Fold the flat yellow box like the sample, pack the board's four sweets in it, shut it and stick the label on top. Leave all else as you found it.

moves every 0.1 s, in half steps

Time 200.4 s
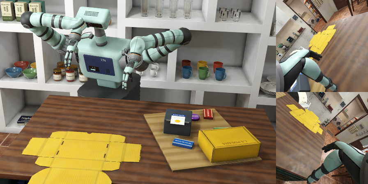C524 R421656683500600500466500406081t513490603i518589604m503590605e357611726 L494670648500600500534500594081t513510603i518411604m503410605e567624709

R499498503 L501496504
L500494500
L500486487497502503500
R499496503 L502474465493502509500e511530472
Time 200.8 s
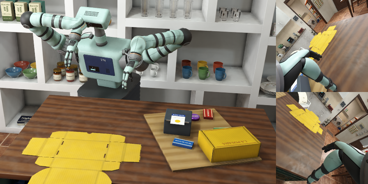C524 R421657684500600500466500406081t513490603i518589604m503590605e357611725 L494668645498600499534502594081t513510603i518411604m503410605e567624708

L505460438488504513500e515548454
L510452416485504516500e514564438
L514452397483502519500e509578424
L516462379483502519500e496588412
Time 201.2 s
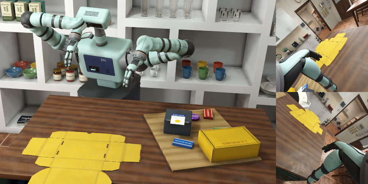C524 R421656683500600500466500406081t513490603i518589604m503590605e357611726 L497659625485598489536516592081t513510603i518411604m503410605e570637696

L512478368486502516500e476594398
L501502363491502512500
L483528366496504506500
L459550376501506497500
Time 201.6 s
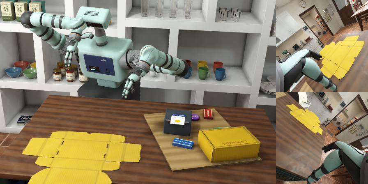C524 R421656683500600500466500406081t513490603i518589604m503590605e357611726 L495662595477596487537521590081t513510603i518411604m503410605e561656674

L434566394505508492500
L414574416505510485500e379552418
L403574439506514481500e376542434
L403568463507516478500e382526451
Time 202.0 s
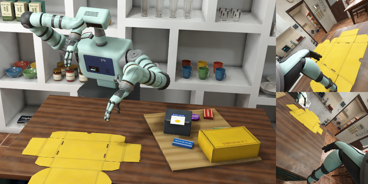C524 R421657683500600500466500406081t513490603i518589604m503590605e357611726 L480677578485599494546512588081t513510603i518411604m503410605e536667656

L410556482507516478500e394514466
L425540493504514482500e411508479
L445528501502510487500
L472512504501504491500
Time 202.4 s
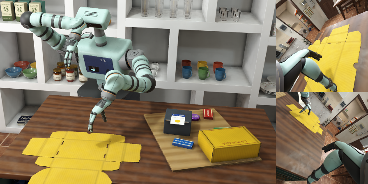C524 R421656683500600500466500406081t513490603i518589604m503590605e357611726 L464687575498600500556501583081t513510603i518411604m503410605e518669651

L491502503
hold
hold
hold
L499496504
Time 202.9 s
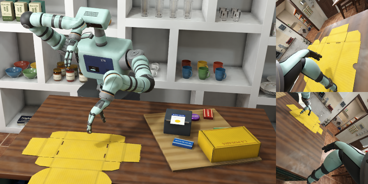C524 R421656683500600500466500406081t513490603i518589604m503590605e357611726 L463688575500600500556500583081t513510603i518411604m503410605e517669651

L500494506
L500492506
hold
hold
hold
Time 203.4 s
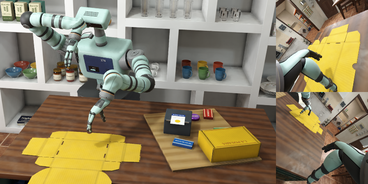C524 R421656684500600500466500406081t513490603i518589604m503590605e357611726 L463688576500600500556500583081t513510603i518411604m503410605e517669651

L499526504
L499554503498502501500
L499562503
L501558502
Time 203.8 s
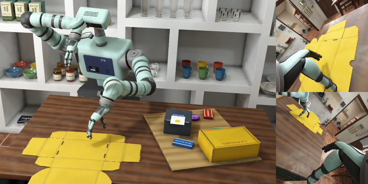C524 R421656684500600500466500406081t513490603i518589604m503590605e357611726 L463696576500600500557500582081t513510603i518411604m503410605e519674651

L499544504
L499528504
L499512504
hold
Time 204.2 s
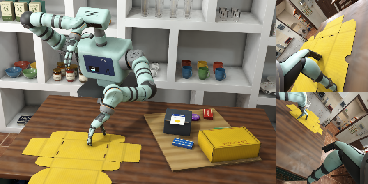C524 R421656684500600500466500406081t513490603i518589604m503590605e357611726 L463704576500600499557501582081t513510603i518411604m503410605e520678652

hold
hold
L498502529502502499500
L498502558502504499500m500501501
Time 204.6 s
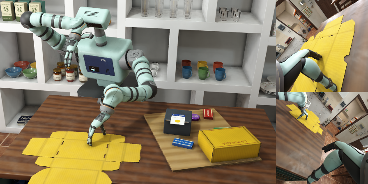C524 R421657683500600500466500406081t513490603i518589604m503590605e357611726 L463705578499600499557501582081t513510603i518411604m503407604e522679653

L499500573502506499500
L499500575502506499500m501506502
L499500573504506499500m502507502
L499500573504506499500
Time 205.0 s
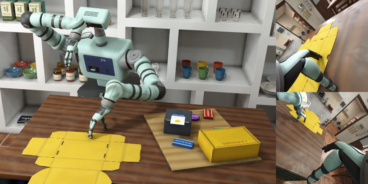C524 R421656684500600500466500406081t513490603i518589604m503590605e357611726 L462705593499600498560502580081t513510603i518411604m503407605e533682656

L497500573504506499500m502507501
L498500575504508499500m501508501
L498502575504508499500
L499500573504506499500m500503501
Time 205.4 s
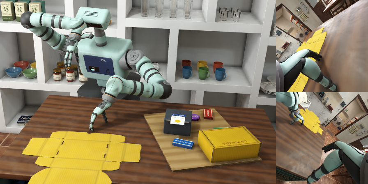C524 R421656683500600500466500406081t513490603i518589604m503590605e357611726 L462705607499600498564502577081t513510603i518411604m504413605e541682660

L499498573504506499500m500499500
L497498573502506499500
L497498573502506499500
L499498573502506499500
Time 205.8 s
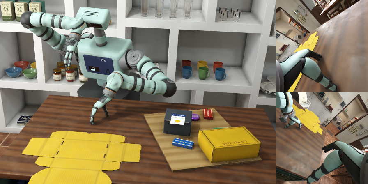C524 R421656684500600500466500406081t513490603i518589604m503590605e357611726 L461705624499600499567501574081t513511603i518411604m504411605e546680663

L498498571502506499500
L498498571502506499500
L496498572502506499500
L498498571502506499500
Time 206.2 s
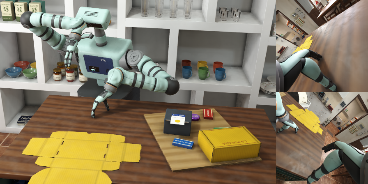C524 R421656684500600500466500406081t513490603i518589604m503590605e357611726 L461705638499600499570501572081t513511603i518411604m504411605e550678665

L497498567502506499500m500501500e503502501
L498498560502506499500
L498498537
hold
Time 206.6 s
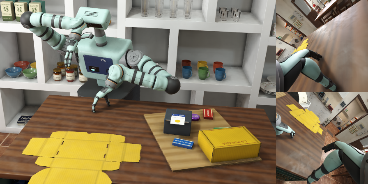C524 R421656684500600500466500406081t513490603i518589604m503590605e357611726 L461705651499600499573501569081t513511603i518411604m503410605e551677665

L499498503
hold
L499496496m501501501
L499480473
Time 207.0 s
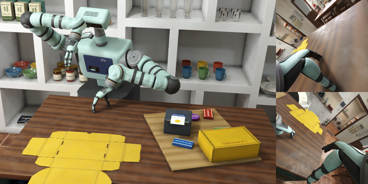C524 R421656684500600500466500406081t513490603i518589604m503590605e357611726 L460705650500600499573501569081t513511603i518411604m504411605e551677665

L498464443500498500500m500500501
L498470413500494500500m500499500
L502486393500490500500
L504494383499490498500
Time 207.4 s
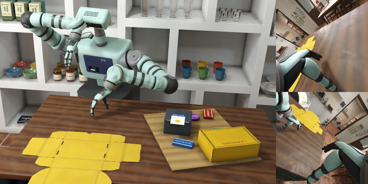C524 R421656683500600500466500406081t513490603i518589604m503590605e357611726 L461700630500600501569500572081t513511603i518411604m504410606e548676663

L504496382497490499500e461522480
L504496382498490501500e454522478
L504498383498488501500e448516479
L504496383496488499500
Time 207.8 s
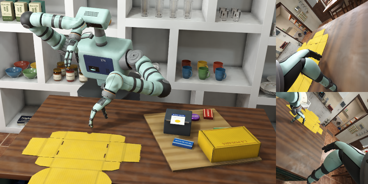C524 R421656683500600500466500406081t513490603i518589604m503590605e357611726 L462700606500600501564499577081t513511603i518411604m504410606e538679658

L503496384496490499500
L503498386497490499500
L502500395497490499500
L501510427496492499500
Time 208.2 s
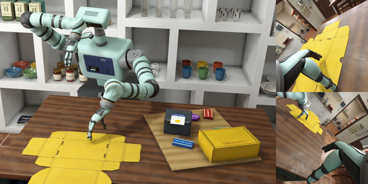C524 R421656683500600500466500406081t513490603i518589604m503590605e357611726 L463700581500600501559499581081t513511603i518411604m504410606e523677653

L501522461
L501528485
L501526497498498501500
L501516502
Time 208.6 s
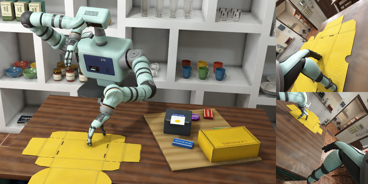C524 R421656684500600500466500406081t513490603i518589604m503590605e357611726 L463705576499600499557502582081t513511603i518411604m504409605e519678652

Lm499501500
hold
Lm499501501
L501512504
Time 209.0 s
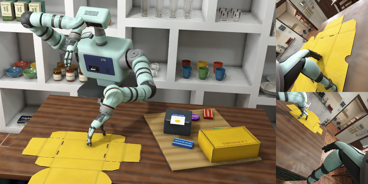C524 R421656684500600500466500406081t513490603i518589604m503590605e357611725 L463705576499600498557502582081t512512603i518411604m504410604e519679652

L500512511
L501512519m499501502
L499512526t502500500m500503502
L498512529
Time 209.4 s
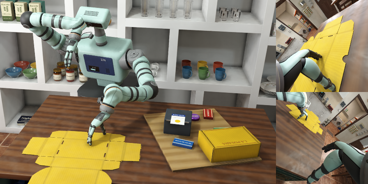C524 R421657684500600500466500406081t513490603i518589604m503590605e357611725 L463705578499600498557502582081t510508604i518411604m501406604e522680653

L498512529t505502500m502507502
L498512529m503508502
L498512529t506503499
L499512528m504510502
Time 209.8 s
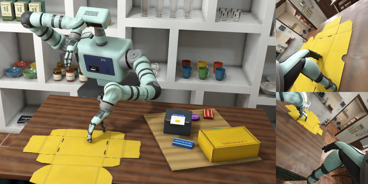C524 R421656684500600500466500406081t513490603i518589604m503590605e357611725 L462705584499600498557502582081t512510603i518411604m502406604e526681654

L501512519
Lm503511503
Lt503501500m502512503
Lm502513503
hold
Lm502514502
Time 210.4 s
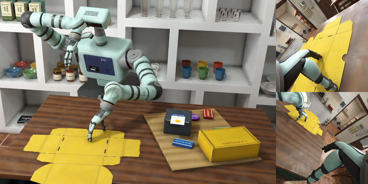C524 R421656684500600500466500406081t513490603i518589604m503590605e357611726 L462705585499600498557503582081t514511603i518411604m503406605e527681655

L499512509t502500500m502515502
L498512524503504497500t501499500m502515502
L499512539t501498500m502515502
L501512544506506498500t501498500m502514502
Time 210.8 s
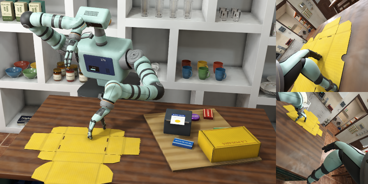C524 R421656684500600500466500406081t513490603i518589604m503590605e357611726 L462705589499600497558503582081t514511603i518411604m504410605e530682656

L499512545506506498500t501497500
L499514543506506498500t503497501m501512502
L499514543506506498500t503496501
L501514544506506498500t502496501
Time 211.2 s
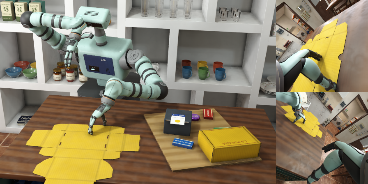C524 R421656684500600500466500406081t513490603i518589604m503590605e357611726 L462704598499600497561503579081t514508603i518411604m504413605e535682658

L499516545506506498500t501496501m501509502
L499516545506506498500
L499516545505506496500t500499500m501509503
L499514545505508496500t499503500m502509503
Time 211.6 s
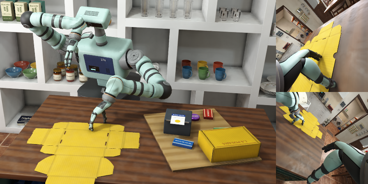C524 R421656684500600500466500406081t513490603i518589604m503590605e357611726 L462705607499600496564504577081t515504604i518411604m502410605e539682660

L499514545t498505500
L497514546508506497500
L499514543508508497500t499504499m504513502
L499514528t499503499m504514502
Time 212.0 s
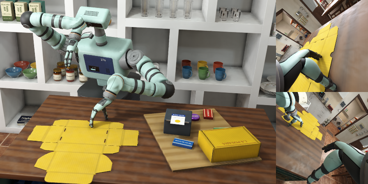C524 R421656684500600500466500406081t513490603i518589604m503590605e357611726 L461705615498600496567504574081t513510603i518411604m502407605e543682662

L500514513509502495500m504515502
Lm504516502
L499512504507502495500m504517502
R499496503 L500510506t500499500m504518502
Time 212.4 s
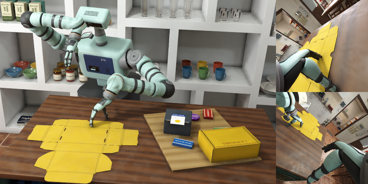C524 R421656684500600500466500406081t513490603i518589604m503590605e357611726 L461705615498600497567504574081t512512603i518411604m502407605e544682662

R501484504498500501500e501486508 L501498508m504518502e496482499
R502466506e505462519 L501478508505502496500m503517502e498454505
R503450508e507446525 L500456506e495436510
R502444510e506444523 L500440506m500495500e493432511
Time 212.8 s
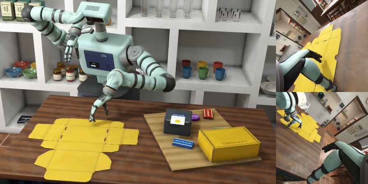C524 R421650684500600499466499406081t513490603i518589604m503590605e358603730 L462700616499600498568502574080t513510603i518411604m506424607e544673663

R498448507e505448519 L500444506m499488499e491438510
R497456499e504454516 L499456503500500500500m499488499e491448512
R497460497e505456513 L497460499m498493499e491452512
R497462499e505456513 L499464498e491454510
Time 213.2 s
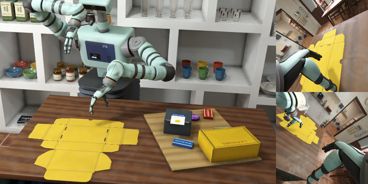C524 R421638684500600500466499406081t513490603i518589604m503590605e360592734 L462688616499600498568502573081t513511603i518411604m505412606e543660666

R497464499e504458511 L500466500502500499500e491456510
R497472499e504464505 L499474503e489462510
R497488499e503476501 L499488503m499499500e490476508
R497500499502500499500 L499500503
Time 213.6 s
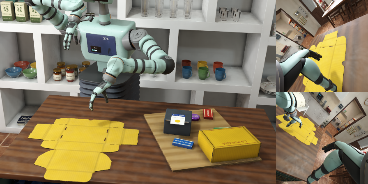C524 R421634684500600500466500406081t513490603i518589604m503590605e361583736 L462684616500600499568501573081t512511603i518411604m504411606e542651668

hold
hold
hold
hold
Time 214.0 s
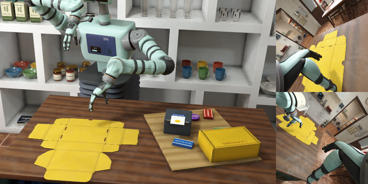C524 R421634683500600501466501406081t513490603i518589604m503590605e361583736 L461685616500600500568501574081t512511603i518411604m503410606e542652668

L499494504
hold
hold
hold
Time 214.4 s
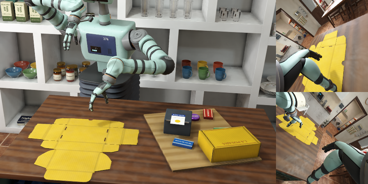C524 R421634683500600500466500406081t513490603i518589604m503590605e361583736 L461684616500600499568501574081t512511603i518411604m503410606e542652668

hold
hold
hold
hold
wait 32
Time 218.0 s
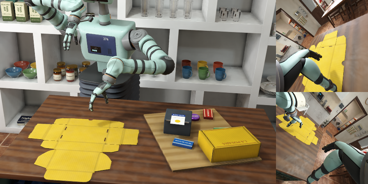C524 R421634683500600500466500406081t513490603i518589604m503590605e361583736 L461684616500600499568501574081t512511603i518411604m503410606e542651668

L475508477500496500500
L447522449500494500500
L428530430499492498500
L419534423499490498500
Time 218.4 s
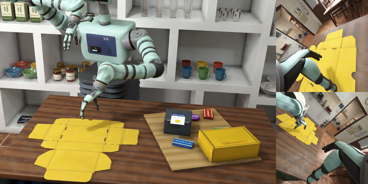C524 R421634683500600500466500406081t513490603i518589604m503590605e361583736 L452689606500600500565500576081t512510603i518411604m503410606e528654664

L416534422500488500500
L423534428498490501500
L449542455496494499500
L475550479496496499500
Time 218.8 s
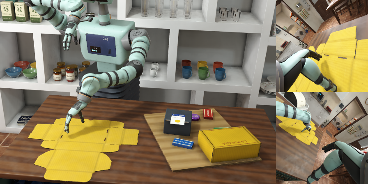C524 R421634683500600500466500406081t513490603i518589604m503590605e361583736 L437698591500600501560499580081t512510603i518411604m503410606e502655662

L493546492
L500536500
L503518503
hold
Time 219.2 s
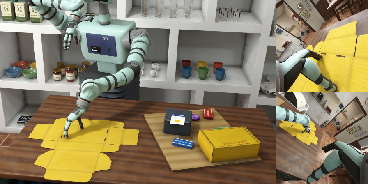C524 R421634684500600500466500406081t513490603i518589604m503590605e361583736 L436705590499600499559502581081t512510603i518411604m503409605e499658664

hold
hold
Lm501501501
hold
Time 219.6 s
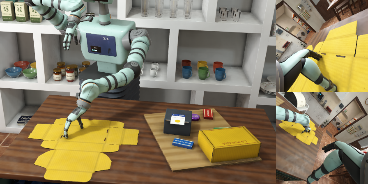C524 R421634684500600500466500406081t513490603i518589604m503590605e361583736 L436705590499600498559502581081t512511603i518411604m503410605e499658664

L503510508t501499500m501501501
L501510521505502496500
L499510532505504496500m501502502
L500510540504506499500t502499500
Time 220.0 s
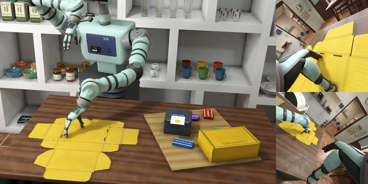C524 R421634683500600500466500406081t513490603i518589604m503590605e361583736 L435705593500600498560502580081t511510603i518411604m502405604e502659664

L501510542m502507502
L501510542504504499500t503499500m502509502
L500510540504506499500t504498501m502510502
L500510540t504498501m502511503
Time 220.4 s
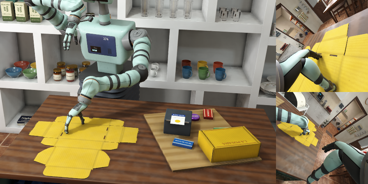C524 R421634684500600500466500406081t513490603i518589604m503590605e361583736 L435705601500600498563501578081t512509603i518411604m503405604e509662664

L500510540504504499500t504497501m503512503
L500510540504506499500t503496501m503513503
L501510538e518504502
L499512539504504499500m502513502
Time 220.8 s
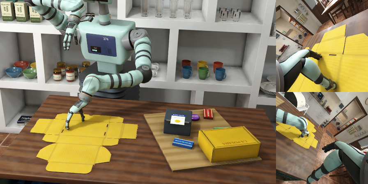C524 R421634684500600500466500406081t513490603i518589604m503590605e361583736 L435704609499600498565502576081t514506603i518411604m504408605e514663664

L500512540504506499500t502499500m502513502
L500512540504506499500
L500512540503506497500t501500500
L502512540m501510501
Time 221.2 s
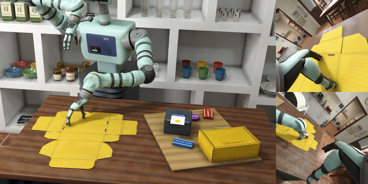C524 R421634684500600500466500406081t513490603i518589604m503590605e361583736 L434704616500600498568502574080t514504604i518411604m504413605e518664665

L500514540504504499500
L500514540504506499500m501507501
L501514542m501505501
L500514540504504499500m501503502
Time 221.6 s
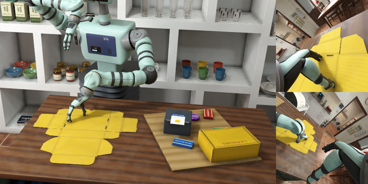C524 R421634684500600500466500406081t513490603i518589604m503590605e361583736 L434704624499600498570502572077t511503604i518411604m504416605e520665666

L500514536504504499500t504502500m501502502
L502514523t505503500m501501502
Lm502502501
hold
L500514506m502503501
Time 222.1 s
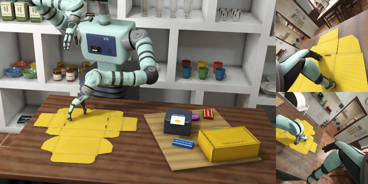C524 R421634684500600500466500406081t513490603i518589604m503590605e361583736 L434704627499600498570502571081t514504604i518411604m503412605e522665666

Lm502502501
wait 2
Lm501502501
hold
Lm501502501
Lt501500500
hold
Lm501501501
hold
Lt501500500
Lt500500499
Lt499500500
Lm501501501
hold
L499512504503502497500m501500501
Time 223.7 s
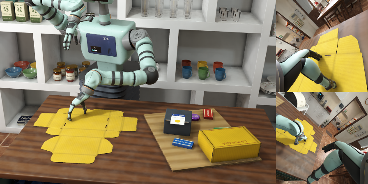C524 R421634684500600500466500406081t513490603i518589604m503590605e361583736 L434704627499600498570502571081t514505604i518411604m503411605e522665666

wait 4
Lt499500500
hold
Lm502500501
hold
hold
hold
Lt498500500m502499501
hold
L501514502
hold
hold
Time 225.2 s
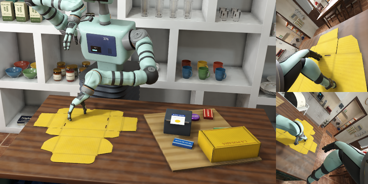C524 R421634684500600500466500406081t513490603i518589604m503590605e361583736 L434704627499600498570502571081t514505604i518411604m503411605e522665666

L499514515m502499501
L498514529
L497514537m503501500
L499512543
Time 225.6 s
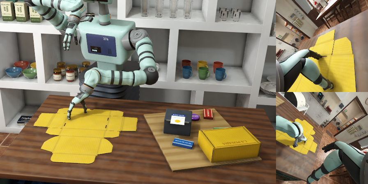C524 R421634683500600501466500406081t513490603i518589604m503590605e361583736 L433704632500600499571501571081t507503603i518411604m504405605e522665666

L499512543t506503500m503506501
L498512541t508502500m502507501
L498510541t510502500m501508502
L498510541t510501500m501509502
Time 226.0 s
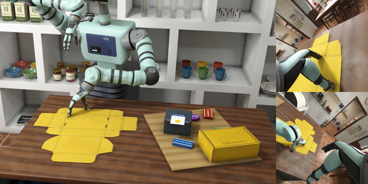C524 R421634684500600500466500406081t513490603i518589604m503590605e361583736 L433705640500600499571501570081t510505603i518411604m505406604e523667667

L498510541t509501500m500510502
L498510541t508501500m500510502
L498510541m500511502
L497510539
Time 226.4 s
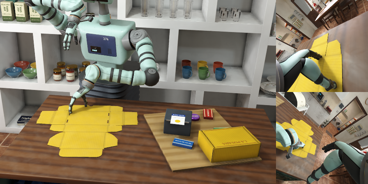C524 R421634684500600500466500406081t513490603i518589604m503590605e361583736 L432705648500600498571501571081t515506603i518411604m504408604e523668667

L498510529m501511502
hold
L501510508
Lt502499500m501510502
Lt501499500
hold
Lt500499501m501510503
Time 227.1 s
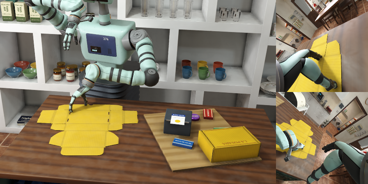C524 R421634684500600500466500406081t513490603i518589604m503590605e361583736 L432705650500600498571502571081t516507603i518411604m503409605e523668667

Lm501511503
Lt499499500
L502512506t499499500m502511502
Lt498499500
hold
Lt498499500
Lt497499500m502512502
hold
hold
Lt497498500m503512502
Lt496498500
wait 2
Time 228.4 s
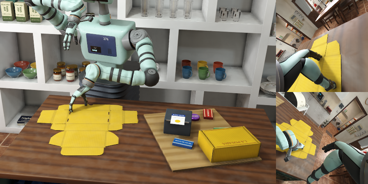C524 R421634684500600500466500406081t513490603i518589604m503590605e361583736 L432704650499600498570502571081t513506603i518411604m504411605e523669668

Lt497499500m502511501
hold
Lm501508501
Lm501506502
Lm501504502
Lt499499500m500503502
Lm500502502
Lm500501502
Lt501500500m500500502
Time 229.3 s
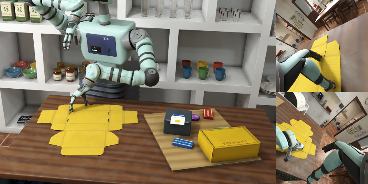C524 R421634684500600500466500406081t513490603i518589604m503590605e361583736 L432704650499600498571502571079t512505603i518411604m504415606e523669668

Lm500499502
Lm500498501
Lt501502501m500497501
Lt500504501m499496501
Lt501504500m499495501
Lt501505499m499494500
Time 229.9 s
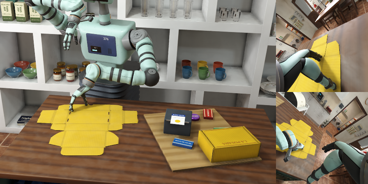C524 R421634684500600500466500406081t513490603i518589604m503590605e361583736 L432704650499600498571502570081t512508604i518411604m504415606e523669668

Lt501504498m499493500
hold
Lt500502499m499492500
Lt499500501
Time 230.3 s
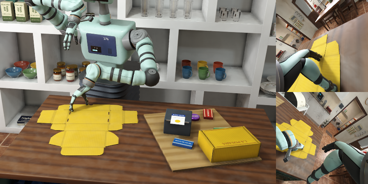C524 R421634684500600500466500406081t513490603i518589604m503590605e361583736 L432704651499600498571503570081t513511602i518411604m504414606e523669668

Lt499499501m499491499
Lm500490499
hold
hold
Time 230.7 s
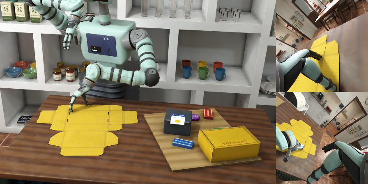C524 R421634684500600500466500406081t513490603i518589604m503590605e361583736 L432705650499600498571502570081t512511603i518411604m504409605e523669668

L500500500
L502484499
L511462490
L522442484m500504500
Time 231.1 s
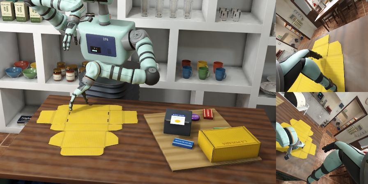C524 R421634683500600501466501406081t513490603i518589604m503590605e361583736 L434700648500600500571500570081t512510603i518411604m504404605e524666667

L525440482m500506500
L522448485
L512470491
hold
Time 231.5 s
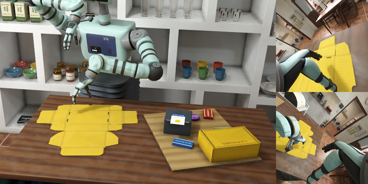C524 R421634684500600500466500406081t513490603i518589604m503590605e361583736 L437691646500600500571500570081t512510603i518411604m504410605e527659665

L500498500
hold
hold
hold
L501498502
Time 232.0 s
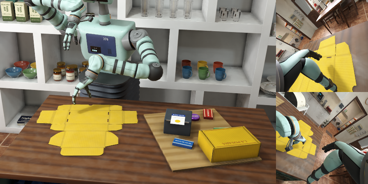C524 R421634684500600500466500406081t513490603i518589604m503590605e361583736 L437691645500600500571500570081t512510603i518411604m504410605e527659665

hold
hold
B500501504
L501498502 B501503516
B503506532
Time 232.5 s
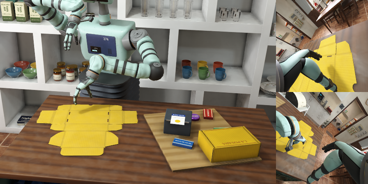C524 R422634683500600500467500406081t513490603i518589604m503590605e362583734 L439691645501600500570500571081t512510603i518411604m504410605e530659666

B504509547
B504512557
B505513564
B505513566
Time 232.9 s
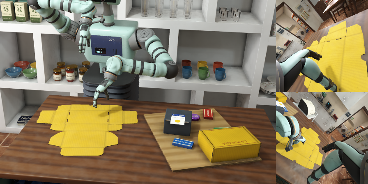C524 R443634674500600501484500401081t513490603i518589604m503590605e374583715 L466692639501600500557500582081t512510603i518411604m504410605e551659676

B505512563
B504511556
B503509544
B502506528
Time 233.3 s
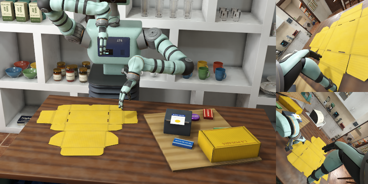C524 R463634669499600500500500400081t513490603i518589604m503590605e390583697 L492692639500600500543500590081t512510603i518411604m504410605e571659689

B501502512
R492498503499500498500
R492498503
hold
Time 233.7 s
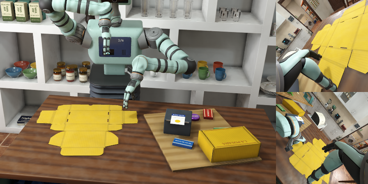C524 R467634669500600500503500400081t513490603i518589604m503590605e392583695 L497691639501600500540500592081t512510603i518411604m504410605e573659691

hold
hold
Lm500501500
Li498500500m500513500
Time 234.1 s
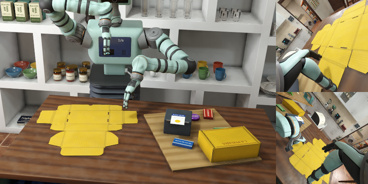C524 R468634669500600500503500400081t513490603i518589604m503590605e392583695 L497692639500600500540500592081t512510603i518411604m504410605e573659691

Li497500500m500540488
Li496500500m501549468
Li497500500m502536461
Lm501515470
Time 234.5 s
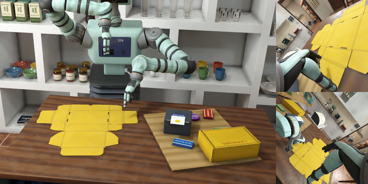C524 R467634669500600500503500400081t513490603i518589604m503590605e392583695 L497691639501600500540500592062t512510603i514411604m504460577e573659691

hold
Lm500501495
hold
Rm500499500
Ri498500500m500487500
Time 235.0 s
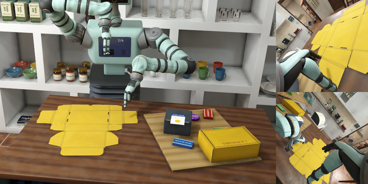C524 R467634669500600500503500400081t513490603i518589604m503589605e392583695 L497691639501600500540500592060t512510603i513411604m505464563e573659691

Ri497500500m500460488
Ri496500500m501454471
Ri497500500m502465461
Rm502484469
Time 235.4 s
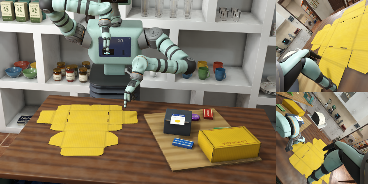C524 R467634669500600500503500400063t513490603i514589604m504541579e392583695 L497691639500600500540500592060t512510603i513411604m505464562e573659691

Ri499500500m501495484
hold
hold
hold
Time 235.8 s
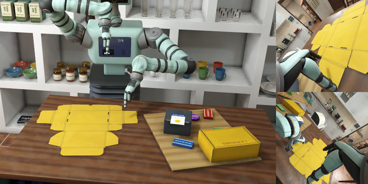C524 R467634669500600500503500400061t513490603i513589604m505536563e392583695 L497691639500600500540500592060t512510603i513411604m505464562e573659691

R502500506503500497500
R509506512510502492500
R515514518519504487500e500510489
R523520523525504482500e500512489
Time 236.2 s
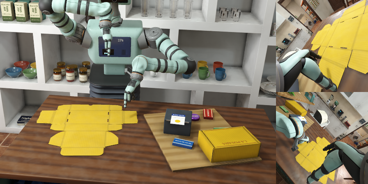C524 R470636672507599510502510401061t513490603i513589604m505536563e392585694 L497691639501600500540500592060t512510603i513411604m505464562e573659691

R531520531532506476500e498520484
R538520539540510470500e496528478
R542514546549514465500e497532475
R550508550558518462500e493534475
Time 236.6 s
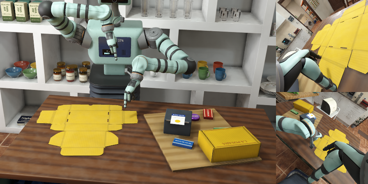C524 R480640681531586540499542409061t513490603i513589604m505536563e392590690 L497691639500600500540500592060t512510603i513411604m505464562e573659691

R556496554567524456500e497538474
R561482552575530454500e494544472
R563464545585536452500e494552470
R563446532596544453500e495558470
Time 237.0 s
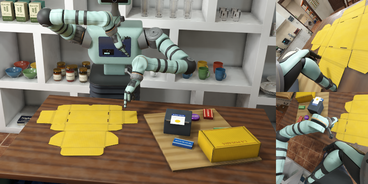C524 R495634692567537565503585448061t513489603i513589604m505536563e391598685 L497692639500600500540500592060t512510603i513411604m505464562e573659691

R561428510605550455500e490560472
R553416483615554458500e490568472
R542412451624558461500e490572474
R527420416634562464500e485578478
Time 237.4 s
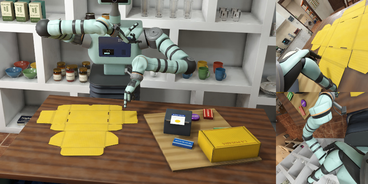C524 R507614685590467530525593528061t513489603i513589604m505536563e390610679 L497692639500600500540500592060t512510603i513411604m505464562e573659691

R510438381641562468500e487580481
R492466356647560472500e486582486
R475502343651556475500e488582490
R460536338655556476500
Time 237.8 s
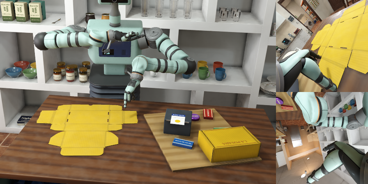C524 R505609654579461454559530575061t513489603i513589604m505536563e387626676 L497692639501600500540500592060t512510603i513411604m505464562e573659691

R447564343655554476500
R434590354649554478500
R422600367627558488500e497564503
R411596379595560504500e506556500
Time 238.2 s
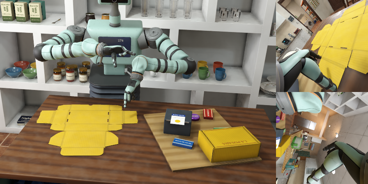C524 R491629620548529417582453532061t513489603i513589604m505536563e385641676 L497691639501600500540500592060t512510603i513411604m505464562e573659691

R408598404575552520500e511546500
R408598435569540526500e513538500
R414596468566528529500e511534500
R421592495563516528500e511532500
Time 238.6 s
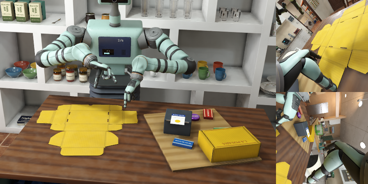C524 R468655605512579440593469478061t513489603i513589604m505536563e386649677 L497692639501600500540500592060t512510603i513411604m505464562e573659691

R431580515559506523500e511528500
R440568528554496519500e510524503
R447558534549490516500e510522503
R454546538541486513500e511520500
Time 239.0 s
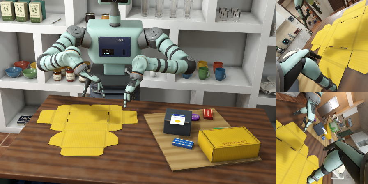C524 R455671612502597476596491475061t513489603i513589604m505536563e387655678 L497691639501600500540500592060t512510603i513411604m505464562e573659691

R462536537535484509500e511518500
R467526533530482506500e511514500
R474518529523484504500e510512498
R478514523516486503500e508510499
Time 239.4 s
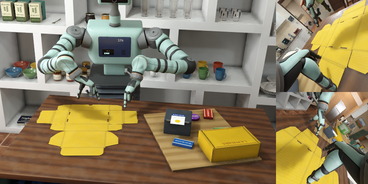C524 R449677619500600495599499486061t513489603i513589604m505536563e388659678 L497692639501600500540500592060t512510603i513411604m505464562e573659691

R483508517511490502500e506506500
R491504512507494502500
R496500506
R499496503502500499500
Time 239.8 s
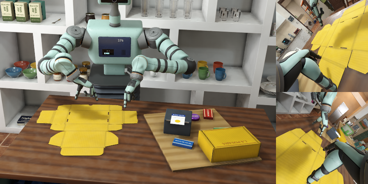C524 R447678621500600500599500490061t513489603i513589604m505536563e388660679 L497691639501600500540500592060t512510603i513411604m505464562e573659691

hold
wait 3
R499496504
R500494506
hold
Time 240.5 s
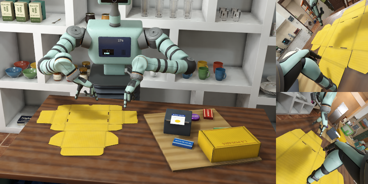C524 R447678621500600500599500490061t513489603i513589604m505536563e388660679 L497691639501600500540500592060t512510603i513411604m505464562e573659691

hold
hold
Le494514500
L499496503e487536505
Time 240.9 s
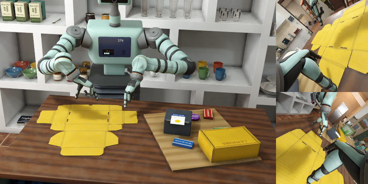C524 R447678621500600500599500490061t513489603i513589604m505536563e388660679 L497691639501600500540500592060t512510603i513411604m505464562e573660691

Le479552508
Le479546508
L501498502
R501496502
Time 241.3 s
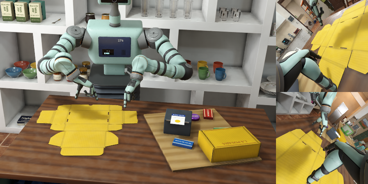C524 R447678621500600500599500490061t513489603i513589604m505536563e388660679 L497691639501600500540500592060t512510603i513411604m505464562e570668692

hold
hold
R498530501 L472500517496498501500t500495501i499502500
R498564501498498501500 L443502531492494503500t500491499i499507501
R496580499 L421504539491492503500t500487495i499512495
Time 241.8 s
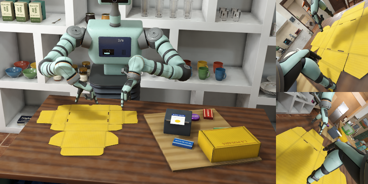C524 R447683621500600500599500490061t513489603i513589604m505536563e388664680 L493692641500600498539502592056t513508604i513414605m505464562e566670691

R497582499 L408504546491490503500t500487488i500510491
R498574501 L403506550489490504500t500489488i500508488
R499560503 L403506550489490504500t501489491i501508489
R501544504 L405508549489490504500t501490496i501510494
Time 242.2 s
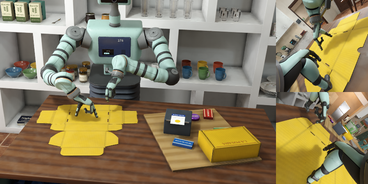C524 R446701620500600500600500490061t513489603i513589604m505536563e390672683 L472694650498599490532510594033t513491593i512428596m505464562e549675686

R501530504 L411510547489490504500t501495499i501502499
R501514502 L439522531493494505500t500494499i501507498m500500499
L471536513497496503500t500500499i500503500m501500500
L490526502t500498499i501506498m500500499
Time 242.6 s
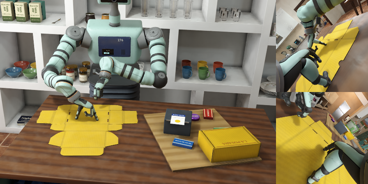C524 R446705621500600499600500490062t512489603i512590604m505536563e391674684 L456699658496599483525517595019t514482590i514438591m505464562e536680687

Lt501489497i502513495m500500498
Lt500499501i500501500m500500501
Rt501502501 Lt500502501i499497502m500500501
L503498501
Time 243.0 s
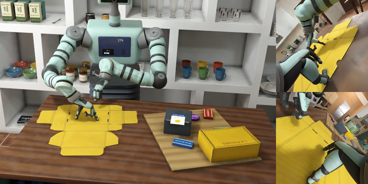C524 R446705620500600499600500490062t512488603i513589604m505536563e391674684 L455700658496598483525517595014t514479590i514442591m505464562e535681688

hold
L502506506t500503500i500497500
Rt501502501 L505520513
Ri501499501 L505530513
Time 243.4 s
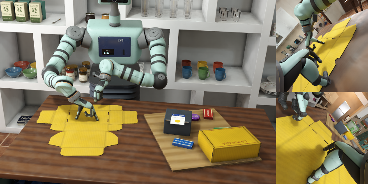C524 R446705620500600499600500490062t513489603i513589604m505536563e391674684 L456702659496599483525517595019t514483590i514439592m505464562e536682689

L504530505
Rt501503501 L502520499
hold
L500500500
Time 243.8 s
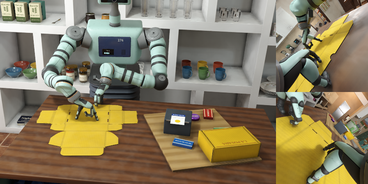C524 R446705620500600499600500490062t513489603i513590603m505536563e391674684 L456708660496599483525517595021t513484590i514437592m505464562e537684690

hold
Ri501498501
L500500494t500501501
Rt501503501 L500498483
L503498478
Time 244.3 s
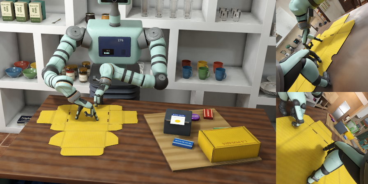C524 R446705620500600499600500490062t513489603i513589604m505536563e391674684 L456707658496599484525517595021t513484590i514437592m505464562e537683689

Ri500497501 L503500484
Rt501504501
L502502493
hold
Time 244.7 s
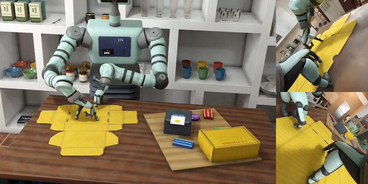C524 R446705621500600499600500490061t512489603i512589604m505536563e391674684 L456707657496599484525517595023t515486591i514437592m505464562e538682689

Lt498498500
Ri501497501 L501502496
Lt498497499
Rt502504501 L501500496t498496499
Ri502497501 L502498495
Rt503505501 L502496495t498495499
L501492496
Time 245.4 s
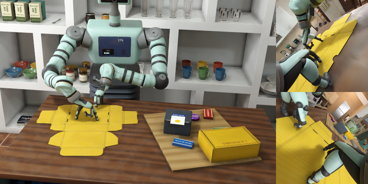C524 R446705620500600499600500490062t512489603i512590603m505536563e391674683 L456707656496599484525517595023t514487591i514437592m505464562e538682689

Ri502496501 L501490496
L501490496t499494498
L501490497
Ri503494502 L499490498t500493497
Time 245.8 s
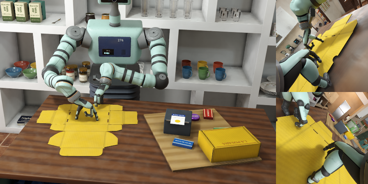C524 R446705620499600499600501490061t512490603i512590603m505536563e391674683 L457706656496599484525517595023t513487591i514437592m505464562e538682689

Rt503504500i503492503 L499492496
Ri503490503 L501488496t500493497
Ri502488503 L500484494e501486491
Rt504504501i502487504 L500478489
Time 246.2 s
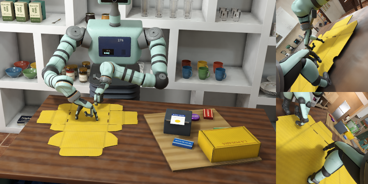C524 R446705620500600499600500490060t513490602i513589603m505536563e391674683 L457704656496598483525517595019t513482590i514437592m505464562e537681688

Ri502486504 L500474489t500499500
Ri502486504 L500472489t501503502
Ri502486503 L501470485t501504502
L502476487
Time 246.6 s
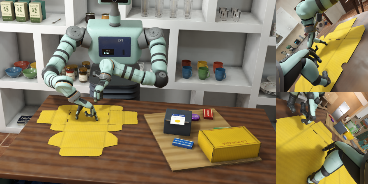C524 R446705620501600499600499490059t513490602i513587605m505536563e391674684 L457698653496599483525517595019t513482590i514437592m505464562e537678686

Rt502504501 L500488494
Lt500501500
Ri501488502
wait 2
Rt502504500
hold
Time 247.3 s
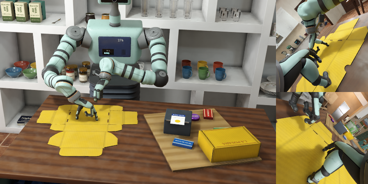C524 R447705620501600499600499490058t513490603i513586604m505536563e391674684 L457697652496599483525517595021t514484590i514437592m505464562e537677685

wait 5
Rt501503501
hold
hold
hold
Rt501503500
hold
hold
hold
hold
Rt500503501
hold
hold
Rt500503500
hold
hold
hold
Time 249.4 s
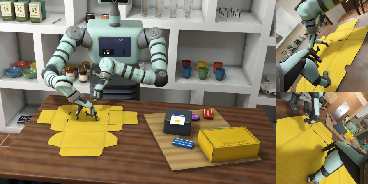C524 R447705620501600499600499490057t513492602i513586604m505536563e391674684 L457697652496599483525517595021t514484590i514437592m505464562e537677685

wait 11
Rt499503500
hold
hold
hold
hold
hold
hold
Rt500502501
hold
hold
hold
hold
hold
hold
Rt501502500
hold
hold
hold
hold
Ri501488502
hold
hold
Rt502502500
hold
hold
hold
Rt502502501
hold
hold
hold
hold
Rt503502500
hold
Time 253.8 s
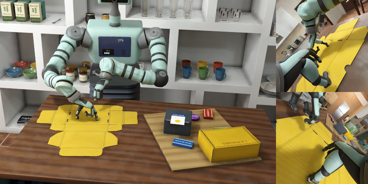C524 R447705620501600499600499491056t513492602i513585604m505536563e391674684 L457697652496599483525517595021t514484590i514437592m505464562e537677685

R497514503 L502502510500502500500
R497516503 L503512531
R497518503 L503522544500502500500
L502528535500502500500
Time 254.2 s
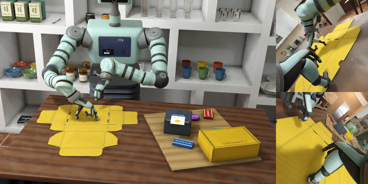C524 R447705620501600499600499491057t513492602i513585604m505536563e391674684 L457700657495598483526518595021t514484590i514437592m505464562e538680688

L502532516
R496518501 L500534500e509504501
L499528492e508498497
L501514491
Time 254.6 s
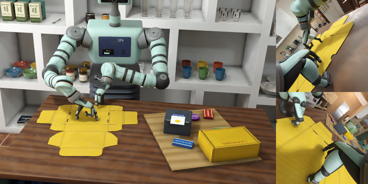C524 R447705620501600499600499491057t513492602i513585604m505536563e391674683 L457707659495598483526518595021t514484590i514437592m505464562e539682689

L501502491
L502500487
L500498483
L499498485
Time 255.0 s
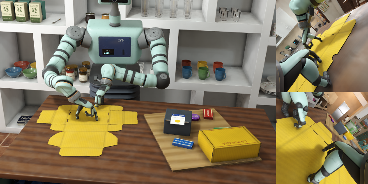C524 R447705620501600499600499491057t513492602i513585604m505536563e391674683 L457707656495599484526517595022t514485590i514437592m505464562e539681688

L500498489
Lt499499500
Rt504502501
Lt498497499
hold
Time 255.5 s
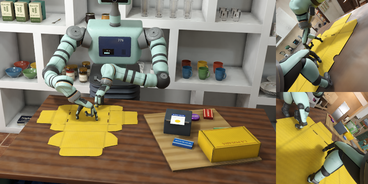C524 R447705620501600499600499491056t513492602i513585604m505536563e391674683 L457707656495599484526517595024t514487591i514437592m505464562e539681688

hold
Lt497496499
Lt497495499
L500498494
Ri502489503 L500496494t497494498
L500494494
L500492494
Ri502489502 Lt498493497
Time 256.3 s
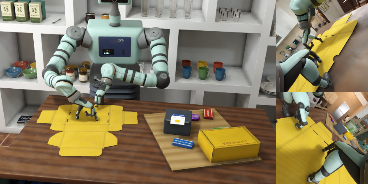C524 R447705620501600499600499490056t513492602i513585605m505536563e391674683 L457706656495599484526517595024t514487591i514437592m505464562e539681688

Lt498492497
hold
hold
Lt499492497
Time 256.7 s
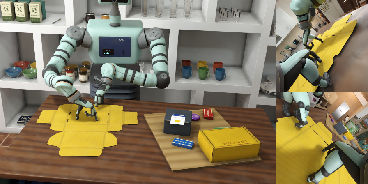C524 R447705620501600499600499490056t513492602i512585605m505536563e391674683 L457706656495598483526517595023t513486591i514437592m505464562e539681688

Ri503489502
Lt499492496
Lt499491496
hold
hold
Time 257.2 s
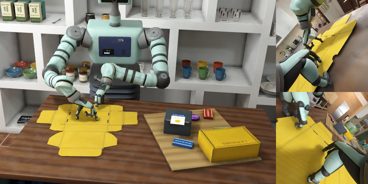C524 R447705620501600499600499490056t513492602i512585605m505536563e391674683 L457706656495599483526517595021t513484590i514437592m505464562e539681688

hold
Lt500493497
Ri504489503
Rt504502500
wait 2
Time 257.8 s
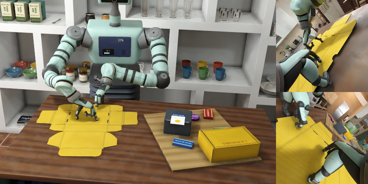C524 R447705620501600499599499490056t513492602i512585605m505536563e391674683 L457706656495599483527517595021t514484590i514437592m505464562e539681688

hold
Ri505489502
Lt500493497
hold
hold
hold
hold
hold
hold
hold
hold
Lt500494498
hold
hold
hold
hold
hold
hold
hold
Lt501493498
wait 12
Lt500492498
hold
hold
hold
Lt500492497
hold
hold
hold
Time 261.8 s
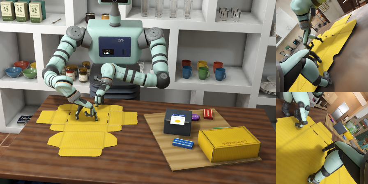C524 R447705620501600499599499490056t512492602i513584605m505536563e391674683 L457706656495598483527517595021t515485590i514437592m505464562e539681688

hold
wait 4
L499492492500502500500
L498486490
L500482489
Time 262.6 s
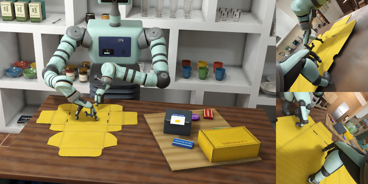C524 R447705620501600499599499490056t512492602i513584605m505536563e391674683 L457705655495599484528517595022t515485590i514437592m505464562e540680687

L500480487
L499476485
L498472482
L497470475
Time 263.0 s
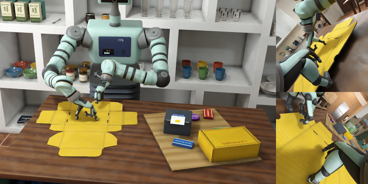C524 R447705620501600499599499490056t512492602i513584605m505536563e391674683 L457701654495599484528517595022t516485591i514437592m505464562e539678686

L499472473
L501484478t498491497
hold
hold
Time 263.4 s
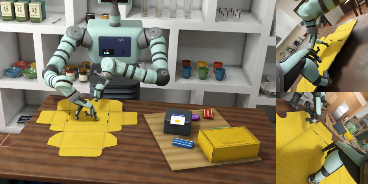C524 R446705620501600499599499490056t512492602i513584605m505536563e391674683 L457696651495599484528517595020t515483589i514437592m505464562e539676685

Lt498493499
Lt498494500
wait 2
Lt498495501
hold
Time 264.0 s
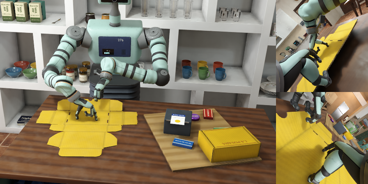C524 R446705620501600499599499490056t512492602i513584605m505536563e391674683 L457696651495599484527517595020t515483589i514437592m505464562e538676685

hold
Lt497495501
Lt497495501
Lt497495501
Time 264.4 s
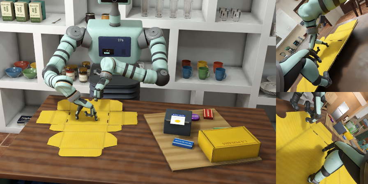C524 R446705620501600499599499490056t512492602i513584605m505536563e391674683 L457696651495599484527517595021t515485590i514437592m505464562e538676685

hold
hold
hold
hold
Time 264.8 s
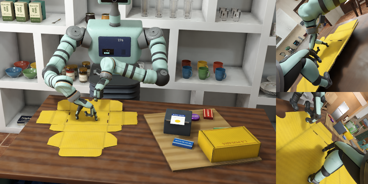C524 R446705620501600499599499490056t512492602i513584605m505536563e391674683 L457696651495599484527517595023t515486591i514437592m505464562e538676685

Ri503490502
hold
Lt497492499
Lt497491499
hold
Lt497490498
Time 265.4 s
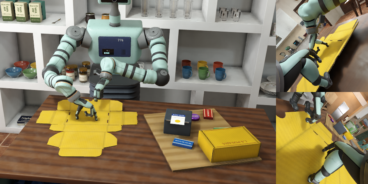C524 R446705620501600499599499490056t512492602i513584605m505536563e391674683 L457696651495599484527517595023t515486591i514437592m505464562e538676685

hold
hold
hold
Lt497490499
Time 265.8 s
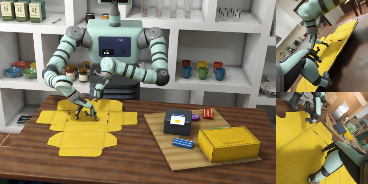C524 R446705620501600499599499490056t512492602i513584605m505536563e391674683 L457696651495599484527517595022t515485590i514437592m505464562e538676685

hold
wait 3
Lt497490499
L502504495
L501506508
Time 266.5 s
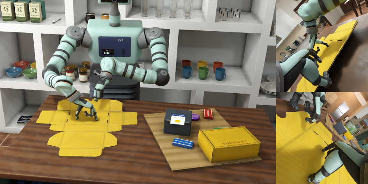C524 R446705620501600499599499490056t512492602i513584605m505536563e391674683 L457697652495599484527517595020t514483590i514437592m505464562e538676685

L501510525e499508504
L499522532
L499532532t501504501
L499536522496500501500t502508501
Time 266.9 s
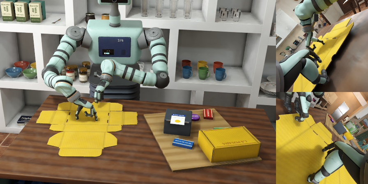C524 R446705620501600499600499490056t513492602i514584605m505536563e391674683 L457702658495598483527518595015t512478590i514437592m505464562e539680687

L499530504492500501500
L501518485494500500500
Ri502490502 L502506470496500501500t500502500
L505494466503500501500
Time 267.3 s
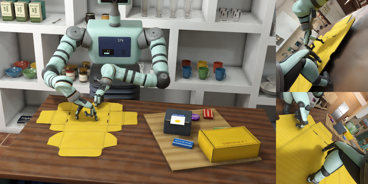C524 R446705620501600499600499490056t513492602i514584605m505536563e391674683 L457706655494598479527522594020t514484590i514437592m505464562e540681688

L509484471508500499500e505474485
L512472474508500497500
L514462474
L514462469
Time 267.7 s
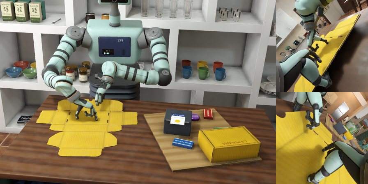C524 R446705620501600499600499490056t513492602i514584605m505536563e391674683 L459701649495598483527517595022t515485591i514437592m505464562e541675685

L518464462
L520472455
Ri501490502 L518482451t497498499
L518496449t497498498
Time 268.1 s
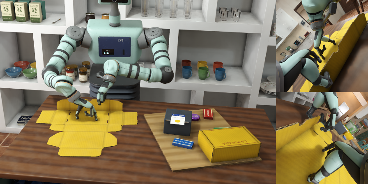C524 R446705620501600499600499490056t513492602i513584605m505536563e391674683 L463696639495599483527517595023t516486591i514437592m505464562e543671683

L518506449t496497498
L516512456
L511516466t496497499
L506516476
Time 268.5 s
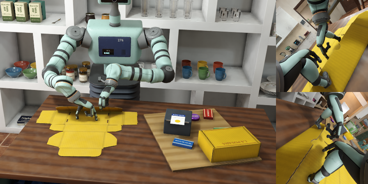C524 R447705620501600499600499490056t513492602i513584605m505536563e391674683 L465698631495599483527517595021t513484590i514437592m505464562e545670683

L505512485
L506502498e506494498
L507494508t497498500
L516488526
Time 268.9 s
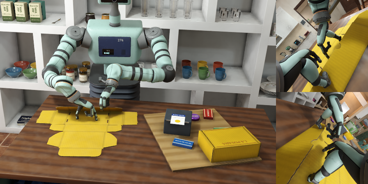C524 R446705620501600499600499491056t514492602i513584605m505536563e391674683 L467698632495598483527517595020t512483589i514437592m505464562e546669682

Ri502490502 L527486545
L543496559506506498500t499500501
L557512564511512496500t500500501
L556516554511512496500
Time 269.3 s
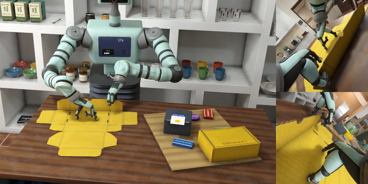C524 R447705620501600499600499490056t514492602i513584605m505536563e391674683 L477698644496599488533513594020t511483590i514437592m505464562e556670686

L544514539511508496500t502501501
L523510523508506497500t502501500
hold
L501500502
hold
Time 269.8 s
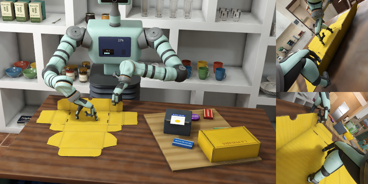C524 R447705620501600499600499490056t514492602i513584605m505536563e391674683 L481700649497600491536509593021t513484591i514437592m505464562e563671689

hold
hold
L501500497
L501500496
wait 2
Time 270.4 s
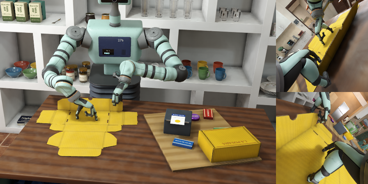C524 R447705620501600499600499490056t514492602i513584605m505536563e391674684 L481700648497600492536509593021t513484590i514437592m505464562e563671689

Ri501490502
hold
hold
hold
hold
hold
hold
hold
hold
hold
hold
hold
hold
hold
hold
hold
hold
Ri500490502
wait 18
Ri501490502
hold
hold
hold
hold
hold
hold
Ri501491501
hold
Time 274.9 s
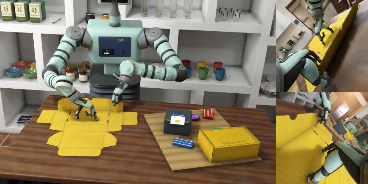C524 R447705620501600499600499491056t515492602i513584605m505536563e391674684 L481700648497600492536509593021t513484590i514437592m505464562e563671689

hold
Ri501490502
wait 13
Ri500490502
hold
hold
hold
hold
hold
hold
hold
hold
hold
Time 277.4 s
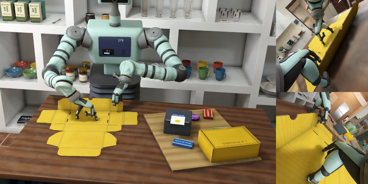C524 R447705620501600499600499491056t515492602i513584605m505536563e391674683 L481700648497600492536509593021t513484590i514437592m505464562e563671689

L501510497t501498500i500502500
Rt501502501 L504520492500504500500t500496500i500504499
L508512474500512500500t500498500i500501500
Rt501502500 L506498453500520500500
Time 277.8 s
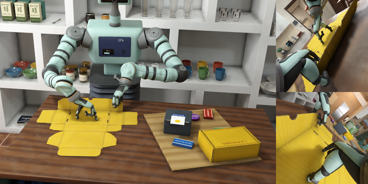C524 R447705620501600499600499491056t515492602i513583605m505536563e391674683 L482702647497600492538509592017t514482590i514440591m505464562e564671690

L494490443500534500500t500501500
Ri501491502 L477484442500546500500
L462482454500554500500
L448482468500558500500
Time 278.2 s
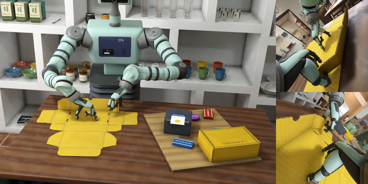C524 R447705620501600499600498491056t515492602i513584605m505536563e391674684 L478700634495600494567508574019t514483591i514439592m505464562e562665686

L437484485500560500500
L431488504499560503500
L433494520499558503500t500499500
Ri501491501 L439502531500554500500
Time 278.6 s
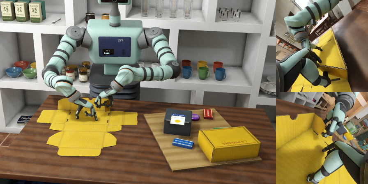C524 R447705620501600499600498491056t515492602i513584605m505536563e391674684 L463698634492600497592509538019t513483591i514439592m505464562e551663681

Ri501492501 L450510539500548500500
L464512541500542500500t501498499
L478512533500530500500
Ri501491502 L492506520500516500500
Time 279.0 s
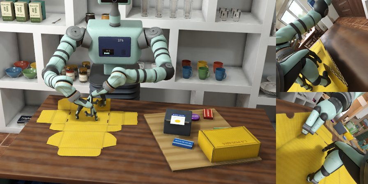C524 R447705620501600499600499490056t515492602i513584605m505536563e391674684 L455700643491600499599509508018t514482590i514439592m505464562e543665680

Ri501490502 L513486495500492500500
L534464471500472500500
Rt500502501 L560458455500460500500
L578464446500456500500t500500501
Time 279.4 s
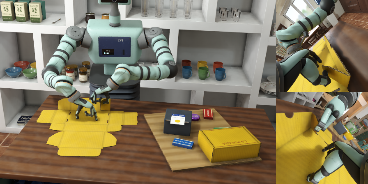C524 R447705620501600499600499490056t515492602i513584605m505536563e391674684 L460695639492600498598509519017t514481590i514439592m505464562e550661681

Rt500503501 L579480435499462504500t500501501
L574498422496472508500
Rt500502500 L567510416495480508500t500501500
L560514414494484506500
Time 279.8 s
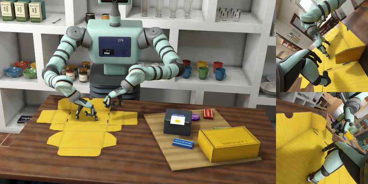C524 R447705620501600499600499490056t515492602i513584605m505536563e391674684 L477692624488599494589513543018t514482591i514439592m505464562e558661683

L550528414492486503500
L536542417489488498500
Ri500490502 L520544431488490496500
L509536450490492495500
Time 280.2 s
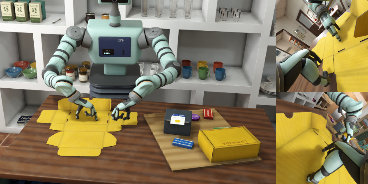C524 R447705620501600499600498490056t515492602i513584605m505536563e390674684 L487701604488598486584517552018t514482591i514439592m505464562e552664682

L503520473494496496500
L499506492
L499500498497500499500
hold
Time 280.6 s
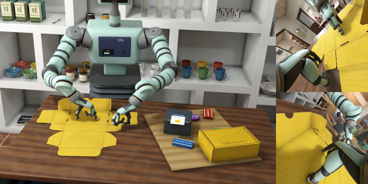C524 R447705620501600499600499491056t515492602i513584605m505536563e390674684 L488703601490598483583517553018t514482591i514439592m505464562e549664681

hold
Ri501490502
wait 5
Ri501491501
hold
hold
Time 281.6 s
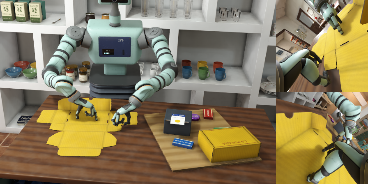C524 R447705620501600499600499490056t515492602i513584605m505536563e390674684 L488703601490598483583518553018t514482591i514439592m505464562e549664681

Ri501490502
hold
hold
hold
hold
hold
hold
hold
hold
Rt499502501
hold
Rt499502500
hold
hold
hold
hold
hold
hold
hold
Rt499503501
hold
hold
hold
hold
hold
Rt499502500
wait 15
Ri502491502
hold
hold
hold
hold
hold
hold
hold
hold
hold
hold
hold
Ri501490501
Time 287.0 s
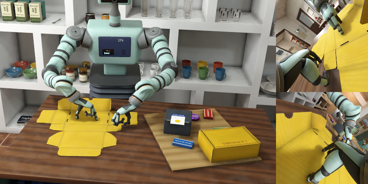C524 R447705620502600499599498490056t515492602i513583605m505536563e390674684 L488703601490598483583518553018t514482591i514439592m505464562e549664681

hold
hold
Ri501490502
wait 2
L494516500
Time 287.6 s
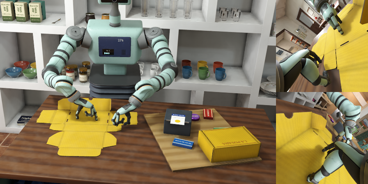C524 R447705620502600499600498490056t515491602i513583605m505536563e390674684 L488703601490598483583518553018t514482591i514439592m505464562e549664681

L487530500
L481522501
L481506501
L483500500
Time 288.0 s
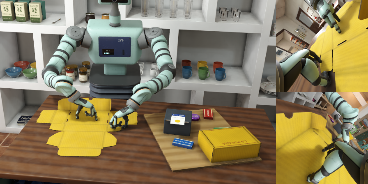C524 R447705620502600499600498490056t515491602i513583605m505536563e390674684 L485707601490598483583517553019t513483591i514439592m505464562e546666681

L485502499
L487502500t502498499
L489500500
L491498499t504497499
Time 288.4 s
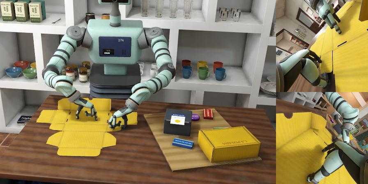C524 R447705620502600499600498490055t514491602i513582605m505536563e390674684 L484707601490598483583517553020t511484591i514439592m505464562e545666681

L492496501t504496499
L492494501
L492494501t505495498
L492494501t505494498
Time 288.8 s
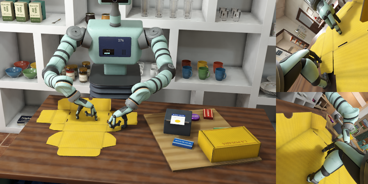C524 R447705620502600499600498490055t515491602i513582606m505536563e390674684 L484707601490598483583517552021t511485592i514439592m505464562e545665681

Lt506493497
hold
Lt506492497
Lt506492497
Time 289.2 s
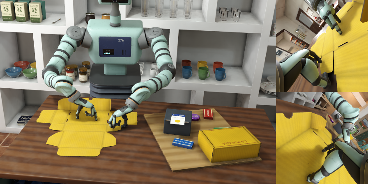C524 R447705620502600499600498490055t515491602i513582606m505536563e390674684 L484706600490598483583517552021t512485591i514439592m505464562e545665681

Lt507491497
hold
Lt507491497
hold
hold
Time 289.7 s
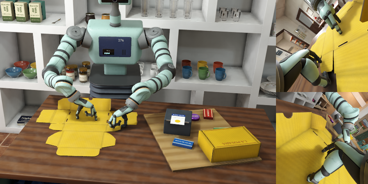C524 R447705620502600499599498490054t515492602i513581606m505536563e390674684 L484706600490598483583517552019t513483590i514439592m505464562e545665681

Rt500502500 Lt506491497
hold
hold
Lt506492498
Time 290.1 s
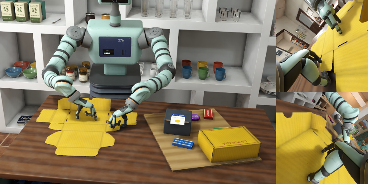C524 R447704620503600499599497490053t515492602i513579606m505536563e390674684 L484706600490598483583517552018t514482589i514439592m505464562e545665681

hold
Ri500495501 Lt506493499
hold
Rt500501501
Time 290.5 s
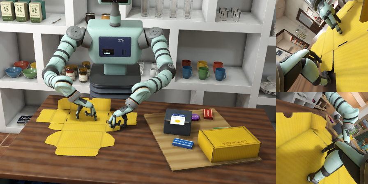C524 R447704620503600499600497491053t515492602i513579606m505536563e390674684 L484706600490598483583517552018t514482590i514439592m505464562e545665681

Rt501501501
hold
Rt501501500i500496501
Rt502501500i501497501
Rt503501500
Ri500498500
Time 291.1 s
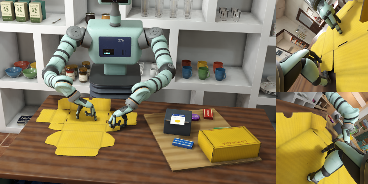C524 R447704620502600499600498491052t515493602i513580606m505536563e390674684 L484706600490598483583517552018t514482590i514439592m505464562e545665681

Ri500499500
Ri500500499 Lt505493499
Ri500500499
Ri500501499
hold
Ri500499501
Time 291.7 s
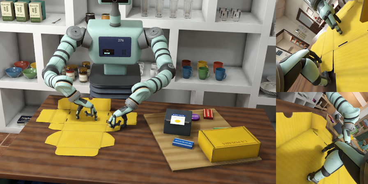C524 R447705620502600499600498491053t515493602i513581605m505536563e390674684 L484706600490598483583517552019t514482591i514439592m505464562e545665681

hold
Ri500498501
Ri500497501
Lt505492498
hold
Ri500498500 Lt505492497
hold
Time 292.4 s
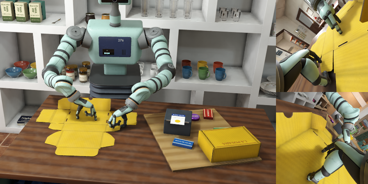C524 R447704620502600499600498491053t515493602i513580606m505536563e390674684 L484706600490598483583517552018t514482591i514439592m505464562e545665681

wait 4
Lt505493498
hold
hold
hold
Ri499497501
hold
hold
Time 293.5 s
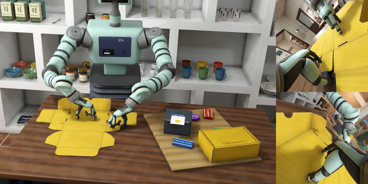C524 R447704620502600499600498491052t515493602i513580606m505536563e390674684 L484706600490598483583517552018t514482590i514439592m505464562e545665681

hold
hold
Ri500498500
Ri500499500
hold
Ri500499500
hold
hold
Ri499500500
hold
Ri500499500
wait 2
Lt505493499
hold
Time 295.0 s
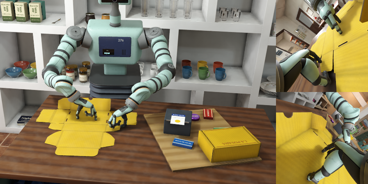C524 R447704620502600499600498491053t515493602i513580605m505536563e390674684 L484706600490598483583517552018t514482591i514439592m505464562e545665681

Ri500498501
hold
Ri500497501
hold
Lt505493498
Ri500498500
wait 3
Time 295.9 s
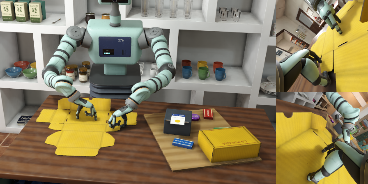C524 R447704620502600499600498491053t515493602i513580605m505536563e390674684 L484706600490598483583517552019t514482591i514439592m505464562e545665681

Ri499498500
hold
hold
R496520501i500497501
hold
Ri500496501 Lt505494498
hold
hold
hold
Lt505494498
hold
Ri500496501
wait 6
Ri500497500
hold
hold
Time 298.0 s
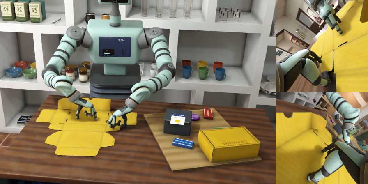C524 R447704620502600499600498491053t515493602i513580606m505536563e390674684 L484706600490598483583518552019t514483591i514439592m505464562e545665681

hold
hold
hold
hold
Ri499496501
Ri499495501
hold
hold
Ri500495501
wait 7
Ri500496501
Lt505494499
hold
L492496501500500500500
Ri500497500 L487492498500502500500
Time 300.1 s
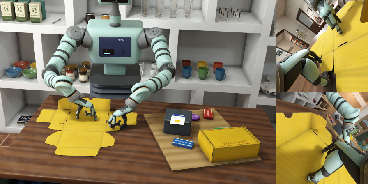C524 R447704620502600499600498491052t515493602i513580606m505536563e390674684 L484706600490598483584517552019t514483591i514439592m505464562e545665681

Ri500498500 L482488498500504500500
L482484498
Ri500499500 L485480499
Rt502501500 L483476500t505492498
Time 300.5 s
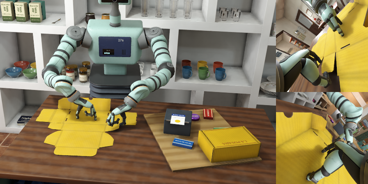C524 R447704620502600499600498491053t517493602i513579606m505536563e390674684 L482703600490598483585517550020t514484591i514439592m505464562e543663680

L479474501
L473474501
Rt500501500 L477478500
Rt502501500 L500492500
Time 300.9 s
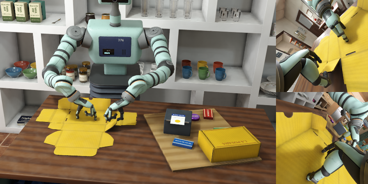C524 R447704620502600499600498491053t517493602i513579606m505536563e390674684 L480697600490598483585517550020t514484590i514439592m505464562e542660679

L523510498
L533528498t503496500
L529538498501498502500t500500501
Rt500500501 L515536499499500504500t497504501
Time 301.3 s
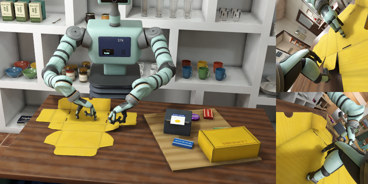C524 R446704620502600499600498491052t517493602i513580606m505536563e390674684 L485702600490598483584518551013t518477590i514439592m505464562e546664680

Rt502500501i500497501 L498528501496500506500t496505501
Rt501500500 L479516501496500506500
L468502501
L470492500
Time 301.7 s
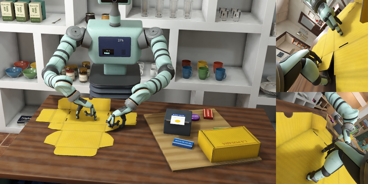C524 R446704620502600499600498491052t517493603i513580606m505536563e390674684 L481706600486597481584522550018t515481591i514439592m505464562e544667681

Rt502501500 L472482499
Ri500498500 L474468499
L472462499503500497500t499500499
Rt501501501i500499500 L464462500504500494500
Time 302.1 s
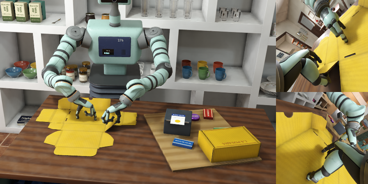C524 R446704620502600499600498491052t517493603i513580606m505536563e390674684 L475700600487597482584521550018t514482591i514439592m505464562e540663679

L456472501504500492500t499500499
L449484501504500494500
L445494501503500497500
Rt501500499i500498500 L447508500502500495500
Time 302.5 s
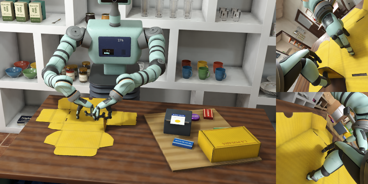C524 R446704620501600499600498491052t517494603i513580606m505536563e390674684 L464696600491598484585516551019t513483591i514439592m505463562e530658677

L451520501t501499499
L460528502
Rt502500500 L470530500
Ri500497501 L483528500
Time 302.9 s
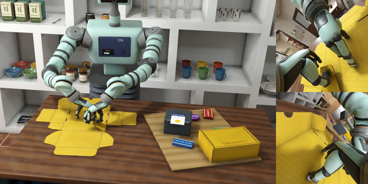C524 R446705620502600499600498491052t517493602i513580605m505536563e390674684 L455702600493599485585514551018t513482590i514439592m505463562e518657678

Rt502501501i500496501 L489522500
Rt501501501 L496516499t501500501
Ri500495501 L498510501
hold
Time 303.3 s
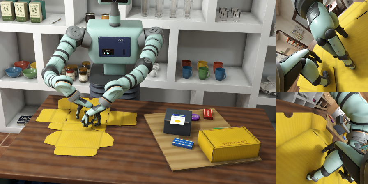C524 R446704620501600499600499491052t517494603i513580606m505536563e390674684 L454705600493599485585514551018t514482590i514439592m505463562e514658679

Rt501500499 L504496501
L515476499t501500501
L532458499e551490488
L549456499501500497500
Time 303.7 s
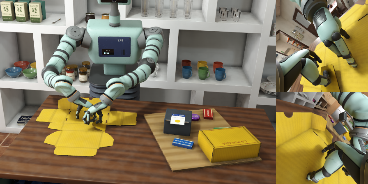C524 R446704620502600499600498491052t517493602i513580606m505536563e390674684 L457701600493599485585514551018t514482591i514439592m505463562e520657678

Ri500494501 L560458502503500497500
Rt501501501 L558450507505502496500t499500500
L560448519507508495500
L578472540507518502500
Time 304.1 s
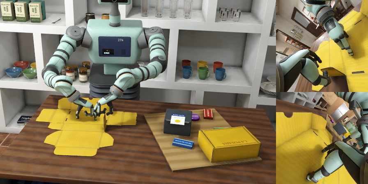C524 R446704620502600499600498491053t517493603i513580606m505536563e390674684 L468692602495599487586511550018t514482591i514439592m505463562e535654676

Rt501501500 L598498560505526509500
L606510568505530509500
L606514568505532509500
L600524566508530510500
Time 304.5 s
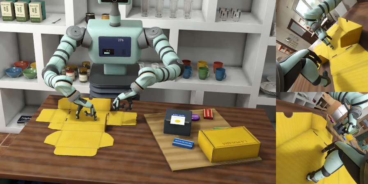C524 R446704620502600499600498491052t517493603i513579606m505536563e390674684 L488691615489599491593513533018t514482591i514439592m505463562e559662684

Rt500501500 L587536558507526508500
L550554533504516505500
Rt502501500 L517560511e505526513
Ri501495501 L503538501
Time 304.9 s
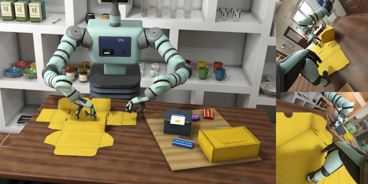C524 R447704620502600499600498491053t517493603i513579606m505536563e390674684 L503702625483598496597517519018t514482591i514439592m505463562e568669692

hold
hold
Ri500496501
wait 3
Ri500497500
Ri500498500
hold
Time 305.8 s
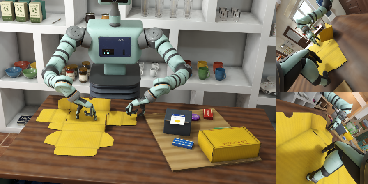C524 R446704620502600499600498491052t517493603i513580606m505536563e390674684 L503703625483599496597517519018t514482591i514439592m505463562e568669692

Ri500498500
hold
Ri500498500
hold
hold
hold
Ri500497501
Ri500496501
hold
hold
Ri500495501
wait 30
Ri500496501
hold
hold
hold
hold
Ri500497500
hold
Ri500498500
hold
hold
hold
Ri500497501
hold
hold
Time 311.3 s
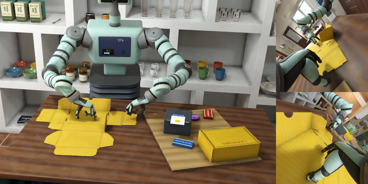C524 R446704620502600499600498491052t517493603i513580606m505536563e390674684 L503703625483599496597517519018t514482591i514439592m505463562e568669692

hold
hold
hold
Ri500498500
hold
Ri500499500
hold
hold
hold
Ri500498500
hold
hold
hold
Ri500497501
Ri500496501
hold
hold
Ri500495501
hold
hold
hold
hold
Ri500495501
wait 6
Ri500496501
hold
hold
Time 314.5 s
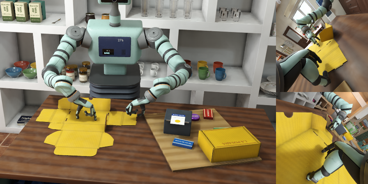C524 R446704620502600499600498491052t517493603i513580606m505536563e390674684 L503703625483599496597517519018t514482591i514439592m505463562e568669692

Ri500497500
hold
Ri500498500
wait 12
Ri500497500
Ri500497501
hold
Ri500496501
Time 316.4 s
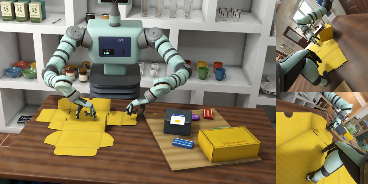C524 R446704620502600499600498491052t517493603i513580606m505536563e390674684 L503703625483599496597517519018t514482591i514439592m505463562e568669692

hold
Ri500497500
hold
L495512498500502500500
L492528495500506500500
L487526494
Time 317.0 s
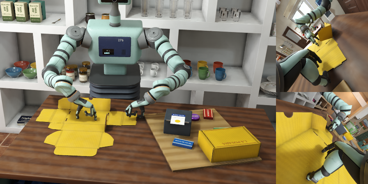C524 R446704620502600499600498491053t517493603i513580606m505536563e390674684 L503705625483599496597517518018t514482591i514439592m505463562e566670691

L482510498
L483500500
Ri500496501 L483500500
Lt501498499
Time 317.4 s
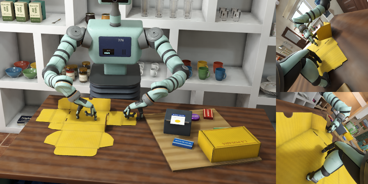C524 R447704620502600499600498491052t517493603i513579606m505536563e390674684 L500707624483599496597517517021t513485592i514439592m505463562e565671690

Ri501497501 Lt502496498
L489500500
L489496500t502494498
L489494500
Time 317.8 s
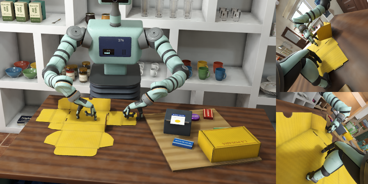C524 R447704620502600499600498491052t518493602i513578606m505536563e390674684 L500707624483599497597517517022t513486592i514439592m505463562e564671690

Rt499501500i500498500 L487492500t502493497
Rt501501500i500499500 Lt502492497
Rt499501500 Lt502491496
Rt502501500 Lt502490496
Rt500501500 Lt502489496
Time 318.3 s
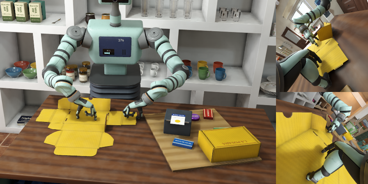C524 R447704620502600499600498491052t518493602i513578606m505536563e390674684 L500706624483599497597517516022t513486591i514439592m505463562e565670690

Rt502501500 Lt502488495
Rt500501500
Rt502501500
Rt499501500i501501500
Rt501501500
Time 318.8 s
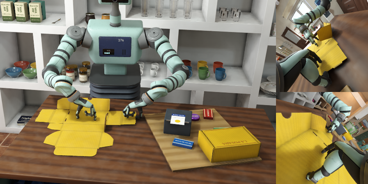C524 R447704620503600499600497490051t518493602i513577606m505536563e390674684 L500706624483599497597517516020t514484590i514439592m505463562e565670690

Rt499501500 Lt501490497
Rt501501501i502502500
hold
Rt499501500
Rt500501500 Lt501490498
hold
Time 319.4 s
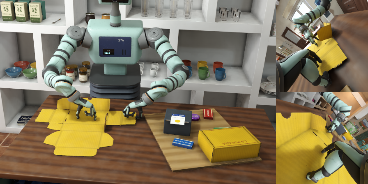C524 R447704620502600499599498490050t518494603i513577606m505536563e390674684 L500706624483599497597517517020t514484591i514439592m505463562e565670690

Lt500490498
hold
hold
Ri502502500
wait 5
Ri503501501
hold
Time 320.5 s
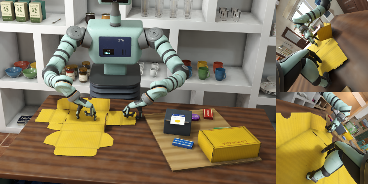C524 R447704620502600499599498490050t518494603i513577606m505536563e390674684 L500706624483599497597517517021t514485591i514439592m505463562e565670690

Lt500488497
hold
Ri502502499
Ri502503499 L491498499
Ri502504499
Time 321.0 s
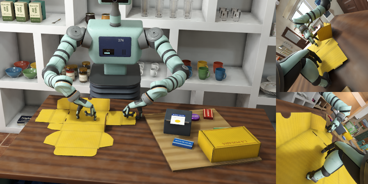C524 R447704620502600499599498490050t518494603i513577606m505536563e390674684 L500706624483599497597517517021t514485591i514439592m505463562e565670690

hold
hold
Ri502503500
hold
Ri502502500
hold
hold
Ri502501501
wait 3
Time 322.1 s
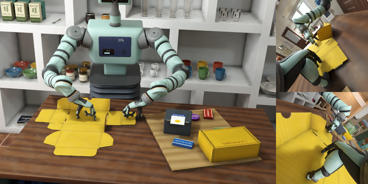C524 R447704620502600499599497490050t518494603i513577606m505536563e390674684 L500706624483599497597517517021t514485591i514439592m505463562e565670690

hold
Ri502502500
Ri502503499
hold
Ri502504499
Ri502504500
Ri502503500
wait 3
Ri502502500
hold
hold
Ri502501501
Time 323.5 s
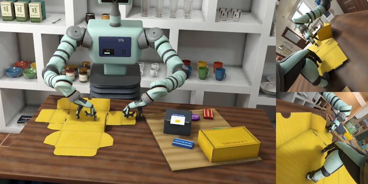C524 R447704620502600499599498490050t518494603i513577606m505536563e390674684 L500706624483599497597517517021t514485591i514439592m505463562e565670690

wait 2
Ri502501500
hold
Ri502502500
L491496499
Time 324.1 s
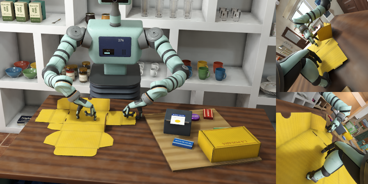C524 R447704620502600499599498490050t518494603i513577606m505536563e390674684 L500706624483599497597517517021t514485591i514439592m505463562e565670690

L490492502
Ri502503500 L490486502500498500500t501488498
L489482500
L487478500
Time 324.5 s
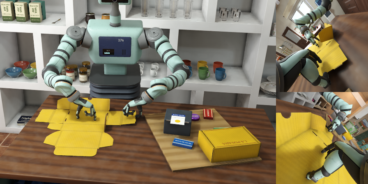C524 R447704620502600499599497490050t518494603i513577606m505536563e390674684 L500704625483599496597517517021t513485592i514439592m505463562e565669690

Ri502504499 L485474501
L485470499t502489497
Ri502505499 L483466500
L481462501
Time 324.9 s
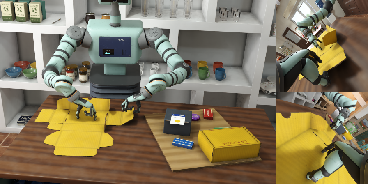C524 R446704620502600499599498490050t518494603i513578606m505536563e390674684 L498698625483599496597517517018t513482591i514439592m505463562e565666689

Ri502504500 L477458500
L473456501t501500500
Ri502503500 L470456500t500506501
L468456499t499507501
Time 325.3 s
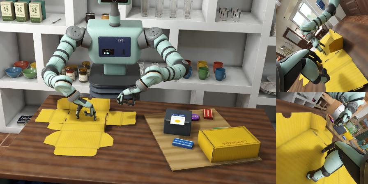C524 R446704620502600499599498490050t518495603i513579606m505536563e390674684 L492688625483599496597517517013t515477590i514439592m505463562e563662686

Ri502502500 L460456500
L452458503
L448462502
L445468501t500501500
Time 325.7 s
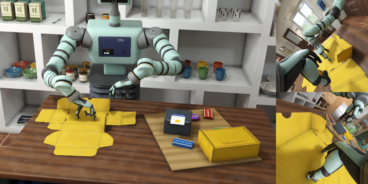C524 R446704620502600499599498490050t518495603i513578606m505536563e390674684 L482679625484599497597517518018t514481590i514439592m505463562e558657682

L449478501
L466478500
L506466498501500497500
L542460498502500493500
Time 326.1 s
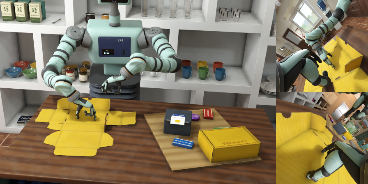C524 R446704620502600499599498490050t518495603i513579606m505536563e390674684 L475673625485599497597516518018t514482590i514439592m505463562e553652679

L561476497502500489500
L559496498502500489500
L535502498502500493500
hold
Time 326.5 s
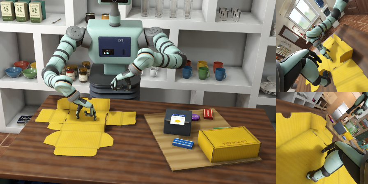C524 R446704620502600499599498490050t518495603i513578606m505536563e390674684 L486671625491600498598509518018t514482590i514439592m505463562e559649680

hold
hold
hold
hold
hold
hold
hold
hold
hold
hold
Ri501502500
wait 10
Ri502503500
hold
hold
hold
hold
Ri502504499
hold
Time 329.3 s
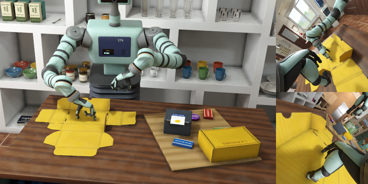C524 R446704620502600499599498490050t518495603i513578606m505536563e390674684 L486671625492600498598509518018t514482590i514439592m505463562e559649680

Ri502505499
hold
hold
Ri502504499
Ri502504500
hold
Ri502503500
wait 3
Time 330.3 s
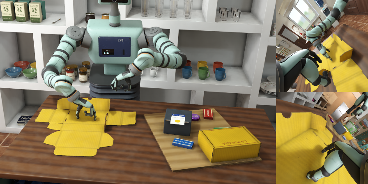C524 R446704620502600499599498490050t518495603i513578606m505536563e390674684 L486671625492600498598509518018t514482590i514439592m505463562e559649680

hold
hold
hold
hold
hold
Ri501502500
hold
hold
Ri502502500
hold
hold
hold
hold
hold
hold
hold
hold
hold
hold
Ri502501500
hold
hold
hold
hold
hold
hold
hold
Ri501500500
hold
hold
Ri502500501
Ri502499501
hold
hold
hold
hold
hold
hold
hold
hold
Ri502500500
hold
hold
hold
hold
hold
Ri502499501
hold
hold
hold
hold
hold
Ri502500500
hold
Ri502501500
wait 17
Ri501501500
hold
hold
hold
hold
hold
hold
Ri502501500
hold
hold
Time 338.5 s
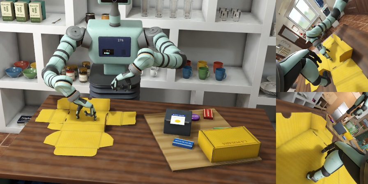C524 R446704620502600499599498490050t518495603i513578606m505536563e390674684 L486671625492600498598509518018t514482590i514439592m505463562e559649680

hold
hold
L521528499499500504500
L544560499500500506500
L561582497499500509500
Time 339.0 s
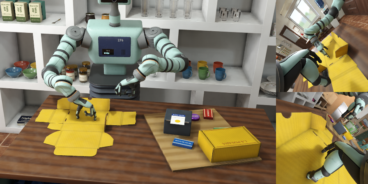C524 R446704620502600499599498490050t518495603i513578606m505536563e390674684 L492679625488599498598512518018t514482590i514439592m505463562e562654683

Ri502500501 L563590496499500509500
L550582497498500507500
L533570498499500504500
L516558498
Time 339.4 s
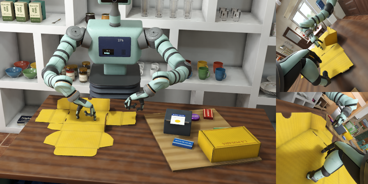C524 R446704620502600499599498490050t518495603i513578606m505536563e390674684 L502695625483599497597517518018t514482590i514439592m505463562e568665689

Ri502501500 L504552499500500500500
L500550500
Ri502502499 L498544501
Ri502503499 L494526500
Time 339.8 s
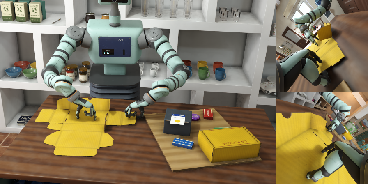C524 R446704620502600499599498490050t518494603i513578606m505536563e390674684 L502707625483599497597517518018t514482590i514439592m505463562e566671691

L491510499
L487502498
L485498499
L489496500
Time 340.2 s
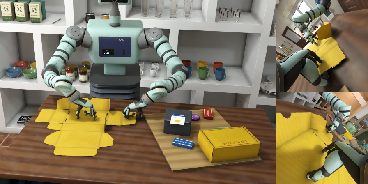C524 R446704620502600499599498490050t518494603i513578605m505536563e390674684 L500707625483599497597517518020t513483591i514439592m505463562e564672691

Ri501502500 L492496501
L492494501
Ri501501501 L492492501t501498500
Ri502501501 L491488499t501497499
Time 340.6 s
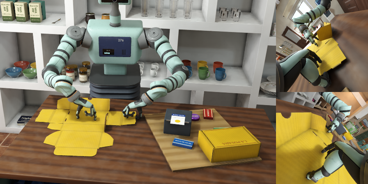C524 R446704620502600499599498490050t518494603i513577606m505536563e390674684 L499706625483599497597517518021t513485591i514439592m505463562e565671691

L491486499t501496499
L491486499
Ri502502500 L489484500t501495499
Ri502503499 L485480501t501494498
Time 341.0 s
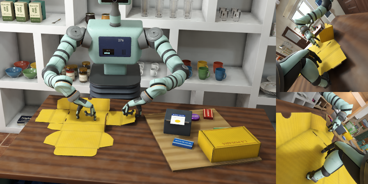C524 R446704620502600499599497490050t518494603i513577606m505536563e390674684 L499703625484599497597517518021t513485591i514439592m505463562e565670690

L484476502
Ri502504499 L481474501t502493498
L478476499
L481476501
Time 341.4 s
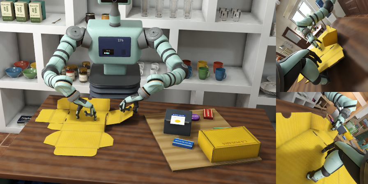C524 R446704620502600499599498490050t518495603i513579605m505536563e390674684 L495699625483599497597517518016t514480589i514439592m505463562e564668688

Ri501502500 L487480500
L508488499t500499500
Ri502501501 L529500498t500500501
Ri502500501 L537520497t500501501
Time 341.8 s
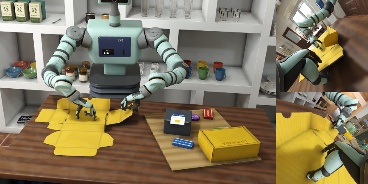C524 R446704620502600499599498490050t518495603i513579606m505536563e390674684 L498697625483599497597517518015t515479590i514439592m505463562e565667689

L535538498t500502501
L521542499499500504500t499502500
L506534500498500507500t499502500
Ri502501500 L500518500t499502500
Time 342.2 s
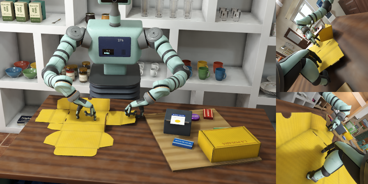C524 R446704620502600499599498490050t518495603i513578606m505536563e390674684 L501705625480598496596520517017t514481590i514439592m505463562e566672692

Ri502502500
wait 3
Ri501503499
hold
hold
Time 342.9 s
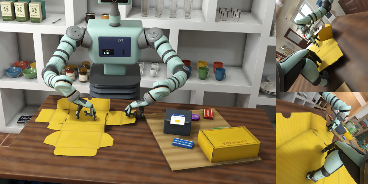C524 R446704620502600499599498490050t518495603i513578605m505536563e390674684 L501705625480598496596520517018t514482590i514439592m505463562e566672692

Ri502503500
hold
hold
Ri502502500
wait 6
Ri502501500
hold
hold
hold
hold
Ri501500501
hold
hold
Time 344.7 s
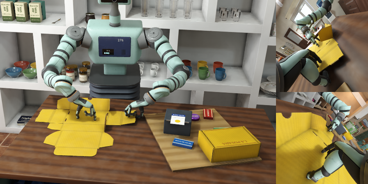C524 R446704620502600499599498490050t518495603i513578606m505536563e390674684 L501705625480598496596520517018t514482590i514439592m505463562e566672692

Ri502500500
Ri502501500
hold
Ri502502500
hold
hold
Ri502503499
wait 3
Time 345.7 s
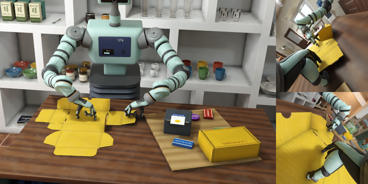C524 R446704620502600499599498490050t518495603i513579605m505536563e390674684 L501705625480598496596520517018t514482590i514439592m505463562e566672692

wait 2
Ri501501501
hold
Ri501500501
hold
Ri502501500
hold
Ri502502499
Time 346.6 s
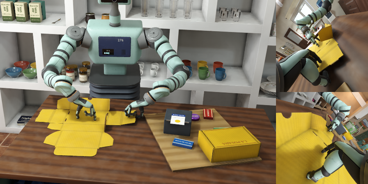C524 R446704620502600499599498490050t518495603i513578606m505536563e390674684 L501705625480598496596520517018t514482590i514439592m505463562e566672692

Ri502503499
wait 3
Ri502502500
Ri502501501
hold
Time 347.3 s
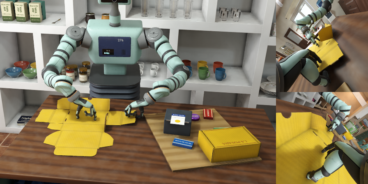C524 R446704620502600499599498490050t518495603i513578606m505536563e390674684 L501705625480598496596520517018t514482590i514439592m505463562e566672692

Ri502500501
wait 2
Ri501501500
Ri501502500
hold
Ri502503499
hold
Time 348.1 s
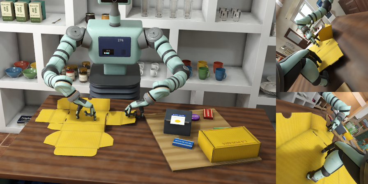C524 R446704620502600499599498490050t518495603i513578606m505536563e390674684 L501705625480598496596520517018t514482590i514439592m505463562e566672692

Ri502504499
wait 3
Ri502503500
hold
Ri502502500 L500500500501500502500
L502504499500500511500
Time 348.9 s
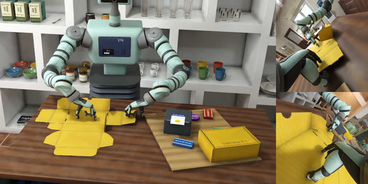C524 R446704620502600499599498490050t518495603i513579606m505536563e390674684 L501706625478598496596522517018t514482590i514439592m505463562e566672692

L500508500498500518500
L490504502497500514500
L479498501498500507500e494504500
L477496500e492498495
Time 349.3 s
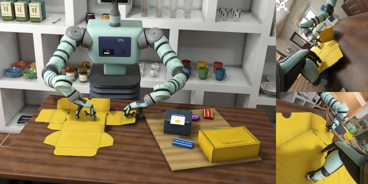C524 R446704620502600499599498490050t518495603i513578606m505536563e390674684 L499706625470595494594530517018t514482590i514439592m505463562e565675693

Ri501501500 L478492499e491496493
L481482501501500497500
L485472499500500494500
L485466499501500491500
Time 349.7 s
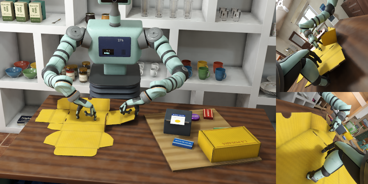C524 R446704620502600499599498490050t518494603i513578606m505536563e390674684 L494702625473596495595527517019t514482591i514439592m505463562e564673691

L481460501503500490500
Ri502500501 L478458499503500490500
L475458501501500491500
L470458500502500493500
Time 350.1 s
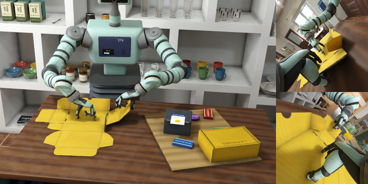C524 R446704620502600499599498490050t518494603i513578606m505536563e390674684 L490693625480598496596520517019t513483591i514439592m505463562e563666687

L466460500501500496500
L460464500501500496500t501499500
Ri501501500 L454468502
Ri502502500 L452476503
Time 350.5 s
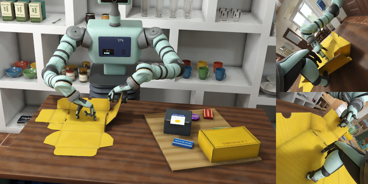C524 R446704620502600499599498490050t518494603i513578606m505536563e390674684 L481686625483598496597518518019t514483591i514439592m505463562e558661683

L453480500
Ri502503499 L455486499
L466490500
Ri502504499 L504486501501500497500
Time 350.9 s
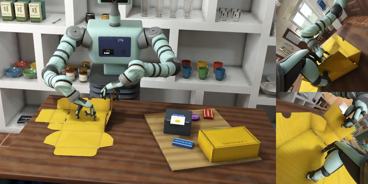C524 R446704620502600499599498490050t518495603i513579606m505536563e390674684 L473683626483599497597517517019t514483591i514439592m505463562e552658680

L542478498501500496500
L554464497502500493500t500498499
Ri501503500 L548454497504500492500
L540454498501500491500
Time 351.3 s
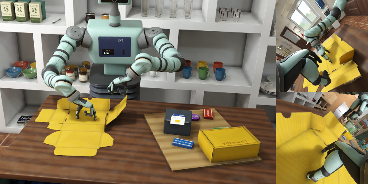C524 R446704620502600499599498490050t518495603i513579606m505536563e390674684 L483674625488599498598512518018t514481590i514439592m505463562e557653681

Ri501502500 L533462498501500491500
L523478498t500501501
L508492497
hold
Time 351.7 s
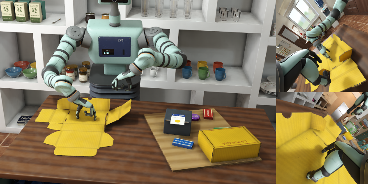C524 R446704620502600499599498490050t518495603i513579606m505536563e390674684 L487670625492600498598509518018t514482591i514439592m505463562e559649681

hold
hold
Ri502502500
hold
Ri502501500
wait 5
Ri502500501
hold
hold
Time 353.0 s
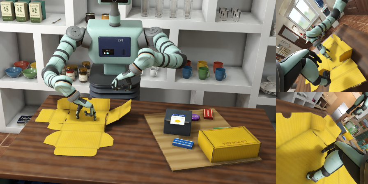C524 R446704620502600499599498490050t518495603i513578606m505536563e390674684 L487670625492600498598509518018t514482591i514439592m505463562e559649681

hold
hold
Ri501501500
Ri501502499
Ri501503499
hold
hold
Ri502503500
hold
Ri502502500
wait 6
Ri501501500
hold
hold
Ri502501500
Ri502500500
hold
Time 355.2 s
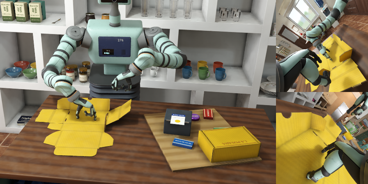C524 R446704620502600499599498490051t518494603i513579605m505536563e390674684 L487671625492600498598509518018t514482591i514439592m505463562e559649681

Ri502500501
hold
Ri501499501
hold
hold
Ri502500500
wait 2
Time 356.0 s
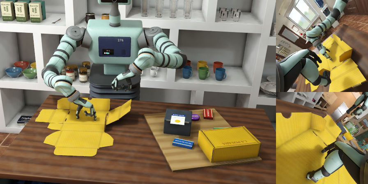C524 R446704620502600499599498490050t518494603i513578606m505536563e390674684 L487671625492600498598509518018t514482591i514439592m505463562e559649681

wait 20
Ri501500500
hold
hold
hold
hold
Ri502499501
hold
Lt500502502i499496502m500500502
Lt500514509i499482505m499493516
Lt500529510i501467503m498467533
Lt499540500i503459496m498441529
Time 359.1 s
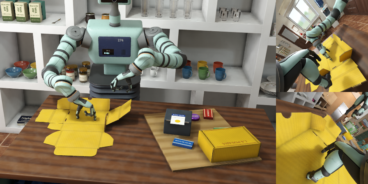C524 R446704620502600499599498490050t518494603i513578606m505536563e390674684 L487671625492600498598509518044t514495600i513421597m504456581e559649681

Ri501500500 Lt497536490i505471494m499433510
Lt498522488i504483493
Ri501501500 Lt500509492i502494497
Lt501503496
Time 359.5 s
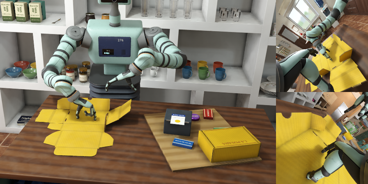C524 R446704620502600499599498490050t518494603i513578606m505536563e390674684 L487670625492600498598509518081t512530590i518391590m503391592e559649681

Ri502501500
hold
R499520503t498501503i501501501 Lt500498502i500502502m500502502
R499508503t496506500i500497495 Lt500493506i500508506m500508506
R499490503t496513492i500492486 Lt500489509i500512509m500512509
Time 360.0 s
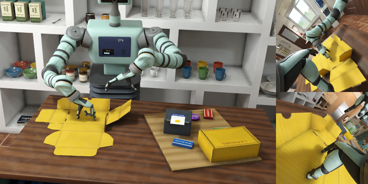C524 R446704620501600499600499490049t517495605i513578606m505536563e390674684 L487671625491600498598509518081t513529591i518393592m503392593e559649681

R490462502501506502500t495512488 Lt500490508i500512509m500512509
R477432506500518500500t497511488i500493490 L497498503t500493505i500512508m500512508
R448430527499538498500t499509492i500496496 L472508512499500498500t500496502i500508505m500510506
R421446546497558497500t500506497e407504555 L442526517501500496500t500496502i500507504m500505503
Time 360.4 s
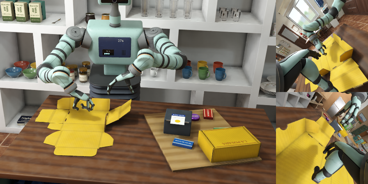C524 R440694622500600499597499475028t513511592i513567592m505536563e381670686 L485672625492600499598508518081t513519599i517407602m503407604e558649680

R405460554499568496500t500501499i500496500e400508575 L414540516502500493500t500494503m500503502
R400472558498572494500t500501499i500499500e401500585 L399548515502500493500t500494503i500502501m500501500
R408486568498572494500t500509498i501492498m500500499e407496595 L397552516500500494500t500496501i500507502m500505501
R422500579498568494500t500501500i500498500m500500499e420496601 L402556518500500494500t500501500i500499500m500501500
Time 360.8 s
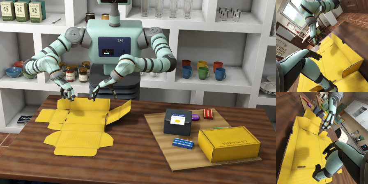C524 R420687635503600495571495429022t513515590i514563591m505536562e358671705 L464682628497600500598503518081t513512602i517412605m503410605e543652677

R448522591499560496500t500503499i500496499e439504603 L429572515501500496500t500496501i500502500m500502500
R471540596497552497500t500498501i499502501m500500501e459516598 L457588509499500498500t500499501i500497499m500498500
R487550569497536499500m500500501 L482580504
R493550532500520500500i500502501 L497562503
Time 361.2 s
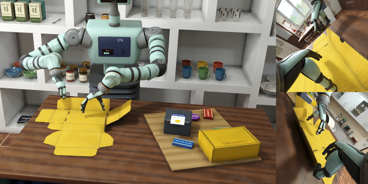C524 R411695652503600491539491408020t513517591i514562591m505536563e349674725 L453699630500600500598500518081t513511603i517411604m503410605e533660678

R497532510500510500500i500501500 L503546501
L503534501
R501500502 L503522503
L503520501501500496500m500500501
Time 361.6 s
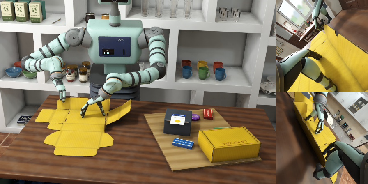C524 R411699653503600491535490407021t513516591i514563591m505536563e349676728 L453705630498600499598502518081t513512603i517411604m503409604e533663679

hold
Lt501499500m501501502
L503518501
Lt500497501m500498501
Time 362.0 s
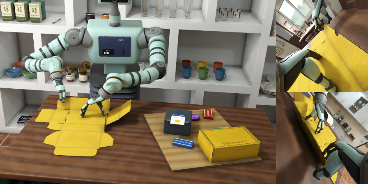C524 R411700653503600491535491407021t513516591i514563591m505536563e349676728 L453705630498600499598503518081t513512602i517411604m504410604e532664679

R499498498 Lt500490503i500505501m500501500
R501500496 Lt500484504i500509503m500506502
Lt500479504i500511503m500508502
Lt501482504m500507503
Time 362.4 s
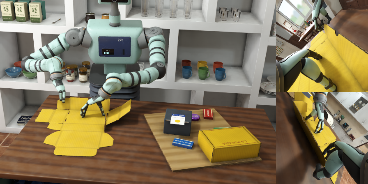C524 R411700653503600491535491407021t513516591i514563591m505536563e349677728 L453705630498600499598502518081t512510603i517414605m503410603e532663679

Lt501488503i500504501m500505502
Lt501493502i500501500m500503502
R501506496t501502499i500499500 Lt501497501i500498500m500502502
R496524484t501506498i501494498m500500498 Lt501499500i500498499
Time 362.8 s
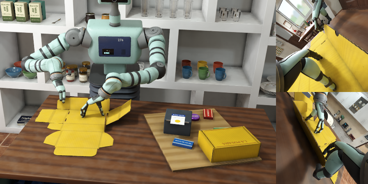C524 R411700653503600491535491407021t513516591i514563591m505536563e350677728 L453705630498600499598502518081t512508604i517415606m503410604e532663679

R494528472500496500500t500502499i500498499m500500499 Li500498499m500501501
R493508458500488500500t501507498i501494498m500500498 Lt501500500i500497499
R498488448500476500500t500498501i500502501m500500501
R509478443500462500500e515486448 Lt501500500
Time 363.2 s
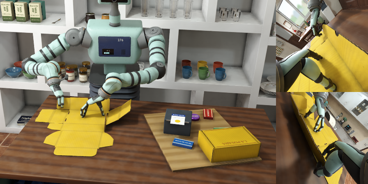C524 R410703644504600492544491411013t514521589i514558590m505536561e352677723 L453705630498600499598502518081t512509604i517415606m503410604e532663679

R525476446500452500500e522488439
R543476459500446500500t499498501e528490437 Li501497499
R554478474500442500500e533492439
R565482491498440501500e539496443
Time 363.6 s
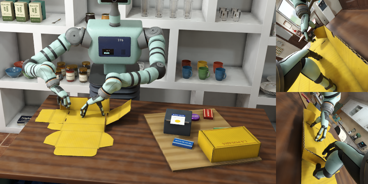C524 R417699636506600494572491431019t514517591i514561591m505536562e358675710 L453705630498600499598502518081t512510603i517414605m503410604e532663679

R570490506498442501500t500500499e538502452 Li500497499
R568500522500444500500e535506462
R559508534500446500500t501501499e530510472
R547514541500452500500 Lt501500500
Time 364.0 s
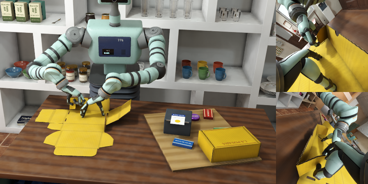C524 R432698640508600497596491473019t513517591i514561591m505536562e365676701 L453705630498600499598502518081t512510603i518413605m503410604e532663679

R534520541502462499500
R521518535502474499500t501501500
R511516526500486500500
R506514517
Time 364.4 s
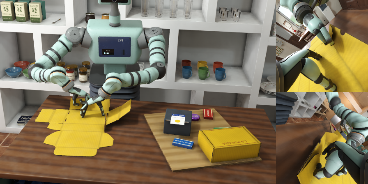C524 R437702647509600499599491493019t513518590i514561591m505536562e367678701 L453705630498600499598502518081t512510603i518412605m503410604e532663679

R503510509
Rt502501500
R496492495502506499500
R481468477500520500500
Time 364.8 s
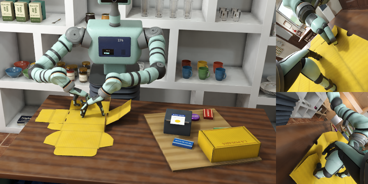C524 R437703648509600499599491493018t514518590i514561591m505536562e366679702 L453705630498600499598502518081t512510603i518412605m503410604e532663679

R460448461500534500500t501500501
R433444456500544500500
R417454447499544498500
R420478431498532494500t499500500
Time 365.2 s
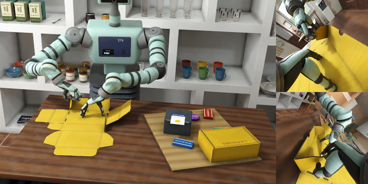C524 R424692638509600496593490465018t515518591i514561591m505536562e360671704 L453705630498600499598502518081t512510603i517412605m503410604e532663679

R426498414495524493500e512502487
R434510405495520493500e527508475
R442522404494516494500
R453536404489514500500
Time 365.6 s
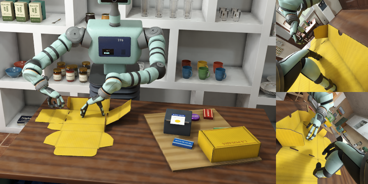C524 R409694619514599492586484451018t514518591i514561591m505536562e364671699 L453705630498600499598502518081t512510603i517412605m503410604e532663679

R464544413489514504500
R478544429489510506500
R490536450490506508500
R497518475
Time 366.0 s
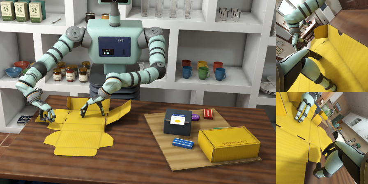C524 R403703603511598484582483446018t514518591i514561591m505536562e373672692 L453705630498600499598502518081t512510603i517412605m503410604e532663679

hold
R503500501498500501500
R503500501
R504506499
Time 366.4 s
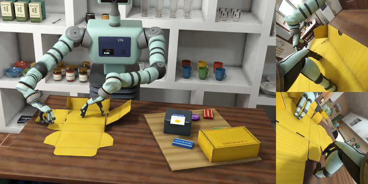C524 R403704602510598483582482446018t514518591i514561591m505536562e374672692 L453705630498600499598502518081t512510603i517412605m503410604e532663679

R509520497
R514526497
R518516498
R519504499
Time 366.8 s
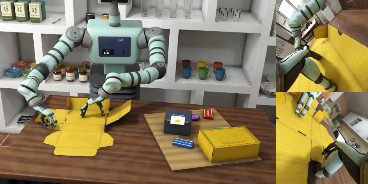C524 R405707602510598483582482446018t514518590i514561591m505536562e376674691 L453705630498600499598502518081t512510603i517412605m503410604e532663679

R517504500t500499500
R513502500
Rt502500500
Rt503501500
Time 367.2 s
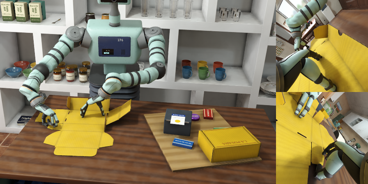C524 R407707602509598483583483446019t511517590i514561591m505536562e376674691 L452705630498600499598502518081t512510603i517412605m503411603e532663679

R508500499t504501500
R508496499
R508494499t505502500
R508494499
Rt506503499
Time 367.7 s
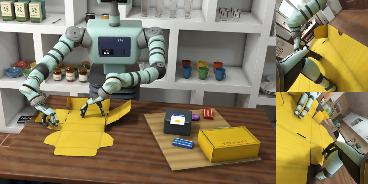C524 R407707602509598483583483446020t512516591i514561591m505536562e376674691 L452705630498600499598502518081t512510603i518412605m503411603e532663679

Rt506504499
Rt506505498
hold
Rt506506498
R509492501
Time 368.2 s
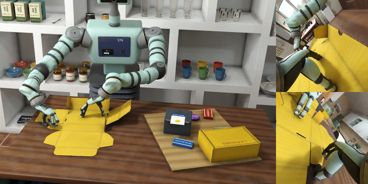C524 R407707602509598483583483446021t512515591i514561591m505536562e376674691 L452705630498600499598502518081t512510603i518412605m503411603e533663679

Rt507507497
R509494501
hold
Rt508508497
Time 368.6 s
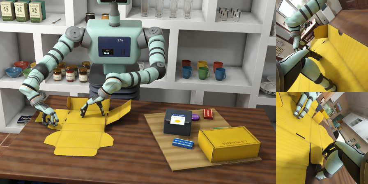C524 R407706602509598483583483446020t512516591i514561591m505536562e376674691 L452705630498600499598502518081t513511603i518412605m503411603e533663679

hold
R509496501t508508497
R509494501
R510492503t508508497
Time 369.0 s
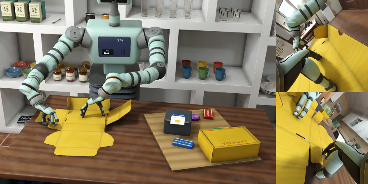C524 R407705602509598483583483446019t513517590i514561591m505536562e375673691 L452705630498600499598502518081t513511603i518412605m503411603e533663679

R511486502
R515480501
R517476500t505506499
R513474500t496497502
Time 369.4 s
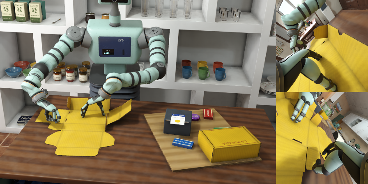C524 R410701602509598483583483446012t520524588i514561591m505536562e375673691 L453705630498600499598502518081t513510603i518412605m503411603e532663679

R516472498t494494502
R508478499t495495502
R485490501t497497501
R468506501
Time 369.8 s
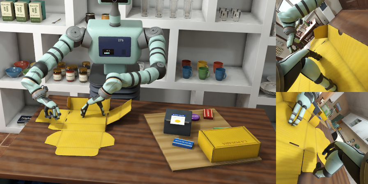C524 R409698602509598483582483446018t514519590i514561591m505536562e374671690 L453705630498600499598502518081t513511603i518412605m503411603e532663679

R466526500
R472538499499500498500
R487538500499500496500
R504526501496500495500
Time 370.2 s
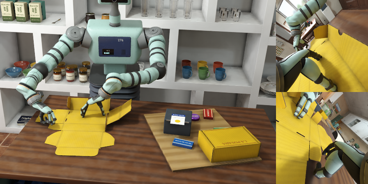C524 R405705602512598482582480446018t514518590i514561591m505536562e374673692 L453705630498600499598502518081t513511603i518412605m503411603e532663679

R523512500496500495500
R533502498497500497500
R531492497
R527480499
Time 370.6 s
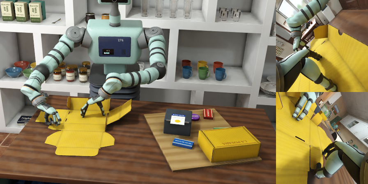C524 R411705602513597480582478447018t514518590i514561591m505536562e376676692 L453705630498600499598502518081t513511603i518412605m503411603e532663679

R527466499503500501500
R530460500503500503500
R538466499504500505500
R546472498505500507500
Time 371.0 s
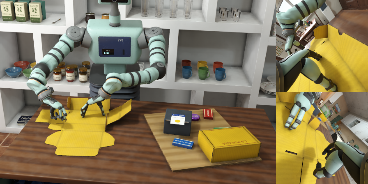C524 R418698602511598482582481446018t514518590i514561591m505536562e377673690 L453705630498600499598502518081t513511603i518412605m503411603e532663679

R552484498504500505500
R555496499503500503500
R552510498503500503500
R546520498501500504500
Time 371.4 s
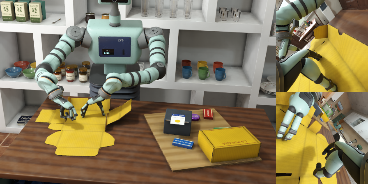C524 R428698601508598484583485446018t514518590i514561591m505536562e382671686 L453705630498600499598502518081t513511603i518412605m503411603e532663679

R540528498501500502500
R530530500
R519528499
R510522498
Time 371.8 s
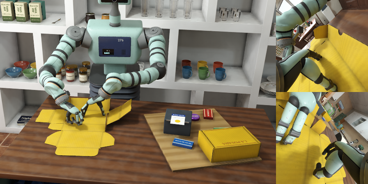C524 R435705601507599485583486446018t514518590i514561591m505536562e386674686 L453705630498600499598502518081t513511603i518412605m503411603e532663679

R506516500
R503508501
R500504500
R496492499
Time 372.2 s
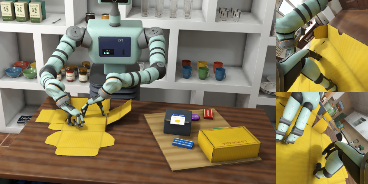C524 R436706601507599485583486446018t514518590i514561591m505536562e387675686 L453705630498600499598502518081t513511603i518412605m503411603e532663679

R483468500
R468454501
R451458501501500502500
R441458502503498503500
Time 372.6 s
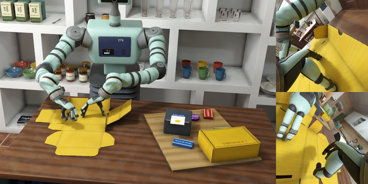C524 R429699601506599485583486446018t514518590i514561591m505536562e382672686 L453705630498600499598502518081t513511603i518412605m503411603e532663679

R446446509506496504500
R442450523506492504500
R422478548506482498500
R402502565505474492500
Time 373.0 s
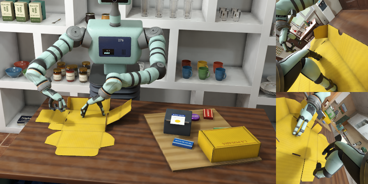C524 R412690609507599489588489454018t514518590i514561591m505536562e373667689 L453705630498600499598502518081t513511603i518412605m503411603e532663679

R399510573505470490500
R401514572505470492500
R402524570505470492500
R419540559504476492500
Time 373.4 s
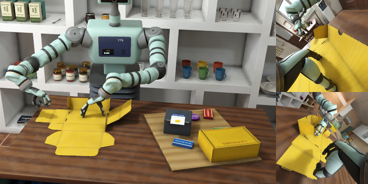C524 R391694625515599494595483474018t514518590i514561591m505536562e361668700 L453705630498600499598502518081t513511603i518412605m503411603e532663679

R455558533502486495500
R485558512
R501534502503498501500
hold
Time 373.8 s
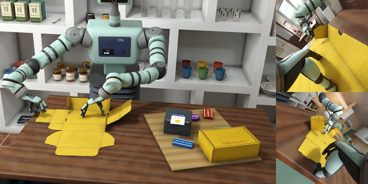C524 R388704628517598495596482478018t514518590i514561591m505536562e360672704 L453705630498600499598502518081t513511603i517412605m503412603e532663679

hold
R519498470498512501500
R539498437494526502500
R554498414493534505500
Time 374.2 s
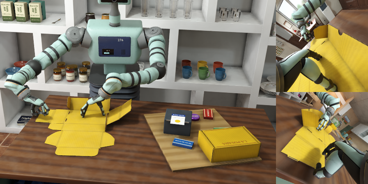C524 R393704619515598491593483466018t514518590i514561591m505536562e363672700 L453705630498600499598502518081t513511603i517412605m503412603e532663679

R559498406491538503500
R553498417491534503500
R543500436492526503500
R532516465494514502500
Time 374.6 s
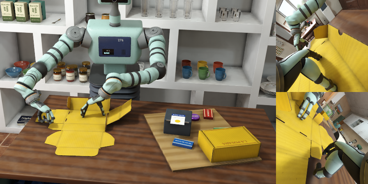C524 R403705603510598484584483448018t514518590i514561591m505536562e373672692 L453705630498600499598502518081t513511603i517412605m503412603e532663679

R528528488
R522520496
R519506499500502500500
R515504501
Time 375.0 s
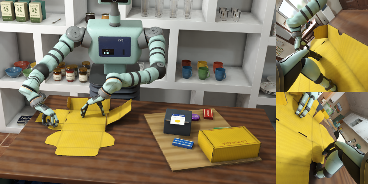C524 R407708602509598483583483447018t513518590i514561591m505536562e376674691 L453705630498600499598502518081t513511603i517412605m503411603e532663679

R511504500
R508504499
Rt503500501
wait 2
R506502498496500495500
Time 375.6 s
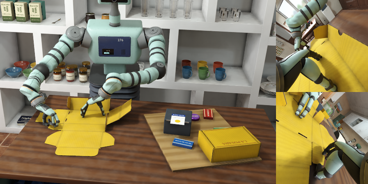C524 R408707602509598483583483447019t512517590i514561591m505536562e376674691 L453705630498600499598502518081t513511603i517412605m503412603e532664679

R506496500493500488500t504501500
R504494501489500483500
R504490501485500478500t505502499
R504488501485500476500
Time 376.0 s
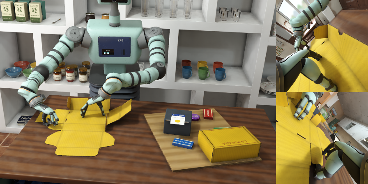C524 R408706602520595476580470449020t513516591i514561591m505536562e375678694 L453705630498600499598502518081t514511603i517412605m503412603e533664679

R504486501485500478500t505503499
R504490501491500486500t505504499
hold
Rt504505498
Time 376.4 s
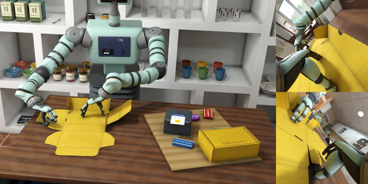C524 R408704602530590470577458452021t514515591i514561591m505536562e375680696 L453705630498600499598502518081t513511603i517412605m503412603e533664679

hold
Rt504506498
R509496501
R511494500
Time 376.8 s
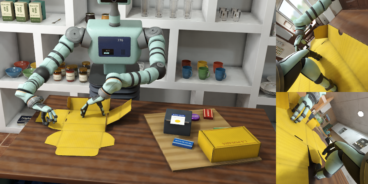C524 R408704602530590470577458452020t513516590i514561591m505536562e375680696 L453705630498600499598502518081t513511603i517412605m503412603e533664679

R513492500501500497500t505506498
R513490500
R513488500t505507499
R513484500
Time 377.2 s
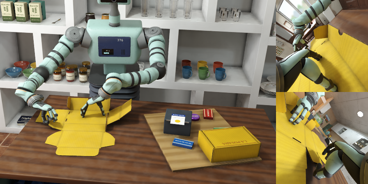C524 R408702602531590470577458452019t513517590i514561591m505536562e375680696 L453705630498600499598502518081t514512603i517412605m503413603e533664679

R515482501
R517482500
R521482499t506506500
R523482498
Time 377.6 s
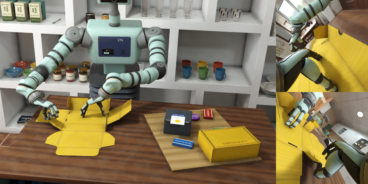C524 R410697602531590470577458452017t513519589i514561591m505536562e374678695 L453705630498600499598502518081t514512603i517412605m503412603e533664679

R525484499
R521490499t505503501
R496500499502500506500t505500502
R470514498506500511500t504498503
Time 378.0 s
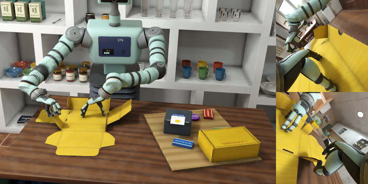C524 R413694602530591470577458452012t516524588i514561591m505536562e374677694 L453705630498600499598502518081t514511603i517412605m503412603e532664679

R463532498509502512500t502497503
R468544499509502514500t498496501
R480542499510500516500t496496500
R496536499510500516500t496497499
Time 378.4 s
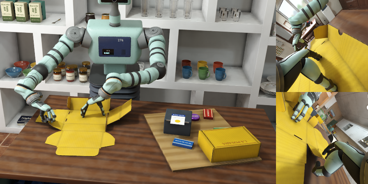C524 R405703602520595477581471449017t517519591i514561591m505536562e374675693 L453705630498600499598502518081t514511603i517412605m503412603e533663679

R502520499
R502506499501500504500t498499500
hold
hold
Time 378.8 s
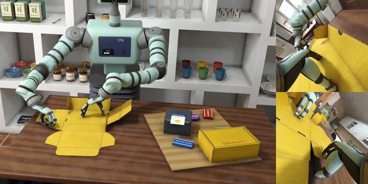C524 R405706602516597479582476448018t514518590i514561591m505536562e375675693 L453705630498600499598502518081t514511603i517412605m503412603e532663679

R519498499499500498500
R536498500
R536492500
R530484500501500502500
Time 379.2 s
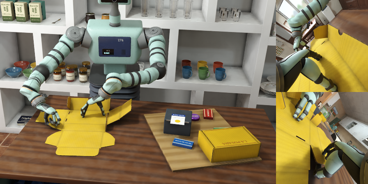C524 R410706602516596479582475448018t514518590i514561591m505536562e376676692 L453705630498600499598502518081t514511603i517412605m503412603e532663679

R527474499504500505500
R527464499505500507500
R533464498505500507500
R544468499505500507500t500501500
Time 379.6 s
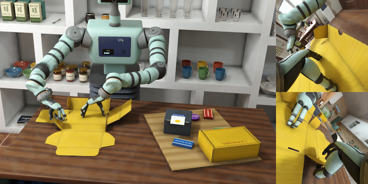C524 R416700602512597481583479448019t514517591i514561591m505536562e377673690 L453705630498600499598502518081t514511603i517412605m503412603e532663679

R552480498504500505500
R555492499504500505500
R553506500504500505500
R551518501
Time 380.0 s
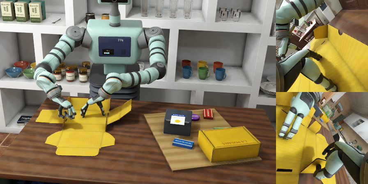C524 R428697602507598484584485447020t512516592i514561591m505537563e381671686 L453705630498600499598502518081t514511603i517412605m503412603e532663679

R544528499t503503498
R533530498500500500500
R523530498
R513526500
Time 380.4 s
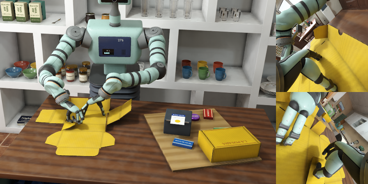C524 R436703602507599485584486447018t514518590i514561591m505537563e386674685 L453705630498600499598502518081t514511603i517412605m503412603e532663679

R506518500
R504510499
R502506499
R498502501t500501501
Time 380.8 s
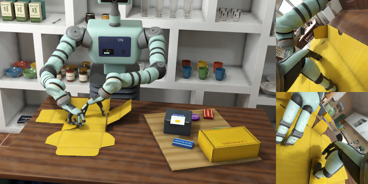C524 R437706602507599484584486447018t514518589i514561591m505537563e387675685 L453705630498600499598502518081t513511603i517412605m503412603e532663679

R487482500
R474460499
R455454499503500501500t500499501
R443458502503500503500
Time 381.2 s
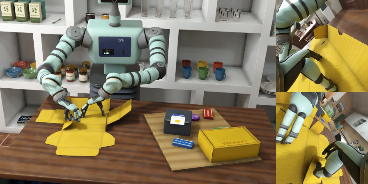C524 R431699602506599485584487447017t514519590i514561591m505537563e383672685 L453705630498600499598502518081t514511603i517412605m503412603e532663679

R443452506504498505500
R444446516506492504500
R427468539506484498500
R409496561504476494500
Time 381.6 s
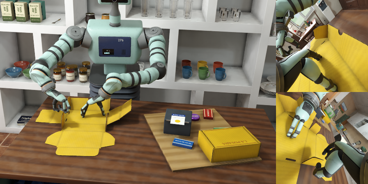C524 R420690605505599488586490450018t514518591i514561591m505537563e374666688 L453705630498600499598502518081t514511603i517412604m503412603e532663679

R398510571505470492500
R396512572505470490500
R399522568505470490500
R410534563505472492500
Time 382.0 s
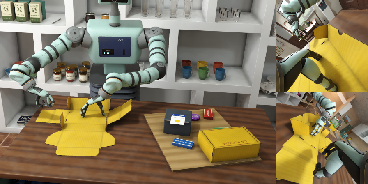C524 R398692620513599492594485469018t514518591i514561591m505537563e362668699 L453705630498600499598502518081t514511603i517412604m503412603e533663679

R442552540505482496500
R478564516
R497544503
hold
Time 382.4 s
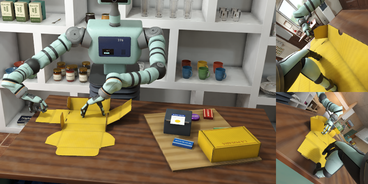C524 R388704627517598496596483479018t514518591i514561591m505537563e361671703 L453705630498600499598502518081t514511603i517412604m503412603e533663679

R501500502500500500500
hold
hold
R504512499
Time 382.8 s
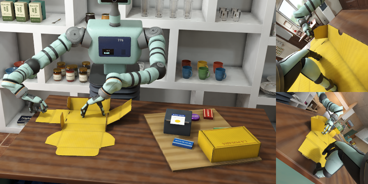C524 R388704628517598496596483479018t514518591i514561591m505537563e361671703 L453705630498600499598502518081t514511603i517412604m503412603e532663679

R508524499
R508520499
R506512500
R506506500
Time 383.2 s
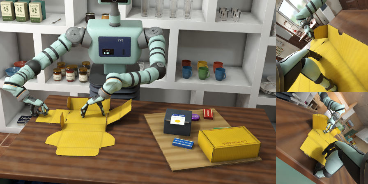C524 R389707627517598496596483479018t514518591i514561591m505537563e362673703 L453705630498600499598502518081t514511603i517412604m503412603e532663679

R511504500
R515504499
R512504498
hold
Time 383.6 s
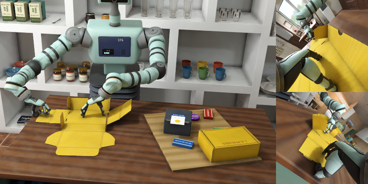C524 R391707627516599496596483479019t514518590i514561591m505537563e362674703 L453705630498600499598502518081t513511603i517412604m503412603e532664679

hold
R506500500500500494500
R506496500497500486500
R504494499495500481500
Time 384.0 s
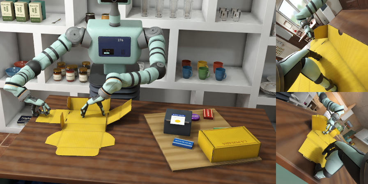C524 R391707627521598495595479479019t513517591i514561591m505537563e362674703 L453705630498600499598502518081t514512603i517412605m503412603e532664679

R504490499495500474500
R504488499494500472500t500502499
R504486501495500474500
R504490501496500482500t500503498
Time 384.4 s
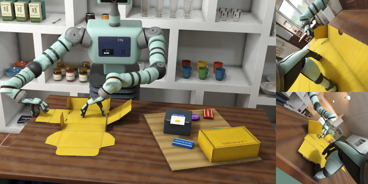C524 R391705627538592491590461480021t514515592i514561591m505537563e363676704 L453705630498600499598502518081t514512603i517412605m503412603e533664679

Rt500504498
hold
Rt501504498
Rt501505498
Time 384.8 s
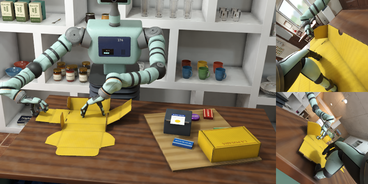C524 R391704628541591490589458481020t513516591i514561591m505537563e363677704 L453705630498600499598502518081t514512603i517412605m503412603e533664679

hold
R508496499
R510490498t501505499
R510488498
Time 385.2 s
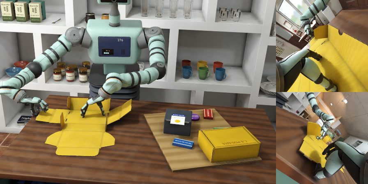C524 R391704628541591490589458481020t513517590i514561591m505537563e363677704 L453705630498600499598502518081t514512603i517412605m503412603e533664679

R512486498
R514484497t501506499
R516480498
R519478499t501506499
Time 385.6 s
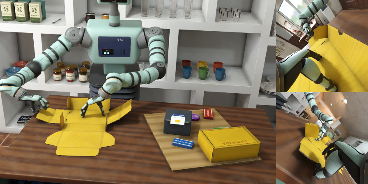C524 R392700628541591490589458481019t513517590i514561591m505537563e362676704 L453705630498600499598502518081t514512603i517412605m503412603e533664679

R521478499
R525480497
R527482499t502505500
R523484498502500499500
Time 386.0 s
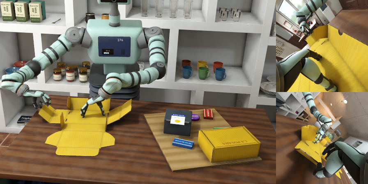C524 R395695628541591490589458481017t514519588i514561591m505537563e361675704 L453705630498600499598502518081t513512603i517412605m503412603e533664679

R499496498502500506500
R471510498503500509500t501503502
R459528498502500512500t500499502
R461544499503500514500t499496501
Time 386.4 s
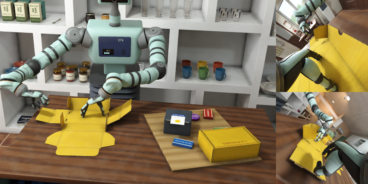C524 R392696627536593492591463480014t515522590i514561591m505537563e361673704 L453705630498600499598502518081t514511603i517412604m503412603e532663679

R479546501502500512500
R497536499502500510500
R502520499
hold
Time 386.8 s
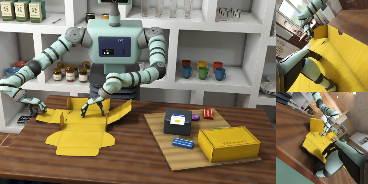C524 R388706627529596493593470480018t514518590i514561591m505537563e362674703 L453705630498600499598502518081t514511603i517412604m503412603e533663679

hold
R502498499
hold
R506502500
R510504498501500497500
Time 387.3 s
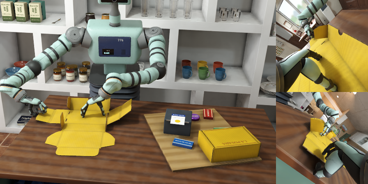C524 R388706627529596493593471480018t514518590i514561591m505537563e362674704 L453705630498600499598502518081t514511603i517412605m503412603e532663679

R516502498
R522500501499500498500
R523496500
R521492499500500500500
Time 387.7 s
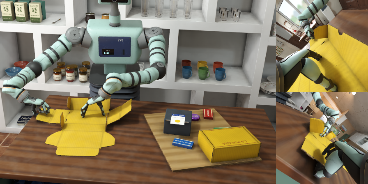C524 R393706627530595493593469480018t514518590i514561591m505537563e363676704 L453705630498600499598502518081t514511603i517412605m503412603e532663679

R519482499501500504500
R517474500503500508500
R517466500501500508500
R519460499501500508500
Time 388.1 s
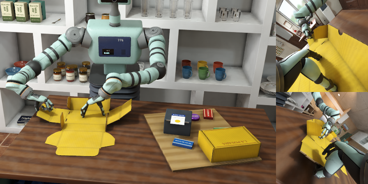C524 R396701627526596494594474480018t514518591i514561591m505537563e362674703 L453705630498600499598502518081t514511603i517412605m503412603e532663679

R523458498503500508500
R525458499503500508500
R532458499503500508500
R536458500502500506500
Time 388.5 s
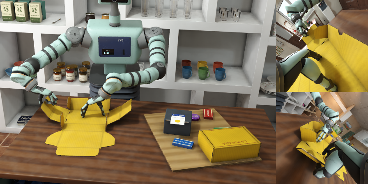C524 R402692627520598495596480479018t514518591i514561591m505537563e361669701 L453705630498600499598502518081t514511603i517412605m503412603e533663679

R542462499501500504500
R546470498501500504500
R548474497
R549480499
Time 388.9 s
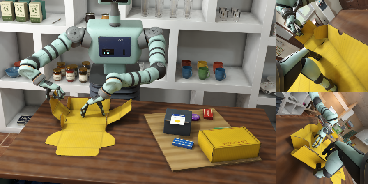C524 R410686627517599496596483479018t514518591i514561591m505537563e363667698 L453705630498600499598502518081t514511603i517412605m503412603e532663679

R545486501
R536490500
R499488498501500502500
R461480499501500504500
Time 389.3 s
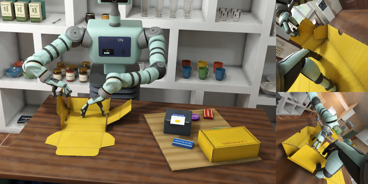C524 R418682627516599496596484479019t513517591i514561591m505537563e364665696 L453705630498600499598502518081t514511603i517412605m503412603e532663679

R447464500499500504500
R451454501501500508500
R460456500503500509500
R466462500503500508500
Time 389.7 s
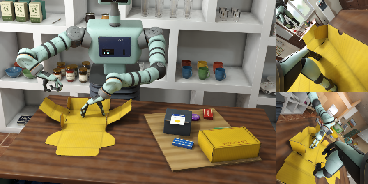C524 R406674628510599497597489479018t514518591i514561591m505537563e360657696 L453705630498600499598502518081t514511603i517412605m503412603e533663679

R480478499
R496492499501500502500
hold
hold
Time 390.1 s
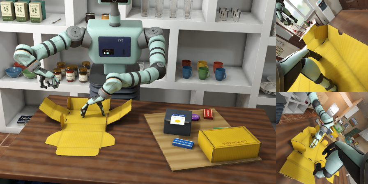C524 R403671627508600498597491479018t514518591i514561591m505537563e359655696 L453705630498600499598502518081t514511603i517412605m503412603e532663679

R499500498
hold
Rt500499501i499501502
Rt500495507i499507509m499501510
Rt500485513i501517513m498512529
Rt501477512i503522510m498531539
Rt501477505i504518504m499548531
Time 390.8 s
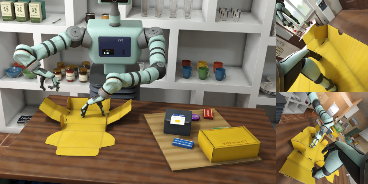C524 R403671627509600498597491479036t514509601i514574603m504541583e360655696 L453705630498600499598502518081t514511603i517412605m503412603e532663679

Rt499485500i503509501m500537514
Ri502505500m500523502
Rm500511499
hold
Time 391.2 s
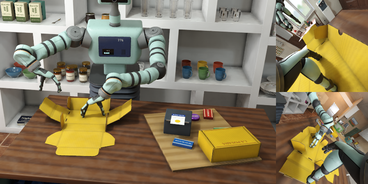C524 R403671627509600498597491479081t513489603i518588604m503586605e360655696 L453705630498600499598502518081t514511603i517412605m503412603e532663679

hold
R516512475488498507500t500505501i500491501m500493500 L480498509502504495500
R535524449475494513500t500511501i500485501m500487500 L459484515502510495500
R542528440468494516500t500513501i500485501m500487500 L447486519501512497500
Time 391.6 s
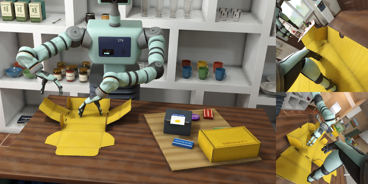C524 R405673623505600492598493481080t513492604i518584605m503585605e363657693 L450704631499600499599501516081t513511603i517412605m503411605e528662678

R545526441463494516500t499513500i500487500m500488500e549536471 L449496523499510498500m500501500
R547528442461492516500t499512500i500487500m500488500 L469514520499506498500t499501500i500499499m500499500
R547532442464492517500t500512500i500493500m500488500 L493524509
R539540450471494515500t500510500i500495500m500495500 L503524503
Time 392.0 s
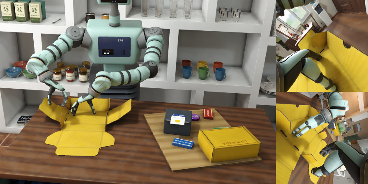C524 R416681607494593463599502488044t512510605i518565605m503567605e373664687 L441705634499600499599501510081t513511603i517413605m502412604e522662679

R526548461478496510500t500504500i500497500m500495500 Lm502497502
R513554476487498505500t500503500 L501520502502502495500i501497499m503498502
R505554490494500502500t500504500i500497500m500498500 Li501496499m503497502
R501550496t501518496i500488497m500494498
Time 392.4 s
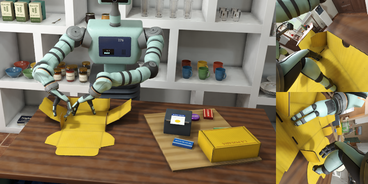C524 R420692601490588454599505489034t513515605i518562605m503562605e379670687 L441705634498600499599503510081t513511603i518412605m502412604e522663679

R499546498t500503500i500498500m500499500 Lm503496502
R500528500t500497501i500503501m500501501 Li499500500m504495502
Rt500492501m500503501 Li500501500
hold
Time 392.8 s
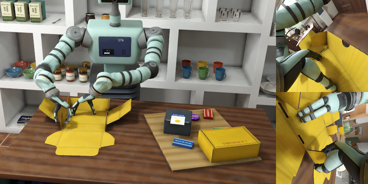C524 R420698601490588454599505489030t513519605i518561606m503562605e380674688 L441705634497600498599503510081t513511603i518410604m503412605e522663679

Rt500498500
Lm504494501
hold
R496498499
Lt499500500m504494501
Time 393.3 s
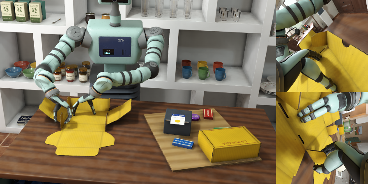C524 R420698601490588454599505489033t513517605i518561606m503562605e379673688 L441705634497600498599503510081t513511603i518411604m503411605e522663679

R496500501 Lm505493501
hold
L499522504504502492500t498500500
hold
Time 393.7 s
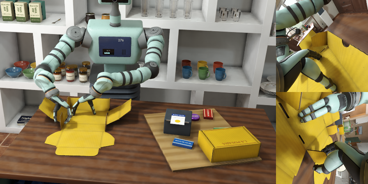C524 R419698601490588454599505489033t513517605i518561606m503562605e379674689 L441705634497600499599504510081t513511603i518411604m505408606e523663679

Rt500506500i500494500m500495500 Lm503495500
Lt499500500
Ri500493500m500495500 Lm502500500
Rt500505500i500493500m500495500 L501520502m501502500
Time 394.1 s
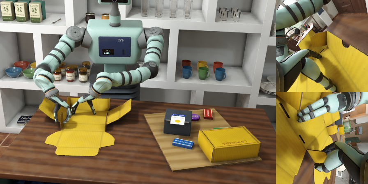C524 R419698601490588454599505489021t513522605i518555606m503557605e379674689 L441705634498600499599503510081t512512603i518411604m506403604e522663679

Rt500504500i500493500m500495500 Lm500505501
Rt500504500i500493500m500495500 Lm500506502
Rt500504500i500493499m500495500 Lt500497501m499507502
Rt500505500i500493499m500495500 Lm499508502
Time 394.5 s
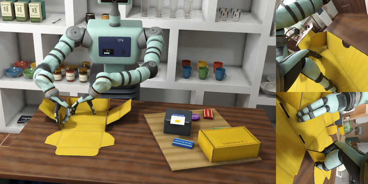C524 R419698601490588454599505489011t513526605i518547606m503552605e379674689 L440705634498600499600502510081t512513602i518411604m506403603e522663679

Rt500505500i500494500m500495500 Lm499510503
Rt500505500m500495500 Lt501496501i499500500m498511503
Rt500502500i500499500m500495500 Lt501495502m498512504
Rt500500499m500495500 Lm498513504
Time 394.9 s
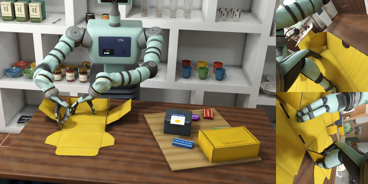C524 R419698601490588454599505489002t513530605i518544606m503545606e379674689 L440705634498600499600502509081t512513602i517411604m505404603e521663679

Rt501513495i499490496m500497498 Lt502494502m498514504
Rt503526488i498482491m501494495 Lm498515504
Rt504533482i497476487m501491494 Lt502493503i501500500m498516504
Li501501500m498518503
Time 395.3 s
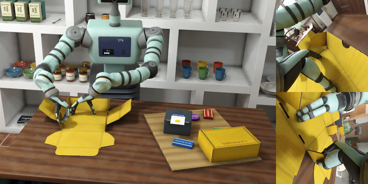C524 R419698601490588454599505489000t513533604i518543606m505543604e379674689 L440705634497600499600503509081t512513602i518411604m505404604e521663679

Rm500492495 Li501500500m497519503
R496500501t504530483 Lt502492503m498520503
R495496504i497476486 Li500499500m498521503
R497488510504500501500 Lt503491503
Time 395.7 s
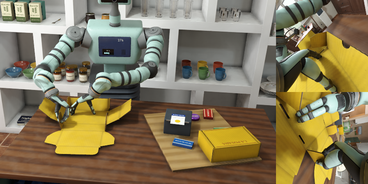C524 R419698601491588454599505489000t513533604i518543606m504544604e379674689 L440705634497600499600503509081t512513602i518411604m504405604e521663679

R499482515511500500500 Lt503490503m498522503
R498478524513500500500 Lm498523503
R500478534516502498500 Lt503490503m497524503
R502480542519502499500
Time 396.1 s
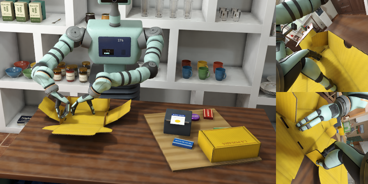C524 R419695607491593463599505489000t512533604i518542605m504543603e376671689 L440705634497600499600503509081t513510603i518410604m503413605e522663679

R503484544521500499500
R503494544520500497500t506531483m500493497
R504502539518502498500 Lm500512503
R502506529515500499500 Lm500509503
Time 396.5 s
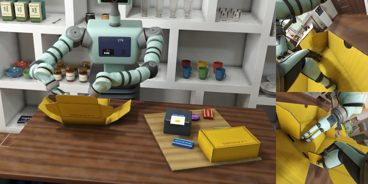C524 R419694616492597475599505489000t511533604i518542605m505543603e373670690 L440704634497600499600503509081t514509604i518410604m502418605e522663679

Lm500507503
R502502506 Lt501496501m501505503
Lt500496501m501504503
R500498500500500500500t509531483 L500498500500500500500t500497501m501502503
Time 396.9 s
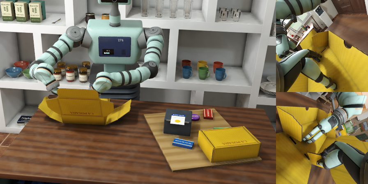C524 R419694617493597477599505489000t510533604i518542605m505543603e373669691 L440704634497600499600504509081t514508604i518410604m502418606e522663679

Lt500498501m501501503
R501500502 Lt499499500m501498501
L503502503t499500500m500494500
Lt499501500m500493499
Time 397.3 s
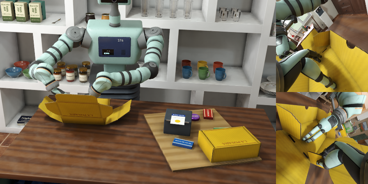C524 R419694616493597476599505489000t511533604i518542605m505543603e372669691 L440704634496600499600504509079t514507604i518410604m504419608e522663679

R503502508 L503508503501500497500t499502499m500491498
R505508513506500500500t509531482m499494498 L506520506502500493500t499503499m500491497
R509512518509502501500 L510528509503500490500t499503499m500491498
R505514515509502501500 L509528507503500490500t500504499m501491499
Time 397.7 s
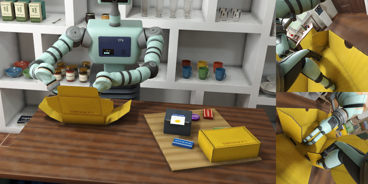C524 R420695619492598479599506488000t512533604i518542605m504543604e372669691 L441705635498600499600502509081t511508604i518410604m501412604e522662679

R503516508506500500500 Lt501504499m502492500
R501514502 Lt501504499
R500514500 Lm503494501
Lt502504499m503497502
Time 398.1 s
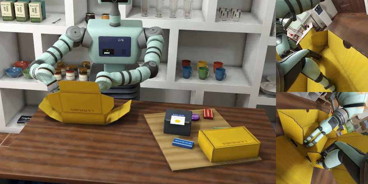C524 R420696619492598481599505488000t513533604i518542605m504542604e372670691 L441705635499600499600501510081t511510603i518410604m502406603e522663679

Rt508531482m500496498 Lt503504499m503499502
R499512498 Lm503501502
Lt504503499m503503502
R500512500 Lt504503499m502505503
R499516504 Lm502506503
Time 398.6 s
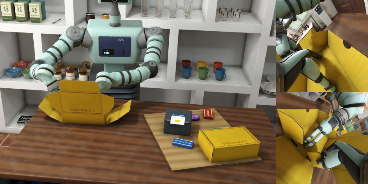C524 R420696619492598481599505488000t514533604i518542605m503543604e372670691 L441705635499600499600502509081t511511603i518410604m504404603e522663679

R500518511 L504524501t505503499m502507503
R500520513 Li500501500m502509503
R499518509 Lm501510503
R499514504 Lt504501500m501511504
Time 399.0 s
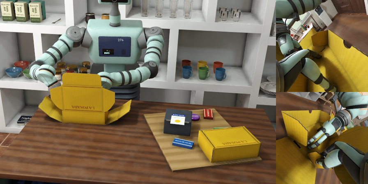C524 R420698622492598481599505489000t515533604i518542605m503543603e371671693 L441705635498600499600502509081t512513602i518411604m504404604e522663679

Lt504500500m501512504
Lt504498501m501513504
Rt505531482i497476486m500497499 Lt504497501i500499500m501514504
L505518502t505496502m501515504
L505502502t505495502m500516504
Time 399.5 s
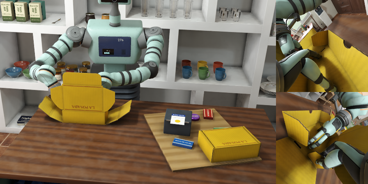C524 R421698622493598481599505489000t515533604i518542605m503543604e371671693 L441705635498600499600502509081t513512602i518410604m504405604e522663679

L509478501t504495502m501517504
L519448499t502496501m501516502
R501508502503500501500 L534424500501498497500t497501500m500501500
L556414501500496500500m499492498
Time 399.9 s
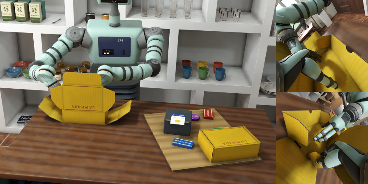C524 R420698622493598481599505489000t515533604i518542605m503543604e371671693 L444695635501600500600500510080t516508604i518410604m505420607e526658677

L577420500501494502500t497503499m499490498
L598444501501494504500
Rt504530483i497475485 L615466501500494506500
L623476500501494508500
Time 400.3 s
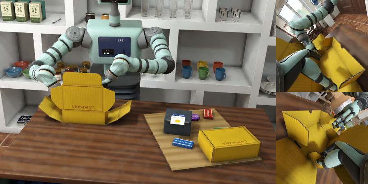C524 R420698622493598481599505489000t515533604i518542605m503543604e371671693 L464683635498600499599503514081t513511603i518410604m504411605e547654678

L623478500501492508500t499500500
L621478499500492506500m500499500
L621482499500494506500
L620494497501496504500
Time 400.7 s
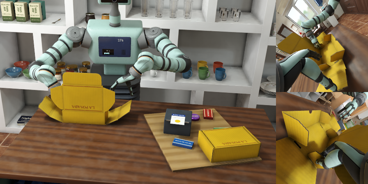C524 R421698622493598481599505489000t514533604i518542605m503543604e371671693 L487678635492600498598508519081t513511603i518410604m504410605e568655686

L615504494501498502500
L595510493
L569512496
L533508498
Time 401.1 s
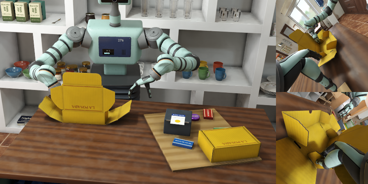C524 R421698622492598481599505489000t514533604i518542605m503543604e371671693 L511680634490600498597510520081t513511603i518410604m504410605e579656694

L508502499
Rt503530483m501497499
hold
hold
hold
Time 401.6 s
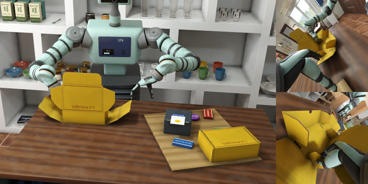C524 R421698622492598481599505489000t514533604i518542605m504543604e371671693 L512680633491600498597509520081t513511603i518410604m504410605e580656695

hold
hold
hold
hold
hold
hold
hold
hold
hold
hold
hold
hold
Rt502530483i497474484
hold
hold
hold
hold
hold
hold
hold
hold
hold
hold
hold
hold
hold
hold
hold
hold
hold
hold
hold
hold
Rt502529484m500498500
hold
hold
hold
Rm500497498
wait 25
Rt501529484i497474483m500498499
hold
hold
hold
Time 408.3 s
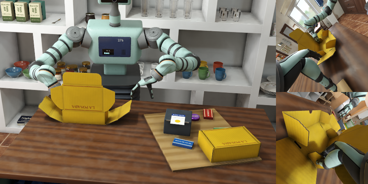C524 R420698622492598482599505488000t513533604i518542605m504543604e371671693 L512680633491600498597509520081t513511603i518410604m504410605e579656695

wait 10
Lt500505498i500506502m500506500
Lt499512495m500509500
Lt499515493i500505501
Lt499511494
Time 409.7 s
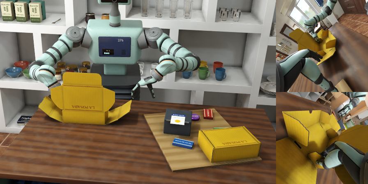C524 R420698622492598482599505488000t513533604i518542605m504543604e371671693 L512680633491600498597509520081t512519600i518416605m504418605e579656695

Li500502500
Li500503500
hold
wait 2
R499506496t500523489i497479488m500500501 L510526505500498506500
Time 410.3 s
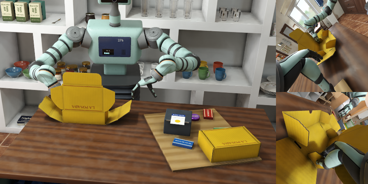C524 R420698622492598482599505488000t513533604i518542605m504543604e371671693 L512680633491600498597509520081t511526595i518420605m504419605e579656695

R500504494t499519492i498482491m499501501 L518554508498498513500
Rt499516494i498485493 L506564506494496519500
Rt500514495i498487494m500499499 L484556508493492522500
Rt500513495i499489495 L462520512495486517500
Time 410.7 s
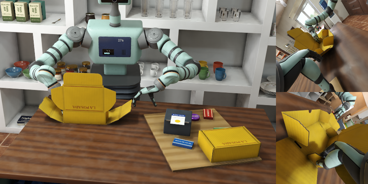C524 R421698621492598482599506489000t512532604i518541605m503545606e371671693 L513692634480598495595521523081t511526595i518420605m504419605e581668701

Rt500512496i498491496 L448482515498480511500
Ri497493497 L442468517498476511500
Rt501512496i496494497 L442470517498470513500
R501502502t502511497i498492497 L440478517502460516500m499500499
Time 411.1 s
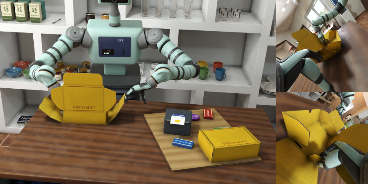C524 R420698621492598482599506489000t510531604i518541605m503545605e371671693 L502689637472595489588530537081t511526595i518420605m504419605e582669703

L437486521505450519500
Rt503510497 L436494523506442523500
L436500523505438526500i500499500e445584513
Ri500493497 L443502519501438525500m501500500e420606519
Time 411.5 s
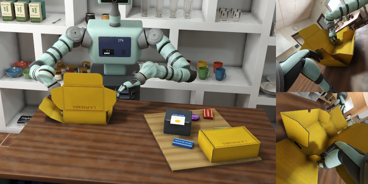C524 R420698621492598482599506489000t510531605i517541605m503545605e371671693 L486687642463590478556541572081t511526595i518420606m503419605e576680704

L448504515497438520500i500497499e400606524
L451506511494440517500i501497499m501500501e381596529
Rt504511497m500498499 L450508510492440513500i501497499e371584536
L454512508492444507500i502498499e374562533
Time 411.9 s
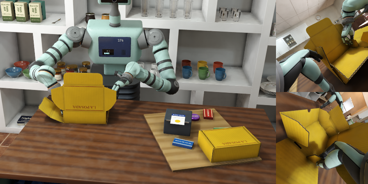C524 R420698621492598482599506489000t510530605i517539604m504544605e371671693 L476688643463584460518548586081t511526595i517418605m504419605e552701711

L459512504492452503500i502500500e399532520
L475508503496472499500i502503501e444510505
L492504501497490497500
Rt505512496i500496498 L500504500t500499501i501503501
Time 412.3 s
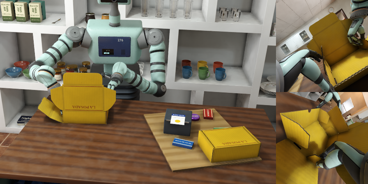C524 R420698621492598482599506489000t510529605i517539604m503543604e371671692 L470689644474580447492553584081t511526595i518418605m504419605e538705713

Lt500498502
Li499503501
L500502500t500501499
Li499503501
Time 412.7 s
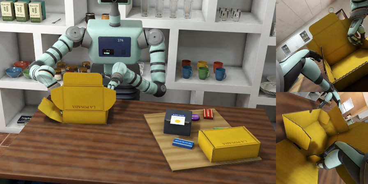C524 R420698621492598482599506489000t511529605i518539604m503543604e371671693 L470689644474580446492554584081t512522598i517418605m504419605e538705713

Lt500504498i499504501
R503502501502500499500 L498500501502498499500t500503498i500505501
R503502497508500499500t506512496i499497498 L492500501502484499500t500502499i501503501e475496490
R502502493513500500500 L485500501502474499500i503501500e455496489
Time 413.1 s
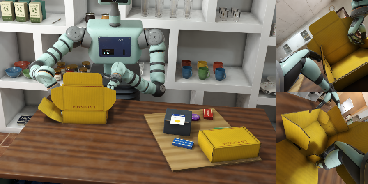C524 R420698620493599484599506489000t512529605i518539604m503543604e372670692 L469690644477581446488553584081t512525597i516419606m504419605e535705713

R500502494511500500500 L489498500500482500500i503500500
hold
hold
Li502500500
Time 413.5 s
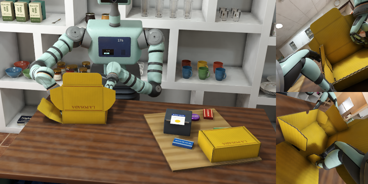C524 R420698619493599489599506489000t512529605i518539604m503543604e374669690 L468690644482581444481553583081t512524597i518419606m504419605e531705712

hold
Li502500500
Lt500497502i502500500
Lt501491505
Li502500500
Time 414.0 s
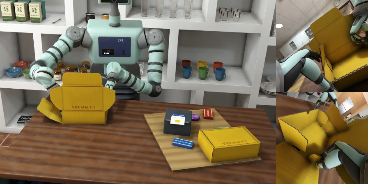C524 R420698619492599489599506489000t512529605i518539604m503543604e374669690 L468690644482581444481553583081t512519600i519418605m504419605e531705713

Lt502489505
Lt502488504i503500500
Lt503488504
Lt503488503
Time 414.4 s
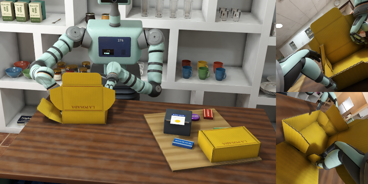C524 R420698619492599489599506489000t512529605i518539604m503543604e374669690 L468690644482581444481553583076t515506604i520417605m504419605e531705713

Lt503489502
Lt502494501i502501500
hold
hold
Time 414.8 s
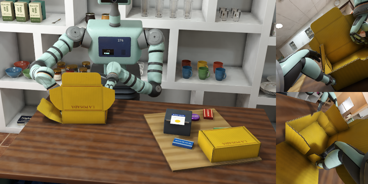C524 R420698619492599489599506489000t512529605i518540605m503543604e374669690 L468690644482581444481553583070t516500606i520417605m504419605e531705713

R503498501t505516494i499495497m500499499
R503496501t506522491i499491496m500497498 Li502501500
Rt506523491i499490495
Li502501500
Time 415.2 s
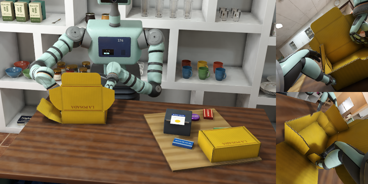C524 R420698619492599489599506489000t513530605i519539605m503542603e374669689 L468690644482581444481553583070t517500606i521417605m504419605e531705712

Ri498491495m500499499
Lt500497500i502501500
hold
Lt499498499
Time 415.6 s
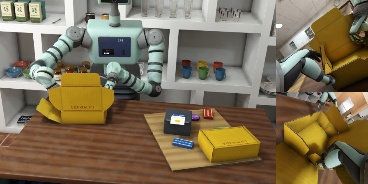C524 R420698619493599489599506489000t512530605i515540604m503542603e374669689 L468690644482581444481553583069t517500606i522416604m504419605e531705712

Lt499495499i502501500
Lt499495499
Lt499493499i502501500
Lt499490499i502501500
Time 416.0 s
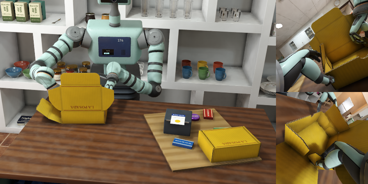C524 R420698619493599489599506489000t512530605i515540604m503542603e374669689 L468690644482581444481553583066t516496604i523415604m504419605e531705713

Lt499487499
Lt500484498i502501500
hold
hold
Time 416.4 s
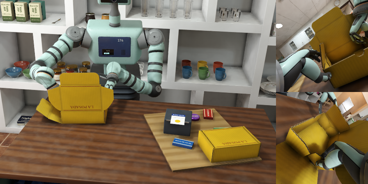C524 R420698619493599489599506489000t512530605i515540604m503542603e374669689 L468690644482581444481553583055t516484603i524412603m504419605e531705713

hold
hold
L487502500504502492500
L476504498506506487500
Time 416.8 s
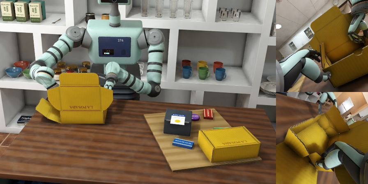C524 R420698619492599489599506489000t513530605i515540604m503541602e374669689 L466690643484582446483552584054t515483603i524412603m504419605e530705712

R501498502t505522491i502489495 L477506500505508483500
L481510501504508482500
L487512500506510481500t499509502
L490510502506510483500t499511502
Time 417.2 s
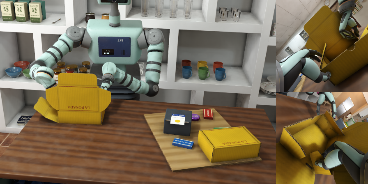C524 R420698619492599489599506489000t514529605i514540604m503541602e374668689 L463693643492586449495551586057t514485604i523412603m504419605e527703710

Rt501523491m500499500 L494508502505510485500t499512502
L496506501506510487500t500506501
L496506501t501500500m501502500
Lt500497500i502503501m502503501
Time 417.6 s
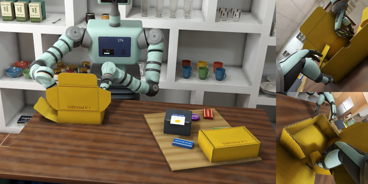C524 R420698619492599489599507489000t514529605i514540604m503540602e374668689 L463693644496587451502549587065t514493605i524412603m502417605e527702709

Li502502501m504505501
L498504501i502502500m504506501
Rt500523490
Li502501500
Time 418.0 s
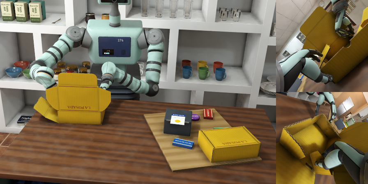C524 R420698619492599489599507489000t513529605i514540604m503540602e374668689 L463693644496587451501549587063t514491605i525412602m503418605e527702709

Lm503505501
L498504501508508497500e510492488
R503500503 L506498500523532492500i502502500e538476465
L514492497534556488500e568456446
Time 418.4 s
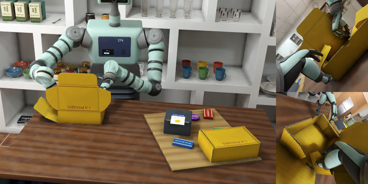C524 R420698619492599489599507489000t513529605i514540604m503540602e374669689 L464692644493591460516541590063t514491605i526412602m502418605e530700706

Rt499523491 L519494493530568489500m504505501e589446446
R504500501 L519498489521574492500i501501500m505504501e595444457
L517502488511578496500i502499500m503502501e592448473
L514504486504570501500m502502501
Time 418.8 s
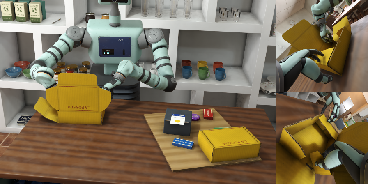C524 R420698619492599489599507488000t513529605i514540604m503540602e374669689 L468691642483595475558530576062t514491605i528413602m504419605e550689697

L511502490501542502500
hold
hold
L500502500502506499500t499503500i498499500m499501501
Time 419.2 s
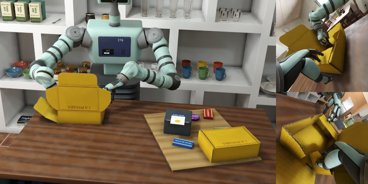C524 R420698619492599489599506488000t513529605i514540604m503540602e374668690 L469691641477595478571531563063t514491605i529412602m504419605e555686696

L504504492501528502500t499497500i489497501m499507501
Rt498524490 L506506483498552507500t499491500i489502503m500512501
L506508476496560512500t499492499i492506502m500512500e512476485
L506508475496558512500t500497499i497511502m500512500e489486483
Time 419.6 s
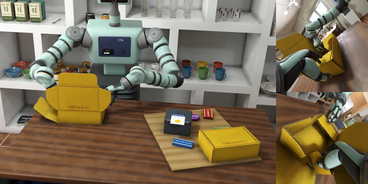C524 R420698619492599489599506488000t512529605i514540604m503540602e374669690 L469692638465592486586538533051t513484605i518415605m503427605e559681694

L502508476498554511500t500498500i499510501m500505501e471490479
L499506479498546513500t500498500i500511500m500498501
L495506487498532513500t500498500i500511500
L494502494500520513500i500511500
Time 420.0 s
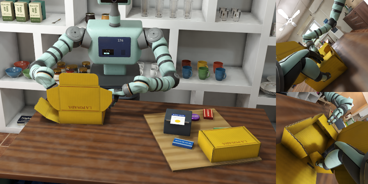C524 R420698619492599489599506489000t512529605i514540604m503540602e374669689 L468693634454589496588546507044t513483605i518427605m503426605e553681691

L493500498500510513500t500499500i500508500
L492500501498502513500t500498500i500501500m500502500
L492500503498500513500t500496499i500501500m500503499
L494502502500500513500t500494499i500501500m500505499
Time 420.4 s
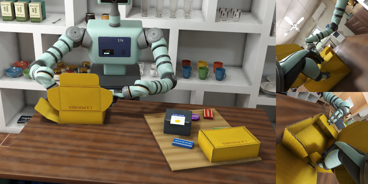C524 R420698619492599489599506489000t511530605i514540605m503540602e374669690 L466692634445583498583555503039t513481604i518431605m503427605e550683692

L496502501500498511500i500502500
L494500502499500509500t500496500i500503500m500503500
Lt500497500i500503500m500503501
L498498501501500502500t500496499m500503500
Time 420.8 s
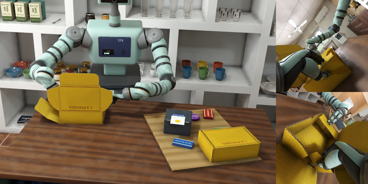C524 R420698619492599489599506489000t511530605i514540605m503540602e374669690 L465693634439580498579561503032t513478604i518433605m504432605e548685693

Lt501495499i500503500
hold
L501500502499500498500
L502506499499498485500
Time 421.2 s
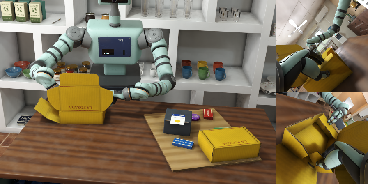C524 R420698619492599489599506489000t511530605i514540605m503540602e374669690 L465693634440580498580561503031t513477604i518434605m504433605e548685693

L501512496501496472500t500495499
L497516497502498463500i500503500m500502500
L496520499501502457500t499498500i499504499
R503500501 L497524499503504454500m500502500
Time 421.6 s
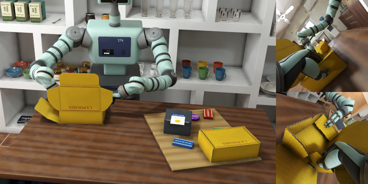C524 R420698619492599489599506489000t511530605i514541605m503540602e374669690 L465697633465594499594535504027t513474603i518434605m504433605e548678688

L498524501501504457500
L499522503501504461500t500497500i500504500m500503500
L501520502500502466500t500496499i500504500
L503516501499502475500t500494499i500505500m500503500
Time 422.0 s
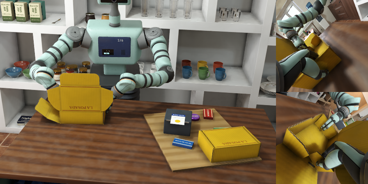C524 R420698619493599489599506489000t510530604i514541605m503541603e374669690 L466702633492600500600508502024t513472603i517437605m504436605e544669682

L503510501500502483500t500493498i500506499m500503499
L501506502500502487500t501493498i500506499m500503499
L501508502498500490500t501492498i500507499m500503500
L503508501500500494500t501491497i500508499m500503500
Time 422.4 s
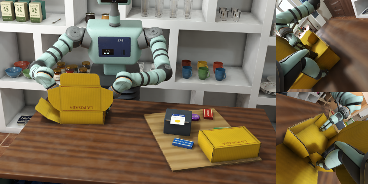C524 R420698619493599489599506489000t510530604i514541605m503541603e374669690 L466703633500600500600500501022t513472603i517437605m504437604e541666681

L503508503t501490497
Lt501489496i500509499m500504499
Lt501488496i500510499
hold
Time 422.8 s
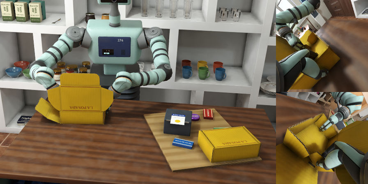C524 R420698619493599489599506489000t510530604i514541605m503541603e374669690 L466703633501600500600499501021t513471603i517438605m504437604e541666680

Lt501486495i500511498m500505499
hold
Lt501484494i500512498
Lt502483493m500505499
L503504503t502482493i500513497m500506499
L505502502
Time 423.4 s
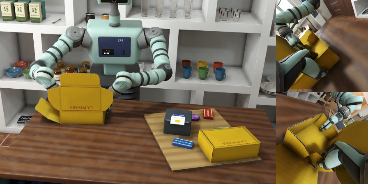C524 R420698619493599489599506489000t510530604i514541605m503541603e374669690 L466703633501600500600499501020t513471603i518438605m503438604e541666680

Rt502522491m500498499 L505500502t502481492i500515497
L505498502t502480492m500506499
Lt502479490i499516496m500508498
L503498503t502478490i499517495m500508498
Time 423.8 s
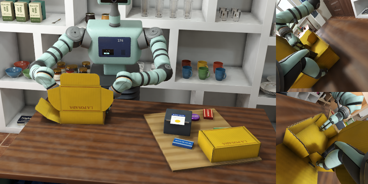C524 R420698619493599489599506489000t511530604i514541605m503540603e374669690 L466703633501600500600499501015t513468603i517441604m503440604e542666680

Lt502477489i499517495m500508498
L501496502t503477489
Lt503476488i500515496m500506499
Rt502523490m501500499 Lt503476488i500514496m500505499
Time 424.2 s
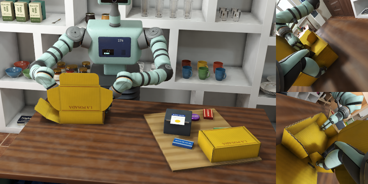C524 R420698619492599489599506489000t511530605i514541605m503540602e374669690 L467703633501600501600499501004t513463601i517447604m503446603e542666681

Lt503477488i500514495m500506499
Lt503476487i499516494m501507498
Rm500498499 Lt503475486
Li499517494m500507497
Lm500507497
L501500502
L501504502
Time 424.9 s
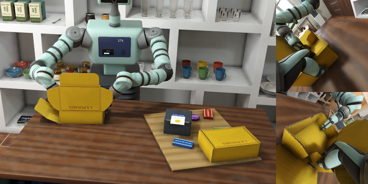C524 R420698619492599489599506489000t511530604i514541605m504540602e373669690 L467703633501600500600499501004t513463602i517447604m504447603e542666681

L501508502
L503510501
L503510501
Ri502488494m500499500
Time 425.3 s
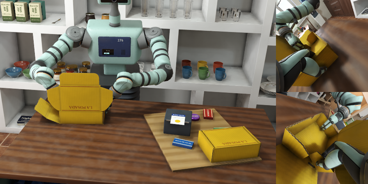C524 R420698619492599489599506489000t511530604i514541605m504540602e374669690 L467703633501600500600499501003t513463602i517447604m504447603e542666681

hold
hold
Rt502523490i500491496
hold
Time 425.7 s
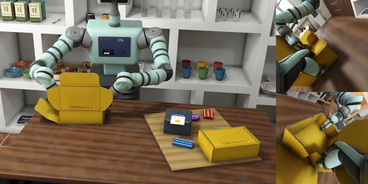C524 R420698619492599489599506489000t511530605i516541605m504540602e374669690 L467703633501600500600499501003t513463602i517447604m504447603e542666681

R505498502500498500500 Lt501483492i500511496m500505498
Ri501487494 Lt500496498i500503499m500501499
Lt500501500i500499500m500499500
Lt500501500i500499500m500499500
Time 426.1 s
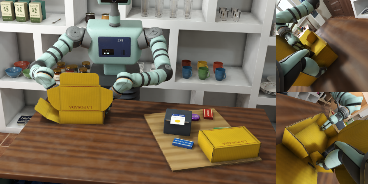C524 R420698619493599489599506489000t512531604i514543605m503541603e374669689 L467704633501600500600499501006t513464602i517446604m503446603e542667681

Ri502485494 Lt500502500i500498500m500498500
Lt500502500i500497500m500497500
Lt500511501i500491501m500493501
Ri500488495 Lt500522501i500483501m500487501
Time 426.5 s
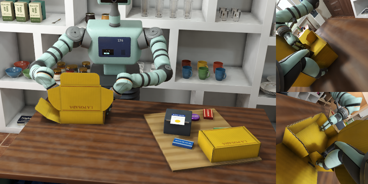C524 R420698619493599489599506489000t512531604i517542605m503541603e374669689 L467704633501600501600499501013t513469603i517445604m503442603e542667681

Lt500526501i501474501m500482502
Ri499491496 Lt500523500i501467498m500480501
Ri497495498 Lt500519501i502464494m500477500
Lt500518499i501472491m500471496
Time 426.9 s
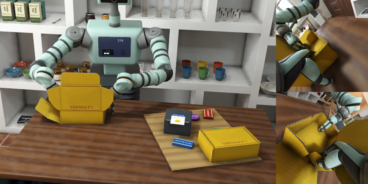C524 R420698619493599489599506489000t513531604i520542606m503540603e374669690 L467704633501600500600499501068t513497604i518411603m504424605e542667681

Ri497492497 Lt500517497i500489495m500469493
Ri498488495m500498498 Lt500517493i499495495m500468483
Rt500519492i498486494m500496498 Lt500517491i499493493m500482485
Lt498517488i500491492m500494492
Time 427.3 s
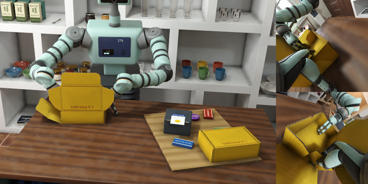C524 R420698619493599489599506489000t513533604i516543606m503542603e374669690 L467705633501600500600499501081t513519599i518397595m503386591e542667681

Lt500512490m500502499
R501500502i502485493m501497498 Lm500503502
Lt501503497
Lm500501501
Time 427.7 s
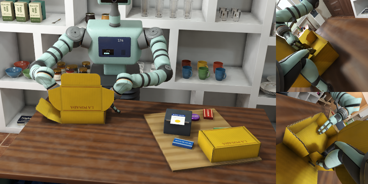C524 R420698619493599489599506489000t512532604i516542605m503542603e374669690 L467705633501600500600499501081t513530590i518390590m503388590e542667681

Rt502521491i500488495
hold
L504496501
Rt502519491i501485493m500496498 L509494495499498504500
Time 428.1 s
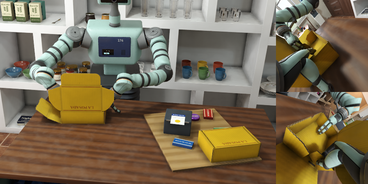C524 R420698619493599489599506489000t512533604i514543605m503542603e374669690 L467705633501600500600499501081t513531589i518390590m503389591e542667681

L514494491499498509500
Ri501486494 L510500488
Rt501521491i498492496 L504504488
L501510491
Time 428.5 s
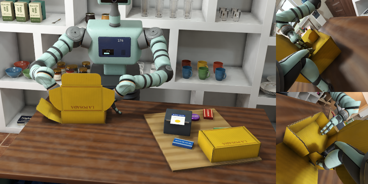C524 R420698619493599489599506489000t512532604i516542605m503542603e374669690 L469705630497600500600503502081t513531589i518390590m503389591e542668681

Ri500488495 L501514497
L503516501
L504518501
Rt502519492i502484493 L504520501
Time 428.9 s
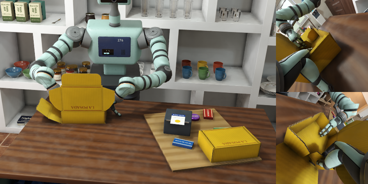C524 R420698620493599489599506489000t511533604i514543605m503543603e374669690 L468707630497600500600503502081t513531589i518390590m503389591e541669682

L507522502
hold
Ri500488495 L506516500
L506504500
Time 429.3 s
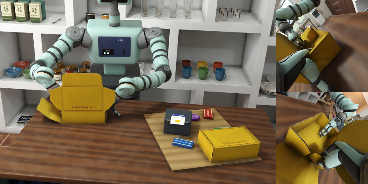C524 R420698620493599489599506489000t511532604i517542605m503543603e374669689 L468708630497600500600503502081t513531589i518390590m503389591e540669682

L503490501501500491500
L495476504502500463500
L487470505501500449500
L491484505500498464500
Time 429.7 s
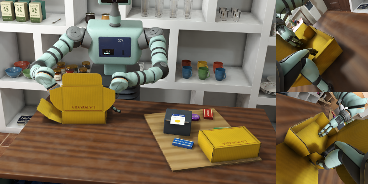C524 R421698619493599489599506489000t512532604i517542605m503542603e374669689 L468704630520598501598480501081t513531589i518390590m503389591e534660678

L498502505
L503512503m500501501
L504514501
hold
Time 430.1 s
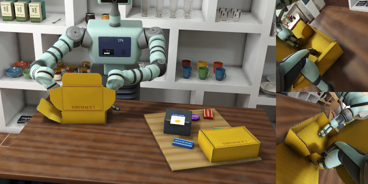C524 R421698619492599489599506489000t511532604i516542605m503543603e374669689 L467704630523597501597477503081t513531589i518390590m503388589e533659677

Lm500501503
Lm500501503
Lm500501503
Lm500501503
Rt502513495i500492497m501497498
Rt500503499i500498499m500499499 Lm500501504
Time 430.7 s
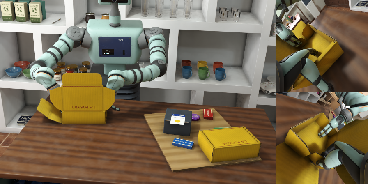C524 R420698619493599489599506489000t511532604i517542606m503543603e374669689 L467704630522597500597478503081t513531589i518390590m504389590e533659677

Rt500499500i500501500m500501500
Rt500499500i500502500m500502500
Rt500499500i500502500m500502500
Rt500498500i499503500m500503500
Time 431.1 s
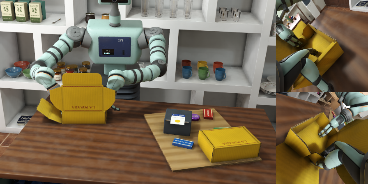C524 R420698620492599489599506489002t511530604i517544606m503545603e374669689 L467704630522598500598478503081t513531589i518390590m504389591e533659677

Rt501493500i499509500m499507501 Lm499502503
Rt501488500i500515500m500513502
Rt501484500i501518500m500518502
Rt501484500i501518500m501518501
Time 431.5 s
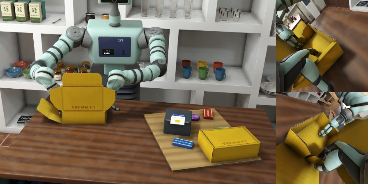C524 R420698620492599489599506489026t512519604i516558606m503557605e374669689 L467704630522598500598478503081t513531589i518390590m504389591e533659677

Rt501490500i501512500
hold
Ri501502500 Lm499502502
hold
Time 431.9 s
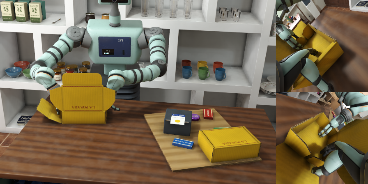C524 R420698620493599489599506489048t513509604i518570606m503569605e374669689 L467704630522598500598478502081t513531589i518390590m504389590e533659677

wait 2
R500496500
R500490500
R501474502
R500442506 Lm499502503
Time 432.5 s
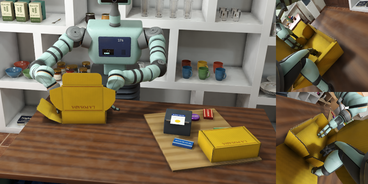C524 R420697619493599489599506489048t513509604i518570606m503569605e373668689 L467704630522598500598478502081t513531589i518390590m504389590e533659677

R488422513501502497500
R453426523504506492500 L503512503
R417442530508508487500
R393466533510512481500
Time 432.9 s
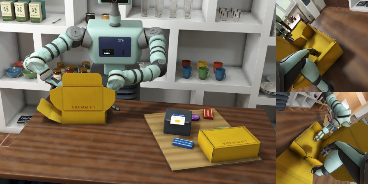C524 R411681624497600492599501486048t513509604i518570606m503569605e365660693 L467704630522598500598478502081t513531589i518390590m503389590e533659677

R377486532511512479500
R372500523509510484500
R380508514507506489500
R401514504 Lm500502503
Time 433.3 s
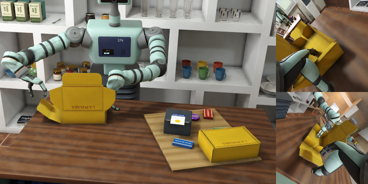C524 R385680629510599498597490478048t513509604i518570606m503569605e355657702 L467704630522598500598478503081t513531589i518390590m503389591e533659678

R429514498
R465508498501502502500
R492502501
hold
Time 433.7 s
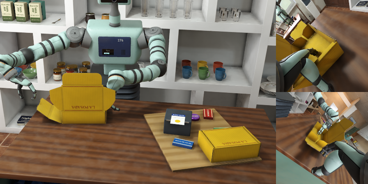C524 R375682629510599498597489477048t513509604i518570606m503569605e354656703 L467704630522598500598478503081t513531589i518390590m503389590e533659678

hold
hold
hold
R504498499
hold
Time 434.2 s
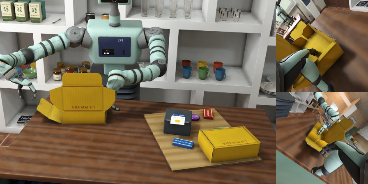C524 R375682629510599498597490477048t513509604i518570606m503569605e354656703 L467704630522598500598478503081t513531589i518390590m503389590e533659678

hold
R503532501497500491500 Lm500502504
R506564500495498481500
R520556501496498478500
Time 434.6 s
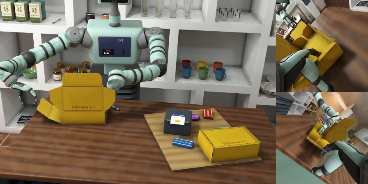C524 R377691629520598496596480478048t513509604i518570606m503569605e355661703 L467704630522598500598478503081t513531589i518390590m503389591e533659678

R534528500496498482500 Lm500502503
R546496503497498486500
R555474504498496488500
R558468502498496490500m500503501
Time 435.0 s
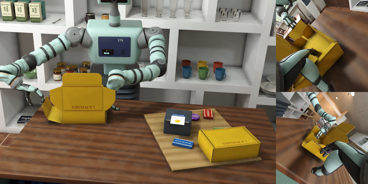C524 R387689629530595494593469481047t513509604i518570606m503567605e356666704 L467704630522598500598478503081t513531589i518390590m503390591e533659678

R562468501498496488500m501504501
R565478502496496482500 Lm500501502
R563486503494496479500
R561492503496492478500 Lm500502502
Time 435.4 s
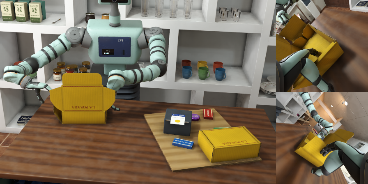C524 R399685630541591493589458484049t513509604i518570606m504570605e359670704 L467704630522598500598478503081t513531589i518390590m504389591e533659678

R560496502498488477500
R557500498498484477500
R554508497498482482500m500499500
R550516497498486484500
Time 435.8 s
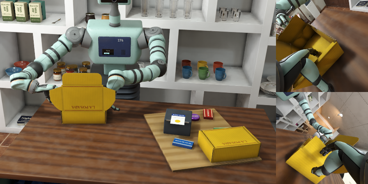C524 R412686629556583497583444494049t513509604i518569606m504571605e365675700 L467704630522598500598478503081t513531589i518390590m504389590e533659677

R544522499500490487500
R539524496499494496500
R534524494499496504500i500503500
R521514494i500501500
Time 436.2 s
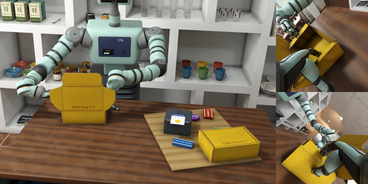C524 R421691629559581500581441499049t513509604i518570606m504570605e371678698 L467704630522598500598478503081t513531589i518390590m503389590e533659678

R508504497m499500500 Lm500501503
hold
hold
R503508497500498517500i500495500
R507514491501498532500
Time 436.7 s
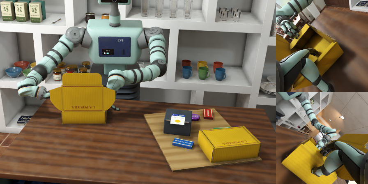C524 R421692628555584500584445500049t513509604i518570606m503571605e372677696 L467704630522598500598478503081t513531589i518390590m503389590e533659678

R506516494500498536500t500508500i500496500m500498500 Lm500502503
R501518497500498534500
R500518500499496532500t500508500i500497500m500497500
R501520502501496532500i499495499m500496499
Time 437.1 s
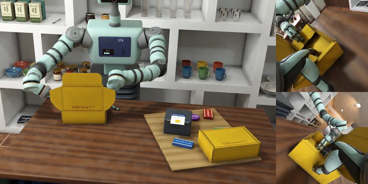C524 R421696627532595501595468502041t513515605i518567606m503569605e372673694 L467704630522598500598478503081t513531589i518390590m503389590e533659678

R500520500499498528500t500504499i500494499
R498518501498498524500t500504499i500494499m500496500
R498516501499498522500t500504499
R496516501501498519500t500504499m500497500
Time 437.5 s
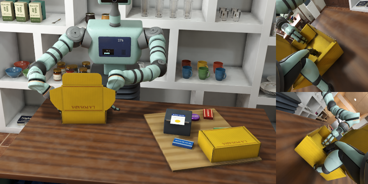C524 R420701627513599501599487504032t513519604i518562605m503564605e372671692 L467704630522598500598478503081t513531589i518390590m503389590e533659677

R496514501500498517500t500504500i500497500
R494510500498498513500t500505500i500496500m500497500
R494508500500498511500t500505500i500495500 Lm500503504
R494506500499500509500t500506499i500494499m500496500
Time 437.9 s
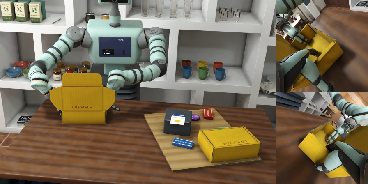C524 R419703627504600500600496505026t513523604i518562605m503562605e372670691 L467704630522598500598478503081t513531589i518390590m503389590e533659678

R494504500500500506500t500505499i500492499
R498500501500500500500t500505498m500495499 L498498501500500500500
Rt501506498i499491499 Lm500505504
R498500501t501508497
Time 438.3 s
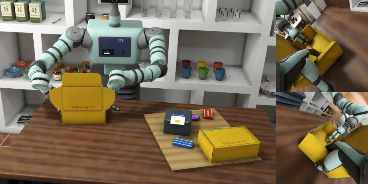C524 R419703627501600500600499505023t513525603i518560605m503561605e372670691 L467704630520598500598480503081t513531589i518390590m503390593e534660678

Rt501510497i499491498 Lm500502500
Rt501510497m501495499
Rt501511497i500490498
R496500501t501513496i500490498 L503504501501500496500m500502500
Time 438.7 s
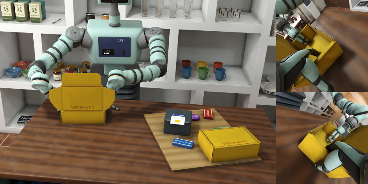C524 R419703627501600500600499505023t513525603i517560605m503560605e372670691 L467704630521598500598479503081t513531589i518390590m503390592e533659677

R494502500499500503500t501514496m500495499 L505510502502500493500m500502500
R492502501t501514495i500488497 L505512502502500493500
Rt502515495m500493498 Lm500503502
R496500499501502502500i499486497 L503510501
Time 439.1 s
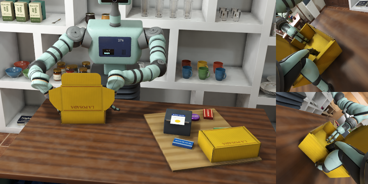C524 R418703627501600500600499505022t513526603i518560605m503561605e372670691 L467704630523597501597477503081t513531589i518390590m503388588e532659677

R496498499t502516494i499486496 Lm501504504
Lm501505505
R496498499t502518493i500484496m500492498
Lm500506506
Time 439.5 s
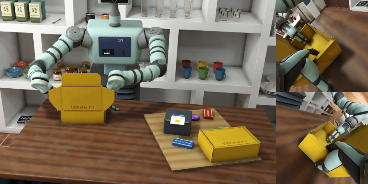C524 R418703627500600500600500505021t513527603i518559605m504560605e372669691 L467704630522598501598478503081t513531589i518390590m504387588e533659678

Rt502522491i499482494m500489497
Rt503523490i499482494 Lm500507506
hold
Rt503523489i499484495m500492498
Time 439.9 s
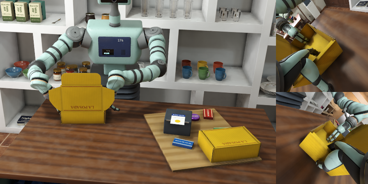C524 R417703627500600500600500504010t513530602i518552603m503554603e372669691 L467704630522598500598478503081t513531589i518390590m504388590e533659678

Rt503523489i499486495 Lm500506505
Rt503523489i499487495m500494499
Rt503525488i499486495m501493498
Rt504526486i499485494m501492497 Lm500506505
Rt504527486i499484494
hold
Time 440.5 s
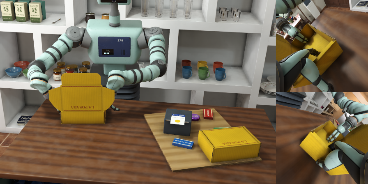C524 R417703627500600500600500504004t513533602i517548604m504549603e372669691 L467704630521598500598479503081t513531589i518390590m504389590e533660678

hold
hold
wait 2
R506500500499500509500 Lm500507505
R504504501499500520500
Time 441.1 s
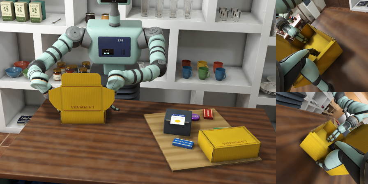C524 R417703627497600500600503505004t513532603i515548604m504549603e372669691 L467704630521598500598479503081t513531589i518390590m503389590e533660678

R504506501499500522500
R506508500499500522500
R504508499
R502508499500500506500
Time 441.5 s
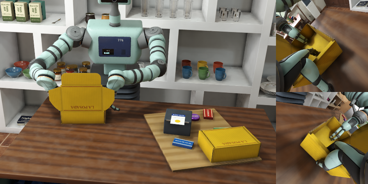C524 R417703627484599499599517505004t513532603i515548604m504549603e373667689 L467704630522598500598478503081t513531589i518390590m503388590e533659678

R502508499501500502500 Lm501508506
hold
Rt503522490i501488495m500495498 Lm501509506
Rt501508497i501496498m500498499
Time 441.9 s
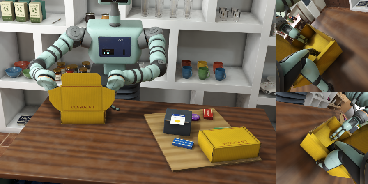C524 R417703627483599499598517505004t513532603i515548604m504548603e373667689 L467704630521598500598479503081t513531589i518390590m503388591e533660678

Rt500499500i500501500m500501500
Ri499502500m500502500 Lm502509505
R500504500t500499499i499502500m500502500
Rt500499500i499503501m500503501 Lm501509505
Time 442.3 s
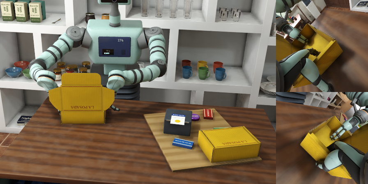C524 R417704627483598499598517505008t513529603i515549603m504550603e373667689 L467704630521598500598479503081t513531589i518390590m504389590e533660678

Rt500494500i500507501m500506501
Rt500492501i501510502
Rt500494501i502513502m500504501 Lm501509505
Ri502513503m499504502
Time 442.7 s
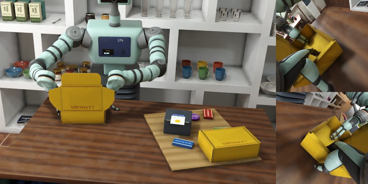C524 R417704627483598499598517505019t513522604i516553603m504555604e373667689 L467704630521598500598479503081t513531589i518390590m504389590e533659678

R501502502501500497500i502514502m499504502
R489502506503500478500i503514502m499504502
R478502510502500459500i503513502m499504502 Lm501509506
R484504508500500470500i502509502
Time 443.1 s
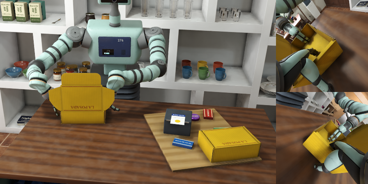C524 R414704628501600500600499505029t512521604i519566606m503560606e370669692 L467704630521598500598479503081t513531589i518390590m504389590e533660678

R494502502500500489500i501502501m500501501
Ri498493499
Ri498490499m501499500
Rm501497499
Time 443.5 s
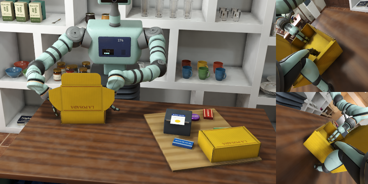C524 R414704628504600500600496505026t512521604i518560606m503560606e370670693 L467704630521598500598479503081t513531589i518390590m504389590e533659678

Rt500494501i500505500m501501499
Rt500477501i500524498m500515500
Rt499461495i500538492m500532496
Rt499458486i500541485m500544488
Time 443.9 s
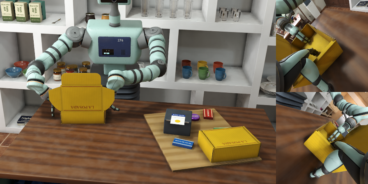C524 R414704628503600500600497505079t512493604i518589602m503581604e370670693 L467704630521598500598479503081t513531589i518390590m504389590e533659678

Rt499469485i500529486 Lm501510506
hold
Rt502493494m500509494 Lm500510506
Rt502497496
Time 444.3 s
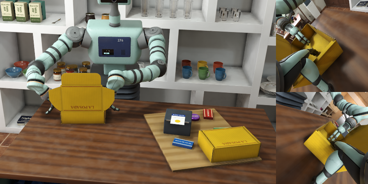C524 R414704628503600500600497505081t512470591i518610590m503607593e370670693 L467704630521598500598479503081t513531589i518390590m504389590e533659678

R501498502
R501508502
R503518501
R503520501
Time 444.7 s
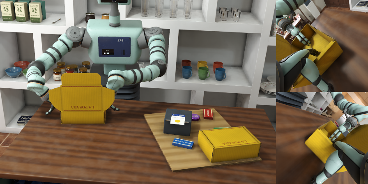C524 R414706628504600500600496505081t513469589i518610590m503610591e370671693 L467704630522598500598478503081t513531589i518390590m503389590e533659678

R501522502
R500528500 Lm501510507
R498530501
R496530501 L504512499m502511507
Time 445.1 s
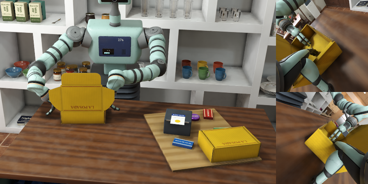C524 R415706628505600500600495505081t513469589i518610590m503610591e371671693 L467704630522598500598478503081t513531589i518390590m502388591e532659678

R496528501 Lm503511506
R496518501
R496506501 Lm503511506
R498494501 Lm503511506
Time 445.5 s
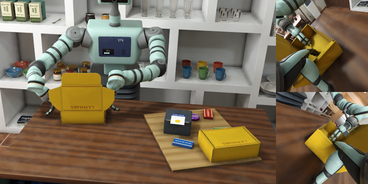C524 R414706628504600500600496505081t513469589i518610590m503610591e371671693 L467704630521598500598479503081t513531589i518390590m504389591e532660678

R500486500
R501486502
hold
hold
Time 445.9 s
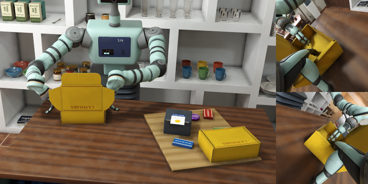C524 R414704628503600500600497505081t513469589i518610590m503610591e370670693 L467704630521598500598479503081t513531589i518390590m504390591e533660678

hold
R500456500t499502503i500495504m500498503 L508474505501500491500
R499416504500502500500t500508508i500489508m500492507 L512434510501498491500m501509506
R507398531499520496500t500511509i500485510m500488509 L522404520499492498500m499499499
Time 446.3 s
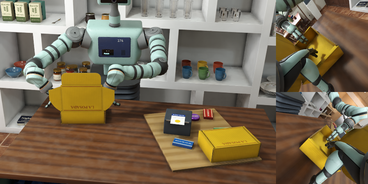C524 R414693629504600500600496502081t513473594i518603596m503606596e368666692 L468695631524597501597476504081t513531589i518390590m505398596e535656677

R514396563497542492500t500510507i500486509m500487509 L542400527499486503500m498492496
R519404587498558490500t500507504i500487507m500487508 L574422539497478510500m499492495
R524416596498566488500t500504502i500488505m500487505e429474581 L604452545495472517500
R526432584498560490500t500505502i500488503m500487503e445470571 L620468548494470519500
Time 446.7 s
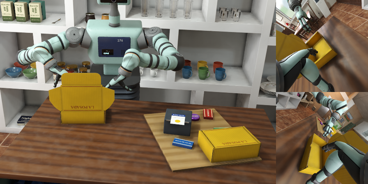C524 R418674647509599494591489460081t513482599i518587605m503589605e351659708 L485681639515599500596486523081t513531589i518390590m504390591e557651680

R521448565500546489500t500506503i500491501m500488501 L621472547495470521500m500499499
R511470536500526494500t500508504i500490500m500488500 L619472546495468521500
R503490514501508497500t500507503i500488500m500488500 L620472548494468519500
Rt500511503i500487500m500488500 L617470547494470519500
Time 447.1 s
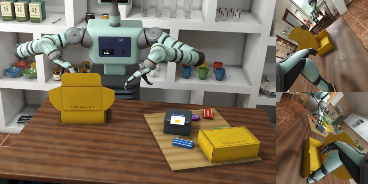C524 R420668653511599492583486445070t513491604i518573605m504574605e346653715 L511675649500600496589502545081t513531589i518390590m504389591e585651699

Rt500510501i500488500m500488500 L613472546496470518500
Rt500510501i500495500m500495500 L598476541497474514500
Rt500511500i500496500m500495500 L576480532496482512500
Rt500512500m500497500 L541488519498490507500
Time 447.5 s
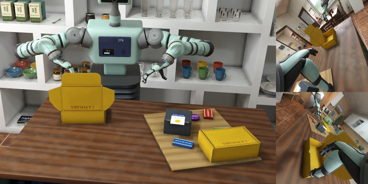C524 R420668653512599493583486446048t513504605i518564605m504565605e346653715 L529670657490599492580513559081t513531589i518390590m504389591e602645723

Rt500511500m500497500
Rt500506500m500499500
Rt500507499i500494499m500496499 L500498500
Rt500501500i499500500m500499500
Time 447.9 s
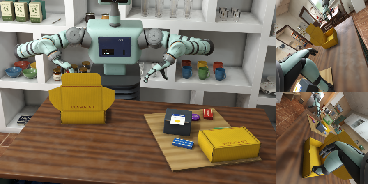C524 R420668653512599493583486446037t513513605i518562605m504563605e346653715 L530670656490599492579513560081t513531589i518390590m504389591e603644725

Rt500504500i500499500m500499500
Rt500502500i500503500m500501500 L500496506
R500496506i500502500m500501500 L500496506
hold
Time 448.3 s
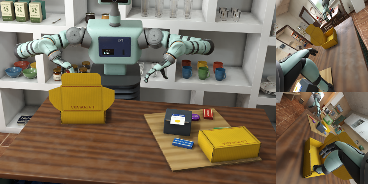C524 R420668653511599493583486446034t513516604i518563605m504562605e346653715 L530670657490599492579513560081t513531589i518390590m504389591e603643725

R499498503
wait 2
B500501498
B499503490
B498507477
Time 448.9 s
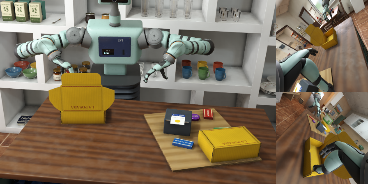C524 R419668654511599493582486445034t513516604i518563605m504562605e346653717 L529670657490599492580513559081t513531589i518390590m504389591e603643724

B497512462
B496516449
B496518439
B496521433
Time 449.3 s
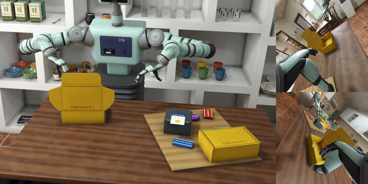C524 R409668665510599491573486433034t513516604i518563605m504562605e346653738 L518670651489599494588513546081t513531589i518390590m504389591e601643707

B495522429
L503498501 B495522429
B496520433
B496519439
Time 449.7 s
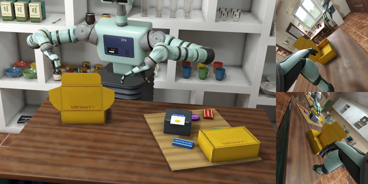C524 R398668682508599489557486419034t513516604i518563605m504562605e351653767 L502670646488599496596513527081t513531589i518390590m504389591e594643683

B496516449
B497512461
B498507475
hold
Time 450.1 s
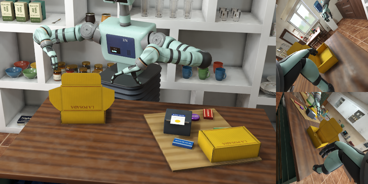C524 R394668693507599488547486413034t513516604i518563605m504562605e357653783 L492670644487599498598513515081t513531589i518390590m504389591e588643670

hold
hold
hold
hold
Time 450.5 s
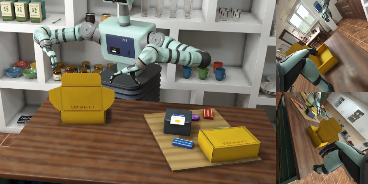C524 R393668694507599488547486413034t513516604i518563605m504562605e357653784 L491670645488599498598513514081t513531589i518390590m504389591e588643670

L542500499497504499500t500498502i500503502m500503502
L582506496495506498500t500492507i500508507m500508507
L596508495495506498500t500489509i500511509m500512509
Re501504496 L596506495494508496500t500490507i500512508m500512508e549454565
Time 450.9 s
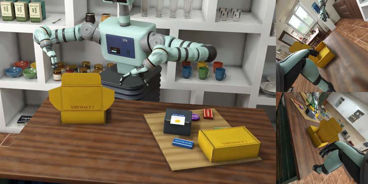C524 R393668694507599488547486413034t513516604i518563605m504562605e357653784 L505671643488599496599512511081t513525595i518396595m504396597e597636680

Re501504496 L599508496494510496500t500493504i500514508m500512507e543510559
L612510493494510494500t500496502i500513507m500512506e546564562
L629510491494508494500t500496502i500510505m500511504e538572563
L633510492494508494500t500495503i500511503m500511502
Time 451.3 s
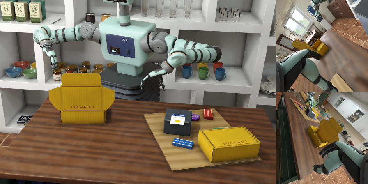C524 R393668694507599488547486413034t513516604i518563605m504562605e357654784 L529673642490599491599510503081t513517600i518411604m504411605e607645694

L631512493493510492500t500493504i500509501m500506501
L630510493493510492500t500493503m500505500
L629510491494510494500t500491503
L629512491494510494500t500494501m499500500
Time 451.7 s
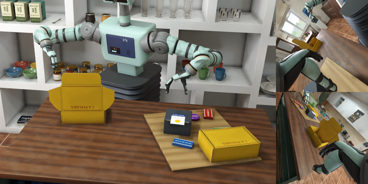C524 R393668694507599488547486413034t513516604i518563605m504562605e357654784 L554676640493599487600507496078t513510603i518420605m504418605e611653706

L630512493493510492500t500487503i500508501m500506500
L630510493493510492500t500495500i500499500m500501500
L621510494493508492500t500489501i500505500m500503500
L602508495494508494500t500504499i500496499m500498500
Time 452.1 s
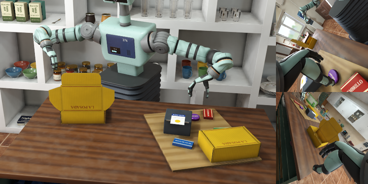C524 R393668694507599488547486413034t513516604i518563605m504562605e357654783 L585679638495598481599503488064t513499605i518423606m504421605e612653710

L573506497496506495500t500502499
L536502500
hold
hold
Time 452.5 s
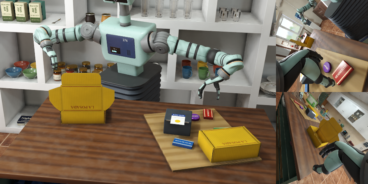C524 R393668694506599488547486413034t513516604i518563605m504562605e357654783 L594680637496598480599501485068t513501604i518421605m504420605e612652709

hold
hold
hold
L496496501
hold
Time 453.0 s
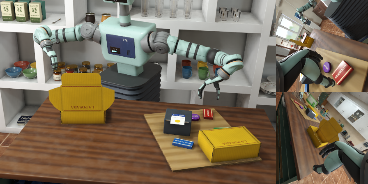C524 R393668694506599488547486413034t513516604i518563605m504562605e357654783 L594680637497598480599500485068t513501604i518420605m504420605e612652709

hold
hold
L503532501
L504568501
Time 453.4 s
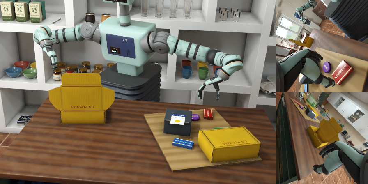C524 R393668694506599488547486413034t513516604i518563605m504562605e357654783 L594683637497598480599500485068t513501604i518420605m504420605e612654709

L504576499
L504570499
L503556501
L499540503
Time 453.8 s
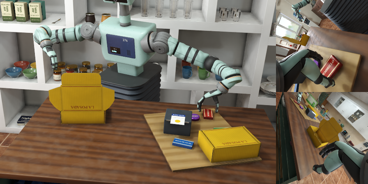C524 R393668694506599488547487413034t513516604i518563605m504562605e357654783 L595699636497598480599500485068t513501604i518420605m504420605e610663709

L499520503
hold
hold
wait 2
Lt500496500i500504500m500503500
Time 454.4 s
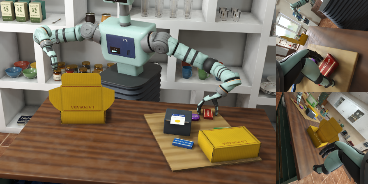C524 R393668694506599488547486413034t513516604i518563605m504562605e357654783 L595702636497598480599500485068t513501604i518421605m504420605e609665709

Lt500494500i500506500m500505500
Lt500494500i500506500m500505500
Lt500494500i500506500m500505500
Lt499494500i500506500m500505500
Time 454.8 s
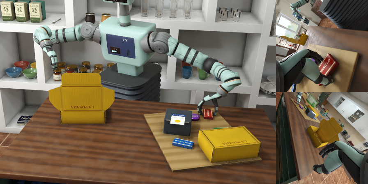C524 R393668694506599488547486413034t513516604i518563605m504562605e357654783 L595702636497598480599500485054t513494604i518428605m504426605e609665709

Lt499495500i500506500m500505500
Lt500495500i500506500m500505500
Lt500495500i500505500m500505500
Li500505500m500505500
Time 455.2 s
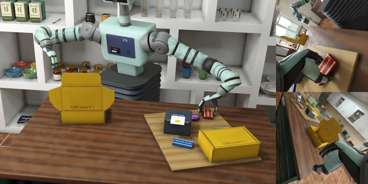C524 R393668694506599488547486413034t513516604i518563605m504562605e357654783 L595702636497598480599500485043t513489604i518434605m504432605e609665709

Lt500501500i500499500m500505500
Li500499500m500505500
Lt500498500i500501500m499500500
Lt501491499i500506499m500501499
Lt501485498i500509499m500502499
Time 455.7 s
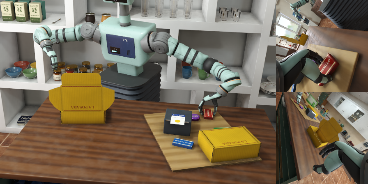C524 R393668694506599488547486413034t513516604i518563605m504562605e357654783 L595702636497598480599500485041t513489604i518435605m503434605e609665709

Lt501485498i500509499m500504499
Li500509499m500505499
Lt500486498i499510499m500506499
hold
Lm500505499
L497490503
L488462502
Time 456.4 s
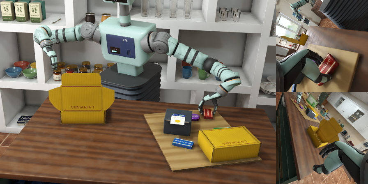C524 R393668694506599488547487413034t513516604i518563605m504562605e357654783 L594700636497598480599500485039t512488604i517436605m503435605e609665710

L474432503
L436426504
L400436505
L381456505501498502500e496496482
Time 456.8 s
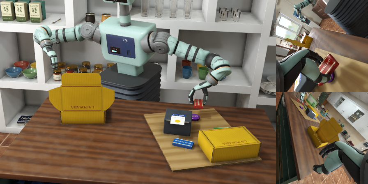C524 R393668694506599488547486413034t513516604i518563605m504562605e357654783 L578687636498598480599499486039t512488604i517436605m503435605e611658709

L376474505503496501500e491504476
L374482503503494501500
L372488504503494501500
L372490506503494503500
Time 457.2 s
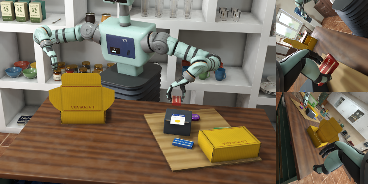C524 R393668694506599488547487413034t513516604i518563605m504562605e357654783 L550684636499598482599499490039t512488604i517436605m503435605e609657702

L372488506503494503500
L372488504503494503500e467480431
L372488504503494503500e458484426
L372488504503494501500e447488419
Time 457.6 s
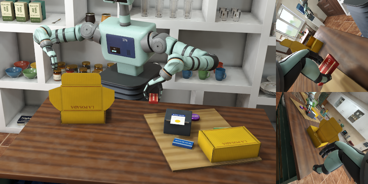C524 R393668694506599488547487413034t513516604i518563605m504562605e357653784 L523682637500599485600499495039t512488604i517436605m503435605e602652688

L372490504501494502500e436502417
L373490502501494504500e421520418
L370488500501496504500e407530419
L372488498499496503500e394532424
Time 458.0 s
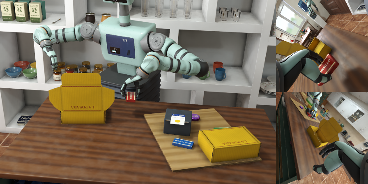C524 R393668694506599488547487413034t513516604i518563605m504562605e357653784 L498681637500599487600500498039t512488604i517436605m503435605e586654670

L370492494498496501500
L371494490496496501500
L372494487494496502500
L371494485492496503500
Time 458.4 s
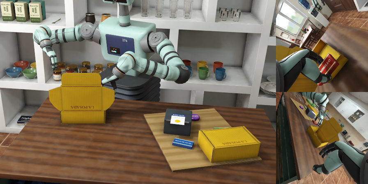C524 R393668694506599488547487413034t513516604i518563605m504562605e357653784 L467681634501599485600500502039t512488604i517436605m503435605e561659657

L371494485492496501500
L373494484492496501500
L377500483492496501500
L397532486
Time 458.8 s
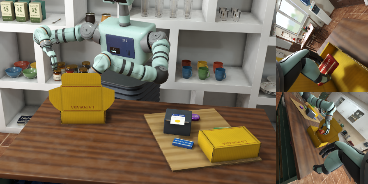C524 R393668694506599488547486413034t513516604i518563605m504562605e357653784 L440682629502598481600499505039t512488604i517436605m503435605e534658653

L423564492494498502500
L460582495
L489584500
L503564501
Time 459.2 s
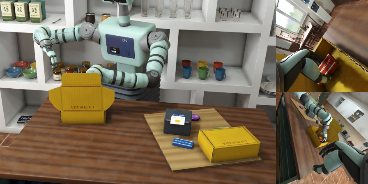C524 R393668694507599488547486413034t513516604i518563605m504562605e357653784 L432697628501598480600500506039t512488604i517436605m503435605e524666656

L503540501
L503518501
hold
hold
hold
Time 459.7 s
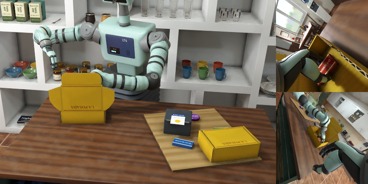C524 R393668694507599488547486413034t513516604i518563605m504562605e357653784 L432703628501598479600500506039t512488604i517436605m503435605e525669658

hold
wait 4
L504492501t500493499i500505499m500502499
L505484502t500501500i500501500m500501500
L503452503i500499500m500499500
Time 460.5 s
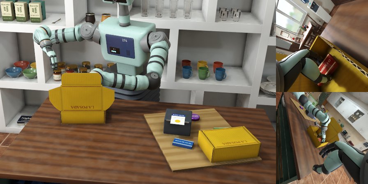C524 R393668694507599488547486413034t513516604i518563605m504562605e357653784 L432702628501598479600500506041t512489604i517436605m503435605e525669657

L505420502t500501500i500498500m500498500
L518398504t500501500i500497500m500497500e505456483
L541398507t500502500i500497500m500497500
L579432512504500499500t500508500i500491500m500492500
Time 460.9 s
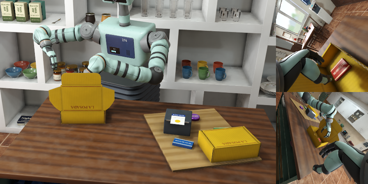C524 R393668694507599488547486413034t513516604i518563605m504562605e357653784 L438681630501598479600501506047t512491604i517432605m503432605e528660654

L614470516504500501500t500510500i500489500m500489500
L630490517504500501500t501507500
L630494519506500500500
L631494521506500500500
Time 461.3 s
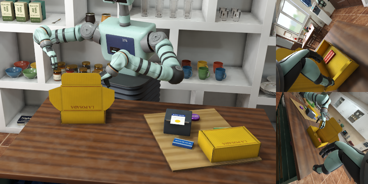C524 R393668694507599488547486413034t513516604i518563605m504562605e357653784 L462678633500598482600501506065t513499604i517422606m503422605e553659654

L628494519506500498500e619488535
L629496510506498498500e614484546
L630496502506494498500e612474555
L629496487504490499500e601466561
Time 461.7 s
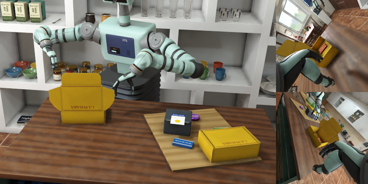C524 R393668694507599488547486413034t513516604i518563605m504562605e357654784 L490678635500599485600501508065t513499604i517422605m503421605e579654665

L625496476503488497500e589462563
L624496466501484497500e576462564
L622496460501482497500e562466560
L622496456499482498500e550474556
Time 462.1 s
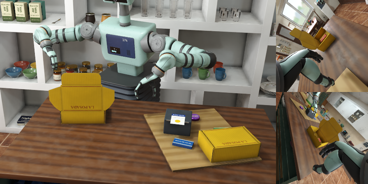C524 R393668694507599488547486413034t513516604i518563605m504562605e357654784 L520677627502599486598501520065t513499604i517422605m503421605e597647679

L624496455499482498500e539482550
L623498457499478498500e531498544
L623496457499474496500e524506538
L623496457499464496500
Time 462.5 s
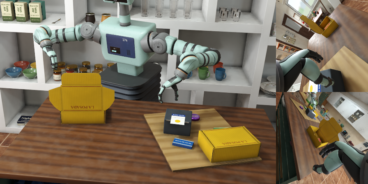C524 R393668694507599488547486413034t513516604i518563605m504562605e357653784 L543676619505599486594500534065t513499604i517422605m503421605e604646689

L623498457499454496500
L622496456498440494500
L620496456498430494500
L620494456496422495500
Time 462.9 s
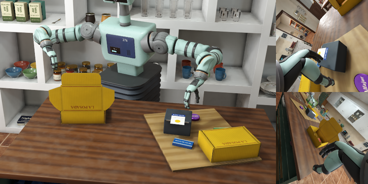C524 R393668694507599488547486413034t513516604i518563605m504562605e357654784 L572676608513599490566499575065t513499604i517422605m503421605e608645695

L620496456496416495500
L618496457496414495500
L615500458496416495500
L600524464496428495500
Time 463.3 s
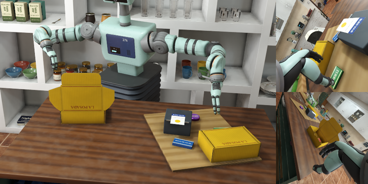C524 R393668694506599488547486413034t513516604i518563605m504562605e357654784 L597677599519598499511499599065t513499604i517422605m503421605e607638695

L580552473498444494500
L548568487499466496500
L518568498
L503542503
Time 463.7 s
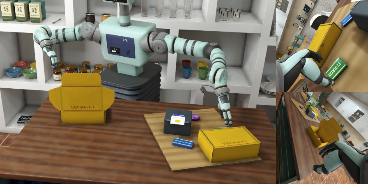C524 R393668693506599488547486413034t513516604i518563605m504562605e357654784 L605690596520598502491499600065t513499604i517422605m503421605e605639691

L501512504
L499498504
hold
L499500503t500496500i500502500m500503500
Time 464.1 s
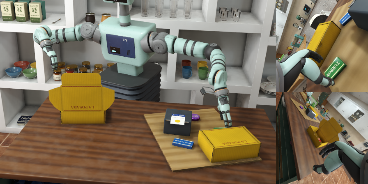C524 R393668694506599488547486413034t513516604i518563605m504562605e357654784 L605692596520598502491500600065t513499604i517422605m503421605e605640691

L501516504t500494500i500504500m500505500
L502534506500502500500t500494500i500504500m500505500
L502540506500504500500i500504500m500505500
L501538504i500501500m500501500
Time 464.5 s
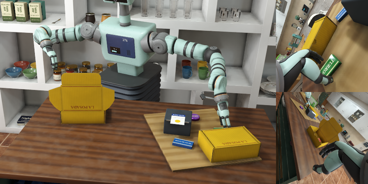C524 R393668694506599488547486413034t513516604i518563605m504562605e357654784 L606700596520598502492500600054t513493604i517426605m503427605e605644691

L499522504498502501500t500493500i500503500m500502500
Lt500499500i501500500m500501500
Lt500494500i500504500m500503500
Lt500503500i500501500m500501500
hold
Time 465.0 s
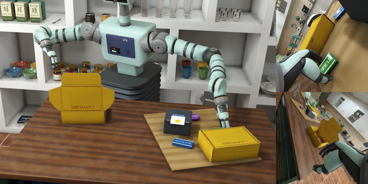C524 R393668694506599488547486413034t513516604i518563605m504562605e357654784 L606702596520598501493500600047t513489604i518429605m503429605e605646691

hold
L499496503
L497496503
hold
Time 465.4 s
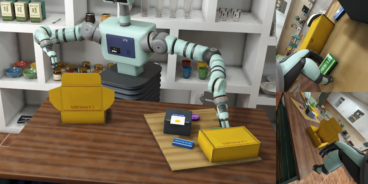C524 R393668694506599488547486413034t513516604i518563605m504562605e357654784 L605702596520598501493500600051t513493604i518429605m503429605e605646691

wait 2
Lt500495500i500504500m500505500
hold
Lt500495500i500505500m500505500
Lt500496500i500505500m500505500
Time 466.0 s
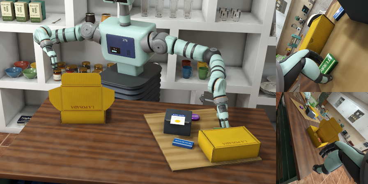C524 R393668694506599488547486413034t513516604i518563605m504562605e357654784 L605702596520598501493500600044t513489604i518432605m503433605e605646691

Lt500496500i500505500m500505500
Lt500496500i500505500m500505500
Lt500501500i500505500m501500500
Lt500497500i500502500m500501500
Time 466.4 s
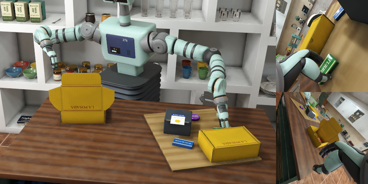C524 R393668694506599488547486413034t513516604i518563605m504562605e357654784 L605702596520598501493500600037t513487605i518437606m503437606e605646691

Lt500491499i500505499m500502499
Lt501484497i500507498m500505498
Li500508498
Lt501485497i500509498m500506499
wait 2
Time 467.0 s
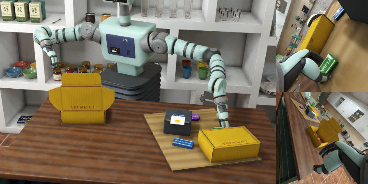C524 R393668694506599488547486413034t513516604i518563605m504562605e357654784 L605702596520598501493500600034t513485604i518438605m503438605e605646691

L501456502
L499414503e503458503
L496386506500502500500
L484382510500510500500
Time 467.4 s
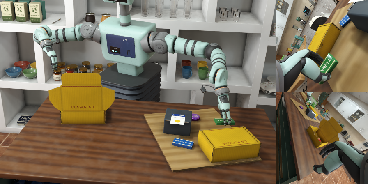C524 R393668694506599488547487413034t513516604i518563605m504562605e358653784 L605687596520598501494500600034t513485604i518438605m503438605e606638692

L445418524503538501500
L405458539503566501500
L389484547503580501500
L384496549503584503500
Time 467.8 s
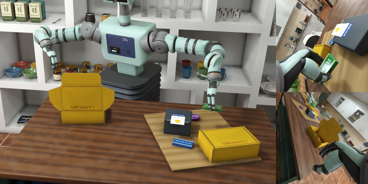C524 R393668694507599488547486413034t513516604i518563605m504562605e358653784 L588676603519598494535499594034t513485604i518438605m503438605e608639697

L381500547504584505500
L381502547504582505500
L380502546504574505500
L378500546502566506500
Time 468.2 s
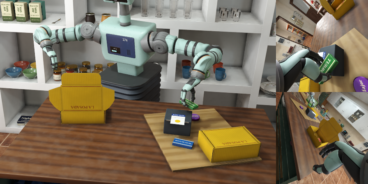C524 R393668694506599488547487413034t513516604i518563605m504562605e358653784 L565676611512598488578498563034t513485604i518438605m503438605e607643695

L377500549501554504500
L379500548503542503500e478494463
Re499504498 L379500548503530503500e474492458
L378500546501522504500e468496454
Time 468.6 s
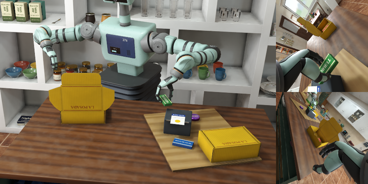C524 R393668694506599488547487413034t513516604i518563605m504562605e357654783 L535677622506599486596499528034t513485604i518438605m503438605e603641687

L378500546501520502500e462508448
L378500546501518502500e453526441
L378500546501518504500e440540435
L377500543501516504500e426548431
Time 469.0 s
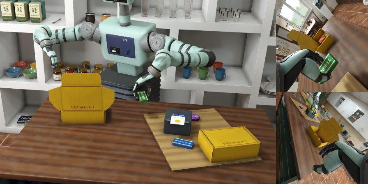C524 R393668694506599488547487413034t513516604i518563605m504562605e357654783 L509678631503599486599499515034t513485604i518438605m503438605e593645675

L373498531499514503500e410548428
L370500522497512503500e394546430
L369502507496508501500
L369504492494504502500
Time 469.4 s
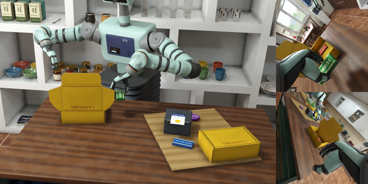C524 R393668694506599488547487413034t513516604i518563605m504562605e357654783 L485678635501599485600500507034t513485604i518438605m503438605e572654660

L369504486492502503500
L375510484492500501500
L396538484494500500500
L424568489494500502500
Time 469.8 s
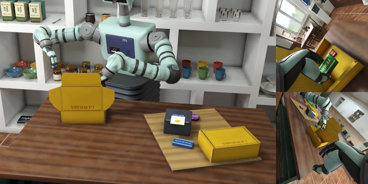C524 R393668694507599488547486413034t513516604i518563605m504562605e357654784 L456683630502598481600499506034t513485604i518438605m503438605e547659653

L458586496
L487586500
L499566503
L501540502
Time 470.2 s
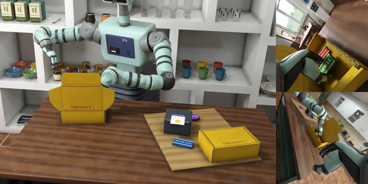C524 R393668694507599488547486413034t513516604i518563605m504562605e357654784 L450699629501598480600500506034t513485604i518438605m503438605e543669657

L501518502
hold
hold
hold
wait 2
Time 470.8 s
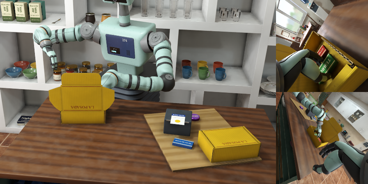C524 R393668694507599488547486413034t513516604i518563605m504562605e357654784 L450703629501598479600500506034t513485604i518438605m503438605e543671657

L503496501
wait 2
L503494501t500493499i499505499m500503499
L503484501t501500500i500501500m500501500
L503454501t500501500i500499500m500499500
L505424502t500501500i500498500m500498500e495466487
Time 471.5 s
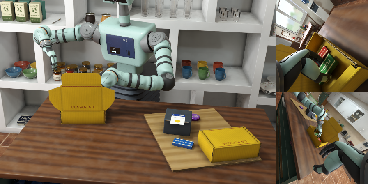C524 R393668694507599488547486413034t513516604i518563605m504562605e357654784 L450699629501598479600500506037t514487604i518437605m503437606e543668656

L515402505500502500500t500501500i500497500m500497500e503454484
L532400507500504500500t500502500i500497500m500497500
L570432511500508500500t499508500i500492500m500491500
L605470515500512500500t499513500i500487500m500487500
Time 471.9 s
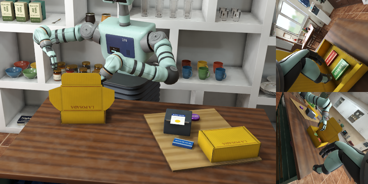C524 R392668694507599488547486413034t513516604i518563605m504562605e357654784 L458680631500598479600501503045t513490604i518433605m503433606e550659654

L623490517502514499500i500488500m500487500
L627496516502514499500t500507500i500492500
L624496514502512499500e609486548
L624498513
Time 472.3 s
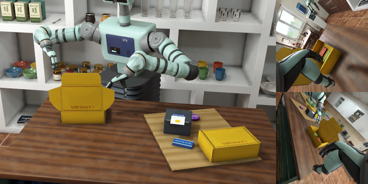C524 R393668694507599488547486413034t513516604i518563605m504562605e357654784 L485679634497598479600501493068t513501605i518420605m503420606e575655662

L624500506501500497500
L625500499501496497500
L625500493501490497500e583458576
L624502491499486498500e568464577
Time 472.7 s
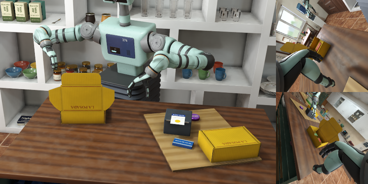C524 R393668694507599488547486413034t513516604i518563605m504562605e357654784 L508679634498598479600501495069t513501605i518420605m503420606e596647678

L624502489500486500500e557480575
L622502490502486499500e547508572
L624502489501484497500e537526565
L626500488499484498500
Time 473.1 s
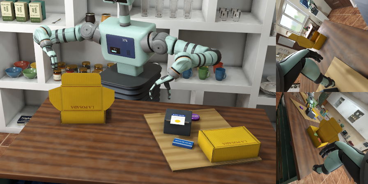C524 R393668694507599488547486413034t513516604i518563605m504562605e357654784 L534680632500598479600501505069t513501605i518420605m503420606e607648695

L626504488499484498500
L624508489501484497500
L617528487501486497500
L603548486501490496500
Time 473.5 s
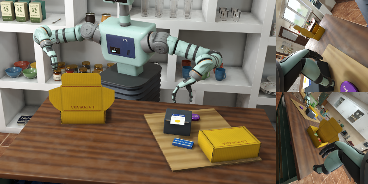C524 R393668694507599488547486413034t513516604i518563605m504562605e357654783 L561681629502598479599502516069t513501605i518420605m503420606e611655705

L578558487
L552556490499498498500
L526534497
L509510501
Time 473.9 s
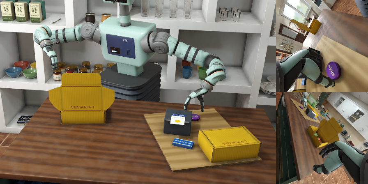C524 R393668693506599488547486413034t513516604i518563605m504562605e357654783 L576694626503598479598501519069t513501605i518420605m503420606e610660708

hold
hold
hold
hold
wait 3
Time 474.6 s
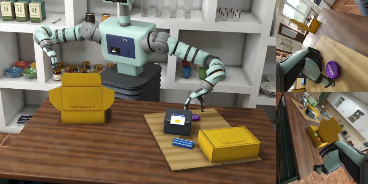C524 R393668694506599488547486413034t513516604i518563605m504562605e357654783 L576694626504598479598500519069t513501605i518420605m503420606e610660708

L501514502t500505500i500495500m500495500
L503530501
L503534501
L501530502
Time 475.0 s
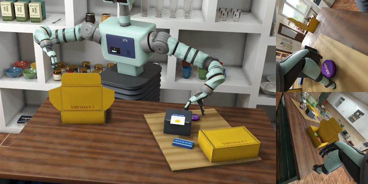C524 R393668694506599488547486413034t513516604i518563605m504562605e357654783 L576699626504598479598501519078t513506605i518415605m503415606e609664708

L499516503
hold
hold
hold
Lt500495500i500504500m500504500
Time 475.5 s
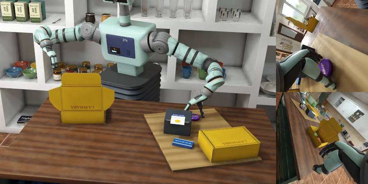C524 R393668694506599488547486413034t513516604i518563605m504562605e357654783 L576702626504598479598500519079t513506605i518415605m503415606e609665708

hold
Li500504500m500504500
Lt500497500i500504500m500504500
Lt500496500i500504500m500504500
Lt500496500i500504500m500504500
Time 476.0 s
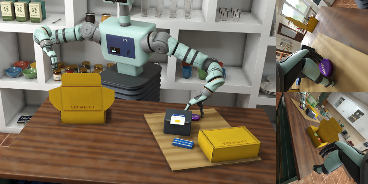C524 R393668694506599488547486413034t513516604i518563605m504562605e357654783 L576702626504598479598500519066t513500605i518422606m503421606e609665708

Lt500496500i500504500m500505500
Lt500496500i500504500m500505500
Lt500496500i500504500m500505500
Lt500496500i500504500m500505500
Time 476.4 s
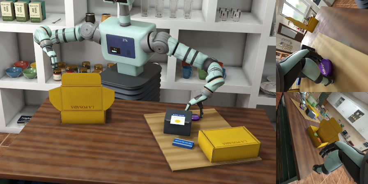C524 R393668694506599488547486413034t513516604i518563605m504562605e357654783 L576702626504598479598500519056t513495605i518427606m503427606e609665708

Lt500496500i500504500m500505500
Lt500501500i500504500m500505500
Lt500498500i500501500m500501500
Lt500492500i500503500m500501499
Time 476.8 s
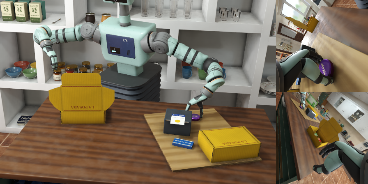C524 R393668694506599488547486413034t513516604i518563605m504562605e357654783 L576702626504598479598500519053t513495605i518429606m503430606e609665708

Lt500485499i500505500m500502499
Lt501485499i500507499m500504499
Lt501486499i500509499m500506499
hold
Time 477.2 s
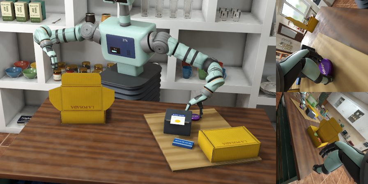C524 R393668694506599488547486413034t513516604i518563605m504562605e357654783 L576702626504598479598500519050t513492605i518429605m503430605e609665708

hold
L495460504
L486422507
L458408513
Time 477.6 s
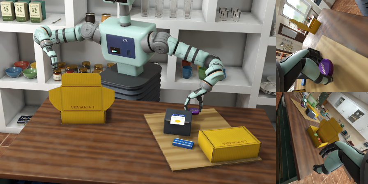C524 R393668694506599488547487413034t513516604i518563605m504562605e357654783 L575694626504598479598500519050t513492605i518429605m503430605e610660708

L428412518500502500500
L402436518500508500500
L387464518500512500500
L378484517501514502500
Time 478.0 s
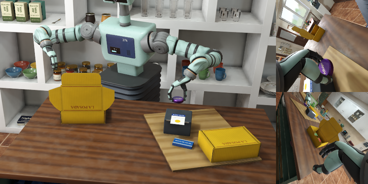C524 R393668694506599488547486413034t513516604i518563605m504562605e357654783 L552680630503598479599499513050t513492605i518429605m503430605e610651702

L376492515501516502500
L376494515501516502500e470466436
L376496515499516503500e460466430
Re500502500 L378496515499516503500e451480424
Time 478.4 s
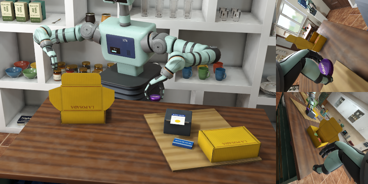C524 R393668694506599488547487413034t513516604i518563605m504562605e357654783 L528680632501598479600499503050t513492605i518430605m503430605e604643689

L377494513499516503500e441512419
L376492511499514503500e427542416
L374494510499512503500e412554417
L372496506499504503500e401550421
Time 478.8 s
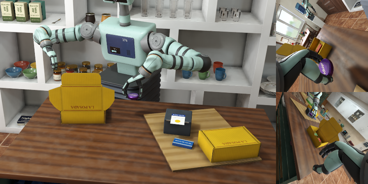C524 R393668694506599488547487413034t513516604i518563605m504562605e357654783 L498679634499598479600500493050t513492605i518430605m503430605e589648671

L371496502501498502500e393540428
L372496498499490503500e386532437
L372496493498484501500e381524448
L373500491498482501500
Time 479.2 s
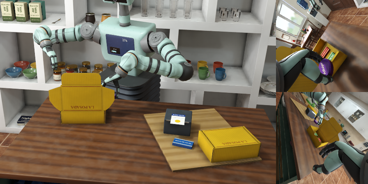C524 R393668694506599488547487413034t513516604i518563605m504562605e357654784 L470679633501598480600499502050t513492605i518430605m503430605e565655657

L373498489498480501500
L374498488499478503500
L377502489497480503500
L388522492496482501500
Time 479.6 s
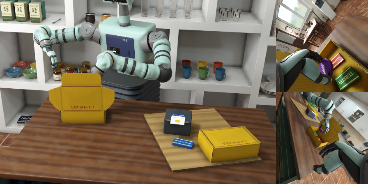C524 R393668694506599488547487413034t513516604i518563605m504562605e357654784 L446680630503598480599500516050t513492605i518430605m503430605e538656652

L406546494498484501500
L445566496
L483576500
L500562500
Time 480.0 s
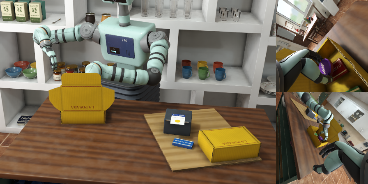C524 R393668694507599488547486413034t513516604i518563605m504562605e357654784 L433696629505598481597499523050t513492605i518430605m503430605e525662655

L503538501
L501516502498500501500
L501502502
hold
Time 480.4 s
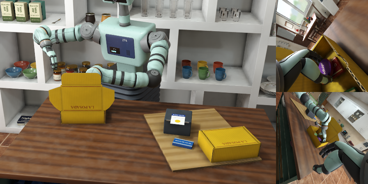C524 R393668694507599488547486413034t513516604i518563605m504562605e357654784 L433699629505598480597500523050t513492605i518430605m503430605e525665656

hold
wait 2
L504496501
Lt501486499i498509500m501506500
hold
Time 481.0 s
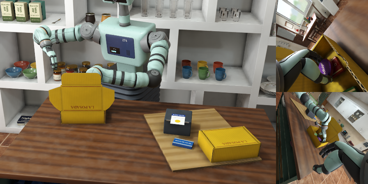C524 R393668694507599488547486413034t513516604i518563605m504562605e357654784 L433699629505598480597500523050t513492605i517429605m503430606e526665656

hold
Lt500493500i500505500m500503500
Lt499500500i501500500m500500499
Lt500501500i501499500m500499500
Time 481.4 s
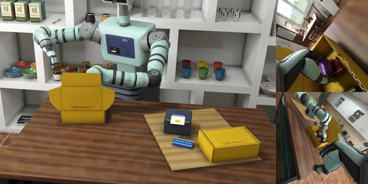C524 R393668694507599488547486413034t513516604i518563605m504562605e357654784 L433699629505598480597500523052t513494605i518429606m503430606e526665656

Lt500501500i500498500m500498500
Lt500501500i500498500m500497500
Lt500502500i500497500m500497500
Lt500508500i500492500m500491500
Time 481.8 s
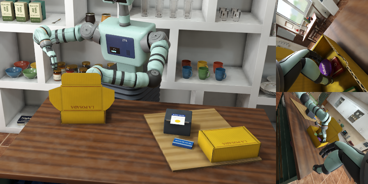C524 R393668694507599488547486413034t513516604i518563605m504562605e357654784 L433699629505598480597500523056t513495605i518427606m503427606e526665656

Lt500510500i500490500m500489500
hold
hold
L504490501
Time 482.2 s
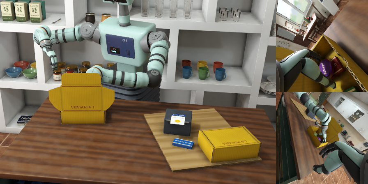C524 R393668694507599488547486413034t513516604i518563605m504562605e357654784 L433699629505598480597500523076t513505605i518417606m503416606e526665656

L504480501
L503458503
L501430504
L518416504501488502500
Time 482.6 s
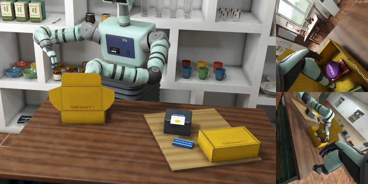C524 R393668694507599488547486413034t513516604i518563605m504562605e357654784 L433691629505598479597500523076t513505605i518417606m503416606e525660654

L549420506503468503500
L579438512504448505500
L604464516504430505500
L616482515506420506500
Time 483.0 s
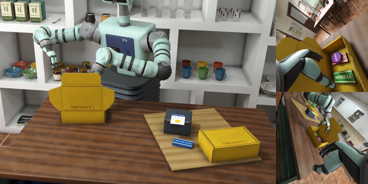C524 R393668694507599488547486413034t513516604i518563605m504562605e357654784 L449678631508598484583503556076t513505605i518417606m503416606e537653651

L621488516507418508500
L621488516506416506500
L621488516506416506500
L621488505506418506500
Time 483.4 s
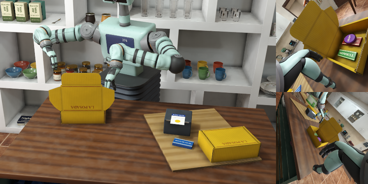C524 R393668694507599488547486413034t513516604i518563605m504562605e357654784 L478675635507600495527503596076t513505605i518417606m503416606e553643652

L623488487506422504500
L617490464506432504500
L606492440504444505500e560480525
L599494421501452504500
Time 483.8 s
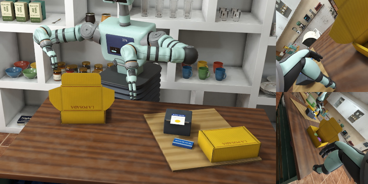C524 R393668694507599488547486413034t513516604i518563605m504562605e357654784 L502674625504600501480500598076t513505605i518417606m503416606e568634657

L591498412499458503500
L588498408497462503500
L586496409497462503500
L586496409497460503500
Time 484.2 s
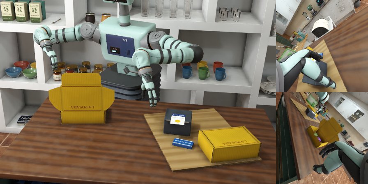C524 R393668694507599488547486413034t513516604i518563605m504562605e357654784 L520673605501600501452500588076t513505605i518417606m503416606e575633661

L588496408498458501500
L588496408498456501500
L585496407498454501500
L584496408497452499500
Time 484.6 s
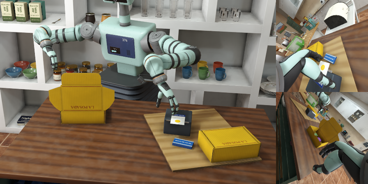C524 R393668694506599488547486413034t513516604i518563605m504562605e357654784 L537673587499600501428499570076t513505605i518417606m503416606e572634659

L585496407497450499500
L577496419497454499500
L559498440497464497500
L543498459497476497500
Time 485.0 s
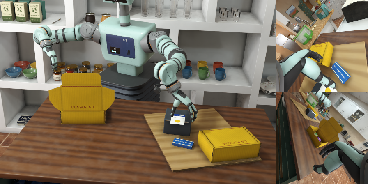C524 R393668693506599488547487413034t513516604i518563605m504562605e357654784 L554673568499600501409498541076t513505605i518417606m503416606e554635652

L524496483497488497500
hold
hold
hold
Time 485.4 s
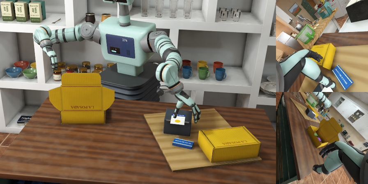C524 R393668694506599488547486413034t513516604i518563605m504562605e357654784 L556672567500600500407500538076t513505605i518417606m503416606e547634651

hold
hold
L498498505
L496498508
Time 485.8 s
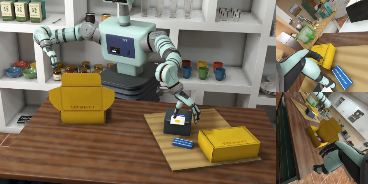C524 R393668694507599488547486413034t513516604i518563605m504562605e357654784 L555672567500600500407500538076t513505605i518417606m503416606e546634651

hold
L500498506
hold
hold
R501502502e496488501 L499504504e492512496
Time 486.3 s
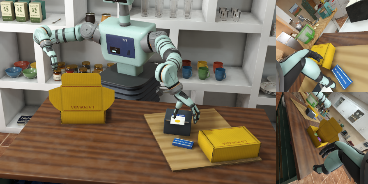C524 R393668694507599488547486413034t513516604i518563605m504562605e357654784 L555673567500600500407500538076t513505605i518417606m503416606e547635651

R500518500e492474507 L499520504502500499500e495540493
R500532500e490478508 L499534504e500570489
R500534500e491488505 L501536502e504584488
R501522502e493490505 L501522502e498574490
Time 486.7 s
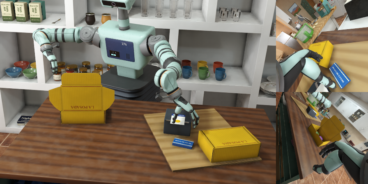C524 R393675693506599488547487413034t513516604i518563605m504562605e356649786 L555680567500600501408500538076t513505605i518417606m503416606e548648649

R502504506e497486503 L502502506498500501500e487550494
Re500490500 L503490509e485520499
hold
hold
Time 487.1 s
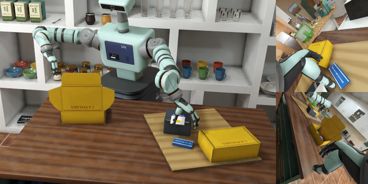C524 R393676694506599488547486413034t513516604i518563605m504562605e355646787 L555680567500600500408500538076t513505605i518417606m503416606e547655648

hold
L499522503500498500500t500503499i500497499m500497499
L501546504499494498500t500508497i500492497m500491498
L504554505t500511495i500489495m500488496
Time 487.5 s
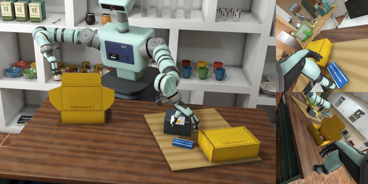C524 R393676694507599488547486413034t513516604i518563605m504562605e355646787 L555685567500600500407500536081t513508604i518413605m503413605e547657649

L502554506t500509496i500491496
L500552506
L499550504
L501542504
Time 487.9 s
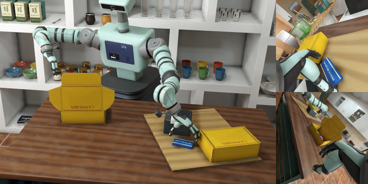C524 R393676694506599488547486413034t513516604i518563605m504562605e355646787 L555697567501600500407501536081t513516600i518405601m503404602e547663650

L501532504
R501496502 L499516504
hold
hold
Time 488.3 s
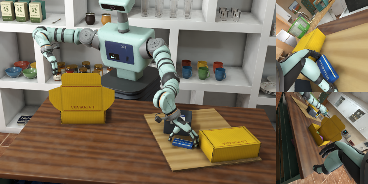C524 R393676694506599488547486413034t513516604i518563605m504562605e355646787 L555702567501600500407501536081t513517600i518405601m503404602e547665650

hold
L501498504
Lt500498501i500503502m501503502
Lt500496503i500505503m501505503
Li500506503m500505503
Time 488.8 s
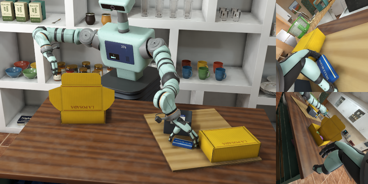C524 R393676694507599488547486413034t513516604i518563605m504562605e355646787 L555703567501600500407501536081t513516600i518406602m503405603e547665650

Lt500495503i500507503m500506502
Lt500493502m500506501
Li499500500m500505501
Lt500501500i500499500m500506500
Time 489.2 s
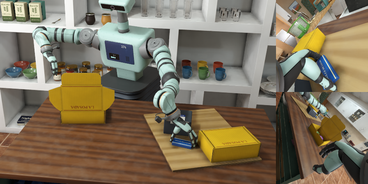C524 R393676694507599488547486413034t513516604i518563605m504562605e355646787 L555702567501600500407501536081t513510603i518411604m504413605e547665650

Lm500505500
Lt500493502i500502501m499500500
Lt500484503i500505501m500500501
Lt500480504i500508503m500502501
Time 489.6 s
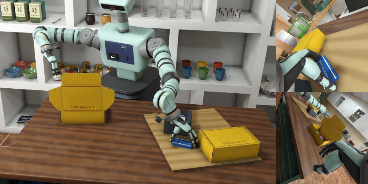C524 R393676694507599488547486413034t513516604i518563605m504562605e355646787 L555702567501600500407501536081t513509604i518411604m503413605e547665650

Lt500482503i500510503m501506501
hold
Lm500506500
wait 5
L501458504
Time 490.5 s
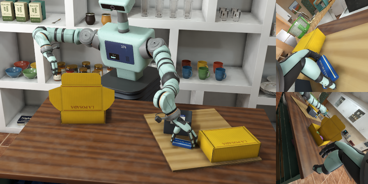C524 R393676694507599488547486413034t513516604i518563605m504562605e355646787 L555702567501600500407501536081t513506604i518412605m503414605e547665650

L501418504
L500388506
L496382512500504500500
L475412530501528502500e525502504
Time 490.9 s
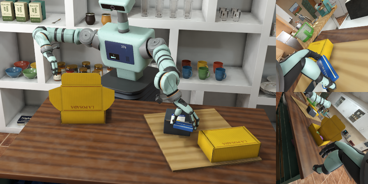C524 R393676694507599488547486413034t513516604i518563605m504562605e355646787 L554679569500600499408500539081t513506604i518412605m503414605e547657649

L455450551500552500500e549552518
L443476565502568499500e550570526
L435492573502578499500e545566530
L427500580502582499500e539558532
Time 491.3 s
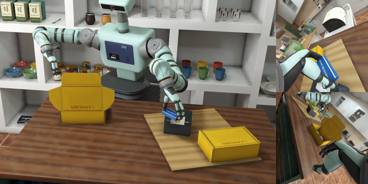C524 R393676694507599488547486413034t513516604i518563605m504562605e355647787 L543674580501600499435501576081t513506604i518412605m503414605e558670654

L420500584502582499500e532548529
L415500588502578499500e530530523
L410502592504570499500e530510517
L410502592504556499500e533484509
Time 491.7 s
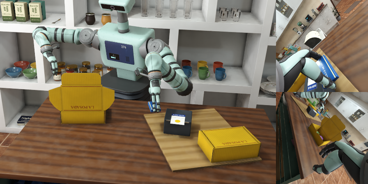C524 R393676694507599488547486413034t513516604i518563605m504562605e355647787 L525675599502600498487502599081t513506604i518412605m503414605e566677660

L410502592504546499500e519476499
L409502595505536496500e498476490
L409502595503530497500t501485502i498509502e491460482
L404504588504522499500e475456473
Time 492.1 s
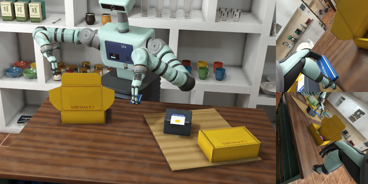C524 R393676694507599488547486413034t513516604i518563605m504562605e355647787 L502676621506600497517502598080t513506604i517412605m503414605e568670658

L399504579504516499500e449458465
L390508559503504501500e422454460
L382512539503490503500e403456461
L377516519503480508500e386456467
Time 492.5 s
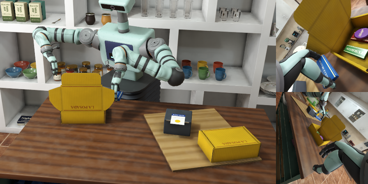C524 R393676694506599488547487413034t513516604i518563605m504562605e355647787 L478678631506600498516501599080t513506604i517413605m503414605e553659650

L375516507501472508500e377462479
L384530502501470508500e382478492
L397548499501474508500e393506505
L432568499500482506500
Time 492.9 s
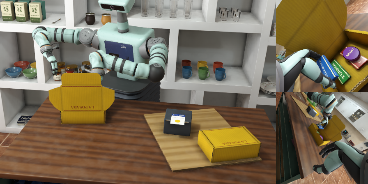C524 R393676694507599488547486413034t513516604i518563605m504562605e355646787 L456685631502600500497500600080t513506604i517413605m503414605e528654648

L473580501
L497570503t499486502i501509503m501506501
L503548503
L503526503
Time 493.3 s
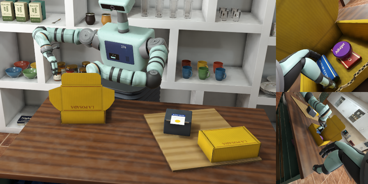C524 R393676694506599488547486413034t513516604i518563605m504562605e355646787 L452699631501600500494500600080t513506604i518412605m504414606e525663650

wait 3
Lt500488502i499509503
Lt500494501i500504501m500502500
Lt500500501i500499500m500499500
Lt500501500
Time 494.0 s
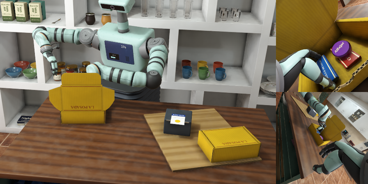C524 R393676694507599488547486413034t513516604i518563605m504562605e355647787 L452701631500600499494501600081t512509604i518411604m504413606e525664650

Li500498499m500498500
Lt501500500i500498499m500497500
Lt500501500i500496498m500496499
Lt501506497i500491495m500495498
Lt501506497i500490494
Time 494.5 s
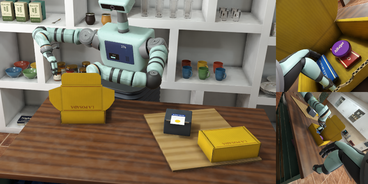C524 R393676694507599488547486413034t513516604i518563605m504562605e355647787 L452701631501600500494500600081t512514602i518407603m504408604e525664650

Lt501504498i500493495
Lt500500499i500499499
Lt500499500i500504501
Lt500499500
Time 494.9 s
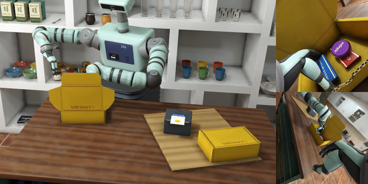C524 R393676694507599488547486413034t513516604i518563605m504562605e355646787 L452701631501600500494500600081t513514601i518405601m504407604e525664650

L503474501
L503442501
L512418504501510502500e512462491
L527406509499528503500e535468491
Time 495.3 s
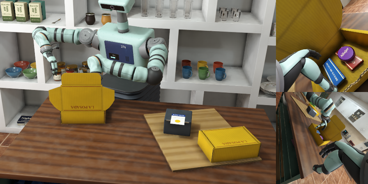C524 R393676694507599488547486413034t513516604i518563605m504562605e355646787 L453690631500600500497500600081t513514601i518407602m504407604e526658648

L546420515497546503500e566494495
L563448520495562504500e592528503
L571468521495572504500e607546512
L574472522495574504500e608546522
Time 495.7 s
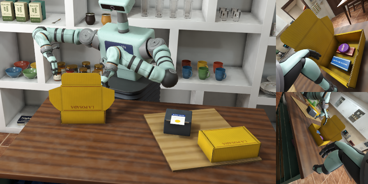C524 R393676694507599488547486413034t513516604i518563605m504562605e355647787 L466677635496600497546505588081t513514601i518407602m504407604e545661649

L571472521495574504500e603540533
L571474521495574504500e595536538
L572472523493574505500e583532542
L571474521495574504500e567530539
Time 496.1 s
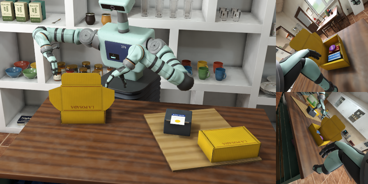C524 R393676694507599488547486413034t513516604i518563605m504562605e355647787 L480672640491599496582510556081t513514601i518407602m504407604e567669657

L566476518495568504500e548524534
L557478517497560503500e535518526
L538484512499542503500e520508514
L517492505
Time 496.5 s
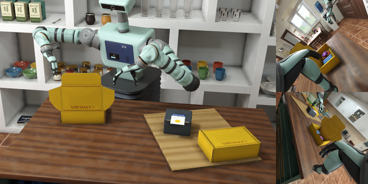C524 R393676694507599488547486413034t513516604i518563605m504562605e355647787 L492668643486599497598514514081t513514601i518407602m504407604e575672663

hold
hold
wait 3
L503498501
hold
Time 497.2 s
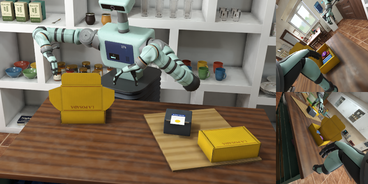C524 R393676694507599488547486413034t513516604i518563605m504562605e355647787 L492668643487599498598514515081t513514601i518407602m504407604e575672663

L503498501
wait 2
R501494504 L501492502e507486502
R501480504e502484499 L501478504e533434509
R502462506498500501500e504466501 L504462505498500501500e549388518
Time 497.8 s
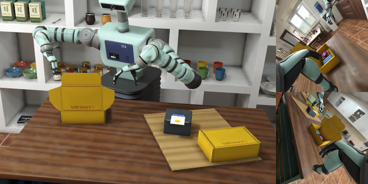C524 R393675694507599488547486413034t513516604i518563605m504562605e356645787 L492667643487599498598513514081t513514601i518407602m504407604e579665664

R502450506e504460501 L504452505e542378521
R501450504e505462496 L503450503e526392518
R500460500e504468494 L500458500e514414514
R499474498e504476494 L499474496e507436512
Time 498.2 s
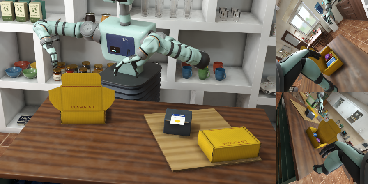C524 R393664694506599487547486413034t513516604i518563605m504562605e357636788 L492656643487599497598514514081t513514601i518407602m504407604e586641668

R499492498502500499500e502488495 L499492496502500499500e503462508
L500500500e503486503
hold
hold
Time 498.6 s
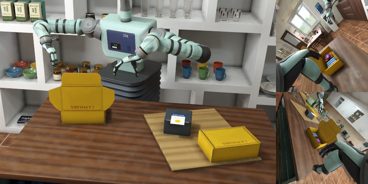C524 R393664694507599488547487413034t513516604i518563605m504562605e357634787 L492656643487599498598513515081t513514601i518407602m504407604e586636669

hold
hold
B500497507
B500491520
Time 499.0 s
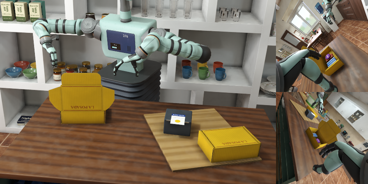C524 R393663694507599488547487413034t513516604i518563605m504562605e357634787 L492655643487599498598513515081t513514601i518407602m504407604e587636670

B499485535
B499481547
B500476557
B500473565
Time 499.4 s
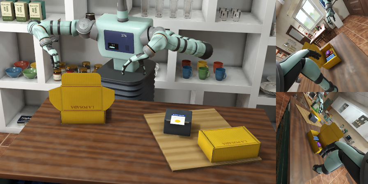C524 R398663684508599489559487420034t513516604i518563605m504562605e348634772 L503655648487599496595514528081t513514601i518407602m504407604e592636687

B500471570
B500470572
B500470571
B500472567
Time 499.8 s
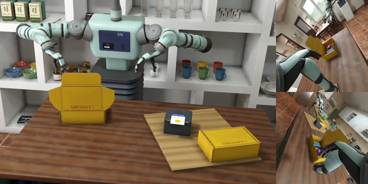C524 R407663670510599491575487435034t513516604i518563605m504562605e340634745 L517655658488599493587513548081t513514601i518407602m504407604e596636716

B500476559
B500480549
B500484537
B500490524
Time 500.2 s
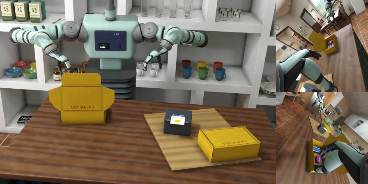C524 R415663662512599493584486447034t513516604i518563605m504562605e337634726 L526655666490599491578513561081t513514601i518407602m504407604e595636736

hold
hold
hold
hold
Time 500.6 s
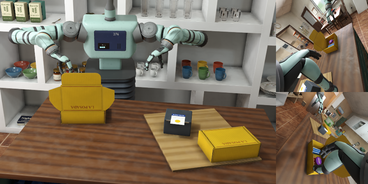C524 R416663661512599493585487448034t513516604i518563605m504562605e337634724 L527655667490599491577513562081t513514601i518407602m504407604e595636738

hold
hold
R494492470489472510500 L473496478493520492500t500495503i500504503m500506502
R488486438478444521500 L445496454486540484500t500490504i500509504m500512502
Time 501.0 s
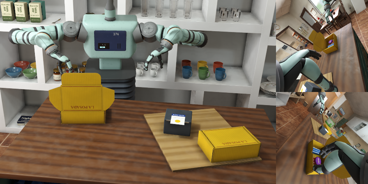C524 R415662659509599491589488456034t513516604i518563605m504562605e339635721 L525655666492599490581513557081t513514602i518407602m504408604e593637734

R486486420474432527500 L425498434483554476500t500489503i500511503m500512501
R485484418472430529500 L414498427480562473500t500490501i500510501m500511500
R485480423470428528500 L408496427475566473500t500493500i500510500m500512500
R483480425470426528500 L409494431475566473500t500494500i500512500m500512500
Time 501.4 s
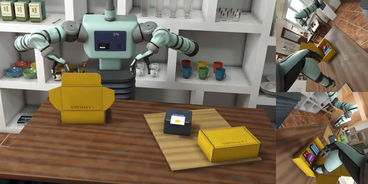C524 R412660640499596473600503509034t513516604i518563605m504562605e351639704 L508656649503597477599501514066t513501605i518421605m504423605e575641709

R482480426469426531500 L412494432475566473500t500491500i500513500m500512500
R483480423469430531500 L412494428475566473500t500489500i500512500m500507500
R484484427472436527500 L413496425475564473500t500489500i500505500m500505500
R486486439477444523500 L416498428475562473500t500499500i500501500m500501500
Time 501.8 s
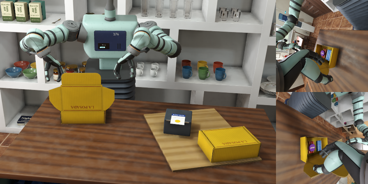C524 R408656622501588452578529555034t513516604i518563605m504563605e367635691 L488655632506591458592478467043t513490605i518435605m504434605e548636692

R492490467486468514500 L429496441479554478500t500497500i500504500m500504500
R497492492494490506500 L446496458483540483500t500499500i500502500m499502500
L472496481490522491500t500496500i500502500
Lt500499500
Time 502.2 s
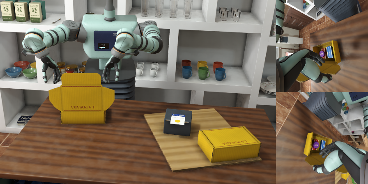C524 R407655617504585447567537564034t513516604i518563605m504563605e372633688 L476655621503585448574462444038t513488605i518437605m503437605e527630688

Lt500494499i500504499m500502499
Lt500498500i500501500m501500500
Lt500496500i500502500m500501500
Lt499500500i500498500m500499500
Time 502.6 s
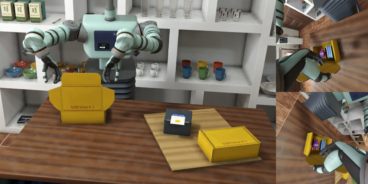C524 R407655617503585447567537564034t513516604i518563605m504563605e372633688 L476655621503585447574462444033t513484605i518439605m504438605e527630688

R499496503 Li500498500
L504496505t500501500
hold
hold
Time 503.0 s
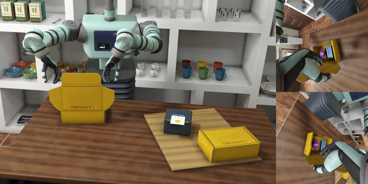C524 R407655617503585447567537564034t513516604i518563605m504563605e372633688 L476655621503585447574462444034t513484604i518437605m503437605e527630688

hold
hold
R506510494 L499510496
R510524486 L498524488
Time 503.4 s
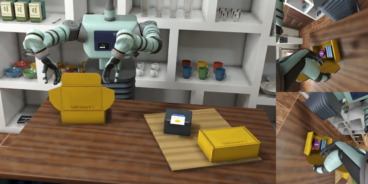C524 R407656616503585447567537564034t513516604i518563605m504563605e373634688 L476656620503585447574462444035t513484604i518437605m503437605e526630688

R511530483 L496530484
R511528483498500501500 L496528482
R512526485 L496528484
R510524488 L498526488
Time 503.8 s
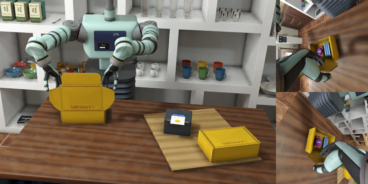C524 R410665611503585447567537564034t513516604i518563605m504563605e378637686 L475664615503585447574463444035t513484604i518437605m503437605e520631688

R507514495 L499514496
hold
hold
hold
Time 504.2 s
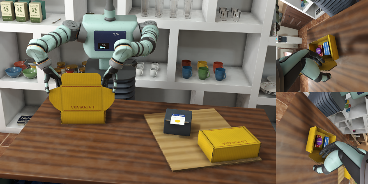C524 R410666611503585447567538564034t513516604i518563605m504563605e379638685 L474665615503585447574462444035t513484604i518437605m503437605e518631688

hold
hold
R503496503
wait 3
R502496506t500505500i500496500m500495500 L503496508t500495500i500504500m500504500
R503496508 L503496509
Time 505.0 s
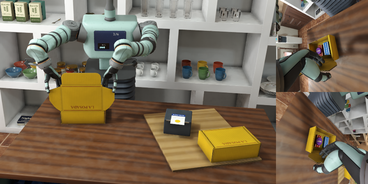C524 R410666611503584447567538564030t513518604i518561605m504560605e379638685 L475665615503585447574462444031t513482604i518439605m503439605e518632688

R503496509502502499500i500496500m500495500 L502496512500498500500t500495500i500504500m500504500
R502496512501504497500t500504500i500496500m500495500 L503498514499496503500t500496500i500504500m500504500
R503496514499504496500t500499500i500496500m500501500 L501498515499494504500t500496500i500504500m500504500
R504496516499506496500i500496500m500501500 L499496515499494504500t500501500i500504500m500504500
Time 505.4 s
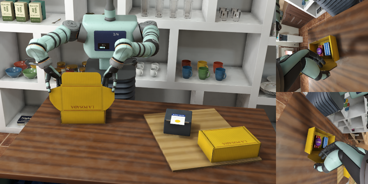C524 R411666613503584447570536562024t513520605i517556605m504557605e376639687 L474665617503585447576463447022t513479605i518444605m503443605e522634688

R504496516501508496500i500496500 L498496518499492504500i500504500m500499500
R504498516500508494500i500496500 L498496518498492507500i500504500m500499500
R504498518498510494500i500496500 L496498518496492508500i500504500
R506498521497512492500i500496500 L496498518496488508500i500504500
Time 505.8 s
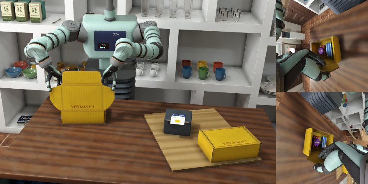C524 R411666615503584446575534557024t513518604i517552605m504558605e372641689 L473665619503584446580466452023t512481605i518448605m503443605e528638688

R511496524497520486500i500496500 L493500522497478514500i500504500
R513498523498530477500i500496500 L489498523495468521500i500505500
R515500524498540471500i500496500 L485500524495462527500i500505500
R517500524497546467500i500495500 L483500523495456532500i500505500
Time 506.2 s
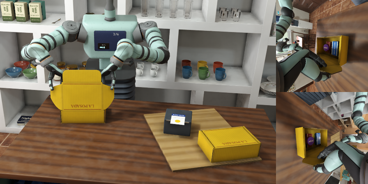C524 R414666621503582443592520534024t512517605i517547605m504559605e363647695 L470666624504582443595479477022t512483605i518454605m504443605e537645690

R521500522498550465500i500495500 L482500519494450536500i500505500
R524502519497550463500t501503500i500498500 L478502516493448539500t502487497i499505497m500503499
R523502517495550462500t502514498i500495497m500496499 L478504515491450539500t503476494i499510494m500506498
R524502515495550462500t503524494i499490494m500493498 L477504513490450538500t504470490i499513492m500508497
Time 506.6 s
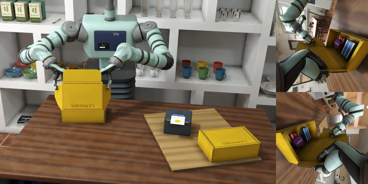C524 R418667624503580440600493496016t511519604i517541604m504556605e356656704 L466667627504580440599507515007t512474603i517463601m504447604e543655694

R525504510495546463500t504530490i499487492m500492497 L476502511491454535500i499509495e483560519
R522506509492540467500t504524491i499491495 L477504508490460531500i499509496m500505499
R522504507490538467500t503520492i499491496m500495498e513560523 L481504507488462530500t504481493i499510495
R521506510489534470500i499489495e522568524 L484506508485466529500t504481493i498512494m500503500
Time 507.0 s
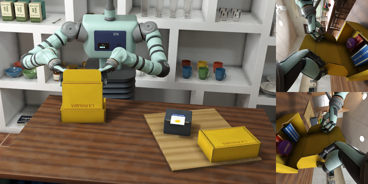C524 R422668626504575434589467468001t511529602i518538602m504548602e355666711 L462667628504575434585533542000t510471602i518462603m504454602e539668698

R511514519482520481500t504519493i498487494m500497500e516568537 L488514519478480516500t505479492i498514493m500503500
R505522532472506493500t506520492i498485493 L495524532472494504500i498516492
R500530536469498503500t507521492i498484492m500499501 L498532537471502496500t507479492m500500501
R498534535472494506500t507522492i498483491 L500534536473504491500i498517491
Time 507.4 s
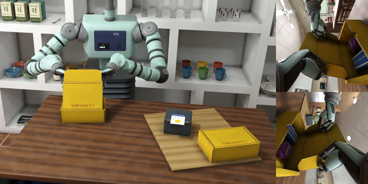C524 R422671631505563422585457470000t509529602i517537604m504546602e356680722 L461671634504563422581543539000t509471603i517463604m504456602e539680706

R497538533473494508500t508522491i498483490 L503538531474506488500t508478491
R496540529472492510500 L504542528474508486500
R499542526473492514500 L503542525475508484500
R497542522474492516500 L503542520476506481500
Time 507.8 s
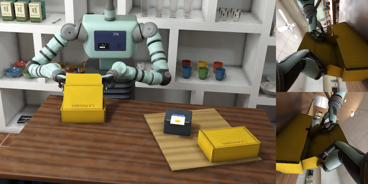C524 R421680637506543410590458486000t509529603i517537604m504545602e353685734 L461679640505543410588541524000t509470603i517463604m504456602e544687714

R497538516476494515500 L504538516479506482500t509478491i498516490
R500530511481496513500 L502532510482504485500
R502518506491498510500 L501518504490502491500
R501508504498498505500t509522491i498482490m500501501 L501508502
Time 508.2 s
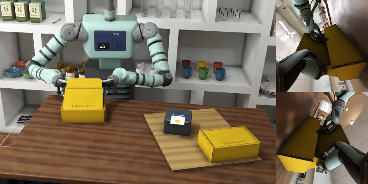C524 R420684639506532406593463493000t510529603i517537604m504545602e352686739 L462684642505532405592536517000t509470603i517463604m504456602e546690718

Lt510478491i498517490
L500502500501500497500
hold
R503502501499500504500t507517494i498486493
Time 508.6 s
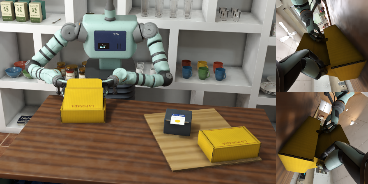C524 R420685639506532406593464494000t510529603i517537604m504546603e351685739 L462684642505532405592536517000t510470603i517462604m504456602e547690718

R499506509495498510500t503506499i500495498
R495510517494494519500t500499500i500501500 Lt510479491i498518489m500499500
R492508513495492527500i500502501m500502500
R491504505498492529500t502500499i499503501m500503500
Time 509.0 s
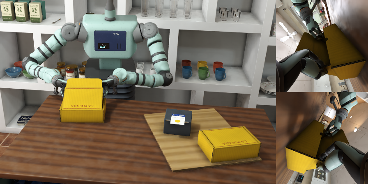C524 R419686641506529404597478499004t509526604i517537604m504547603e347680739 L462684642504532405592536516000t510470603i517463604m504455603e547690718

R494502500499492526500t502499499i500504501m500503500
R496498501499494522500t502496500i500508501m500506501 L501500497
R496494512500498513500t502491501i500521501m500510502
R497490527500498506500t502494501i500525499m500508502
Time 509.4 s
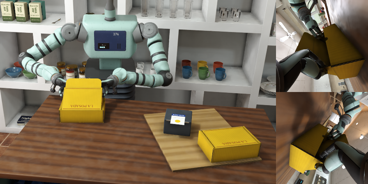C524 R418686643506529405599490503019t511520604i517549606m504555604e343673737 L462684642505532405592536517000t510470603i517463604m504454603e546690718

R497486544t502498501i500516499
R492480550503500501500t501502500i501505499 Lt511479491i498519489
R467474533512502498500i501498501
R443470512521502494500
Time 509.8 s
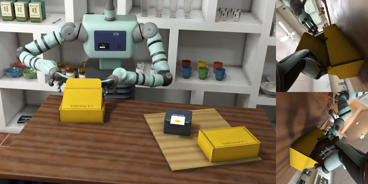C524 R412682651506535407599490502025t512521604i518558605m504558605e338667743 L462684642505532405592535517000t510470603i517463604m504454603e546690718

R445472496521502494500
R458476485520502497500
R465480481518502498500 Lt512479491i498519488
R472482482518500498500
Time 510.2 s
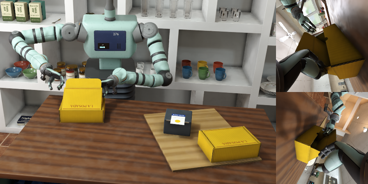C524 R403678648506549413599487499024t512521604i518557605m504558605e332643740 L462684642505532405592535517000t510470603i517463604m504455603e546690718

R474482480516500498500
R480486473511502502500
R492492473508500504500
R503496473508498504500
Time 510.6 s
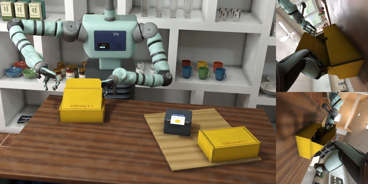C524 R399676642505556417599487498024t512521604i518557605m504558605e335623732 L462684642505532405592535517000t510470603i517463604m504455603e546690718

R504496471508498504500 Lt513479491
R506498470508498504500
R504498471508498504500
R507496468510498505500
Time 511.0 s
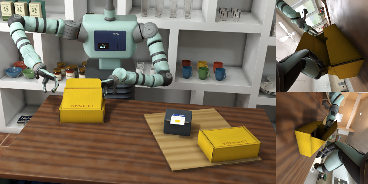C524 R400676636506560420599489499024t512521604i518557605m504558605e340615724 L462684642505532405592535517000t510470603i517463604m504455603e546690718

R525500446515496505500 Lt513479491i498520487
R548504421518494508500
R573508420517494511500
R594512436512496510500
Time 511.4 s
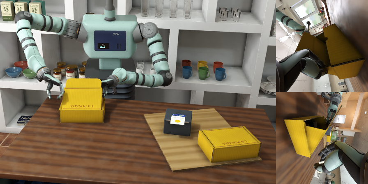C524 R412678620505570429600495503024t512521604i518557605m504558605e357606705 L462684642505532405592535517000t510470603i517463604m504455603e546690718

R599516451510496509500
R593520458509494507500
R569528468506496504500
R541538479
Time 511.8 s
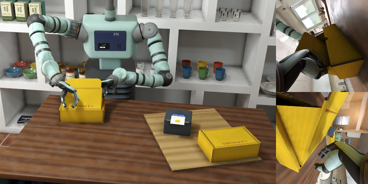C524 R428683611504574433600500506024t512521604i518557605m504558605e376606691 L462684642505532405592535517000t510470603i517463604m504454603e546690718

R517544488500500500500
R504542492
R501526497 Lt514480491i498521486
hold
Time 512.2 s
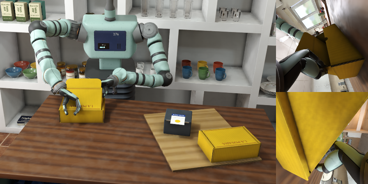C524 R430692609504574433600500506024t512521604i518557605m504558605e378614687 L462684642505532405592535517000t511470603i517463604m504455603e546690718

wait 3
R501498502
Ri499501500
R501498502
hold
hold
R501498502 L499504509497502491500t511483493i498517489
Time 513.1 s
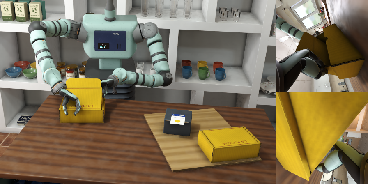C524 R430692609504574433600500506024t512521604i517558605m504558605e378614687 L462684642505532405592535516000t511470603i517463604m504455603e546690718

Ri501500500 L497508516495508481500t504494498i499507496
L500506513497510475500t500501500i500499500m500499500
R501496502 L506502506501510472500t500501500m500498500
L508500504501508474500t500502500i499499500m500497500
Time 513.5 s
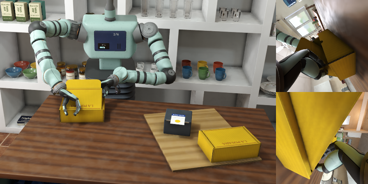C524 R430692609504574433600500506024t512521604i518558605m504558605e378614687 L462686644504529404598519510002t511472603i518460605m504454603e551684714

L506498504501504480500t500502500i500499499m500497500e516462473
L505494515502502489500t500505500i500495499m500494501
L504488528502502493500t501507501i500483500m500491502
L501482542t502505501i499480500
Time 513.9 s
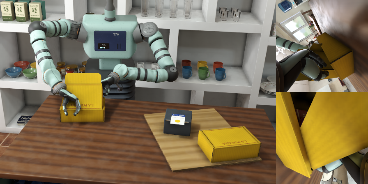C524 R430692609504574433600500506024t512521604i518558605m504558605e378614687 L462685647505529405599508507013t511476604i518453604m504447603e553679711

L503478550503500501500i500488501
L535472538513498506500i500497501m500498501
Rt501500501 L570462522526496512500
L579446512539492524500
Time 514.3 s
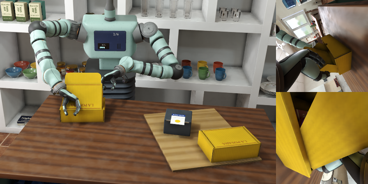C524 R430692609504574433600500506024t513521604i518558605m504558605e378614687 L472679655504543410598514511024t512479604i518442605m504443605e561677714

L571434508550486537500
L541428502556482548500e533450492
L512428498557480556500e506462481
L498430494557478558500
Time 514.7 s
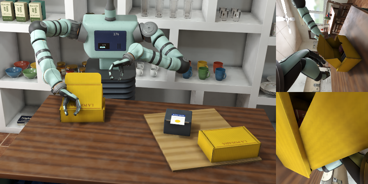C524 R430692609504574433600500506024t513521605i518558605m504558605e378614687 L479665656491575435585540535024t512479604i518442605m504443605e568667713

L495432493555476559500
L496436495552478556500
Rt500499499 L497444497546482549500
L497466499527488528500
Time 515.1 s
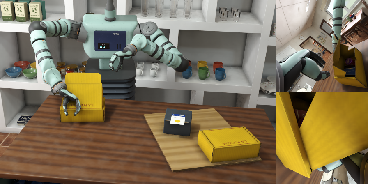C524 R430692609504574433600500506024t513521605i518558605m504558605e378614687 L477653656467587462560550563024t512479604i518442605m504443605e566663709

L499486503510496509500
L501496502501500502500
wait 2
Rt499500500
hold
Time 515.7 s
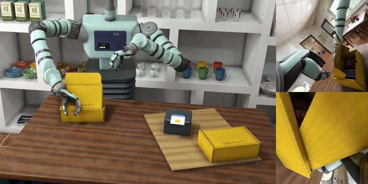C524 R430692609504574433600500506025t513520604i518558605m504558605e378614687 L477653656466587463559550564024t512479604i518442605m504443605e566663708

L498498501
Rt500501501
L498498501
L499498503
hold
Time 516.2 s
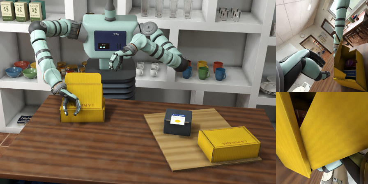C524 R430692609504574433600500506024t512521605i518558605m504558605e378614687 L477653655466587463559550564024t512479604i518442605m504443605e566663708

hold
R497498510 L465492504524482491500
R493500515500498500500t501500500 L430488506549464482500
L412482509558458479500
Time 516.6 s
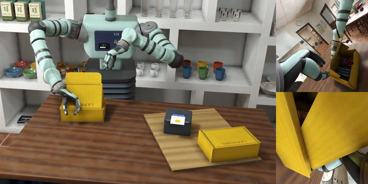C524 R429692610504574433600500506024t512521605i518558605m504558605e377614688 L470652656476594476552533579024t512479604i518442605m504443605e556654699

L410482509562454477500
Rt500500499i500499500 L412484509561452476500
R501498504 L414484508561454476500
L416484509562454477500
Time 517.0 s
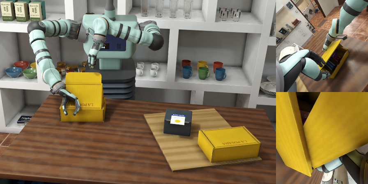C524 R429693610504575434600500506024t513521604i518558605m504558605e377614688 L448650659496597524517477596024t512479604i518442605m504443605e528626688

Rt500499500 L420488508559456481500
L443510502542468487500
L471530496521482492500
L492534503497492499500
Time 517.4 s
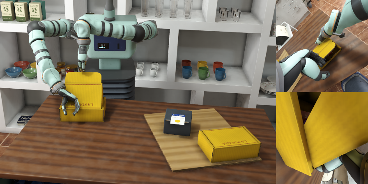C524 R428693610504575434600500506024t513521604i518558605m504558605e377614688 L438652659498588548495452588024t512479604i518442605m504443605e504617691

L500530517479498501500
L502528523472500499500m499499500e524524491
L501530525470500500500
L499536526466500500500
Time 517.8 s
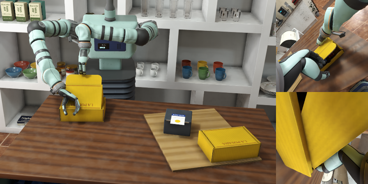C524 R429693610505574433600500507024t513521604i518557605m504558605e377614688 L437661663498596527494472596023t512479604i518442605m503445604e509621689

L500542523461500497500m500497501
L502548518456500497500
L503554514454500497500m500495502
L502554506461500497500m500494502
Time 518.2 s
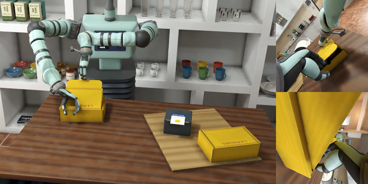C524 R429692610504574433600500506024t513521604i517557605m504558605e377614688 L437670666500600498494502600020t512479604i517445605m503447604e511623689

L502550495470500498500m500492503e491538499
Ri501502500 L503548484474500499500i500495501m500490503
L504548477476500498500i501492502m500487504
L505542466478500499500i501488502m500485505
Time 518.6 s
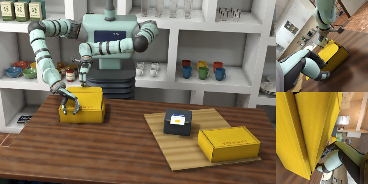C524 R428692610504574433600499506024t513521604i516557605m504558605e377614688 L437682664501597475494525597014t512479604i517453603m504452602e509630689

L506536457482500498500i501484503m500482506
Ri503502500 L505530456487498498500i501483503m500480506
L506520464491498499500i500489502m500486503
Ri503502500 L507506478494500500500i500499500
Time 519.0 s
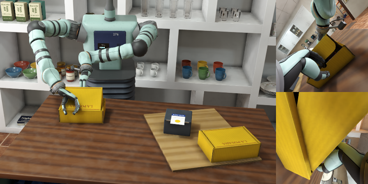C524 R428692610505574433600499506024t513521604i516557605m504558605e377614688 L437688656502594467494533594030t512479604i518435606m504437607e508636689

Li500506499m499494500
Li500507499m499497500
Ri503502501 Lm499499499
Ri504502501 Lm499500499
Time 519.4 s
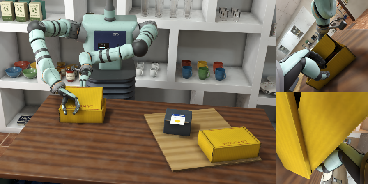C524 R429692610505574433600499506024t513521604i517558605m504558605e377614688 L438688655502594465495535594027t512479604i518441605m504436607e508636689

R502504506496500501500i504502501 L505500496500500500500i500501500m499501499
R501504504479506501500 L508502493487506498500m499501500
R498504501464510500500 L514506491476510498500m500501500
R494502502458506502500 L510504492483506500500m500501500
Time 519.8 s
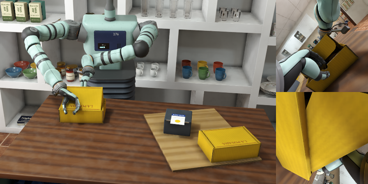C524 R429691610502562422600498501024t513521604i519558605m504558605e367624691 L439689654500589455499545589025t512479604i518442605m503441605e510637689

R494504502456502503500
R494506502458500502500 L504498494500500500500
R492506503463502503500 Lm500497501
R494508502469502503500i501501500
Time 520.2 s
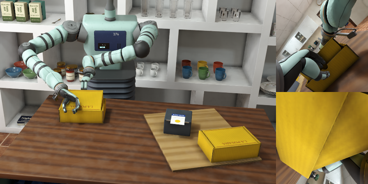C524 R428689610501541409600499500025t512521604i519560606m504558605e358647699 L439689654500589454500546589022t512479604i518442605m503446604e510638689

R494510502477500502500 L502492495502500499500m500494502
R494510502485500501500i500499500 L507466491510508498500m500492502
Rt501500501i500499500 L514442484518518498500m500491502
Ri500498500 L517446466524526496500m500490502
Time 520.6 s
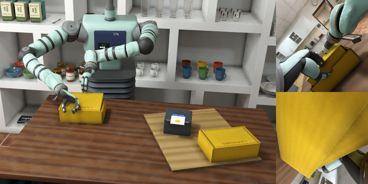C524 R428689609500535406600499500025t512521605i518560606m504558605e357654702 L441682652497593463509537592025t512479604i518442605m503441606e515632688

Ri500498500 L518468455526528495500m500497501e554462497
L512504474523518498500m500502500e532488499
R500504500498498501500i501497500 L504536501520508497500m500504499
R501504497513498502500t501501500 L501546508516502496500
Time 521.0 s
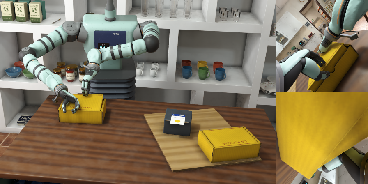C524 R428690610501535406600499500025t513521605i517559606m504558605e357655703 L443684648496597478520523595025t512479604i518442605m503440606e522629687

R501502497530498502500 L500538506510500498500
R501502497541500502500t500500499 L503520503506500500500
R501502497548500502500 Lm500502500
R498500494548500502500
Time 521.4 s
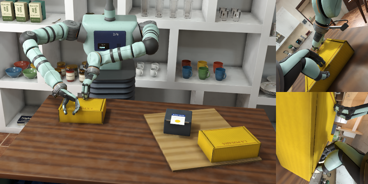C524 R428691609503564423600498502023t513521604i518556605m504558605e364629693 L443689649497598483521517596024t512479604i518442605m503442605e522632687

R492496495531502504500
R493492498512502504500i501501500
Ri500501500
Ri499501500 Lm500501500
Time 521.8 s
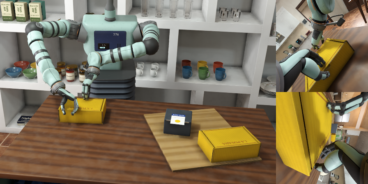C524 R427691608501571429600499501024t513521604i518557606m504558605e374616689 L443689649497599483521517596024t512479604i518442605m503443605e522632687

hold
hold
R505498502
L505498502
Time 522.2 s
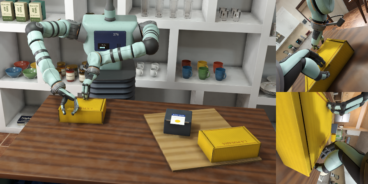C524 R427691608501571429600500501024t513521604i518557606m504558605e374616689 L443689649496599483520517596024t512479604i518442605m503443605e522632688

hold
R503496503
hold
Lm500499500
Rt500504500i500495500m499496500 L503498501
Rm499495500 L506500498500504500500
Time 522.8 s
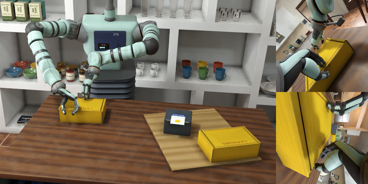C524 R428691608501571429600500501023t513522604i518556606m504557605e374616689 L443689649497599483521517596024t512479604i518442605m504443605e522632687

R501486502504502501500t500504500i500496500 L508502497500508500500m500499500
R500456500517506500500t500503499i500496499m500499499e545444494
R499428509529510498500t500499500i500500499m500499500e565410502 L504486501
R501416538541516489500t500503500i500498499m500498500e552400519 L507450502496500501500i499500500
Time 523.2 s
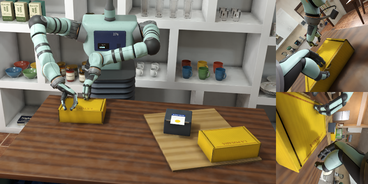C524 R427685609499577436600499498014t513526604i518551605m503553605e381604689 L444689648496599483524517596024t512479604i518442605m504443605e524632688

R501418568548520485500t501512497i500492498m500495499e520414533 L526428508496496501500
R500428589549524482500t502521492i499486495m501493497e490430544 L565436515503490503500
R501438597548526478500t499497501i500503501m500502500e468448548 L599454520510486503500
R505442596548526478500e460460549 L616470522513484502500
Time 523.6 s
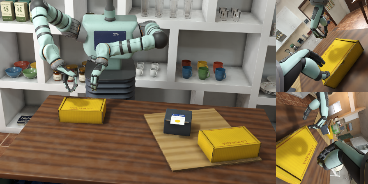C524 R427669627503595468597489477000t513536601i517545603m504548603e379588700 L456676650495599484518516597024t512479604i517442605m504442605e536623689

R505446590544522480500m500505502e460468549 L623478521515482501500
R504456575534518483500e466480540 L623482521517482500500
R505468554526514489500e475492526 L623480521518482502500
R503484526i500501500 L623480521515482501500
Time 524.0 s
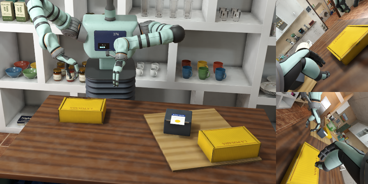C524 R428660643512599492591486460014t512526604i518552605m504553605e371582709 L483672655494600495505505600024t512479604i517442605m504442605e559617698

L625482521515482501500
R501496504 L625482521517482500500
L623482521517482500500
L621482522515482501500
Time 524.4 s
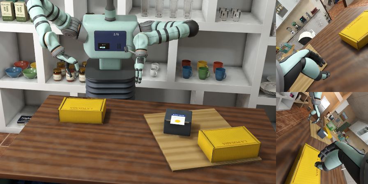C524 R428659644513599494590486460015t512526605i518553605m504553605e370582710 L509668660493600505492494599024t512479604i517442605m504442605e577613714

L623482521516482503500
L623482521518482502500
L621480522517482500500
L623480521515482501500
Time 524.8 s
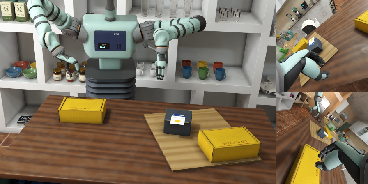C524 R428659644513599494590486460015t512526605i518553605m504553605e370582710 L536665665490598516479482596024t512479604i517442605m504442605e589611732

L621482522515484501500
L621482522515484501500
L620482520515482501500
L620482520515482501500
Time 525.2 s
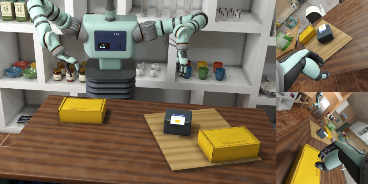C524 R428659644513599494591486460015t512526605i518553605m504553605e370582710 L562661669485596525467471590024t512479604i517442605m504442605e594610747

L618480521515484501500
L619482523515484501500
L612484521515484499500
L591484516512486498500
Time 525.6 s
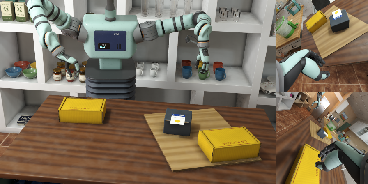C524 R428659644512599494590486460015t512526605i518553605m504553605e370582710 L588658674479592534457461581024t512479604i517442605m504442605e595610753

L564488511508490499500
L528494507
hold
L497496503
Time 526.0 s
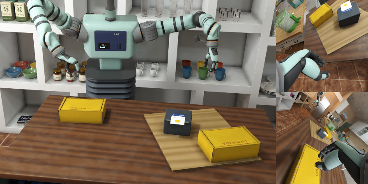C524 R428659644512599494591486460015t512526605i518553605m504553605e370582710 L597657676478591536454458578024t512479604i517442605m504442605e595610753

hold
hold
hold
R496498501 L496496499
R494498500 L494496500
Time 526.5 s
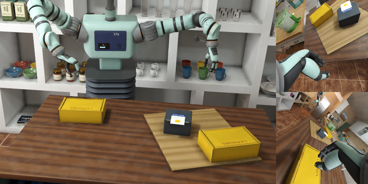C524 R428659644512599494591486460015t512526605i518553605m504553605e370582710 L597657675478591536454458578024t512479604i517442605m504442605e595610753

R494498502 L494496502
hold
hold
L499496503
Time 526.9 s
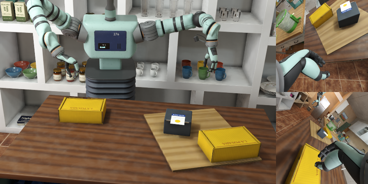C524 R428659644512599494590486460015t512526605i518553605m504553605e370582710 L596657675478591536454458578024t512479604i517442605m504442605e595610753

R498504501502500499500 L498502501
R498520501e497526491 L498518501502500499500e503526490
R497536499e492544490 L497536499e505552490
R497540499e488550491 L499540498e505560492
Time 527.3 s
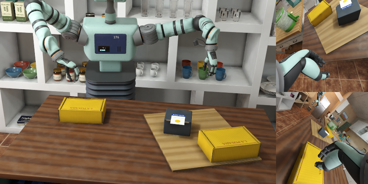C524 R428664644513599495590486460015t512526605i518553605m504553605e369587708 L596662675479590537454457578024t512479604i517442605m504442605e596615752

R500526500e489540498 L498526501e504548499
R500506506e492522501 L498508507498500501500e503528501
Re496506501 L499494509e502512499
hold
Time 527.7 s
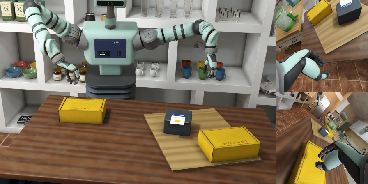C524 R428668644513599495590486460015t512526605i518553605m504553605e367592709 L596665675478591536454458578024t512479604i517442605m504442605e596622753

hold
hold
R497500499
B499501498
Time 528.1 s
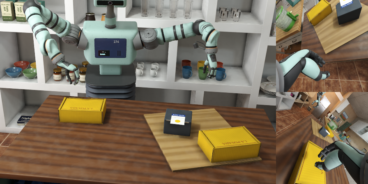C524 R428668644513599495590486460015t512526605i518553605m504553605e367592709 L596665675478591536454457578024t512479604i517442605m504442605e596622752

L497496503 B498505492
B496511483
B493516474
R505496502498500501500 B491520467
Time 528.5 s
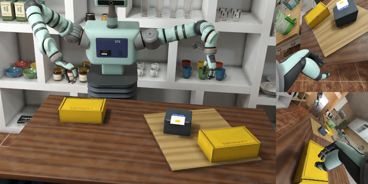C524 R424668649513599494588486454015t512526605i518553605m504553605e368592716 L594665670481591538458458581024t512479604i517442605m504442605e599622748

B489525459
B487530452
B486534445
R501496504 B485538439
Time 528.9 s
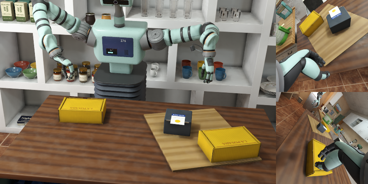C524 R418668663511599491580486441015t512526605i518553605m504553605e372592736 L589665658487591540471458586024t512479604i517442605m504442605e606622735

B483541433
B482544429
B482546425
B481548422
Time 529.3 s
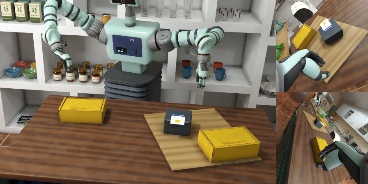C524 R414668682509599489567486427015t512526605i518553605m504553605e384592765 L581665643494591542488458590024t512479604i517442605m504442605e612622713

B481550420
B480551419
B480550419
B481550420
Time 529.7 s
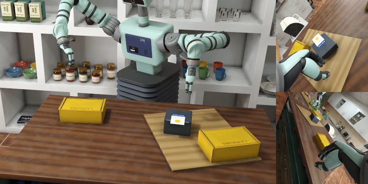C524 R414668709506599487544486411015t512526605i518553605m504553605e405592794 L564665626506591542514458590024t512479604i517442605m504442605e613622688

B481549421
B482547424
B482546427
B483543431
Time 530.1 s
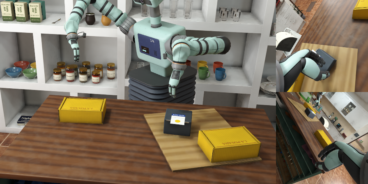C524 R418668728503599486525486404015t512526605i518553605m504553605e430592816 L548665616515591540532458585024t512479604i517442605m504442605e608622664

B484540436
B485536441
B487532447
B488528455
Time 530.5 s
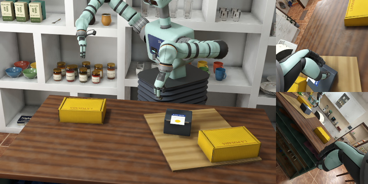C524 R427668746501599486506486401015t512526605i518553605m504553605e454592828 L532665610522591536548458577024t512479604i517442605m504442605e601622647

B490523462
B492518470
B494513478
B496508486
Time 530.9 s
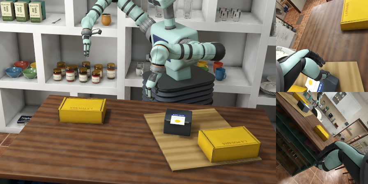C524 R431668752499599486497486401015t512526605i518553605m504553605e467592833 L524665609525591534554458572024t512479604i517442605m504442605e595622638

hold
hold
hold
L523506475506488498500t500498500i500501500
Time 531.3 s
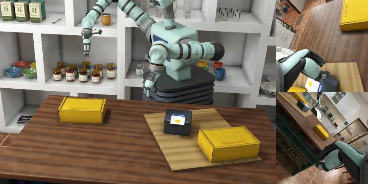C524 R431668753500599486497486401015t512526605i518553605m504553605e468592834 L523665609526591534555458572024t512479604i517442605m504442605e595622638

L547514442511476496500t501491498i500506499m500502499
L561522421513468495500t501497500i500502500m500501500
L568526412514462493500t500502500i501499500
L569526409516460492500
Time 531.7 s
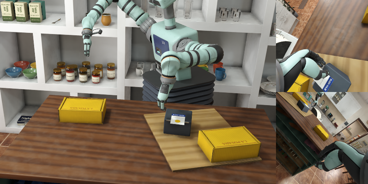C524 R431668753499599486497486401015t512526605i518553605m504553605e468592834 L537671591518584551532446578020t513476604i518444605m504443605e594624637

L567526410514462493500
L557522424512468493500
L544514446508476493500
L525506474502486495500
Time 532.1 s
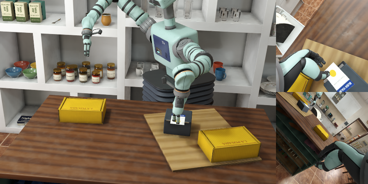C524 R431668753499599486497486401015t512526605i518553605m504553605e468592834 L547675576509579561514438577022t513478604i518443605m504443605e582632633

hold
hold
hold
L501498504500500500500
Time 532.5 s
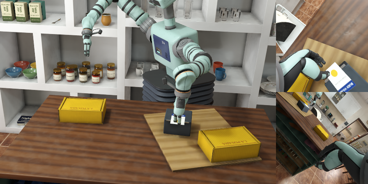C524 R431668753499599486497486401015t512526605i518553605m504553605e468592834 L549675576509579561511438578022t513478604i518443605m504443605e581633633

hold
L501510504502502499500t500498500i500501500
L503532508506504500500t501490498i499506499m500503499
L505540513508504499500t500497500i499502500m500501500
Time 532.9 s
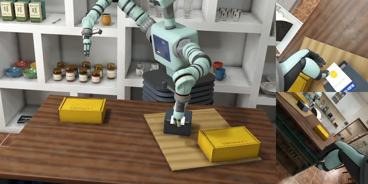C524 R431668753499599486497486401015t512526605i518553605m504553605e468592834 L549680576510576564512436575015t513473603i518446605m504444604e580635632

L505534519510502498500t501489497i499507498m500504499
L505522526510502498500t500505501i500498501m500500501
L507510531510500498500
L506502528508500497500
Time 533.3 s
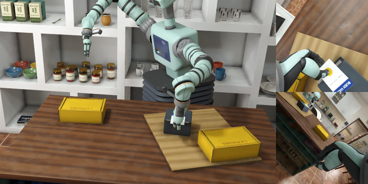C524 R431668753499599486497486401015t512526605i518553605m504553605e468592834 L550685581512572569512430571016t513474604i517446605m504445605e583636633

L504498516504500499500m500499500
hold
hold
Lt500497500i500504500m500503500
Lt500495500i500506500m500505500
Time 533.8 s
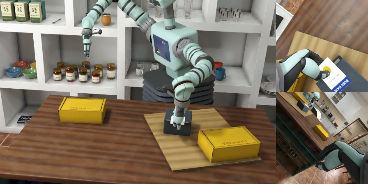C524 R431668753499599486497486401015t512526605i518553605m504553605e468592834 L550685582512570570512429570019t513477604i517445606m504445605e584636633

Li500506500m500505500
Lt500496500i500507500m500505500
Lt500496500i500506499m500505500
Li500507499m500505500
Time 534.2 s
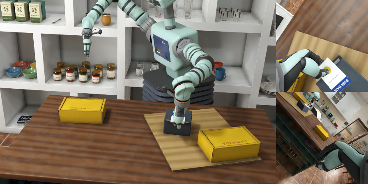C524 R431668753499599486497486401015t512526605i518553605m504553605e468592834 L550685582512571570512429570008t513472604i517452606m504450605e584636633

Lt500496500m500505500
Lt500496500m500505500
Lt500497499m500501499
Lt501491496i500505497m500501498
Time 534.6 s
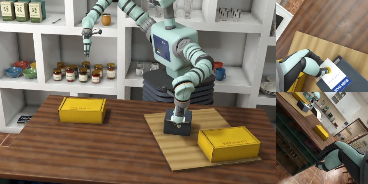C524 R431668753499599486497486401015t512526605i518553605m504553605e468592834 L550685582512571570512429570000t513470605i517457605m504456605e584636633

Lt501485494i499509496m500502498
hold
Lm500503499
Lt502486495i500508496
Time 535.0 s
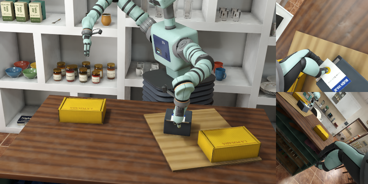C524 R431668753499599486497486401015t512526605i518553605m504553605e468592834 L550685583512570570512429570000t513468604i517459604m503457604e584636633

hold
hold
L501484502
L501470502
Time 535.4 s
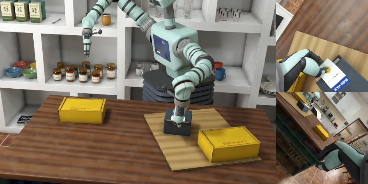C524 R431668753499599486497486401015t512526605i518553605m504553605e468592834 L550684583512570570512429569000t513467604i518459604m503458604e584636633

L501458504
L503452509
L503444514
L503438514t501487495m501503498
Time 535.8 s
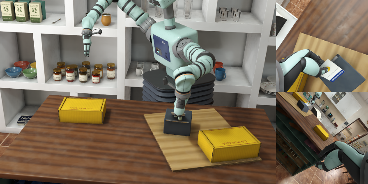C524 R431668753499599486497486401015t512526605i518553605m504553605e468592834 L550675583512571570512429570000t513467604i518459604m503458604e585632633

L502438506
L500444500
L500466500
L501486502
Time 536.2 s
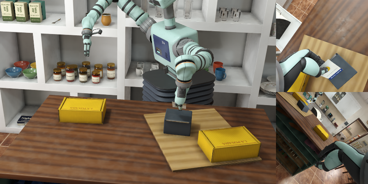C524 R431668753499599486497486401015t512526605i518553605m504553605e468592834 L550664583512571570512429570000t513467604i518459604m504458604e582629633

hold
hold
L474496529500504500500
L444496557500510500500
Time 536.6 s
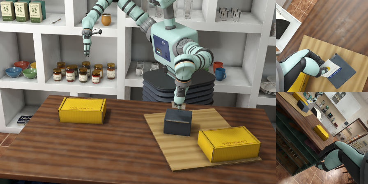C524 R431668753499599486497486401015t512526605i518553605m504553605e468592834 L548664585513570570513429569000t513467604i518459604m504458604e583628634

L424494577500514500500
L412492587501516502500
L409492588501516502500
L409494588501516502500
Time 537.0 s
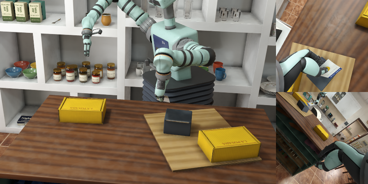C524 R431668753499599486497486401015t512526605i518553605m504553605e468592834 L530663602521571567520429568000t513467604i518459604m504458604e584627634

L409494588501516502500
L409492590501516502500
L408492591500516500500
L409494588500516500500t502487495i499508497m500504498
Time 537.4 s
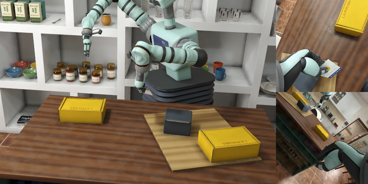C524 R431668753499599486497486401015t512526605i518553605m504553605e468592834 L510663621529571564529430565000t513467604i518459604m504458604e573628633

L409494588501516502500
L409494588503516501500
L411492588503516501500
L411492588501516502500
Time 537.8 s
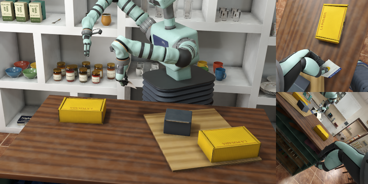C524 R431668753499599486497486401015t512526605i518553605m504553605e468592834 L489662640537570561537429560000t514467604i519459605m504458603e555629636

L411494590498516501500
L413494589500516500500
L412494587501516502500
L414494585501516502500e401508566
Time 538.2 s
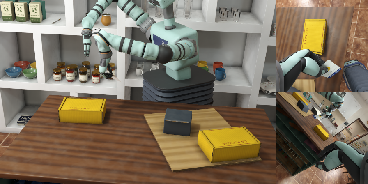C524 R431668753499599486497486401015t512526605i518553605m504553605e468592834 L469661659545570555544429555000t514467604i519459605m504458603e534628645

L429494573501514502500
L448496555501510502500
L474496529
L495496508
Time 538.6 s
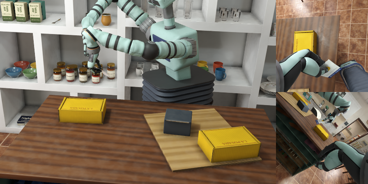C524 R431668753500599486497486401015t512526605i518553605m504553605e468592834 L457661671549570552548429551000t514467604i519459605m504458603e521629656

hold
hold
hold
hold
hold
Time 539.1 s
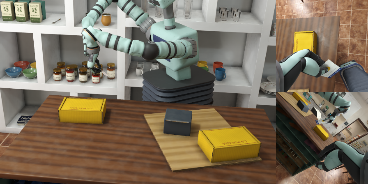C524 R431668753499599486497486401015t512526605i518553605m504553605e468592834 L457661670549570552548429551000t514467604i519459605m504458603e521629656

L504498499
hold
hold
hold
Lt503486495m499505498 B501499501
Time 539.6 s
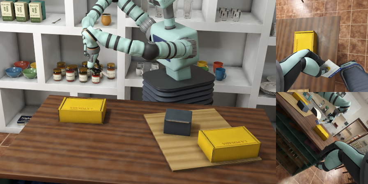C524 R431668753499599486497486401015t512526605i518553605m504553605e468592834 L457661670548570552548429551000t514467604i519459605m504458603e521629656

B505494506
B511488515
B517481523
L495500504 B523475530
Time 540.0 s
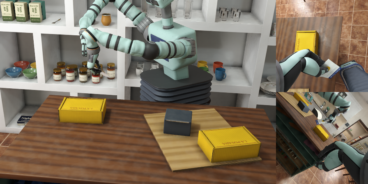C524 R427667750500599486501486401015t512526605i518553605m504553605e459592832 L456661668546571554546429553000t514467604i519459605m503459604e519629657

B529469537
B533465543
B537461548
B541457553
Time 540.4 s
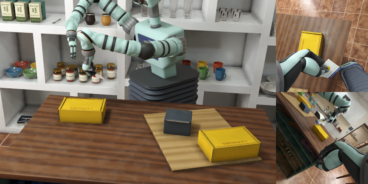C524 R410668739502599486514486402015t512526605i518553605m504553605e433592824 L450661661539571559539429559000t514467604i519459605m503459604e515629658

B544454557
B547452560
B548451561
B548450561
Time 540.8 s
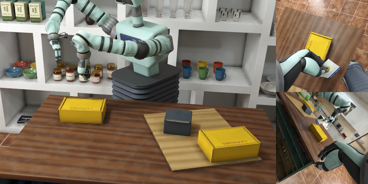C524 R393668722504599486529486405015t512526605i518553605m504553605e398592807 L444661652529571565529429564000t514467604i519459605m503459604e508629659

B547451561
B547452560
B545454557
B541457553
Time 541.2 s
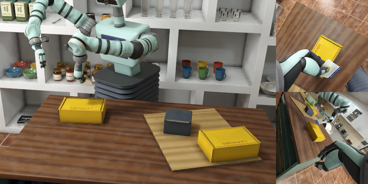C524 R376668699506599487546486412015t512526605i518553605m504553605e366592785 L440661640517571569517429569000t514467604i519459605m503459604e502629658

B538460549
B534464543
Lt501486494m501504497 B529470537
B523475531
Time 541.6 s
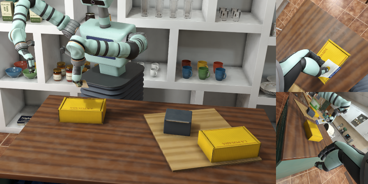C524 R366668678509599489559486420015t512526605i518553605m504553605e345592764 L437661629506570571506429570000t514467604i519459605m503459603e497629657

B517480524
B512487516
B506494508
hold
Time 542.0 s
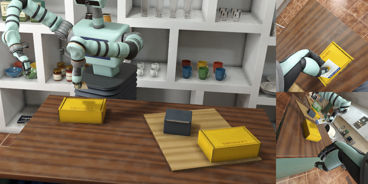C524 R363668670509599489563486424015t512526605i518553605m504553605e338592756 L437661625502571571502429570000t514467604i519459605m503459603e496629657

hold
hold
hold
hold
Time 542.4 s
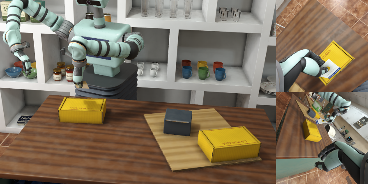C524 R364668671509599489563486424015t512526605i518553605m504553605e338592755 L438661626502571571502429571000t514467604i519459605m503459603e496629657

hold
Li498509496
hold
hold
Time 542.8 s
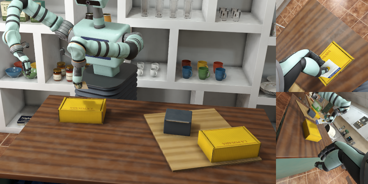C524 R364668670509599489563486424015t512526605i518553605m504553605e338592755 L438661625502570571502429570000t514467604i519460605m503459603e496629657

R508498499 L503502503
R535502485501494502500e504508471 L507524508501498502500
R568504469503488503500e509516450 L511548513503496503500
R595506457503486503500e522516430 L514560514506496504500
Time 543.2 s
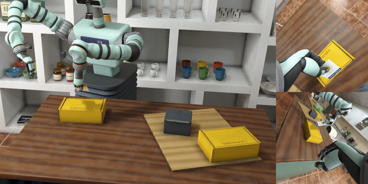C524 R371669667508599491567488427015t512526605i518553605m504553605e339593750 L439666627500570571502429570000t514468604i519460605m503459603e499633656

R609508450501484504500 L513560512506496504500
R614508450501482504500 L511546507
R614508450501482502500 L505534502501500502500
R614508450501482502500 L501524497
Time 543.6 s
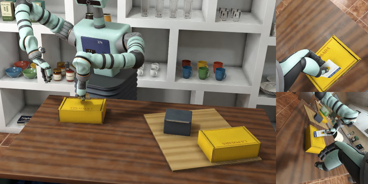C524 R395671656506600494576491436015t512526605i518553605m504553605e351594732 L441678628498568573503427568000t514468604i519460605m503459603e503640656

R614508450503482503500 L499524492
R614508450503484503500 L500524489
R614512450501484502500 L501522491
R610524458501484502500 L501512496
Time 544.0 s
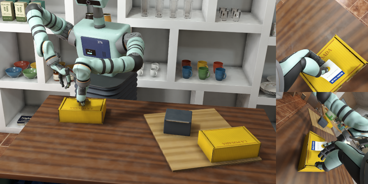C524 R420674644504600498584495446015t512526605i518553605m504553605e370599716 L441684625498568574503427568000t514468604i519460605m503459603e501644656

R603538467499486503500
R585546477498490501500
R564548488497494499500
R534542494
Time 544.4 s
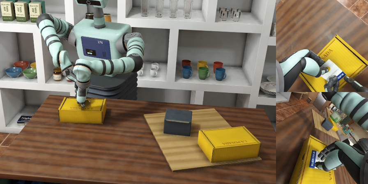C524 R440684639503600499588497453015t512526605i518553605m504553605e385610707 L441684625498568573503427568000t514468604i519460605m503459603e501644656

R508532499
R499516503
R497504503
hold
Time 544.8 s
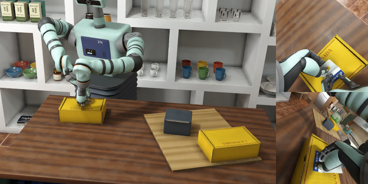C524 R441688638504600498588496453013t512527604i518553605m504553605e386613705 L441684625498568573503427568000t514468604i519460605m503459603e501644656

hold
hold
hold
Rt500498501 L499496503
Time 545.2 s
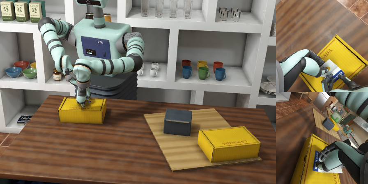C524 R441688638504600498588496453013t513527604i518553605m504553605e386613705 L441684625498568573503427568000t514468604i519460605m503459603e501644656

L497496503i497510495
hold
hold
hold
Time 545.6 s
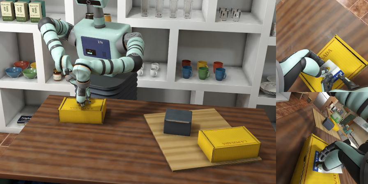C524 R441688638504600498588496453013t513527605i518553605m504553605e386613705 L440684625498568573503427568000t514468604i519460604m503459603e501644656

Lt501493497i499505498m500502499
Rt500497500 Lt501500500i501500500m500500501
Lt500501500i500499500m500499500
Lt500501500i500498500m500498500
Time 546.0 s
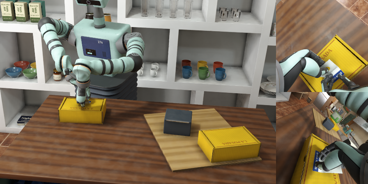C524 R441688638504600498588496453014t513526604i518553605m504553605e386613705 L440684625498568573503427568000t514469604i519459605m503458603e501644656

Rt500497501 Lt500502500i500497500m500497500
Lt500502500i500496500m500497500
Lt499505500i501488500m500492501
Li501487500m500492501
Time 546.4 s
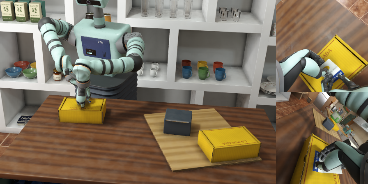C524 R441688638504600498588496453014t513526604i518553605m504553605e386613705 L440684625498568573503427568005t514472604i519454604m503454603e501644656

Li500488500m500493501
Li498491500m500496501
L499494498i498496501m500497501
L498488494i499502501
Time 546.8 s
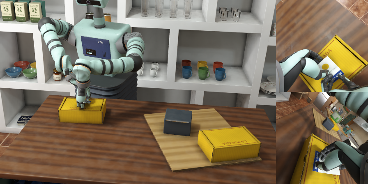C524 R441688638504600498588496453014t513526604i518553605m504553605e386613705 L440684625498568573503427568018t513475604i518442605m503446605e501644656

L497486486i500505500
Rt500496501 L497490480i500504500m500501500
L498494471
L497492463i500501500
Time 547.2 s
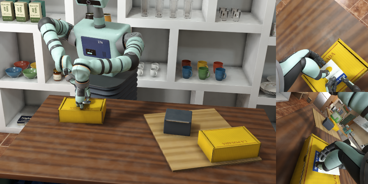C524 R441688638504600498588496453014t513526604i518553605m504553605e386613705 L440682620497568574503427568017t513475604i518446605m503445606e495642656

L497484463492498501500
L498472471481498501500
Rm499500501 L499472481481500501500
L500484494489502500500
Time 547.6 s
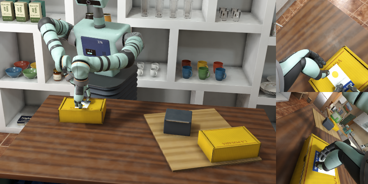C524 R441688638504600498588496453014t513526604i518553605m503553605e386613705 L440678612497574567503433574017t513475604i518446605m503446606e491639656

L499494503496500499500
Rt500496501
Rm500501500
R496498501500504500500m500502500 L518486504493504498500t500506500i500494500m500494499
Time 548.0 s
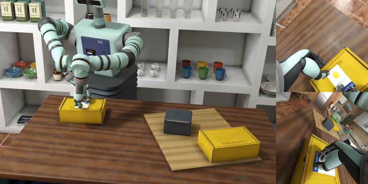C524 R441688638504600498588496453014t512526605i518553605m503552605e386613705 L440678612497575566503435576017t513475604i518446605m503446606e492639656

R496486499500512500500 L549466506482510496500t500512500i500488500m500488499
R497482486500512500500 L578456521471516498500t500515500i500485500m500485500
R498486467t500501500m501500500 L599456543467522503500
R500500464t500503499 L607462559466526506500e651506530
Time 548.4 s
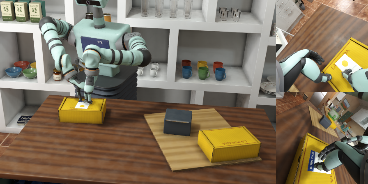C524 R440686634504600498585496448018t512523605i518553605m503554605e388613705 L455671616504587549511451586044t513489604i518432605m503432605e516637657

R499514479m500499500 L606472570469528507500
R496516495 L602478576469528509500
L603478578470528511500
R497502503 L596480571474526510500
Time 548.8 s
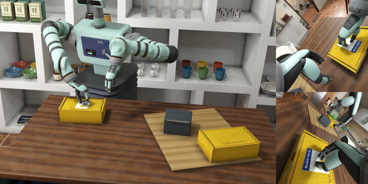C524 R440688631504600498585496447014t513526604i518553605m503553605e390618704 L478666631505597524533476591048t513491604i518430605m503430605e549636673

R499492498 L586484562477522508500
R499484496 L576486556479522508500
R496484482 L566484553481522505500e527346656
R495490463 L559482551481518505500e497374644
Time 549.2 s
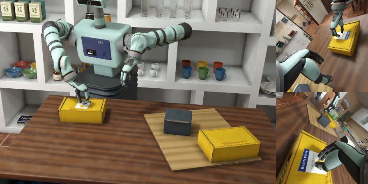C524 R441687629504600498585496448014t513526604i518553605m503553605e391619703 L494665641503600508547491588048t513491604i518430605m503430605e564610704

R497504467 L544484533486510507500
R499516485 L521492511
R501516496
hold
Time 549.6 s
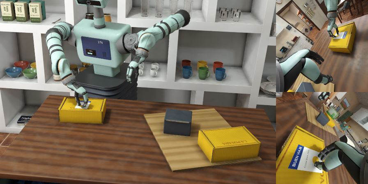C524 R440688623504600498585496447015t514525604i518553605m503553605e395627701 L501663646499600500553501585048t513491604i518430605m503430605e564602718

hold
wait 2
Rt498501500
R499496504t498496500i500505500m500505500
R494466506t498489500i500510500m500511500
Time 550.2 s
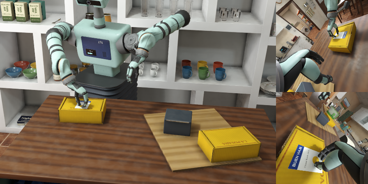C524 R440688624503600498585496447016t513525604i518554605m503554605e395627701 L501663646500600500553500585048t513491604i518430605m503430605e564602717

R478438516497502499500t499482500i500515500m500515500
R445436541497504497500t500486500i500513500m500513500
R416446560496504495500t501493500
R403456567497504492500i500503500
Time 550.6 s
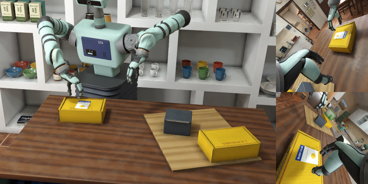C524 R429676630505600495584493446047t512509605i518569605m503569605e381610708 L501663646499600500553500585048t513491604i518430605m503430605e564602718

R401464568497504492500
R402468565498504494500
R402466565498504494500
R402466565498504494500
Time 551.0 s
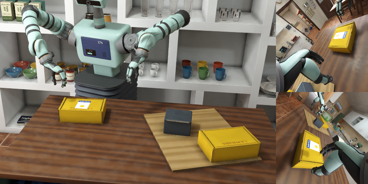C524 R411670642510599492581488443049t513509605i518570605m503570605e359600722 L501663646499600500553500585048t513491604i518430605m503430605e564602718

R406466564498504494500
R422472554499504496500
R444480539499502496500
R471490519
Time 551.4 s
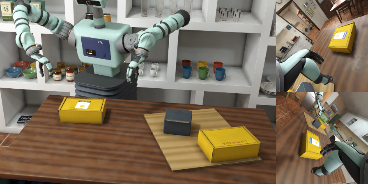C524 R392663655514598489579482441049t513509605i518570605m503570605e345597736 L501663646500600500553500585048t513491604i518430605m503430605e564602718

hold
hold
hold
hold
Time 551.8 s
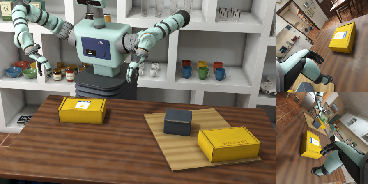C524 R391663655514598490579483441049t513509605i518570605m503570605e345597737 L501663646500600500553500585048t513491604i518430605m503430605e564602718

hold
hold
hold
hold
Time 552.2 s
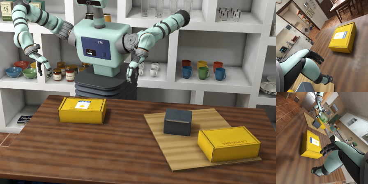C524 R391663655514598490579483441049t513509605i518570605m503570605e345597736 L501663646500600500553500585048t513491604i518430605m503430605e564602718

hold
hold
hold
hold
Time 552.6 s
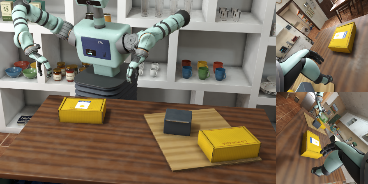C524 R391663655514598490579483441049t513509605i518570605m503570605e345597736 L501663646500600500553500585048t513491604i518430605m503430605e564602718

done
